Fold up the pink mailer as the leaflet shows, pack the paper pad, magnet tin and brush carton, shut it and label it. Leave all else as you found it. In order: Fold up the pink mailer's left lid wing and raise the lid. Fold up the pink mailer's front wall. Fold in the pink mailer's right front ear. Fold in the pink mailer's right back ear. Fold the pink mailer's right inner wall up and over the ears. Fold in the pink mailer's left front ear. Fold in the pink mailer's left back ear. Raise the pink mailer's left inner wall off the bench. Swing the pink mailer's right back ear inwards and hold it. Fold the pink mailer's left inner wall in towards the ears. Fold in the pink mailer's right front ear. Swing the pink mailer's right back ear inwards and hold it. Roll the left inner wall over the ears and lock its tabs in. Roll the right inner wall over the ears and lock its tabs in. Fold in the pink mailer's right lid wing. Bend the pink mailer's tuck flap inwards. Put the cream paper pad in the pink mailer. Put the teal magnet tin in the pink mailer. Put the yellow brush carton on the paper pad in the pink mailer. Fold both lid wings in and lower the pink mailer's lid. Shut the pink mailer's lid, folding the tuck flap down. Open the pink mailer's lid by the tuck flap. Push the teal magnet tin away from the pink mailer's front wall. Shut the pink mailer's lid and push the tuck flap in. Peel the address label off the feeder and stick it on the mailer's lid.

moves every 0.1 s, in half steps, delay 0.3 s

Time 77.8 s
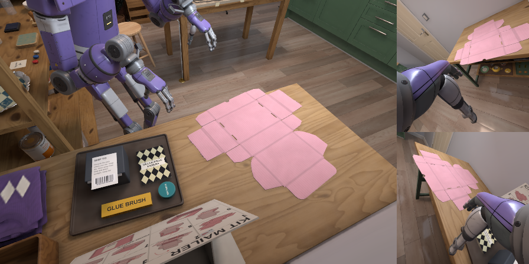C550 R465636400500600500589500455096t515488623i521606624m504606625r487607622e378625417 L505626485500600500411500545096t515512623i521394624m504394625r487393622e451618551

hold
Lm500502500
Li498500500m500519499r500511501
Li496500500m500544485r500542494
Li495500500m501554462r502563467
Lm502539457r503549448
Li498500500m502516471r502521457
Lm501504488r501502478
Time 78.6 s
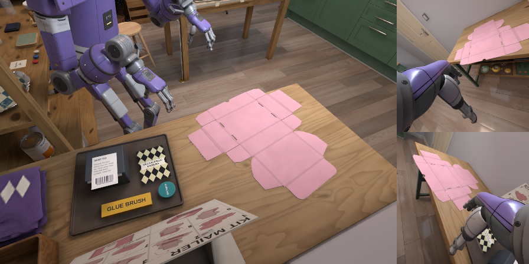C550 R465636400500600500589500455096t515488623i521606624m504606625r487607622e378625417 L505626485500600500411500545080t515512623i517394624m505440608r488440612e451618551

Lm500501494r500499492
Lm500500495
Rm500498500 Lm500500497r500500499
Ri498500500m500481499r500489501
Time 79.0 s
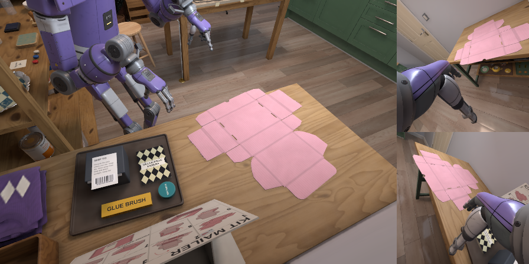C550 R465636400500600500589500455096t515488623i521606624m504606625r487607622e378625417 L505626485500600500411500545072t515512623i515395624m506457577r490460567e451618551

Ri496500500m500456485r500458494
Ri495500500m502446462r502437467
Rm502461457r503451448
Ri498500500m502484471r502480459
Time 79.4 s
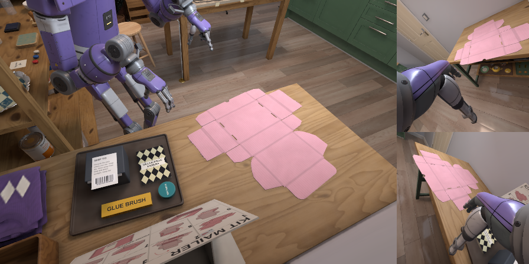C550 R465636400500600500589500455091t515488623i519605624m504582622r487588622e378625417 L505626485500600500411500545072t515512623i515394624m506456574r490460566e451618551

Rr501497481
Rm500499494r500499493
Rm500500495r500500495
B501501499
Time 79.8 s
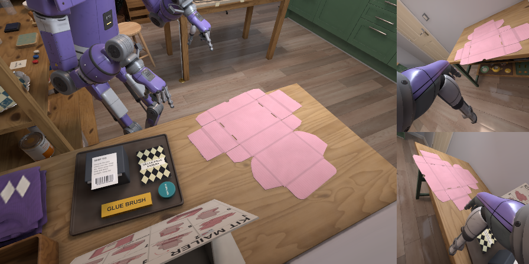C550 R465636400500600500589500455072t515488623i515605624m506544579r490540571e378625417 L505626485500600500411500545072t515512623i515394624m506456574r490460566e451618551

B504504496
B508509491
B513513486
B517518481
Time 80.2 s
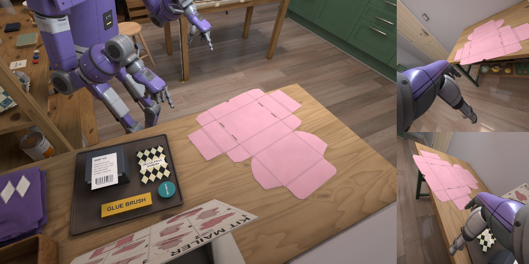C550 R465636400500600500589500455072t515488623i515606624m506544574r490540567e379625418 L505626485500600500411500545072t515512623i515394624m506456574r490460566e452618551

B521521478
B524524474
B528528470
B531531467
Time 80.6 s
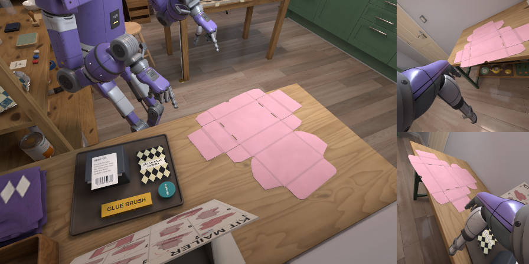C550 R470636400500600500587500450072t515488623i515606624m506544574r490540567e385625422 L514626483500600500413500550072t515512623i515394624m506456574r490460566e465618551

B533533465
B535535462
B537536460
B538536460
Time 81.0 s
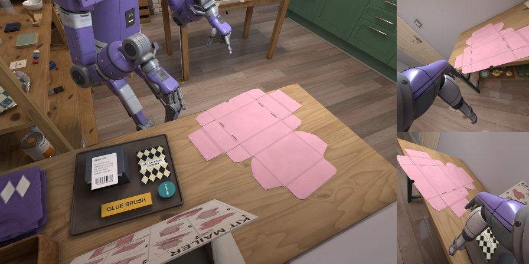C550 R479636399500600500582500442072t515488623i515606624m506544574r490540567e396625429 L531626477500600500418500558072t515512623i515394624m506456574r490460566e488618550

B539538458
B539538458
B538537460
B537536462
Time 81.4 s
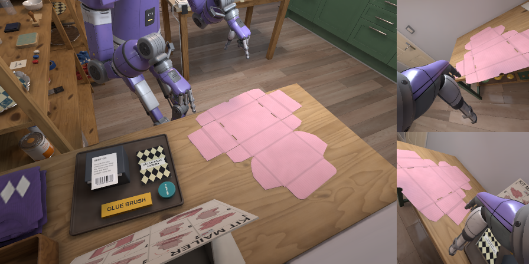C550 R489636396500600500574500433072t515488623i515606624m506544574r490540567e411625436 L551626468500600500426500567072t515512623i515394624m506456574r490460566e517618545

B536535462
B534533463
B531531466
B528528470
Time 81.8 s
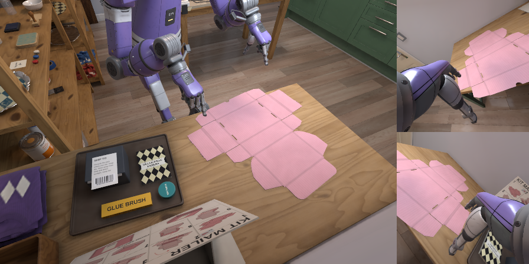C550 R500636393500600500566500425072t515488623i515606624m506544574r490540567e427625441 L569626457500600500434500575072t515512623i515394624m506456574r490460566e544618537

B524525474
B521521477
B517517481
B513514485
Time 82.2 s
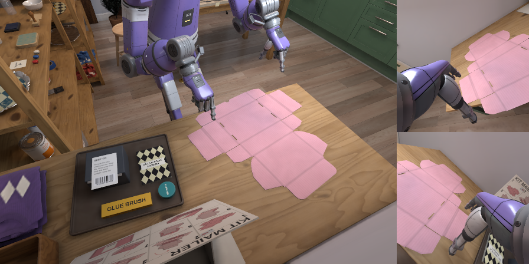C550 R508636389500600500559500419072t515488623i515606624m506544574r490540567e439625444 L583626446500600500441500581072t515512623i515394624m506456574r490460566e565618529

B509509490
B504505495
hold
hold
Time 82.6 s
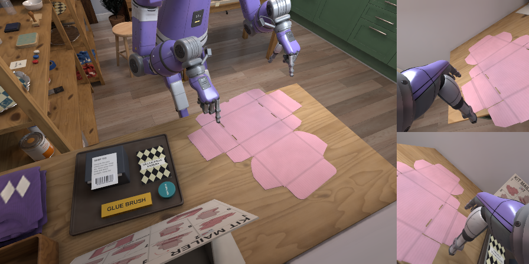C550 R512636387500600500555500417072t515488623i515606624m506544574r490540567e445625445 L589626441500600500445500584072t515512623i515394624m506456574r490460566e575618524

hold
hold
hold
R499508502 L500510500e498508499
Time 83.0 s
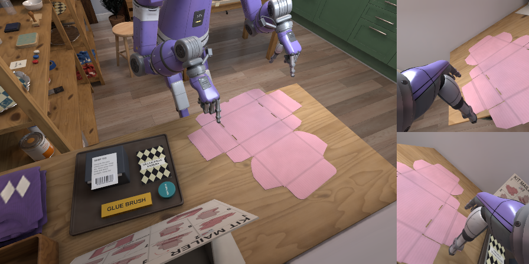C550 R511636387500600500555500416072t515488623i515606624m506544574r490540567e446625445 L589626441500600500445500584072t515512623i515394624m506456574r490460566e575618524

R498526503502500501500e500522503 L498532503503500502500e496526499
R498544503e502540501 L495564506506500505500e492542504
R500550500e502548501 L494582511510500507500e491550508
R501546498e502548501 L493582512509500504500e492550511
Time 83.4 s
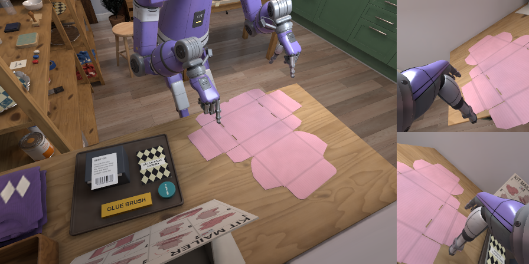C550 R511638387500600501555501416072t515488623i515606624m506544574r490540567e445626445 L589629441499600501445499584072t515512623i515394624m506456574r490460566e575620524

R501538498e504546498 L494568511508500503500e494546508
R501522498498500499500e508540493 L495544506505500504500e502538501
R502506497 Le502520497
L500502500500500500500
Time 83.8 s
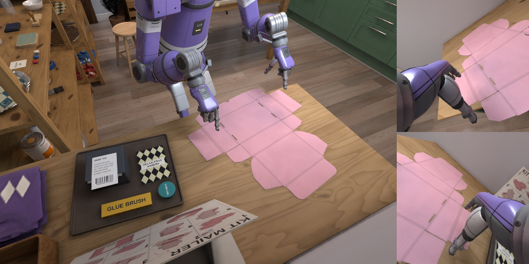C550 R511648387499600501555501416072t515488623i515606624m506544574r490540567e446636446 L587646443495600507445491583072t515512623i515394624m506456574r490460566e573630526

hold
hold
hold
R531498486486480502500 L523500463498512496500t500496501i500503501
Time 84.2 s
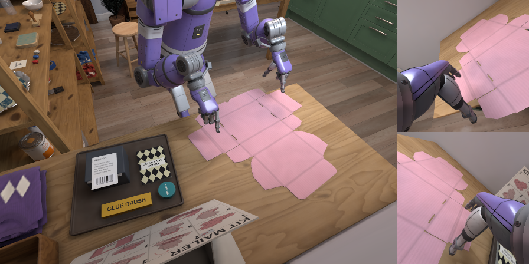C550 R512649387500600500555500416072t515488623i515606624m506544574r490540567e447639445 L587648444495600508446490583072t515512623i515394624m506456574r490460566e573633526

R562494472474460505500 L548498423495524494500t500491502i500509502
R573494467468450509500 L561496403493528492500t500489501i500511501
R569494472467450507500 L559496402493528492500t500488500i500512499
R568494476466450505500 L558494403490528493500t500490495i500511492
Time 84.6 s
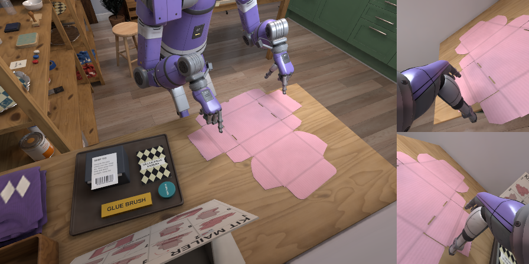C550 R518648384499600491566494425072t515488623i515606624m506544574r490540567e447639440 L592647436498600507452493588065t515508624i515399625m506457574r490460566e578633520

R569494475468448506500 L558494403490530493500t500490490i500513485
R570494470468448506500 L560496405492530491500t500489484i500509486
R569496469468450506500 L560496405492528491500t500488496i500506500m500500499r500500499
R569496469466450505500 L558496403490528493500t499500497i500500498m500500499r500501500
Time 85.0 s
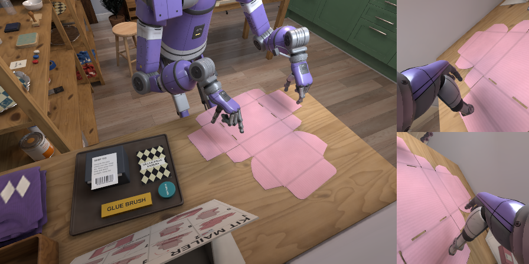C550 R532647377501595467589484456072t515488623i515606624m506544574r490540567e448636428 L605646416504600502472499596040t516492620i515417617m506457574r490460566e588629505

R567494471468450506500 L557496405490528493500t500500498i500501499r500501500
R569494469467448507500 L557496405492528491500t501490494i502510494m500500498r500500498
R568496466467448507500 L554502408492528491500t500501497i500499497m500500501r500499500
R568498466468448506500 L543518420492524494500t500501500i500500499m500500501
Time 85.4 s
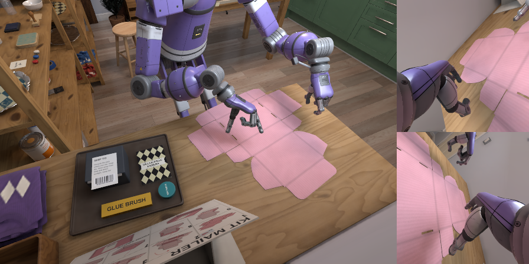C550 R547645370511585448598483494072t515488623i515606624m506544574r490540567e451632415 L617646396509600496491505600031t515486612i516422611m506456574r490460566e595623490

R568502466468448506500 L530534435494518495500t500505498i499494499r500500501
R569514469471452505500 L510548457495510496500
R566528470475458503500 L497554475i500498499
R554542478483472502500 L490560487498502499500
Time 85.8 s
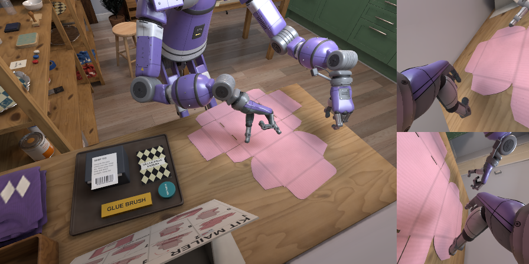C550 R562645363529572437594492533072t515488623i515606624m506544574r490540567e456624401 L627649379512599490509509599029t516484609i516423609m506456574r490460566e598615474

R538552486492486501500 L489556492
R530558493 L491536496
R525554494498498499500
R516536499
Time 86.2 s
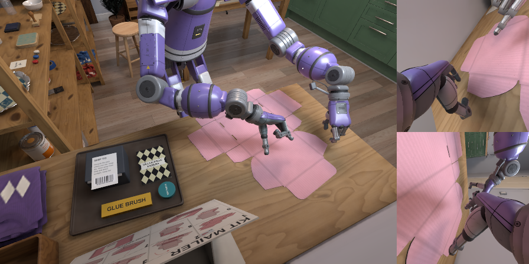C550 R574653358540565435585500553072t515488623i515606624m506544574r490540567e464619395 L625661375512599489511510599031t516485607i516422608m506456574r490460566e594616471

R504514501
R500502500
hold
hold
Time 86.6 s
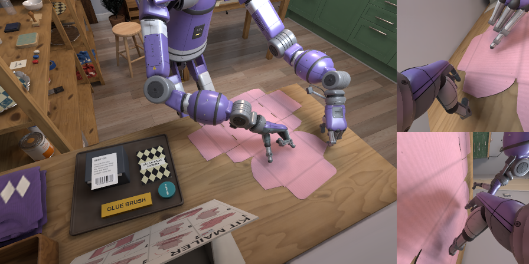C550 R578660358541564435585500553072t515488623i515606624m506544574r490540567e469620396 L625662375513598488511510599031t516485607i516422608m506456574r490460566e594617471

R500504500
R500510497
R501512498
R501512498
R500512500
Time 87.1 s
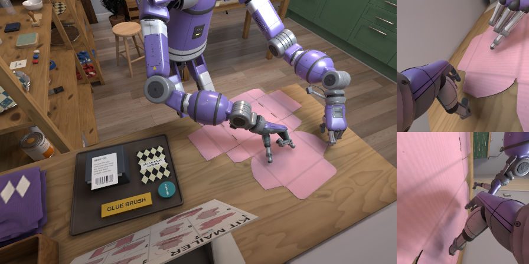C550 R578661358541564435584500553072t515488623i515606624m506544574r490540567e469620396 L625662375513598488511510599031t516485607i516422608m506456574r490460566e594617471

R500512500
R500512500
R501512498
R501512498
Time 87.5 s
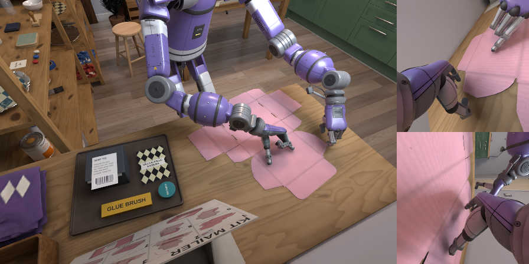C550 R578663357541564435585500553072t515488623i515606624m506544574r490540567e469620396 L625662375513598488511510599031t516485607i516422608m506456574r490460566e594617471

R500498500
hold
Rt502501500
hold
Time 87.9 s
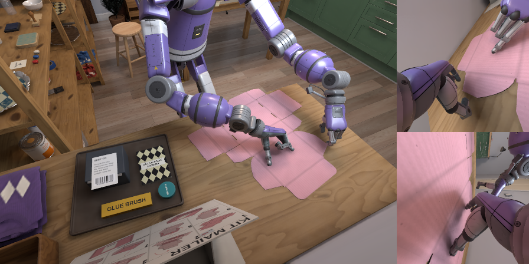C550 R578664357541564435585500553073t514487623i514606624m506544574r490540567e470620397 L625662375513598488511510599031t516485607i516422608m506456574r490460566e594617471

hold
hold
hold
R500510500 L500518497
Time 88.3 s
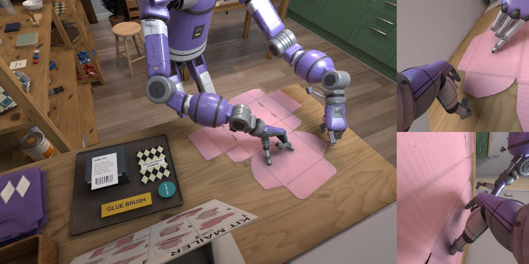C550 R578664357541564435584500553072t515488623i515606624m506544574r490540567e470620396 L625662375513598488511510599031t516485607i516422608m506456574r490460566e594617471

R498518499 L500532493
R497518500t502501500 L498530493
L498520493
Rt506501501i503499501 L495512494
Rt507501501i504499501 L490506493
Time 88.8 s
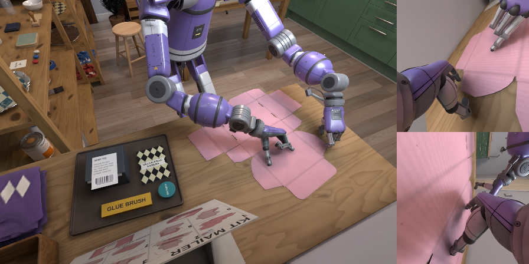C550 R578665357542563435584500554072t512488622i513606623m506544574r490540567e470621397 L625666374512599488511510599031t516485607i516422608m506456574r490460566e592617469

Rt508502501 L487506490
Rt509503501i505500501 L487506490
Rt509504501 L486506492t502500500
Rt509504501i505499501 L486506492
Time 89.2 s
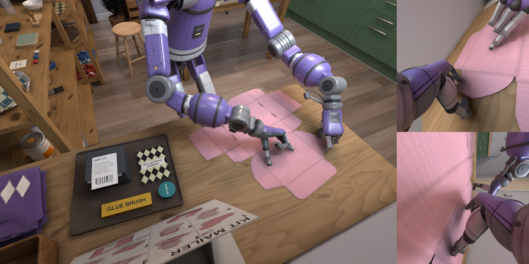C550 R578665357542563435584499554073t511487622i513606623m506544574r490540567e470621397 L624667373513598488511510599031t515485607i516422608m506456574r490460566e592617468

Rt510503501
Rt510503501 Lt505499500
Ri505499501 Lt506499500
Rt510503501 Lt507498500
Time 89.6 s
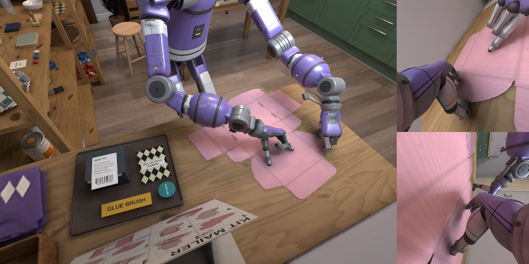C550 R578665357542563434584500554072t513488622i514606623m506544574r490540567e470621397 L622667372513598489511510599031t512485607i516422608m506456574r490460566e591617468

Lt508498499
Rt511503501 Lt509498499
Ri505498501 L490502493
L489496492t509498499
Rt510504501 L489492492t509498499
Rt509504501 L489486492t508498499
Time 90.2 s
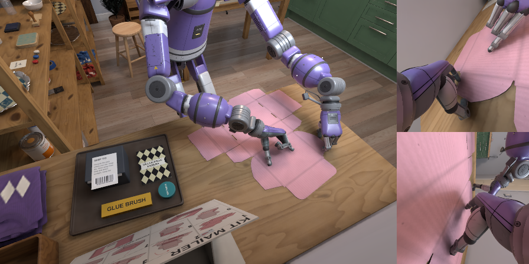C550 R578664357542563434584500554072t514488622i515606624m506544574r490540567e470620396 L622667372513598489512510599031t513485607i516422608m506456574r490460566e591617468

Rt508504501 L487480490
Rt507504501 L484474488
Ri505499501 L478468486t508498498
Rt506504501 L472462481
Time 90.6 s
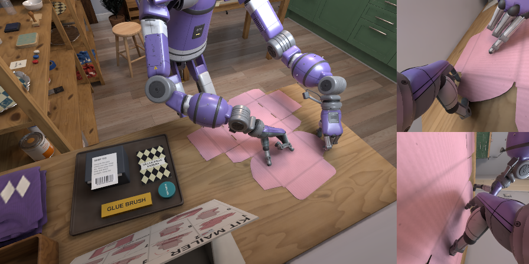C550 R578664357542563435584500554072t514487622i515605624m506544574r490540567e469620396 L622665372513598488512510599031t515485608i516422608m506456574r490460566e592617468

Rt505504500 L462462474
Ri505500500 L456470472
Rt507503500 L451484468
Rt505502501 L456498472t505500499
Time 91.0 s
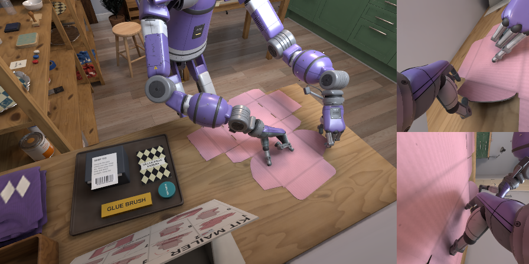C550 R578664357542563434584499554071t514489622i515605624m506544574r490540567e469620397 L619657369513598488512510599030t517484607i516422608m506456574r490460566e592616467

Rt504502501 L471498478t502501499
Rt506502501 Lt502502499
Ri505499501 L518500509497504500500t501502500
Rt506502500i505497501 L543502523494510505500t500503500
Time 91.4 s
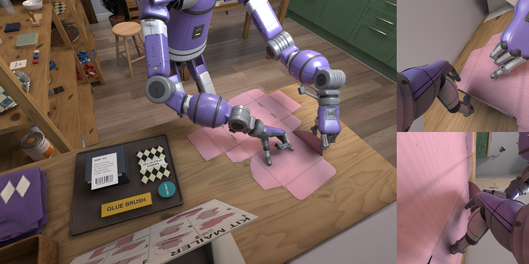C550 R578664357542563435585499553070t513489622i515605623m506544574r490540567e469621397 L610654364513599488511510599029t522483606i516422608m506456574r490460566e589616464

Ri505496502 L558506529488520509500t499503500
Rt506503501i505494502 L553506523484524511500t498502500
Ri505493502 L532504511t494500500
Ri505492502 L510502503498504503500
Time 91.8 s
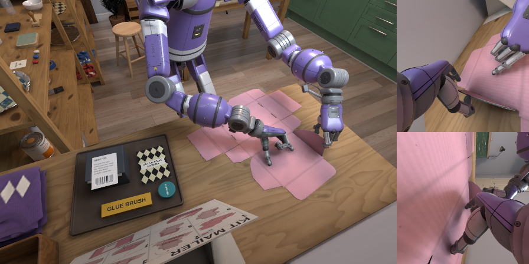C550 R578664357542563435585499553070t513489622i515605623m506544574r490540567e469621397 L617654368509598483519515597031t522485607i516422608m506456574r490460566e593615467

Ri505492503
Ri505490503 L501502498500500500500
Ri505488503
Ri505488503
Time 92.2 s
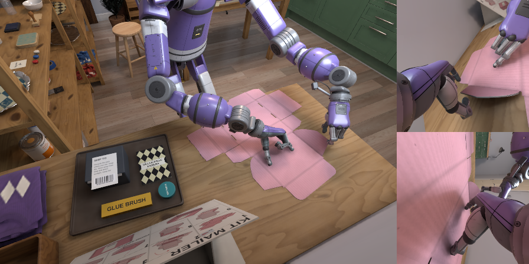C550 R578664357543563435584499554070t513488622i515604624m506544574r490540567e469620397 L620655369504597478524520595031t516485607i516422608m506456574r490460566e594614467

R497518498
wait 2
Rt506503500
hold
Rt506503501
hold
L502502497
hold
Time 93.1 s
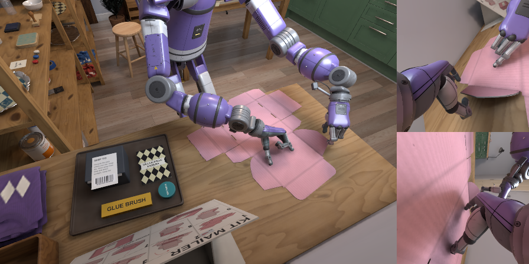C550 R579664358543563435584498554068t513490622i515602624m506544574r490540567e470620397 L621655369505597478524520595031t516485607i516422608m506456574r490460566e594614467

L500502497
R485510506 L503506500496504499500t500497499i500504500
R457482533t506502500 L508516503484512498500t500495499i500505500
R424462560 L511524506474518498500t500495500i500505500
R398464581t500498500i501498501 L507528508471520495500t501496500i501505500
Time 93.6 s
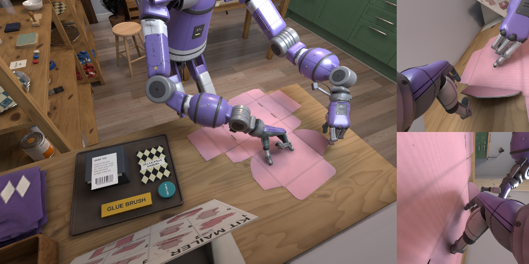C550 R578664358543563435584498554065t514491623i516600625m506544574r490540567e469621397 L621655369504597477525521594030t516484607i516422608m506456574r490460566e594614467

R384484590t497497501i496510498 L500528503473522492500t501497500i501505500
R382500593500502500500i496512497 L493530500478522489500i500505500
R388504588t498498500i497510497 L485524494486522485500t500498500i500505500
R408514576 L477518490496524479500t500498500i501505500
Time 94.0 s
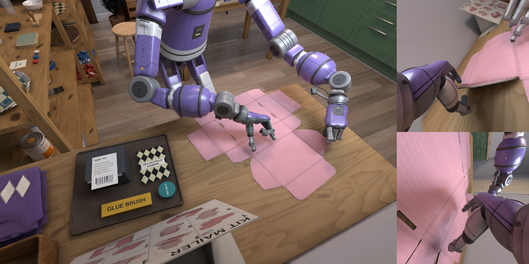C550 R558659374541564435584500554065t517490623i518596627m506544574r490540567e447624404 L622660369503591458539537584020t517478606i517429608m506456574r490460566e593616469

R430526560 L476510489503526477500t500497500i501505500
R458538539 L485504494504518481500t500496500i500505500
R479540524 L492500497504510488500t500496500i500505500
R494524511 L498496499503504492500t501496500i501505500
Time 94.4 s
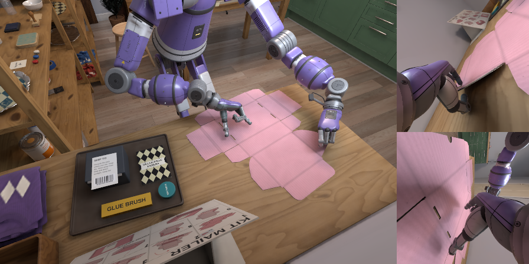C550 R539661389541564435585499553072t515488623i515606624m506544574r490540567e427622416 L618664367507588453558535574014t517475606i518436608m506457574r490460566e592615465

R496514505t503500500 L497496498505504494500t501496500i501505500
Rt506501501i504501500 L497496498505504494500t500496500i500505500
Rt507501501 L496494499503506492500t500496500i500505500
Rt508501501i505501500 L497496500503506492500t500496500i501505500
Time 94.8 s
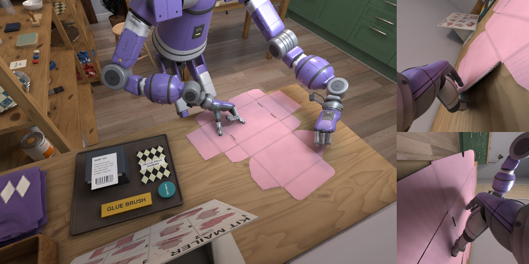C550 R536665392542563434585499553073t510487622i512605623m506544574r490540567e425623420 L617664367511589455564528571006t518470607i519442608m506457574r490460566e592614465

Rt509501501i506501501 L497496500505506494500t500498499i500503499
Rt510502501 L497496498505504494500t501496497i501505497m500500499r500500499
Rt511502501i507500501 L498498499503504492500t501492495i502508494m500500497r500500497
Rt511502501 Lt501490494i502510493m500500497
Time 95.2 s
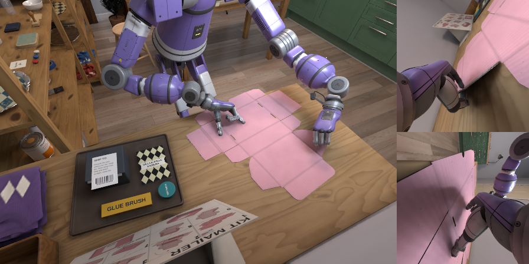C550 R536665392542563434585499553073t510487622i512606623m506544574r490540567e425623420 L617662367514589457569523569002t518467607i519445609m506457574r490460566e592613464

Rt512502501i507500500 Lt501492496m500500497r500500497
Rt512502501 L502502501t500491496i500511494m500500497r500500497
Rt513502501i507499501 Lm500500497
Rt513502501 Lm500500497r500500497
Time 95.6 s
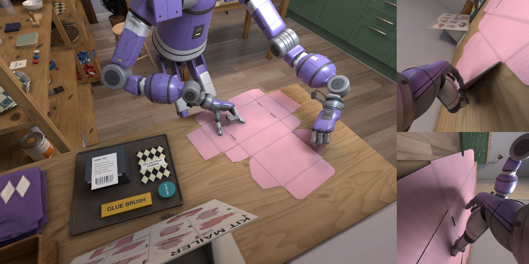C550 R536665392542563434585499553073t512487622i514607623m506544574r490540567e424623420 L616661366516589458570520568000t519465605i522446607m506457571r490460563e593613464

Rt513502501i506496502 Lm500500497
Rt514502501i506495502 L502502501m500500497r500499497
Ri506494502 L501484506497500498500
Rt514503501i506493503 L496458512494500495500t501491495m500499498r500499498
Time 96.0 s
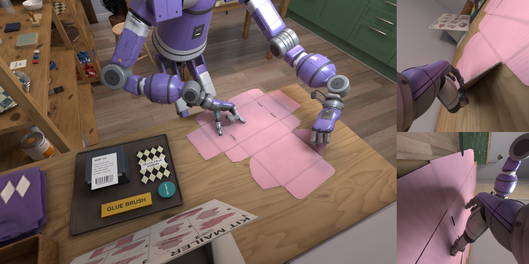C550 R537665392542563434585499553073t513487623i515607623m506544574r490540567e424623420 L616661367516589458570520568000t518465606i521446607m506456567r490460559e593613464

Rt513503501i506491503 L489432524489500492500
Rt512503501i505490503 L481416536484500488500
Rt512504501i505489503 L471410551481500488500t500490496i500511494m500499499r500498499
Rt511504501i505488503 L463408565481500488500
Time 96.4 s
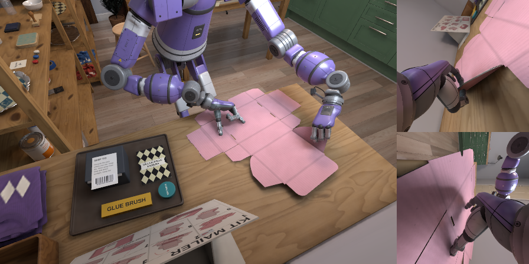C550 R537664392543562435584499554073t514487623i516606624m506544574r490540567e424623420 L614653369519587454571521567000t519464605i521447608m506455564r490458557e594617471

Ri505487504 L452416579480500487500
Rt511504501i504487504 L445426589478500489500t502489493
L439444597478502489500
Rt510504501i504488503 L435464602480502487500
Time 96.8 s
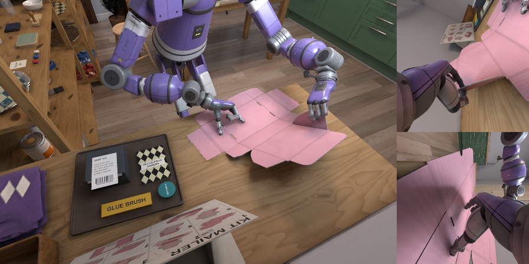C550 R537664393543563435584498554072t513487622i516604624m506544574r490540567e424622419 L607635381527577442573522565000t518465607i519448608m506454563r490457556e595623490

Rt509505501 L435490606480500487500e454518631
Rt509504501 L433510608478500489500i501508496e436512640
Rt508504501 L433532608481500488500e426498647
Rt507503500 L435550602481500488500e427474646
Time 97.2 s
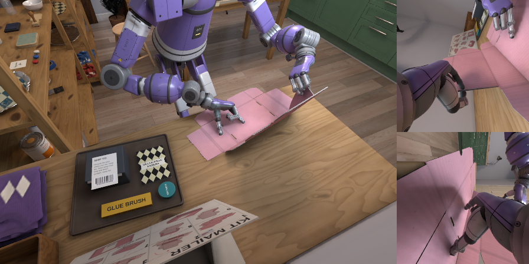C550 R537664393543563435584498554071t513488622i516603624m506544574r490540567e424622419 L594626401534563431576525560000t515466608i520449607m506454562r490457556e590627515

Rt506503500 L441566591481502488500t509487492i500505498e444452633
Rt508503500 L449580577483502492500t508487492i500504497e489426610
Rt506502501 L462584557488500496500e558408562
Rt505502501 L477586543492498497500t510486490i500500499e616402510
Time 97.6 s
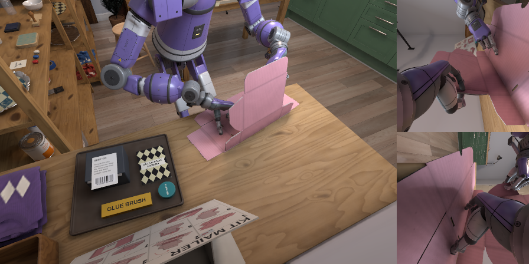C550 R537664393543563435584498553069t512489622i515603624m506544574r490540567e424623420 L580631422540546421579526555000t510467609i521456604m507453562r490456556e575622545

Rt507502501 L490584533497500498500e613426477
L506556519502498501500
L502518504t507489495i500500501m500501500r500501500
Rt507502500 L500504500500500503500t507488495i500501501m500501501
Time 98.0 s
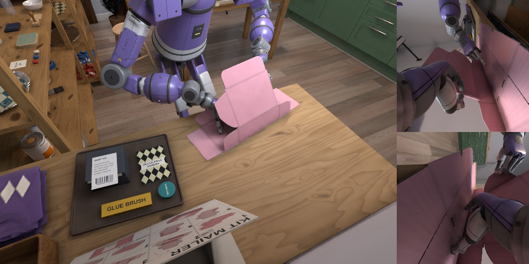C550 R537664393543563435585498553068t512490622i515602625m506544574r490540567e424623420 L573646433543537418580526554000t512463606i521456602m506454563r490456556e590605552

hold
Lt506495498i499498503m500499498r500499498
R501500498500500500500 Lt506498499i499496504m500500501r500501501
Lm500501505r500502504
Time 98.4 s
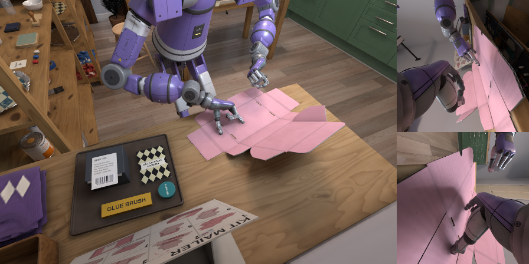C550 R537664393543563435585498553069t512489622i515602625m506544574r490540567e424623420 L574648433543537417580527553000t511461606i521454603m506455564r490457556e593604550

Ri504492502 Lm500502507r500502506
Ri502494501 L500500500t505496498i500500501
R498508499 Lm500500501
hold
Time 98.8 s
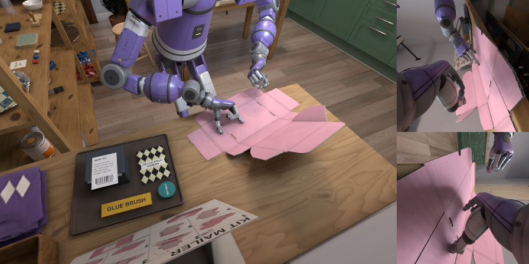C550 R537664393543562435584497553065t515490622i518597626m506544574r490540567e424622420 L574648433543537417580528553000t515461607i520450607m506456568r490459559e593604550

R497510498i501495501 L500504500
R494518495i500495501 L496510505497500498500r500500499
R492526494 L494514508
L496510505
L502500497
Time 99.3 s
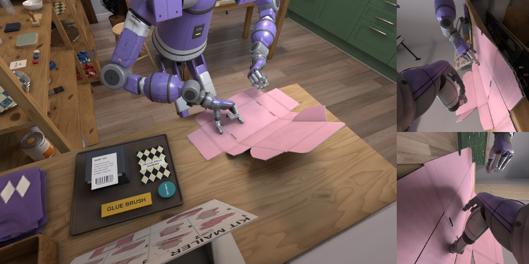C550 R537664393543562435584497553065t515490622i517597626m506544574r490540567e424622420 L574648433543537417580527553000t516461607i520450607m506456569r490459561e593604550

L509480484503500502500
L514464478508500503500
L512458471510502507500t501497498
L512456471508502506500e394570520
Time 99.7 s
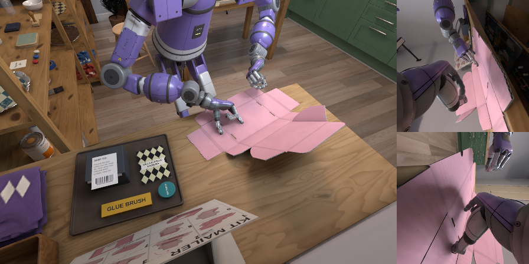C550 R536664393544562434585497553064t511491622i514598626m506544574r490540567e424623421 L573649434543535417580527553000t516461607i520450607m506456569r490459560e593604550

Ri504494502 L520450467510502507500e381590495
L537442448517500508500i500501499e425592443
Ri505494502 L555434421522498511500e493584390
L564440403525498514500t501498498e548560358
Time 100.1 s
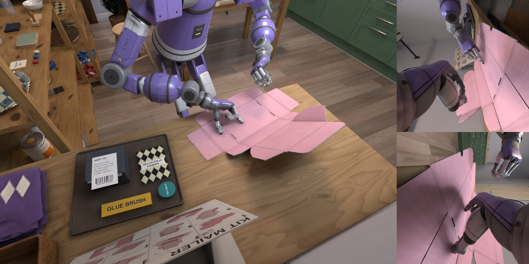C550 R536664393544561434584497553064t511491622i514598626m506544574r490540567e424623421 L576640429540542419580528554000t516461607i520450607m506456569r490459560e576616552

Ri505495501 L566456397524498515500i500501500e574530350
Ri505496501 L567474392524500515500e577506352
L565492394522500514500e567490362
Ri505496501 L568510391522500514500e552480369
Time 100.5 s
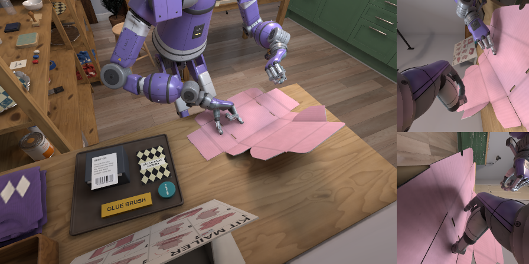C550 R536664393544561434585497553064t511492622i515598626m506544574r490540567e424622421 L587628412537556426577526558000t516461606i520450607m506456569r490459560e582629525

L558522406519500512500e535476391
L532518444511500506500
Ri505496502 L512508481
Ri506495502 L501504498500500500500
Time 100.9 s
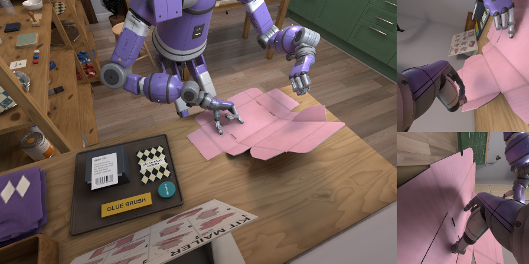C550 R536664393544561434585497553064t511492622i515598625m506544574r490540567e424623421 L601628391530571436574525562000t516461606i520450607m506456569r490459560e593626498

hold
hold
Rt505512504i502493502 L502504497t502499501i500499502
Rt504514501i500491500 Lt502511512i497486513m500500501r500500502
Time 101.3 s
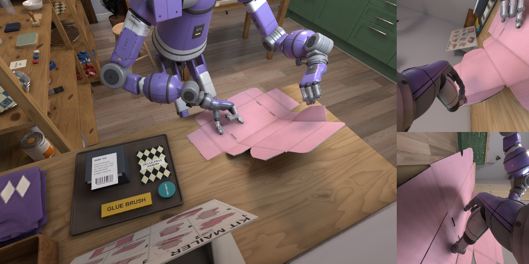C550 R536664393544561434585497553064t511492622i515598626m506544574r490540567e424622421 L604629387529573438574524563000t516461606i520450607m506456569r490459560e594625496

Rt504517493i500490496 L504504495t499534519i495460520m500501503r500501504
L504504495t498548513i497450512m500501504r500501505
Rt507514486i503488490 L505504496t499535504m500500504
Rt506507491i504484485 Lt499520497i500483496m500499503r500500502
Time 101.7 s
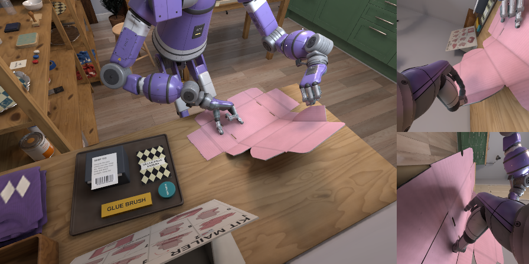C550 R536665393544562434585497553058t509498623i513597625m506544574r490540567e424622421 L604630387529573438574524563004t518468614i518441617m506456569r490459561e594625496

Rt505505493i503490493 L504502498t499507498
Ri502493493 L504500505
Rt503505499i501495501m500500499r500500499 L504486538
R499500502502502501500t502509499i501491500m500500497r500500497 L500476573504502501500
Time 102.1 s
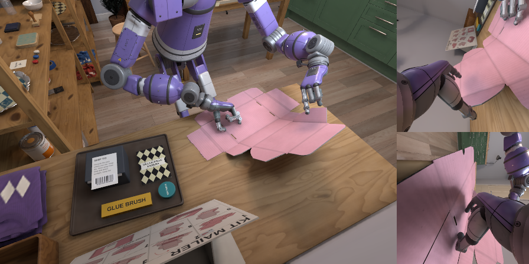C550 R536666392543562435585497553034t513514609i515582611m506544574r490540567e424622420 L605630386529573438574524563070t515511623i515395624m506456574r490460566e594625496

R502468507509508502500t503509499i501491501 L482492580517506500500i500501500
R508434513516516499500t502507499i501495500m500500497r500500497 L460520563532510504500
R513436520527528498500t501494500i500505497m500500502r500500502 L439546537544512505500
R517458528538538496500m500500503 L428562518550514507500
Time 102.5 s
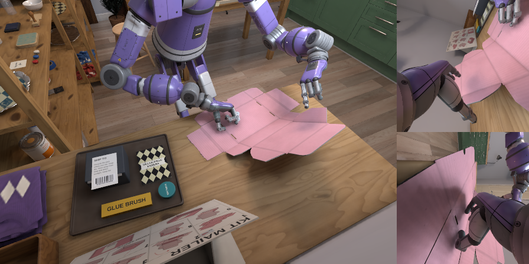C550 R536666393542563435585497552025t515519607i516575610m506544572r490540564e424623421 L605627396528575440574523563073t515513623i515394623m506456574r490460566e596623505

R517476528535536497500 L440558507544512505500e496502452
R509490514518520499500 L470530503
hold
hold
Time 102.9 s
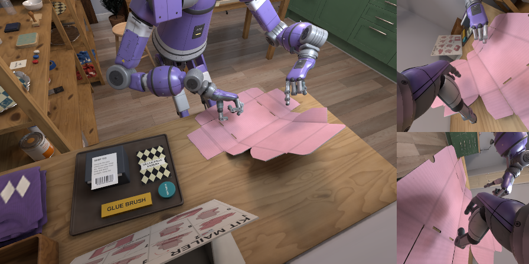C550 R538655398530576442594486531029t516517607i516577608m506544574r490540566e431630430 L592638404520591463579507561072t515513623i515395623m506456574r490460566e598622500

R500500500 L500500500
R503496502504506501500 L492508501504502501500
R512490511516518502500 L470528503520506503500
R519484522529530502500 L462536504526508505500
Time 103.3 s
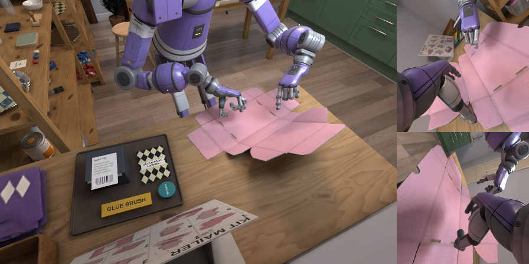C550 R539654399527579444595485526030t516516607i516578607m506544574r490540566e432631432 L589640404520593468580504560072t515513623i515395623m506456574r490460566e597622499

R522482527537538501500 L476524502
R520482530541542499500 L493506500504502501500
R520480533542544497500e577524551
R519482532542546497500e566514522 L500500500
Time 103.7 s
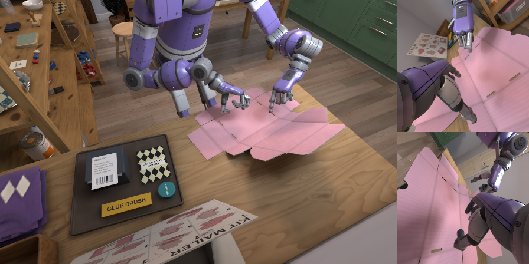C550 R541652403517588456599483504030t516516607i516578607m506544574r490540566e442637439 L584646405516596479582498557072t515513623i515395623m506456574r490460566e597622495

R518484529542546497500e553508493
R515486524534538498500e539504482
R509492514520522497500e522502487
Re506500495
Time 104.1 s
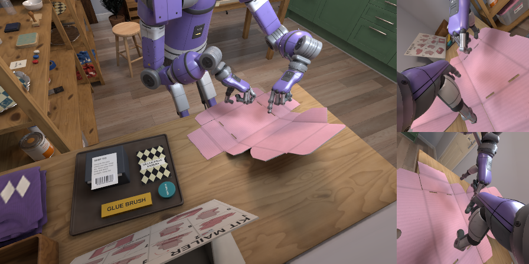C550 R545648410508598481594486468030t516516607i516578607m506544574r490540566e456640445 L584646405516596479583498556072t515513623i515395623m506456574r490460566e597622495

R500500500
hold
hold
hold
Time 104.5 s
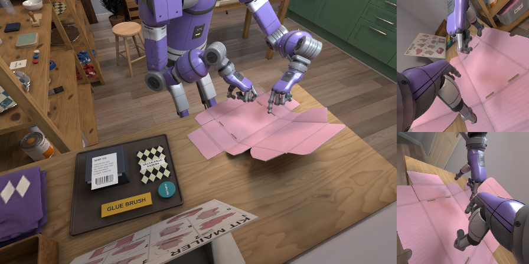C550 R546647412508599488590488458030t516516607i516578607m506544574r490540566e459641443 L584646405516596479583498556072t515513623i515395623m506456574r490460566e597622494

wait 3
B492501499
B477503498
L498498506 B461505497
B451506496
B449507495
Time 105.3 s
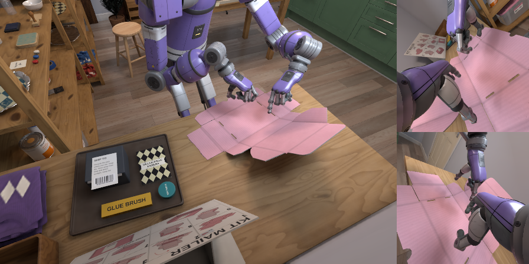C550 R545648413508599489590488458030t516516607i516578607m506544574r490540566e457641447 L583646406516597480583498556072t515513623i515395623m506456574r490460566e595622498

B456506496
B469504497
B487502499
L502502494
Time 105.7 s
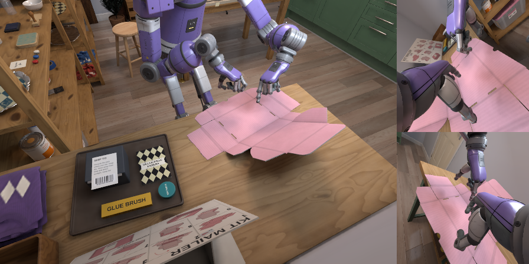C550 R535647432508599488589488457030t516516607i516578607m506544574r490540566e447641466 L573645424516596479583498555072t515513623i515395623m506456574r490460566e586622515

R503504492502500501500
hold
hold
hold
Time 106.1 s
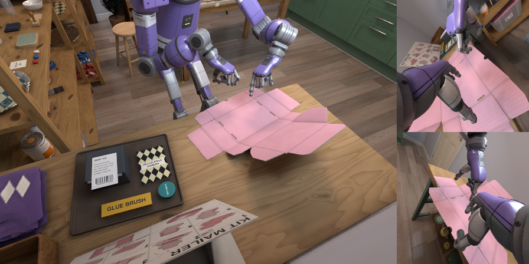C550 R533647436508599488589488456030t516516607i516578607m506544574r490540566e446641469 L571646429516596479584498555072t515513623i515395623m506456574r490460566e585622518

hold
hold
hold
hold
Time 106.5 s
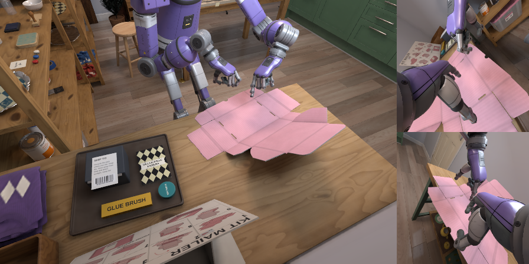C550 R533647436507599488589488456030t516516607i516578607m506544574r490540566e446641468 L571646428516596479584498555072t515513623i515395623m506456574r490460566e585622518

hold
hold
hold
hold
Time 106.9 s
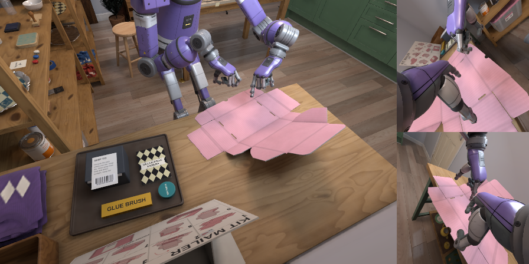C550 R533647436507599488589488456030t516516607i516578607m506544574r490540566e446641469 L571646429516596479584498555072t515513623i515395623m506456574r490460566e585622518

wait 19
R527532508487512488500e476498509 L517532465500496500500
R551562516475524476500e463496522 L532566431500492500500
R551576519473522472500e469498541 L531578426500492500500
R539574515477518475500e479498541 L525574441
R521568509482512481500e483498522 L514562468498498499500
R509558502487506488500e486498512 L504550488498498499500
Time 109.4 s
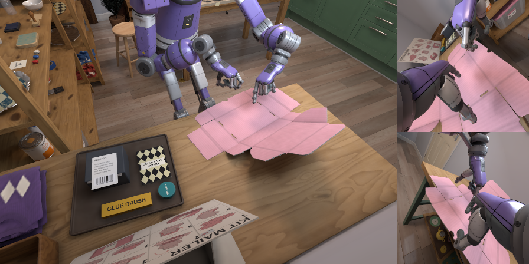C550 R540655438516596477582474449030t516516607i516578607m506544574r490540566e442640473 L575654420516597480582498558072t515513623i515395623m506456574r490460566e582623510

R505540496493502492500e495500506 L500530497
R508522489
R514506478 Lt502499501i503502502
R518498473 Lt502498501
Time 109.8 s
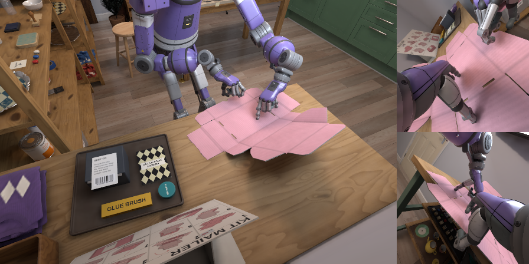C550 R544668438524590464574459447030t516516607i516578607m506544574r490540566e439640476 L577664414516596479581499559074t514513622i513393622m506456574r490460566e580624507

R515490476502502501500 Lt502498501
R509484482506504502500 Lt502498501i504502501
R505482484514508505500 Li504503501
R502480481520512507500e526500469
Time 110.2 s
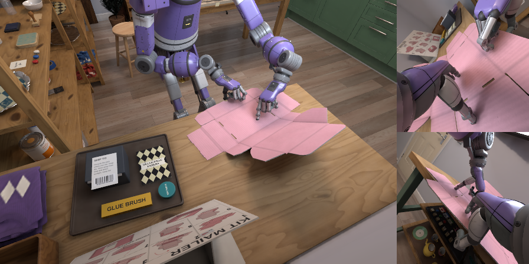C550 R547669434525590464574458447030t516516607i516578607m506544574r490540566e442641474 L577664414516596478580500559074t514513622i513393623m506456574r490460566e580624507

R495482476526516509500t499500500e525498447 Lt502497501
R487482468529518512500e524494433 Li504504502
R476482459531518516500t498501499e524492433 Lt503497501i505506503
R468482456530518517500e519490444 Li505508503
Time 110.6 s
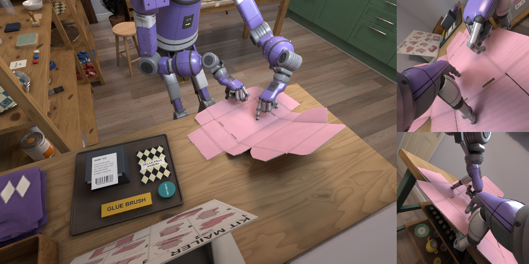C550 R547666431519594472571467438031t517515608i516578607m506544574r490540566e447641468 L577664413516596478580500560074t514513623i514393623m506456574r490460566e580624507

R463478457526516515500t497502498e516492459 Li505510503
R465474463520514513500t497503498e512494471 Lt502496501
R478480476511508508500t497503498 Li506511504
Rt497502498 Li506513504
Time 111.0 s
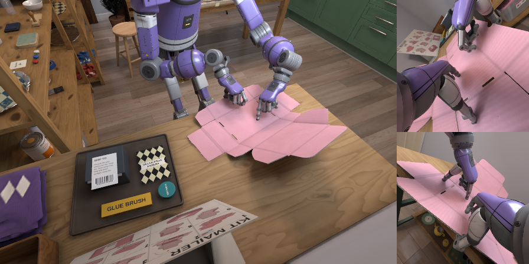C550 R541663425507599490564488424032t517514608i516578607m506544574r490540566e450639457 L577664413517596478580500560074t515514622i514393623m506456574r490460566e580624507

Lt502494501i506515504
R501496496 Li506515504
hold
Li506515504
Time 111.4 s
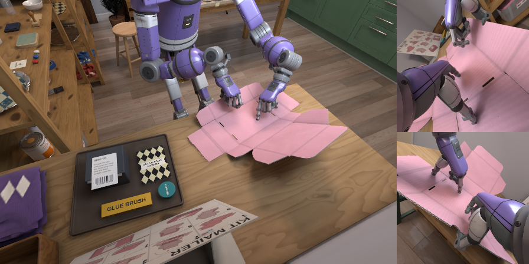C550 R537661421502600497561496421030t515516607i516578607m506544574r490540566e451639455 L577664413517596478580500560074t515514622i514394623m506456574r490460566e579624507

hold
R503494492502500501500t499501498 Lt501495501
R511482473505500504500
R519470454508500503500e534482445
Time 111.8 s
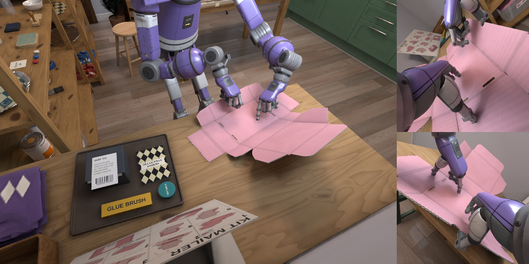C550 R537660421502600497561496421030t515516607i516578607m506544574r490540566e451639455 L577664413517596478580500560073t516513622i515394623m506456574r490460566e580624507

R529470445e535474431 Li506514504
R535480441e536476442
R538494443502500501500e535476454
R537506445e525474451
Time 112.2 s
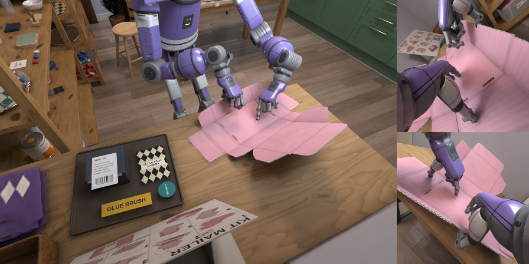C550 R540657416501600499561499421030t515516607i516578607m506544574r490540566e456636446 L577664413517596478580500560072t515512622i515395623m506456574r490460566e579624507

R531514453t500500499e517478460
R515516471500496500500e506492485
R476500505500484500500e469504504
R438488528500470500500e424508505
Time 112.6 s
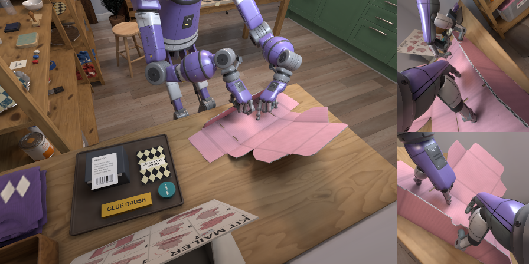C550 R547656405500600500561500421030t515516607i516578607m506544574r490540566e462631437 L577664413517596478580500560072t516512622i515395624m506456574r490460566e579624507

R411498531500462500500 Lt500496501
R404514518502458501500
R404526500502460501500t500499499
R412528486502466501500
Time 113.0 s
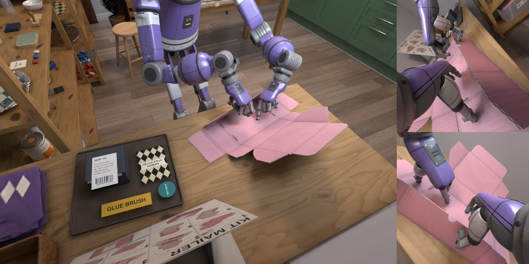C550 R540655407501600500572499430030t516516607i516578607m506544574r490540566e449632437 L577664413517596478580500560072t516512622i515395624m506456574r490460566e579624507

R446520489502478501500t500499500
R481508496
hold
Rt500499500
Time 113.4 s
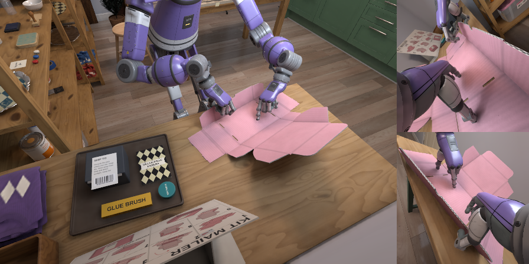C550 R521659406500600499587500451029t516517607i516578607m506544574r490540566e428626436 L577664413516596478580500560072t516512622i515395624m506456574r490460566e579624507

Lt500496501
hold
R504502498
R504504498
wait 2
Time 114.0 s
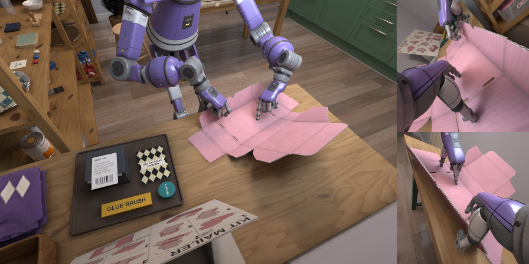C550 R520660406500600500588500453030t516516607i516578607m506544574r490540566e428626435 L577664413516596478580500560071t515512622i515396624m506456574r490460566e579624507

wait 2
Lt499496501
R498502496
R479506481500494500500
R460508467500488500500
R458502456500486500500
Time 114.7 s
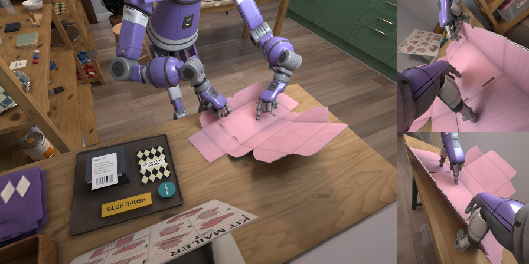C550 R521660406500600500588500453030t516516607i516578607m506544574r490540566e428626436 L577664413516596478580500560071t515512623i515396624m506456574r490460566e579624507

R478494453500488500500
R508482453500488500500 Lt500496500
R534476455500488500500
R553476463500484500500
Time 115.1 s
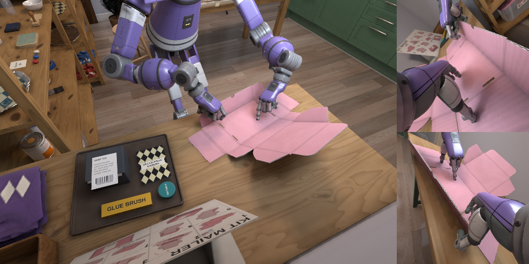C550 R514661399500600500591500460030t516516607i516578607m506544574r490540566e422620432 L577664413516596478580500561071t515512623i515396624m506456574r490460566e579624507

R561480473500482500500 Lt500496501
R566484490500484500500
R560488500500490500500
R524490495500508500500
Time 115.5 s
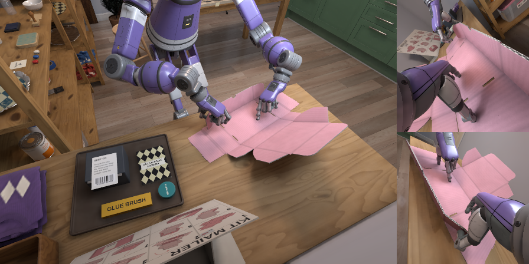C550 R521656391500600500595500469031t516515607i516578607m506544574r490540566e432619424 L577664413517596478580500561071t515512622i515395624m506456574r490460566e579624507

R480486477500524500500
R461462455501526498500
R463440437501522496500
R480458420503536490500 Lt501496501
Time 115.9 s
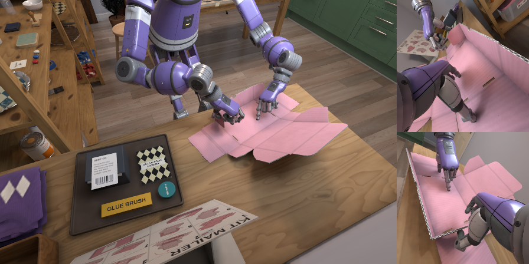C550 R529654390500600500595500470031t516515607i516578607m506544574r490540566e437619423 L577664413516596478580500560071t515512622i515396624m506456574r490460566e579624507

R495496411505556484500
R509524409506566479500
R519532412504564481500
R544542423502544487500
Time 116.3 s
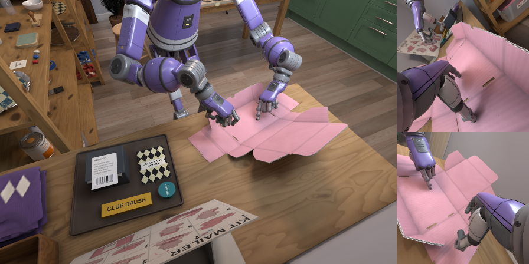C550 R523645376506600501585496448031t516515607i516578607m506544574r490540566e436617421 L577664413516596478580500560071t515512622i515396624m506456574r490460566e579624507

R566548440499520494500
R567554455498508499500
R553556473
R525548507
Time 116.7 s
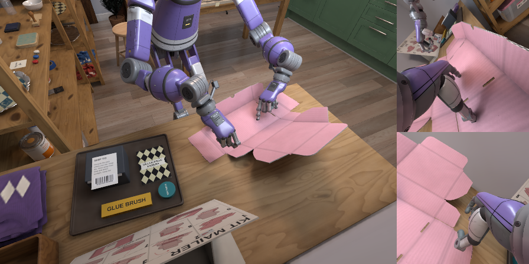C550 R529652359518598501560490420031t516515607i516578607m506544574r490540566e450620421 L577664413516596478580500560071t515512622i515396624m506456574r490460566e579624507

R503534535
R483510550 Lt501496501
R471484548
R470476553
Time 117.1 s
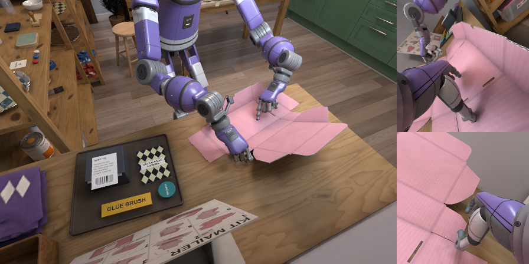C550 R538662356518598500558490419031t516515607i516578607m506544574r490540566e456622423 L577664413516596478580500560071t515512622i515396624m506456574r490460566e579624507

R475482556502502501500
R487488563504510501500e471516525 Lt502496501
R502492567506518502500i500496500e494520531
R523494565507524500500m500500501
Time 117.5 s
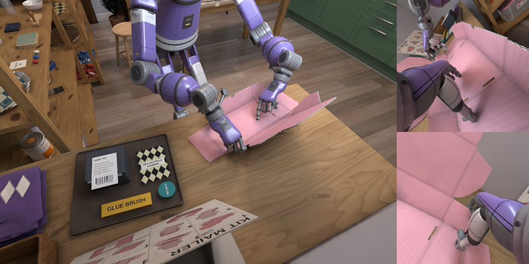C550 R532658366518598499557488419032t516515607i516581608m506544574r490540566e446626428 L577664413516596478580500560071t515512622i516396624m506456574r490460566e579624507

R538496549507522500500i501494499m500500502
R527490501502494501500 Li504513503
R508480443496464502500
R500468410493454502500
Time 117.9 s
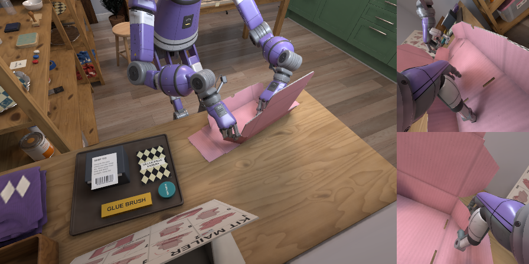C550 R532655379519598499545490411031t516515607i516579608m506543573r490540566e449630435 L577664413516596478580500560071t515512623i516396624m506456574r490460566e579624507

R504464412492456501500
R478476443488454506500i500501500 Lt503497500
R441492472483452510500i500502500
R422502491482452511500
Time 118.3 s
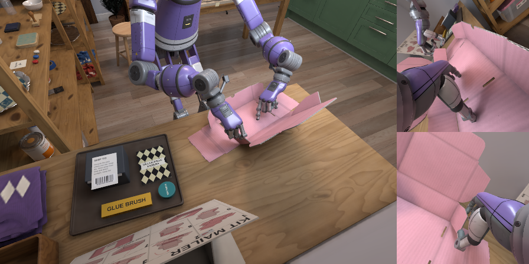C550 R535650368517598500563489423029t516515607i516576607m506543575r490540566e449621423 L577664413516596478580500560070t515511623i516396624m506456574r490460566e579624507

R418504493480452513500 Lt503496502
R418512493482452514500
R419530491483456512500 Lt503496501
R438562486490472507500 Lt503497500
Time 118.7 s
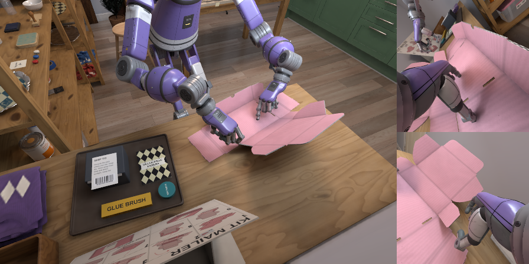C550 R522648362511599492586486450030t516515607i516578607m506543575r490540566e434614419 L577664413516596478580500560071t515511622i516396624m506456574r490460566e579624507

R459586484495486504500
R483582492 Lt504496501
R498560499 Lt504497501
R506534502
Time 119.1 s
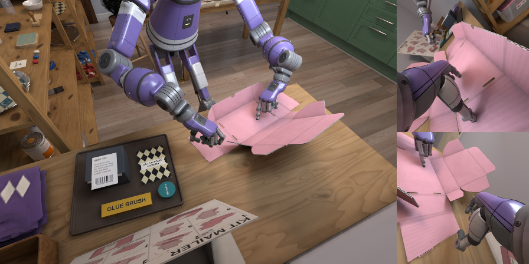C550 R507656360507598484596489476030t516515607i516578607m506543575r490540566e426612421 L577664413516596478580500560071t515512622i516396624m506456574r490460566e579624507

R508522503 Li503513504
R509510504
R511508506
R514508508t501500500
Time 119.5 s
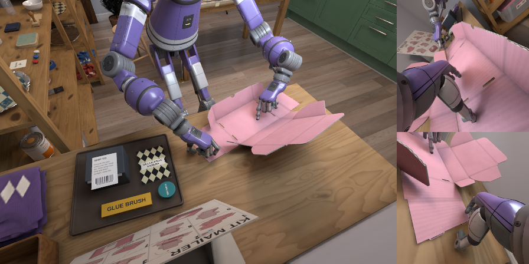C550 R507667359508598484597489477030t516515607i516578607m506543575r490540566e428615422 L577664413516596478580500560071t515512622i516396624m506456574r490460566e579624507

R513506510 Lt504496501i504512503
R513506510t502500500
R512506507t503499500 Lt504497501
hold
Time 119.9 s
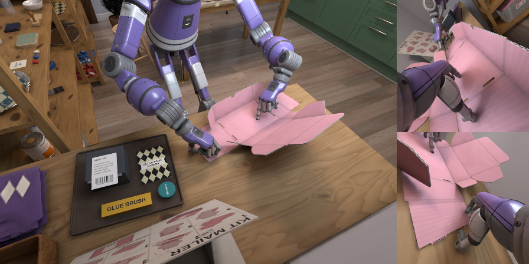C550 R508667361507598484597489477030t514516607i516578607m506543575r490540566e429615422 L577664413516596478580500560070t515511622i515396624m506456574r490460566e579624507

hold
R508508506t505501500
Rt506501500 Lt505497500
hold
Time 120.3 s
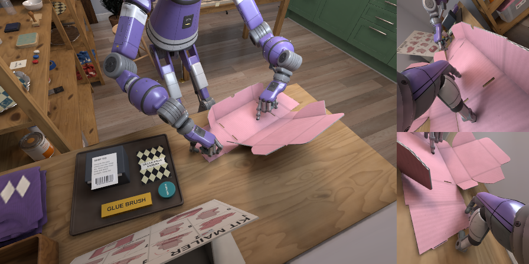C550 R509667361507598484597489477031t513515607i516578607m506543575r490540566e429615422 L577664413516596478580500560070t515512622i515397624m506456574r490460566e579624507

Lt504497500
R508504506t507501499 Lt504496501
R508500506
R509494504t508502499
R509488504t508502499
R511482506
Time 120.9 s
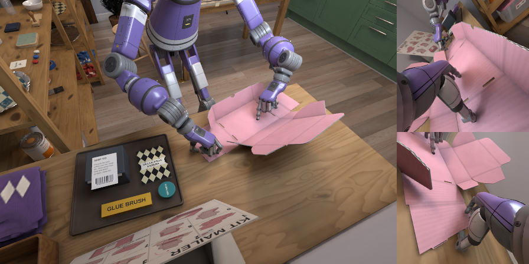C550 R509667361507598484597490477031t514515607i516578607m506543575r490540566e429615422 L577664413516596478580500560070t515512622i515397624m506456574r490460566e580624507

R512478507
R514470508
R516462509
R520456513
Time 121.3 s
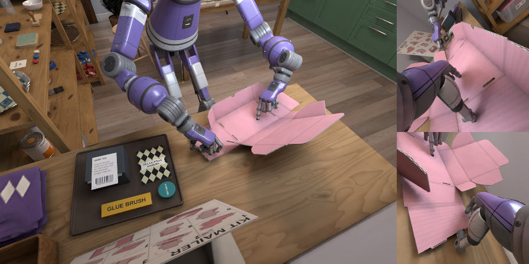C550 R509664362507598484597489477031t516515608i516578607m506543575r490540566e428615422 L577664413516596478580500559069t515511622i515397625m506456574r490460566e580624507

R525448517
R533444523t504501499
R538444526502500501500
R542454527509500504500t503500499
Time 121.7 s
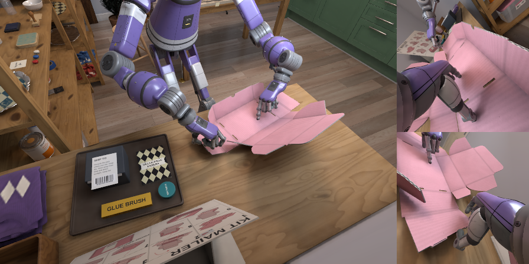C550 R512655364507598484597489477030t517516607i516578607m506543575r490540566e427613420 L577664413516596478580500559069t515511622i515397625m506456574r490460566e580624507

R542468527517500508500t502499499
R541476526521500509500t501499499
R541478526521500509500t500499500
R549476532515500506500t499498500
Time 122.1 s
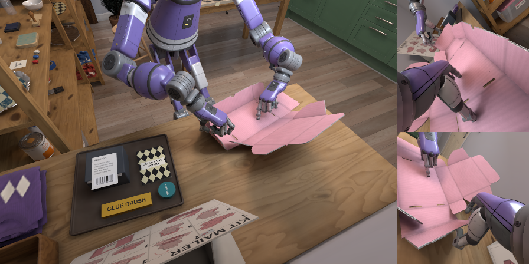C550 R520645369504599489597493477029t519517607i516578607m506543575r490540566e433611417 L577664413516596478580500560069t515511622i515397625m506456574r490460566e580624507

R561476542t499498500
R568478549501502498500t499499500 Li503511503
R568482549495506496500
R565494550490512493500t500499499
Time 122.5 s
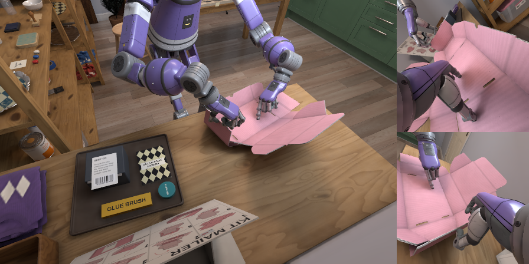C550 R529640377500600500597500477030t517516607i516578607m506543575r490540566e442610414 L577664413516596478580500559069t515511622i516397625m506456574r490460566e580624507

R565504554485520486500t500499499
R559518555483534482500
R555530554484546481500
R540536543492556484500t501499500
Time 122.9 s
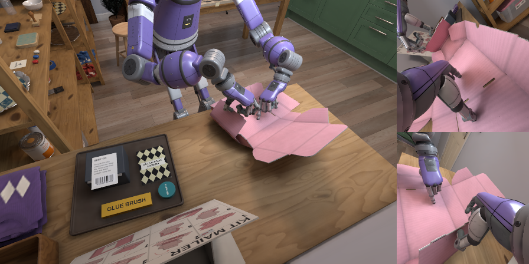C550 R543638387505600494595493469030t516516607i516578607m506543575r490540566e450615416 L577664413516596478580500559069t515511622i515397625m506456574r490460566e580624507

R523536533501562486500
R483512502508554489500
R442490474516540492500
R419490454522524497500
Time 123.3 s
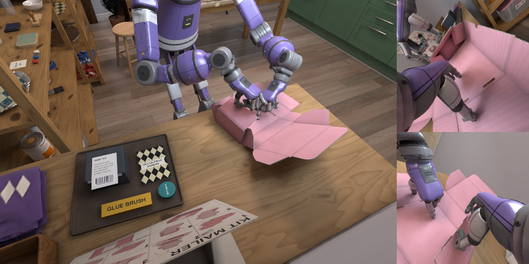C550 R551644396512598485575481437030t515516607i516578607m506543575r490540566e457627430 L577664413516596478580500560069t515510622i515397625m506456574r490460566e580624507

R416508449528514499500
R423534452530506500500e440488487
R437554457527502501500e446490492
R474562481517500500500
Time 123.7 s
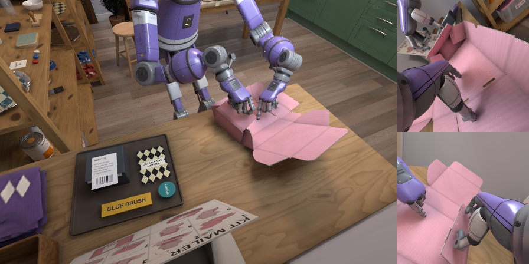C550 R537642390514599497560489421030t516516607i516578607m506543575r490540566e450627431 L577664413516596478580500560069t515510622i515397625m506456574r490460566e580624507

R514558508t501499500
R538544526t501499500
R544526528
R531512521
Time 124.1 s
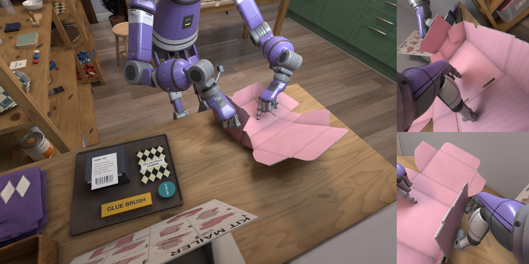C550 R531653386514598511559500420030t516516607i516578607m506543575r490540566e444627431 L577664413516596478580500560069t515510622i515398625m506456574r490460566e580624507

R514504508t502499500i500501501
R484492485500498500500
R455480463500496500500t503499500
R446458452497488500500
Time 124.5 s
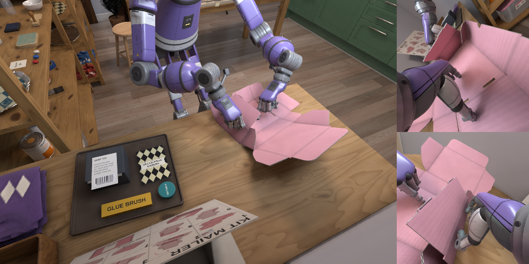C550 R535656390514599510559500420030t515515607i516578607m506543575r490540566e448629433 L577664413516596478580500559069t515510622i515398625m506456574r490460566e580624507

R456438452493476502500t501500500
R476428459490464507500t499500500
R490430470487456510500t499501500
R498430476486452512500
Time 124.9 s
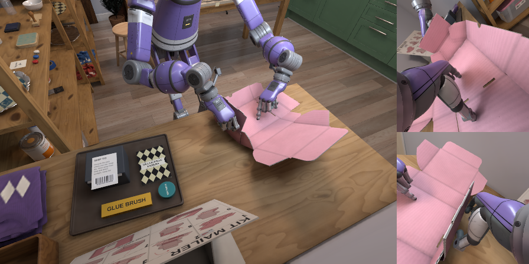C550 R526648381512599509567499426031t517515607i516579608m506543575r490540566e440624427 L577664413516596478580500560068t515510622i515398625m506456574r490460566e580624507

R502438481486452515500
R504460488490466510500
R503484492
hold
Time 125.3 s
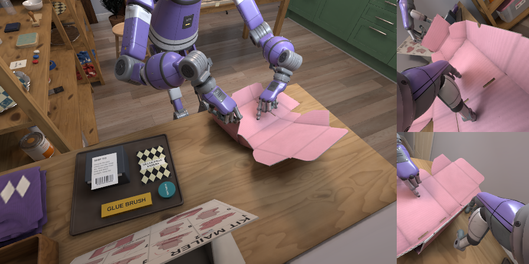C550 R524634376502600502587499451030t516516607i516579608m506543575r490540566e440613416 L577664413516596478580500560068t515510622i515398625m506456574r490460566e580624507

hold
hold
hold
hold
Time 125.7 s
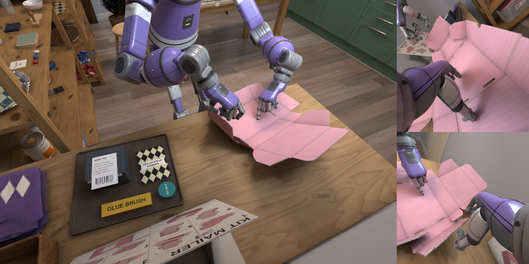C550 R524631375500600500590500457030t516516607i516579608m506543575r490540566e441612415 L577664413516596478580500560068t515510622i515398625m506456574r490460566e580624507

R511468508502496501500t499498502i499501502 L501474506t502494502i502513503
R526442522502492501500t499493509i499506510 L500428510507496498500t500486503i500512502
R550464543500486500500t499490514i499508516 L496408525503482502500t498485498i498509496
R570514560500482503500t497487513i500510513 L489426552506464509500t498487492i498504493
R578546569500480503500t502491508 L484462571506450515500t499490487i499506488
R574560564502482501500t502495503i501505502 L485488576506444515500t501492486i501508486
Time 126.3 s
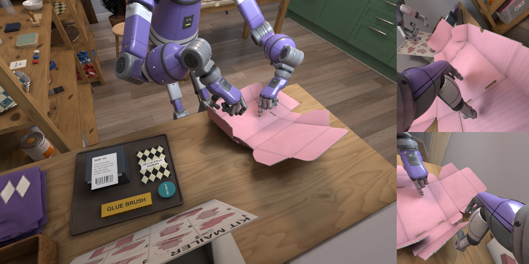C550 R528624378500600500592500461038t515511614i515584616m506543575r490540566e446609412 L577654414517597481579498561053t516501625i516410627m506456574r490460566e583622508

R552582544500488500500t501498501i500503500 L484502578508444516500t501494500i501507497m500500499r500500499
R531600526500492500500t500499500 L481502578508442516500t500499498i500499498m500501500r500501500e464528578
R512608511t499500500 L482504580508442516500t499500498i500499499m500501500r500500501e455526576
R502602504t499500500 L484508578506442515500t499495495i500505496m500500499r500500499e452524574
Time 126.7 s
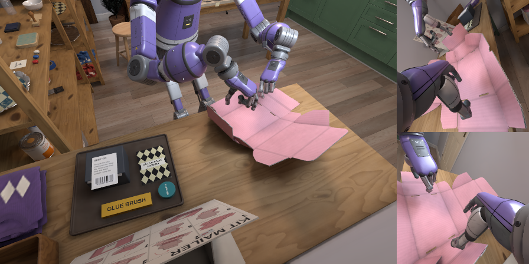C550 R543634391498600501596502473054t516500625i515594626m506543575r490540566e455615417 L574647429513599490552502585033t516486611i516421612m506456574r490460566e580627524

R499586502 L490526563506446512500t500490497i501511497m500500497r500500497e448522566
R500568500 L495546544504454511500t500502500i500499499m500499500r500499500
R500554500 L502562517504466508500t500500499i500500499m499500500r500499500
R500544500 L512566494503478502500t501505498i500495497m500500502r500500502
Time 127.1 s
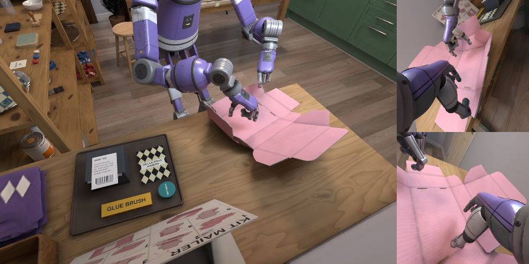C550 R546655394498600501597502476054t515499625i515594625m506543575r490540566e454621423 L570648446504600498512502599027t515482609i516424611m506457573r490460565e570632539

R498526499 L520540470t500503498
L529510452500500500500t500503499i500497499
L532486441500508500500
Rt500501500i500503500 L532476439500512500500
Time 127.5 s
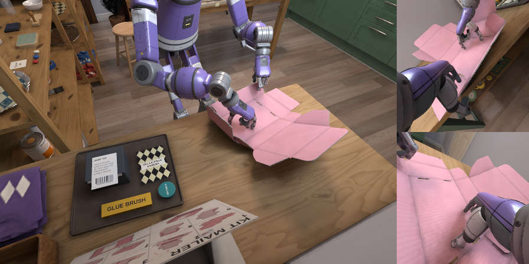C550 R546663394500600500597500475054t515499624i515592625m506543575r490540566e454623425 L571660449500600500490500599028t516483607i516424608m506457574r490460566e563635541

L521474436498516499500
L508480433500516500500
Ri500504500 L491484433500516500500
Rt500502500i501504500 L481488443500512500500t500499500
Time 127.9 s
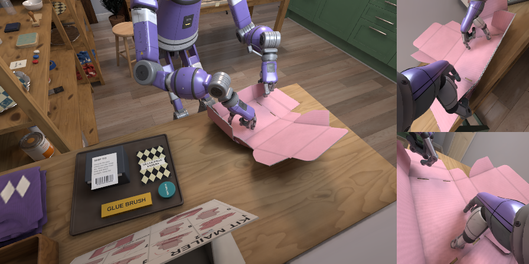C550 R546663394500600500597500476054t515499624i515592625m506543575r490540566e454623425 L577657437500600500496500600031t516485607i516421608m506457574r490460566e570633528

Ri501505500 L498488476500494500500
L528484509500474500500
L556462522499474502500
Ri500505499 L575442514498480503500
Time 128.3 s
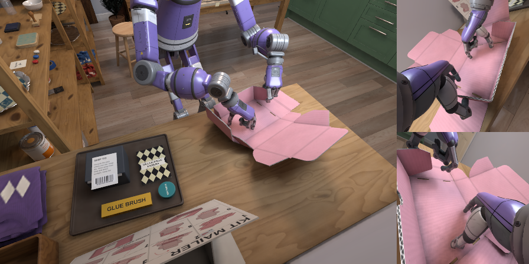C550 R546663394501600500597499476054t515499624i515593626m506543575r490540566e454623425 L575654425500600500505500600031t516485607i516421608m506457574r490460566e571632517

Ri500505499 L587460488495466506500
Ri500506499 L593498467493444512500
L591524453491434516500
L585534444490436513500
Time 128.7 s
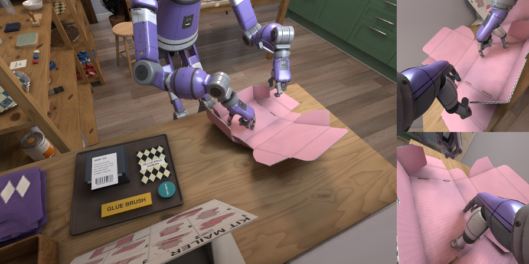C550 R546663394501600500597499475054t515499624i515593626m506543575r490540566e454623425 L587645428499600498487501599030t516484607i516421608m506457574r490460566e575629517

Ri500506498 L562548429494456508500
L540558417496478502500
L520564427
Rt499502501 L506562449500498497500
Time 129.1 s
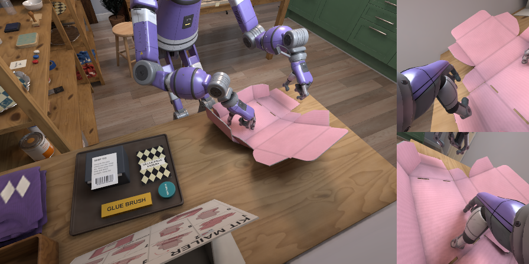C550 R546663394501600500597499476054t515499624i515593626m506543575r490540566e454623425 L605649418491599490446503584030t516484607i516421608m506457574r490460566e572629507

Rt499503501 L483550482e496502502
Ri500502500 L463530512e491516531
L459500534e487524543
Ri500501501 L463476539e487522543
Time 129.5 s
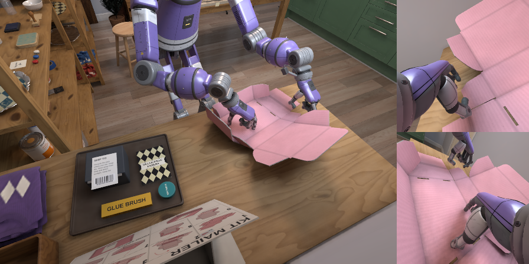C550 R546663394500600500597501475057t515499624i515597624m506543575r490540566e455623425 L608661406490599489441503581030t516484607i516421608m506457574r490460566e571627499

L462470544
Ri500500501 L456476545502498501500i500503499
L446484535503492502500
R494524501t500508501i500493501m500500498r500500499 L437488520504482505500i501505499
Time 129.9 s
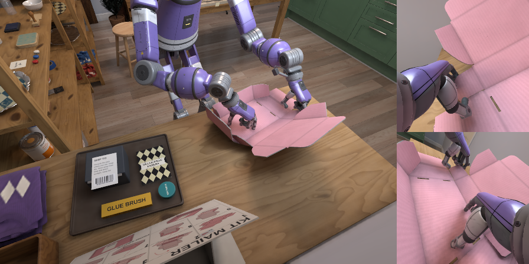C550 R546663394500600500597500476056t515499625i515596625m506543575r490540566e454623425 L601659412492599488441505580031t516484607i516419608m506456575r490460566e568631508

Rt501515501i501485501m500500497r500500497 L431490498505474506500i501506499e471510488
Rt501522501i501478501m500500497 L442492481505476504500e495496476
Rm500500497r500500497 L496488472502504501500i501504499m499499502e535480484
Ri502480501m500500497r500500497 L556480472500536497500
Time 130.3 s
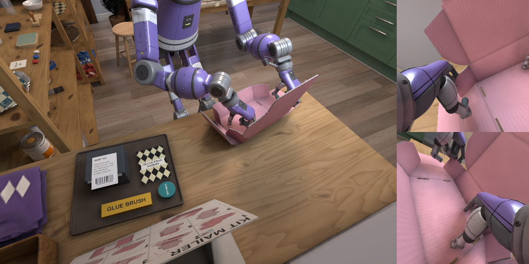C550 R546663394500600500597500476056t515499624i514596626m506543574r490540565e454623425 L590654419492599488433504574031t516484607i516420608m506457573r490460566e562635511

Rt501514500i502486500m500500497 L588474466498546496500
Rt500510500i501490500m500500497r500500497 L585472464496544495500
Rt500507500i501493500m500500497 L563480500497546488500i499499500m501500499
Rt500503500i501496500m500500497r500501497 L540492550497548480500i499497501
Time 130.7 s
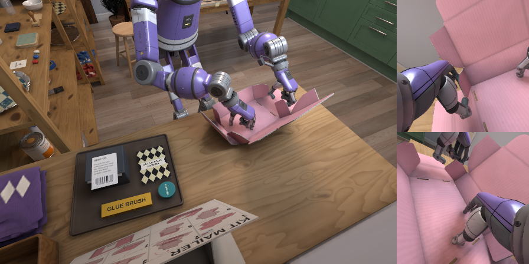C550 R547663393500600500597500475045t515506626i514588627m506543570r490540561e455623425 L592651414491599489440503580029t516484607i517424607m506456575r490460566e573629508

Rt500501500i501499500m500500497 L531500579500548477500
Rt500499500i501500500m500501498r500502499 L529504585501548476500
Rt500497500i501502500m500501501r500501501 L531514581501548476500
Rt500496500m500500503r500500502 L531528579501544478500
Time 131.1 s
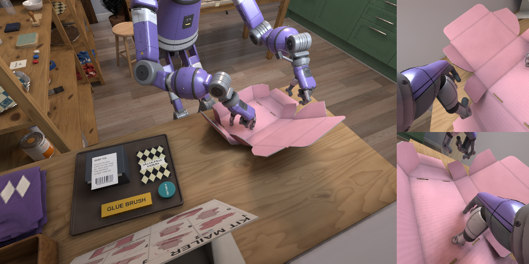C550 R547663393500600500597500475044t515506625i514588626m506543566r490541558e455623425 L604648418499599490470509595030t516484607i516423607m506456574r490460566e584623518

Ri501503500m500500504r500499503 L531560561501530486500
Rm500500504r500499503 L526584535500516493500
Rt500495499i501504499m500500503r500500503 L513580512
Rr500500503 L503558500
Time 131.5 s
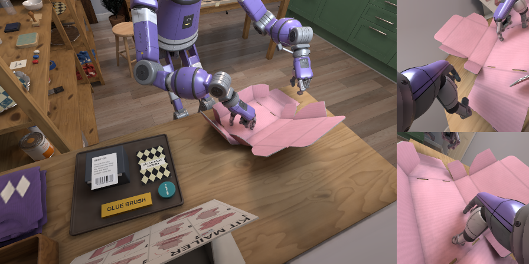C550 R547663393500600500597500475045t515506625i515588626m506544567r490541559e455623425 L610651435512599489503511599030t516484607i516422608m507456574r490460566e589619536

Ri500504500m500500502 L496538495
Rt500494500 L495522494
Ri500504500r500500501 L493510492
Rm500500501 L490506493
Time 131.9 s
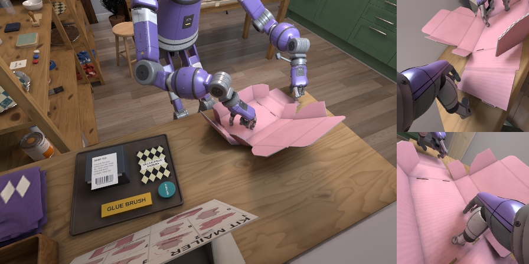C550 R547663393500600500597500475045t515506625i515589625m506544570r490541563e455623425 L612666438513598488507511599030t516484607i516422608m507456574r490460566e586621537

L489506492t500501500
L487506490
L488504489t502501500
L490504490
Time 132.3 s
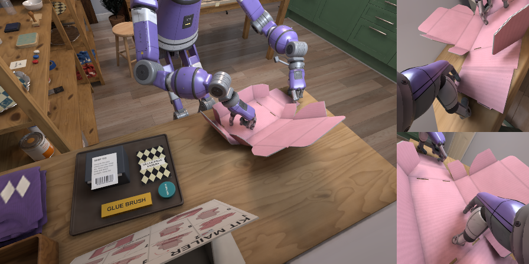C550 R547663393500600500597500475045t515506625i514589626m506544572r490541564e455623425 L611667437514598489507511599030t515484607i516422608m507456574r490460566e585622536

Rr500500501 Lt503500500
Lt504499500
Ri501505500 Lt505499500
Rm500500501
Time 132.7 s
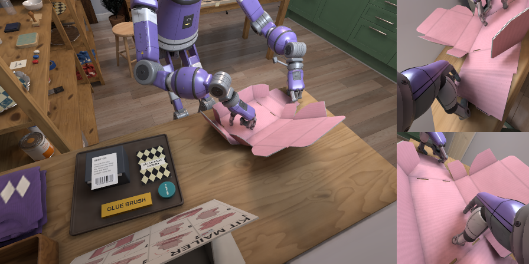C550 R547663393500600500597500475045t515506625i514588626m506544572r490541564e455623425 L610667436514598489507510599032t513486607i516422608m507456574r490460566e585622535

Lt506499500
L494502495t506498499
L494496495t506498499
L492492494t507498499
L492486494
L490482493
L492478491t506498498
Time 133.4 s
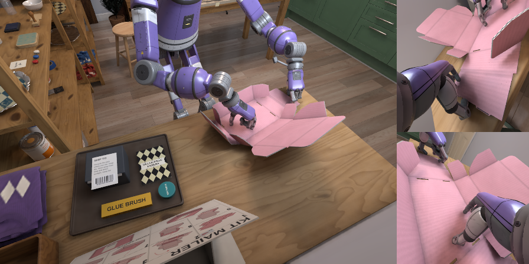C550 R547663393500600500597500475045t515506625i514588626m506544573r490541565e455623425 L610667436514598489508510599031t514485608i516422608m507456574r490460566e585622535

L490470490
L487462488
L479454484
L474448481
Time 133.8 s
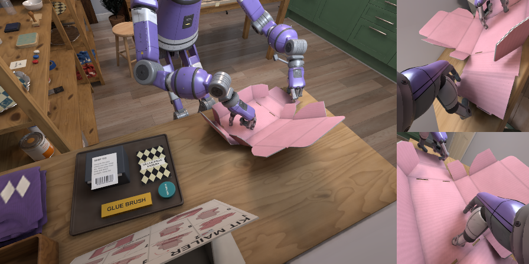C550 R547663393500600500597500475048t514504625i514589626m506544573r490541565e454623425 L609663435514598489508510599031t516485607i516422608m507456574r490460566e586621535

L470444477
L463444472500498503500t503500499
L461456468507498508500
L461470468514500515500t501501500
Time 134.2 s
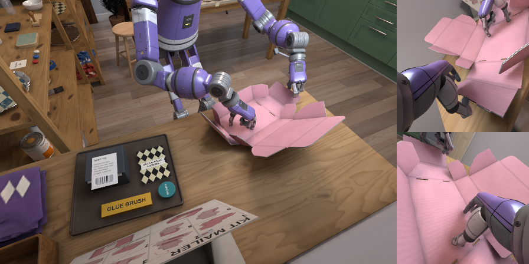C550 R547663393500600500597500475048t514504625i514589626m506544573r490541565e455623425 L606653433514598488508511599029t518483607i516422608m507456574r490460566e588620532

L463478469517500518500
L461478468515500516500t499502500
L449476461509500512500
L438474453t499501500
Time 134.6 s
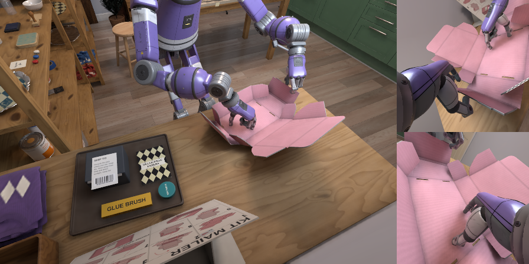C550 R547663393500600500597500475048t514504625i514589626m506544573r490541565e455623425 L598644427507600494507505600029t519483607i516422608m507456574r490460566e589619522

L431480448
L428486446t500501499
L427500444
L427514444
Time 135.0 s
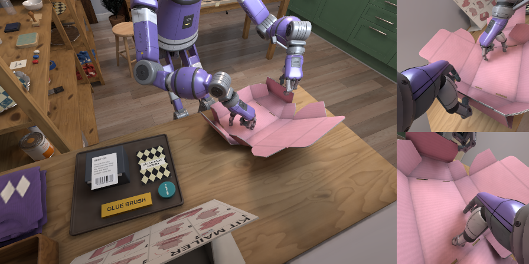C550 R547663393500600500597500475048t514504625i514590626m506544573r490541565e455623425 L586639419500600500507500600031t517485607i516422608m507456574r490460566e587619510

L431528448t500501499
L433536452
L451538463
L465534473
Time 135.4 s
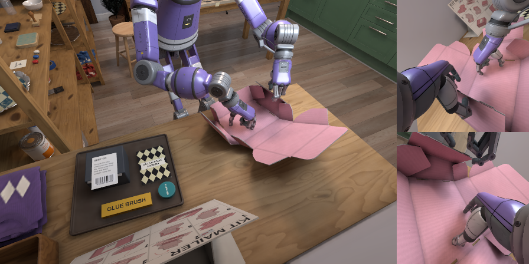C550 R547663393500600500597500475048t514504625i514590626m506544573r490541565e455623425 L571640408500600500507500600031t516485607i516422608m507456574r490460566e579621498

L485522486
L501504498
L533476520
L563450543
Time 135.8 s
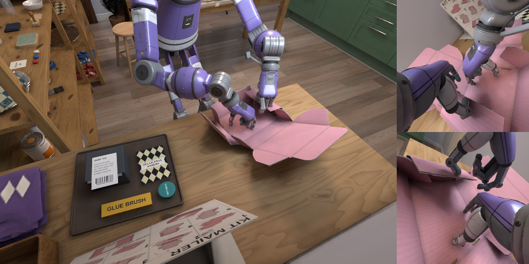C550 R547663393500600500597500475048t514504625i514590626m506544573r490541565e455623425 L561646401500600500507500600031t516485607i516422608m507456574r490460566e574622494

L583446556
L591456562
L593478563t499501500
L598494567
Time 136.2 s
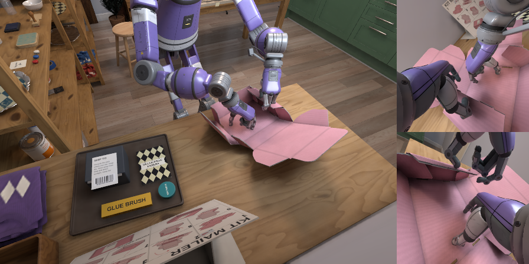C550 R547663393500600500597500475048t514504625i515590626m506544573r490541565e455623425 L569639407500600500507500600031t516484607i516422608m507456574r490460566e581620500

L598504567e532490567
L589502568502498501500
L546488572502486501500t500499500
L500472580501472498500
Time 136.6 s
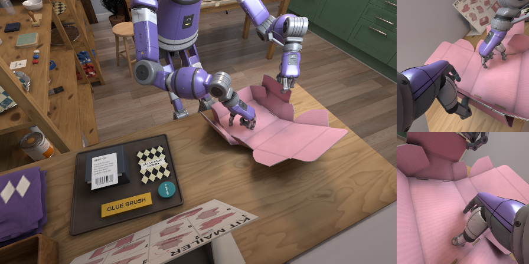C550 R547663393500600500597500475048t514504625i514590626m506544573r490541565e455623425 L589635421500600499507501600031t515485607i516422608m507456574r490460566e590617514

L476466587501464498500
L474468581500466500500
L483480550502478501500
L492494517
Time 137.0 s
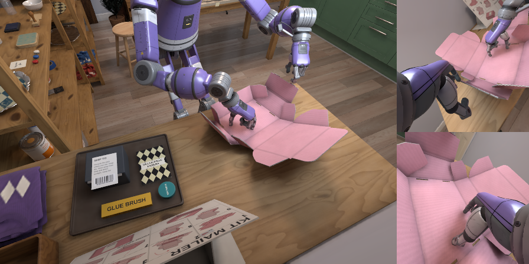C550 R547663393500600500597500475048t514504625i514590626m506544573r490541565e455623425 L596631438500600499494501600030t515484607i516422608m507456574r490460566e592617530

hold
hold
hold
hold
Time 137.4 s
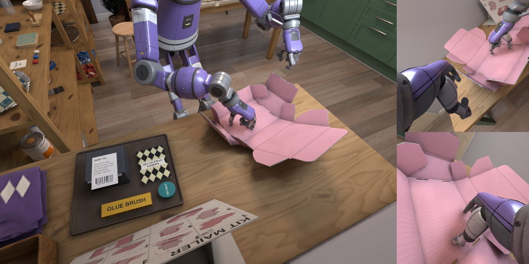C550 R547663393500600500597500475048t514504625i514590626m506544573r490541565e455623425 L593628447500600500481500598030t515484607i516422608m507456574r490460566e591617535

L502502497
L502502494
hold
hold
hold
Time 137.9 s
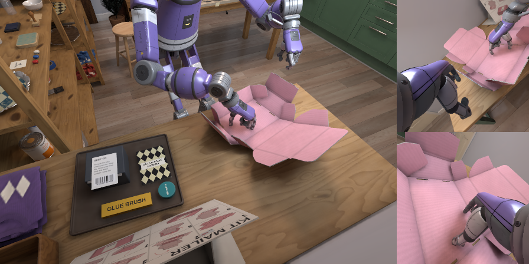C550 R547663393500600500597500475048t514504625i514590626m506544573r490541565e455623424 L593628447500600500481500598030t515484607i516422608m507456574r490460566e591617535

Rt501505499i501495500 L494466485500504500500t499506508i499494509
Rt501513499i501488500m500500497r500500498 L483438467500508500500t500510514i499489517
Rt502520498i502480499r500500497 L463464439500512500500t498514515i500489515
Rt502522498i502479499m500500497 L446512416502516501500t500510509
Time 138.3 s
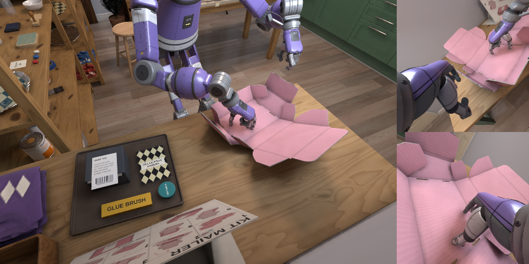C550 R547663393500600500597500475048t514504625i514590626m506544573r490541565e455623425 L592625446500600500482500598033t515486609i515420611m507456574r490460566e592616532

Ri502480499m500500497r500500497 L437534404503518500500t503506503i500496501
Rm500500497r500500497 L434540405503518500500t502502501
Rm500500497 L434544408500518500500t500501500i500498500
Rt500501500m500500497r500501497 L436552412500518500500
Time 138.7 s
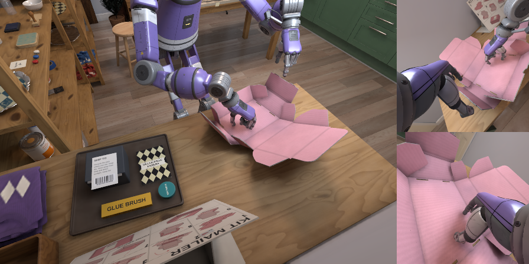C550 R547663393501600500597499475027t516522623i514582625m506544569r490541562e454623425 L582624430500600501493499600053t515500624i515408626m507456574r490460566e591616514

Rm500500497 L454574432500514500500
Rm500500497r500501498 L471598455499508502500
Rm500501498r500501498 L486614479497504500500
R490518503 L495612494
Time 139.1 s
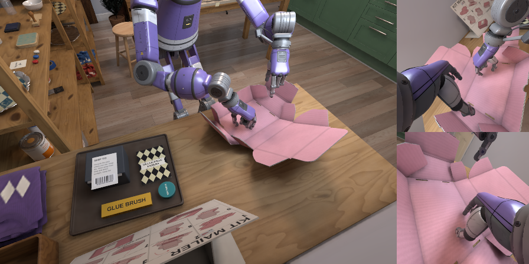C550 R547663393502600499597498475023t516525622i514582625m506544565r490542558e454623425 L570635413500600503505497600055t515500625i515406625m507456574r490460566e584618501

R490480503m500501499r500501499 L500596500
R490438500501498508500 L502576501
R494408485492488504500 L502558501
R491416476486476502500t499478501i499520500m500499503r500499502 L500546503
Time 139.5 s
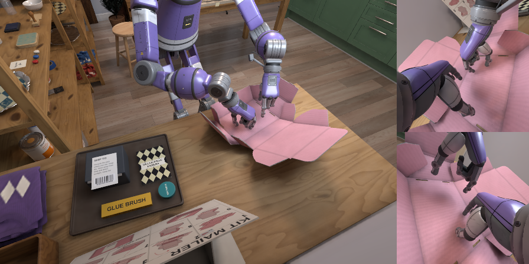C550 R546662394500600500597500475019t516526622i516573625m506545563r490543556e454623425 L568656410500600502507498600055t515501624i515406626m507456574r490460566e578625505

R493452480489480502500t499482497i499515491m500498512r500497510 L500526500
R502520507504508501500t500492489i500505482 L500500500
Rt501507488i500496491m500500507
Rt500508497i500495500m500501500r500501500 Li501499500
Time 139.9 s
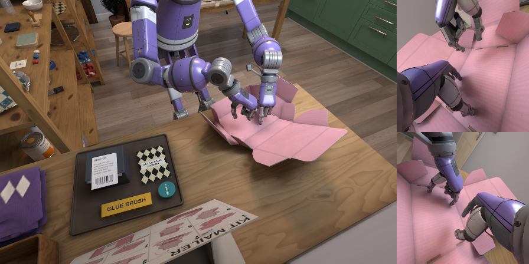C550 R545646390499600493599500487037t515511623i515582623m506544567r490541559e454617418 L568663409500600499507501600054t515501624i515407626m507456574r490460566e576626506

Rt500512495i501490497m500500497r500500497
Rt501513491i503487490m500500497r500500497
R500500497500498500500m500500497r500500497
R494482478487480500500t500490498i499510499m500500503r500500503 L500510503
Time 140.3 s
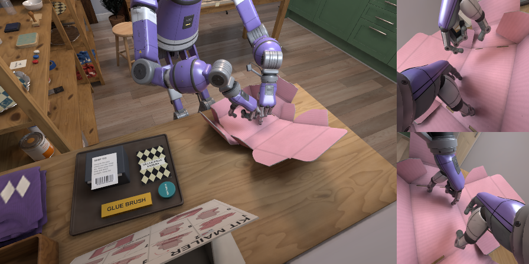C550 R545651392499600496598501480025t516519613i516574613m506544573r490541564e454619420 L568663409500600501507499600055t515501624i515406626m507456574r490460566e576626506

R485458454473456502500t499487501i498512503 L501522506
R482460444468446503500 L502524507
R484480448472450501500
R486494449472454501500 L501524506504500501500
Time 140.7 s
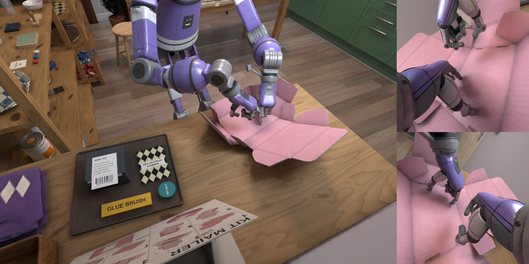C550 R544647387499599487600500495026t516519607i516576607m506543573r490540565e453615417 L568663409500600500507500600055t515501624i515405625m507456574r490460566e576626506

R485496451472454501500
R485496451472454501500 Lt499500500i499500500
R486496452472456501500
R491496466480470500500 Li500501500
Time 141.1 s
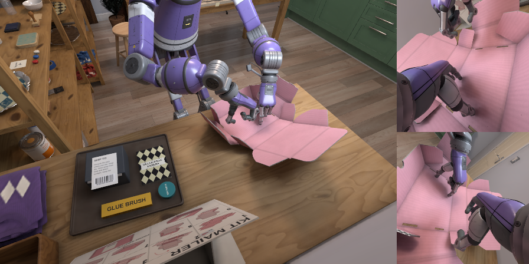C550 R541643376507594467595504530030t516516607i516578607m506544574r490540566e450609412 L568663409500600500507500600055t515501624i515405625m507456574r490460566e576626506

hold
R501500496
hold
R502502497t500501499i500498500
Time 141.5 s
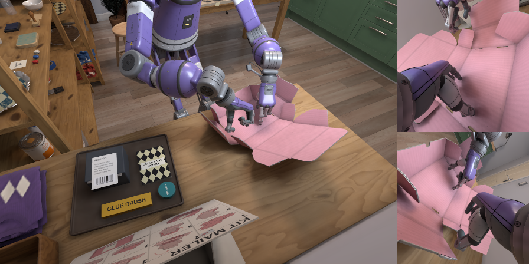C550 R539642369515589457587509549030t516516607i516578607m506544574r490540566e449607410 L568663409500600500507500600055t515501624i514405625m507456574r490460566e576626506

R503520492t501505499i501495500
R505540486
R508550486t501505500i501495500
R512548487i500495500
R510534493t500502500i500495500 Lt500499500
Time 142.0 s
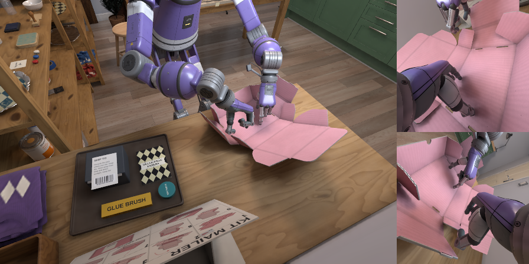C550 R539646368515589457587509548024t516519606i517574607m506544574r490540566e450608411 L568663409500600500507500600055t515501624i515405625m507456574r490460566e576626506

R510516500t500501500i500495500
R508506503t500496500i501495500 Li501502501
R508502503i501495500
R508502503i501495500
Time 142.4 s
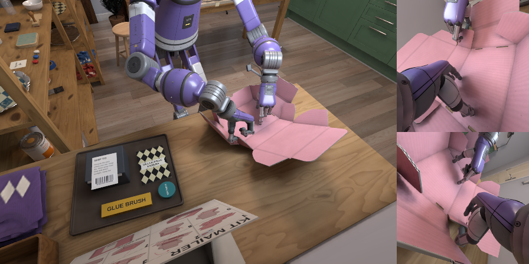C550 R541653366515589457587509548018t517522606i517568608m506544574r490540566e453609412 L568663409500600500507500600055t515501624i515405625m507456574r490460566e576626506

R506502502i500495500
R506502502i500495500
R508502503i500495500
R508502503i501495500 Lt500499501
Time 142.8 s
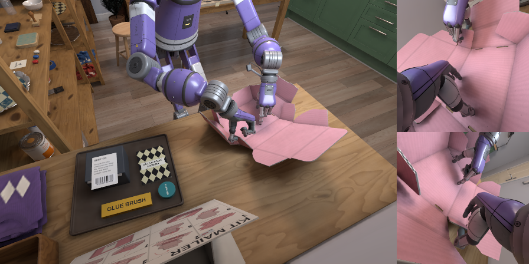C550 R543653367515589457587509548019t517518606i518562608m506544574r490540566e454610412 L568663409500600500507500600055t515501624i515405626m507456574r490460566e576626506

R508502503i501495500 Li501502500
R508502503i501495500
R508502503i500497500 Lt500501500i501501500
R508502503t500505499i500497498m500500499 Lt500496500i500505501r500500499
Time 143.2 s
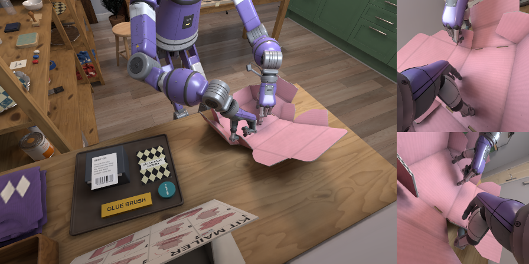C550 R544653368515589457587509548016t517518606i519556608m506544574r490540566e455610412 L568663409500600500507500600055t515501625i515406625m507456574r490460566e576626506

R506502502t500513497i501492494m500500497r500500497 Lt500491500i500509501m500500497r500500497
R507502500t501518495i503487490m500500497 Lt500492500i500508501
R508502503t502518494i503486491m500500497r500500497 Lt500494501i500507501m500500497r500500497
R504506505t502514495i503487493m500500497r500500497 Lt500495501i500505501m500500497r500500497
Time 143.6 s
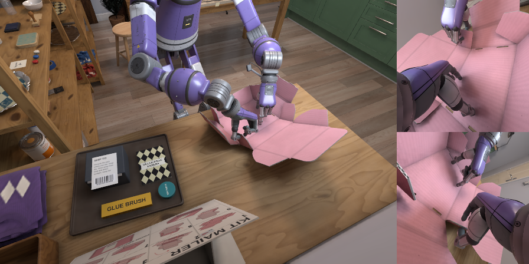C550 R545653369515589457587509548008t517524606i520550606m506543573r490541565e455610413 L568663409500600500507500600055t515501624i515405625m507456573r490460565e576626506

R497512510t502516493i503486491m500500497 Lt500496501i500504501m500500497
R488516519i503484489m500500497r500500497 Lt500497500r500499499
R479522527500500503500m500500497r500501497 Lt500496500m500501500
R476528532m500500497 Lt501494501i501507501
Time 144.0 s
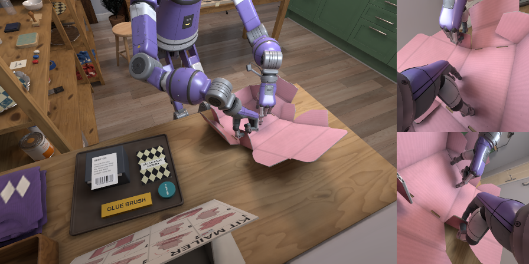C550 R546653371516589456587509548000t517533606i520547605m506544569r490541561e455610413 L568663409500600500507500600055t515500625i514405625m507456569r490460561e576626506

R479534531 Lt501495501i501506501m500500499r500500499
R484532521t503514490i504483486m500500498r500501498 Lt501496501i501505501
R493526510t503515490i504484488m500500498 Li501506501m500499500
R498520499 Lt501494501i501508501
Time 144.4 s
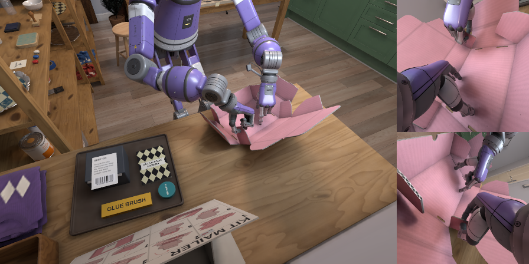C550 R542654377516588455587509548000t516533607i520547606m507545564r490542558e450613415 L568663410500600500507500600054t515500625i514405625m507457568r490459561e576626506

Lt501492501i501510501m500500499r500499499
L502520504t501491500i501511501m500500497r500499498
L502476504r500499498
L502418504m500500497r500499498
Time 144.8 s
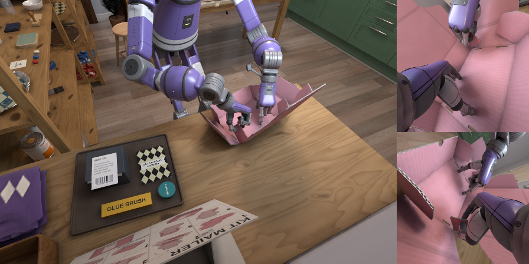C550 R541655379515588456587509548000t517533607i520547606m507546563r490542556e448614415 L568663410500600500507500600055t515500625i515405625m507456568r490459560e576626506

L506366502t500505499i500496499m500500503r500501503
L507358510500496500500t499509500i499491499m500501509r500503507
L518382529500492500500r500502507
L516444525i500497500r500500505
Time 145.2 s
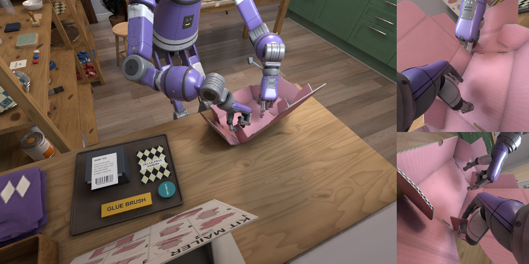C550 R542655379515588456587509548000t517533607i520547606m507546563r490542556e448614415 L568649411500600501507499600043t516493625i515413626m507456565r490458558e580623504

L509486512
L503502500r500500501
hold
R501502498500500500500 L500502497
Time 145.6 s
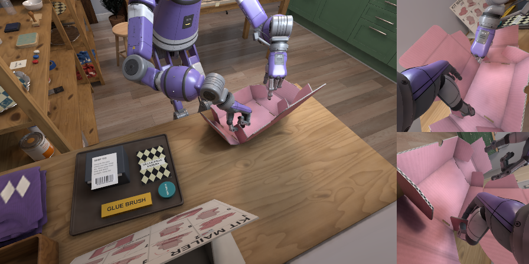C550 R542655379515588456587509548000t517533607i520547606m507546563r490542556e448614415 L570633415500600501503499600055t515501625i515406625m507457574r490460566e584619503

L500502497
hold
hold
hold
R495514496t502517488i504483485r500501500 L515478529500492500500
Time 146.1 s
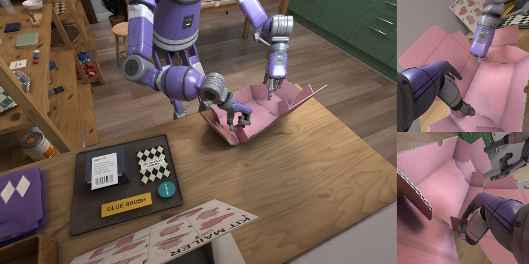C550 R542655378515588456587509548000t518533607i520547607m507545562r490542556e448613415 L570633415500600501503499600055t515501625i515406625m507457574r490460566e584619503

R494520495t503518487i505482484 L536456562498484499500
R494522495 L558454592497478500500
L570474606499476502500
R496520495 L582502610502478501500
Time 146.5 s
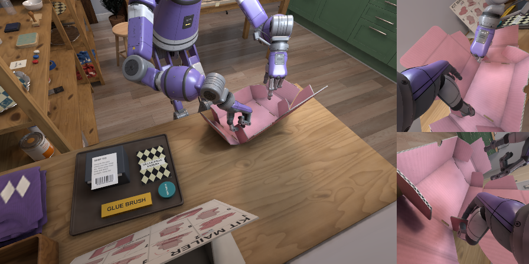C550 R542655378516588456587509549000t518533607i520547606m507545562r490543556e448614415 L572630419500600501500499600055t515501625i515406625m507457574r490460566e587618507

L582520600502482501500
L558520566
L520508523501496498500
hold
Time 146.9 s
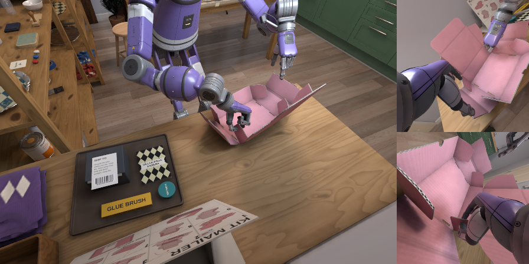C550 R541655379516588455587509549000t518534607i520547606m507545562r490543556e448614416 L587626441500600499484501599055t515501625i515406625m507457574r490460566e592616532

hold
hold
hold
L501502496t500501500i501498500m499500505r500500501
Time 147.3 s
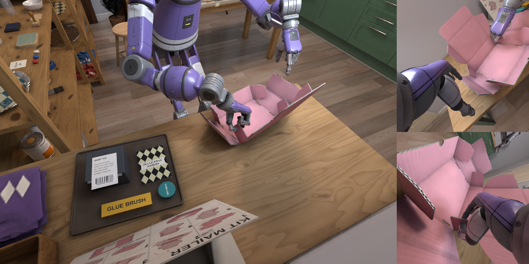C550 R541655379516588455587509549000t518534607i520547606m507545562r490543556e448614416 L592628447500600499481501598055t515501625i515406626m507457574r490460566e592616536

Lt500505500i503494500m499497521r500502513
Lt500508499i504491499m498476542r499493537
Lt500509498i505492499m498445543r497456552
Li503495499m499448526r498439540
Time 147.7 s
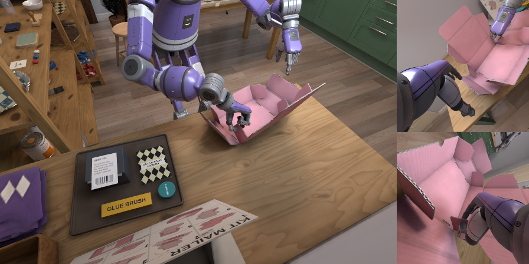C550 R541655379516588455587509549000t518534607i520547606m507545562r490543556e448614416 L592628447500600499481501598058t515503625i516403626m506457582r490461570e592616536

Lm500463507r499450515
Lm500484500r500475500
Lr500488498
hold
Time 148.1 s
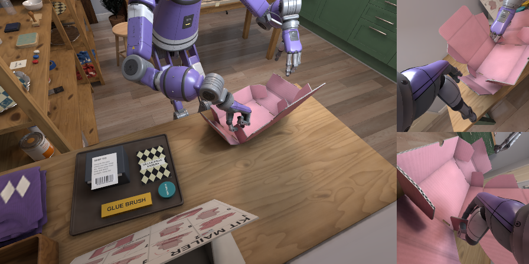C550 R541655379516588455587509549000t518534607i520547606m507545562r490543556e448614416 L592628447500600499481501598096t515512623i521394624m504401626r488406624e592616536

L500504500500498500500r500496499
L492524511492480497500
L481546526485458494500
L472558534480446490500e417556563
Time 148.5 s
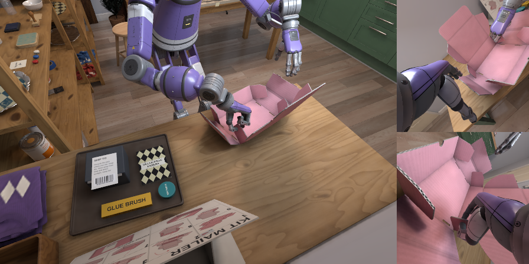C550 R541655379516588455587509549000t518534607i520547606m507545562r490543556e448614416 L592628447500600499480501598096t515512623i521394624m504394625r488394622e592616536

L472558534478446489500
L470564530477448487500
L467568523476454485500
L454554498470474477500
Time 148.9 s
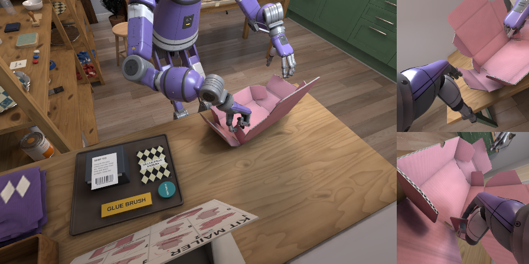C550 R541656378516588455587509549000t518534607i520547606m507545562r490543556e448614416 L587638453509599488449515585096t515512623i521394624m504394625r488393622e577626548

L439532468463494469500
L426510449469496469500i502502501e390528492
L420496440473486472500e383534456
L426490442485478484500e408530433
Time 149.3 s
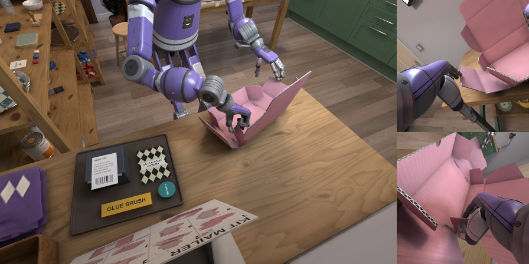C550 R541657378515588455587509548000t518534608i520547607m507545562r490543556e448614416 L579648452528591470437541566096t515512623i521394624m503393625r488393622e552633556

L433492449493476492500m502502500e442524424
L461496468498484496500i499500500e480514447
L485500486m501501500
hold
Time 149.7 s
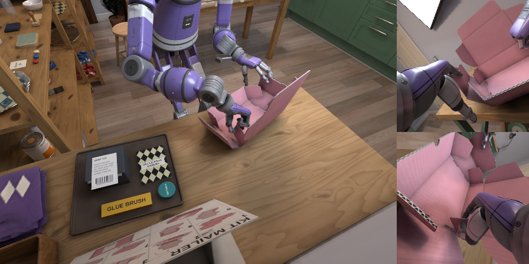C550 R541657378515588455587509548000t518534608i520547607m507545562r490543556e448614416 L565646441544582464436557551096t515512623i522395624m504393625r488393622e533639544

Lm501501501
hold
hold
hold
hold
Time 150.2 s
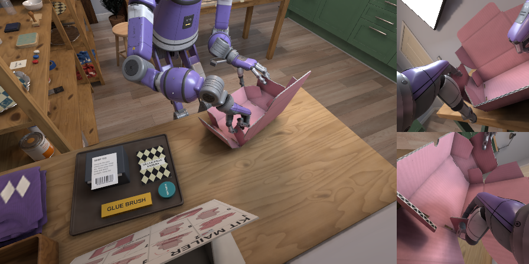C550 R541657378515588455587509548000t518534608i520547607m507545562r490543556e448614416 L563646439546581465435558549096t515512623i521395624m504393625r488393622e533640541

Rt502518486i505481483 Lm501502500
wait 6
Lm502501501
hold
hold
Lm501502500
hold
hold
hold
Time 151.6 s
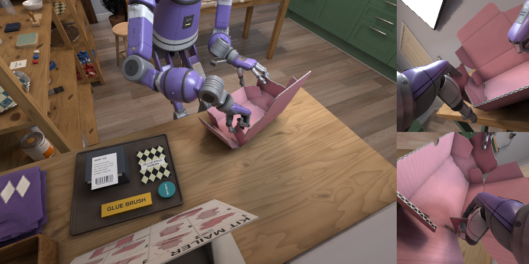C550 R541657378515588455587509548000t518534608i520547607m507545562r490543556e448614416 L563646439546582465435558549096t515512623i521395624m504394625r488393622e533640541

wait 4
L474502488498490499500t500492502i500502501m500503500r500502500e492504474
L451502475496484495500t500487502i500508501m500508500r500508500e491506453
L459500471496500495500t500484501i500511501m500512500r500512500e510504467
L485500476498522496500t501500500i500512500m501513500r500512500e539500502
L502504481500534500500t501505500i500511500m502513501r500512500e556498519
L504506481503536502500i500511500m502514501r500512500e561494519
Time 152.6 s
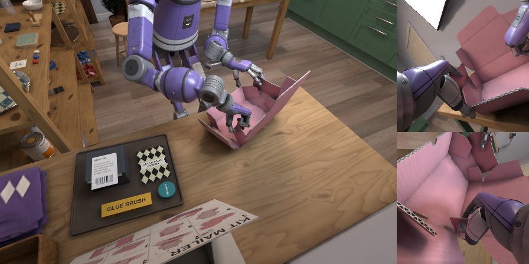C550 R541657378515588455587509548000t518534608i520547607m507545562r490543556e448614416 L557646435550579465434561545085t514501625i521403626m502398625r488401622e533641536

L504508478506534505500i500504500r500505500
L504510478508532509500i499504500m505513501r500505500
L506514479512530511500m506513501
Rt500518486i505481482 L509516479515528514500r500502500
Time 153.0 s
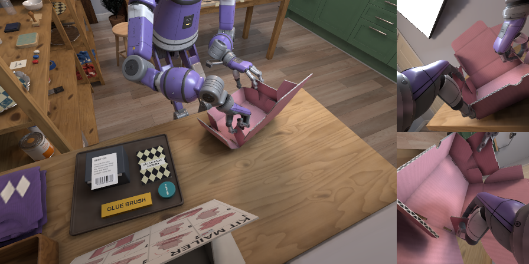C550 R541657378515588455587510548000t519534608i520547607m507545562r490543556e448614416 L557645432542579455447561559082t515506625i522416626m498402624r488415622e544640539

L507520480518524513500
L509520482518522513500
L505518484516520512500m507513501
L501516486514518511500t499491502i499504500m507502501
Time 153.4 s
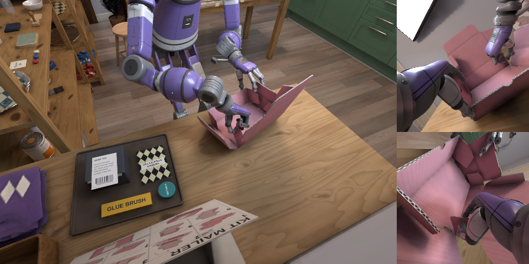C550 R541657377515588455587510548000t519534608i520548607m507545562r490543556e448614416 L558645428530584455455554571080t515506624i523418626m497405624r488418622e553638538

L497514490511516508500t500472502i499513498m506505500
L495512494508514509500t501456500i499521496m506509500
L492510497505512506500t501455497i499520496m507513500
L491508496504512505500t501460493i499515496m507516500r500501500
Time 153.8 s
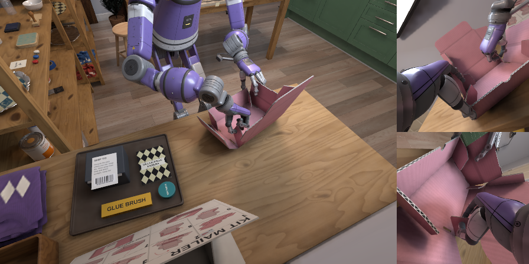C550 R541657377515588455587510548000t519534608i520548607m507545562r490543556e448614416 L559647427523588459460547579073t516503625i522422625m497407624r487418622e560637535

Ri505480479 Lt502467491m507517499r500504500
Lt503465487i500510498m506524498r500506500
Lt503470488i500512498m506527497r500510500
Lt501478493i500506500m506524498r500514500
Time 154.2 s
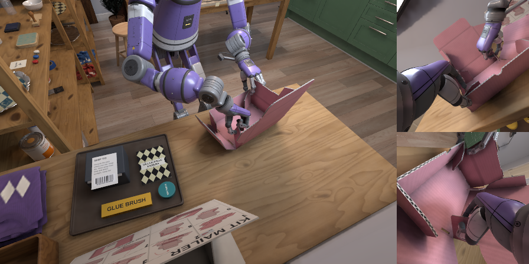C550 R540657376514588455588510547000t519533608i520548608m507545562r490543556e448614416 L559648428519590461462543582037t515479626i520444620m498411625r487420622e562636536

Lt500488497i500497503m507521499r500513500
R503508512 L496504492502506501500t499492498i500492504m506517499
R497512508 L498504486502510501500t499495499i500492503
R489516504 L502502481500514503500t498495499i500494502m506514499
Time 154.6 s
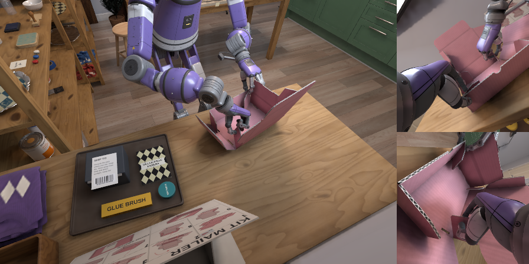C550 R540657376514588455588510547000t519533608i520548608m507545562r490543556e448614416 L559648427519590460462544581033t517481625i521451621m498414626r487435622e562636536

R479522501 L503502477500516503500t498495499i500496501m506511499
R473526502 L501504476502516504500t497495500i500496501
R473532502t501519486i505480482 L499502474502518504500t497495500
R479536504 L500502477502516504500m506507499
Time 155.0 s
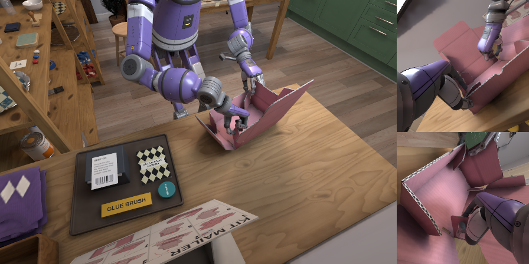C550 R538657376515588455588510547000t519533608i520548608m507545562r490543556e446614416 L560648426518589458467545583041t518487625i521443624m498420626r487438622e565635536

R488536506 L499504482500512503500t497495499i500498500
L495504486
L493504490503508502500
Li500499501
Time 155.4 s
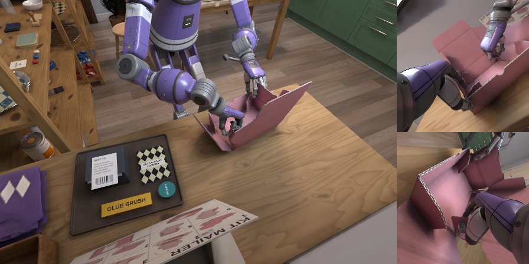C550 R535657375516588454588509547000t519533608i520548607m507545561r490543556e443613416 L561648423515589457472546584043t518489625i521441625m499423626r487438622e569633534

hold
R495534506 L491504488t497495500
R498534503 L492504484i500499500 B498501500
R500534497 L494504478e514494481 B495501500
R503534490 L498504473e517494475 B491502500
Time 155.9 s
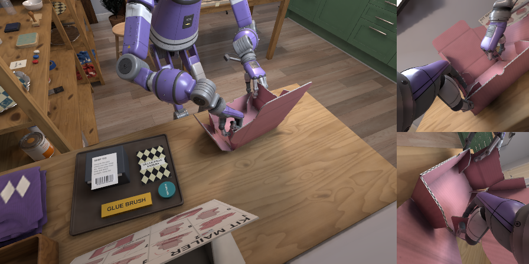C550 R535657375516588454588509547000t519533608i520548607m507546561r490543556e443613416 L561648423515589457472546584043t518490624i521440625m499423626r487438622e569633534

R504534485 L500504467e515496471 B489503500
R504534481 L499504464e511496468 B487503500
R504534481 L501504463 B487503500
R503532480 L498504463 B487503500
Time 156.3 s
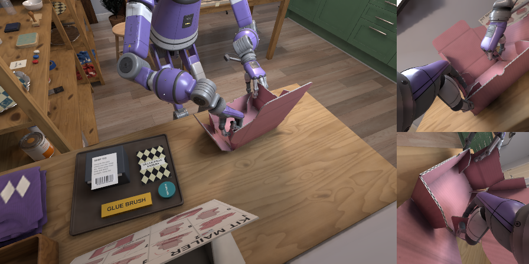C550 R535657375515588454588509547000t519533608i520548607m507546561r490543556e444613418 L562648423515589457472546584044t518490624i521439625m499423626r487438622e569633534

R505532484 L497504468 B489503500
R504532488 L496504472 B491503500
R502532494 L494504478 B494502500
L492504484
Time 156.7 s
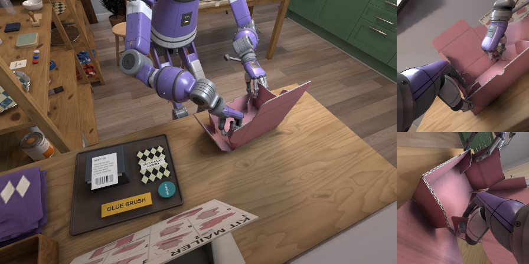C550 R534658375515588454588509547000t519533608i520548607m507546561r490543556e446612422 L562648423515589457472546584044t518490625i521439625m499423626r487438622e568633535

R499532504
hold
hold
R500504497503498502500 L507500500502504501500
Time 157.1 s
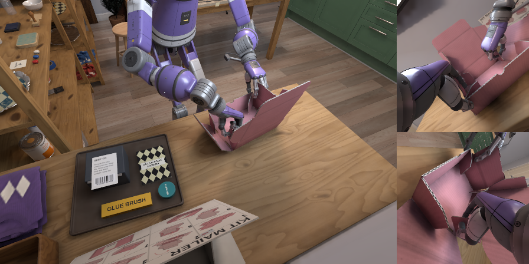C550 R535658375515588454588509547000t519533608i520548607m507546561r490543556e447611423 L562648423515589457472546585044t518489625i521439625m499423626r487438622e568632535

R498504496505498504500 L514498508503506502500
R504500495 L518490519
R504496498 L515484529
R504496498 L511476538t499500500i500494501m503496500r500494500
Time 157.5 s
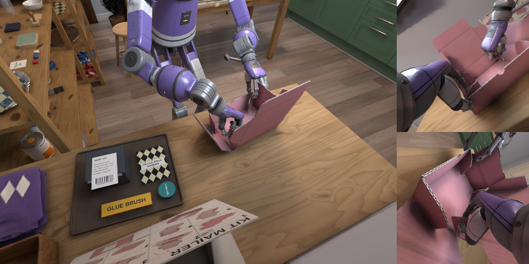C550 R534657374514588455588510547000t519534608i520547607m507545562r490543556e447611423 L563647423515589457472546584043t518489625i521439625m500423626r487438622e569632536

R502498497 L507470543t500498500i500482500m503497500r501489500
R503494492500498500500 L507464550t500503500i500475499m504493500r501485500
R504488485 L512454554i499478497m505494499r500488500
R504484478 L518446559i497486497m505495499
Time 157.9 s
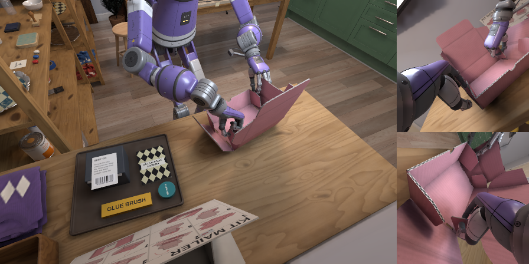C550 R535657374514589456587509548000t519534608i520547607m507545562r490543556e448610422 L566644430514590458473544585042t515486624i522435626m501423626r487435622e574629543

R504488478t501519485i504482484 L522446554m506497499r500494500e547450548
R504490478 L516464535i495500500e536462532
R504494478i504482486 Li494505501m507500500
R504496481 Li494509502m506502501
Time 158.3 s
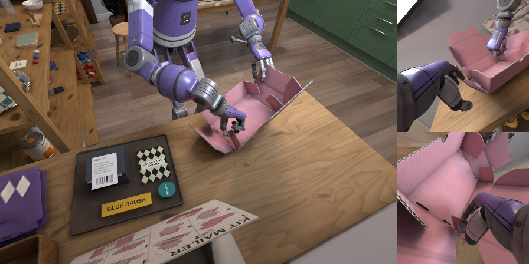C550 R536654371515589457587509549000t519533608i520547606m507545562r490543556e451608421 L569634442513590458473544586061t515488624i524408623m501416625r488421622e581621552

R503494482t502520483i504483488 Li493512502m506502501
Li493514501m506503501
R501500496i503484490 Li494515500m507503500
Li495515500
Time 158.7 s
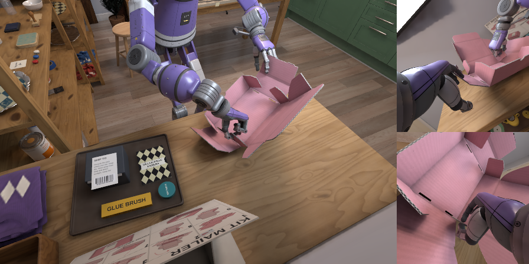C550 R537652367515589457587509549000t519532609i520547604m507545562r490543556e454606419 L570630444514590458473544586063t515489624i524406624m501416625r488418622e583620554

Ri502486494 Li496515500m507501500
Li496514500m507500500
Rt499521481i502488496 Li496513499m508499500
Li496513499
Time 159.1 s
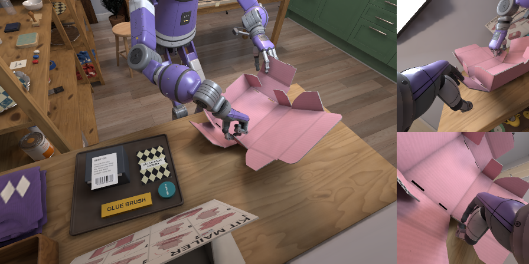C550 R537652366514589457587509549000t521532609i521545601m507545562r490543556e454606419 L570630445514590458473544585057t515489624i521414625m502420625r488418622e583620554

L499504502m508498500
Ri502488497 L501524498i497513499m509498500
L502546494
L503558492m509498500
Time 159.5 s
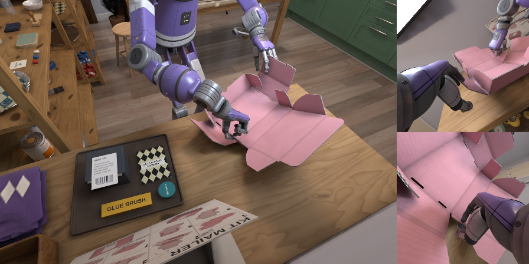C550 R537652366514589457587509548000t521532610i521545601m507545562r490543556e454606419 L570631444514589458472545585055t515489624i521416626m502420625r488418622e582620554

Rt500521479i502489498 L504558491i497512498m510498499
L503552492
L500546493m510497499
R501500498 L499538494m510497500
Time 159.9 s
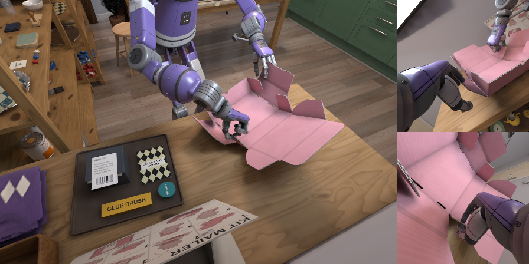C550 R537652366514589457587510549000t520532610i521545602m507545562r490543556e454606419 L571640443515589458472545585055t515488624i521418626m503419625r488417622e578623556

L499532494
Rt500522478 L500518497m510496500
Li496509499
Li496508500
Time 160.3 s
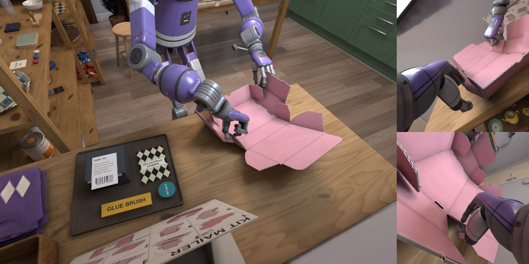C550 R537652366514589457587510549000t521532610i521545603m507545562r490543556e454606419 L572648442514590458472544585054t515488624i521420625m504420625r488417622e575625556

hold
Li496508500m510496500
L497504500500506500500i500487500m499511500r500513500
Rt499518481i504483489 Li500487500m498511501r499512500
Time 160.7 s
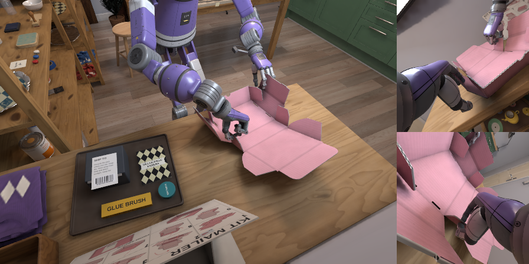C550 R537652366515589457587510549000t521533610i520546604m507545562r490543556e454606419 L572649441514590458472544585054t515488624i521420625m504419625r488417622e575625556

Ri505480485 Li501483499r499512500
Rt499515485i505479482 Li501483496m500505500r500508500
Li502483496m500504500
Li502483494m500505500
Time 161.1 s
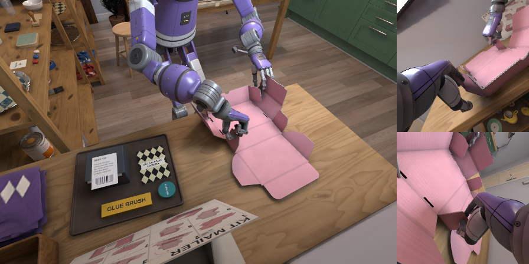C550 R537652366515589457587509549000t521538605i519550611m507545562r490543556e454606419 L572650441513590458473544586056t515488624i521409626m503427626r487428622e575625556

Li502484493m500506500
Rt499514486i505478481 Li501484492
Li501486492
hold
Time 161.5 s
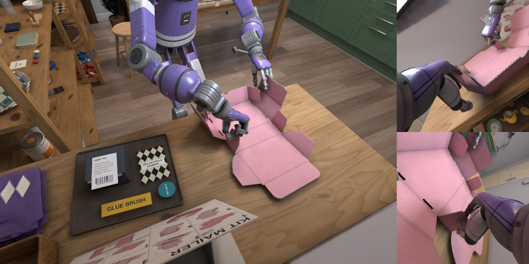C550 R537652366515589456587509549000t521538605i519550611m507545562r490543556e454606419 L572650441513590458474544586064t515488624i524387620m503433626r487435622e576625556

hold
Rt498514487i505478480
hold
hold
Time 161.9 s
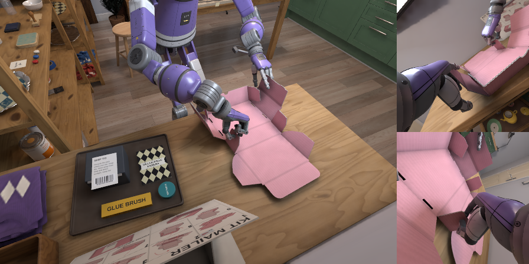C550 R537652366515589456587509549000t521538605i519550611m507545562r490543556e454606419 L572650441513590458474544586070t515488624i525371611m503436626r487435622e576625556

Rt499514488i506478479 L500498503
hold
hold
hold
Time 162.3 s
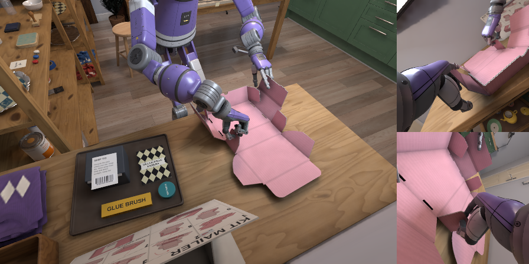C550 R537652366515589456587509549000t520537605i519550611m507545562r490543556e454606419 L572650441513590458474544586070t515488624i525370611m503436626r487435622e576625556

Rt498514489i506478478 L497476510
L497450520502500501500
L497430518508500506500
L500422507517500510500e553466460
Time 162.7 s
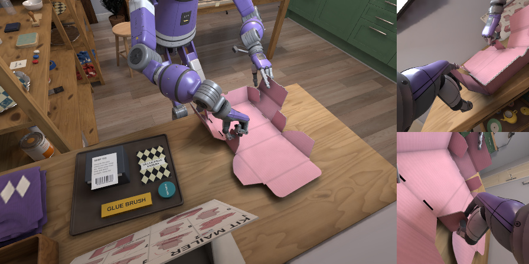C550 R537652366515589456587509549000t520537605i519550611m507545562r490543556e454606419 L572649442513590458474544586070t515488624i525370611m503436626r487435622e577624557

L501416496526500515500e559464429
L502416491529500515500e554466413
L501444496520502510500e532478439
Rt499513491i506478478 Le512490474
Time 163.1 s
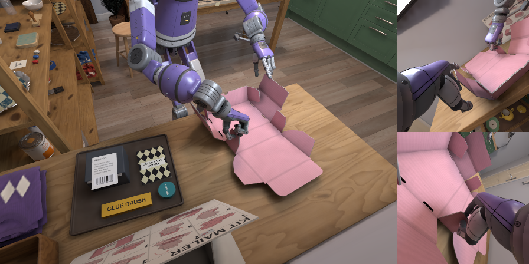C550 R537652366515589456587510549000t519537605i519549610m507545562r490543556e454606419 L571634445508593465472536589070t515488624i525370611m503436626r487435622e586617550

L499498502502500501500
L500500500
hold
L499498492t500502500i497525512m500484500r500483500
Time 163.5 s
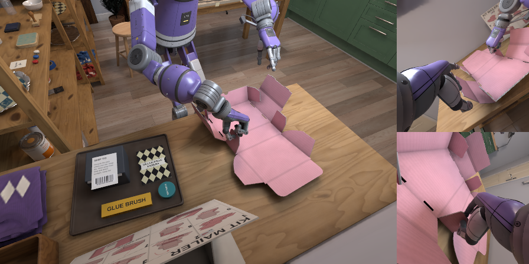C550 R537652366515589456587509549000t519537604i519549609m507545562r490543556e454606419 L571625445502597476471523593070t515488624i525370611m503436626r487435622e590615542

L483492460503502500500i496544514m501484499
L466490422507508498500i497539510m501484499
L463506399515516496500m501491499r500493499
L469530399521522496500
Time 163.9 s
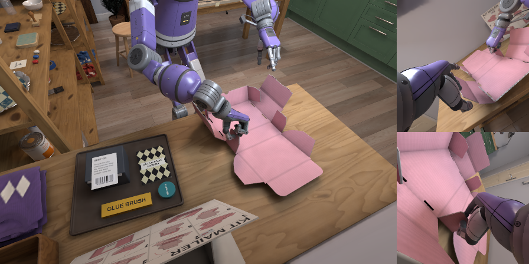C550 R537652366515589456587510549000t519537604i519548608m507545562r490543556e454606419 L571625443502597476470523593068t515489624i523386620m503428626r487426622e590616538

R500506500t499513493i506479479 L473544399524524495500
R500512500 L476552406522524497500
R500516500 L481570426520520497500
R500514500 L487588448513516500500
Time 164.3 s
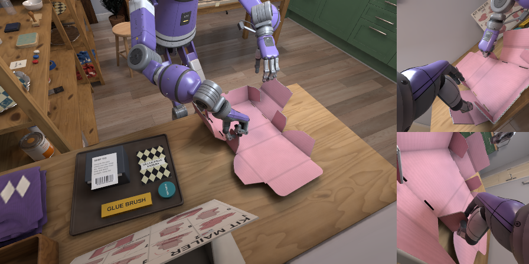C550 R537652366515589456587510549000t519537604i520548608m507545562r490543556e454606419 L564628423502599488483512598060t515490624i521415625m504415625r487415621e585615512

R500508503 L495600474506508499500
L499604492
Rt499513493i506479478 L502592501
L502576504
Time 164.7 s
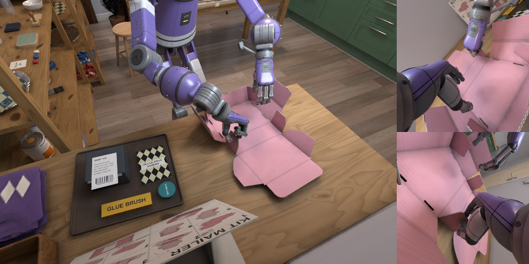C550 R537655366515589457587509549000t519536604i520548608m507545562r490543556e455607420 L560644409503600501496499600060t515490624i521415625m504415625r487415621e578616502

L500556503
L500542500
L500526500
L501520506
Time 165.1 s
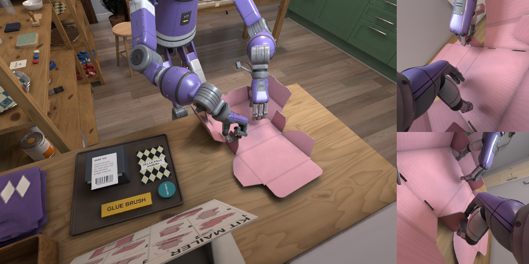C550 R537655366515589456587509549000t519536604i520548608m507545562r490543556e455607420 L560661409503600501496499600060t515490624i521415625m504415625r487415621e575621505

R501502498t499513494i506479477
hold
Li501498500
R496498505 Li501497501
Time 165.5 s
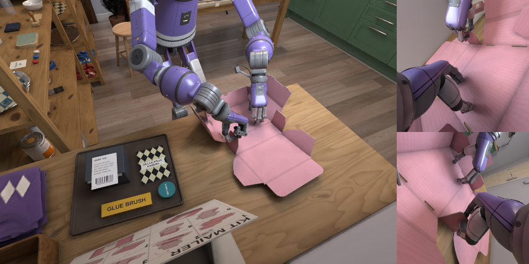C550 R537655366515589456587509549000t519536604i520548608m507545562r490543556e455607420 L560663408503600500496500600060t515491624i521417625m504415625r487415621e574621505

R490494517
R483492530i506479476
R479494537
R477500540 Li501496500
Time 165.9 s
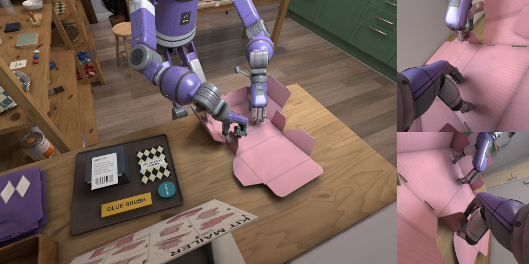C550 R536654367515589456587509548000t519536605i520548608m507545562r490543556e453607420 L560663408503600500496500600060t515491624i521417625m504415625r487415621e574621506

R476508542
R476516542
R480522540 Li501496500
R483526532t502516490
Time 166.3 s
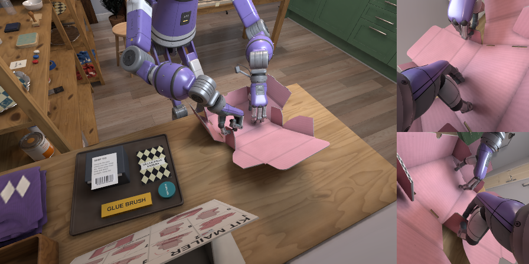C550 R532652374515588456587509548000t517534606i520547607m507545562r490543556e444610422 L560663409503600499496501600059t515490624i521417625m504415625r487415621e574621506

R487526523 Li501495500
Lt500501501i501495501
R505504496
R512496484
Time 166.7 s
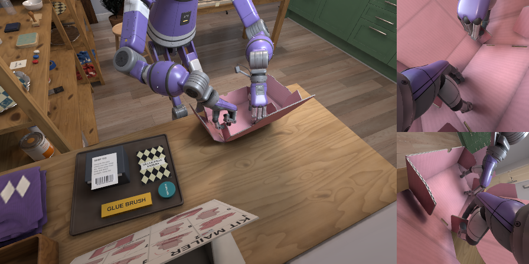C550 R528655382515588456587509548000t517534607i520547607m507545562r490543556e437612425 L560663409503600500496500600059t515490624i521417625m504415625r487415621e574621506

R514492478 Lt500502500
R514494478i506480479
R513496480 Lt500499499i500499499m500501500
R508498486 Lt500494499i500503499m500502500
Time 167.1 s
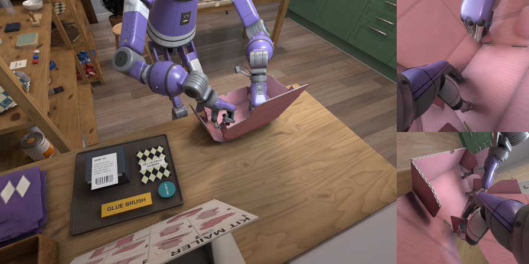C550 R528654381515589456587509548000t518533607i520547606m507545562r490543556e439611424 L560663409503600500496500600059t515490625i521417626m504415625r487415621e574621506

R506502492 Lt500492500i500504500m500503500
Lt500494500i500503500m500502500
Ri505481480 Lt500495500i500502500
Lt501497500i500501500m500499500
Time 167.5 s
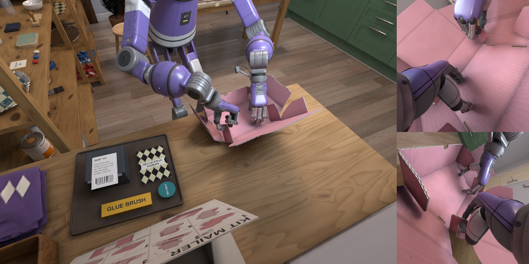C550 R530653378514589457587510548000t519533608i520546606m507545562r490543556e442610423 L560663409503600500496500600059t515490624i521417625m504416625r487415621e574621506

Rt500510495i503489491 Lt501498500
Rt499500500i500499500 L502520504i501500500
R501504498t500499500i500501500 Lt501499500
Rt500498500
Rt501497500i500502501
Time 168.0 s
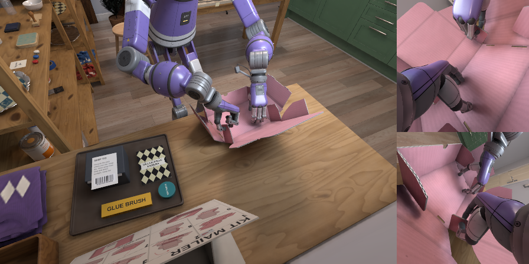C550 R530653378514589456587510548000t519533608i520547606m507545562r490543556e442610423 L560663409503600500496500600058t515490624i520417625m504417625r487415621e574621505

Rt500497500i499502501 Li500500501
Rt499493500i498513501m500499504r500498504
Rt498490499i497519501m500499507r500499505 Lm499499500
Rt497487500i497521500m500499504r500499505
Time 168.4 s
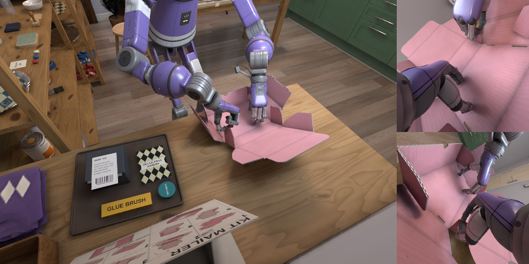C550 R530653378515589457587510549003t519529608i520549607m507545562r490543556e442610423 L560663409503600500496500600059t515491624i521417625m505417625r487415621e574621505

Rt496485508i497519501m500500506r500499505
Rt498486514i498517509m500500506r500499504
Rt500485514i499517517r500499503
Rt502483508i500517514
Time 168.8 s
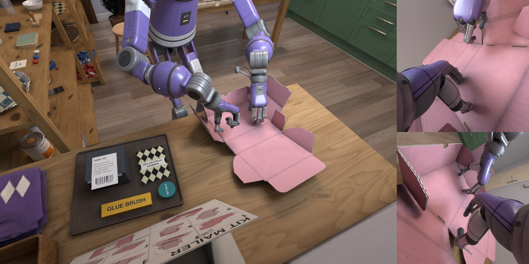C550 R530653378515589456587510549029t516515610i516573608m507544569r490541562e442610423 L560663408503600499496501600059t515491624i521417625m504416625r487415621e574621506

Rt501483502i500514507
Rt499489499i500514500r500500501
hold
hold
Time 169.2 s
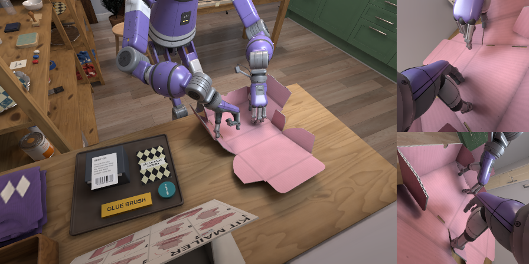C550 R530653378515589456587510549063t516493624i515597625m507544574r490540565e442610423 L560663408503600499496501600059t515491624i521417625m504416625r487415621e574621506

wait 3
Rt500499499
hold
Rt500499500
hold
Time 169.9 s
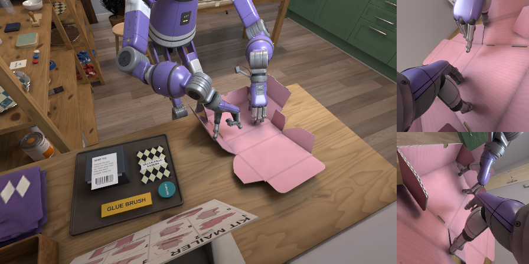C550 R530653378515589456587510548071t515488623i515604624m507544574r490540566e442610423 L560663408503600499496501600059t515491624i521417625m504416625r487415621e574621506

hold
hold
R502488501
R505464506
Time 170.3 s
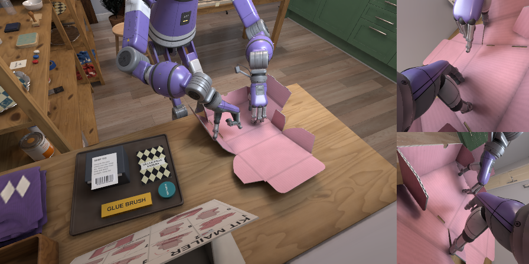C550 R530653378515589456587510549071t515488623i515604624m507544574r490540566e442610423 L560663408503600499496501600059t515491624i521417625m504416625r487415621e574621506

R506444509
R505440514504502501500
R497444520514512501500
R484462531529524505500
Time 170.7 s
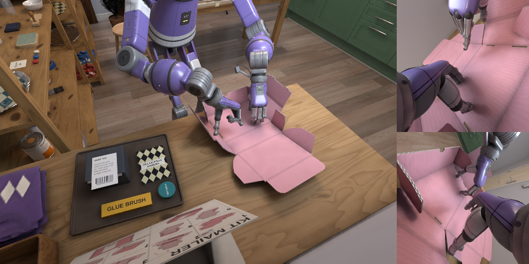C550 R531647379515589456587510549071t515488623i515604624m507544574r490540566e442609422 L560663408503600499496501600059t515491624i521417625m504416625r487415621e574621506

R475472536541532506500
R471482538545534507500
R469490537545534507500
R472506534541530506500e478500506
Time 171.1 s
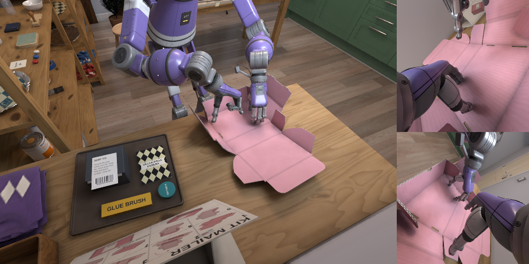C550 R528638386507595471593504537071t515488623i515604624m507544574r490540566e440606420 L560663408503600499496501600059t515491624i521417625m504416625r487415621e574621506

R482528524530524503500
R494552511
R504568505504502501500
R508570503
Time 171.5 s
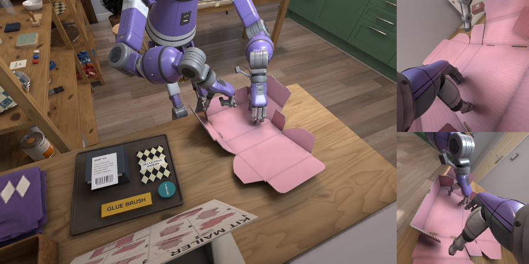C550 R522638394500600498599500516071t515488623i515604624m507544574r490540566e436607422 L560663408503600499496501600059t515491624i521417625m504416625r487415621e574621506

R514562505500500500500
R524550511
R530542513
R532538514
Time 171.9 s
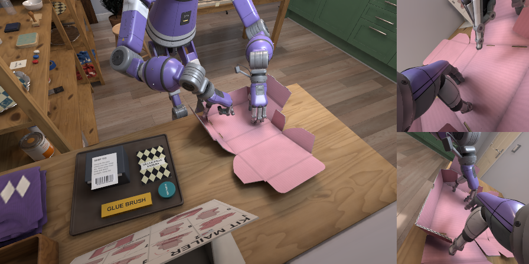C550 R523652396500600500599500515071t515488623i515604624m507544574r490540566e437612425 L560663408503600499496501600059t515491624i521417625m504416625r487415621e574621506

R526532512
R525530514
R518530509 L502488504e511492498
R514530505t500501500 L502432504e523476490
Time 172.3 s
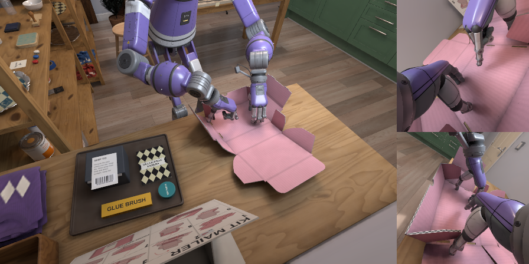C550 R529660399500600500599500515072t515487623i515604624m507544574r490540566e442615427 L560663408503600499496501600059t515491624i521417625m504416625r487415621e574621506

R506524502 L502376501t500501500i500499500m500499500
R502516501 L504352505i500499500
Rt500503501 L519368527502502501500
Ri500504498 L544394558502506504500
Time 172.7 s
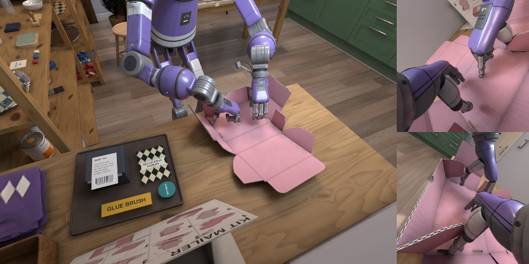C550 R532664400500600500599500515073t515486622i515603625m507544574r490540566e444617428 L560650409504600500496500600058t515490624i521416626m504416625r487415621e578617504

R499516502t500504501 L568426589501508506500
Rt500505501i500505498 L583456603
Ri501506498 L596484608500498503500
Rt500505502i501507498 L599512601500490503500
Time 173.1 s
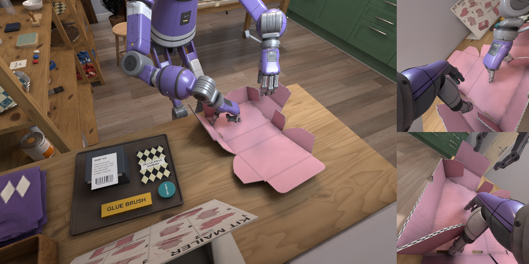C550 R532664400501600500599499515073t515485622i515602625m507544574r490540566e444617429 L567627420502600500499500600060t515491624i521416626m504415625r487415621e588610509

Rt500505501 L582522577502490501500e530480603
Ri500504498 L542514537502494501500e514484551
L511502508e504494511
hold
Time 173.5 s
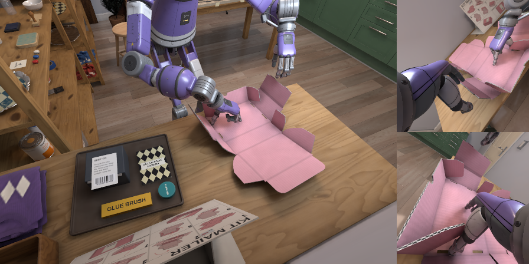C550 R532664400500600500599500515075t515486622i515607623m507544574r490540566e444617428 L586627441500600499495501600060t515491624i521416626m504415625r487415621e597607533

Rt500505501i501500500
hold
Ri500498501
Ri500498501 L502504497
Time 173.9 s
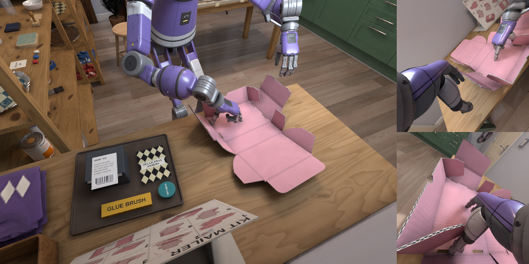C550 R532664400499600500599501515074t515487622i515609622m507544574r490540566e444617428 L587627442500600500494500600060t515491624i521416626m504415625r487415621e597606535

Ri500497501
Ri500497501
Ri500496501
Ri500495502
Ri500493502
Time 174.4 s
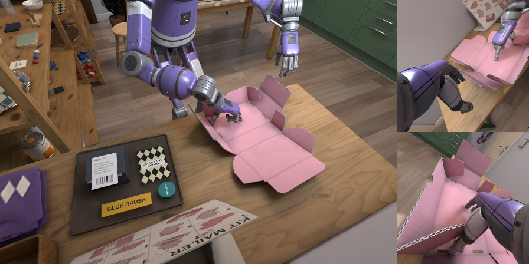C550 R532664400499600500599501515074t515487622i515608622m507544574r490540566e444617428 L588628442500600500494500600060t515491624i521416626m504415625r487415621e597606535

Ri500491503
Ri500490503
Ri500488504
Ri501487504
Rt499505501i501486504
Ri501486503
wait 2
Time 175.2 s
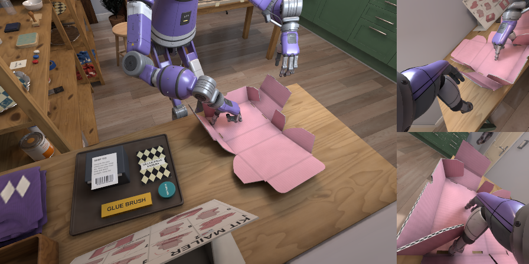C550 R532664400500600500599500515072t515487622i515605624m507544574r490540566e444617428 L588628442500600500494500600060t515491624i521416626m504415625r487415621e597606535

hold
hold
hold
hold
hold
Rt500504501
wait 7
Rt501504501
hold
hold
hold
hold
hold
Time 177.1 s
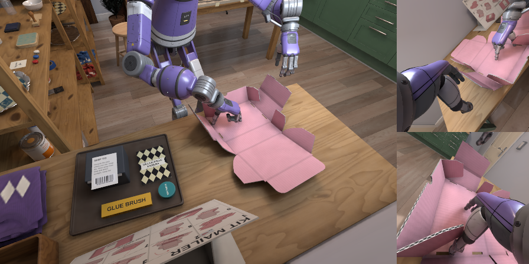C550 R533664400501600500599499515070t515488623i515602624m507544574r490540566e444617429 L588628442500600500494500600060t515491624i521416626m504415625r487415621e597606535

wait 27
Rt501504501
hold
hold
hold
hold
hold
Rt500511503i500486503 L463490469
Rt500516502i500486501 L428484440
Rt500517500i500484496 L412496421501502498500
Rt500517497i500485494 L420516417502502497500
Rt501509500i501484488 L427532417501504496500
Rt500511503i501488494 L433544416
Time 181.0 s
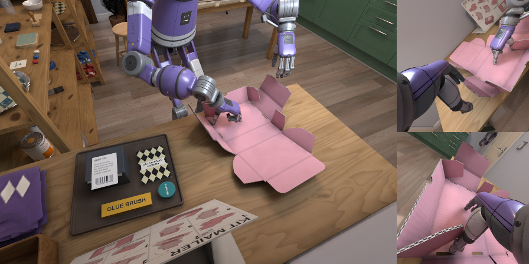C550 R533664400501600500599499515066t515491623i515600624m507544574r490540566e444617428 L578626434500600500494500600060t515491624i521416626m504415625r487415621e593609521

Rt501527503i501484503m500500498r500500497 L444564428500504497500
Rt502545499i502476503m500500497 L455584443500504497500
Rt503551495i503475498m500500497r500500497 L476600469
Rt504550492i503483492m500500497r500500497 L494608488
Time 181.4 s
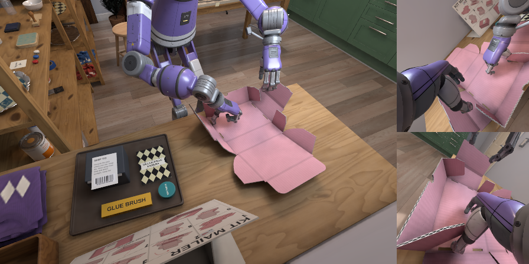C550 R532664400498600499599502514052t514494623i516578615m507544574r490540566e445617428 L563633417502600501496499600060t515491624i521416626m504415625r487415621e583613505

Rt506540489i503493485m500500497r500500497 L504600498
R504514505t505492490i498520493m500500502r500500504 L503584500
R497470500t501472485i497524499m500500505 L503560500
R490420493t499466486i497522502r500500504 L502544501
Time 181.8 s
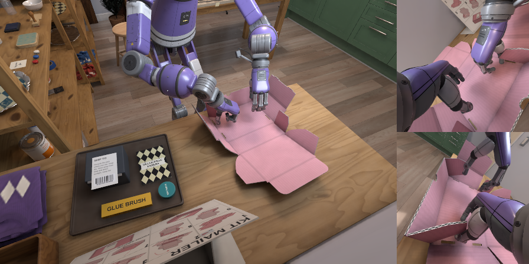C550 R531664399498600499599503514000t514533622i519551612m507544570r490541562e445617428 L559653411503600502498499600060t515491624i521416626m504415625r487415621e577619506

R491390486t499487493i498510500 L500524503
R497398478498498499500t498495498 L501522506
R500424450486492499500t499501499 Li501498500
R497456425471486498500t499502499
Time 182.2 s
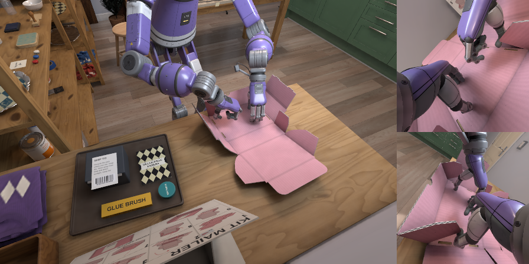C550 R531654399500600500599500515032t517513607i517576608m507544574r490540566e442613425 L559663410503600499498501600059t515491624i520417625m504415625r487415621e575621507

R493490407461480498500t500502499 Lt500500501
R492510401457478497500 Li501497501
R492520398454478498500
R491518403454478498500 Li501496500
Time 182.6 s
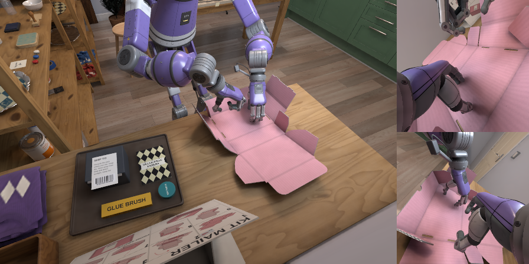C550 R530640387502599485598501522032t516514607i516578607m507544574r490540566e444606420 L559663410503600499498501600059t515491624i521417625m504415625r487415621e575621507

R493514437470486500500
R498506473 Li502495500
hold
hold
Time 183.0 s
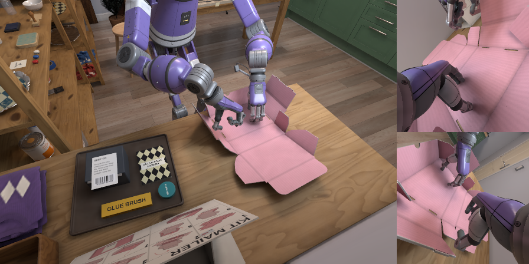C550 R528643366508590457593509535031t516515607i516578607m507544574r490540566e445605419 L559663410503600500498500600059t515490625i521417625m504415625r487415621e575621507

R503530492500502500500t500502499i500497500 Li501495500
R508558483500504500500t501505499i501495500 Lt500501500
R510568480500504500500
R510556483t501505500i501495500 Li501495501
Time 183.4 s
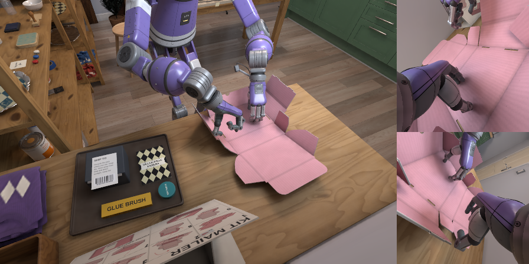C550 R528643365508589455593510536030t516516607i516578607m507544574r490540566e446605419 L559663410503600500498500600059t515490625i521417625m504415625r487415621e575621507

R510536490i500495500
R513518500t500499500i500495500
R518508506t501500500i501495500
R520508507i501495500
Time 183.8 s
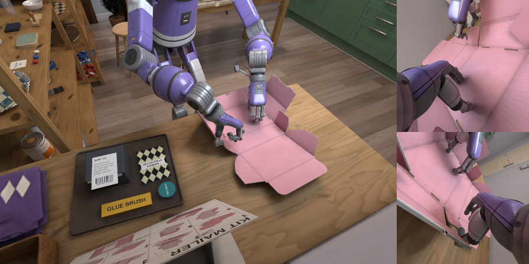C550 R530655361507589455594510533025t515518606i517572608m507544574r490540566e451607420 L559663410503600500498500600060t515490624i521416625m504415625r487415621e575621507

R520508507i501495500
R520508507t501499500i500495500
R518508509i500495500 Lt501501500
R520510507t501501500i500495500 Lt501502500i502495499
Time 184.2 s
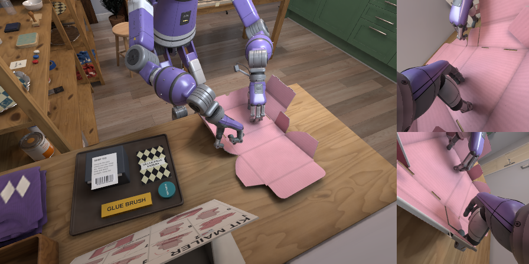C550 R531656361506589454594510533024t515515607i518565608m507544574r490540566e452607420 L559663410503600499497501600060t515490624i521416626m504415625r487415621e575621507

R520510507i501495500
R520508507i501495500
R518508509t503502500i501495500 L499522504
R519508512i500495500 Lt502499500
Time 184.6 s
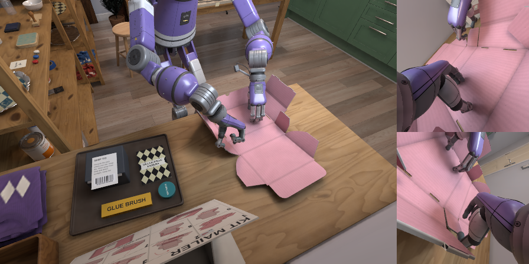C550 R533655362506589454594511533025t513512608i518559608m507544574r490540566e454607420 L559663410503600499497501600062t514492624i521414625m504415625r487415621e575621507

R520510510t503504500i500499499
R520510510t503508499i500498498m500500499r500500499 Li500498501m501500501
R520512510m500500498r500500498 Lt502498501
R516510512t504507499i500499499m500500497r500500498 Lt502496501i501498501
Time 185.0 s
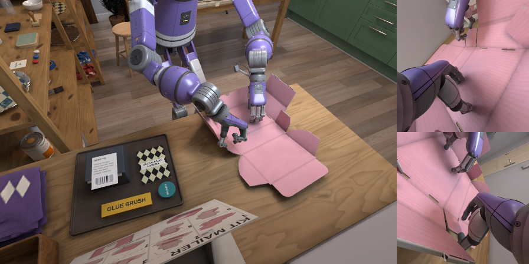C550 R534655362506588454594511533023t512511609i519553608m507544574r490540566e455607420 L559663410504600500498500600063t514492624i521414625m504415625r487415621e575621507

R511508521r500500498
R504506531 Lt502495500
R498506536
R491506538 Lt502494500
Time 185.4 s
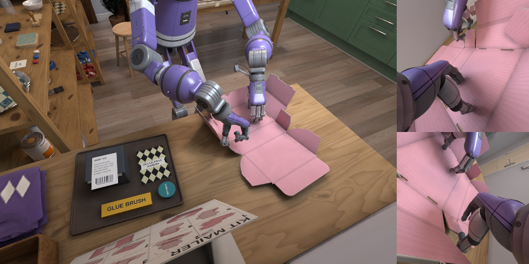C550 R536654363506588453594511533019t510514609i519552606m507544571r490540564e455607420 L559663411504600499497501600063t514494624i520415625m504416625r487415621e575621507

R487510538 Lt503493500
R487516538 Li502498500
R489522534 Lt503492500
R493526530 Li502499500m499500500
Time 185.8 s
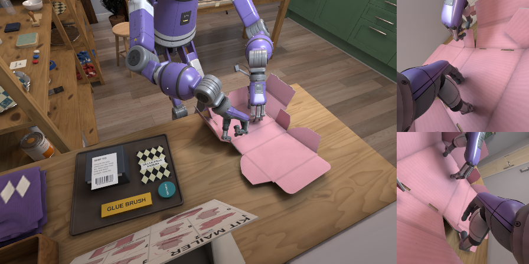C550 R535652369507588453594510534015t507518608i519552606m507544571r490540563e449609422 L559663411503600499498501600063t515494624i521415626m504416625r487415621e575621507

Re485506506
R503524510 Lt503492501
R505522506 Li501501501
hold
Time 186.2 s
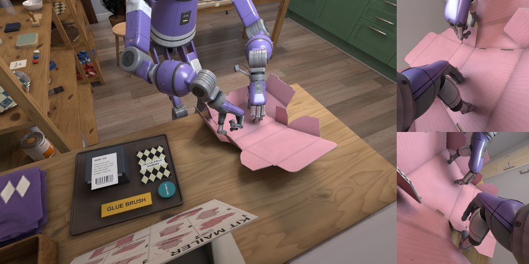C550 R532652374507588453594511533015t508518607i519552606m507544571r490540563e444610423 L559663411504600499498501600062t515492624i521414625m504415625r487415621e575621507

Lt503492500
Li500501500
hold
Li500502500
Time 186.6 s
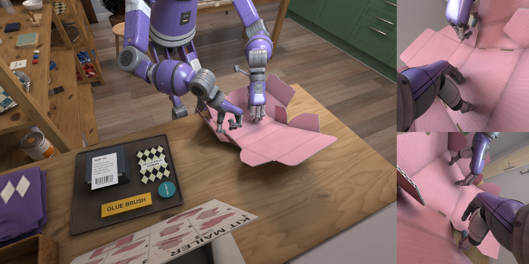C550 R532652375507588453594511533015t508518607i519552606m507544571r490540563e444610423 L559663411504600500498501600062t515492625i522414626m504416625r487415621e575621507

Lt503492500
Li500503500m501500500
hold
Lt504491500
Li500504500
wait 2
Lt504490499
Li500505500
hold
Lm500499500
Lt502494500i500505500
Lt502495500
Lt502496500
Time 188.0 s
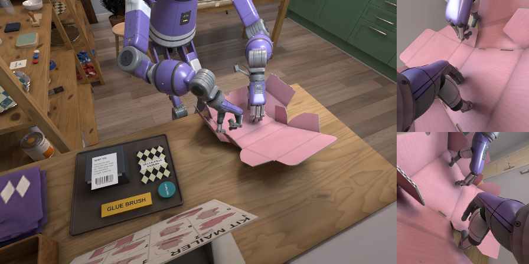C550 R531652375507588453594511533015t508518607i519552606m507544571r490540563e444610423 L559663410503600500498501600058t516488624i521415625m504416625r487415621e575621507

Li500506500
Lt502497501m499499500
Li501506500
Lt501498501
Lm500501500
Lt501499500
hold
Lt501500500i500503500
hold
Lt501500500i500502500
Lt501501500i500502501
Li500501501
Lt501502501
hold
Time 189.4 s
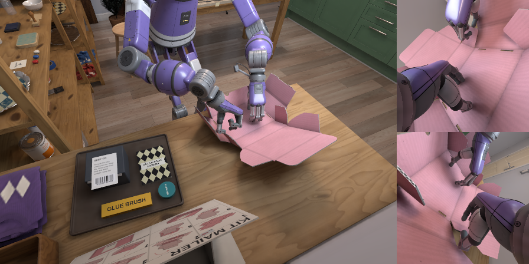C550 R531652375507588453594511533015t508518607i519552606m507544571r490540563e444610423 L559663410503600500498500600057t515489624i521418625m503416625r487415621e575621507

Li500499500
Lt501503500
hold
Rt505501501 Lt501504500i501498500
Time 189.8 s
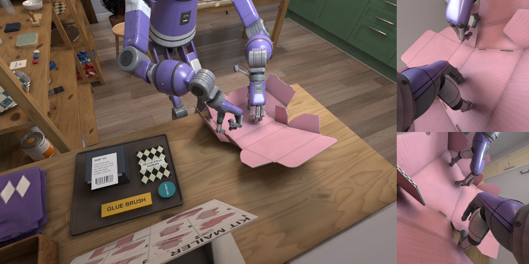C550 R531652375507588453594511533015t510518607i519552606m507544571r490540563e444610423 L559663410503600500498501600057t515488625i521418626m503416625r487415621e575621507

hold
Lt500505500
Li501497500
hold
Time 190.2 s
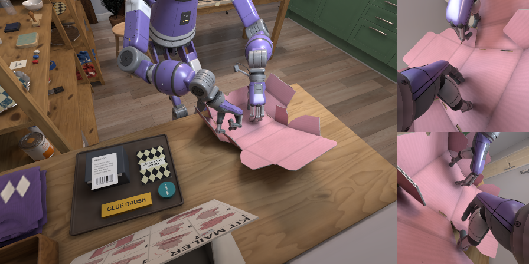C550 R531652375506588454594511533015t511518607i519552606m507544571r490540563e444610423 L559663410503600500498500600057t515489624i521418625m503416625r487415621e575621507

Lt500506500i500496500
hold
Lt500507500
Li501495500
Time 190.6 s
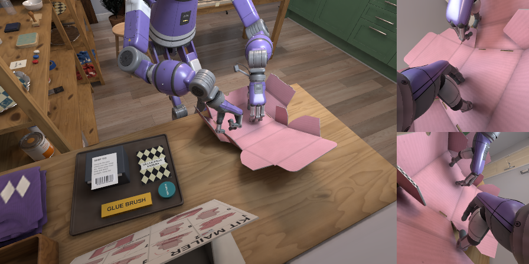C550 R531652375506588454594511533015t512518607i519552606m507544571r490540563e444610423 L559663410503600500498500600057t515489624i521418625m503416625r487415621e575621507

hold
Lt500508500
hold
Li500495501
Lt500507500
Lt500507500
Lt500504500i501495500
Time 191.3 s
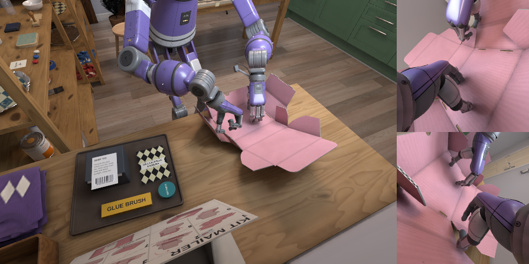C550 R531652375506588454594511533015t512518607i519552606m507544571r490540563e444610423 L559663410503600500498500600059t515491624i521417625m504416625r487415621e575621507

Lt500503500
Lt500502500
Li501494500
Lt500501500
hold
Lt499500500
hold
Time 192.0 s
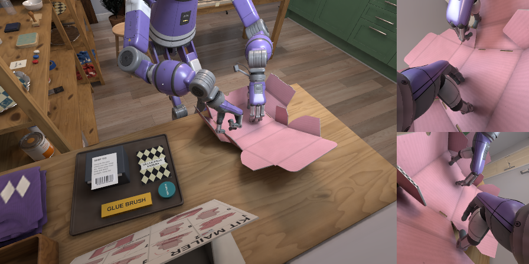C550 R531652375507588454594510533015t512518607i519552606m507544571r490540563e444610423 L559663411503600499498501600062t515493624i521416626m504416625r487415621e575621507

Lt500499500
hold
Lt500498500
hold
Lt500498500
Lt500497500
Li501495499
Lt499496500
hold
R504514501i500501501 Li500497500
R502504501t503500501i499509502m500499501r500500501 Lt500495501i500498501m501499501
R500492497t502499500i497520502m499500502r500500502 Li500499501
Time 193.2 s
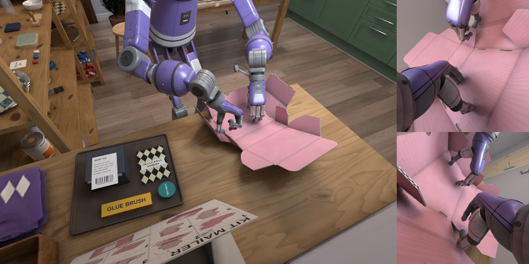C550 R532653375507588454594510533015t512518607i519552606m507544571r490540563e444610423 L559663411503600500498500600063t515493624i522413625m503416625r487415621e575621507

R500482487t503498500i497524501r500500503 Lt500494501
R500472477t501498499m500500502 Li500499500
R500472470 Lt499493500
R500476470t501499500 Li499500500
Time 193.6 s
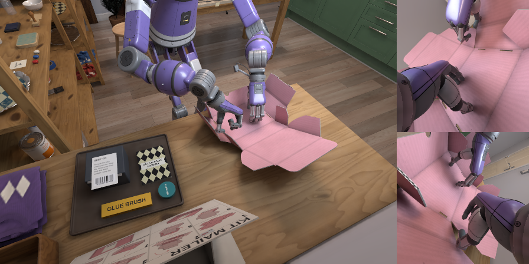C550 R532651375507589455594510534023t514517608i517566608m506544572r490540564e444609422 L559663411503600500498500600063t515493625i522414625m504416625r487415621e575621507

R500488480 Li499501500
R500498493 Lt499492499
Lm501498500
Li499502500
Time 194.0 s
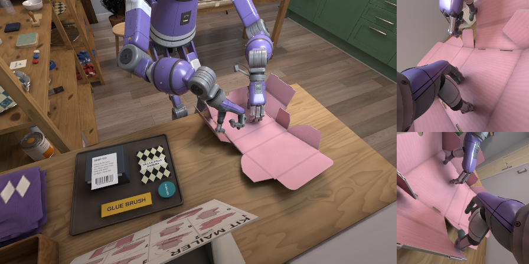C550 R531646369507589455594510534030t516515607i516578608m506543574r490540566e446606420 L559663411503600500498500600063t515493625i522414625m504416625r487415621e575621507

Lt500492500i499502501
Lm500498501
Li500503501
Lt501493500m499500500
R509510484500496500500 Li500503500
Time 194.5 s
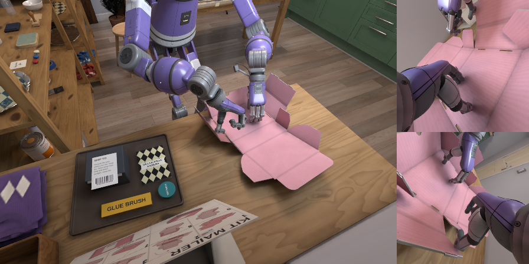C550 R531645369507589455594510534031t516515607i516578608m506543574r490540566e446606420 L559663410503600499498501600061t514491624i521414626m505415625r487415621e575621507

R520518467500492500500
R525528464500490500500 Lm500501500
R520534470500492500500 Li500504500
R514542481 Lt501493500
R511544488500498500500
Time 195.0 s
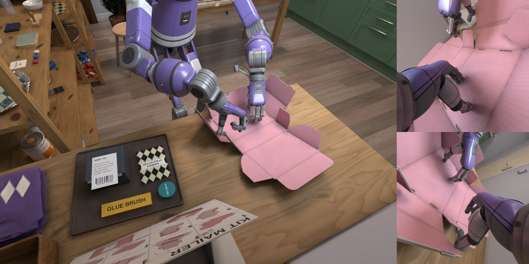C550 R534648365509589455592510537031t516515607i516578608m506543574r490540566e452605419 L559663410503600499498501600061t514491624i521414626m504415625r487415621e575621507

R506536495 Lt502493500
Li500505500m500501500
hold
hold
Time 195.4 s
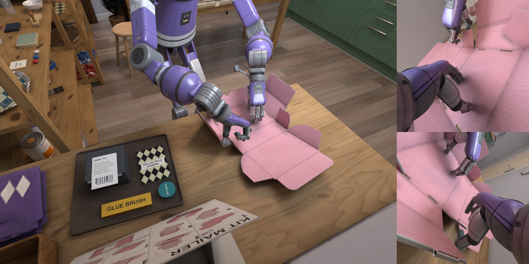C550 R537656362510589456591510540031t516515607i516578608m506543574r490540566e457606420 L559663410503600499498501600061t514491624i521415625m504415625r487415621e575621507

R503502500t500501500i500499500
R504500501t500504499i500495500 Lt502493501
R506500502t500504499 Li499506500
R506500502t500504499i500495500
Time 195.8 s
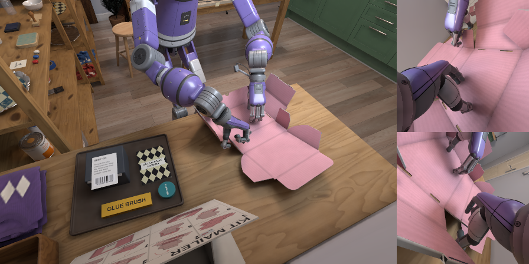C550 R537657362510589455591510540031t516515607i516578608m506543574r490540566e457606420 L559663410503600499498501600061t515491624i521415625m504415625r487415621e575621507

R507500500t501504500i501495500 Lt502493500
R506500499i501495500
R504500501t501503500i501495500
R506500502i500495500
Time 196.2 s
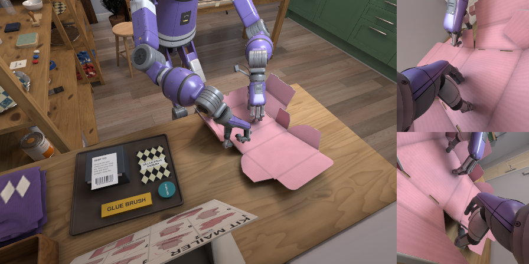C550 R538656362510589455591510540022t516520606i517572608m506543574r490540566e458606420 L559663410503600500498500600060t515491625i521415625m504416625r487415621e575621507

R506500502t500503500i500495500
R506500502t500504500i500495500
Rt500504500i501495500
R504502501t501504500i501495500
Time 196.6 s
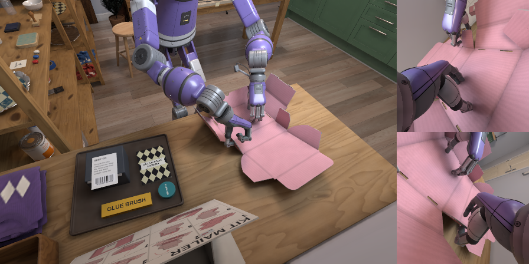C550 R539656363510589455591510540016t517524607i517565608m506543574r490540566e458606420 L559663410503600500498500600060t515491625i521415625m504416625r487415621e575621507

R506502502t501504500i501495500
R506500502t500504500i500495500 Lt503493499i500506500
R506500502t500504500i500495500
R506500502t500504500i501495500
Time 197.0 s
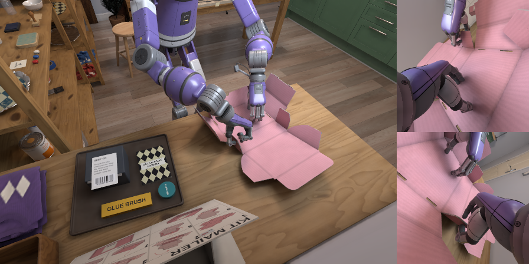C550 R539656364510589455591510540008t518528607i519559608m507543574r490540566e459606420 L559663410503600500498500600060t515491625i521415625m504416625r487415621e575621507

R507500500t500504499i501495499
R506500499
R504500501t500503498i500497498r500500499 Lt502495500
R505500504t501509494i502492494m500500497r500500497
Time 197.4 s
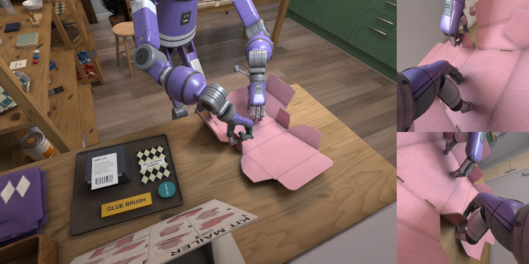C550 R541655364510589455591510540000t518533607i519553608m507543574r490540566e459606420 L559663410503600499498501600059t515489624i521416625m504416625r487415621e575621507

R496494515t502516490i503487490 Lt501496501
R488490526t502517490i503486490m500500497r500500497
R482492534t502519489i503485489m500500497r500500497
R481498536m500500497
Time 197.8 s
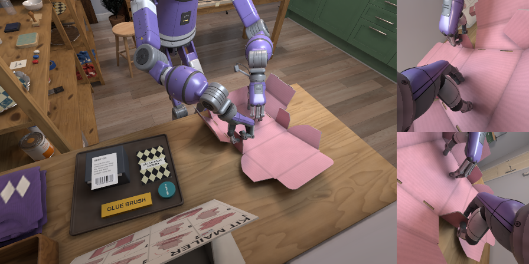C550 R541655366510589455591510540000t518535606i520550606m507544572r490540564e458607420 L559663410503600499498501600058t516489624i521416625m504416625r487415621e575621507

R480508533m500500497r500500497 Lt501497500
R481514528m500500497
R487516518i503485490m500500497r500501497 Li500505500
Lt501498500m500499500
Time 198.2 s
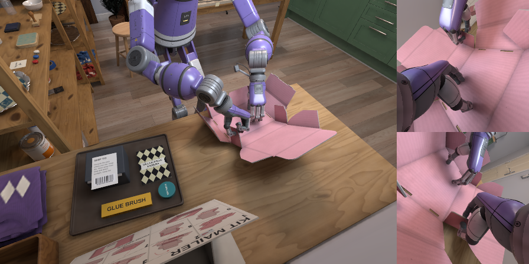C550 R537653372511588455591509540000t517535606i520549606m507545568r490540560e450609422 L559663410503600500498500600058t516489625i521416625m504416625r487415621e575621507

Rm500500497r500501498
hold
R498516499 L502514507t500501500i500503500m500498500r500498500
R498518499m500499498r500501499 L502474507t500508501i500496501m500493500r500493500e514488498
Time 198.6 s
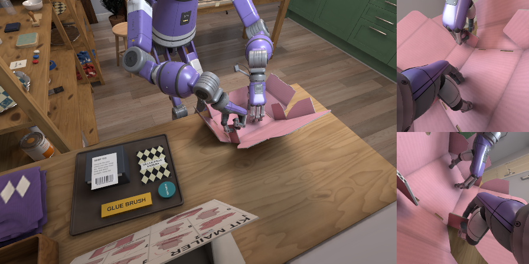C550 R536653375511589455591509540000t517535606i520549606m507546565r490542557e448610422 L559663410503600500498500600058t516489624i521416625m504416625r487415621e575621507

R497522498 L504424505t500516500i499489501m500487500r500488500
L503384500t500519499i500485500m500484500r500485500
L505384504t500515498i500484498m500485500r500488500
R496522499 L521390519i500489498m500491500r500493500
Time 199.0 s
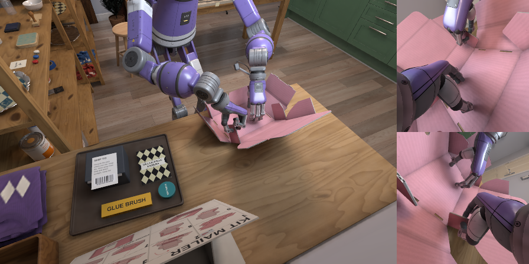C550 R536653375511589455591509540000t516535606i520549606m507546563r490543556e448610422 L559656411503600500498500600073t515497625i521411626m504408625r487408622e577619506

L540406540500500503500r500495500
L558424562
L572444577499500504500
L578466586496496502500
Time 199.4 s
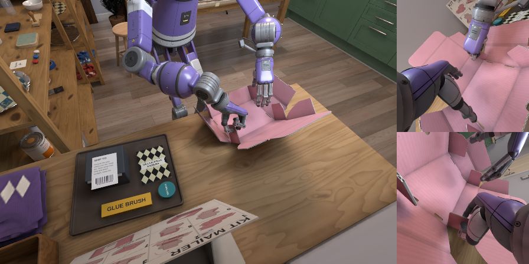C550 R536653375511589455591509540000t516535606i520549606m507545562r490543556e448610422 L563633415503600500498500600096t515512623i521395624m504394626r487395622e584612505

Rt504520488 L576486588490492497500
L576506592480484493500
L566526592473476489500e513492658
L541542581472466491500e488502649
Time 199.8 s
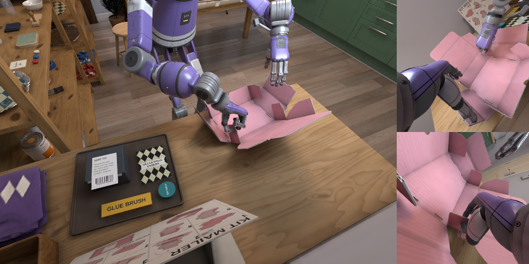C550 R536653375511589455591509540000t516535606i520549606m507545562r490543556e448610422 L578625433503600495495505600096t515512623i521395624m504393626r487393622e593609524

L514552568472460494500
L493556552471458498500
L483560542473458499500
L484566521478470499500
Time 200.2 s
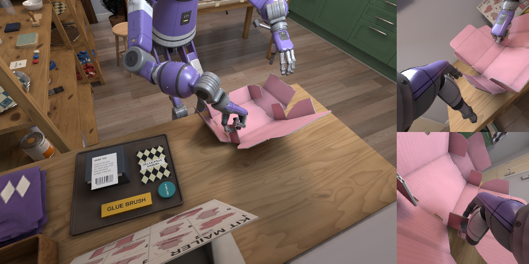C550 R536653375511589455591509540000t516535606i520549606m507545562r490543556e448610423 L587632449512597477474525593096t515512623i521395624m504393626r487393622e591610554

L483576500485484496500
L470560483486492492500
L456538472484488488500
L445516463482474487500
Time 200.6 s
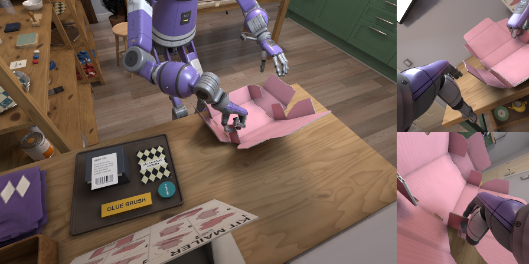C550 R536653375511589455591509540000t516535606i520549606m507545562r490543556e448610423 L584645454519591464456540580096t515512623i521395624m504393626r487393622e574622565

L444502458482462487500e356572438
L444494455487454488500e364556422
L448492453490456490500e399536411
L455490453493470492500e451518423
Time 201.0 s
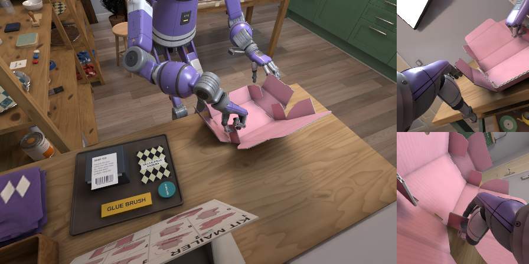C550 R536653375511589455591509540000t516535606i520549606m507545562r490543556e448610423 L574649447533584458447554566096t515512623i521395624m504393626r487393622e550636558

L463490459i501498500e498506440
L473492467505512504500e538498466
L482494474508528509500e556494489
L492496484505524506500
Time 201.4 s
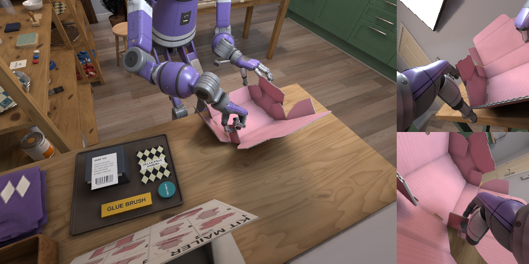C550 R536653375511589455591509540000t516535606i520549606m507545562r490543556e448610422 L565647439547580462437560550096t515512623i521395624m504393626r487393622e537641542

hold
hold
hold
hold
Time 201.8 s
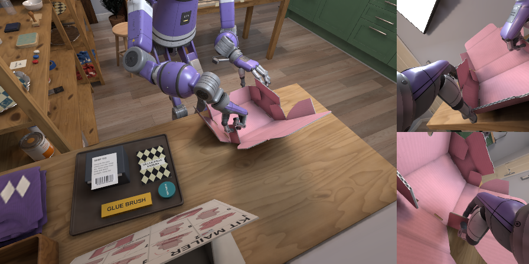C550 R536653375511589455591509540000t516535606i520549606m507545562r490543556e448610422 L562646435538583459443556560096t515512623i521394624m504393626r487393622e545640541

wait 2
L504500491500500497500t500494502i500505502m500502500r500502500
L508500486498500496500t500492502i500509502m500505500r500505500
L506500485495498496500t500496501r500505500
R494522501 L504500488495498496500m500504500r500505500
R491520508 L502498491496498495500m500504500r500504500
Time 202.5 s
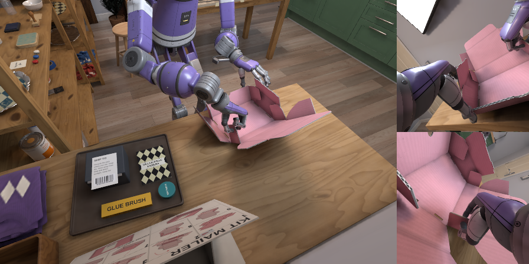C550 R536653375511589455591509540000t516535606i520549606m507545562r490543556e448610422 L563646434539582459443557560096t515510624i521396625m504395625r487395622e545640540

R486520519 L503498492496498495500t500484502i500507501r500505500
R480528530 L502498494t501470503i500514502m500506501
R479536534 L500498497500500500500t501468502i500515502m500506501
R481542531t503519489i503484488 Lt501484501i500508501m500503500
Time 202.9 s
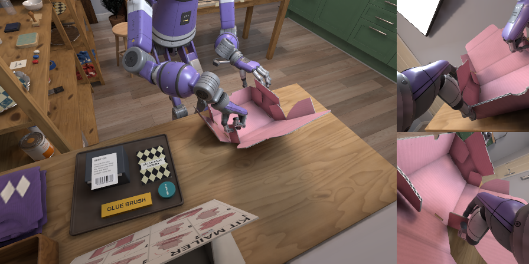C550 R536653376511589455591509540000t516535606i520549607m507545562r490543556e446611423 L564645432542580457444560557091t515508624i521403626m504401625r487401622e544640539

R486544522 Lt501498499i500503499m500501499r500503500
R493534510 Lt501508499i500498499m500499499r500504500
Lt501510499i501496499r500504500
R496526502 Lt500507499i501497499m500501500r500504500
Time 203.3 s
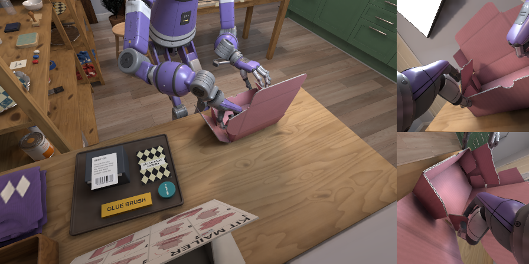C550 R532657383511589455591509540000t517535606i520550607m507545562r490543556e441614426 L564645432543579457445561557057t514482627i520415627m504406626r487404622e544640539

Lt500505499i501498499m500501500
Lt500504499m499500500r500502500
Lm500501500r500503500
Li501501500r500503500
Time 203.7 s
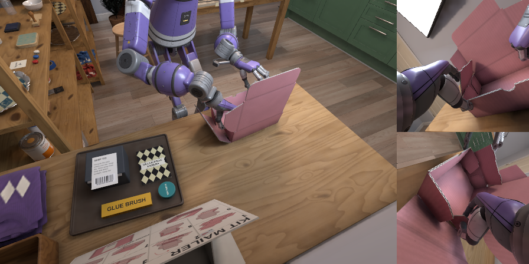C550 R532658383511588454591509540000t517535606i520550607m507545562r490543556e441614426 L564645432543579457445561557068t515492626i520411626m504406625r487409622e544640539

Lt500508499i501493500m500497500r500492500
Lt500509500i501489500m500495500r500489500
Lt500508500i501490500m500496500
Lt500503500r500497500
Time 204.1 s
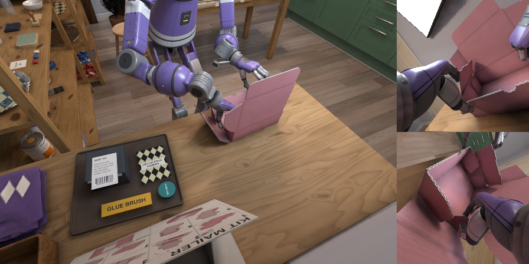C550 R532658383511588454591509540000t517535606i520550607m507545562r490543556e441614426 L564645432543579457444561557072t515495625i521410625m504407625r488412622e544640539

Li500502500
hold
Li499501500m500501500r500501500
L505500496500508500500t500496500i500499500m500505500r500505500
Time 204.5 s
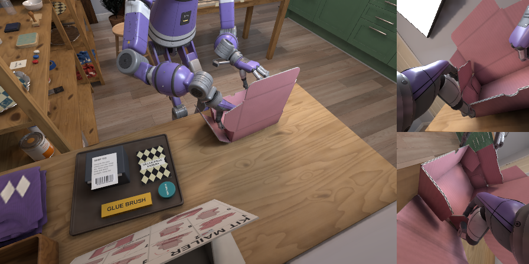C550 R532658383511588454591509540000t517535606i520550607m507545561r490543556e441614426 L564645432543579457445561557089t515504625i522399625m504402625r487401622e544640539

L509498494498518499500i500499500
L510500493497522498500
L508502493498518499500t500490501i500507501m500502500r500502500
L503504492503518502500t501473500i500516502m500506499r500502500
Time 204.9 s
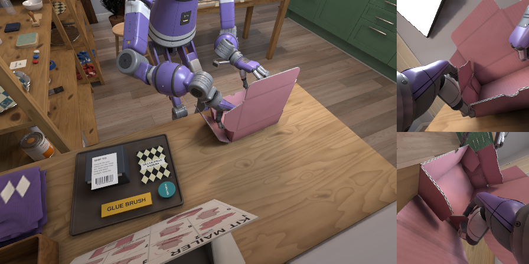C550 R532658383511588454591509540000t517535606i520550607m507545561r490543556e441614426 L564645432541579455447561559085t515502625i521400625m504405625r487405622e547640541

L502506491510522507500t502462497i500523502m500510499
L502508491514524511500t501473498i500516502m500507500
L504506488519522512500t501482495i500517497m500513499r500504500
L501508488522516511500t500496498i500511497m500511500r500510500
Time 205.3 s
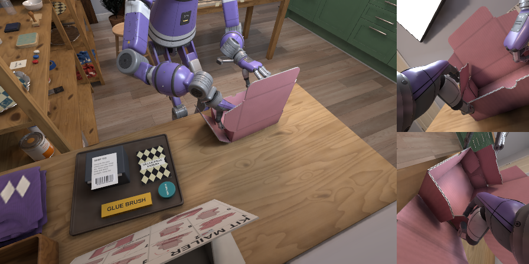C550 R532658383511588454591509540000t517535606i520550607m507545561r490543556e441614426 L565645431534580450455561566062t515487626i520409627m504411625r488408622e555637543

L501510488522510511500t500502499i501506498r500514500
L500510490520506510500t500501500i501506499m500507500r500516500
L499512494518502509500m500505500r500514500e521490473
L500510497515500506500t501501501i500503500e516492479
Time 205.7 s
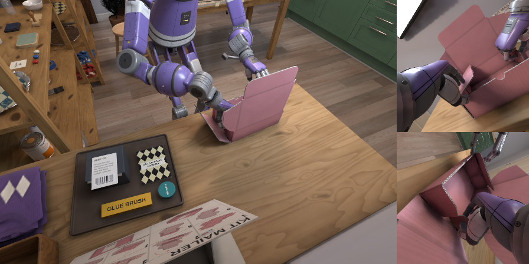C550 R532659384511588454591509540000t517535606i520550607m507545561r490543556e440614427 L565646429521588457461548579032t515471623i520423625m504425624r488415622e565634539

L501510498514500505500t501502501r500505500e509496484
Lt500507501i500497501m500498501r500498500
Lt500516501i500492501m500486501r500484500
Lt500510500i500496500m500492501r500489500
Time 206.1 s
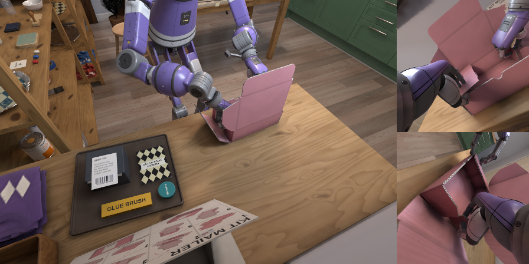C550 R532659384511588455591509540000t517535606i520550607m507545561r490543556e440614427 L565647429516593466460537584032t515474624i521425625m504429625r488431622e568632535

Lt500510500i500493499m500486501r500489500
Lt500511500i500488499m500489500r500490500
Lt500512500i500483499m500489500r500488500
R501502498500500500500 L501502498500500500500i500486499
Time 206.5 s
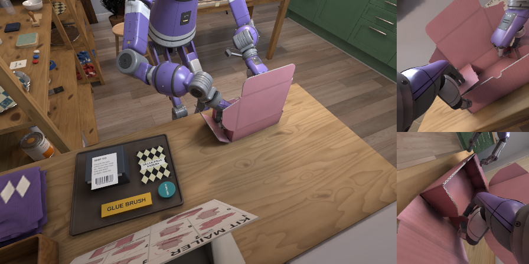C550 R532659384511588455591509540000t517535606i520550607m507545561r490543556e440614427 L564647429515594468460535585052t515486625i521419626m504419625r487420622e568632535

hold
hold
Li500501500
Li500502500
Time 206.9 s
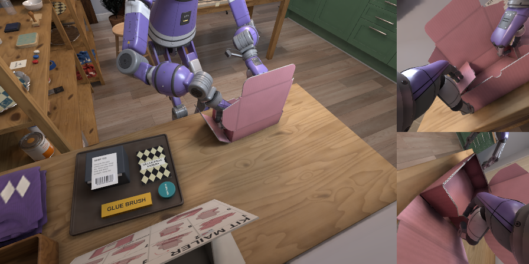C550 R532659384511588454591509540000t517536606i520550607m507545562r490543556e440614427 L565647429515594468460535585079t515498625i521402624m504407626r487407622e568632535

R501506498 Li500504501
R500514500 L498504496502500501500i500505501
R498522499 L496506495i501505501
Li501506501
R497522500 L500506497502500501500i501506501
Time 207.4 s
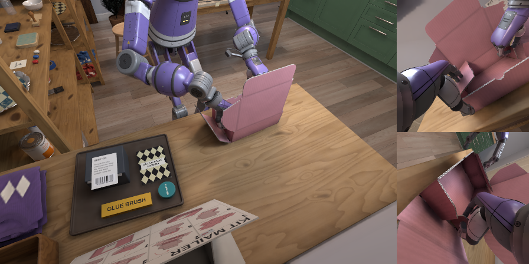C550 R532659384511588454591509540000t517536606i520549607m507545562r490543556e440614427 L565647429515594468460535585080t515499625i521402625m504407626r487407622e568632535

hold
Li500506501
Li500505501
L502502497503502500500t500494500i500508500m500506500r500505500
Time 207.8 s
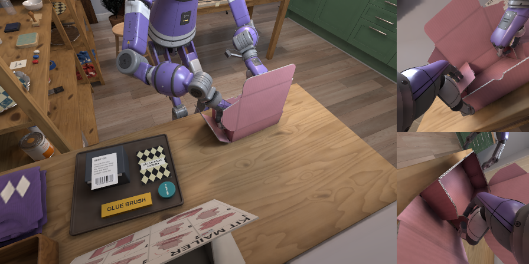C550 R532659384512588454592508539000t517535606i520549607m507545561r490543556e440615427 L564648428515594468460535585078t515499625i521405625m504407625r487407622e568633534

L505502494503508500500t500489500i500512500m500511500r500511500
L506504492500510500500t500494500i500507500m500506500r500505500
L504504491497510500500t500489500i500506501m500504500r500504500
L504504491496512499500t501475496i499515499m501508498r500503500
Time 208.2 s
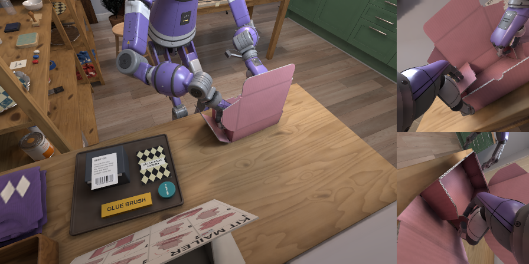C550 R532659384512588454592508539000t517535606i520549607m507545561r490543556e440615427 L564648428515594469461534585072t515496625i521408625m504410626r487410622e569632534

L503504490497514498500t503461490i499523497m501513498
R500518497 L504502491496514499500t503470492i500518497m500510498r500504500
L502502494494512498500t502484496i500514498m500511500r500505500
L500504497494512498500t500501502i500505500r500510500
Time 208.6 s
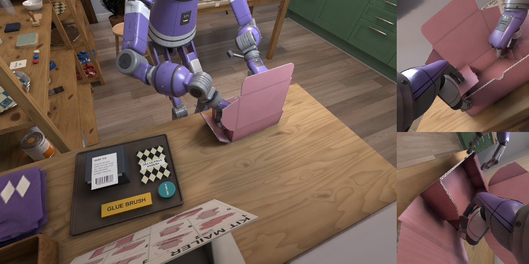C550 R531659384512588454592509539000t517535606i520549607m507545561r490543556e440615427 L565648427513593465468537587043t515478624i520421625m504419624r487417622e572630535

L498504499497510500500t499510504i500499501m500504501r500514500
L501506498499506502500t499510504i501498501m500502501r500513500
L501506498t499516503i501491501m500495501r500502500
Lt499504502i500499501m500501501r500503499
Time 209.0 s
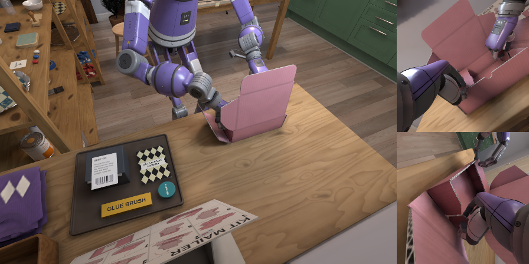C550 R531659384512588454592509539000t517535606i520549607m507546561r490543556e440615427 L565648426511591461477541588012t516460620i520436624m504431624r487426622e574629538

Lt500501501i500500501
Lt500506501i500497501m500496501r500493500
Lt500513500i500490500m500489500r500488500
Lt500515500i500488500m500483500r500487500
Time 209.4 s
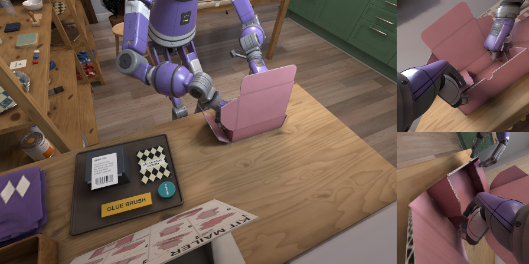C550 R531659384512588454592509539000t517535606i520549607m507546561r490543556e440615427 L565648426510591460478541588027t515473624i521431625m504431625r487434622e575628538

Lm500485500r500490500
Li500496500m500493500
Li500498500m500502501
hold
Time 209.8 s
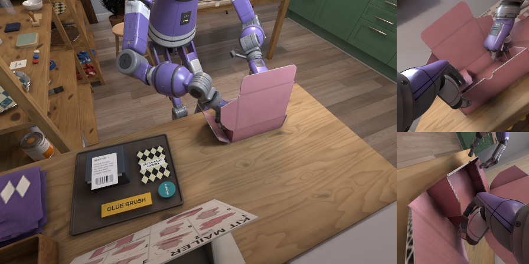C550 R532659384512588454592509539000t517535606i520549607m507546561r490543556e440615427 L565648426510591460478541588052t515486624i521421626m504417625r487422622e575628538

R499516502 L500500500m500504500 B501500500
R501502498500500500500 L501502498 B500500500
hold
L501502498m500501500
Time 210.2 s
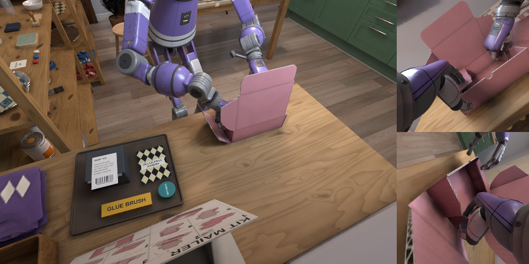C550 R532659384512588454592509539000t517535606i520549607m507546561r490543556e440615427 L565648426509591460478541588056t515488624i521418626m504416626r487418622e575628538

Lm500501500
Li500501500m500502500
hold
hold
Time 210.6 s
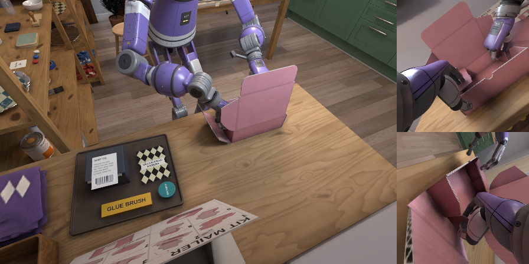C550 R532659384512588454592508539000t517536606i520549607m507545561r490543556e440615427 L565648426510591460478541588056t515489624i521418626m504417625r487418622e575628538

hold
hold
Lm500502500
R500500500 L500500500
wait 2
Lm500502500
hold
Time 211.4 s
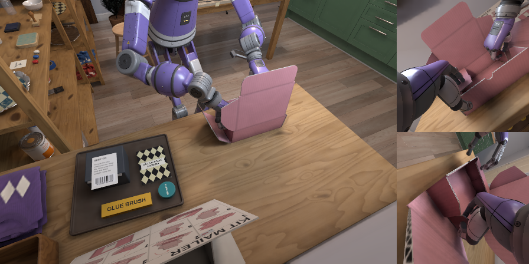C550 R531659384512588454592508539000t517536606i520549608m507545561r490543556e440615427 L565648426509591460478541588056t515489624i521418626m504418625r487418622e575628538

hold
R500502503 L498502503 B501500500
R497502508 L497502508 B504500500
R494502515 L495502514 B508499500
R491502518 L492502517 B511499500
R489502522 L489504522 B513498500
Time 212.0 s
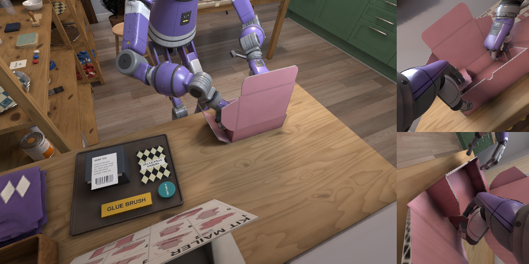C550 R532659384512588454592508539000t517536606i520549608m507545562r490543556e439615427 L565648426510591460478541588055t515489624i521418626m504418625r487418622e575629538

R487502523 L488502526 B514498500
R487504523 L488502526m500501501 B514498500
R487504523 L487502523m500501501 B513499500
R489504522 L489504522 B512499500
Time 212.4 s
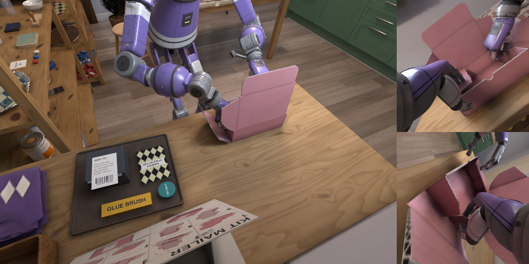C550 R532659384512588454592508539000t517536606i520549607m507545562r490543556e438616423 L565648426510591460478541588055t515489624i521418626m504419625r487418622e576629538

R491504518 L491502518 B511499500
R493502512 L495502514m500499500 B508499500
R495502506 L496502509 B505500500
hold
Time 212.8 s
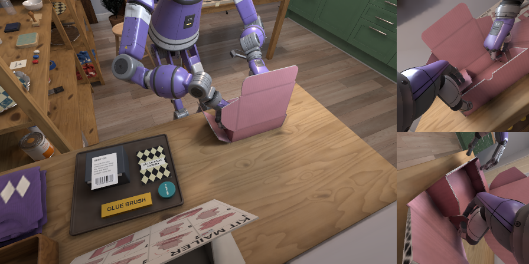C550 R532659384512588454592508539000t517536606i520549607m507545562r490543556e437616420 L565648426510591460478541588055t515489624i521418626m504420626r487418622e577629538

R500504500 Lm500499500
hold
hold
R500506500
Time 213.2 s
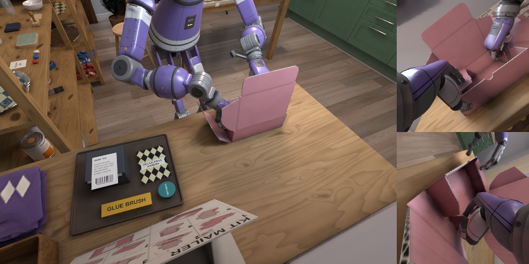C550 R532659384512588454592508539000t517536606i520549608m507545562r490543556e436616420 L565648426509591460478541588055t515489624i521418626m504418626r487418622e578629538

R500510500 L501500498503504500500m500501499
R500514500 L512496491519522492500
R501518498 L522494484538540486500
L524490481553542483500
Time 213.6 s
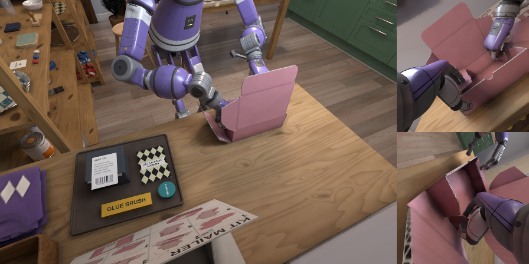C550 R532659384512588454592508539000t517536606i520549607m507545561r490543556e436616420 L565648426509591461479541589056t515489624i521418626m504418625r487418622e578629537

L517488480560538483500m500500501
L511486478560536483500
L513486477555540487500
L517490478536554495500
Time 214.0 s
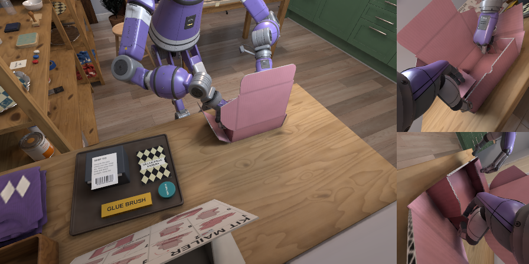C550 R532659384512588453592508539000t517535606i520549607m507546561r490543556e436617420 L569646424513599490507509599055t515489624i521418625m504418625r487417622e594617520

L521496479516568505500
L524500481505572514500i500499500
L524504478502570517500
L523508477497570523500i500499500
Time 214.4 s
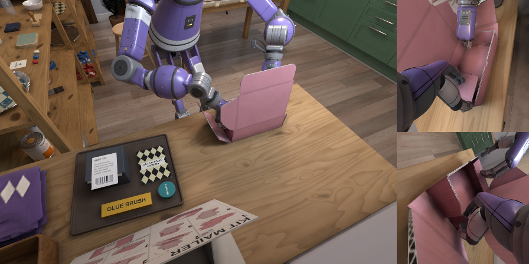C550 R532659384512588453592508539000t517535606i520549607m507546561r490543556e436617420 L572644421519598510544482588055t515489624i521419625m504418626r487417622e598608505

L519514479493564532500
L518524483483552545500i500499500
L516534489476536555500
L512544497473520562500m500498500
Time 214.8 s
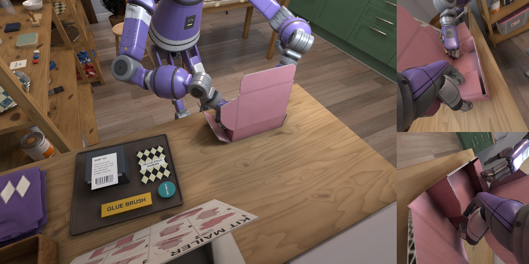C550 R532659384512588453592508539000t517535606i520549607m507546561r490543556e436617420 L576645417505600502583495556055t515489624i521418625m504419625r487417622e598605499

L510548497474512563500
L504536498484504541500
L501518498494500515500
Li500501500
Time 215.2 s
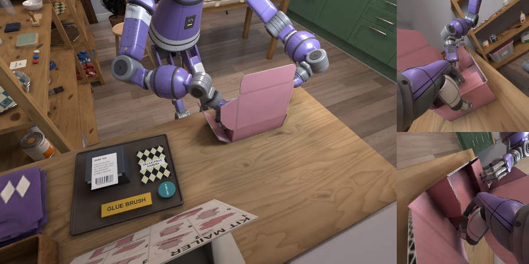C550 R532659384512588453592508539000t517535606i520549607m507546561r490543556e436617420 L577652415462591486584540536056t515489624i521418625m504417625r487417622e592610494

L500506500
Lt500498500i500501500m500499500r500502500
L498506499504500495500t500495500i499500500m500499500r500505500
L497506498506500489500i499500500m500500501r500505500
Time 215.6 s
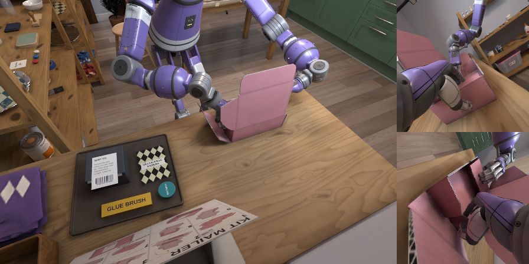C550 R532659384512588453592508539000t517535606i520549607m507546561r490543556e436617420 L577653415456588482581548535056t515489624i521417625m504417625r487417622e590611493

L497508498505500486500t500496500i501500500m500500501r500501500
L498512499506500485500t500495500i501504500m500502500r500501500
L498514499506500485500t500493499i500505500
L498514499506500485500i500505500m500503499
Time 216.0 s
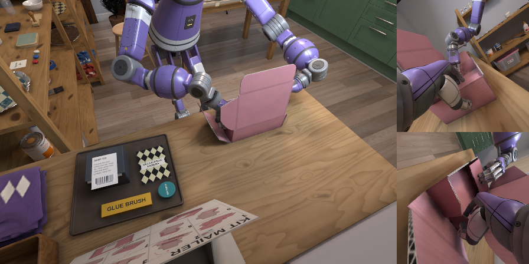C550 R532659384512588453592508539000t517535606i520549607m507546561r490543556e436617420 L576654415461591484583542535054t515485624i521417625m504416626r487421622e591611494

L498514499508500486500t500495499i500505499m500503499r500502500
L498514499508500486500i500505500
L498512499506500485500t500496500m500502500r500503500
L498510499506500485500t500496500m500502500
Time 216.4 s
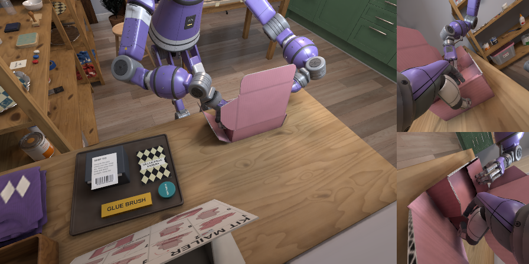C550 R532659384512588453592508539000t517535606i520549607m507546561r490543556e436617420 L576656415470595488587532537046t515481624i521421625m504419625r487421622e591610494

L500508497506500485500t501495500i500503500r500502500
L501510498506500485500i500503500m500502501r500502500
L501510498506500485500t501495499i500504499m500502500r500502500
L501508498506500485500m500502500r500503499
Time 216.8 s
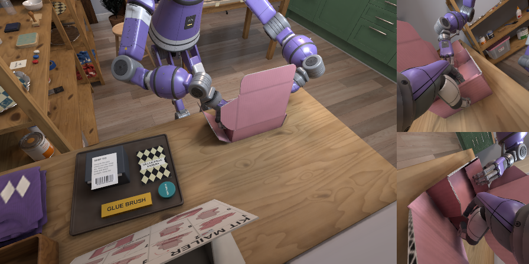C550 R532659384512588453592508539000t517535606i520549607m507546561r490543556e436617420 L577657415480598492590522538042t515479624i521423625m504421625r487424622e592609494

L501508498506500485500t500496500i500504500m500502500
L500508500506500485500t500496500r500503500
L500508500506500485500t500495500i500504500m500502500r500502500
L500508497509500484500t501494499i500505499m500503499
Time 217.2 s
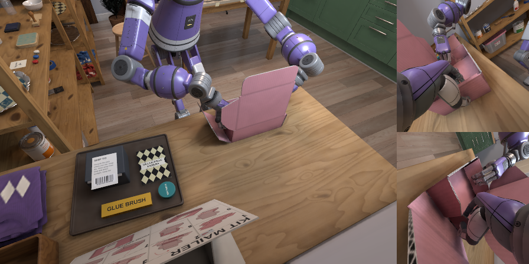C550 R532659384512588453592508539000t517535606i520549607m507546561r490543556e436617420 L577658415490599495591511539036t516476623i521426625m504423625r487426621e593609495

L500508497509500484500t501493499i500506499m500503499r500503500
L500508497508502483500t501492498i500506499m500503499
L501508498508502483500t501491498i500506499m500503500r500501500
L500508497509500484500t501491498i500506499m500503500r500501500
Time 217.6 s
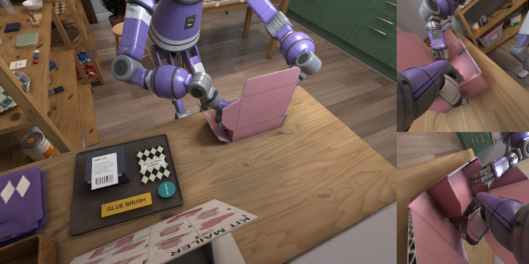C550 R532659384512588453592508539000t517535606i520549607m507546561r490543556e436617420 L578658415500600499592500540030t515473624i521429625m504426624r487428621e593608494

L500506497509500484500t501490498i500506499m500503500r500502500
L497506498509500484500t501490498i500507499m500503500
L497508498509500484500t501489497i500508499m500503500
L500508497510500483500t502486496i499509498m500504499r500502500
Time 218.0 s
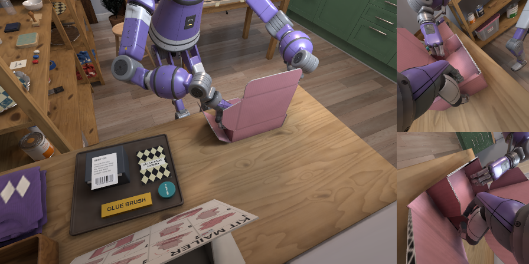C550 R532659384512588453592508539000t517535606i520549607m507546561r490543556e437617420 L578659416511599503591488539022t515469623i521432624m504430624r487430621e593607493

L501508498510502483500t502484495i499509498
L501510498510500483500t502482494i500510498m500504499r500502500
L503510500509500484500t502481494r500502500
L504510501508500486500t502479493i500510498
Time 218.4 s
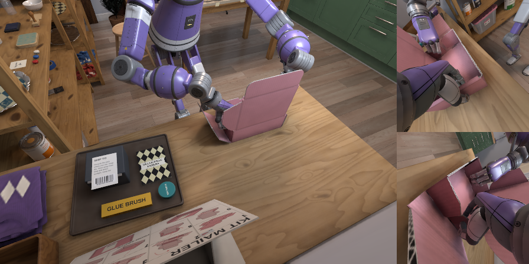C550 R532659384512588453592508539000t517535606i520549607m507546561r490543556e437617420 L578659416522597507589477538022t515470624i520434624m504431624r487432621e593606491

Lt502477492r500502500
L508510503
Lt503475491i499512497m500505499r500503499
L510510503
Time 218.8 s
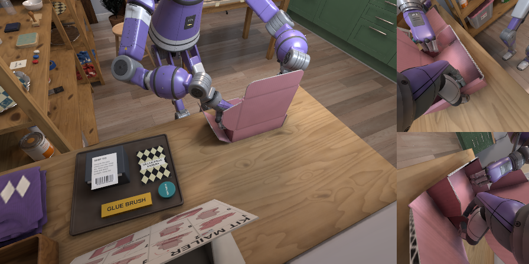C550 R532659384512588453592508539000t517535606i520549607m507546561r490543556e437617420 L578659415529595509588470537022t515470624i521434624m504431624r487433621e592605489

Lt503475490i500513497m500506499
hold
Lt503476490i500512497m501505499r501503499
Lt503474489i499514496m501506499
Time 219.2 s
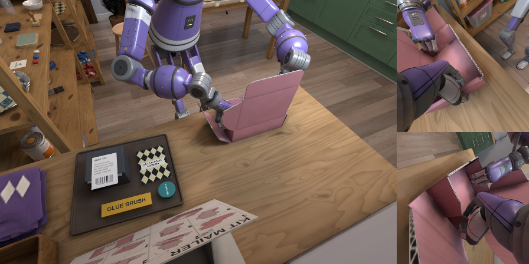C550 R532659384512588453592508539000t517535606i520549607m507546561r490543556e437617420 L579659416529595509588470537017t516466623i520436624m504433623r487435621e593605490

Lt503473488i499514495m500506498
Lt503473487i500515495m500506498r500502500
L495506496504500498500t504475488i500513495m500505499
L495506496505500496500t504474488i500514495
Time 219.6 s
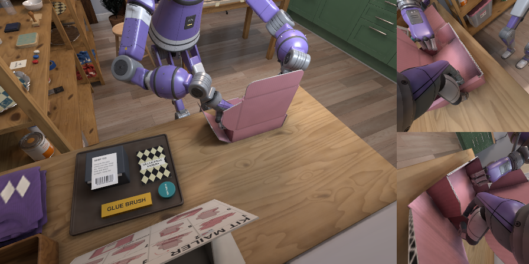C550 R532659384512588453592508539000t517535606i520549607m507546561r490543556e437617420 L580659416530595510587468538006t515461622i520441623m505439623r488437620e593605490

Lt504473487i499515495m500505499r500502500
Lt504470485i499516494m500506498
Lt504469484i499517493m500507497r500502500
L497506498t505468483i500518493m500508497r500503500
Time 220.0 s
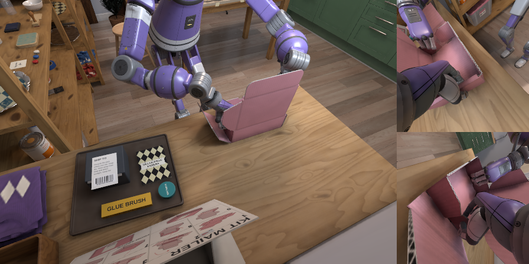C550 R532659384512588453592508539000t517535606i520549607m507546561r490543556e437617420 L580659416532594511587467537006t515461622i521441624m504440623r488439620e593604489

hold
L498506499500500507500
L501508498496500519500t505467482r500504499e506502509
L503510500493500525500
L502514501495500524500
L500518500495500524500
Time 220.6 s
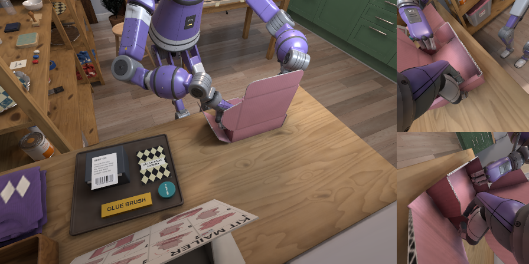C550 R532659384512588453592508539000t517535606i520549607m507546561r490543556e437617420 L580659416528596509588471537005t515461622i521442624m504441623r488441621e593605491

L500520500495500524500
L500522500494500521500
L500522500497498518500
L498522499499498512500
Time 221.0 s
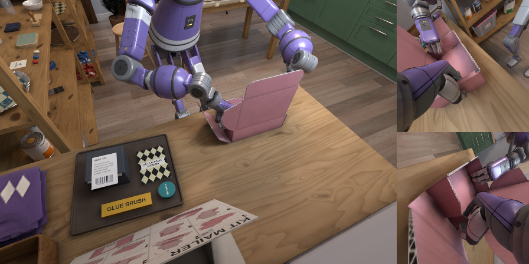C550 R532659384512588453592508539000t517535606i520549607m507546561r490543556e437617420 L580660416511599503592489539004t515461622i521443624m504441623r488441621e594606493

hold
hold
R502502497500500500500 L496522499
hold
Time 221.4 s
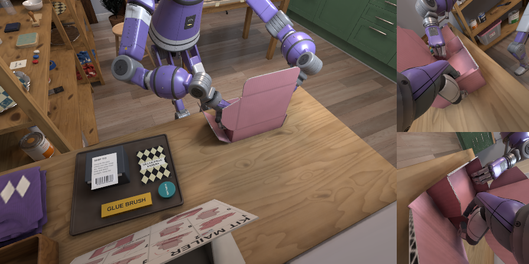C550 R532659384512587453592508539000t517535606i520549607m507546561r490543556e437617420 L580660416500600499592500539003t516460622i521443624m504441623r488441621e594607494

hold
R500504497
R501502498
hold
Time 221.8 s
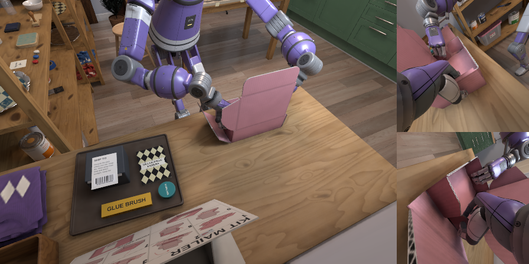C550 R532659384512587453592508539000t517535606i520549608m507545561r490543556e436617420 L580660416500600499592500539003t516460622i521443624m504441623r488441621e594607494

hold
hold
hold
Rt501510495i502491494 L497520498508500503500t504473487i499514494m500504499
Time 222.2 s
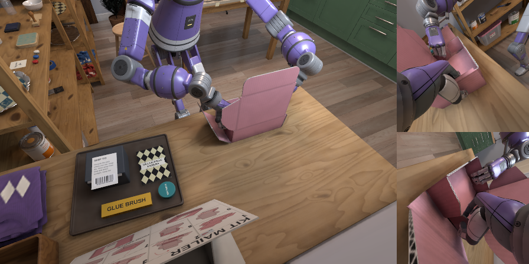C550 R532659384512587453592508539000t517536606i520549608m507545562r490543556e436617420 L580660416500600499592500539003t516460622i521443624m504441623r488441621e594607494

Rt500501500i500499500 L497516498514500505500t503477490i499511495m500503499r500503499
Rt500499500i500501500 L497514498516500505500t502480492i499509496m500502499r500502499
Rt500498500i500502501 L498512496516500505500t502482493i499508497m500501500
Rt500498499i500502500 L496510495516500505500t502484494i500507498
R500498497t501497499i500503500 L496506495515500504500t502485495r500501500
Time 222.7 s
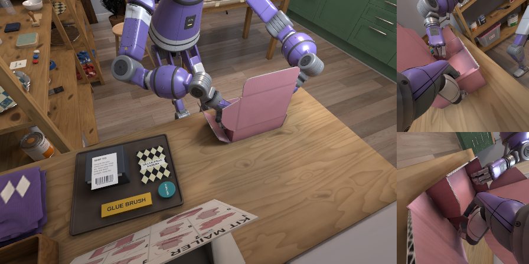C550 R532659384513587453592508539000t517535607i519550608m507545562r490543556e437617420 L580660416498600504592501539004t516461622i521442624m504441623r487441621e593606491

R497464498502500501500t501492501i499512500m500498504r500499504 Lt501486495i500507498
R498426499t500491500i498512500m500499509r500499505 L496506499504500501500t501486495i499506498m500501500
R510406513500502497500t500495500m500501508r500499505 L499506502t501487495
R526412532498504493500t500500499m500500506r500499505 Lt501488495
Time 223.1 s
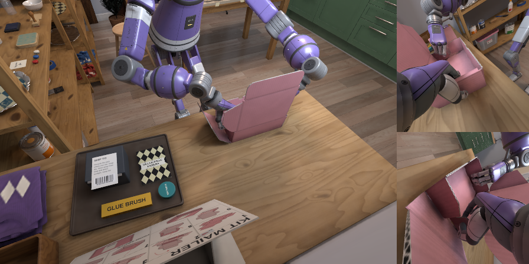C550 R532658384512588453592508539003t517531606i519553608m507545562r490543556e436616419 L580660416494599513592500539005t516461623i521442624m504440624r487440621e590604485

R548446556496508489500t500503500m500499504r500499505
R565478577495512486500t500504500
R572498587494514485500t500505500m500500502
R572502590492512484500
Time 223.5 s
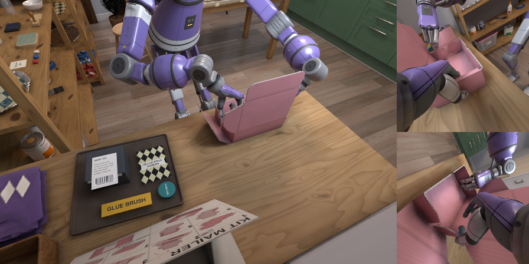C550 R535640388514587452593506537014t517525606i518564608m507544571r490541563e439614417 L580660416494599514592500539005t516461623i521441624m504440624r487440621e590604485

R574502591492512481500
R572504584492512484500
R571512569494510488500 Lt501489496i500506498
R572520554496506492500
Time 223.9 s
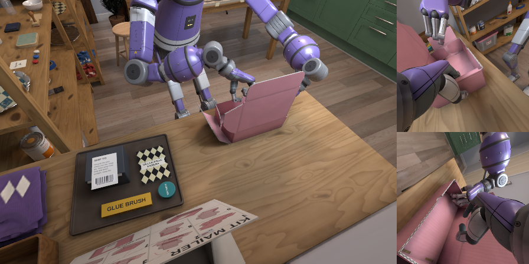C550 R551639406519583447596496528009t517530606i518564608m507543574r490540566e451625426 L580660416494599514592500539005t516461622i521441624m504440624r487440621e590604485

R568528539
R559532528
R538522516
hold
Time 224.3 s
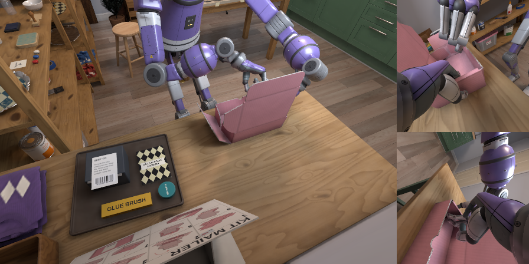C550 R566642420521579443597490522008t517530606i518564608m507543574r490540566e465631436 L580660416494599514592500539005t516461622i521441625m504440624r487440621e590604485

hold
hold
hold
hold
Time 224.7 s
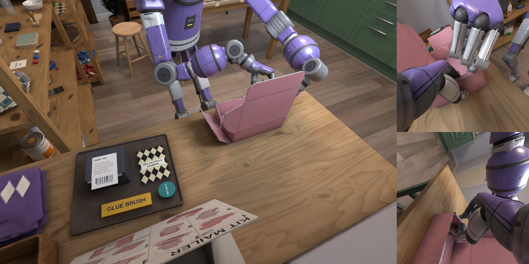C550 R572645423522579443597490522008t517530606i518564608m507543574r490540566e469632438 L580660416494599514592500539005t516461622i521441625m504440624r487440621e590604485

R498500499 Lt500489496m501502499
hold
hold
hold
R500514497 Lt500491497i500505498m500501499r501501500
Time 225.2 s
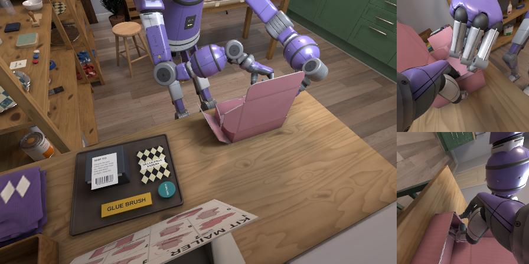C550 R572645423522579443597490523008t517530606i518564608m507543574r490540566e469632438 L580660416494599514592500539005t515461622i521441625m504440624r487440621e590604485

R500526493500498500500 Lt500493498i500504499
R500530493 Lt500494499i500503499
R501526496 Lt500495499m499500500r500501500
R498528499 Li500503499
R498534499 Lt500495498i500502499
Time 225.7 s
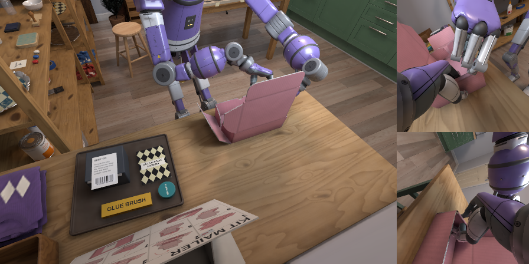C550 R572648422522579443597490523008t517530606i518564608m507543574r490540566e467632438 L580660416494599514592500539006t515461623i521441625m504440623r488439621e590604485

R497534500 Li500503499m500501500
hold
R496530502501500506500i499502505
Lt501495499
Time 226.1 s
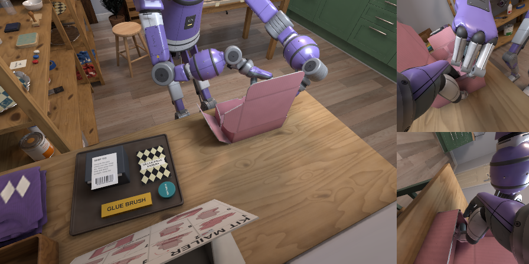C550 R573649421524578443596487523008t517530606i518563605m507543574r490540566e467632439 L580660416494599514592500539006t515461623i521441624m503439624r488439622e590604485

Ri499502506
Ri499503506
R494512501t500493501i498511506 Lt501497499i500501500
R492482501t499488501i497519505 Lt500500499i500499500m500499500r500499500
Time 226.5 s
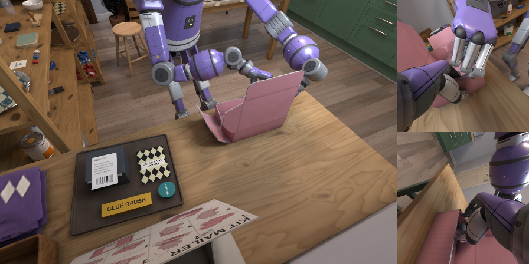C550 R573650421525578443596486524007t517531606i518562605m507543574r490540566e466632439 L580660416494599514592500539006t515462623i521441624m504440624r488440622e590604485

R476452495t498487501i497524503 L498500499t500501500
R449428481t499491500i498515499 Lt500502500i500498500m500498500r500498500
R417432470502504501500t499496500i500500498 L498498499t500502500i500498500m500497500r500497500
R402440461507510500500t500498500i501494498 L497496498t500503500i500497500m500497500r500497500
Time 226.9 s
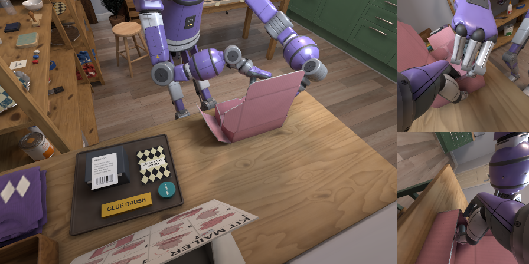C550 R571647422523579443597489524023t517522607i516576611m507543574r490540566e466632437 L580661416494599514592500539008t515463623i521440625m504439624r488439622e590604485

R401454458518522499500 L500482500490498503500t500511501i500491501m500491501r500491500
R409466458530534497500 L505456506470494507500t500517501i500485501m500486501r500486500
R415472460535544497500 L512428511466486512500t500520501i500482501m500482501r500485500
R421478462538548496500i500499500 L511410508479476514500t500516500i500486500m500487500r500487500
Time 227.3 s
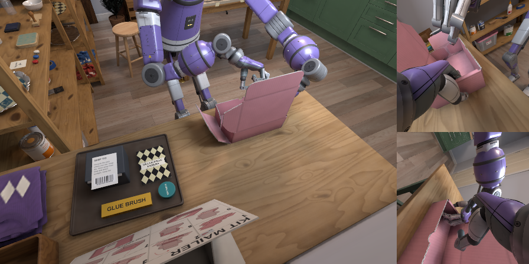C550 R554633415521581445598488519031t516515607i516580608m507543574r490540566e454629431 L579660416494599514592500539015t514466623i521437625m504435624r488435622e591604486

R421480458541550496500 L489420492496464509500t501510500
R421482458540548497500 L451456473505454494500
R420480457540548497500 L421480458508446483500
R420480460538548496500 L412492454509444482500t500501500
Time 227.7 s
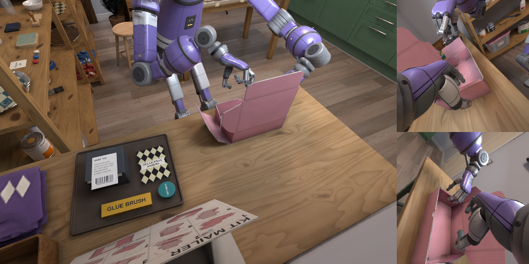C550 R536628408509592463598484484031t516515607i516579608m507543574r490540566e447629432 L581644416486599494586515549056t514487624i521417626m503417625r488418622e597606500

R439484468530538497500 L426520459506452485500e479512471
R471494485516518499500 L453568472503470490500
L478600489502486494500
R500500500 L492602497
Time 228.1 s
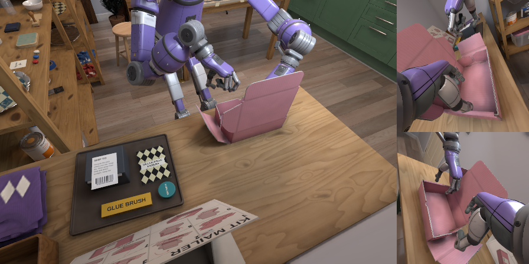C550 R519624400504599488586491449031t516515607i516578608m507543574r490540566e443628431 L566640408499600497562503578060t515491624i521416625m504415625r488416622e595608496

R500500500 L500582500
L499562502
L499540502
hold
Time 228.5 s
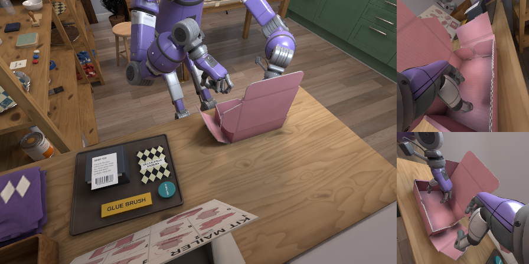C550 R518624399503600492583493445031t516515607i516578608m507543574r490540566e444628431 L561659405503600499554499584060t515491624i521416625m504415625r488416622e589614497

L502522504
hold
Li500497500
Li500496500
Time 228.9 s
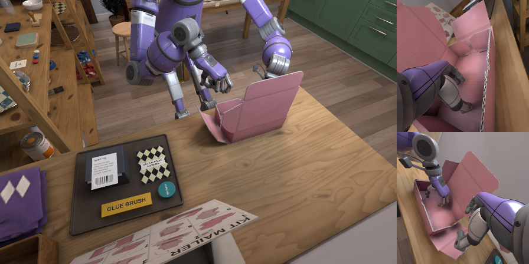C550 R517624399503600492583493445031t516515607i516578608m507543574r490540566e443628431 L561663405503600498554501584060t515491624i521418625m504415625r488416622e588615497

Lt500498500
R502500497
Li500496501
hold
Lt500498501i499495501
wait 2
Rt501499503i500503505m499500504r500499501 Li500494500
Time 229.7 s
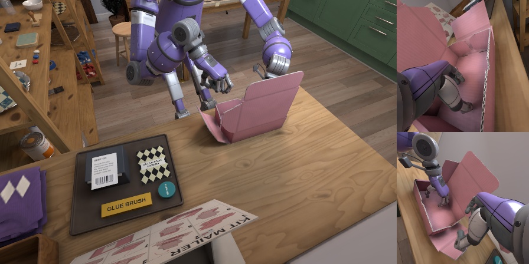C550 R517624399503600492583493445031t516515607i516578608m507543574r490540566e444628431 L561663405502600497554501584060t515491624i521417625m504415625r488416622e588615497

Rt502492512i501512514m499503521r500498514
Rt502483515i502521515m498525542r498512541
Rt498477511i504521509m498549543r497542552 Li500494500
Rt498482504i505512502m499556526r497567537 Li500493500
Rt499492500i503504500m500533508r500548514 Lt500499500
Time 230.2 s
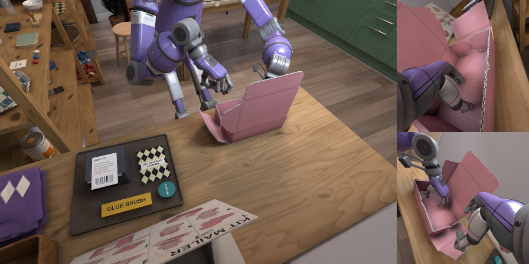C550 R517624399503600492583493445041t517510616i516588619m506544589r490538576e444628431 L561663405503600498554500584059t515490625i521417626m504415625r488416622e588615497

Rt499497499m500518500r501525500
Rr500509498
Li500492500
Rt500499500m500501500
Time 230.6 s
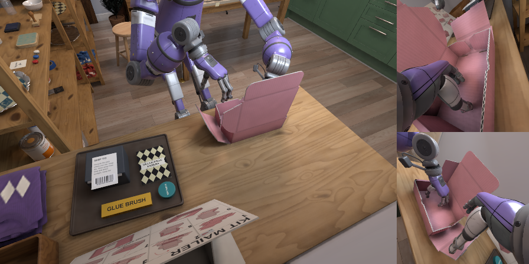C550 R517624399503600492583493445096t516490624i521604625m504600626r488600623e444628431 L561663405503600498554500584059t515490625i521417625m504415625r488416622e588615497

hold
Rt500503501i500499500m500499500r500499500
R494502478501510498500t500511502i500494501m500494500r500494500
R482504451501526496500t500511501i500489501m500488500r500489500 Lt500500499i500491500
R462506441501536496500t500512500i500486500m500488500r500488500
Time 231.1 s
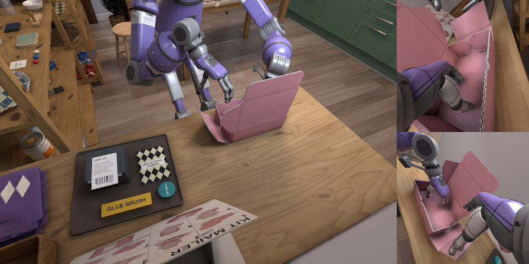C550 R517624399503600492583493445096t515488623i521605624m504606625r487607622e444628431 L561663405503600498554500584059t515490625i521417625m504415625r488416622e588615497

R443506447501538496500t500510500i500489500m500488500r500488500
R432510454501540496500t500511500i500489500m500488500r500488500
R431518458501540496500t500506500i500495500m500494500r500495500 Lt500500501
R447534465500536497500t500505500i500496500m500495500r500495500
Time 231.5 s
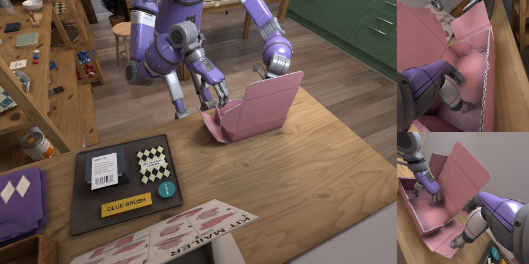C550 R512624390504600492572491431075t515502624i521590625m504594625r487594622e440628432 L561663405502600497554501584060t515491624i521417625m504415625r488416622e588615497

R465554471498534499500t500504500m500499500
R481568478500530500500t500513499i500493500m500496500 Li499493499
R494572485500526500500t500502500i500498500m500499500
R497576488500524500500t500497500i500501500m500499500
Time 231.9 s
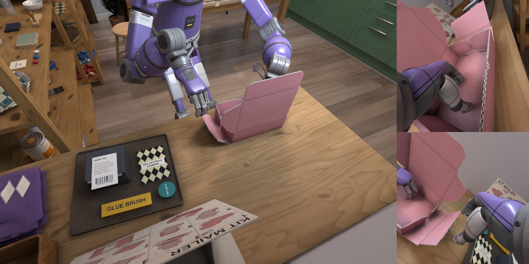C550 R499629382505599491549490414058t515510625i521583625m504584625r487585622e434630439 L561663405502600497554501584061t515491624i521414626m504415625r488416622e588615497

R501576488500524500500 Lt500498500i500499500
R514572491499520502500 Lt500493500i501504501m501501501
R529566492499516502500 Lt501489500i501508501m501503501
R541548499t500499500 Lt501488499m500503500
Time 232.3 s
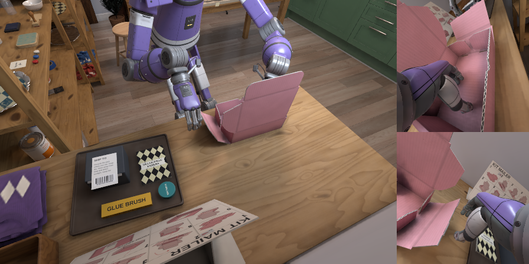C550 R497645379504599490532490406053t515514624i521581625m504583625r487583622e436635448 L561663405503600498554500584064t515491624i520410625m504416625r488416622e588615497

R551518509496504499500 Lt500487499i500508500
R558498516494502498500 Li500508500
R560492520494500498500 Lt500492500
R553484520487496498500 Lt500495500i500507500m500499500
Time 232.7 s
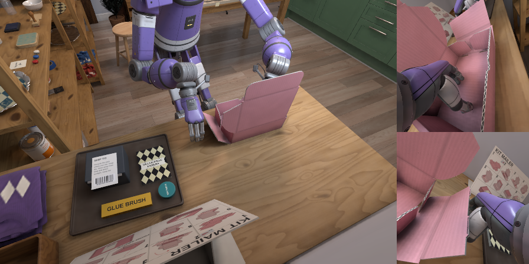C550 R503656378502599490523490403056t515512624i521582625m504583625r487583622e443637452 L561663404503600498554500584060t515489624i521411625m504417625r488416622e588615497

R547472521474492495500 Lt500497500i500506500
R540468523466482489500 Lt500498500i500505500
R542472527461466485500 Lt500499500i500504500m500499500
R536484525465450486500
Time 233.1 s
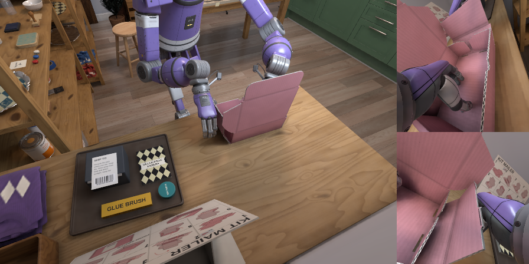C550 R515653383504598482523481405056t515512624i521582625m504583625r487583622e449639455 L561663405503600498554500584058t515488624i521411625m504418625r488416622e588615497

R531492521472442487500e405470476 Lt500500501
R524498515482436487500i501500500 Li500503501
R518500509490434490500 Lt500501501m500499501
R516502505496434492500
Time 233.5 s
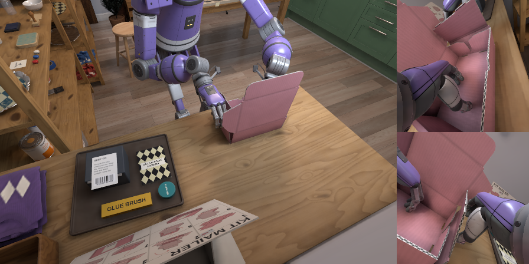C550 R524647387522589461544455422056t515511624i520582625m504583625r487583622e435637456 L561663405503600498554500584059t515488624i521412625m504418625r488416622e588615497

R515500504499434494500i502499500
R509502502500444497500 Lm500499500
R502502497501460498500
R501502498503470500500 Lt500499500
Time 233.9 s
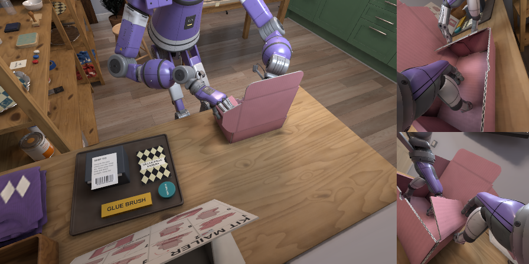C550 R528647390545584470570446454057t515511624i520583625m504583625r487583622e418620436 L561663404503600498554500584059t515489624i520412626m504417625r488416622e588615497

R503502500502474501500i501498500 Li501503500
R504502501502474501500 Lt501498500m500501500
R506502502500474500500
R503502500500478500500i500498500 Lt500499500
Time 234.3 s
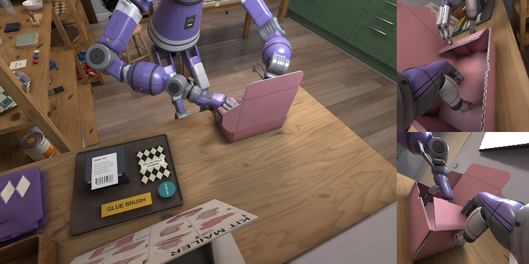C550 R529646391552584484580445476057t515511624i521583625m504583625r487583622e415603421 L561663404503600498554500584059t515489624i520412626m504416625r488416622e588615497

R500504500502480501500 Lm501500500
R500504500502480501500i499498500 Lt500500501i500503500
R500504500500478503500
R500506503500478503500 Li500502500
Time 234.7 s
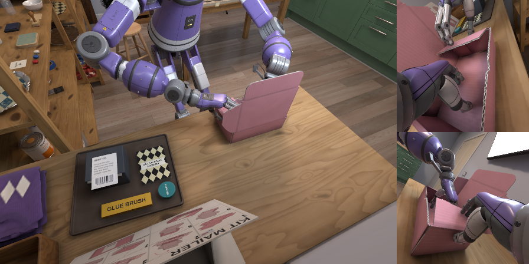C550 R530646391555583492582444489057t515511624i522583625m504583625r487583622e419587409 L561663404503600498554500584060t515489624i521412625m504417625r488416622e588615497

R503504502500474503500e535466477 Lt500501500m499499500
R505504504500460503500 Lt500500499i500502500m499500500
R503508502501448506500 L505522506500500500500i500503500
R503524502501458516500e571476476
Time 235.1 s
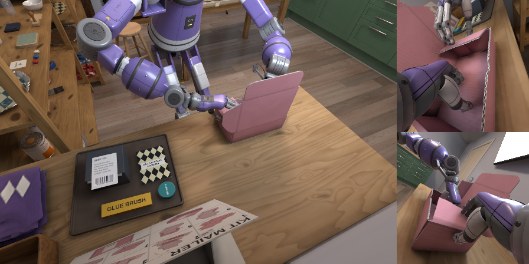C550 R530646392556583501583444502057t515511624i521582625m504583625r487583622e426577403 L561663404503600498554500584059t515489625i521412625m505417625r488416622e588615496

R506542502498478526500e554492485 L504522505
R509544504493492532500i500501500e543490490 Li500502500
R510534503490498533500m500498500e537482491 Lt500500501
R507518500491500521500e525482494
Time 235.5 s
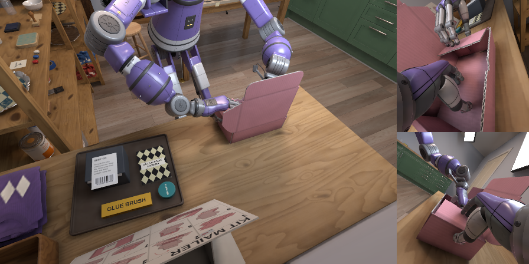C550 R530649393547587516582450527056t515511624i521581625m504584625r487583622e439572398 L561663404503600497554501584060t515489624i521412625m504417625r488416622e588615497

Re510494497
R501504498 Lm500499500
Rm501498500
hold
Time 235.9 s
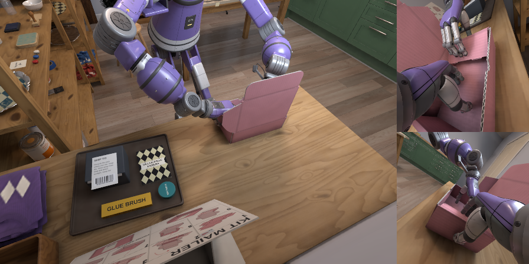C550 R531655393531594512589467530057t515511624i521582625m504583625r487583622e444569397 L561663404503600498554500584060t515489624i521412625m504417625r488416622e588615497

R503502500500500503500t500503500m500499500r500497500
R503502500499500504500t500505500m499500500r500495500
R501502498498500506500t500505500r500495500e503494500
R501504498497500508500t500504500r500495500e503494500
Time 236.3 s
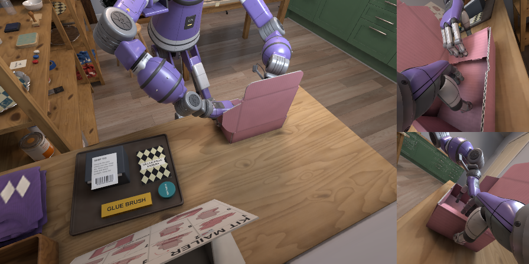C550 R531655393531594512589467530056t515511624i521582625m504583625r487583622e444569397 L561663404503600498554500584060t515489624i521412625m504416625r488416622e588615497

R500508497497500510500t500499500r500499500e506492499
R498508499497500510500t500506499i500495500m501497500r500499500e512490497
R500508500497500510500t500507499
R501508498497500510500
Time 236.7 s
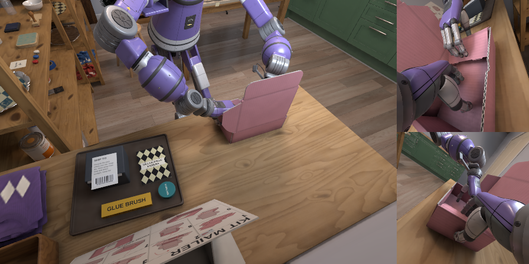C550 R531655393527596510591472531052t515516624i521582625m503583625r487579622e445568397 L561663404503600498554500584060t515489624i521412625m504416625r488416622e588615497

R501508498497500510500t500505500i500495500m500497500r500498500
R500506500496500509500m500497500e511492498
R500506500497500508500i500495500m500497500r500498500
R500506497498500509500t501505500m500497500
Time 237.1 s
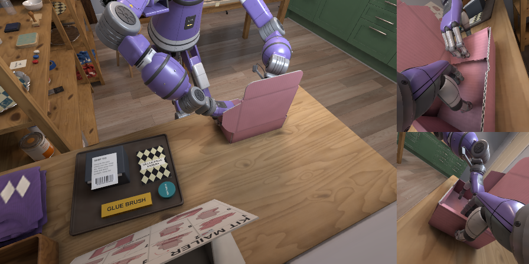C550 R530657393520598508593479531045t515520624i521580625m504581625r487579622e449565396 L561663404503600498554500584060t515489624i521412625m504416625r488416622e588615497

R500506497497500510500t501505499i500495499m500497499
R501504498496500509500t501505499m500497499r500499500e513488500
R500504500496500509500i500495499m500497499
R498504499498500509500t500505499m500497500r500498500
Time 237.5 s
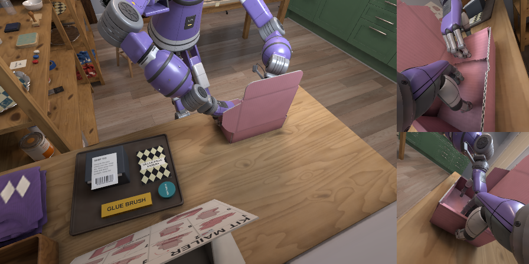C550 R529657393514599506594485532040t515523624i521577626m504578625r487577622e451562396 L561663404503600498554500584060t515489624i521412625m504416625r488416622e588615497

R501504498498500509500t500505499i500495500e513492500
R498504499497500510500t501506499i500494500m500497500
R498504499496500509500t501507499i500494500m500497500r500498499
R501504498496500512500t501508499i500494499m500496500
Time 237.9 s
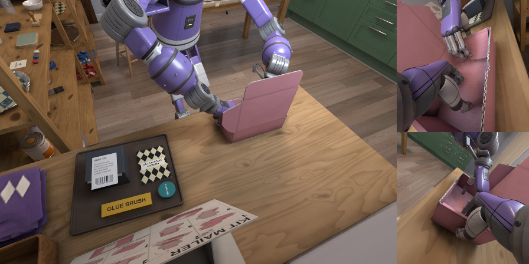C550 R529658393507600503594492532035t515525623i521575625m504576625r487575622e454560396 L561663404503600498554500584060t515489624i521412625m504416625r488416622e588615497

R500504500495500514500t501509498i500492498m500495499r500498500e526480502
R501504498495500514500t501509498i500492498m500495499
R501504498496500515500t501511497r500499500e526490502
R503504500495498516500t501511498i500493499m500497500r500498500e528488503
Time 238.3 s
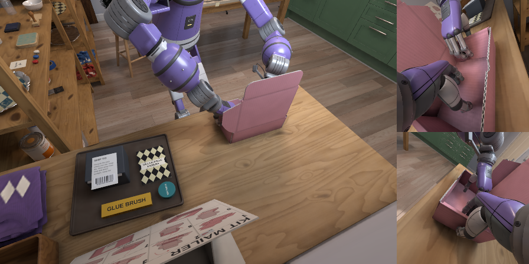C550 R528658393500600500595501532028t515529623i521571625m504572625r487573621e459556396 L561663404503600498554500584060t515489624i521412625m504416625r488416622e588615497

R503504500495500516500t501512497i500493499m500497500e525490504
R500506500494500515500t502513496i500492498m500496499r500498500e525490504
R498508499494500515500t502516495i500490498m500495499r500498500e523498503
R498508499495500516500t502517495m500494499r500497500e523500503
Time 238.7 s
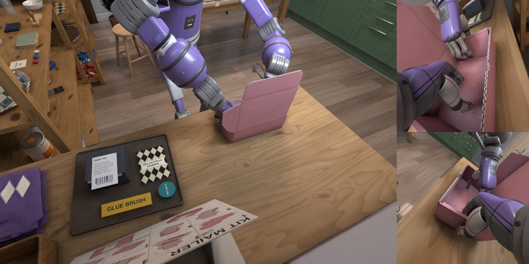C550 R528659392489599496594511532023t515531623i521568624m504569624r487571621e464554397 L561663404503600498554500584060t515489624i521412625m504416625r488416622e588615497

R497510498496500519500t502518494i500490498e525500504
R497510498494500518500t502520493i499489498r500497499e531494506
R494512498494500518500t502522492m500493499e528494506
R492512497496500515500e518502503
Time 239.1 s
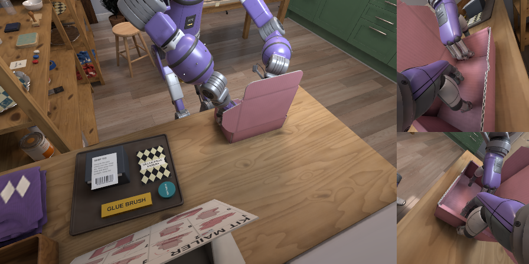C550 R528659393480598492592522531023t515530624i521567624m504569624r487568621e468553398 L561663404503600498554500584060t515489624i521412625m504416625r488416622e588615497

Rt502525491i500488497r500499500e507508500
R489512494t503526490 L504522505
R486510495t503527489i500487496m500492498e503504500
Re503504500
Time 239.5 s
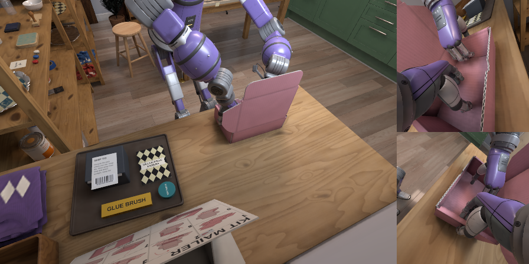C550 R529658393473596489590530531024t515530624i521567625m504570624r487567621e470553398 L561663405503600498554500584060t515488624i521412625m504415625r488416622e588615497

R491510496t503527489i499485496r500498500
hold
Rt503526488i499486496m500492498r501497500
Rt503526488i500486496r501496499
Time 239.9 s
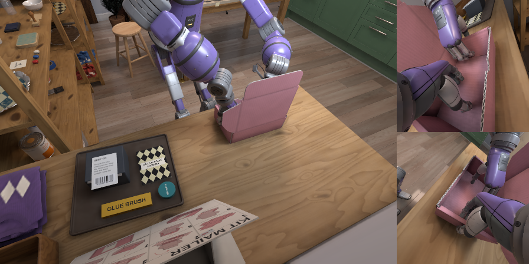C550 R528659392472595489590530531019t516533623i521566624m504568624r487567621e469553398 L561663404503600498554500584060t515489624i521412625m504416625r488416622e588615497

R498508499499500504500t503528487i500485495m500492498
R503508500499500504500t503527487i500485495r500496499
R507506500499500504500t503526487i499486495m500495499r500498500e509502502
Rt504528486i499485495m501494499e503508500
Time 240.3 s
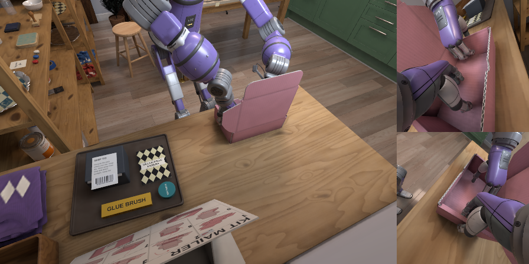C550 R526659392470595489590532531008t515539621i521560623m504563623r488563620e470553398 L561663404504600498554500584060t515489624i521412625m504416625r488416622e588615497

R504506501499500502500t504530485r500498500
Rt505532484i500484494m501493498
R504506501t505533483i500483494m500492497r500498500
R504506501501500498500r500497500
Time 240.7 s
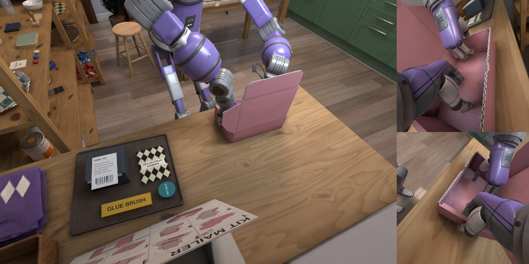C550 R526659392468594488589534530006t515539622i520559623m504560623r488561620e471553398 L561663404504600498554500584060t514489624i520412625m504416625r488416622e588615497

R500506500506500489500r500497499e462524491
R498506499510500480500
R497510498511500476500e423556489
R498514499508500476500e431558495
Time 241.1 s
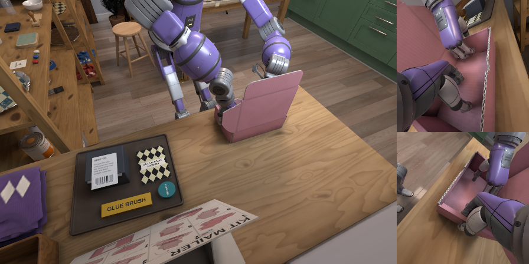C550 R527659392469594488590533530005t515538622i521558624m504559623r488559621e468555397 L561663404503600498554500584060t514489624i521412625m504416625r488416622e588615497

R498516499508500476500
R498518499510500477500
R498520499510500480500
R498520499508500483500t505533482i499483492
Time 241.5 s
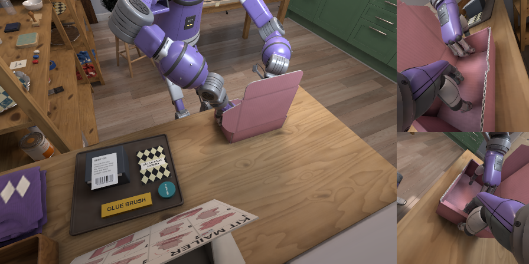C550 R526659392486599494594515532004t515539622i521558624m504559623r488559620e453564396 L561663404504600498554500584060t514489624i520412625m504416625r488416622e588615497

R500520500
hold
hold
R501516498506500502500t504530484i497486493m500495498 L504472505
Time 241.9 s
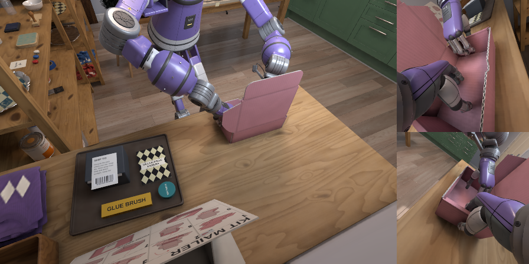C550 R526660392500600500595500532003t516540622i522557624m504559623r488559620e446571397 L561663405504600498554500584060t514489624i520412625m504416625r488416622e588615497

R501514498512500504500t503525488i497489495m500496499r500499500 L502422507500502500500
R501512498514500505500t502521491i498491496m500497499 L489390504488510493500t501502500i500503500
R502508497514500505500t502518493i500492497m500498500r500499500 L472402514478520486500
R500506497514500505500t502515494 L456432522467528480500t500501500
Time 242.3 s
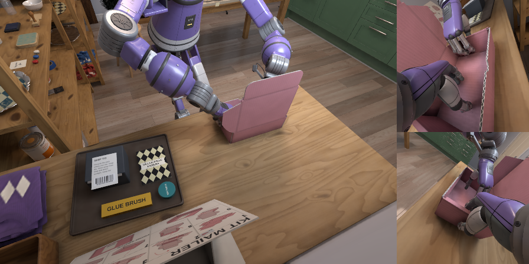C550 R526660392499600502595500532004t516540622i521558624m504559623r488560620e446572397 L561659405504600499554499584060t515489624i521414625m504416625r488416622e590613497

R500504497514500505500t501513495i500491497m500498499 L451462525463532477500
Rt501512496i500492498 L447478527459534474500
R500504500504500501500t501511496 L444484528459536474500
Rr500500501 L436492519463532477500
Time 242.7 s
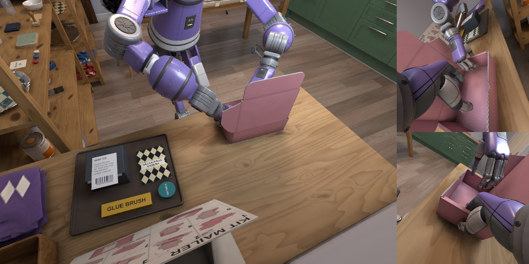C550 R527660391495599512595501532005t516540622i521560624m504560624r488560621e449574397 L555641408513597479566507574060t515491624i521416625m504416625r488416622e594611502

Rt501512496i499491497m500497500 L424504510467528480500
Rr500499500 L421520495480518487500
Rt501511496r500497499 L429530484492508494500
L458522486498502499500
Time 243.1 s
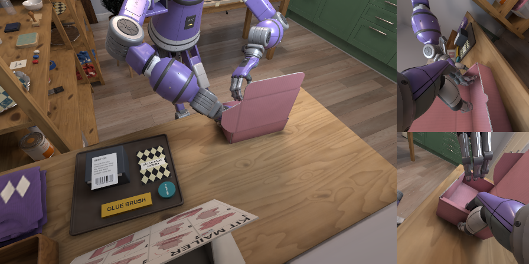C550 R527660391494599514595501532005t516540622i521560625m504560624r488560621e449575397 L543637411522583449584511554060t515491624i521416625m504416625r488416622e592616507

hold
L498502499
hold
Rt501510497i500493498r500499500 L501504498
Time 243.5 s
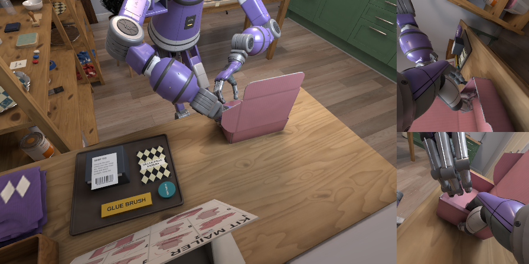C550 R527660391494599515595501532005t516540623i521560625m504560624r488560621e449575397 L531642409522579443587510548060t515491624i521416625m504416625r488416622e586620504

Rt500508497i500494498m501498499 L506514499500504500500
Rt500507498 L510526500500506500500
Rt500506498i500495498m500499499 L508528499
Rt500505499 L504526498500502500500
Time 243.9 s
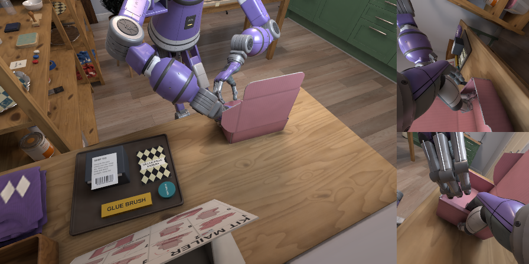C550 R527660391494599514595501532005t516540623i521560625m504560624r488560622e449575397 L531643409521579442588511547060t515491624i521416625m504416625r488416622e586620504

Ri500496499m500499500 L501526498
Rt500504498 L504528498i501501501
Rt500505498 L506528499
hold
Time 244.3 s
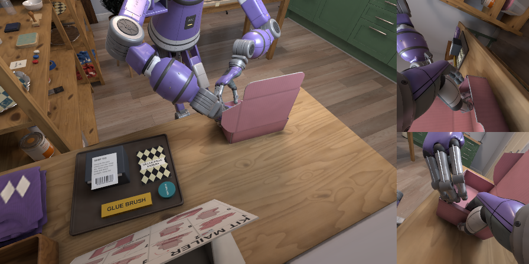C550 R527660392494599514595501532006t515539623i521560625m504560624r488560622e449575397 L532647408519578441589512545060t515491624i519415624m504416625r488416622e587620506

L505524496i503503501
Lt501501500i505504501
Rt501504499i500497499 L507520498
Rt500501500i500499500 L514502505t502501500
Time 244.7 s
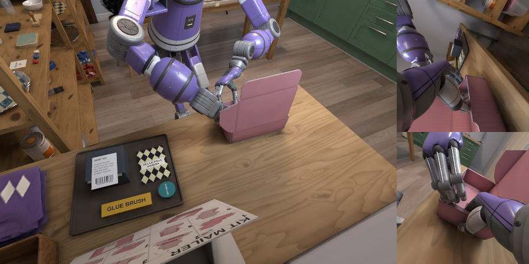C550 R527660392494599514595501532006t515538623i521559625m504560624r488559622e449575397 L531647409517578440589514544061t514490624i518414625m504416625r488416622e587620507

Rt500499500i500501500m500501500r500501500 L521482516506500495500i504504501
R501500498t500499500i500501500m500502500r500502500 L521462521504504495500i505506501
R501496498t500498500i500501500m500502500r500503500 L524452518504502498500i502507501
R503494500t500497500i500502500m500503500r500503500 L537468501518490506500t499500500i499500500
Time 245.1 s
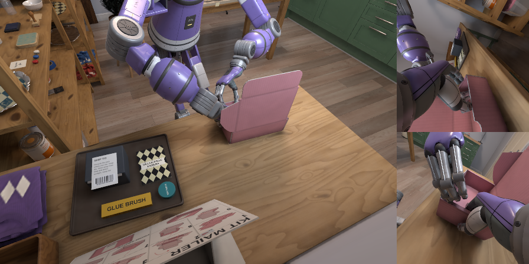C550 R527660392494599515595501532008t515538623i521561625m504560624r488560622e449575397 L533645410518579441589513544062t515491624i522413626m504416625r488416622e589619507

R500490500498502496500t500492500i500506500m500506500r500507500 L554484481531476516500i497498499
R494472501488508483500t500490500i500506500m500506500r500507500 L563496470537470521500i498497499
R489446502479518471500t500492501i500505500m500505501 L565496467539468522500
R489418502487526470500t500495501 L563494467540468520500
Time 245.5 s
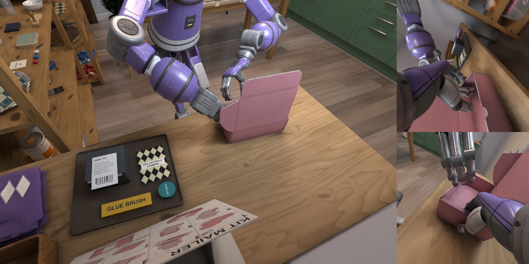C550 R527659392495599514595500532015t515534623i521563625m504564624r488564622e448574397 L541639411518586452585511551059t515491624i522417626m504416625r488416622e594613506

R488408499504532478500r500501500 L563498470540470520500
R478428483525540487500i500501500 L563516470537470521500
R463454469543546490500 L558540473533472520500
R453470462550546490500 L533570483522484511500
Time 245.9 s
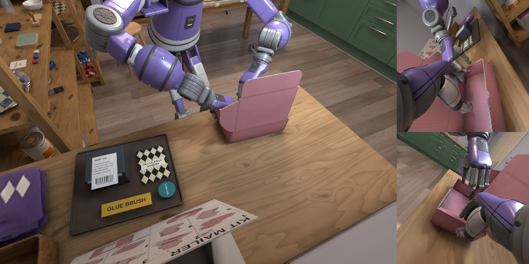C550 R525644391515599505598484516029t515525624i521568625m504569625r488569622e432566399 L554639406511598481570506571060t515491624i521416625m504416625r488416622e594608497

R453472462551546489500 L512590494508494503500
R453474462553548490500 L502592501
R454474465552546491500 L500574500e487520508
R455474466550546490500 L500556500
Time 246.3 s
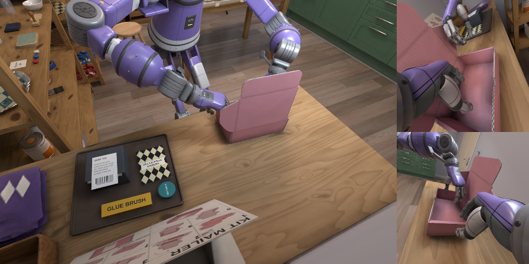C550 R517635385528591530595479476030t515525624i521569625m504569625r488570622e421567404 L562652402503600499560499580060t515491624i521416625m504416625r488416622e591609493

R461474463546548489500 L500540500
R475476456538554489500 L500524500
R499480449529560492500 Lt500499500
R529484452515562494500 L502522504
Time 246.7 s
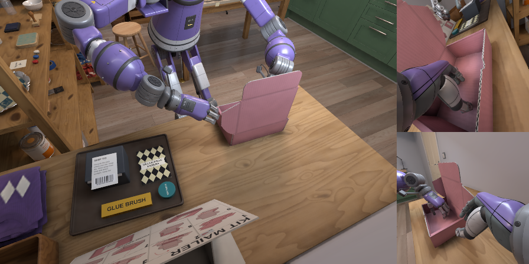C550 R509629378548574547578488439030t515525624i521569625m504569625r488570622e412568409 L562663402502600498559500580060t515492624i522417625m504416625r488416622e589613494

R552486461505560494500 Lt501498500i499497500
R558492486501544496500 Lt501497500
R555498507498528499500e542472474 Li499496500
R549502515499518502500e536486479 Li499496501
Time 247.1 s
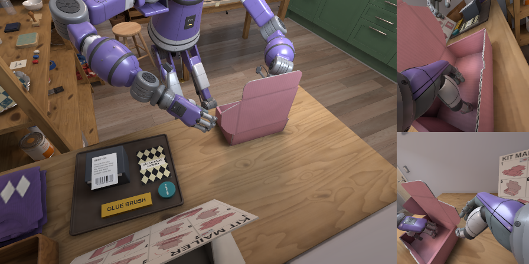C550 R514624368570564531544495410030t515525624i521569625m504569625r488570622e412564409 L562663402502600497559501580061t515492624i521418625m504416625r488416622e588613493

R542504517500514503500e526498485
R527502511e517500490 Lt501497501
R510502503500502500500 Lt501496501i499495501
hold
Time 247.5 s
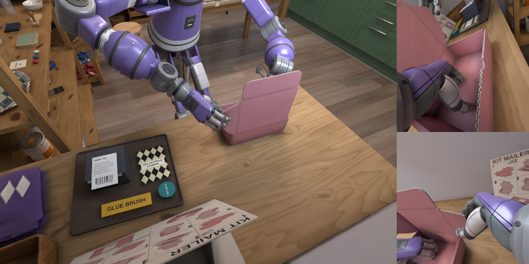C550 R524624370574564519529495404030t515525624i521569625m504569625r488570622e419560405 L562663402502600497560501580061t514492624i521417625m504416625r488416622e588613494

R502500497 Lt502496500i499494500
Rt500503500i500499500m500497500r500497500
R502502497500502500500t500505500i500496500m500495500r500495500
R502502494498504499500t500505500m500495500r500495500 Li499494500
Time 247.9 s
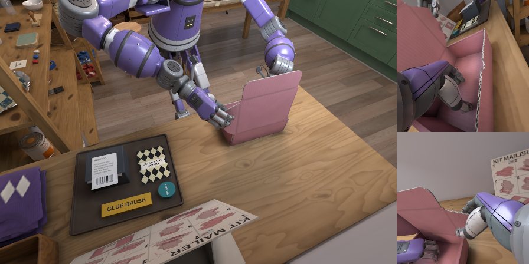C550 R525624371575564518528495404030t515525624i521569625m504569625r488570622e420560404 L562663402502600497560501580060t514491625i521417626m504416625r488416622e589613494

R502502494498506499500t500505500i500496500m500495500r500495500
R501502496500506500500t500504500i500496500m500495500r500495500e496510502 Lt502496500i499493500
R502500497500506500500t500504500i500496500m500495500r500495500e496512502
R502502494500506500500t500504500i500496500m500495500r500495500
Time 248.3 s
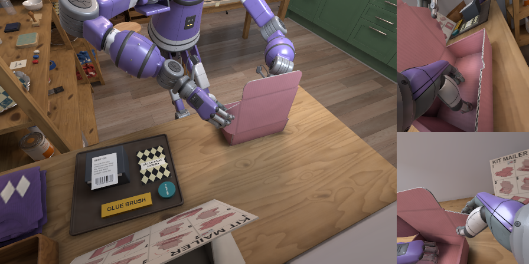C550 R526624370575564516525494403019t515530624i521565625m504563625r488564622e420561404 L562663402502600497560501580060t515491624i521417625m504416625r488416622e589613494

R502502494498506499500t500504500i500496500m500495500r500495500
R502502494500506497500t500505500i500496500m500495500r500494500
R501502496501506498500t500505500i500496500m500495500r500494500e499514502
R501502496500510500500t500503500i500496500m500495500r500499500e499516502 Li500493500
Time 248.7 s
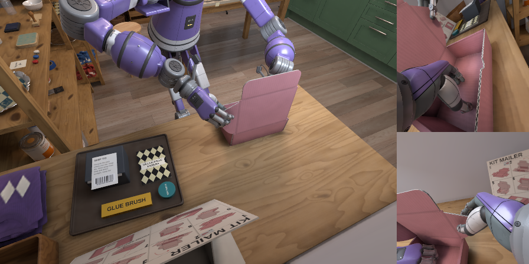C550 R526624370576564512521493402008t515535624i521560625m504557625r487558622e420563404 L562663402502600497560501580060t515491624i521417625m504416625r488416622e589613494

R503504500500524500500t500500499i500496500e503524500 Lt503496501
R502504504501540498500t500500499i500496500m500500499e507534498 Li499492500
R501504508502550497500i500495500e516544495
R502504511501552496500t501513496i500496498m500495498r500497499
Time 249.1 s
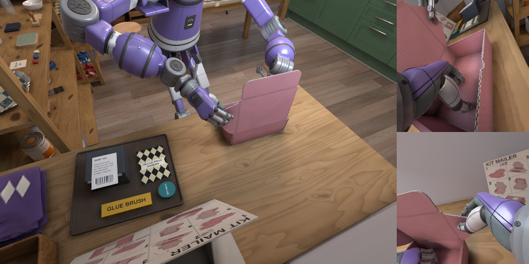C550 R526624369577563505512493401003t515536625i521555625m504553626r487556622e420566405 L562663402502600497560501580060t515491624i521416625m504416625r488416622e589613494

R503504512501550496500t503523492i499492496m500492497r501495498e542544487 Lt502496500
R504504515501550496500t504531487i499489494m501490496r501493497e552554487
R504504515502552497500m501490495r501492497e560562490 Li500495500
R504504515502552497500t504528488m501489495e569568495
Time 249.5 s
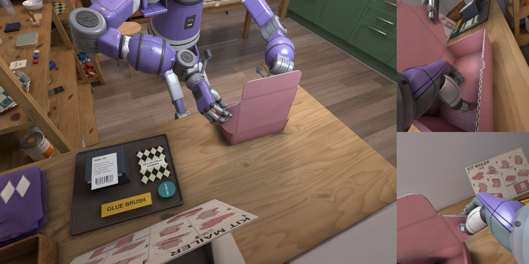C550 R526624371576561477476494403000t514537624i521550624m504553626r487557623e425575403 L562663402503600498560500580061t515491625i521414626m504416625r488416622e589613493

R507504518501552496500e577574501
R507504520501550496500e580576508 Li500496500
R508504516502540497500t505528487e566560512 Li500497499
R507504510502528497500e549542512
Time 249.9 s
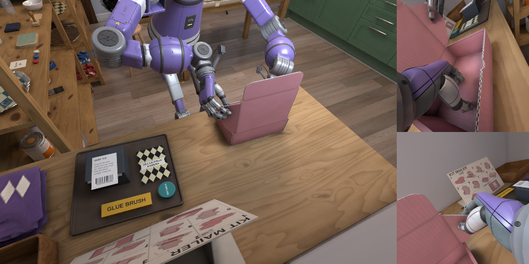C550 R526624374564560452443495418000t514538624i522550624m504553626r487557623e438588402 L562663402503600498560500580061t515490625i521414626m504416625r488416622e589613493

R507504508501522498500e540532510 Lt501497500
R520498513500516497500e540566533 Li500498500
R519498512500518497500e541626581
R516500512501526496500e564664637 Li500499501
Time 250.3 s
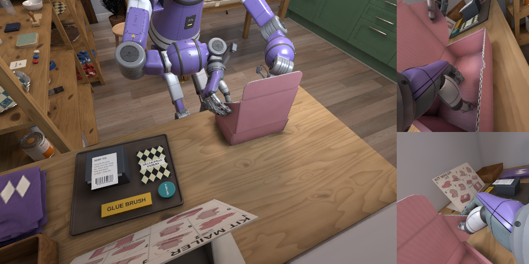C550 R527624377553559439426497433000t515538624i522550624m504553626r487557623e450598404 L562663402503600498560500580061t515491625i521414625m504416625r488416622e589613493

R514504515500536497500t504526488i498487493e594642651 Lm500499501
R517504518498532499500e593580616 Lt501495500
R519502514498520499500e563530563 Li500499501
R512500501498498499500e512510524
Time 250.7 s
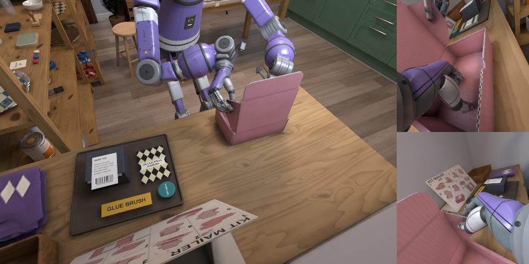C550 R530625379542559432415499447000t515539624i522551624m504552626r487553621e463626427 L562663402503600498559500580062t515492624i521414625m504416625r488416622e589613493

R497500490497472500500e459514511
R484500485498454503500m500491495r500500501e420516507 Li499500500
R479500484498448503500e400506497 Lt500495500i500501500
R485498486499458502500
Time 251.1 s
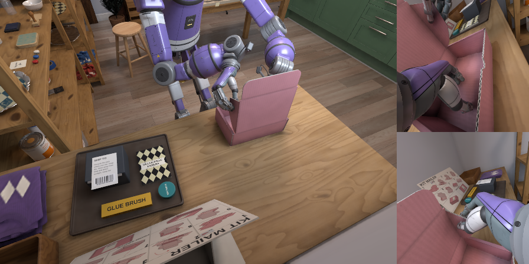C550 R531625380542559431415499447000t516539624i521552624m504551626r488550620e466631436 L562663402502600497559501580061t515491624i521414626m504415626r488416622e589613494

R493500492499478502500t503527488m502491495r500498499 Lt501495500m501500500
hold
R501500498 Lt501494500
hold
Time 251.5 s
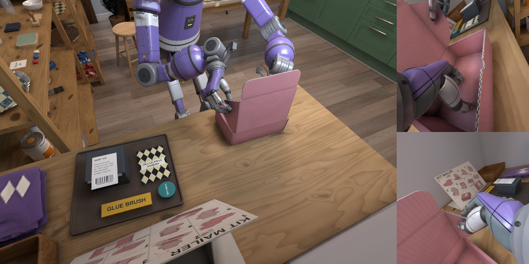C550 R528625379558560445433497426000t516539624i521551624m503551626r488552622e451631435 L562663402502600497559501580061t515492624i521415626m504416626r488416622e589613494

Rt502521491i499490496m500493496 Li501502500
R498500496500494500500t500507498i499497499m500498499r500499500 Lm500500499
R496500495500488500500t500499500i500501500m500501500r500501500
R492500494500484500500t500499500i500501500m500501500r500502500
R494500495500484500500t500499500i500502500m500502500r500502500 Lt500493500i500503500
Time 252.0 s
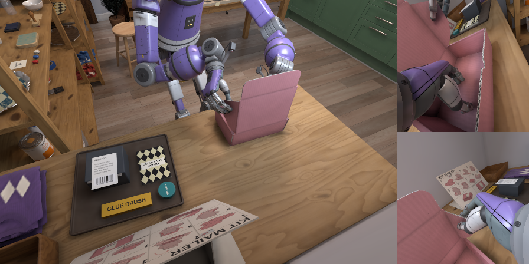C550 R528625379559560445434496425000t516538624i521552624m504552626r487551621e450631435 L562663402503600497559501580061t515491624i521414625m505416625r488416622e589613494

R494500495500484500500t500498500i500502500m500502500r500503500 Lm500500501
R488502496500484500500t500495499i500506500m500507499r500507500
R461504505500478503500t500490500i500513501m500513500r500512500
R436502512500472507500t500486500i500518501m500516500r500515500e381454498 Li500504500
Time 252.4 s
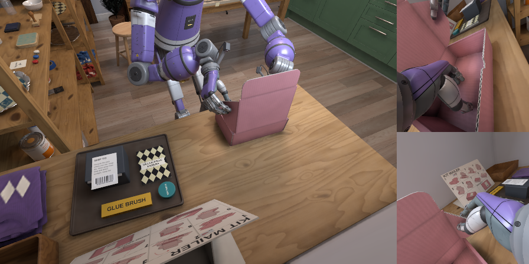C550 R527624378565559452443496418003t515536625i521554624m504554626r487554622e443629434 L562663402503600497559500581062t515491624i521414625m504416625r488416622e589613493

R437482507496464522500t500485500i500518501m500516500r500517500e385430476 Lm499500500
R454460498490460540500i500510501e416416452
R484444488485460556500i500504500e472422431 Lt500492500i501504500
R507438480482464564500e518434423
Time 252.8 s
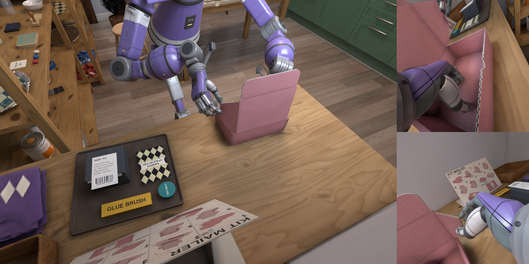C550 R516624380568564465461491408035t515522624i521573625m504572626r487571622e423620432 L562663402503600497559500581062t515492624i521415625m504416625r488416622e588613493

R518434476479464567500 Li501505500
R518436476479466567500 Li501505501
R520436477481464568500 Lt500491501
R519440479482466564500
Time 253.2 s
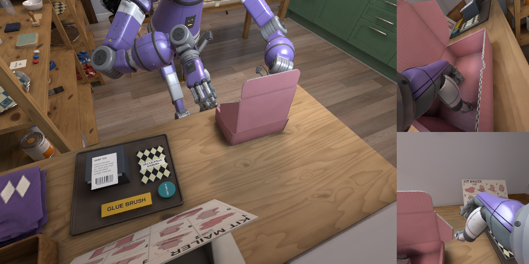C550 R515612377544585470496469405045t515517624i521577625m504577625r487578622e423606417 L562663402503600498559500581062t515492624i521415625m504416625r488416622e588613493

R511462486488480539500 Li501506500
R505486494495492516500 Lt500492500
hold
hold
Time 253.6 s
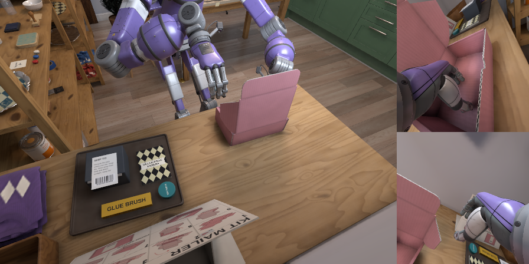C550 R517600373514593465530462412045t515516624i521577625m504577625r487578622e433596407 L562663402503600498559500581061t515491625i521415626m504416625r488416622e589613493

R549502502495500496500 Lt500492499
R594504508489502494500e592518487 Li500506500
R617504521486500495500
R607502528486500495500
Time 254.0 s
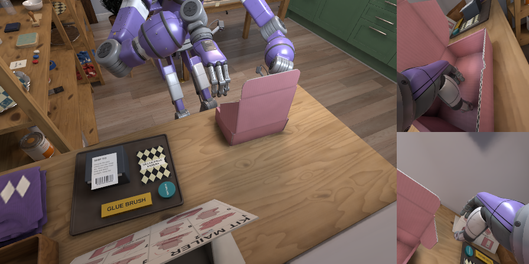C550 R520600374513592464531461413045t515516624i521577625m504577625r487578622e437597406 L562663402503600498559500581060t515491625i521416625m504416625r488416622e588613493

R567502521
R525502507
hold
hold
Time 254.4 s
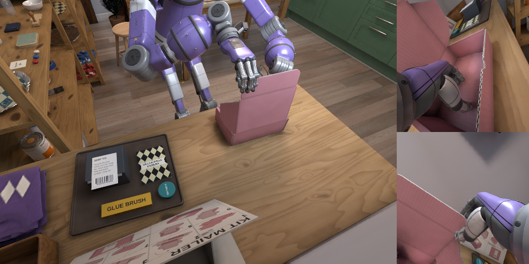C550 R540600378516589456530454417045t515516624i521577625m504577625r487578622e457600405 L562663402503600497559501581060t515490624i521415625m504416625r488416622e588613493

R504502501497500500500t500503500i500497500m500497500r500497500
R507502500496500499500t500505500i500495500m500495500r500495500
R509502502496500499500t500505500m500495500r500495500
R509502502496500499500t500504500i500495500m500495500r500495500 Lt500493500
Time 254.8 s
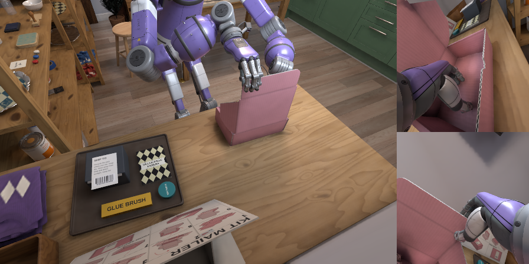C550 R540600378516588456530453417044t515517624i521576625m504576625r487577622e458601405 L562663402503600497559501581060t515490624i521415625m504416625r488416622e588613493

R509502502496500499500t500504500i500495500m500495500r500495500
R509502502497500498500i500495500m500495500r500495500 Li500506501
R509502502497500498500t500504500i500495500m500495500r500495500
R509502502494500498500t500504500i500495500m500495500r500495500
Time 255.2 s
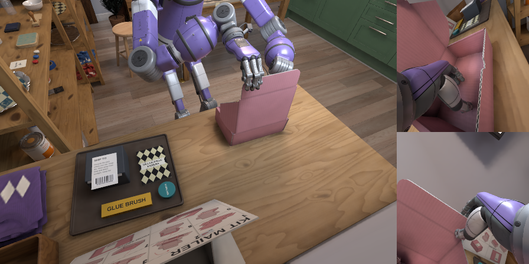C550 R542600379517586452529450419032t515523624i521569625m504569625r487570622e459601406 L562663402503600497559501581060t515490624i521415625m504416625r488416622e588613493

R509502502t499504500i500495500m500495500r500495500
R509502502496500499500t499504500i500495500m500495500r500494500 Lt500494500
R509502502496500499500t500504500i500495500m500495500r500494500 Lt501495500
R509504502497500498500t500504500i500495500m500495500r500494500 Li500505499
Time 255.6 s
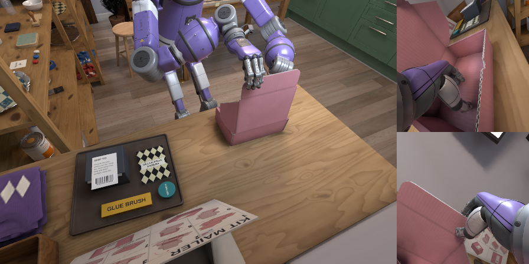C550 R544600380518585450528447420021t515527624i521563625m504563625r487564622e460602406 L562663402502600497559501581059t515490624i521416626m504416625r488416622e588613494

R510502500497500498500t500504500i500495500m500495500r500494500
R509504502492500497500t500505500i500495500m500495500r500494500
R502506511476500492500t500505500i500494500m500495500r500495500e488508503
R493512522460500487500t500505500m500496500e473518509 Lt501496500
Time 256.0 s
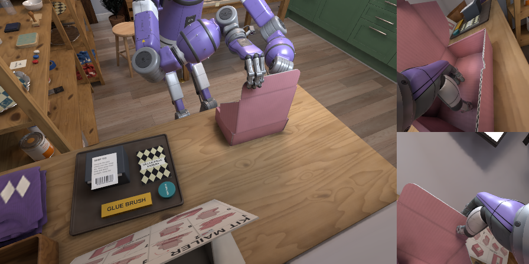C550 R545600380519583447528444422010t515532624i521557626m504556626r487556622e461603407 L562663402503600497559501581059t515490624i521416625m504416625r488416622e588613493

R488518529452500484500t501504499i499497499m500499499e470528517 Lm501500500
R490526530450500483500t501512496i499492496m500498498r501497499e473534522
R490536530450500483500t502519492i499487494m500496497r501496498e476534525 Lt501497501
R491546528449500484500t502520492i499487494e481534526
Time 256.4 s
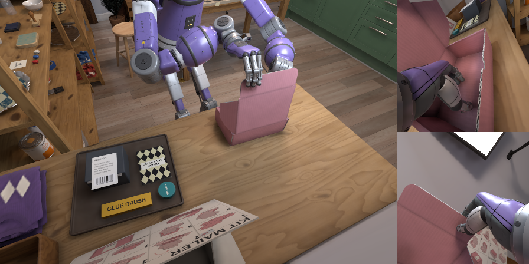C550 R545601384525566429522424438004t515534625i522555627m504552626r487553622e457606409 L562663402503600497559500580059t515490624i521416625m504416625r488416622e588613493

R491556521451500485500t502517493m500495497r501495498e488534526
R496562512455500486500t502514495i498490496m500494497r501494497e496532525
R501564498464500488500t502511496i498488495m501492496r501492496e506526522 Lt502498500i500503501
R505560486474500491500e512518517 Lt502499500
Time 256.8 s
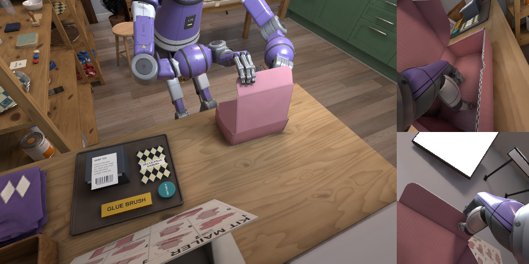C550 R543606390532533411511406469000t515541622i522553625m504553625r487554623e454613413 L562663402503600498559500580058t514489625i521417625m504416625r488416622e588613493

R507548478482500494500
R506532479490500497500t502513495r501495498 Lt502499500i501502500
R503508490502500501500 Li501501500
R499488502514500505500 Lt502500500
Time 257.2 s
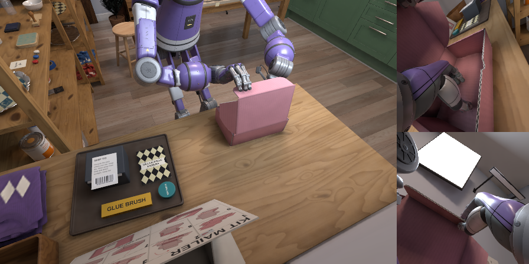C550 R543615389534510406503400491000t515538623i520553625m505554625r487552622e455616417 L562663402503600497559501580058t514489625i521418626m504416625r488416622e588613493

R499488502514500505500
R500496500t501514495i501490496m500493497 Lt502500500i500500501
hold
Li500499500
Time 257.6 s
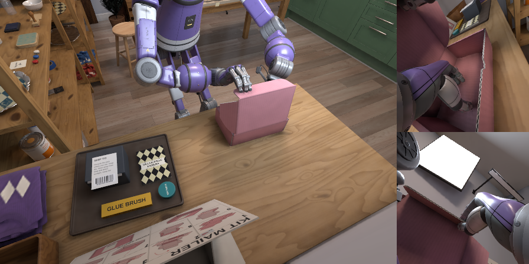C550 R543613390534513407505401488000t515538623i520552625m505552625r487552622e454616416 L562663402503600497559501580058t515490624i521418625m504416625r488416622e588613493

L501502498500500500500t502501501
Li500498500
hold
Li500499500
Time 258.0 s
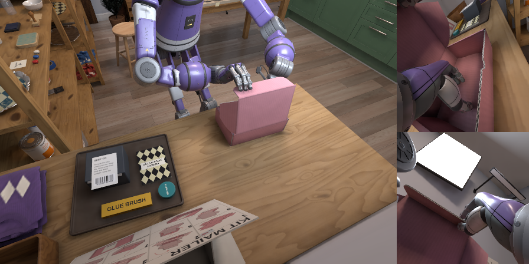C550 R543613390534513407505401488000t515538623i522552625m504552625r487552622e454616416 L562663402502600497560501580058t515489624i521417626m504416625r488416622e588613494

Lt501501500
L500500500
Lt501501499
Lt500501499
Lt499500499
Rt501511497i499493498m500495498r501497499 Lt498502500i500497500m500498500r500497500
R502502497504500501500t500504499i499498499m500498499r500499500
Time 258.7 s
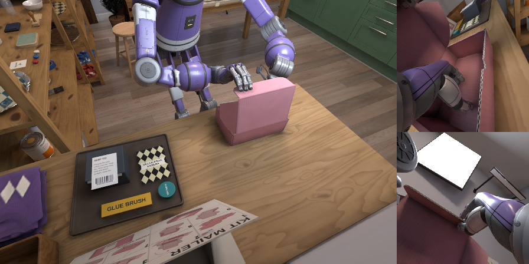C550 R543613390534513407505401488000t515538623i522552625m504552625r487552622e454616416 L562663402502600497559501580060t517491624i521416626m504416625r488416622e588613493

R502500497506500502500t500499500i500501500m500501500r500501500 L501502498
R501498496508502503500t500499500
R500496497509502502500t500498500i501501500m500502500r500502499
R500496497507500500500t500497500i500502500m500502500r500502500 L500500500
R494496498508500503500t500494500i500507500m500507500r500508500
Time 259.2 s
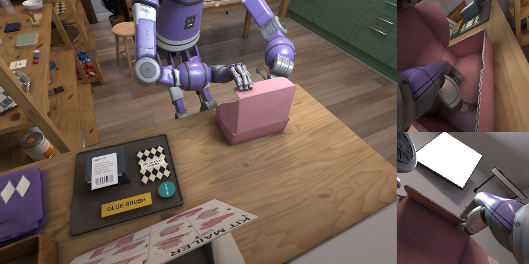C550 R543612390534516407506401485002t515537624i522554625m504554625r487553622e454616416 L562663401502600497559501580065t515493624i521413626m504414625r488413622e588613493

R462488494509500504500t500488500i500515499m500512499r500514500
R429480491514500505500t500484501i500521499m500519499r501519499
R410476482522500507500t500482501i499521499m500519500r501516499e409460484
R408474476530502510500t500481500i499517500m500518500r500516500e406448484 L499494502
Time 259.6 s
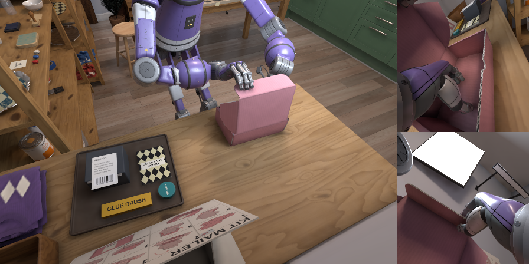C550 R542611389533521408508402480012t515532624i522560625m504560625r487559622e451615415 L562663401502600497559501580065t515493624i521413626m504414625r488413622e588613493

R411474472532502511500t500487500i499510501m500512501r500513500e406440489 L500468503504496498500
R418478473532498514500t500494500e402430496 L504436505504492498500
R451500468526480525500m500502500e407418500 L508412516
R483522467522460534500 L518404529
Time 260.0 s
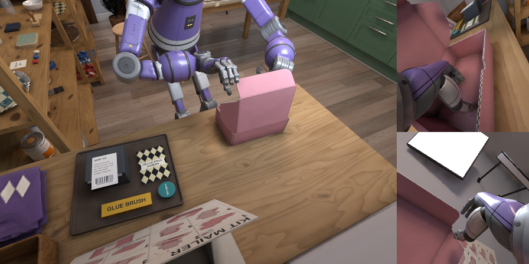C550 R524607385531539413513408463059t515510624i521585625m504583625r488582622e431604412 L562662402502600497559501581065t515493624i521413626m504414625r488413622e589612493

R486536479518450539500 L540418543
R474538495520446540500 L561430552
R467538517520446540500 L574442558
R464538531520446540500 L577452561502498501500
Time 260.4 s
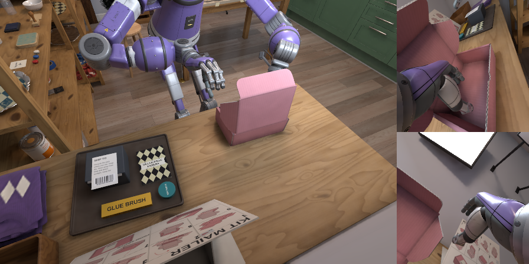C550 R515609380535560428539421453065t515507625i521587626m504587625r488587621e411586414 L565643406503600498557500582065t515493624i521413626m504414625r488413622e596606497

R471534531518452536500 L563470563501494506500
R479528521514460531500 L544488564500488510500
R484526515514462528500 L536496565499486512500
R486524509513466525500 L532498560498486509500
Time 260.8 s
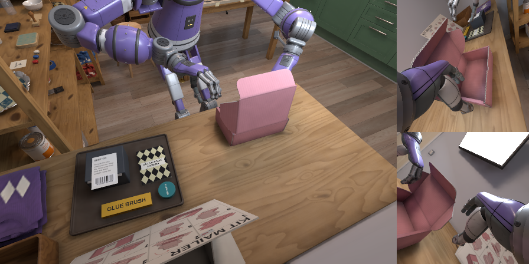C550 R508618385537579452575444465065t515507625i521587626m504587625r488587621e398572421 L580632418503600498556500583065t515493624i521413626m504414625r488413622e604600511

R490520507511472521500 L527498553498488509500
R492520504510474520500 L525498549500488510500
R492522504510472523500 L527498551500488510500
R489524504511468526500 L531498559500488510500
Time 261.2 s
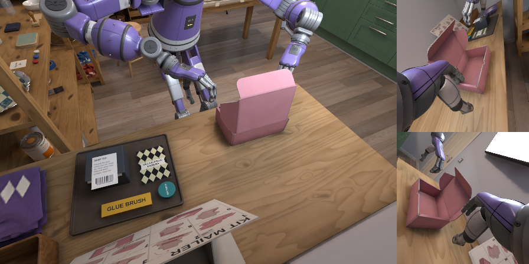C550 R504623388531590468591462482065t515507625i521587626m504587625r488587621e397569422 L586631431496600496547505588065t515493624i521413626m504414625r488413622e607598526

R487528508514462528500 L536496568499486512500e506452585
R488530509516458532500e538498463 L539496577498482513500
R487534510518452536500 L545496589498480513500
R486536509518448539500 L549496595498480516500
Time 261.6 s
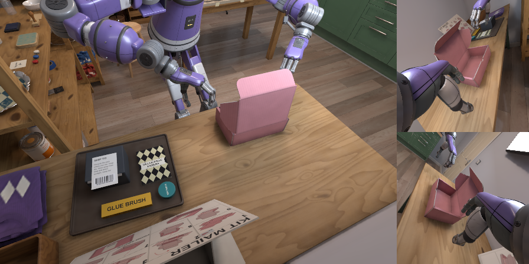C550 R502628389521596480598479501065t515507625i521587626m504587625r488587621e401569418 L592630443489599495539509592065t515493624i521413626m504414625r488413622e608591542

R484540511520448540500 L549494595498480516500
R488534509516456535500e543508470 L548494592498480516500e482348547
R494518505510474520500e541506476 L553494595500478517500e473378535
L555492599497476518500e466428542
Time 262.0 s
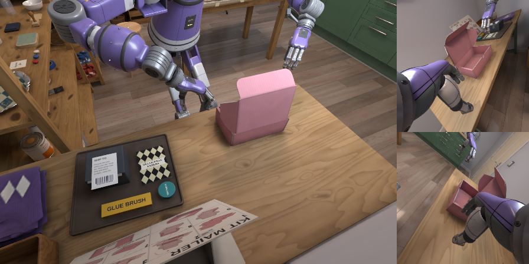C550 R498635392499600496594502534065t515507625i521587626m504587625r488587621e413570409 L601629461480598491524514596065t515493624i521413626m504414625r488413622e607567561

L551492601497476518500e462460547
L542494584496480515500e469484541
R500502500 L522500547
hold
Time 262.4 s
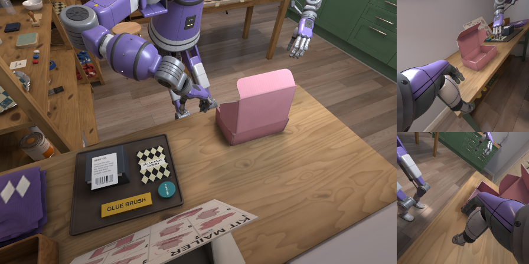C550 R496638393487599501587511549065t515507625i521587626m504587625r488587621e418570406 L612627481471594484506518598065t515493624i521413626m504414625r488413622e600548570

hold
L498500499502500501500
L499500502
hold
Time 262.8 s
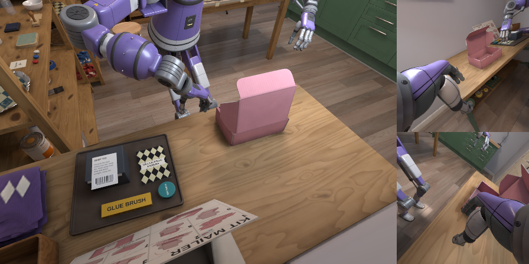C550 R496639393487599501587511548065t515507625i521587626m504587625r488587621e418570406 L616627490468593481498519598065t515493624i521413626m504414625r488413622e598548572

hold
R499502502
L499500502
hold
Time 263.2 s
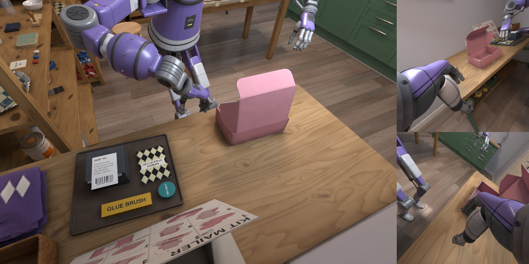C550 R496639393487599501587511548065t515507625i521587626m504587625r488587621e418570406 L616627490467593482498519598065t515493624i521413626m504414625r488413622e598548572

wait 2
B501499499
B505495496
R498500499 B511488491
B518480486
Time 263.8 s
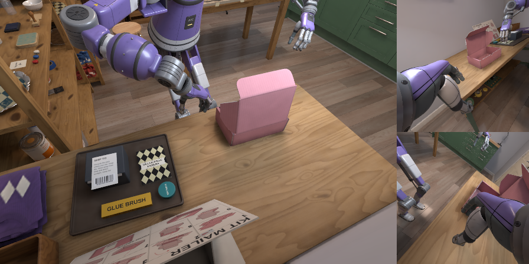C550 R496639393487599501587511548065t515507625i521587626m504587625r488587621e418571406 L615627490467593482498519598065t515493624i521413626m504414625r488413622e598548572

R499502494500500500500 B523474482
R498502496 B527469479
B530466476
B531466475
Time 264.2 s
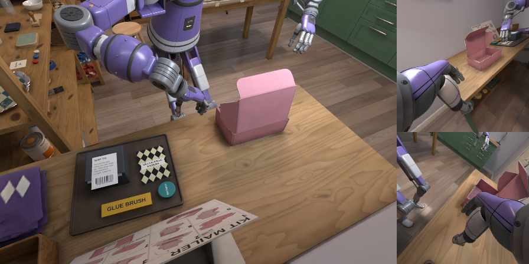C550 R490639385487599501588511546065t515507625i521587626m504587625r488587621e411570399 L613627479466593482501519598065t515493624i521413626m504414625r488413622e597548559

B531465475
B529467476
R500500500 B526471479
B522476482
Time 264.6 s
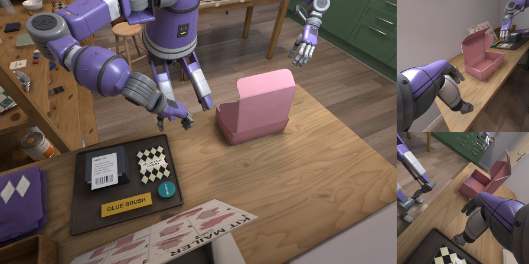C550 R476639367487599502591511539065t515507625i521587626m504587625r488587621e397570386 L604627452465593485508519598065t515493624i521413626m504414625r488413622e595548532

B516482487
B510489492
hold
hold
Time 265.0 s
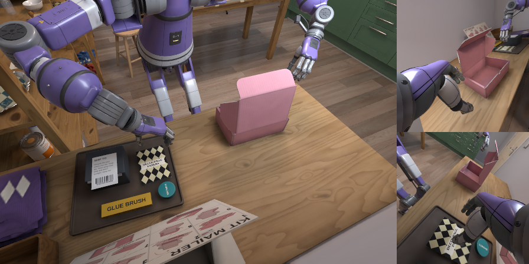C550 R463639353487599503593511534065t515507625i521587626m504587625r488587621e387570378 L596627430465593487514519597065t515493624i521413626m504414625r488413622e591548513

hold
hold
hold
hold
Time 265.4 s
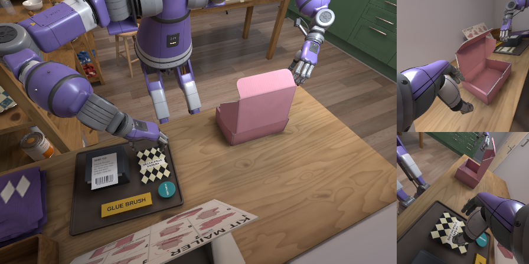C550 R461639351487599503594511533065t515507625i521587626m504587625r488587621e386570377 L595627427464593487515519597065t515493624i521413626m504414625r488413622e591548511

hold
hold
Rt500497500i500504499m500501500
Rt500485499i500516496m500510499r500505500
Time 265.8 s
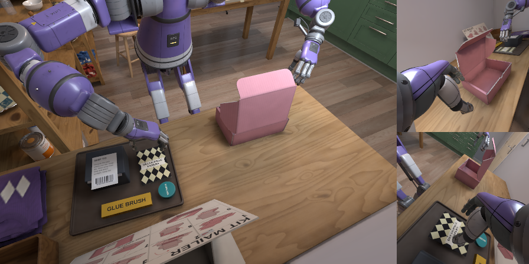C550 R461639351487599503594511533065t515507625i521587626m504587625r488587621e386570377 L595627427465593487515519597065t515493624i521413626m504414625r488413622e591548511

Rt500471494i500527492m500525494r499518497
Rt500465485i500534485m500534488r500532490
Rt502472483i500524487m500530486r500533486
Rt500485487i500514490
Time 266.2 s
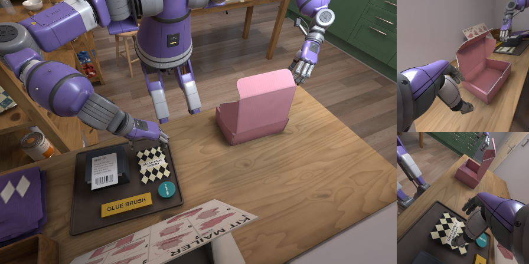C550 R461639351487599503594511533095t515491623i521604622m504599623r488595621e386570377 L595627427465593487515519597065t515493624i521413626m504414625r488413622e591548511

Rm500509494r500512492
hold
Rt500501501i500500501m500499501r500499501
R498502499501500498500t500506506i500494506m500492507r500492507
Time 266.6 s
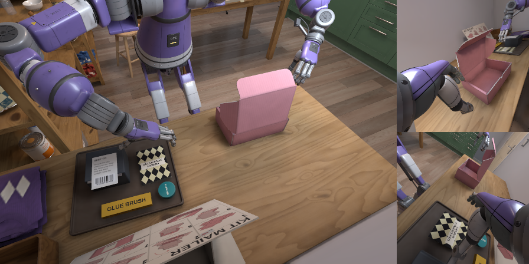C550 R461639351487599503594511533096t515464606i521629608m504629609r487628607e386570377 L595627427465593487515519597065t515493624i521413626m504414625r488413622e591548511

R498504499501502496500t500512510i500488510m500488510r500488510
R498506496500502493500t500512509i500486510m500487509r500488509
R498508496500502493500t500509506i500487509m500488508r500489507
R498508496500502493500t500505503i500494504m500494504r500494504
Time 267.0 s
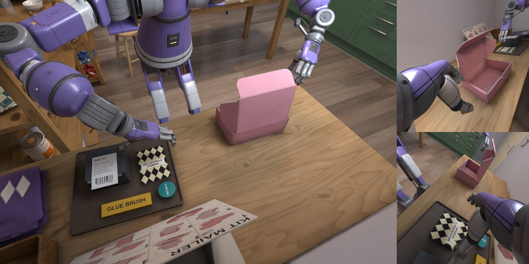C550 R460639351488599503594510533096t515470612i521623613m504623615r488622612e385571377 L595627427465593487515519597065t515493624i521413626m504414625r488413622e591548511

R497508498500500493500t500503501i500496502m500496502r500496502
R497506498502500491500t500504502i500498501
R497508498503502492500t500502501i500498501m500498501
R497508498502502494500t500500499i500495502m500497501
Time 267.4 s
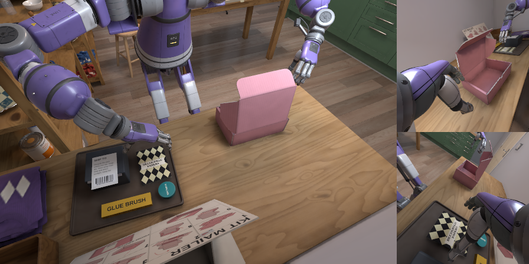C550 R460641350494600504595505532096t515479619i521612621m504612622r488612619e384572378 L595627427465593487515519597065t515493624i521413626m504414625r488413622e591548511

R497508498500502493500t500496498i500499500m500500501
R498524499t500501500i500502499m500501499r500501500
R500546497t500503502i500503499m500501499
R501560498
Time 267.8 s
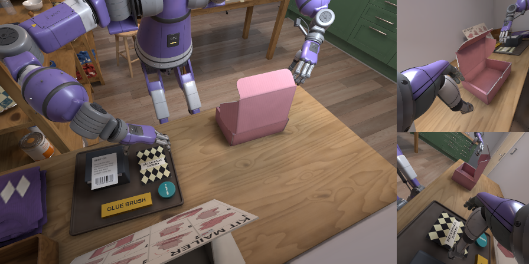C550 R460642350499600505595499531096t515480619i521608623m504610623r488611619e383573379 L595627427465593487515519597065t515493624i521413626m504414625r488413622e591548511

R500560500r500499500
R499552502
R500544500
R500536500
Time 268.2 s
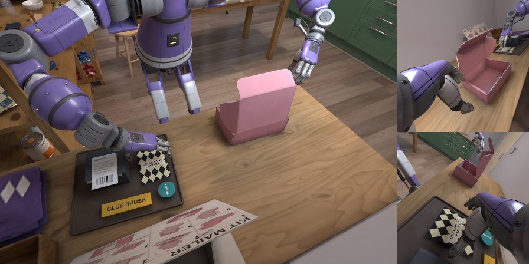C550 R460653349500600506595498531096t515483620i521611622m504610622r488612619e385577378 L595627427465593487515519597065t515493624i521413626m504414625r488413622e591548511

R500532500e509508494
R500522500
hold
hold
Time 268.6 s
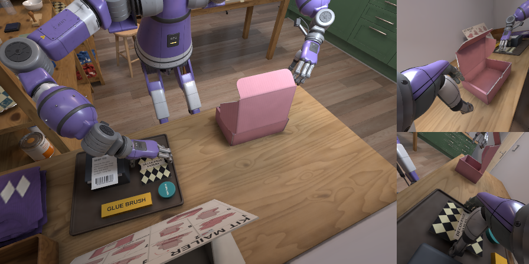C550 R460662349500600506595498531096t515483620i521611622m504610622r488611619e387581377 L595627427465593487515519597065t515493624i521413626m504414625r488413622e591548511

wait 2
Ri500497501
Rt500506503i500492504m500495503r500495503
Rt500511504i500488504m500489503r500489503
Rt500511503i500498501m500489502r500489502
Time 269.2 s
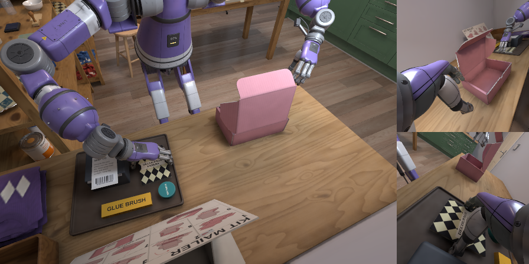C550 R460663349500600505595498531096t515483620i521610622m504610622r488611619e388581377 L595627427465593487515519597065t515493624i521413626m504414625r488413622e591548511

Rt500509501i500505498m500490500r500489500
Rt500496499m500499501r500501500
Rt499504501i500491502m500498501r500498501
Rt499516503i500483504m500496501r500497501
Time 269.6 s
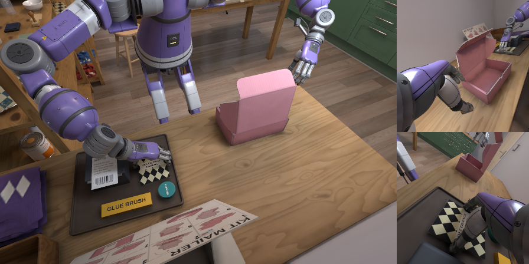C550 R460662349500600505595498531096t516490623i521605624m504602625r487602621e388581377 L595627427465593487515519597065t515493624i521413626m504414625r488413622e591548511

Rt500526503i499480504m500491500
Rm500490501r500496501
Rt500529504i499480501m500486500r500495501
hold
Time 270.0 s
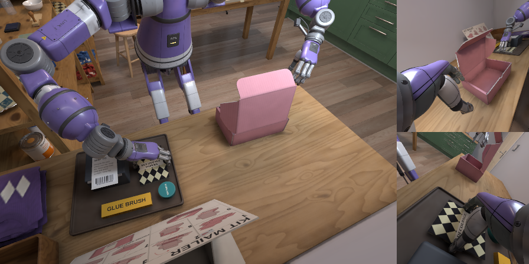C550 R460662349500600505595498531095t515491623i521600625m504601625r487601622e388581377 L595627427465593487515519597065t515493624i521413626m504414625r488413622e591548511

Ri500481501r501496500
hold
Ri500483501m500490500
hold
hold
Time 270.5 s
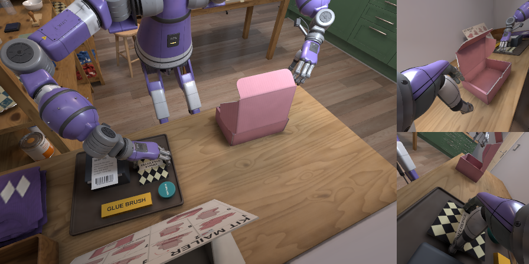C550 R460662349500600505595499531095t516489623i521598625m504599625r488600622e388581377 L595627427465593487515519597065t515493624i521413626m504414625r488413622e591548511

Rr500496501
hold
R498490499
R498470499
R502436501
R504404505501502498500
R521402521501514498500
R543422545500528500500e475464516
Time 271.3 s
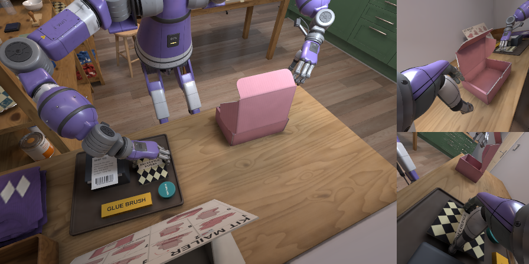C550 R460658349500600505595499531095t516489623i521598625m504599625r487599622e386578378 L595627427465593487515519597065t515493624i521413626m504414625r488413622e591548511

R560456563500538500500e484474511
R567480571500544500500
R569496575503546500500
R568498572501544498500
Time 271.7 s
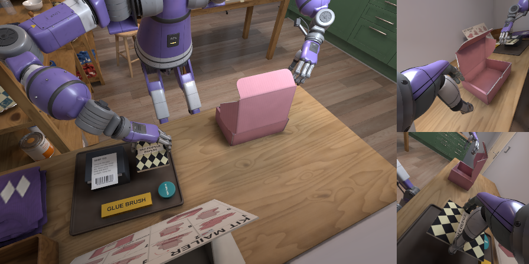C550 R466640356501600505598499518095t516489623i521598625m504599625r487599622e381571381 L595626427464593487515519597065t515493624i521413626m504414625r488413622e591548511

R570500570501544498500r500498500e529540482
R582500560501548498500
R597500551498554499500
R611498549498554499500
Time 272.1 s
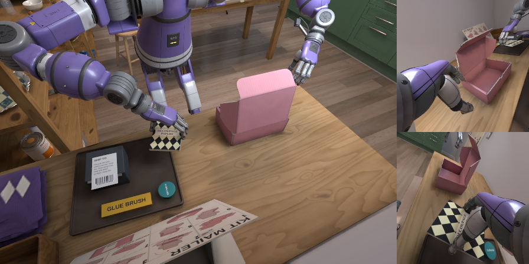C550 R480639371502600504599499486095t516489623i521598625m504599625r487599622e384574378 L595627427465593487515519597065t515493624i521413626m504414625r488413622e591548511

R615498560498554499500
R604500581498554499500e681590477
R587500601498554499500e692588505
R563500598498552499500e674578532
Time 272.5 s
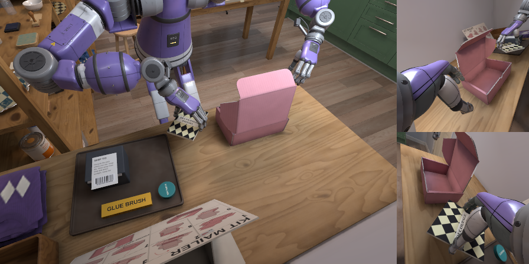C550 R500639383504600504587499451095t516489623i521598625m504599625r487599622e409591369 L595627427465593488515519597065t515493624i521413626m504414625r488413622e591548511

R553502585499550502500e656566553
R570506560499548502500e645544560
R596508535499542502500e645494544
R612510512499534502500e627470534
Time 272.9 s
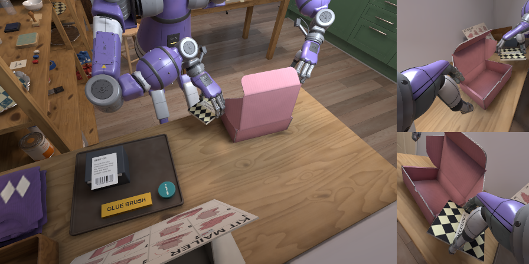C550 R517639402506600502562498422095t516489623i521598625m504599625r487599622e446608374 L595627427465593488515519597065t515493624i521413626m504414625r488413622e591548511

R613508493499526502500e602472535
R609508475500514500500e573480533
R601508466500506500500e556478525
R562506472
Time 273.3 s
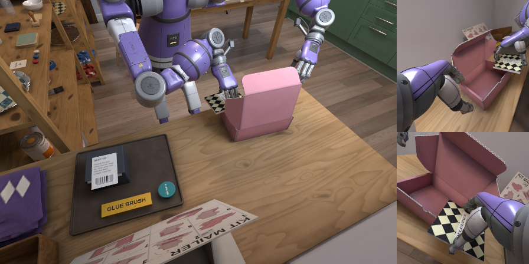C550 R537641408506600500537498407095t516489623i521598625m504599625r487599622e472606384 L595627427465593488515519597065t515493624i521413626m504414625r488413622e591548511

R522502487
hold
R498500499
R504504498
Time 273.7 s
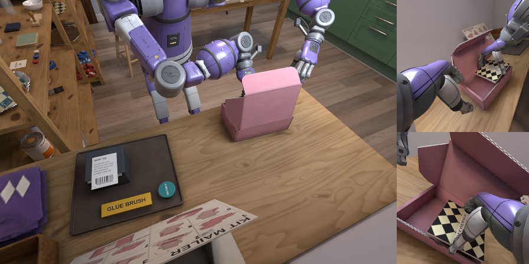C550 R554642403505600500532498405095t516489623i521598625m504599625r487599622e480602387 L595627427465593487515519597065t515493624i521413626m504414625r488413622e591548511

R522520491500502500500
R539540485500506500500
R539556485500506500500
R528562489500504500500
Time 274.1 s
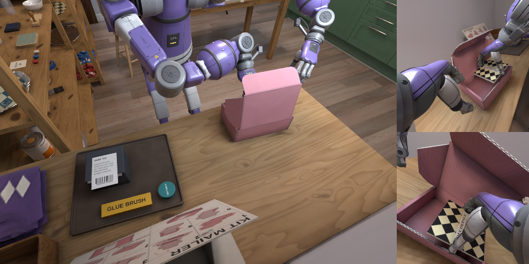C550 R555643403505600499533498406095t516489623i521598625m504599625r487599622e480603388 L595627427465593487515519597065t515493624i521413626m504414625r488413622e591548511

R515562494
R504556498
R500544500e492524517
R500532500e491524516
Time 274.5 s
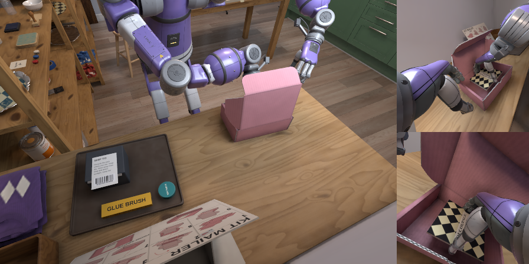C550 R562654400505600499529498404095t516489623i521598625m504599625r487599622e483606394 L595627427465593487515519597065t515493624i521413626m504414625r488413622e591548511

R500518500
hold
hold
Rt499530505i499484502m501490501r500497500
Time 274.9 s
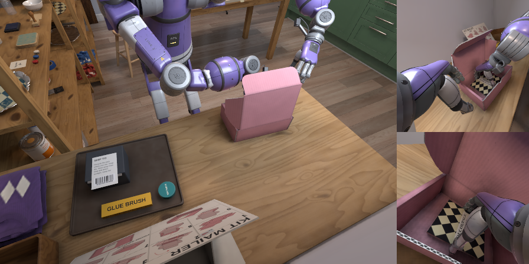C550 R562663400505600499529498404095t516488623i521598625m504599625r487600622e482610397 L595627427465593487515519597065t515493624i521413626m504414625r488413622e591548511

R500500500
hold
hold
Rr500496501
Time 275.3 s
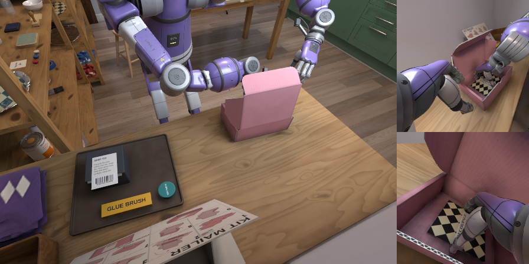C550 R562663400505600500529498404095t515488623i521598625m504599625r487599621e482610397 L595627427465593487515519597065t515493624i521413626m504414625r488413622e591548511

Rt500526505i500486501m501491500
Rt500510503i500494501m500496500r500499500
R500504500t500499500i500501500m500501500r500501500
Rr500502500
R499502502t500500499i500502500m500502500r500502500
Rt500499499i500502500m500503500r500503500
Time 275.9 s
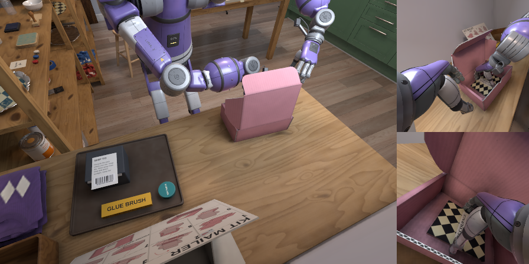C550 R562663400505600500529498404096t515487623i521598625m504599625r487600621e482610397 L595627427465593487515519597065t515493624i521413626m504414625r488413622e591548511

Rt500496499i500505500m500506501r500505500
Rt500495498i500508498m500509499r500507499
Rt500499499i500506498m500509498
Rt500502501m500508498
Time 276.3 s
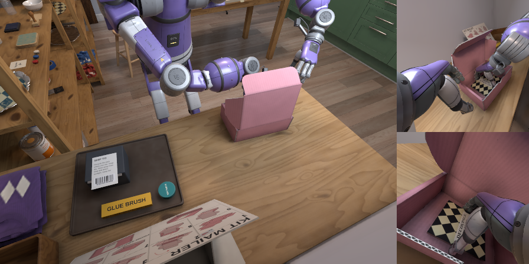C550 R562663400505600499529498404096t515485622i521603625m504602625r487604622e482610397 L595627427465593487515519597065t515493624i521413626m504414625r488413622e591548511

hold
Rt500502501i500499500m500503499
R500498500i500499500m500501499r501500500
R500482500t500501500
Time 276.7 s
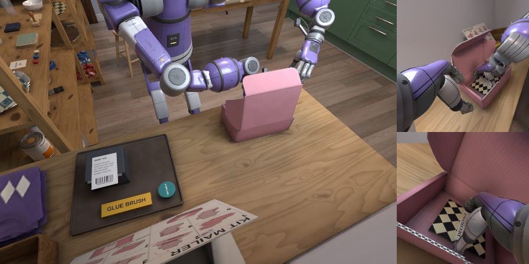C550 R562663400505600499529498404096t515484622i521609623m504611624r487609621e482610397 L595627427465593487515519597065t515493624i521413626m504414625r488413622e591548511

R500458500m500499500
R495428514
R486406532m500497501e511476486
R461410541502496501500e497480478
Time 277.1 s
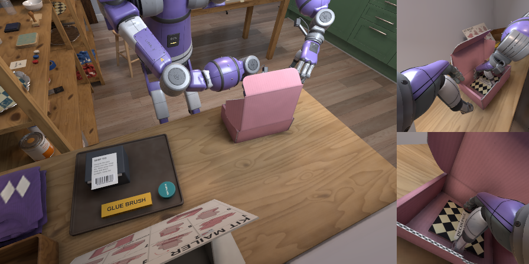C550 R562659400505600499529498404096t515486622i521607623m504612623r488609621e482609396 L595627427465593487515519597065t515493624i521413626m504414625r488413622e591548511

R434424538503490502500e480476457
R407452527505484504500e458478443
R388472518505482506500e441476432
R384486515507480508500e432472434
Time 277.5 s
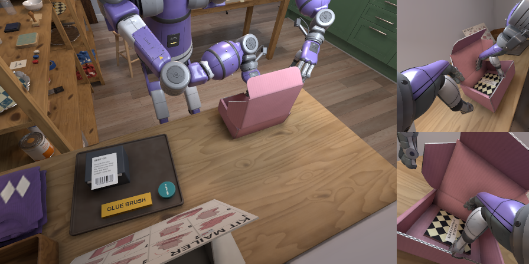C550 R555641407506600500532498405096t515486622i521608623m504609624r488609621e481605390 L595627427464593487515519597065t515493624i521413626m504414625r488413622e591548511

R383488509507480508500e432450428
R388492485508478509500e419426421
R397496457508478509500e394428425
R416500426510478507500e368444440
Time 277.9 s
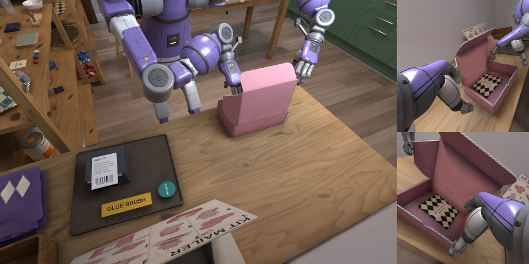C550 R531636411503600504545503411096t515486622i521608623m504609624r488609621e468598376 L595627427464593487515519597065t515493624i521413626m504414625r488413622e591548511

R432502404510478507500
R444504392508480506500
R448504390506480505500
R449504391506480505500
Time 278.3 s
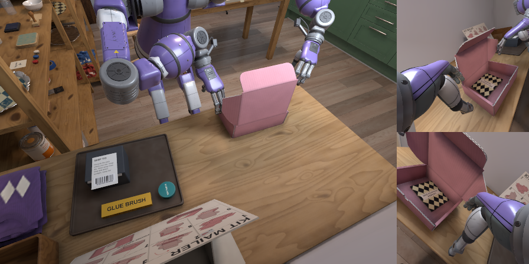C550 R513636397496599510559510420096t515486622i521608623m504609624r488609621e442586363 L595627427464593487515519597065t515493624i521413626m504414625r488413622e591548511

R449504389506480505500
R449504391505480504500
R448506390505480504500
R448506390505480504500
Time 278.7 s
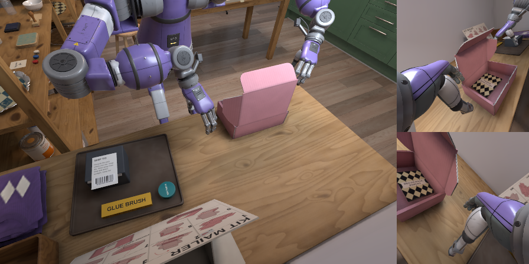C550 R502637374491599514570516430096t515486622i521608623m504609624r488609621e416578363 L595627427464593487515519597065t515493624i521413626m504414625r488413622e591548511

R451504393505480504500
R451504393506480505500
R449504391506480505500
R449504389504480505500
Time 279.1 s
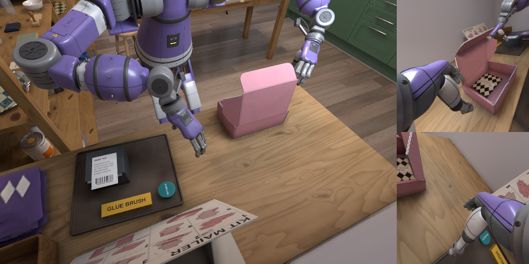C550 R491638351486598516579521442096t515486622i521608623m504609624r488609621e404574366 L595627427465593487515519597065t515493624i521413626m504414625r488413622e591548511

R451504395504480505500
R466504426503486502500e518496493
R486502469
hold
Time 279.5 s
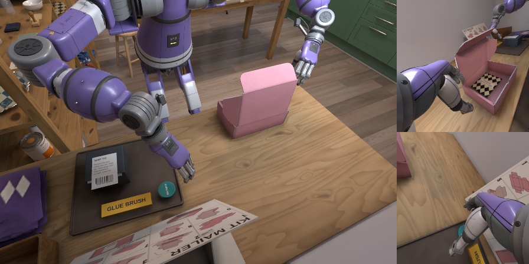C550 R481639329480596518585526454096t515486622i521608623m504609624r488609621e405574366 L595627427465593487515519597065t515493624i521413626m504414625r488413622e591548511

hold
R499506502494522498500t500501501m500498501r500499501
R494510501486546495500t500506502i500495502m500492501r500493501
R492514504485554494500t500512503i500490503m500488501r500488501
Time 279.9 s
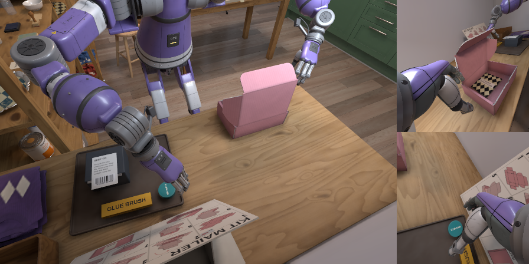C550 R479639325480596518586526457096t515486622i521608623m504609624r488609621e406573365 L595627427465593487515519597065t515493624i521413626m504414625r488413622e591548511

R494512505486554492500t500511502i500491502m500488500r500488500
R495514504484556491500i500493501m500495500r500495500
R495514504484556491500t500504500i500495500m500496500r500496500
R496514505486556492500t500503500i500496500
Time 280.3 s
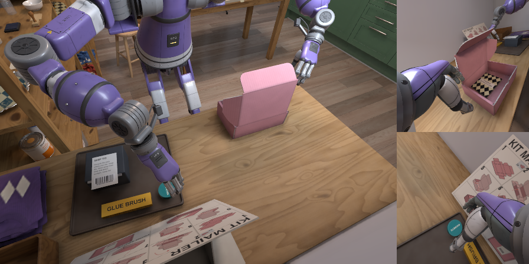C550 R478642325490598514566517427087t515496625i521599625m504597625r488597622e400574368 L595627427464593487515519597065t515493624i521413626m504414625r488413622e591548511

R495516504486558492500i500499500
R496520502486556492500t500511501i500495501m500496500e511522498
R498530503486552492500t499500500i500499500m500499500
R498552503491536496500t500507500i500495500m500498500
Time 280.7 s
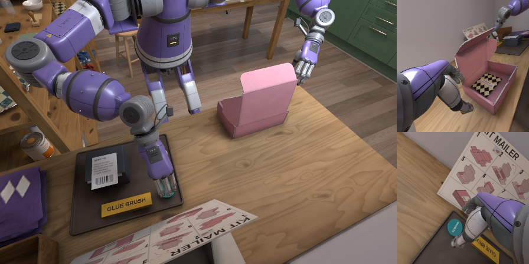C550 R477645325500600506532505405078t515500625i521594626m504593625r488593622e399578370 L595627427465593487515519597065t515493624i521413626m504414625r488413622e591548511

R499572502497518498500t500496499i500501499m500501500
R500568500
R500548500
R499526502i500501500m500501500
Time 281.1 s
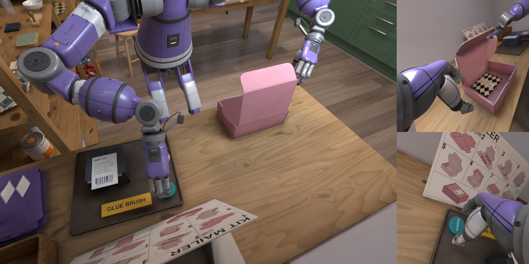C550 R477655326505600499506498400069t515506625i521590626m504591625r488593622e402585370 L595627427465593487515519597065t515493624i521413626m504414625r488413622e591548511

hold
R500500500
hold
hold
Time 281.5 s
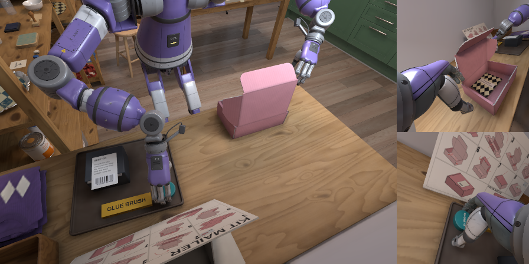C550 R477661326505600498506498400076t515502624i521592625m504592625r488593622e404589370 L595627427465593487515519597065t515493624i521413626m504414625r488413622e591548511

hold
Rt500505500i500494500m500494500r500495500
R500500497t500511500i500488500m500489500r500489500
Rt500512500i500488500m500488500r500488500
R500500497t500511500i500488500m500488500r500488500
R500500497t500510500i500495500m500493500r500490500
R500500497t500501500i500499500m500500499r500495500e500494497
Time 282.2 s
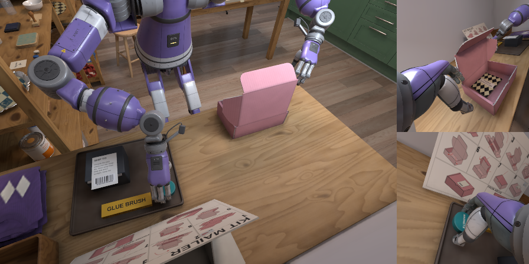C550 R477661325505600498506498400056t515511624i521582625m504582625r488583622e404588370 L595627427465593487515519597065t515493624i521413626m504414625r488413622e591548511

R500500497t500510499i500496500m500499499e500494497
R500500497t501518497i500491499m500496499e501496498
R498500496t501519497i500490499m500494499
Rt501520497i499487498m500491499r500499500
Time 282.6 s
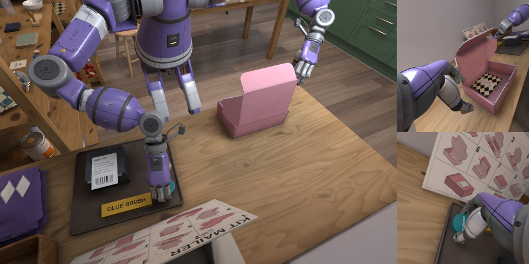C550 R477661325505600499506498400051t515513625i521579626m504580625r488575622e404588370 L595627427465593487515519597065t515493624i521413626m504414625r488413622e591548511

R500500497i499486498m500490499r500497500
R500498497
R500482497t501521496
R500458500
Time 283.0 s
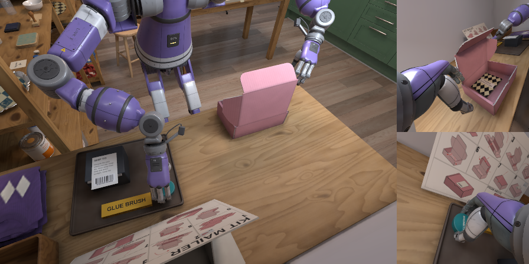C550 R477661324505600498506498400049t515515624i521578626m503579626r488573622e404588370 L595627427465593487515519597065t515493624i521413626m504414625r488413622e591548511

R502422504498498499500
R506398515500494500500e480454497
R523410545500482500500e485458496
R541442579500468500500
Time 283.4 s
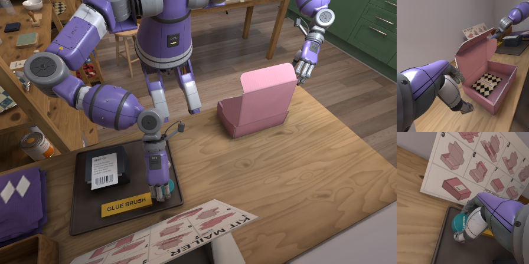C550 R477653324505600498506498400048t515515625i521578626m503579626r488572622e402584370 L595627427464593487515519597065t515493624i521413626m504414625r488413622e591548511

R551472601502458501500
R555488607502456501500
R557498611502454501500e519506492
R555500609500454500500e526506489
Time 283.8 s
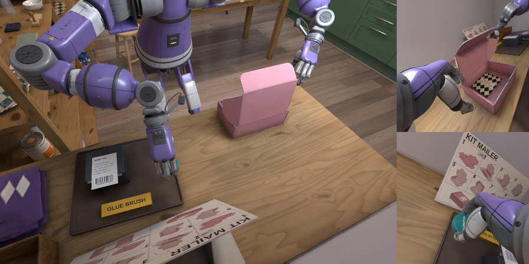C550 R484639338506600499526497403048t515515624i521578626m503579626r488572622e400579369 L595627427464593487515519597065t515493624i521413626m504414625r488413622e591548511

R558498609501454498500e534510488
R557498611503456500500e542514487
R555500609502456501500e552514484
R556500608500456500500e558516483
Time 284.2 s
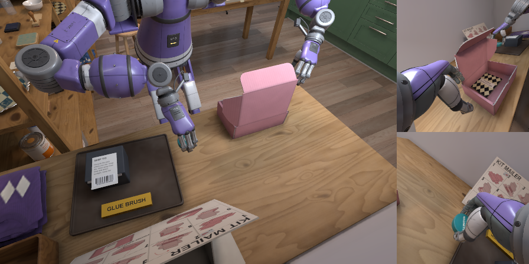C550 R495639362505600500556497417048t515515624i521578626m503579626r488572622e405581367 L595627427465593487515519597065t515493624i521413626m504414625r488413622e591548511

R559498605501456498500e569516485
R562498607501454498500e581514486
R561498609500454500500
R559498605500454500500
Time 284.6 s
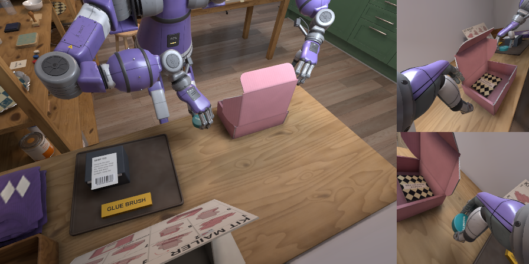C550 R507638385505600502579498439048t515515624i521578626m503579626r488572622e418584364 L595627427465593487515519597065t515493624i521413626m504414625r488413622e591548511

R573502593502452501500e598504499
R591504572502452501500e603492503
R609504548501454498500e604486509
R618506529501460498500e599484515
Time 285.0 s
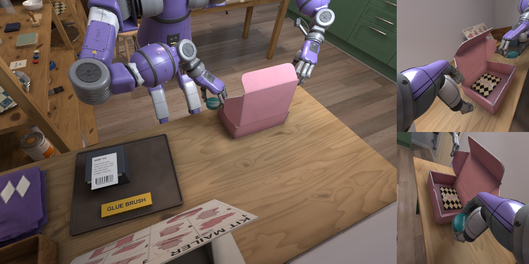C550 R521639407503600504595498470048t515515624i521578626m503579626r488572622e438587363 L595627427465593487515519597065t515493624i521413626m504414625r488413622e591548511

R621506519501470498500e600486523
R622504517501480498500e600490533
R624506519e598508547
R617504518e582536557
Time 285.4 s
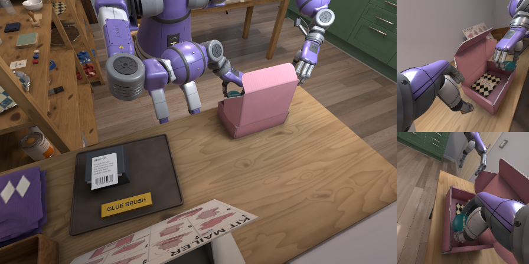C550 R544640415501600505600499499048t515515624i521578626m503579626r488572622e460583366 L595627427465593488515519597065t515493624i521413626m504414625r488413622e591548511

R572504512t500521496m502491498e546540542
R526502502
R502500494500500497500
R498500496
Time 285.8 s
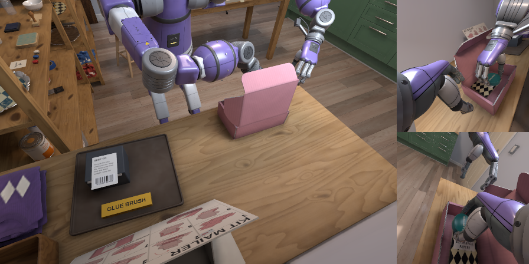C550 R566641420501600505600499503048t515515624i521578626m504579626r488572622e477588377 L595627427465593487515519597065t515493624i521413626m504414625r488413622e591548511

hold
R500506500
R501534498500494500500e493536512
R500564497500488500500e485568524
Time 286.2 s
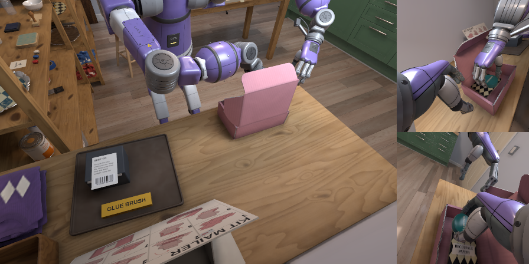C550 R566641419502600505600498504049t515515624i521577626m505579626r488572622e476588377 L595627427465593487515519597065t515493624i521413626m504414625r488413622e591548511

R498574499500490500500e481580531
R500564500e485570534
R499552502e489550527
R500534500
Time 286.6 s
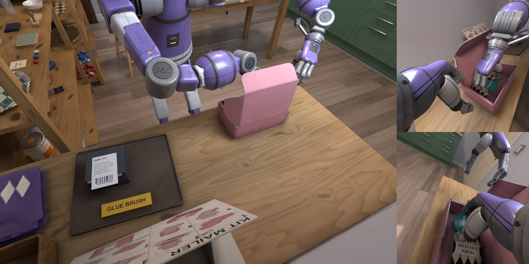C550 R566652419501600506600498509049t514515624i521577626m505579626r488572622e474599381 L595627427465593487515519597065t515493624i521413626m504414625r488413622e591548511

R500518500
R500506500t502521497
hold
hold
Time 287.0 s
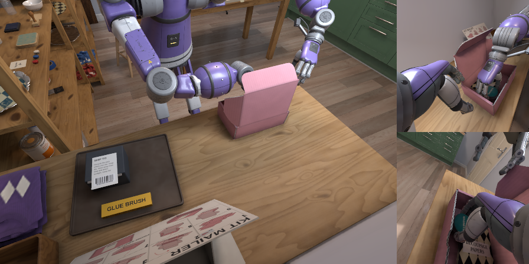C550 R566660419502600505600498510049t514514624i521577626m505579626r488572622e472606384 L595627427465593487515519597065t515493624i521413626m504414625r488413622e591548511

Rt501511499i499494499m500496499 L509500514
Rt499500500i500501500m500500501 L521500529
R500500500t500499500m500501500r500501500 L526500535
R500496500t500499500i500501500m500501500r500502500 L523500533
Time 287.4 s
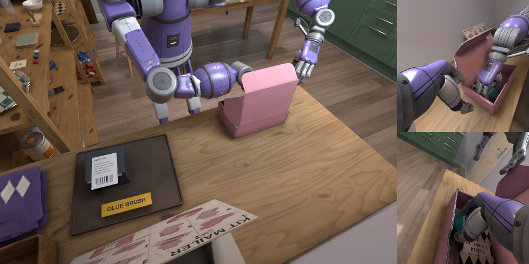C550 R566660419502600505600498510049t515514625i521577626m504579626r488572622e472606384 L595627428464593487515519597065t515493624i521413626m504414625r488413622e591548511

R500476500t500499500i500502500m500502500r500503500 L514500521
R499452502t500498500i500503500m500503500r500504500
R486424512t500493500i500508500m500507500r500512500
R469410521502504501500t500495500m500506499r500512500
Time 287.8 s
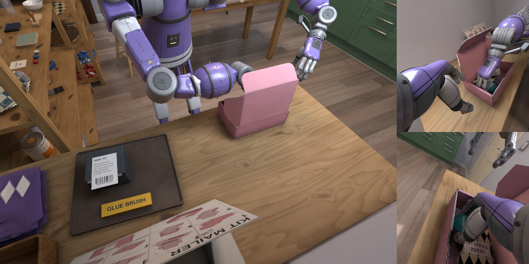C550 R566658419502600505600498510053t515512625i521579626m504581626r488574622e472606384 L600627434464593487515519597065t515493624i521413626m504414625r488413622e589548514

R436428509502514504500m500503499
R406456489504524505500e436494462
R391476472505528506500
R387484467504528508500
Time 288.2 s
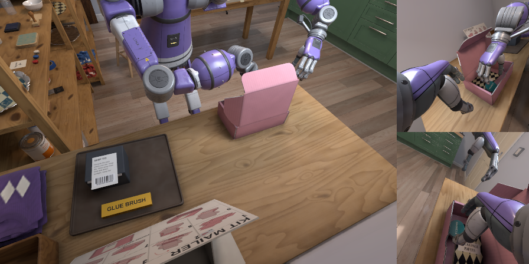C550 R559642422501600506600498505065t515507625i521587626m504587625r488586622e469602379 L600627434464593487515519597065t515493624i521413626m504414625r488413622e589548514

R387488467506528509500
R385488466504530508500e403498476
R387490457505530506500e395492480
R397494444507528508500e392486486
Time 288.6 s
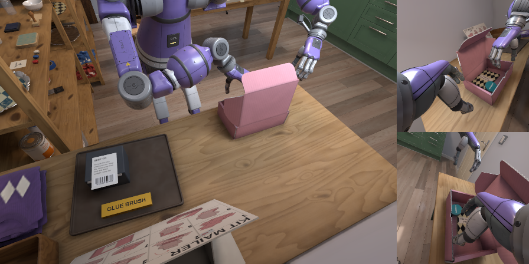C550 R536638415499600509599502485066t514506625i521587626m504587625r488587622e451603372 L600627434464593487515519597065t515493624i521413626m504414625r488413622e589548514

R408498426506530509500e390480492
R421502412506530509500e397472497
R431504402504530508500
R433504399505528506500
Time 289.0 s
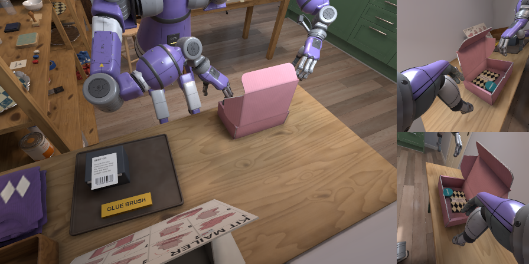C550 R515636404497599513593507464066t514506625i521587626m504587625r488587622e428600369 L600627434464593487515519597065t515493624i521413626m504414625r488413622e589548514

R436504396505528506500
R438504400504528508500
R435504398502530507500
R437504402504528505500e444466515
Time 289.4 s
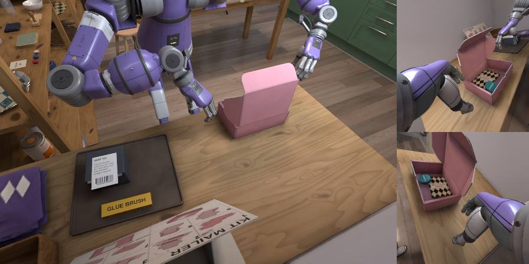C550 R501636383496598518583513446066t514506625i521587626m504587625r488587622e409594370 L600627434464593487515519597065t515493624i521413626m504414625r488413622e589548514

R437504402504528505500
R436504399504528505500
R436504399505528506500
R436504399504530508500
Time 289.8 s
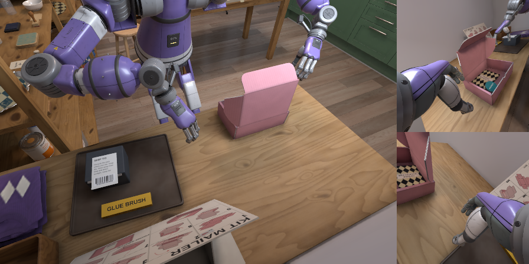C550 R487637362495598522570519431066t514506625i521587626m504587625r488587622e396587373 L600627434465593487515519597065t515493624i521413626m504414625r488413622e589548514

R435504398502530507500
R436504399504528505500
R436502399504528505500
R438504400502528507500e510488490
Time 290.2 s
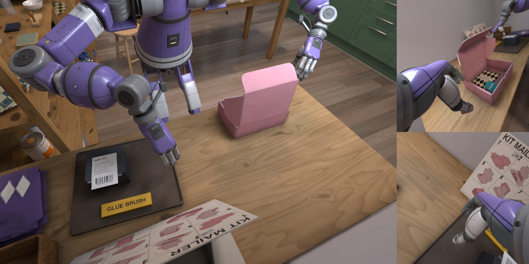C550 R474638341496597526553524418066t514506625i521587626m504587625r488587622e392584375 L600627434465593487515519597065t515493624i521413626m504414625r488413622e589548514

R437504402502528507500
R438504406502526507500
R462504444502516504500
R487500478
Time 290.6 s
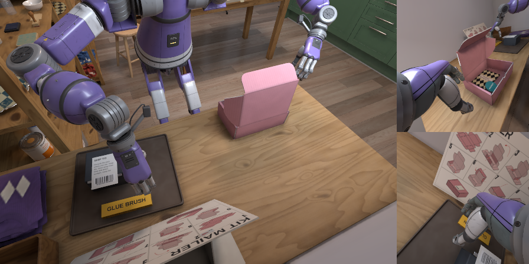C550 R460639319498595530534529410066t514506625i521587626m504587625r488587622e394582373 L600627434465593487515519597065t515493624i521413626m504414625r488413622e589548514

hold
hold
hold
hold
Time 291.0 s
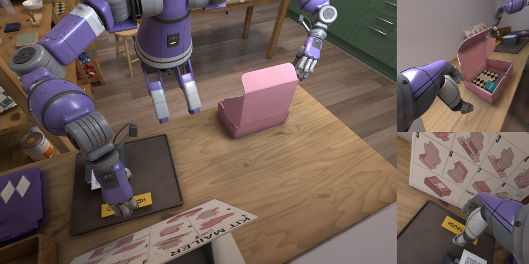C550 R455639312499595531527530408066t514506625i521587626m504587625r488587622e396582372 L600627434465593487515519597065t515493624i521413626m504414625r488413622e589548514

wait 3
R498520506478502496500t501504500i500496500m500495500r500495500
R499540512459502491500
R498558516456500489500t500504500i500496500
R500568513464498491500t500499500i499500500m499500500
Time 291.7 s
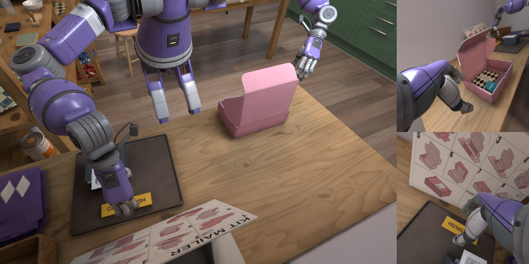C550 R456639312499596529527528408065t515507625i521587626m504587625r488587622e394583374 L600627434465593487515519597065t515493624i521413626m504414625r488413622e589548514

R500572510479498494500t500505500i500497500m500498500
R501564506t500501500i500498500m500499500
R500548500t500503500e508516499
R500536500t500500499e507508498
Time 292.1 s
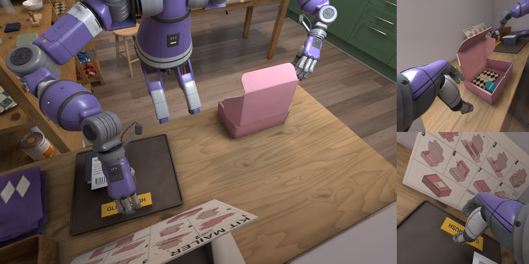C550 R456652314505600501528500404058t515510625i521583626m504582625r488582622e387588381 L600627434465593487515519597065t515493624i521413626m504414625r488413622e589548514

R500520500
hold
hold
R500504500500500500500t500503501i500497500m500498501r500497500
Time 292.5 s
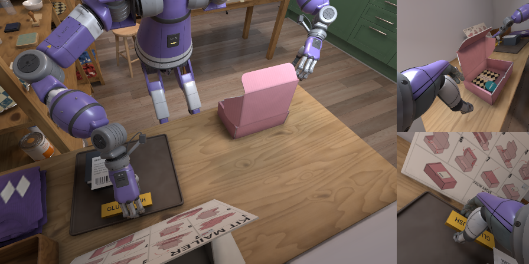C550 R456661314506600500528498404053t515513624i521581626m504581625r488582622e388591381 L600627434465593487515519597065t515493624i521413626m504414625r488413622e589548514

Rt500509501i500492500m500492501r500492500
Rt500512500i500488500m500488500r500488500
R499504502t500511500i500487500m500487500r500488500
Rt500506500i500494500m500494500r500494500
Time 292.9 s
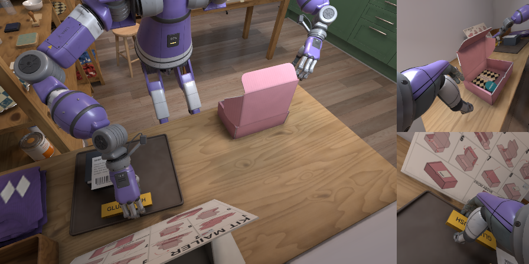C550 R456661313506600499528497404048t515516625i521578626m504579626r488579622e388591381 L600627434465593487515519597065t515493624i521413626m504414625r488413622e589548514

Rt500507499i500497499m500499499r500499499
Rt501516496i500494498m500499498r500498499
Rt501522494i499490497m500496498r500497499
Rr500498499
Rt500521495i500486497m500492498r500497499
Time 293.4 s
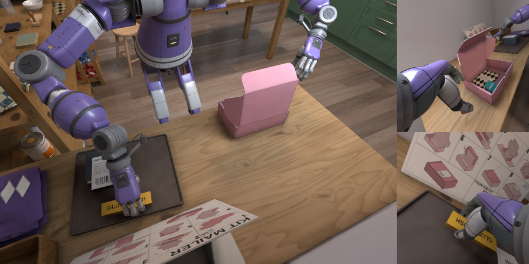C550 R456662314506600499528498404036t515520625i521571626m504571626r488571622e388591381 L600627434465593487515519597065t515493624i521413626m504414625r488413622e589548514

hold
Rr500498500
hold
hold
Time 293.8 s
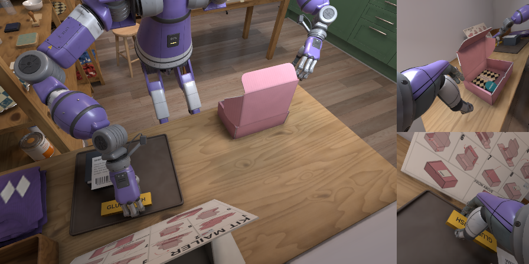C550 R456662314506600499528498404034t516522624i521571626m503571625r487571621e388591381 L600627434465593487515519597065t515493624i521413626m504414625r488413622e589548514

R500498500
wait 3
R500496500
R500480500
R500458500
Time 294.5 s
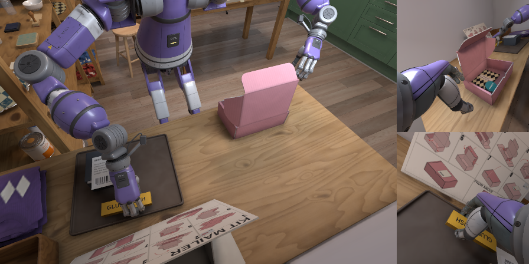C550 R456662314506600499528498404034t516521625i521571626m503571625r487571622e388591381 L600627434465593487515519597065t515493624i521413626m504414625r488413622e589548514

R503424502
R509398512
R527410541
R550438570502498501500t499521494m501493498r500497499
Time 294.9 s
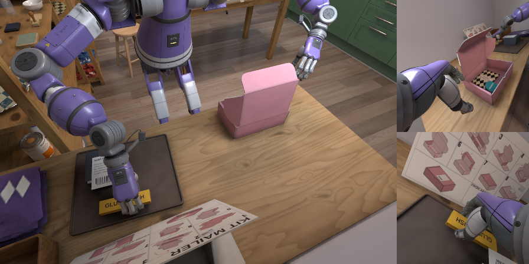C550 R456653314506600499528498404034t516521625i521570626m503571625r487571622e386587381 L600627434465593487515519597065t515493624i521413626m504414625r488413622e589548514

R566472592e508502493
R572490600500496500500e518512489
R574500601
R571500599
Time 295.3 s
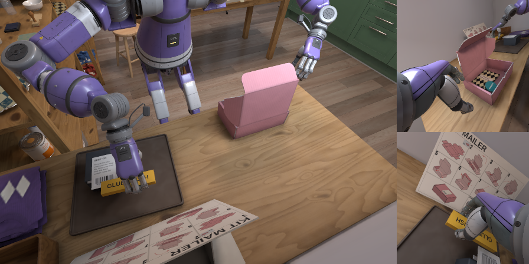C550 R464639326505600499528498404034t515521624i522570626m504571625r487571622e385584380 L600627434465593487515519597065t515493624i521413626m504414625r488413622e589548514

R571500602502498501500
R571500602502496501500
R572500600e574542476
R571502599e584542476
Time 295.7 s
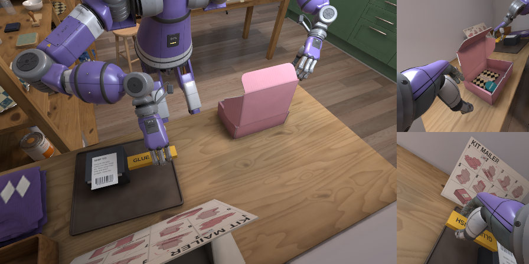C550 R479639348506600499530497405034t515521624i522570626m504570625r487571622e393591377 L600627434465593487515519597065t515493624i521413626m504414625r488413622e589548514

R571500599500498500500
R572500600500496500500
R571500599t501521495i499488497m500494498
R569500600502496501500e621544509
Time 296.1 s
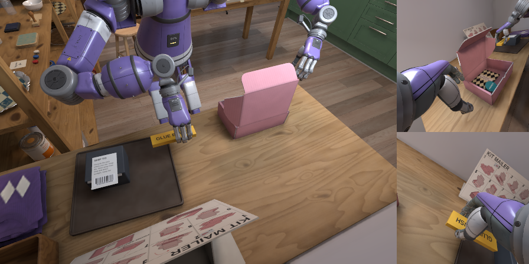C550 R494639369506600499532497405034t515521624i522570626m504570625r487571622e411601373 L600627434465593488515519597065t515493624i521413626m504414625r488413622e589548514

R572498600e629518505
R576498598e647460481
R584502584500498500500e649432482
R592504567e636448506
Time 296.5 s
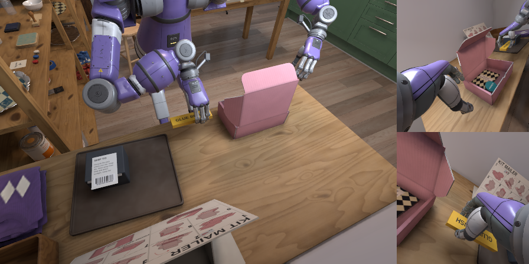C550 R509639390506600500534498406034t515521624i521570626m504570625r487571622e436609374 L600627434465593487515519597065t515493624i521413626m504414625r488413622e589548514

R607504548502496501500e617474528
R616506533e597488541
R620506518e585490544
R620508513501498498500e579488548
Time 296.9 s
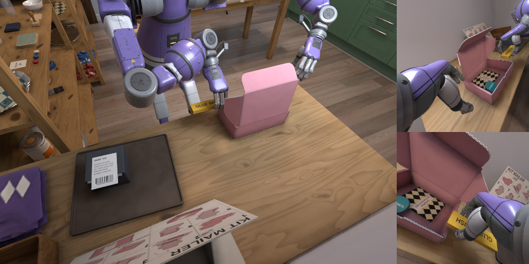C550 R528639405505600499535497406034t515521624i521570626m504570625r487571622e465599375 L600627434465593488515519597065t515493624i521413626m504414625r488413622e589548514

R621508509e576486552
R616506510e571484556
R571504506500498497500
hold
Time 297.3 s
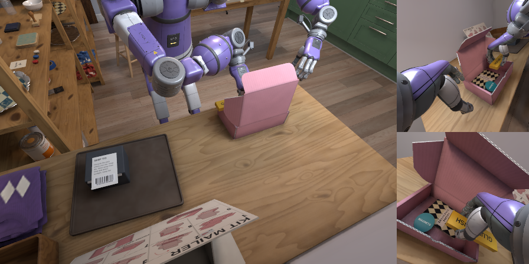C550 R554641409504600500536498407034t515521624i521570626m504570625r487571622e483596386 L600627434465593487515519597065t515493624i521413626m504414625r488413622e589548514

hold
R498500496
hold
hold
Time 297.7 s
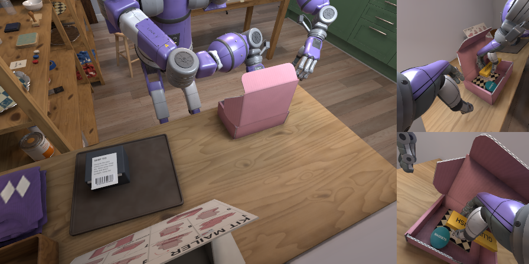C550 R563642410505600500537498407034t515521624i521570626m504570625r487571622e489595391 L600627434465593487515519597065t515493624i521413626m504414625r488413622e589548514

R493528477t502522495r501498500e478530499
R485556456500502500500e464546495
R488572463e465554506
R495572484e475558523
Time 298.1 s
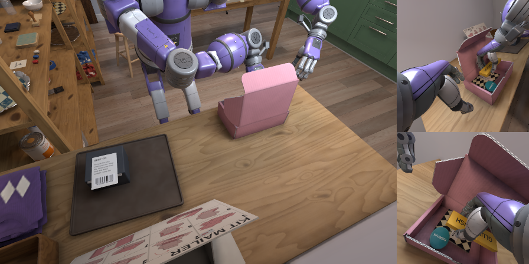C550 R563643409506600500537498407034t515521624i521570626m504570625r487571622e487597391 L600627434465593487515519597065t515493624i521413626m504414625r488413622e589548514

R498558499e481552528
R499540502e489532522
R500522500
hold
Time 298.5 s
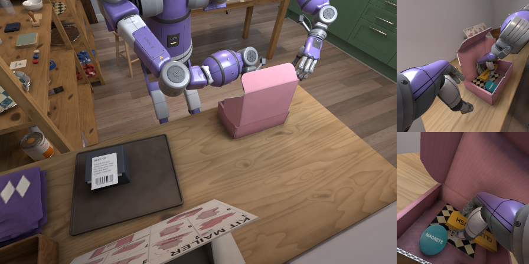C550 R561658404505600500536498407034t515521624i521570626m504570625r488571622e481608394 L600627434465593487515519597065t515493624i521413626m504414625r488413622e589548514

hold
hold
R508500503
R515500504
R514500505
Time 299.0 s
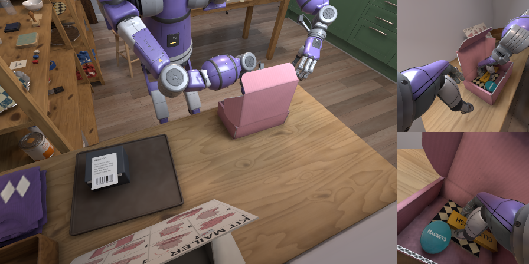C550 R561660404506600500536498407034t515521624i521570626m504570625r488571622e480610395 L600627434465593487515519597065t515493624i521413626m504414625r488413622e589548514

R506500502
hold
hold
Rt500511498i500494498m500497499 L498500456t500494500i500504500m500506500r500505500e512534491
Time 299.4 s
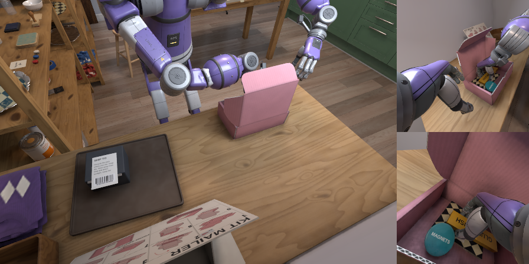C550 R563660404505600500536498407034t515521624i521570626m504570625r488571622e482610397 L600627434465593487515519597065t515493624i521413626m504414625r488413622e589548514

Rt499500500i500499500m500499500r500499500 L498500413500498500500t500488500i500510500m500511500r500511500
Rt500499500i500501500m500501500r500501500 L497500392i500511500m500510500r500511500
R500496497t500499500i500502500m500502500r500502500 L497500392500498500500t500496500i500504500m500505500r500505500
R500476500t500499500i500502500m500503500r500503500 L497498392t500497500i500504500m500502500r500503500
R498452503t500498500i500503500m500503500r500503500 L497500395498496499500t501495499i500505499m500502500
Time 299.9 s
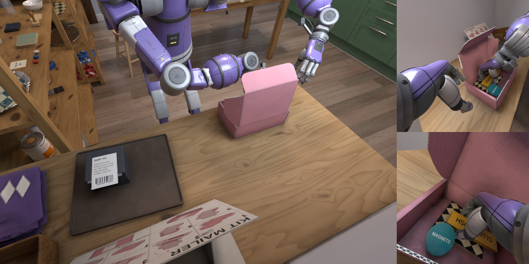C550 R563660404506600500536498407037t515519625i521571626m504571626r488571622e482610397 L599627423464593487514519597049t515485624i521420626m504422625r488421622e594556509

R486426525t500494500i500507500m500506500r500507500e506480485 L495500394t500499500i500502500m500501500
R466416542500498500500t500496500i500506500e502484484 L497500395
R434424538500494497500t500498500e475496471 L497498392498498499500i500499500
R403450519501492496500e442510454 L497498402
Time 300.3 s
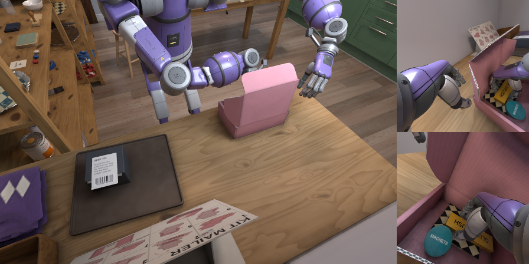C550 R563653405506600499536497407042t515517625i521574626m504575626r488574622e483607395 L599627401464593487512519597038t515479624i521427625m505426625r488425622e599569495

R385472503502490494500t500501500e420516447 L497500438501498498500
R377482497502488494500e404516445 L498500476
R378486493502486494500e396510449
R385486486502486494500e389500451 L500500503
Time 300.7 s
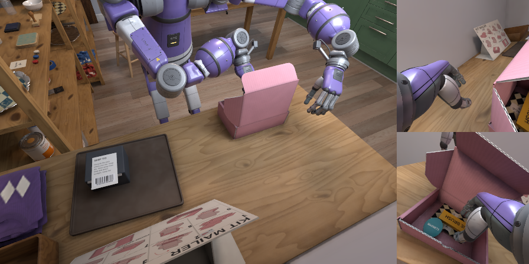C550 R547639411509600500540496408050t515514625i521579626m504579626r488579622e473608386 L598627379464592486512519597040t515481624i521426625m505426625r488425622e600578478

R419484451500484493500e381480448
R454482412500482490500e370458447
R464484382501480488500e348444452
R451484373502478487500e327436470
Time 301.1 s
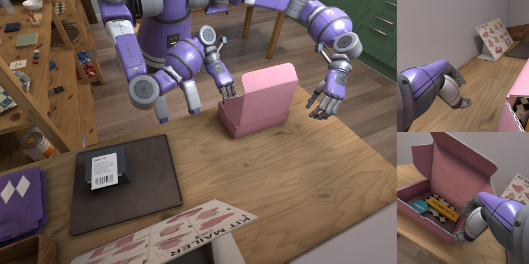C550 R524636408515599502549494413049t515515625i521579626m504579626r488579622e450608375 L598626378465593486511518598040t515481624i521426625m505426625r488425622e600578478

R431482380502478487500e316432494
R420480397502478487500e329430521
R420482407501478486500e349428536
R428484410501478486500
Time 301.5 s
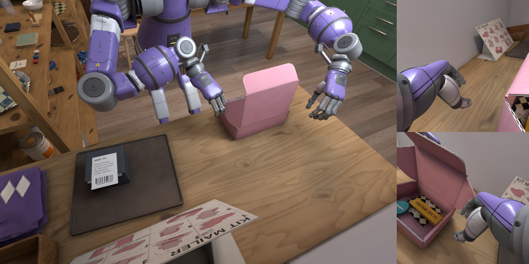C550 R515633384523597505561490421049t515515625i521579626m504579626r488580622e416595368 L598627378465593487511518598040t515481624i521426625m505426625r488425622e600578478

R440486404502480487500
R452484398502482487500
R472488431500488490500
R491494473
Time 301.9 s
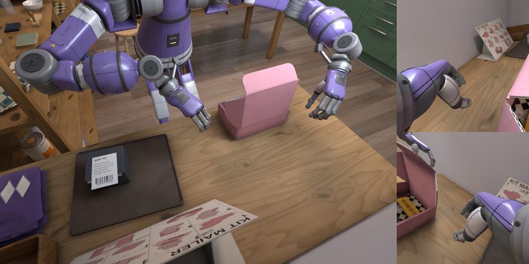C550 R500629365530595511572485432049t515515625i521579626m504579626r488580622e390581376 L598626378465593486511519598040t515481624i521426625m505426625r488425622e600578478

hold
hold
hold
hold
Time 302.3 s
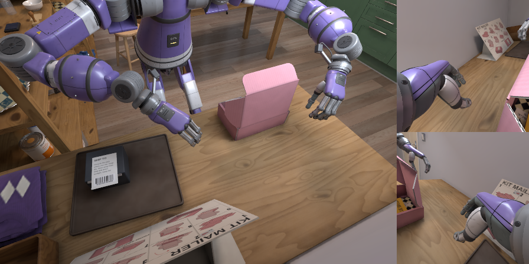C550 R495627353535593514575481437049t515515625i521579626m504579626r488580622e387578377 L598626378465593487511518598040t515481624i521426625m505426625r488425622e600578478

B498502500
B491507500
B482514500
R501496506500500500500 B472521501
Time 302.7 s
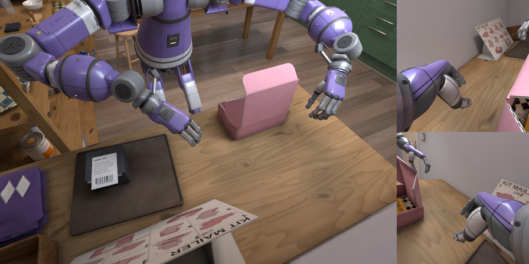C550 R495627354535593514575481437049t515515625i521579626m504579626r488580622e387578378 L598627378465593487511518598040t515481624i521426625m505426625r488425622e600578478

B464528501
B459532501
B457534500
B456534501
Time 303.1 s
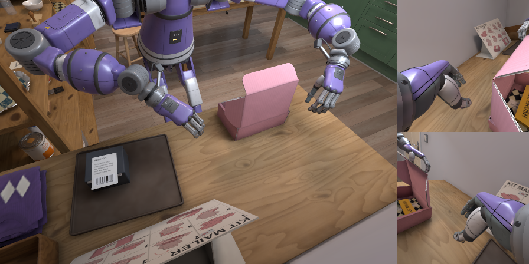C550 R498627367535593514575481437049t515515625i521579626m504579626r488580622e390578390 L602626391465593487511518598040t515481624i521426625m505426625r488425622e603578491

B459532501
B463528501
B469524500
B478517500
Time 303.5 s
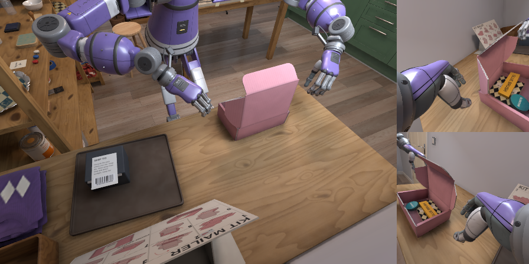C550 R505626389535593514576481437049t515515625i521579626m504579626r488580622e396578412 L608626414465593486511519598040t515481624i521426625m505426625r488425622e609578514

B488510500
L498502496500500500500
hold
hold
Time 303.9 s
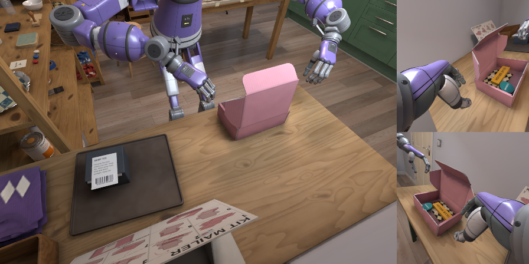C550 R508626402534593513576481437049t515515625i521579626m504579626r488580622e400578424 L612626427465593486511519598040t515481624i521426625m505426625r488425622e613578526

hold
hold
hold
hold
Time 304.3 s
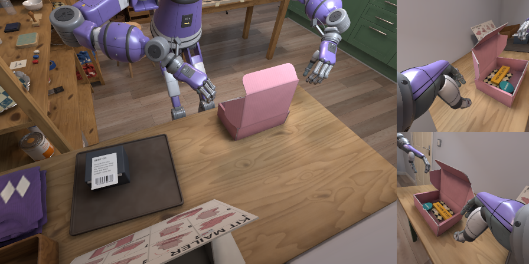C550 R508627401535593514576481437049t515515625i521579626m504579626r488580622e400578424 L611627426465593486511519598040t515481624i521426625m505426625r488425622e613578526

R505500476514524498500t500502500i500497500m500497500r499498500 L485500504507474510500
R511500453528548496500i500498500m500499500r499495500 L467500507516450522500
R514500438535558494500t500509499i500495499m500497499 L461500508521440526500
R518500433532556494500t500501500i500499500m500499500 L464500498519442524500
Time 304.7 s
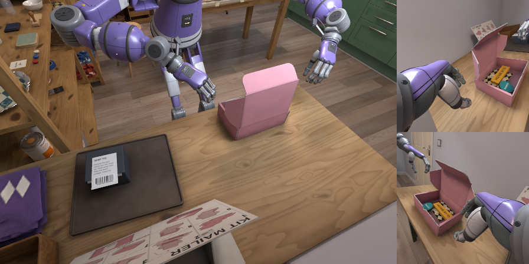C550 R509627399536592515572483432048t515515625i521579626m504578626r488579622e400578424 L610627426464592486504517598040t515481624i521426625m505426625r488425622e613577528

R536498427522538497500t500507499i500495499m500497499 L481496463513456520500
R553494427510518500500t500499500i500499500m500499500e566504462 L493494430507474510500
R557496465m500499500e557502471 L481496436504490505500
R548500513e536508485 L457498470
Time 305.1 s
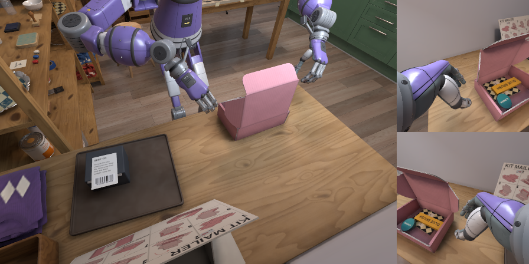C550 R514626386545587520542499409040t515520624i521575625m504576625r487575622e409582419 L603626425455587481465502593040t515481624i521426625m505426625r488425622e613575530

R537502548498500499500e522514494 L440500502
R532502554 L438502516
R534502548 L440502507
R535502534 L451502498
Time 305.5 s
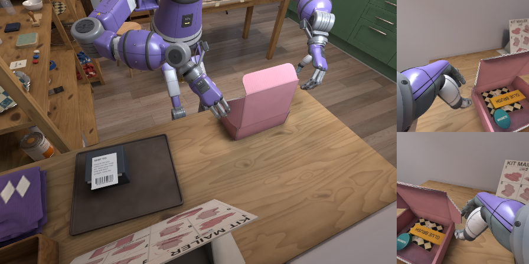C550 R524626385546587520540500408040t515520624i521574625m504575625r487575622e418583415 L596626417454587480460500592040t515481624i521426625m505426625r488425622e613577523

R496502505 L498502506500500500500
R454500475498498499500 L548500516500502500500
R447496455493484492500 L570496508490516500500
R469494449485468484500 L560494488477530500500
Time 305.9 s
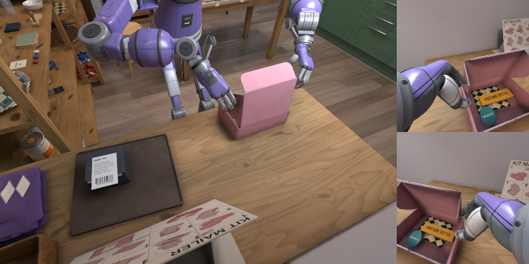C550 R528626392546587520540500408040t515520624i521574625m504575625r487575622e421586415 L588626418454587480460500592040t515481624i521426625m505426625r488425622e613578524

R494494455480464480500e482480504 L539494475473534499500
R507494465482466481500e498476493 L523494470473534499500e491542473
R513492472483468482500 L510494470474532501500e487554465
R515494474483470482500 L506496472477532500500
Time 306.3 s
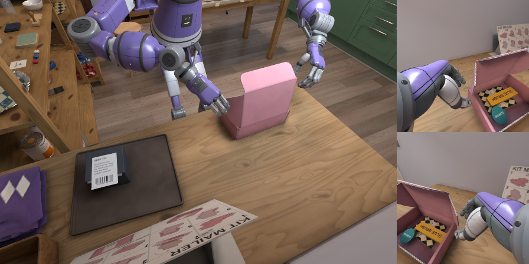C550 R521625383550584521555488417040t515520624i521574625m504575625r487575622e413582417 L600625417451584478476512596040t515481624i521426625m505426625r488425622e613579524

R515494471482470484500 L509494472476532499500
R515494474482470484500e530566507 L507496470476532499500
R517494475483468482500e542582511 L507494470476532499500
R510498483488476486500e536560509 L505494476480524500500
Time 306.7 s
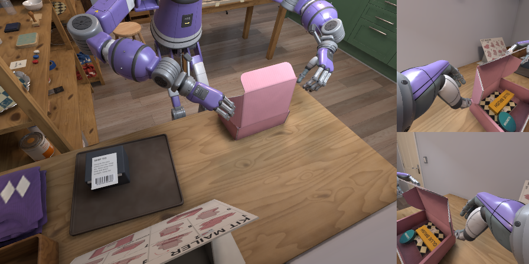C550 R525624377555580523569471434040t515520624i521574625m504575625r487575622e416583416 L602623410445580475499529596040t515481624i521426625m505426625r488425622e610589516

R506498492493488492500
hold
hold
R502502504501500496500 L496502499499500502500
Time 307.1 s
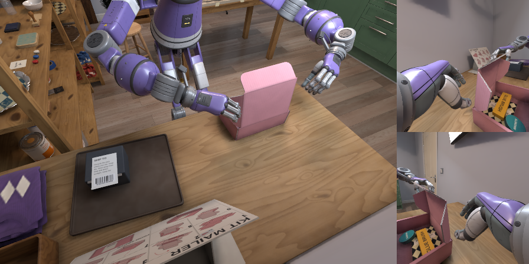C550 R527623373559577526576459449040t515520624i521574625m504575625r487575622e423594417 L602623406441576474515542590040t515481624i521426625m505426625r488425622e606593505

R517506518506500482500 L476504499492500517500
R533508533513500470500 L454506498487500530500
R541506539511502476500 L445506496491500526500
R542502534504502488500 L448502493494502511500
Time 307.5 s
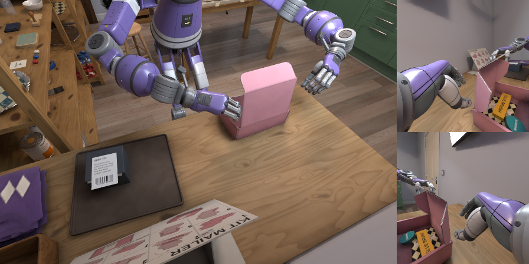C550 R528623374563573527574456449040t515520624i521574625m504575625r487575622e423597419 L600622406438573473513544589040t515481624i521426625m505426625r488425622e606595506

R539498532496500495500 L452496497493500500500
R531498536489498494500 L455498503488500496500
R511502541486500495500 L464504521486500495500t501498500
R493508545486500495500 L473510535486500495500t502498500
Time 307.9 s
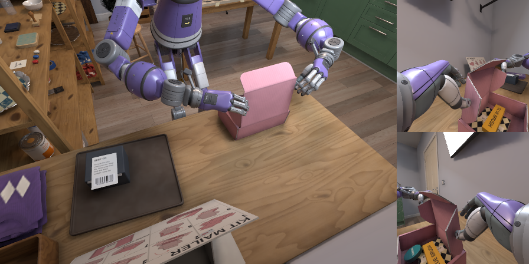C550 R537623382571564529568449446041t514519624i521574625m504575625r487575622e426604421 L589623404430564469508551586041t514482624i521426625m505426625r488425622e603600508

R484516548486500495500t503502500e467518527 L479516544486500495500e500510553
R482522547486500492500e467524533 L481522546485500496500
R483526542488500493500e474530538 L480526543485500496500t503499500
R484532541486500495500t503501500e480538543 L480532540486502495500e479532541
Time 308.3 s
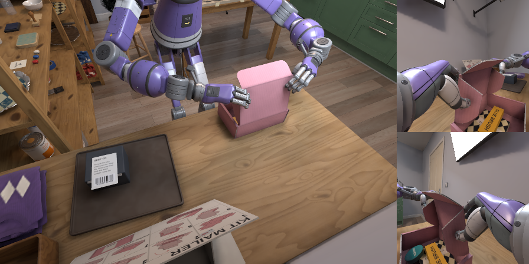C550 R537624391573564523566442452041t513519624i521574625m504575625r487575622e421607425 L583624411433564462511558580041t514481624i521426625m505426625r488425622e603603518

R485536539486500495500e485544549 L484536538486502495500
R485540536488500493500t503501501e491546551 L485540534488500496500i500502500
R489542532488500493500 L486542532486500495500t501499500e469536527
R490542530488500493500 L487542528486500495500i500503500e463542522
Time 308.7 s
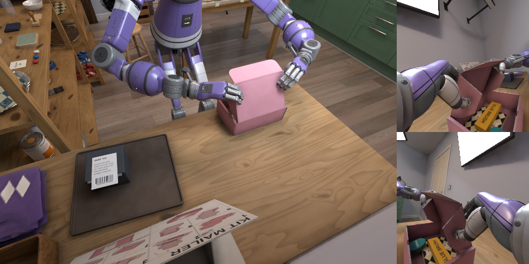C550 R533630399576563516563434459040t515519624i521574625m504575625r487575622e416614434 L580630419436562456513566574041t515481624i521424625m505426625r488425622e600608527

R494528518492500497500 L491530518i500504500e473530512
R497514508
hold
R501502498500500500500t501501499 Li500504499
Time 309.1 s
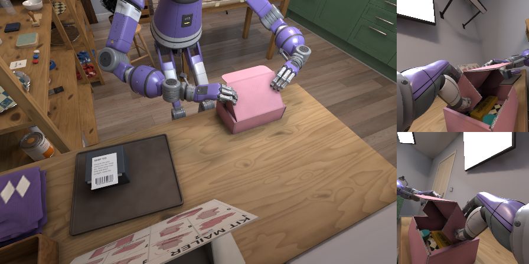C550 R531638404579561511560429464041t516519625i521575625m504575625r487575622e416622444 L578638424438561450515572568041t515481624i521424626m505426625r488425622e594615532

Ri500498500 Li499504499
R502504504 L500512507t501498500i499504499
R502512511 L500524517498502499500i500505500
R502516514498500499500t501502500 L500524517
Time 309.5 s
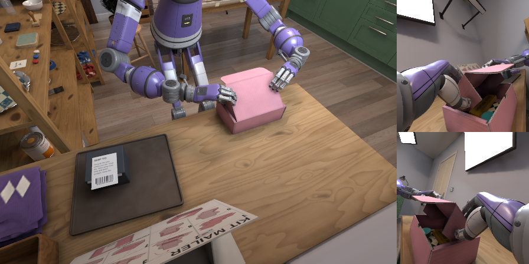C550 R531638404579561511560429464041t516519624i521575625m504575625r487575622e416622444 L578638424438561450515571568041t515481624i521425625m505426625r488425622e594615532

R502516514 L501514508
R502512511i500501500 Lm499501500
Rt501501500 Li499506499
hold
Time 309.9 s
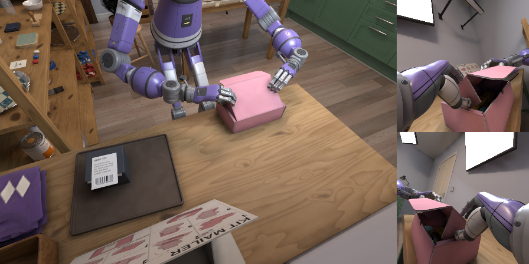C550 R531641406579561510560428465040t515520624i521573625m504575625r487575622e417624447 L578641427438560450516572567041t515481624i521424626m505425625r488425622e592617533

Li499506499
Rt502497500
Rt502497501 Lt501498500i499506499
Rt502496501e509514514 Lm500502500
Rt502495501i500501500m500501500r500501500e511520521
R492490494502502501500t502488500i500506500m500507500r500507500 L514492495500500497500i500506499
R479470484502502504500t503482500i500510500m500510500r500510500 L531476489499502494500
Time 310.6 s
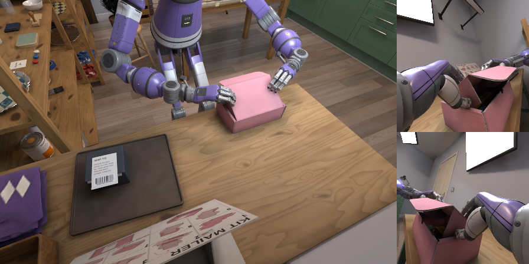C550 R531641407579561510560428465038t514522624i521575625m504575625r487575622e417625448 L578641427438560450516572567041t515481625i521425626m504425625r488425622e592617533

R479460481503504510500t502483500i500508500 L532472481498506489500i500505499
R490468490505506516500t499496500 L517482478499508484500t500498499m500499500
R498472496507506518500t498503500 L505490476498508483500t500500499i500501500
R497472500506504515500e475430446 L504490478498508483500t499501500
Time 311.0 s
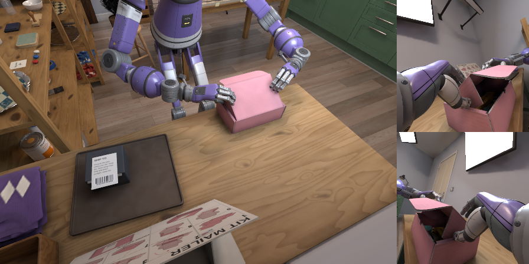C550 R528637405578562510561430464059t517508624i521582625m504583625r487583622e413621445 L582638425439562451519572567038t516480625i521429625m504427625r488425622e595614530

R497472500506504515500e489464474 L501490478498508483500i501499500
R499474502505506516500e501498498 L503490477498508483500i501497501
R503468500507510523500t500501500e513514502 L500490470499510479500i500496501
R508452499514516538500 L496486452497516465500
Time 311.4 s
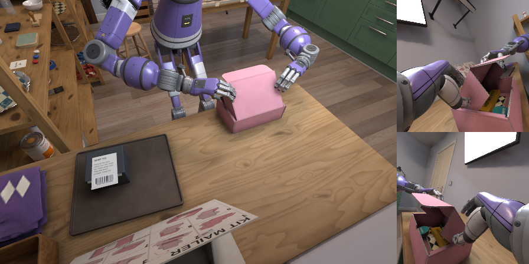C550 R527632404570571510568439459061t515508624i521584625m504585625r487585622e408608434 L583636421444568454532570564037t515480624i521430625m504426625r488425622e597612524

R514438501517522550500 L494482435495524451500
R526432509511528556500 L494478428494528445500i500499500
R542440527503528555500 L491480426492526444500
R566460552489528547500 L484490425492526444500
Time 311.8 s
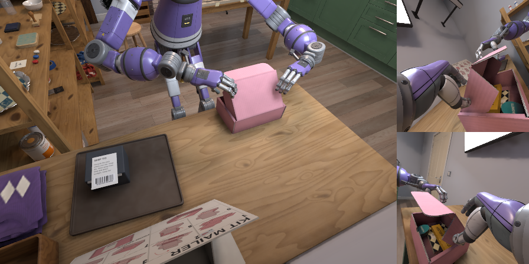C550 R528624405554584510575458449061t515509624i521584625m504585625r487585622e415609430 L583634413455578457552562558040t515481624i521426626m504426625r488425622e599608512

R582478570477526537500 L472508431495524451500
R592486577471524531500 L453536447497514468500e478492443
R584490571474520528500e662456495 L437562460498506483500
R547496543484512518500e592464497 L432576474
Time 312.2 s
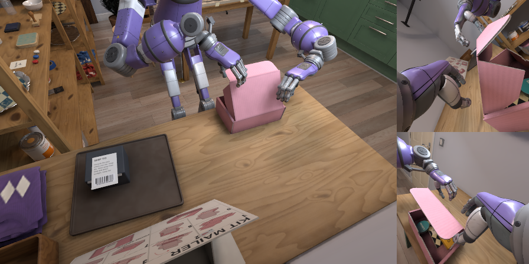C550 R537614412523597501573483434061t514509624i521584625m504585625r487585622e446605419 L582632397480589460583537542040t515480624i521426626m504426625r488425622e598601493

R516500515t502502500e531484499 L436570479498500499500
L458546486
hold
hold
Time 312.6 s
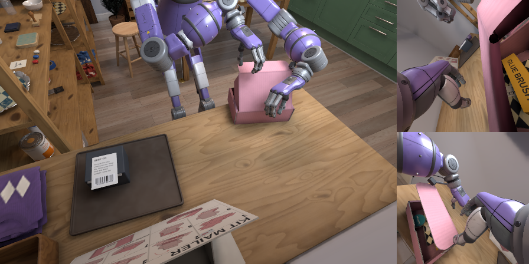C550 R550612423506598484567484427061t515509624i521584625m504585625r487585622e468599418 L570644389489591460588527538040t515480624i521426626m504426625r488425622e591605486

L500500503
hold
hold
Re504524515
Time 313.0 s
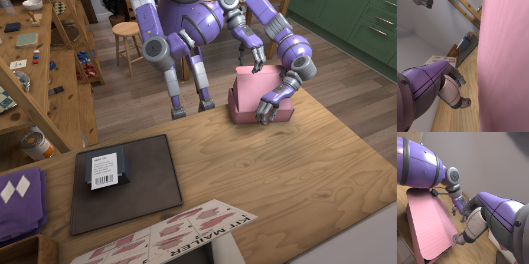C550 R550612422506598484567484427060t515510624i521584625m504585625r487585622e468599418 L566648388489591460589527538040t515480624i521426626m504426625r488425622e590606486

Re513552535
Re521568551
Re526568562
Re529562567
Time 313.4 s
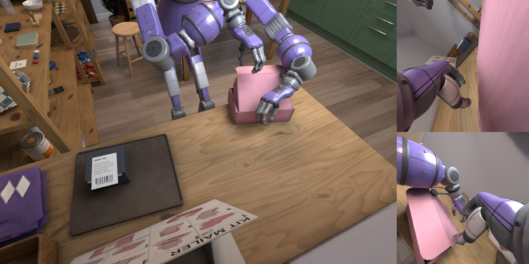C550 R550612422506599484567484427060t515510624i521584625m504585625r487585622e469604422 L566648388489591460589527538040t515480624i521426626m504426625r488425622e590606486

Re531556571
Re533550573
Re535544577
R498500506e530532566 L501500498
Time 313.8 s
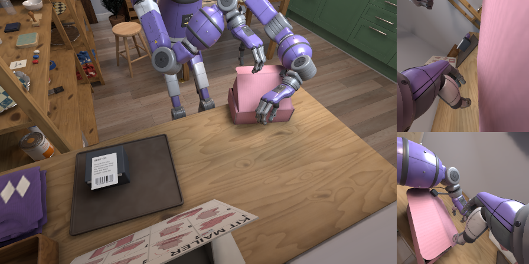C550 R550612422507599485567484428060t515510624i521584625m504585625r487585622e475617436 L566648388489591460588527538040t515480624i521426626m504426625r488425622e590606486

R497500518e513516532 L503496492
R495498529e499502502 L504492488
R495498534e493496490 L504490488
R495498534e494494488 L506492489
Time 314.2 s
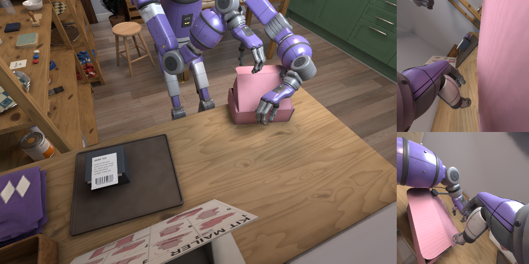C550 R550612423507599485567484427060t515510624i521584625m504585625r487585622e480624448 L566648388489591460588527538040t515480624i521426626m504426625r488425622e590606485

R496498535e497496490 L507492488
R501496538500498497500e527526571 L505490486
R494498548500500500500e546544638 L506488482
R482504577499504502500e534538641 L512480471
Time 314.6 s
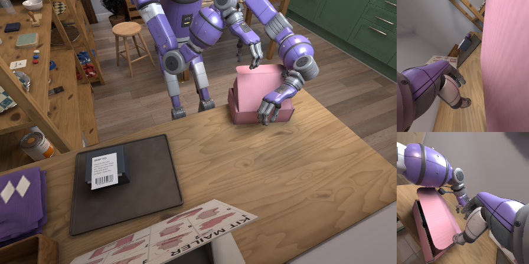C550 R548611430507598484567484427060t515510624i521584625m504585625r487585622e479623446 L567646385489591460588528538040t515480624i521426626m504426625r488425622e589605483

R475516599493510500500e498532609 L514476468
R471544601482520497500e455536556 L507486478
R470572590475530493500e427538523
R470592580469538491500e422536524 L500500500
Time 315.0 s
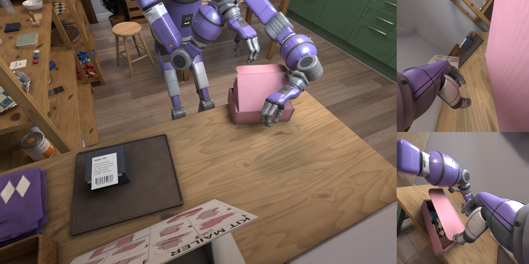C550 R546612443507598483566482427060t515510624i521584625m504585625r487585622e484631472 L570642380489591459588528538040t515480624i521426626m504426625r488425622e587601477

R475602566469536491500e426530544
R484610541475528493500e431522541
R493614512485518496500e444514521
R503610482494508498500e454508508
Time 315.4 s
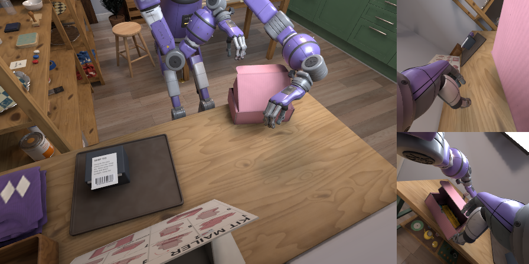C550 R540627460506593463547464419060t515510624i521584625m504585625r487585622e469638478 L570641378489591459588528538040t515480624i521426626m504426625r488425622e587601476

R512598464e463506509
R515574454e478504499
R516546449
R516520449
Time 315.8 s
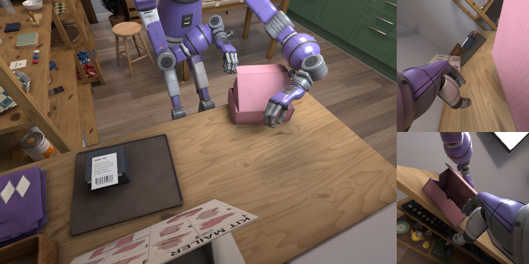C550 R539650461504588453536455418060t515510624i521584625m504585625r487585622e459641481 L570641379489591459588528538040t515480624i521426626m504426625r488425622e587600476

R516510452
R515502461
R512500464
R511498466e509494472
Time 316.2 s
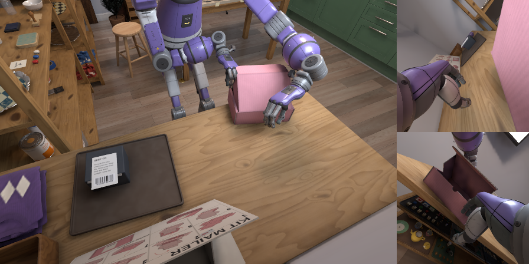C550 R543658451504588453536455418060t515510624i521584625m504585625r487585622e459641478 L570641379489591459588528538040t515480624i521426626m504426625r488425622e587601476

R511500466e509492464
R510500467e510492470
R511500468
R510500470
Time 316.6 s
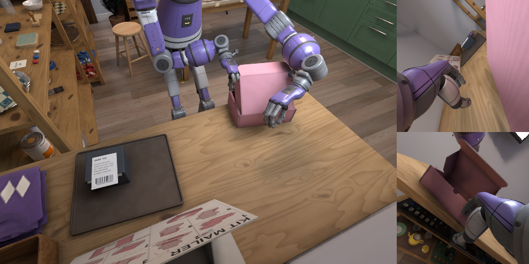C550 R545658443504588453536455418060t515510624i521584625m504584625r487585622e460639472 L570641379489591459588528538040t515480624i521426626m504426625r488425622e587600476

R509500474m500501501
R506500485
hold
R500500500m500501500
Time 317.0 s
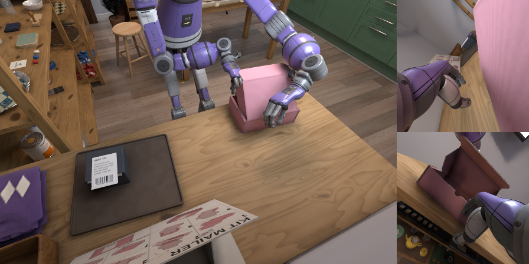C550 R547659437504588453536455418060t515510624i521584625m504584625r487585622e462638469 L570641379489591459588528538040t515480624i521426626m504426625r488425622e587600476

hold
R496488512502498501500m500502500 L503500500
R493460542506496502500 L510498503500502500500
R493430562509494502500m500500499e514500508 L515496506500504500500
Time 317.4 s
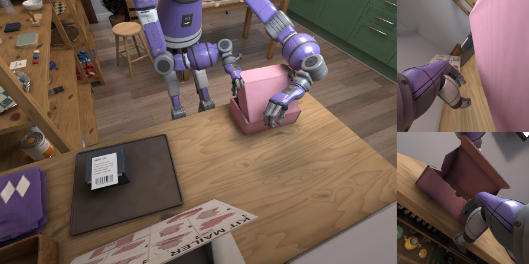C550 R548659436504588453536455418060t515510624i521584625m504584626r487585622e462638469 L570641379489591459588528538040t515480624i521426626m504426625r488425622e587600476

R499408557510490503500e533486473 L518496509500506500500
R507398538512488504500m500499500e556472439 L520498507500506500500
R512394517514490505500e570456428 L516498505500504500500
R517392500514488505500e575458451 L518500506500504500500
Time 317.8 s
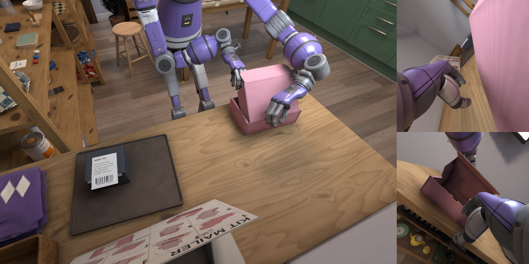C550 R547646446505591458541460418060t515510624i521584625m504585625r487585622e465638468 L573641380488591460589528535040t515480624i521426626m504426625r488425622e587599476

R525388484515488504500e573466493 L520496507500504500500
R530400467515488504500e571472519 L518498509502504501500
R534406448515488504500e571462506 L518494506500504500500
R538426431514486505500e558452473 L514500505500504500500
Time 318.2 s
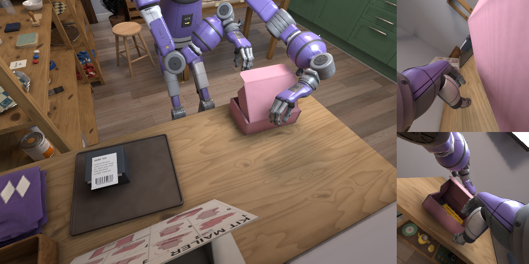C550 R550624447506594468549469418060t515510624i521584625m504584625r487585622e479630459 L576641381486591460590528532040t515480624i521426626m504426625r488425622e588598475

R541452413512488504500e532446434 L508500503
R541476400510490503500e505444411
R538502393507492500500e482450404 L500500500
R530514410506494499500e474460422
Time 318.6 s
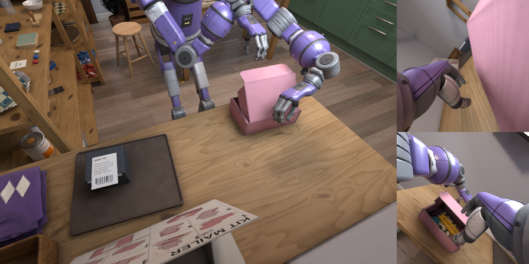C550 R558608434505598479557480421060t515510624i521584625m504584625r487585622e491620455 L579640382485590460591528530040t515480624i521426626m504426625r488425622e588597474

R517514448504498498500e481478456
R504504485
hold
hold
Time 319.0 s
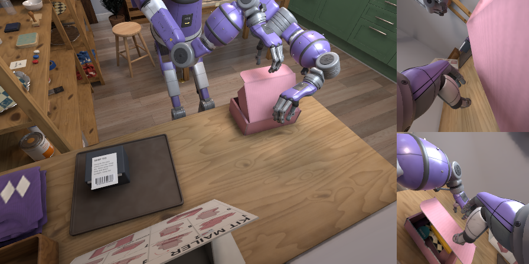C550 R565609417505599484561484422060t515510624i521584625m504584625r487585622e489612440 L579640382485591460591528530040t515480624i521426626m504426625r488425622e588596474

R502520497e489502492 L500516500
R505536496500502500500e479502484 L499530504500502500500
R500542503e475502483 L500538507
R496538515e475504486 L500536507
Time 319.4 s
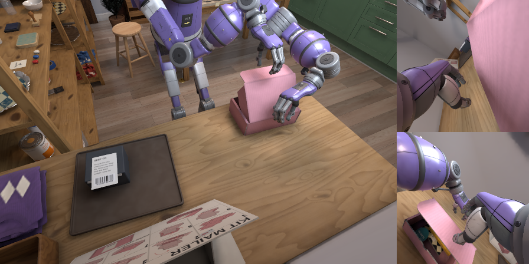C550 R565610417505599484561484422060t515510624i521584625m504584625r487585622e487612439 L579641382485591460591528530040t515480624i521426626m504426625r488425622e588597474

R494540521t500499500e475504486 L497538510
R493542522e476504485 L496534512
R495542516e476500485 L496524515
R497542508e478500486 L497518518
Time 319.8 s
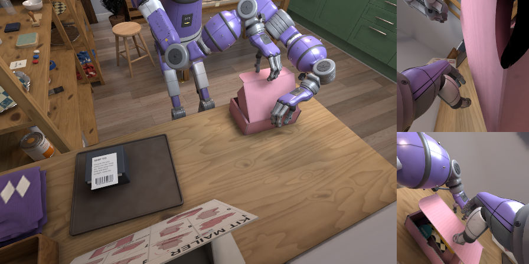C550 R565619419505599484560484422060t515510624i521584625m504584625r487585622e482613436 L579649384485591461591528529040t515480624i521426626m504426625r488425622e586599474

R499542502e482504494 L497508510
R501544496e484510501
R504540485t499500501 Lt501501500
R508536473
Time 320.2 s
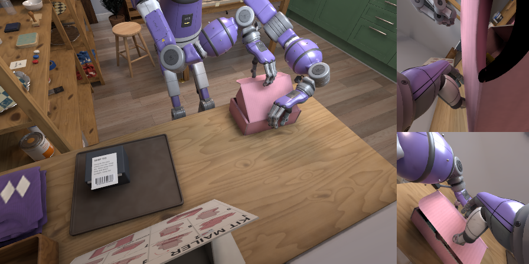C550 R564628421505599484560484422061t516509624i521584625m504584625r487585622e478613433 L578653387485591460591528529040t514480624i521426626m504426625r488425622e587603478

R510528467t498503500
R511522463t499507500i500498500m500499500r500496500 Lt502500500
R505512474t499511500i500496500m500498500r500494500
Rt499512500
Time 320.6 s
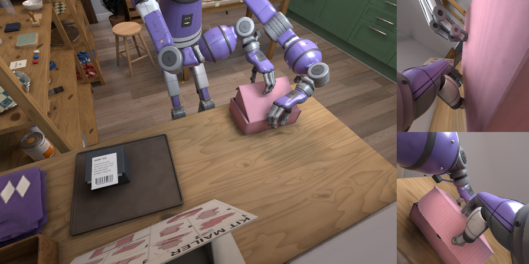C550 R565635417505599484560484422066t516504625i521585625m504584625r487585622e477614433 L578653387485591461591528529040t514481624i521426626m504426625r488425622e586602477

hold
Ri500497500 Lt503500501
Rt499510500m500499500
Rt499512500i500495500m500497500r500498500
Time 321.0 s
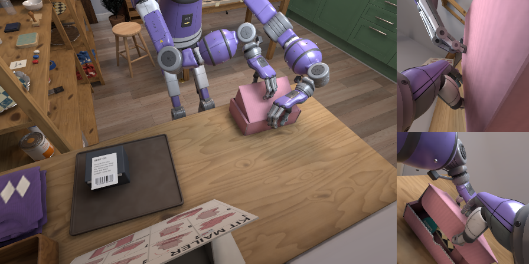C550 R566636414505599484560484422061t516507625i521582625m504583626r487579622e476614433 L578653387485591461591528529040t514481624i521426626m504426625r488425622e586602477

Rt499510500i500496500 Lt503499500
Rt500506500i500497500m500499500
Rt500504500i499498500m500501500 L499502502
R501502498497500500500t500503500i499499500
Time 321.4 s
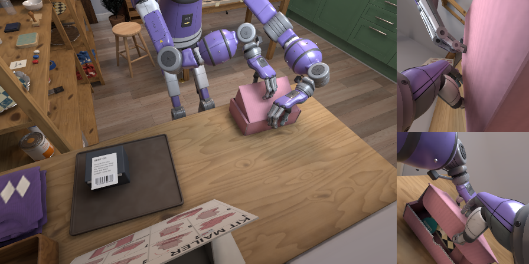C550 R566636414505599484560484422057t516509625i521582625m504580626r487578622e476614433 L578653387485591461591528529041t514482625i521426626m504426625r488425622e586602477

R500506500490500497500t500503500
R498510503479500494500t500502500i501500500m500501500 Lt503499500
R496514505475500493500
R497516508476500492500t499502500 Lt503499500
R497520510476500492500 L500502500t504499499
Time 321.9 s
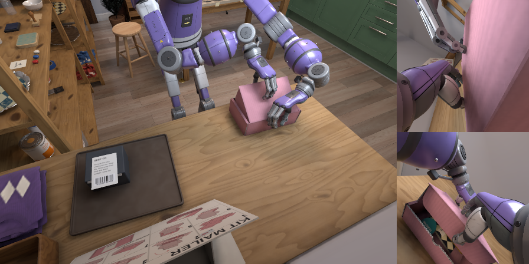C550 R566637414507598479560479423059t516508625i521582625m504581626r487577622e475615434 L578653387485591461592528529041t514481625i521426626m504426625r488425622e587602477

R495522514479500494500i499500500 Li500500499
R497518510496500499500e493506502
R499514504514500505500i500498500
R500510500522500507500t499506500i501495500m500499500 Li500500501
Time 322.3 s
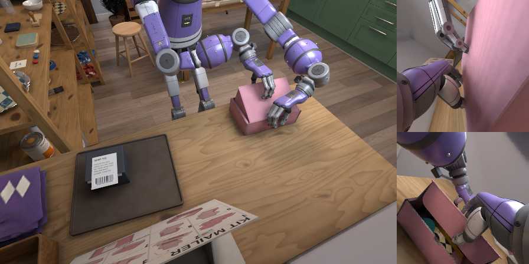C550 R565640416512592462558463427061t516507625i521584625m504582626r487577622e472619436 L578653387485591461592528529040t515480624i521426626m504426625r488425622e586602477

R500510500526500509500t499510499i501493500m500497499
R499512502526498509500i500494500 Lt502500501
R499512502527498508500t499510500m500498500
R499514504527500508500 Lt502500501
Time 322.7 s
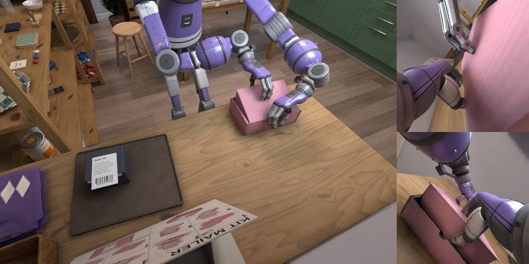C550 R565642417510595470559470425063t516506625i521585625m504583625r487577622e473618436 L578653387485591461592528529039t516480624i521426625m504426625r488425622e586602477

R498516506527500511500t499508500
R498520506527498511500t498508500i500495500
R499520504524498508500t498512500i500493500m501495500
R499518504515498506500t498512500i501493500
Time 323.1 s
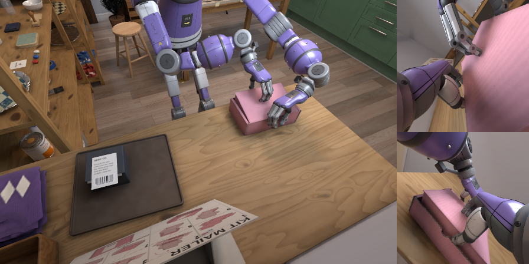C550 R565643418505599487559486421064t517506625i520585625m503584625r487577622e475618436 L578653387485591461592528529040t515481625i521426626m504426625r488425622e587602477

R498520506i501493500 Lt502499500
Rt498512499
Rt498513499i501492500
R500518507504498505500t498514499i501491500m501494500 L501502498
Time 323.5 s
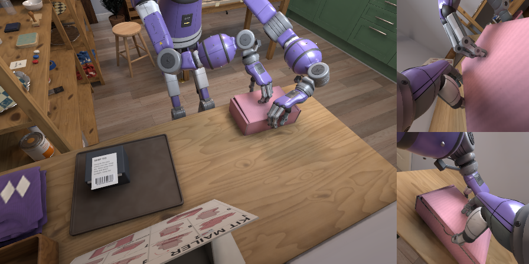C550 R564644419503600497560496420062t517507625i520585625m503585625r487577622e475617436 L578653387485591461592528529040t515481625i521426626m504426625r488425622e586602477

R501506516496498502500t498513499i501492500e500500500 L508502496
R502496524486498499500t498511499m501494500e500502500 L515502496
R507492523478498496500t500507500r500499500 L518500499t501500500
R514490518475498493500t500504500i500496500m500497500r500496500 L519498504
R516496515473498492500t500492500i500507500m500505500r500508500 L516498509t499500500
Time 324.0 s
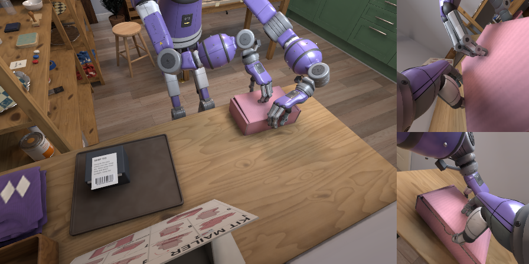C550 R564644420503600493560493420054t515513624i521582625m504581625r487577622e475618436 L579653387485591461592528529039t516480625i521426626m504426625r488425622e586602476

R515502514475500493500 L510500513t498500500
R510504507485500496500t500493500
Lt499501500
R500500500
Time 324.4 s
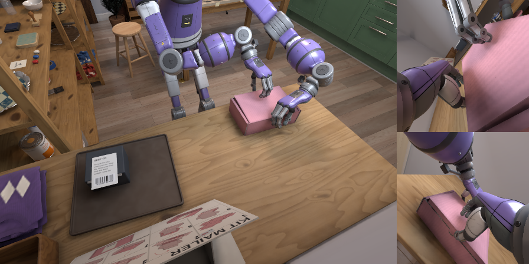C550 R567643423508596475560475424053t515514624i521581625m504582625r487580622e476619438 L582653388485591460591528529039t516480625i521426626m504426625r488425622e587601477

hold
R500500500500500500500
R504504498496500499500 Lt501500500
R508508499490500497500
R509508494491500496500
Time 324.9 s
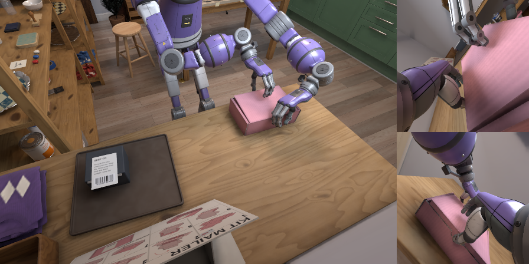C550 R568643424509595471560471425060t515509624i521584625m504584625r487585622e476619438 L583653389485591460591528529040t514481625i521426626m504426625r488425622e588602478

R507508490
R503504490
hold
hold
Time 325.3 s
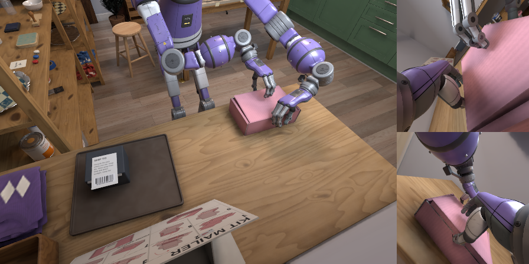C550 R570644423511593466559466427061t515509624i521584625m504584625r487585622e477619439 L583653389485591460591528529040t515481625i521426626m504426625r488425622e588602478

Rt499503500
Rt499504500 Lt501501500
R500494497494500498500 Lt501501499
R501484496487500498500t499505500
R501472498484500495500
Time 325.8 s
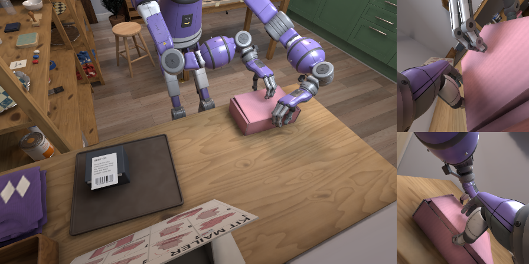C550 R570644422511593466559466427062t516507624i521584625m504584625r487585622e477619439 L583653389485591461591528529040t515481625i521426626m504426625r488425622e588602478

R502466501479500494500
R502466501478500493500t499507500 Li501499499
R500466500476500492500
R500466500476500492500e500490490 Lt501500501
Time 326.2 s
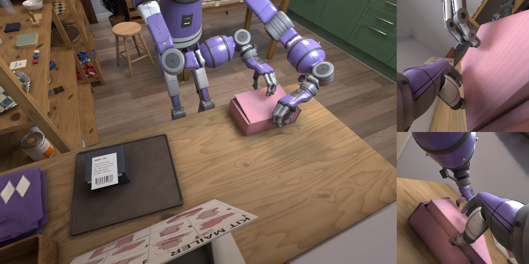C550 R570639421514589456558457431063t515507624i521584625m504584625r487585622e477619438 L583653389485591460591528529040t515481624i521426626m504426625r488425622e588601478

R501466498475500493500t500507500
R501468496475500493500
R501468496476500492500 Li500498501
R503468492476500492500t500506501
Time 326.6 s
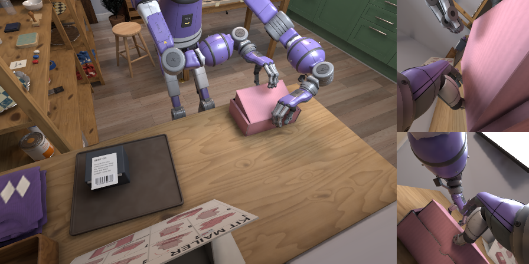C550 R570632421518579442555443439061t514508624i521584625m504584625r487585622e477617437 L583652388485591460591528529040t515481624i521426625m504426625r488425622e587601478

R503470490475500493500
R504470488475500493500 Lt501499500
R504472485478500493500t501506500 Li501500500
R504472481484498495500e500484483
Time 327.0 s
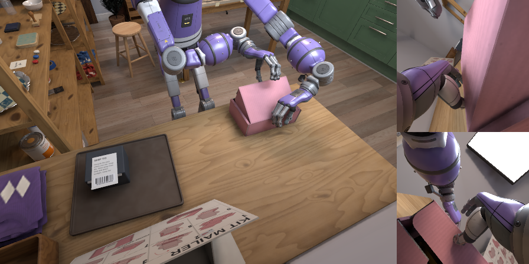C550 R570624420522568430552431450060t514509625i521584625m504584625r487585622e478616436 L583652389485591460591528529041t515481624i521425626m504426625r488425622e587601477

R505474476t502504500e502482481 Lt502499500
R504482481t502502500
R503494490
Rt502500500 Li501500500
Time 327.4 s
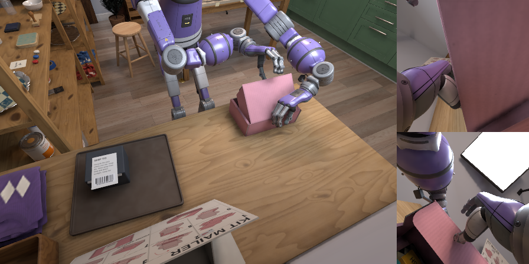C550 R571617417524559423550424458057t514513625i521584625m504584625r487585622e478613433 L583652389485591460591528529041t515481624i521425626m504426625r488425622e587601477

Rt502500500
R501502498t502499500
R495496514
R489490534t503498500
R484496561500500497500e507512518 L500502503
R482510577501500496500t501497499e507528533 Lt501499500
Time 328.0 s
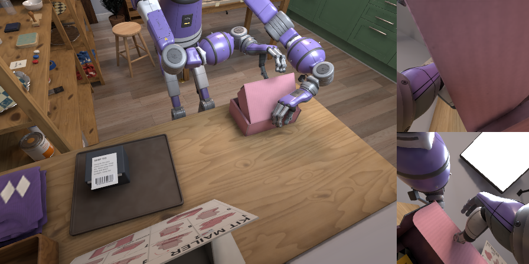C550 R572616416524559423550424458057t515512625i521584625m504584625r487585622e478613433 L583652388485591460591528529040t515481624i521425626m504426625r488425622e588601478

R482522584e502546554 Li500501499
R483530585504500498500t499498500e493560572
R488542576507502498500t498499500e491560581 Lt499500500
R496556562512504497500e490554583 Li499500500
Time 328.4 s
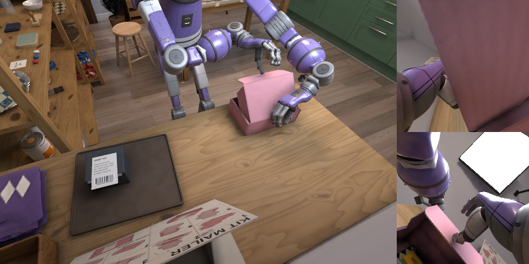C550 R568617429526559423548423458059t517510624i521584625m504584625r487585622e479619440 L583653389485591461591528529040t516480624i522425626m504426625r488425622e588602478

R501572546518504499500
R507580530520506500500 Lt500501500
R513584510520506500500 Li500500501
R515584496520506500500
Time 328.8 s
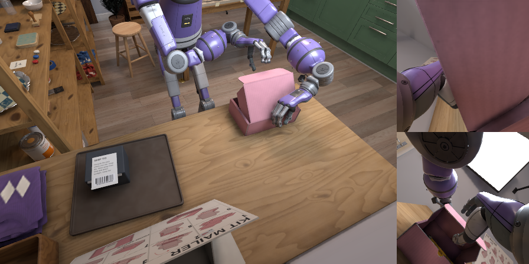C550 R566627444526564427546426451061t515509624i521584625m504584625r487585622e477630456 L583653389485591461591528529039t515480624i521426625m504426625r488425622e588602478

R510560493516504499500e503504512
R505524496
hold
hold
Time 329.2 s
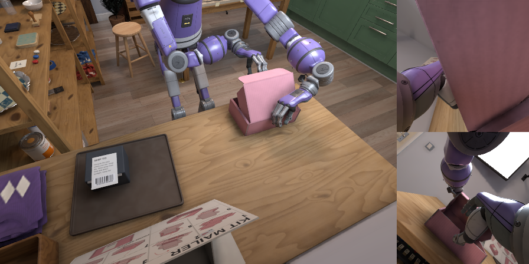C550 R568644446522573436544434440061t515509624i521584625m504584625r487585622e477632462 L583653389485591461591528529040t515481624i521426626m504426625r488425622e588602478

hold
hold
R507510478502500501500
R515522456
R516530449506500502500
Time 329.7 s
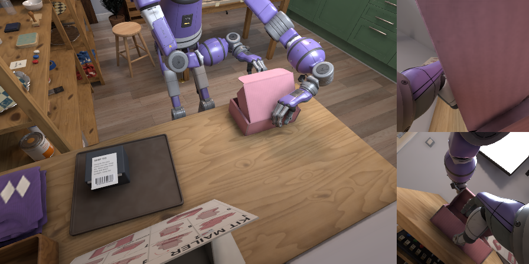C550 R569645446523574437544434439061t515509624i521584625m504584625r487585622e477632462 L583653389485591460591528529040t515481624i521426626m504426625r488425622e588602478

R514528455510500503500e508486473
R512530464518500506500e512480464
R511528473524500508500e512478464
R506528482530500510500e510480470
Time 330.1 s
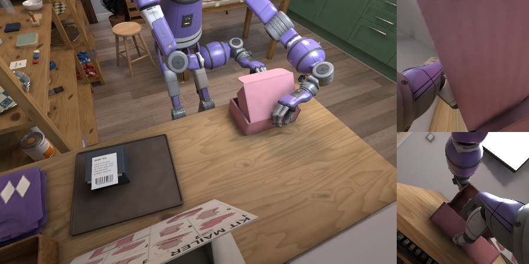C550 R572651437521577440545438436061t515509624i521584625m504584625r487585622e478630458 L583653389485591460591528529040t515481624i521426626m504426625r488425622e588602478

R502524491532500511500e509480472
R501520496534500511500e509478472
R501516498532500511500e509480474
R500508500520500507500e506486482
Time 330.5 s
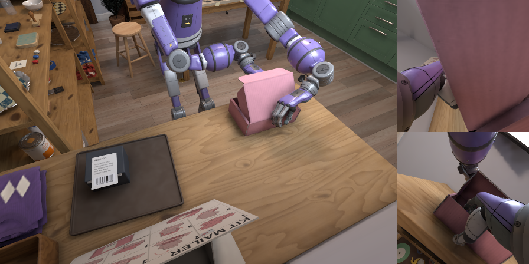C550 R573657434515589456548455425061t515509624i521584625m504585625r487585622e481626451 L583653389485591460591528529040t515481624i521426626m504426625r488425622e588602478

hold
R500500500503500500500
R500500500
hold
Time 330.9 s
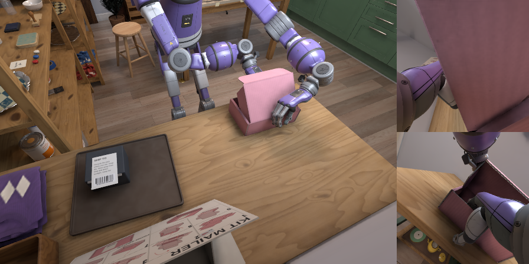C550 R573660434510595470550469419061t515509624i521584625m504585625r487585622e482623448 L583653389485591461591528529040t515481624i521426626m504426625r488425622e588602478

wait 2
R500500500502500501500
R500500500506500502500e503492492
R503500500510500503500e505488486
R501500498510500503500
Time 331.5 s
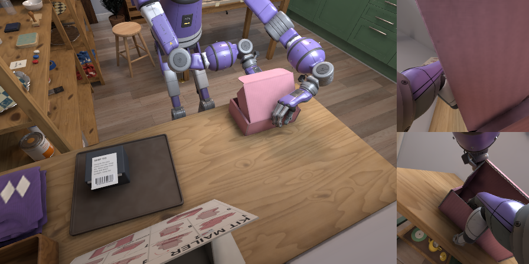C550 R573660434510595471550470419061t515509624i521584625m504585625r487585622e482623448 L583653389485591460591528529040t515481624i521426626m504426625r488425622e588602478

R500504500510500503500e504488485
R500500500498500499500e499500502
Rm501499501
hold
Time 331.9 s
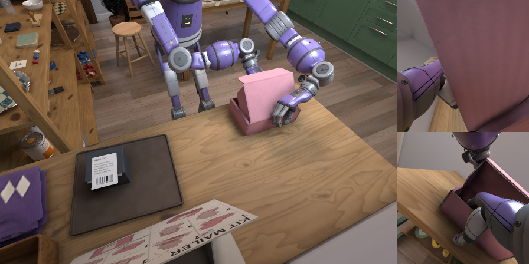C550 R573660434509597477551476417061t515509624i521584625m504585625r487585622e483621445 L583653389485591460591528529040t515481624i521426626m504426625r488425622e588602478

hold
hold
hold
R500502500
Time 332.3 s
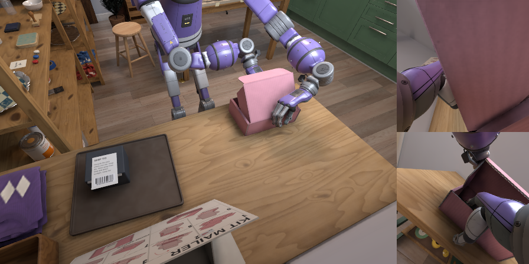C550 R573659434509597475551474418061t515509624i521584625m504584625r487585622e482621446 L583653389485591460591528529040t515481624i521426626m504426625r488425622e588601478

R500504500500500503500
R501506498m499500500
R502506494
R503504490498500499500
R505504486
R505504486497500500500m500502501
R505504486497500500500
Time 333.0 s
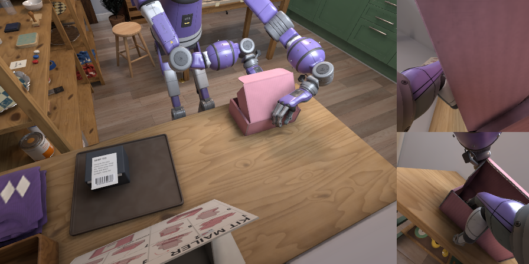C550 R573660434509596475551474418060t515509624i521584625m504583625r487585622e483621446 L583653389485591460591528529040t515481624i521426626m504426625r488425622e587601478

R504506485497500500500m501503502 Li501500499
R504506485497500500500m501504502
R504506485497500500500m500505502
R504506485498500499500m500506502 Li500499500
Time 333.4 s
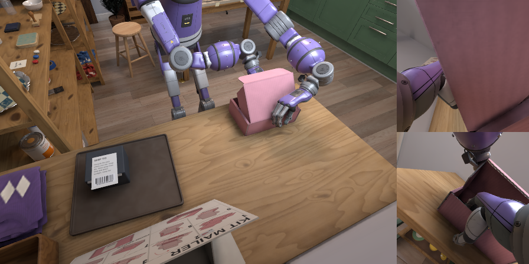C550 R575659431509596473551472419059t515509624i521584625m504582624r487585622e484621446 L583653389485591460591528529040t515481624i521426626m504426625r488425622e588601478

R504506485498502499500m500507502
R504506485498502499500m500504501
R504504488 Li500499501
R500504493499500502500m499500500
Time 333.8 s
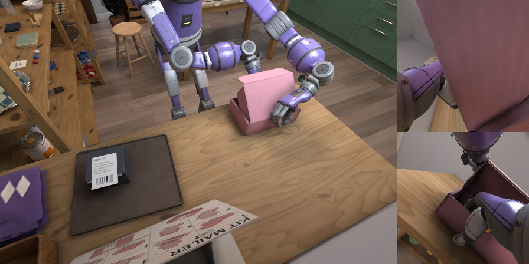C550 R576659429511595470551469420061t515509624i521584625m504586626r487585622e484620446 L583653389485591460591528529040t515481624i521426625m504426625r488425622e587601478

R500502497m500499500
Rm500498500
Rm500497500
R499498502497500498500m500497499
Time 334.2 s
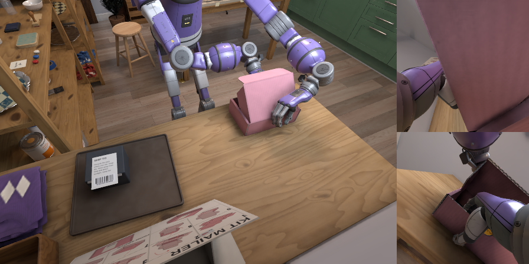C550 R576659427511594468550467420063t515509624i521585625m504588626r487585622e484620446 L583653389485591460591528529041t515481624i521425626m504426625r488425622e588601478

R494488508486500495500m500497499e496498492
R488478519472500491500e495500494
R483476530461500488500e495506504
R479476544460500487500e497506508
R475468556467500487500e501506508 Li500501499
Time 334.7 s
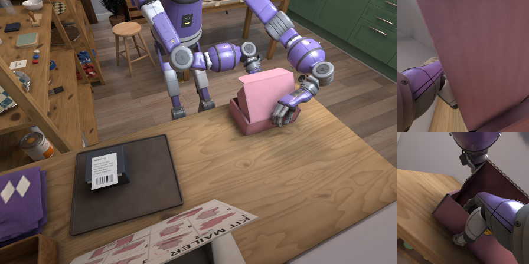C550 R576658428513592462549461422061t515509624i521585625m504585625r487585622e484620445 L583653389485591461591528529041t515481624i521425626m504426625r488425622e588602478

R473458562478498493500e501506508
R468452571493498502500e498506509
R465446566508496509500e499502502
R467428547522496511500e500494490
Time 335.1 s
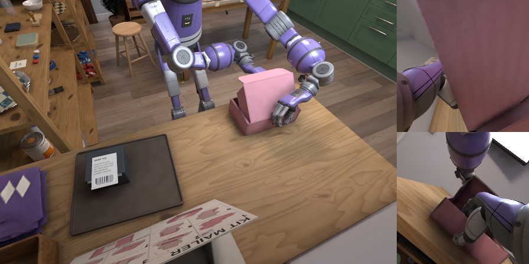C550 R571651437521577440545438436061t515509624i521585625m504585625r487585622e483621446 L583653389485591461591528529040t515481624i521426625m504426625r488425622e588602478

R470414520529496515500e501484478
R476404492532494517500e505476474 Li500500501
R483406470531494516500e509464462
R490412447530494513500e508442440
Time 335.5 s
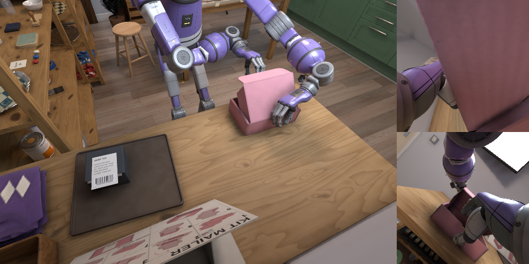C550 R564638449519583447550446432061t515509624i521584625m504585625r487585622e483620444 L583653389485591460591528529040t515481624i521426625m504426625r488425622e588602478

R498426430529494512500e501422423
R504446418524494511500e488416420
R508468410520494510500e476428432
R514492402517496508500e469452451
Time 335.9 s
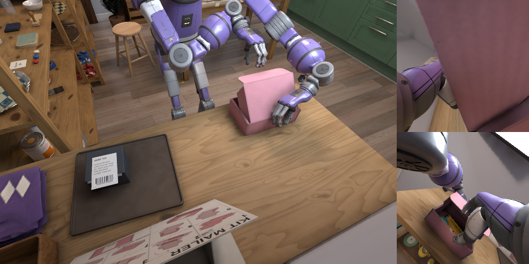C550 R561620442511594468558468425061t515509624i521584625m504585625r487585622e484609433 L583653389485591460591528529040t515481624i521426626m504426625r488425622e588602478

R514508418512498504500 Li500500499
R508508453
R502504487
hold
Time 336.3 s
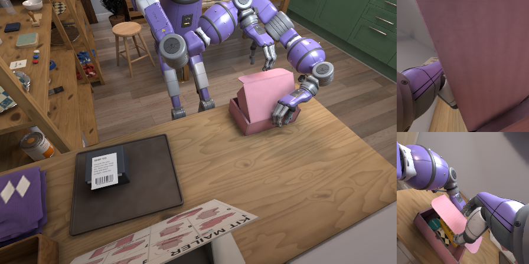C550 R563615424505598482562483424061t515509624i521584625m504585625r487585622e479598422 L583653389485591460591528529040t515481624i521426626m504426625r488425622e588602478

Li500500501
hold
R500502500
R502512494 L498500496
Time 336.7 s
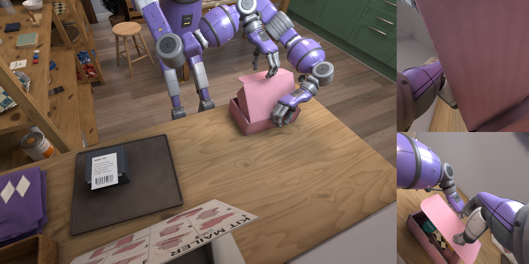C550 R563615420505598483563483424061t515509624i521584625m504585625r487585622e479598422 L583653389485591460591528529040t515481624i521426625m504426625r488425622e588602478

R505524486500498500500 L493500492
R502534491 L490500490
R495536506 L488500493
R495538514 L487500498
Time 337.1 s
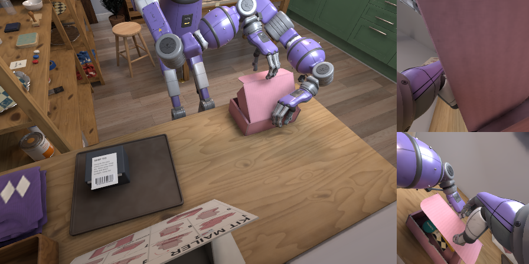C550 R564618419505598483563483424061t515509624i521584625m504585625r487585622e478599422 L582653388485591460591528529040t515481624i521426626m504426625r488425622e587601477

R496540512 L488500503
R498542506t500501501 L492500504
R501542498
R504538488e492508501
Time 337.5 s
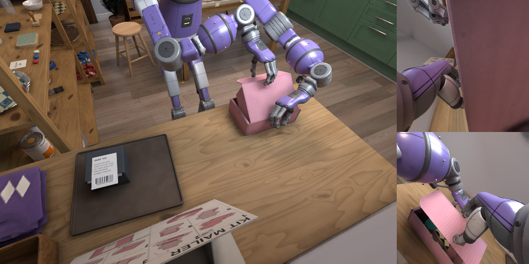C550 R563625420505598483563483424061t515509624i521584625m504585625r487585622e476604424 L580653387485591460591528529040t515481624i521426626m504426625r488425622e587602477

R507534478
R509526469t500504500
R509522464 Li500499499
R508514473t499506500i500499501
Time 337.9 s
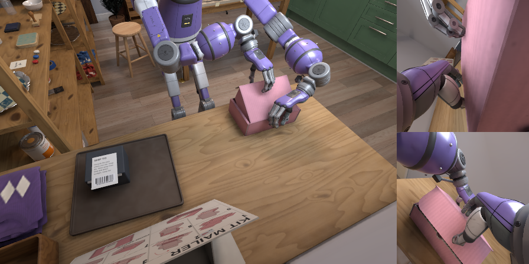C550 R564633419506598483563483424064t516506625i521585625m504585625r487585622e474606425 L579653388485591461591528529040t515481624i521426626m504426625r488425622e587603478

Rt498507500
Li501499500
Rt498508500
Ri500500499
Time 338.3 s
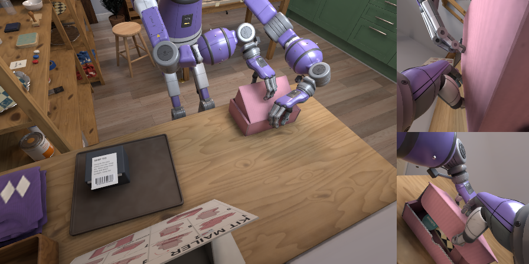C550 R565636414505598483563484424064t516506625i521585626m504585625r487585622e474606425 L579653388485591460591528529040t515481624i521426625m504426625r488425622e587603478

R500504500492500497500t498509499
R500508503482500494500
R498512506476498492500t499508499 Li501499501
R498514506476498492500
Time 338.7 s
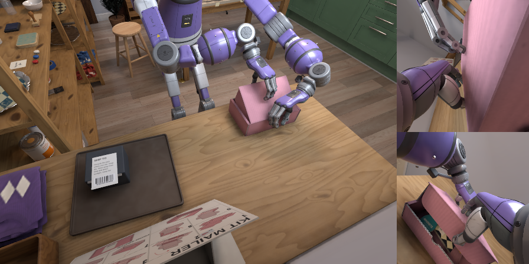C550 R565636414506598481563482424062t515508624i521584625m504585625r487585622e474606425 L579653387485591460591528530040t515481624i521426625m504426625r488425622e587603478

R497518510476500492500
R495522514476500492500t500505500e491516508
R496518512491500496500t500504501i500498501e494508505 Li500499500
R498512506509500502500t500503501
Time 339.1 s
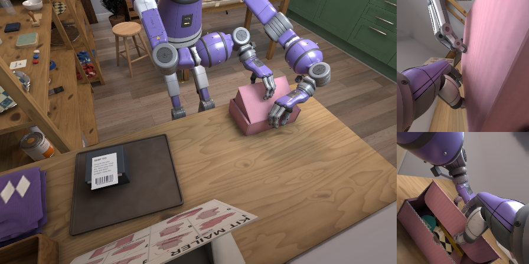C550 R565639415512593465562466429059t515512624i521586625m504585625r487585622e472610427 L579653387485591460591528530040t515481624i521425626m504426625r488425622e587603478

R500508503521500506500i500496501
R500510503524498508500t500503500i501495500
R499510502526498509500i501494500 Li501500500
R499512502526500509500t499504500
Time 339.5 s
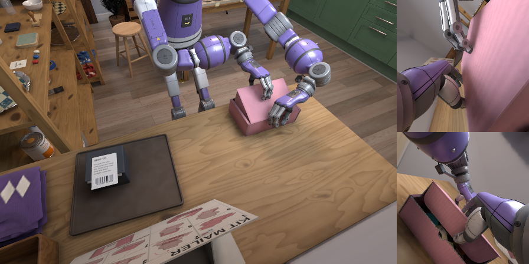C550 R564641417512594467561467428061t515510625i521587626m504585625r487585622e471611427 L579653388485591460591528530041t515481624i521425626m504426625r488425622e587603478

R500512503526500512500i501494500
R499514504526498512500i501493500
R498516506526498509500t498507499m500498500
R498520506524498508500t497509499i501491500e505494496
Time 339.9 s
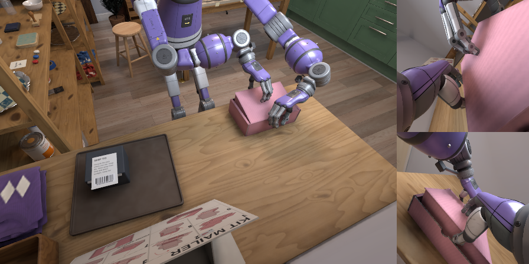C550 R564643418506598483563483424064t516507625i521587625m504585625r487585622e472610427 L579653388485591461591528530040t515481624i521425626m504426625r488425622e587603478

R499518504517500508500i500492500
hold
R499504502503500502500t499502500 Li500501500
Rt500502500m501499501
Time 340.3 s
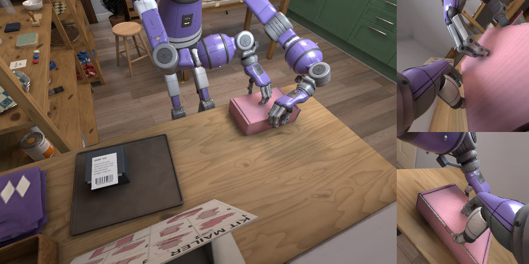C550 R564646419501600498564498423056t514512624i522581625m504584625r487585622e473609427 L579653388485591461591528530040t515481624i521425626m504426625r488425622e587603478

R498502499t500501500i500499500 Li500501499
R492480501t500500501 L502488494
R483450502i500503500 L504470485
R464420495t501498500i500504500 L506452482
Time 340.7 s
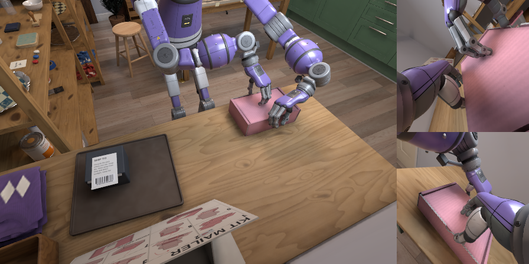C550 R563646419500600499564499423055t514512624i521580625m504584625r487585622e473609427 L579653388485591461591528530040t515481624i521426625m504426625r488425622e587603478

R444406488t501497500m499501500 L504444488i500499501
R431408475e453464462 L498436496
R425410460 L492428504499502504500
R425420440 L474434515500504513500
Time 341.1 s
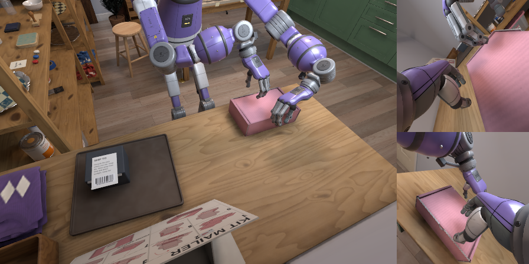C550 R556632418500600500564499423058t515511625i521583625m504583626r487585622e469605422 L580644385485591461591528529040t515481624i521426625m504426625r488425622e588599476

R428432426 L453446522502506524500
R428440416502502501500 L435464529501510531500
R429440411 L423476535502512537500e497530523
R430442414500502500500 L419486537503512540500e492538524
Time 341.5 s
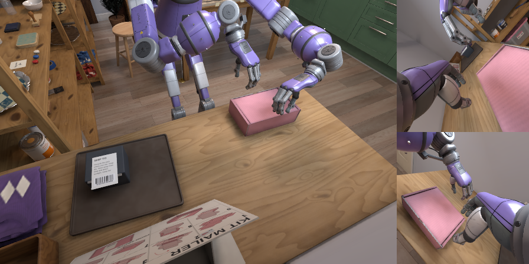C550 R541615407500600500564500423059t515509625i521584625m504584626r487585622e457598415 L575631387476589461589536527040t515481624i521425626m504426625r488425622e591598480

R431442412 L418488536501512541500e484542521
R431444412499502502500 L416490534501514541500
R432442414 L416490534500514540500
R432442414500502500500 L415490536501512541500
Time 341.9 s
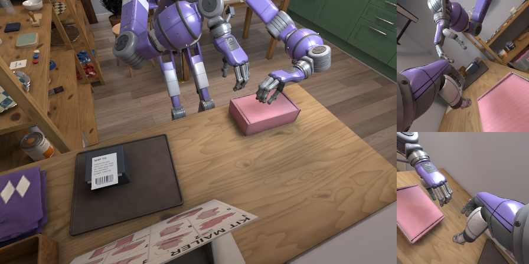C550 R526603388500600500563500422059t515509625i521584625m504584626r487585622e444590411 L557626395450579465578558521040t515481624i521425626m504426625r488425622e590606485

R433446416500502500500e465458493 L416490534503512540500
R454462445 L416492534503512540500
R479482474 L417492533501512538500
L445494523499508527500
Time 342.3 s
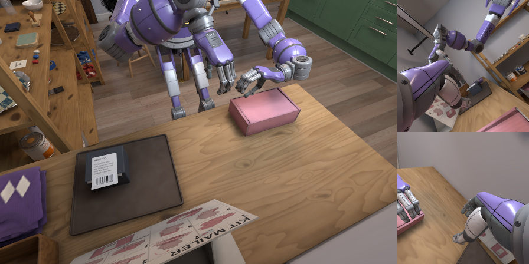C550 R512591370500600500562500422059t515509625i521584625m504584626r487585622e437582410 L539623402427562471560578515040t515481624i521425626m504426625r488425622e583616488

L477496510500504513500
hold
hold
hold
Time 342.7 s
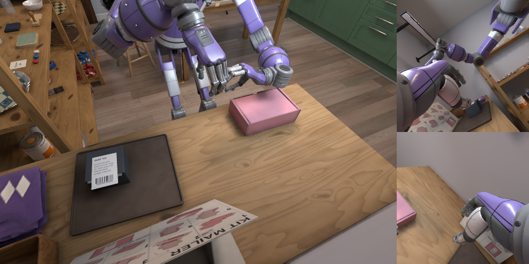C550 R510589367500600500562500421059t515509625i521584625m504584626r487585622e435580409 L526621407415546476545589512040t515481624i521425626m504426625r488425622e576623491

B501498500
B503495499
B506491498
B509487497
B512483496
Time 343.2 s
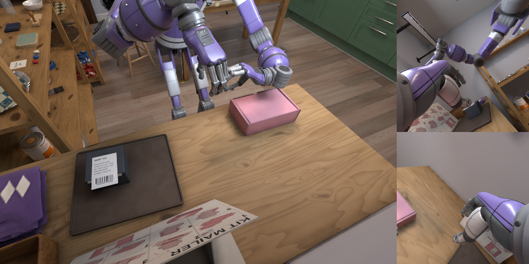C550 R510589367500600500562500421059t515509625i521584625m504584626r487585622e435580409 L526621407415546476545589512040t515481624i521425626m504426625r488425622e575623490

B515479495
B517476495
B519472494
B520470493
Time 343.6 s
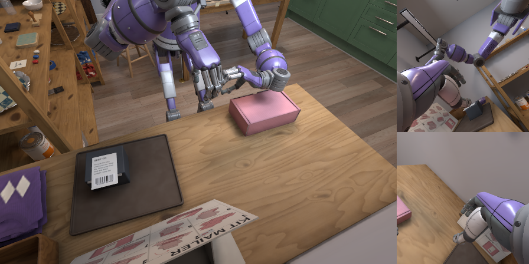C550 R504589361500600499561500421059t515509625i521584625m504584626r487585622e429580402 L521621400414546477545589512040t515481624i521425626m504426625r488425622e571623482

B522466492
B524465492
B525464492
B526463492
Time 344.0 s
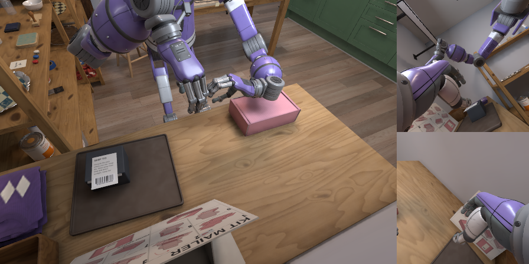C550 R493589348500600500559500420059t515509625i521584625m504584626r487585622e418580391 L511621387414546479545589511040t515481624i521425626m504426625r488425622e562623467

B527460491
B527460491
B527460491
B527460492
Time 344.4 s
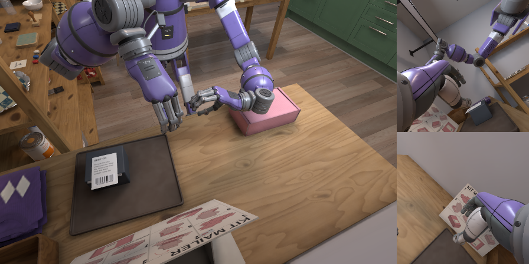C550 R479589332500600500558500418059t515509625i521584625m504584626r487585622e405580376 L498621371414546481545589510040t515481624i521425626m504426625r488425622e550623449

B526461492
B525462492
B524464491
B523466492
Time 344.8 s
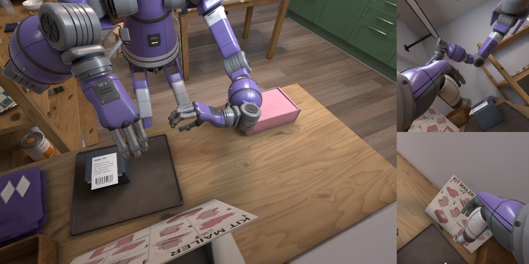C550 R463589315500600500555500417059t515509625i521584625m504584626r487585622e390580361 L483621354413546483546589509040t515481624i521425626m504426625r488425622e537623431

B521470493
B519472494
B517475495
B515478495
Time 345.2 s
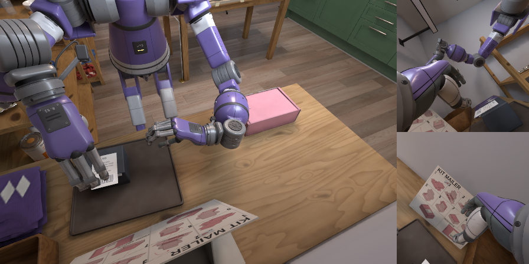C550 R448589301500600500553500415059t515509625i521584625m504584626r487585622e377580349 L469621339413546485546589508040t515481624i521425626m504426625r488425622e525623415

B512483496
B509487497
B507490498
B504494499
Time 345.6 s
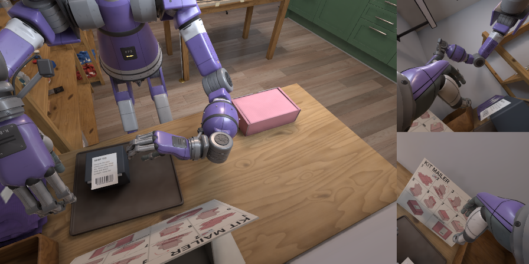C550 R438589291500600500552500415059t515509625i521584625m504584626r487585622e368580341 L459621329413547486546588507040t515481624i521425626m504426625r488425622e518623405

hold
hold
hold
hold
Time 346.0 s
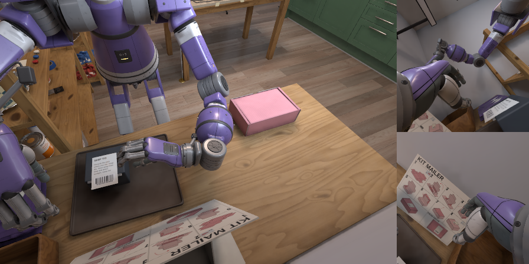C550 R434589287500600500552500414059t515509625i521584625m504584626r487585622e366580339 L456621325412547487546588507040t515481624i521425626m504426625r488425622e515623402

hold
L494532498
L488564496
L482580494
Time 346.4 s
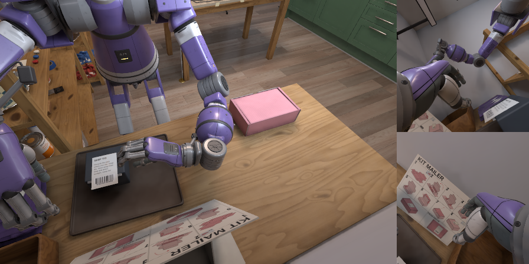C550 R435589288500600500552500414059t515509625i521584625m504584626r487585622e366580339 L456621325412546487546589507040t515481624i521425626m504426625r488425622e516623402

L479578491501500498500
L470574493
L466566495
L477542497
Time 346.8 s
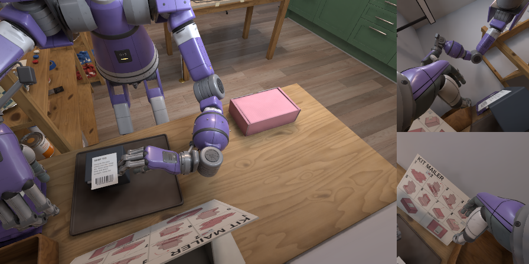C550 R435589288500600500552500414059t515509625i521584625m504584626r487585622e366580339 L453634324412546487546589507040t515481624i521425626m504426625r488425622e509625400

L491516498
hold
L500500500
L496500499t500497500i500504500m500503500r500503500
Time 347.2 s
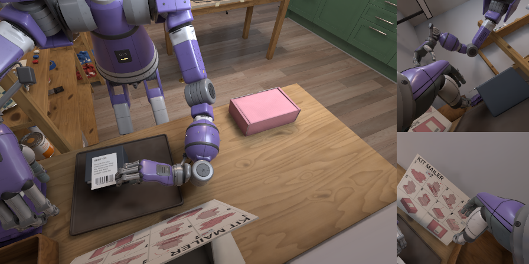C550 R435589288500600500552500414059t515509625i521584625m504584626r487585622e366580339 L448645323412547487546588507040t515481624i521425626m504426625r488425622e503625397

L475506496t500495500i500506500m500505500r500505500
L454510495t500495500i500506500m500505500r500505500
L446508495t500495500i500506500m500506500r500506500e475500486
L450506493t500496500i500506500m500506500r500506500e478498486
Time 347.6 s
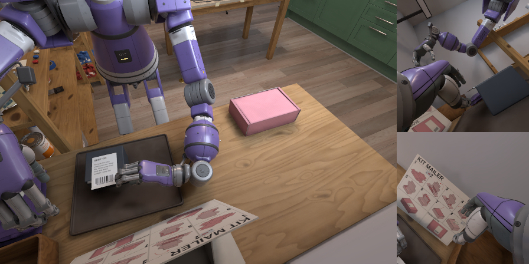C550 R435589288500600500552500414059t515509625i521584625m504584626r487585622e366580339 L447645323413547487547588507037t515479624i521428626m504427625r488427622e502626397

L458504493t500496500i500506500m500506500r500506500e478498489
L464504495t500496500i500506500m500506500r500506500e480502493
L477500497t500495500i500506500m500506500r500506500e489502494
L493498500t500495500i500507500m500506500r500506500e497502498
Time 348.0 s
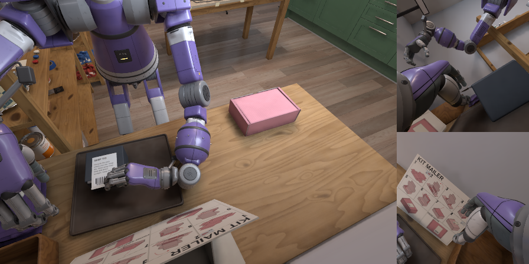C550 R435589288500600500552500414059t515509625i521584625m504584626r487585622e366580339 L437647322413547487546588507023t515474624i521436626m504435626r488435622e497625395

L500496500t500495500i500501500m500506500r500506500
L501496498t500495500i500500499m500506499r500506500
Lt500495500m500501499r500506500
L500498500t500495500
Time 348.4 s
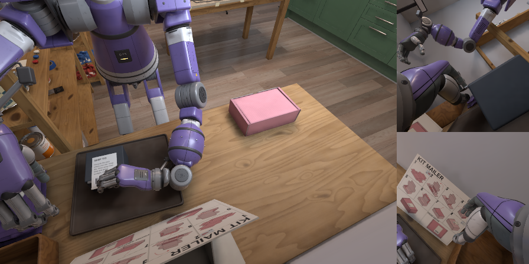C550 R435589288500600500552500414059t515509625i521584625m504584626r487585622e366580339 L433647321413547487546588507011t515468625i521442626m504442626r488442622e496626394

Lt500495500
Lt499495500
L500498500t500497499i500502500m501501500r500499500
Lt501491497i499505499m501504499
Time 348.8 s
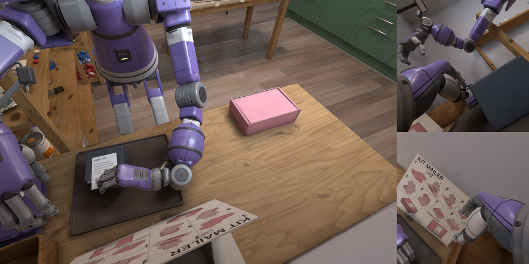C550 R435589288500600500552500414059t515509625i521584625m504584626r487585622e366580339 L433646321413547487547588507004t516462625i521442625m503444625r488449622e496626394

Lt502485494i499508497m501506498
Lt501484493i499508496m500506497
Li500509497m500507497r500501500
Lt501485494
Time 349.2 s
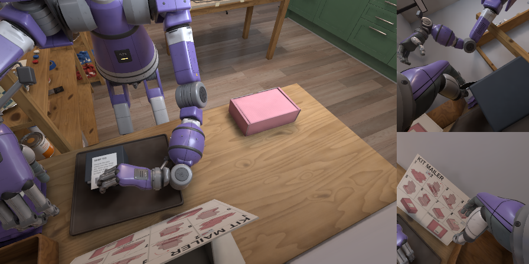C550 R435589288500600500552500414059t515509625i521584625m504584626r487585622e366580339 L433646321413547487546588507001t516459624i521443625m504444625r488448622e496626395

Li500507498
Lm500507497
hold
hold
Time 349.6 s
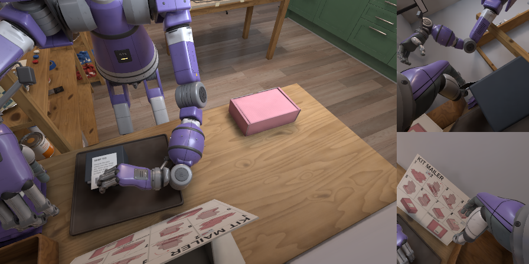C550 R435589288500600500552500414059t515509625i521584625m504584626r487585622e366580339 L433646321412547487546588507000t516458624i521445625m504444625r488449622e496626394

hold
L502502501
hold
hold
hold
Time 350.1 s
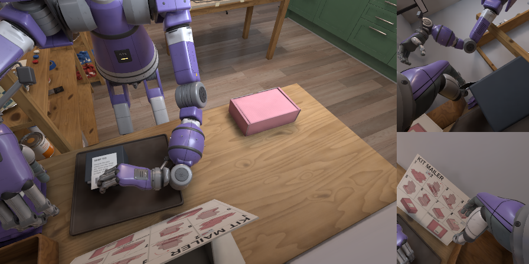C550 R435589288500600500552500414059t515509625i521584625m504584626r487585622e366580339 L433646321412547487546589507000t515458624i521445625m503444625r488449622e496626394

Rt500502500i500497500m500497500r500498500 L501484498
Rt500507500i500492500m500491500r500492500 L504466495
Rt500511500i500488500m500487500r500488500 L504452491
Rt500511500i500489500m500489500r500488500 L504446488t501489496i499507497
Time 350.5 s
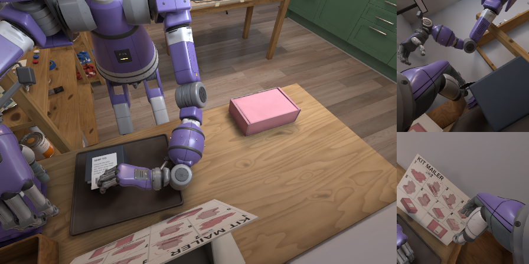C550 R435589288500600500552500414059t515510625i521584625m504584626r487585622e366580339 L433646321412547487546589507000t515458624i521445625m503444625r488449622e496626395

Rt500509500i500495500r500494499 L504436485
Rt500504500i500497500r500497499 L502428487
Rt500501499i500498500m500499499 L502416491e526486489
Rt500501500i500499500 L502416497
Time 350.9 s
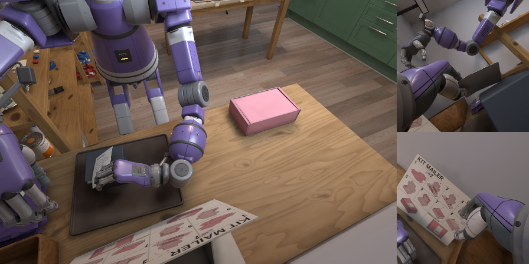C550 R435589288500600500552500414035t515521625i521571625m504571626r487572622e366580339 L434636319413547487547588507000t516456623i521444625m503446625r488449622e499625394

Rt500501500 L501442498
L500478500
hold
hold
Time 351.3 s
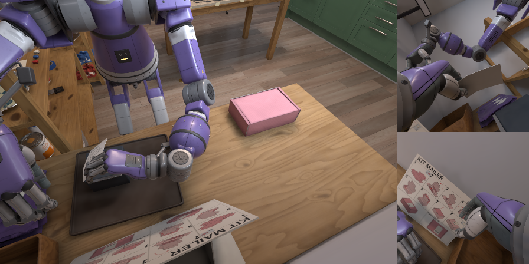C550 R435589288500600500552500414030t515524625i521569625m504569625r487570621e366580339 L434619318413547487547588507000t516456623i521444625m503446625r488449622e504622393

Lt500490496i500509497m501506498
hold
hold
R502500501
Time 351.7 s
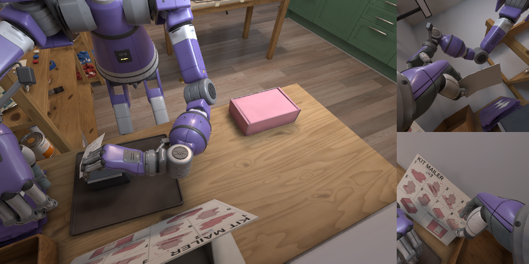C550 R435589288500600500552500414030t515524625i521569625m504569625r487570621e366580339 L434618318413547487547588507000t516456623i521444625m503446625r488449622e504622393

hold
hold
hold
Le511492496
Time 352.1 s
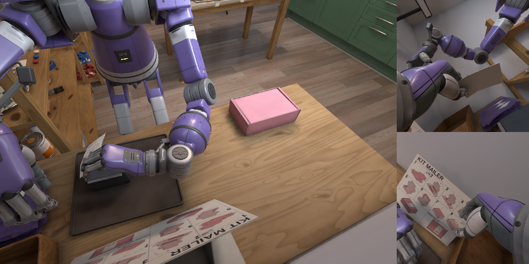C550 R435589288500600500552500414030t515524625i521569625m504569625r487570621e366580339 L434618318413547487546588507000t516456623i521445625m504446625r488449622e504622393

L500500500500502500500e529480492
Le538472489
Le538470489
Le538468489
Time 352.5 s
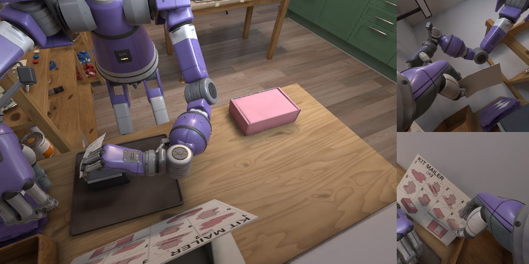C550 R435589288500600500552500414030t515524625i521569625m504569625r487570621e366580339 L434618318413547488546588507000t516456623i521445625m504447625r488449622e506620392

Le535466487
L512498504498490496500
L541492516491468488500
L567488528488450483500
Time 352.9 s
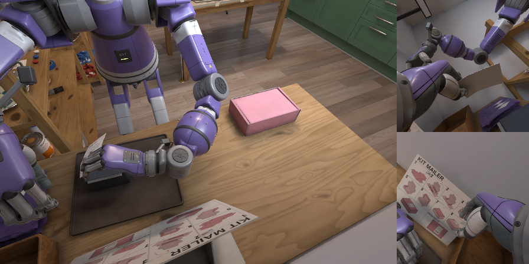C550 R435589288500600500552500414030t515524625i521569625m504569625r487570621e366580339 L434618318413547488547588507000t516456623i521445625m504447625r488449622e514614389

L577484534486442479500t499490496m500506496
R508500509500498500500 L575484534486442479500
R531504529500492500500 L571484532486442479500
R554506548500486500500 L568484529484444481500
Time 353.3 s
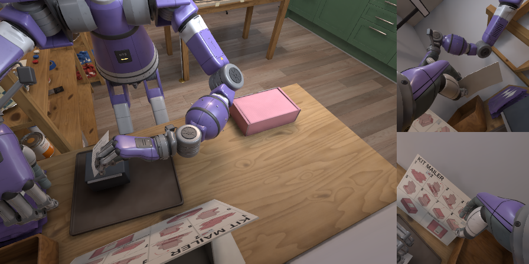C550 R435589288500600500552500414030t515524625i521569625m504569625r487570621e366580339 L446616321427555459553583516000t516456623i521445625m504447625r488449622e531613406

R565506557501482498500 L571482529484442481500
R565506557501482498500 L571486529484440481500e555412534
R562508557501482498500 L574492528486440479500
R562510557501484498500 L572500524487440478500
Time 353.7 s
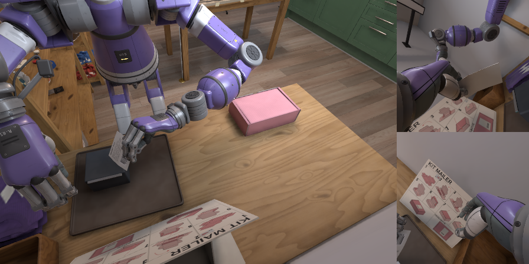C550 R444590296500600500559500419030t515524625i521569625m504569625r487570621e370582338 L462613327459557429555577531000t516456623i521445625m503447624r488449622e547598420

R563512556503484500500 L575504514487440478500e500512520
R564516551503482500500 L574508508487440478500e489530512
R567522548501482498500 L572512507487440478500
R565528544501484498500 L567514518486440479500
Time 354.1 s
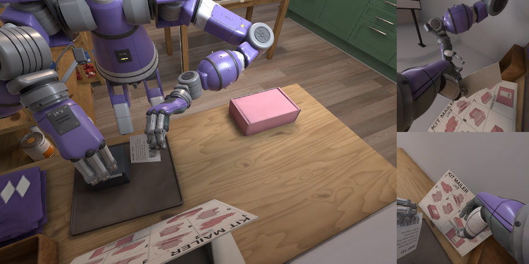C550 R458592309501600501568500427030t515524625i521569625m504569625r487570621e378584337 L479612332502552415550573546000t516456623i521445625m503447624r488449622e551592427

R561536542501484498500 L562520537486440479500
R564538538501484498500 L564522548485440476500
R562544534501486498500 L567526541485440476500
R563548533501486498500 L568528529486440479500
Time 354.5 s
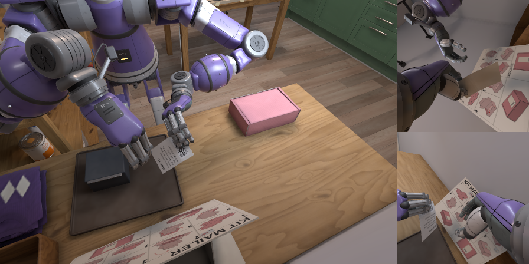C550 R471597318501600502577500436030t515524625i521569625m504569625r487570621e387587338 L496614337546541421538571559000t516456623i521445625m503447624r488449622e548601428

R561550529500486500500 L569528522486440479500e463548482
R561550529500484500500e537518511 L569528522487438478500e461548485
R560548530500486497500e534516511 L570526520487438478500e452556501
R552542527500488497500 L561524519489446482500e452554514
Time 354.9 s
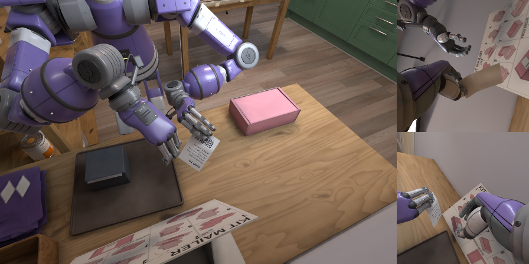C550 R484607325501600503583500445030t515524625i521569626m504569625r487570621e396592340 L511619345580523444524573564000t516456623i521445625m503447624r488449622e541610428

R528524516 L534516511493470490500e470534510
R508506503 L510506503498490496500t498490496
hold
hold
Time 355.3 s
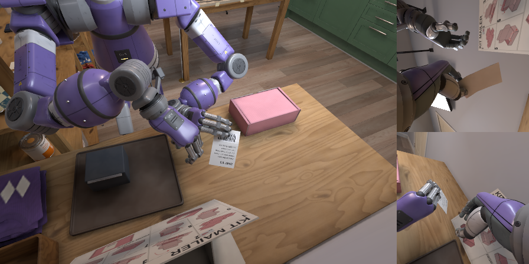C550 R494615331502600503588500452030t515524625i521569626m504569625r487570621e402595342 L524622350596509473511576564000t516456623i521445625m503447624r488449622e534619429

hold
hold
L500502497
hold
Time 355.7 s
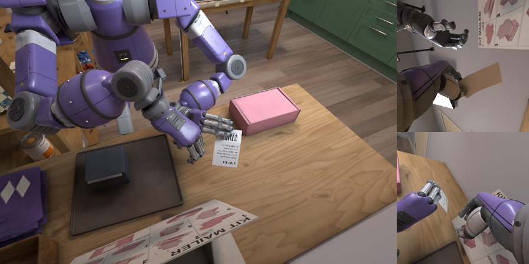C550 R494615330502600503587500451030t515524625i521569625m504569625r487570621e402595342 L524622350596509474510576564000t516456623i521445625m503447624r488449622e533619429

hold
hold
B500501502
B499502511
B498503525
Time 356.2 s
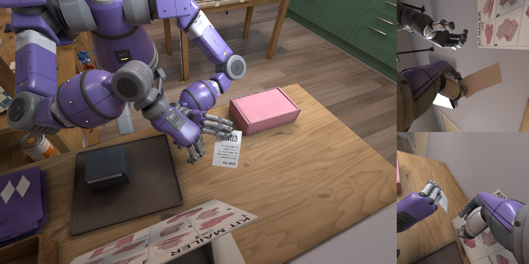C550 R494615330502600503587499451030t515524625i521569626m504569625r487570621e402595342 L524622350596509474510576564000t516456623i521445625m503447624r488449622e533620429

B497504541
B496505554
B496507563
B495508572
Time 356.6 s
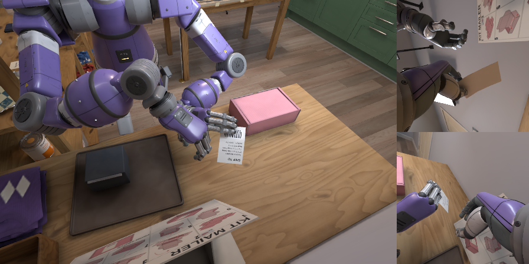C550 R502615336502600503590499457030t515524625i521569626m504569625r487570621e410595342 L530622357598509481506576565000t516456623i521445625m503447624r488449622e535620437

R502500501 Li499509496 B495508575
B494508575
L499500502 B495507569
B495507564
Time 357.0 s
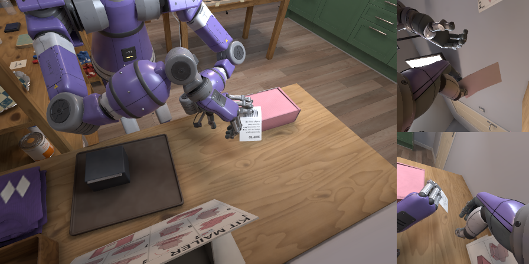C550 R525615356501600503597500476030t515524625i521569625m504569625r487570621e433595343 L548623382600509501493576565000t516456623i521445625m503447624r488449622e536620461

B496506555
B497505542
B499503528
B500501512
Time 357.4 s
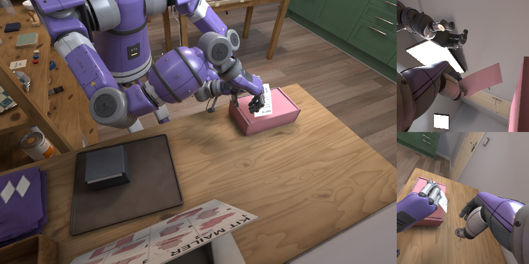C550 R541615378500600503600500495030t515524625i521569625m504569625r487570621e453595348 L559623409598509519481576562000t515457623i521445625m503447624r488449622e533620484

hold
hold
L500500500
hold
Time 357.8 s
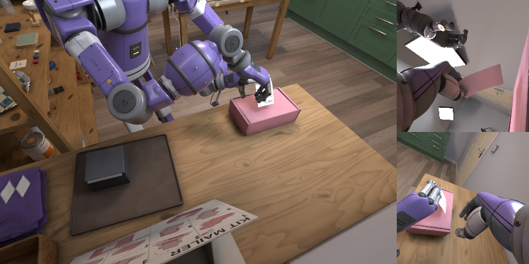C550 R545615384500600503600500500030t515524625i521569626m504569625r487570621e459595350 L561623416597509524478576561000t515457623i521445625m503447624r488449622e531620490

hold
hold
R532518514 L506520482504506495500e487512500
R564536531 L511540468510512493500e481518496
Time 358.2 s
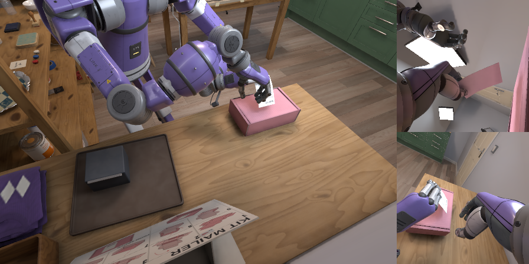C550 R545615384501600503600499500030t515524625i521569626m504569625r487570621e459595350 L561623416597509524478576561000t515457623i521445625m503447624r488449622e531620489

R580544540 L511548473521508499500e490510497
R578544539e552478544 L504542488531502506500
R574550538e551460539 L498538499542500511500
R565556534e543460535 L496536509545498514500
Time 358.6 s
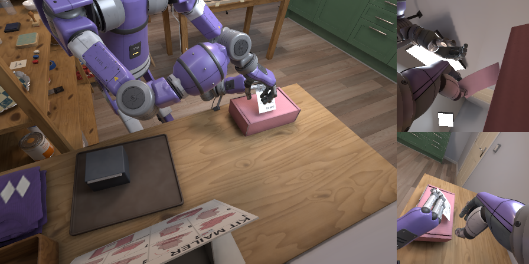C550 R555621389500600503600500500030t515524625i521569626m504569625r487570621e466595357 L563629411598504520483571568000t515457623i521445625m503447624r488449622e529622489

R544570528e531474529 L496536515545498514500
R520580520e515490516 L496534515539498512500
R506556509e505496506 L497520508525500507500
hold
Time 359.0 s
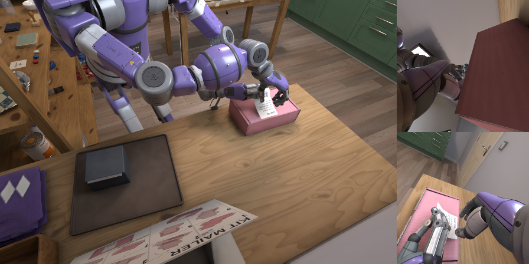C550 R568633397500600503600500500030t515524625i521569626m504569625r487570621e475588365 L562637412597507523477545586000t515457623i521445625m503447624r488449622e529621491

L499500502502500501500
hold
hold
hold
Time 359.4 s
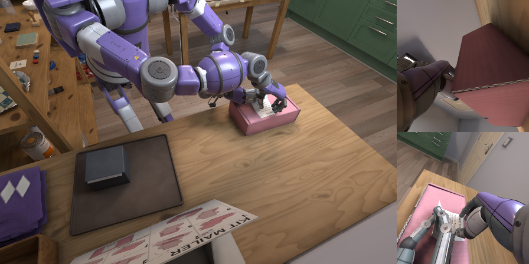C550 R569640398500600503600500500030t515524625i521569626m504569625r487570621e476587366 L562640413597507524475535591000t515457623i521445625m503447624r488449622e530620492

L498498499
R498500499
hold
hold
hold
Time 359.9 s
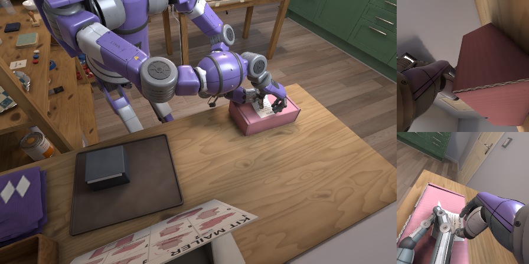C550 R569640398501600503600499500030t515524625i521569626m504569625r487570621e476587366 L562639413597507524475535590000t515457623i521445625m503447624r488449622e530620492

R502504501 L498500503
R502510501 L495500506
R502512501500498500500 L493500510
R502510501 L496500509
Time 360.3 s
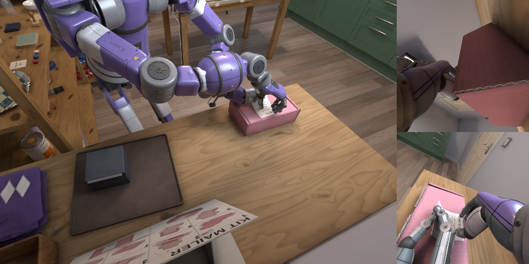C550 R569641398501600503600499500030t515524625i521569626m504569625r487570621e476587366 L562639413597507524475535590000t515457623i521445625m503447624r488449622e530620493

R500512503 L498500506
R499516502
R499518502
R500516500 Li499510495
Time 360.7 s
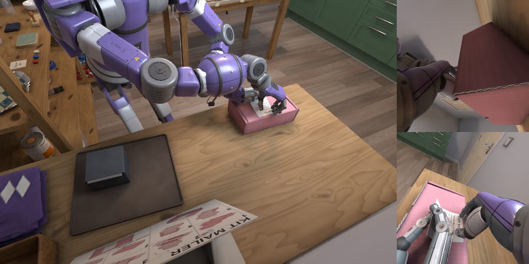C550 R569643398500600503600500501030t515524625i521569626m504569625r487570621e476589367 L561639415597507524475535590000t515457623i521445625m503447624r488449622e530620494

R500512500
hold
hold
hold
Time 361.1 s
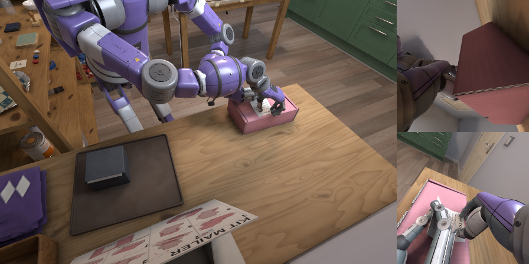C550 R569645398501600503600499501030t515524625i521569626m504569625r487570621e476590367 L561639415597507524475535590000t515456623i520445624m503447624r488449622e530620494

Lt499495498i500505498m501502499
Rm500501501 Lt501500500i500501500m500501500
Ri499500500 Lt500501500i500499500m500499500r500499500
Lt500502500i500498500m499498500r500498500
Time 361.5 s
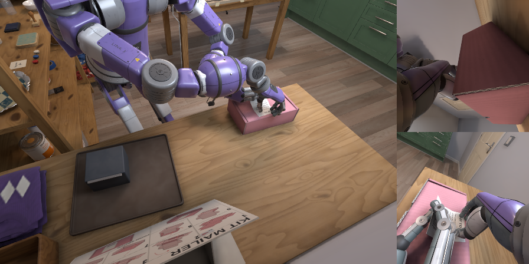C550 R569645398500600503600500501030t515524625i521569625m504569625r487570621e476590367 L561639415597507524475535590000t515457623i520445624m504447624r488449622e530620494

Rt501501500 Lt499502500i500498500m500497500r500497500
Lt500503500i500497500m500497500r500496500
Ri501500500 Lt499511500i500492500m500492500r500492499
Rm501501501 Lt500514501i500494501m500492501r500491499
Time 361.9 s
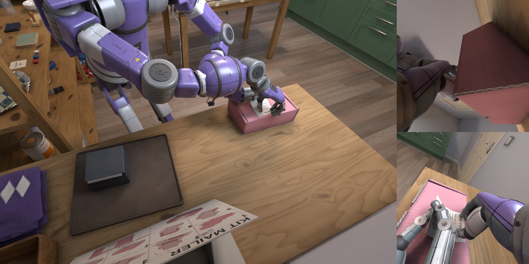C550 R569645398500600503600499501030t515524625i520569625m504569625r487570621e476590367 L561639415597507524475535590000t516458623i520442624m503445624r488447622e530620494

Lt499514501i501497501r500491500
Lt498512501m501497501
Rt500501499m500502501
Lt496507501
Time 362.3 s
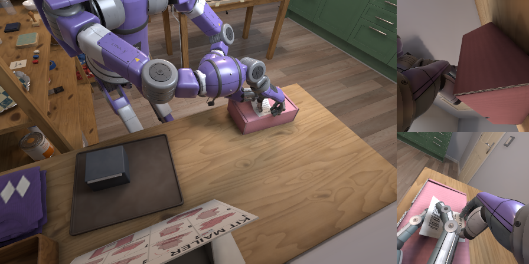C550 R569645398501600503600499501030t516524625i521569625m505568625r487570621e476590367 L561639415597507524475535590017t517469624i520436625m503437625r488437621e530620494

hold
Rm499503502 Lt495505501
Rt499501500 Lt495504501
Ri499500500 L496500515t499497500
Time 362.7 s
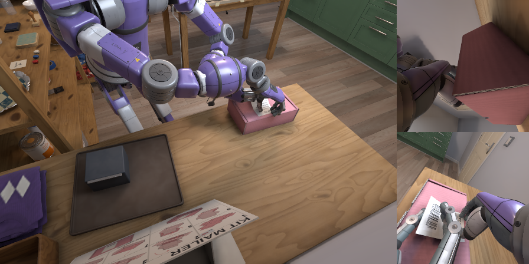C550 R569645398501600503600499501029t516524624i521569625m505568625r487570621e476590367 L561639415597507524475535590023t517474624i521436625m504436625r488435622e530620494

Rt499500501m499504502 L487500540t502494500
L480500566500502500500
Rm500505502 L474502581
Rt500498500i501500500m500505502 L478504569490502507500
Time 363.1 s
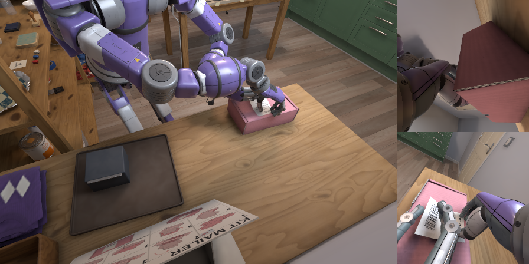C550 R569645399501600503600499501028t515525624i521569625m504568625r487570621e475590367 L560639419597507524475535590023t514474625i521436625m504436625r488435622e529619497

L488510539473502522500t500499500
L497514518462502534500
Rm500505502 L498516509459504534500e507480518
Rm500506502 L497516510456504535500
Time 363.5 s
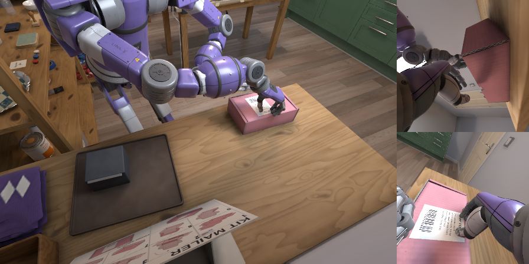C550 R569645399501600503600499501029t515525624i521569625m504568625r487570621e475590367 L555640432596516520474541588020t515471625i521436625m504436625r488435622e529613508

L499516512455504536500
Rt500498501 L500518513458504536500
L500518513457504537500
Rm499506502 L500518513457504537500
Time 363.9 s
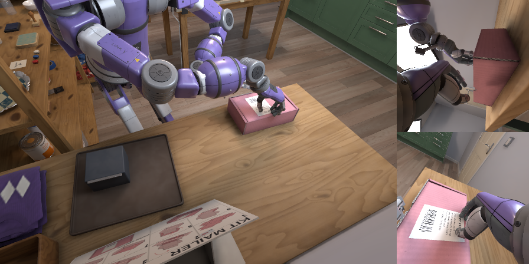C550 R569645398501600503600499501029t515525624i521569625m504568625r487570621e475590367 L554645434589545508464558573020t515471625i521436625m504436625r488435622e530608512

Rm499506502 L500518513455504536500
Rm499506502 L500520513456504535500
L502522511458504536500
Rt500497500 L504520501465504529500
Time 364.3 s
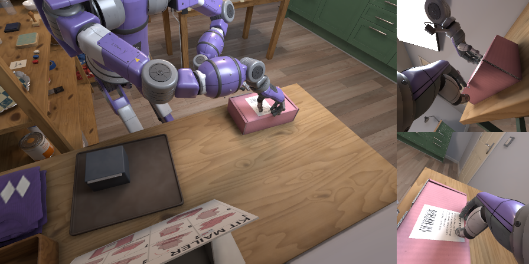C550 R569645399501600503600499501029t515525625i521569625m504569625r487570621e476590367 L554649436574566488449567554020t515471625i521436625m504436625r488435622e531601518

Rm500506502 L508520486476502519500
R495510506 L507516480488502509500
R490510523
R485512539
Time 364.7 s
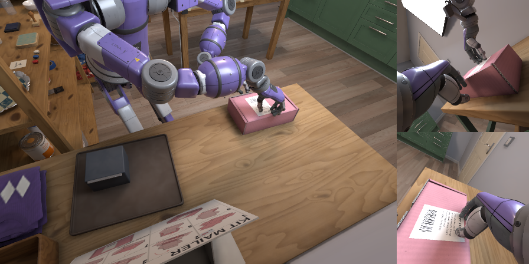C550 R569645399501600503600499501030t515524624i521569625m504569625r487570621e476590367 L554654435559574468437567538020t515471625i521436625m504436625r488435622e531596521

R482512547
R482512547500502503500t500501500m501502502
R483512545t500504499i500498499m501500500
R481512546t501509498i499496499m501497499
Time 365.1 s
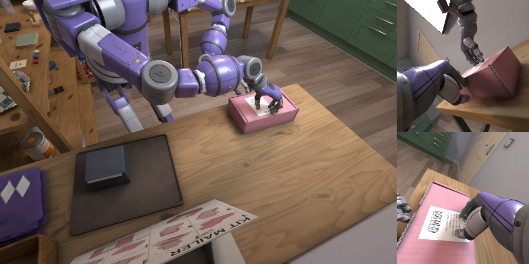C550 R567645404502600503600498501034t515522624i521569625m503573625r487570621e475591368 L554655433558574466436567537020t515471625i521436625m504436625r488435622e531597520

R481512546t501511498i499495499m501496499e503504510
R482510544503502502500t501511498i500495499m500496500
R483508542
R486506535t500500501i500501500
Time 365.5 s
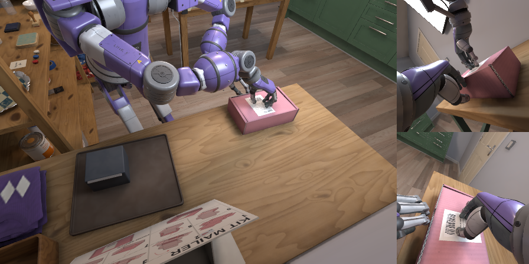C550 R564646413502600503600498500022t515531623i521565624m504570624r487570621e476592370 L554655434558574467436567537020t515471625i521436625m504436625r488435622e531597520

R493506520t499488502i500507501m500502502
Ri500507502m500503503
Rt499489502i500504501m501504503
Rt500492502
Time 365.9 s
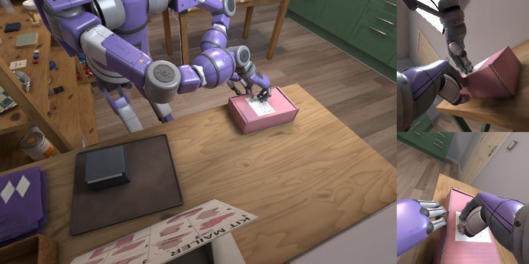C550 R561646420501600503600499499017t516534623i521565624m504567624r487570621e476593372 L554655434558574467436567537020t515471625i521436625m504436625r488435622e531597520

R497492500t500495501i500501500m501505502 L497494510t500505500i500495500m500495500r500496500
R492464501m500505502 L492482527t500510500i500489500m500490500r500490500
R476436495t500499500 L499468542
R449424481t500502499m499499499e481466446 L518456549r500495500
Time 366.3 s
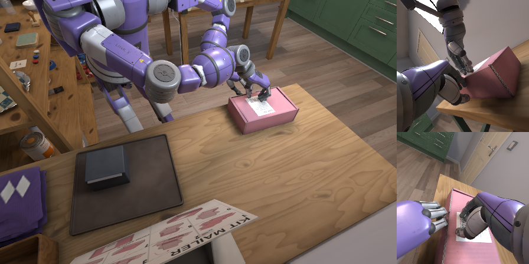C550 R561645420501600504600499499031t515523625i521569625m505569626r487570621e476593372 L554654434558574467436567537022t515472625i521435625m504434625r488434622e531597521

R427422470m500498499e469458429 L545450547
R415424463t500502500m500498499e462444421 L565448540
R411428462e457444425 L575450537
R406424462e450450430 L582446537
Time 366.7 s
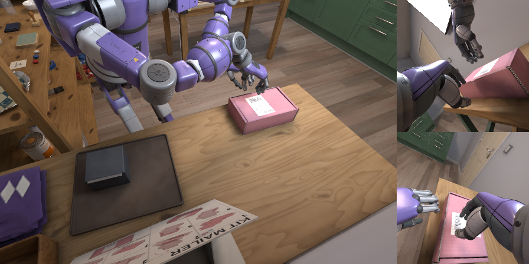C550 R552630416502600504600498499032t515523624i521570625m504570626r487570621e473586361 L558646444558574466436567537040t515480625i521425625m504426625r488425622e535581525

R427442470 L564458528500498500500
R462470484 L534478515
R488494496
hold
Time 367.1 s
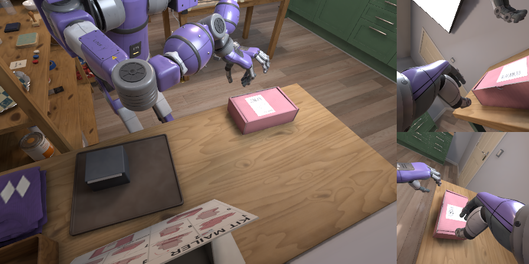C550 R534616409502600504600498498030t515524625i521570625m504569625r487570621e463577347 L573635451558574466436567537040t515480625i521425625m504426625r488425622e537561525

R500500500499500502500 L500500500500500500500
hold
hold
hold
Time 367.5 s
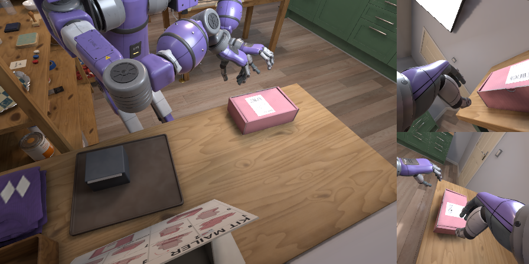C550 R533615408501600504600499499030t515524625i521570625m504569625r487570621e463577346 L574635452558574467436567537040t515480625i521425625m504426625r488425622e537559525

hold
hold
hold
hold
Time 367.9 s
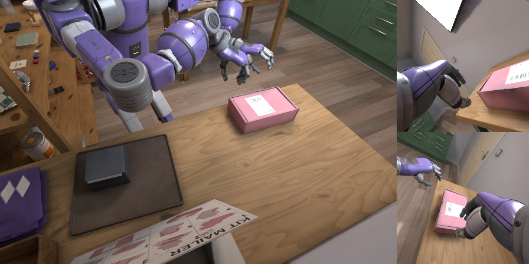C550 R533615408500600503600500499030t515524625i521570625m504569625r487570621e463576346 L574635452558574467436567537040t515480625i521425625m504426625r488425622e537559525

hold
hold
hold
hold
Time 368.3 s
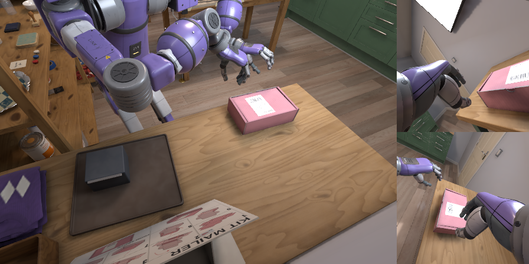C550 R533615408500600503600500499030t515524625i521570625m504569625r487570621e463576346 L574635452558574467436567537040t515480625i521425625m504426625r488425622e537559525

done
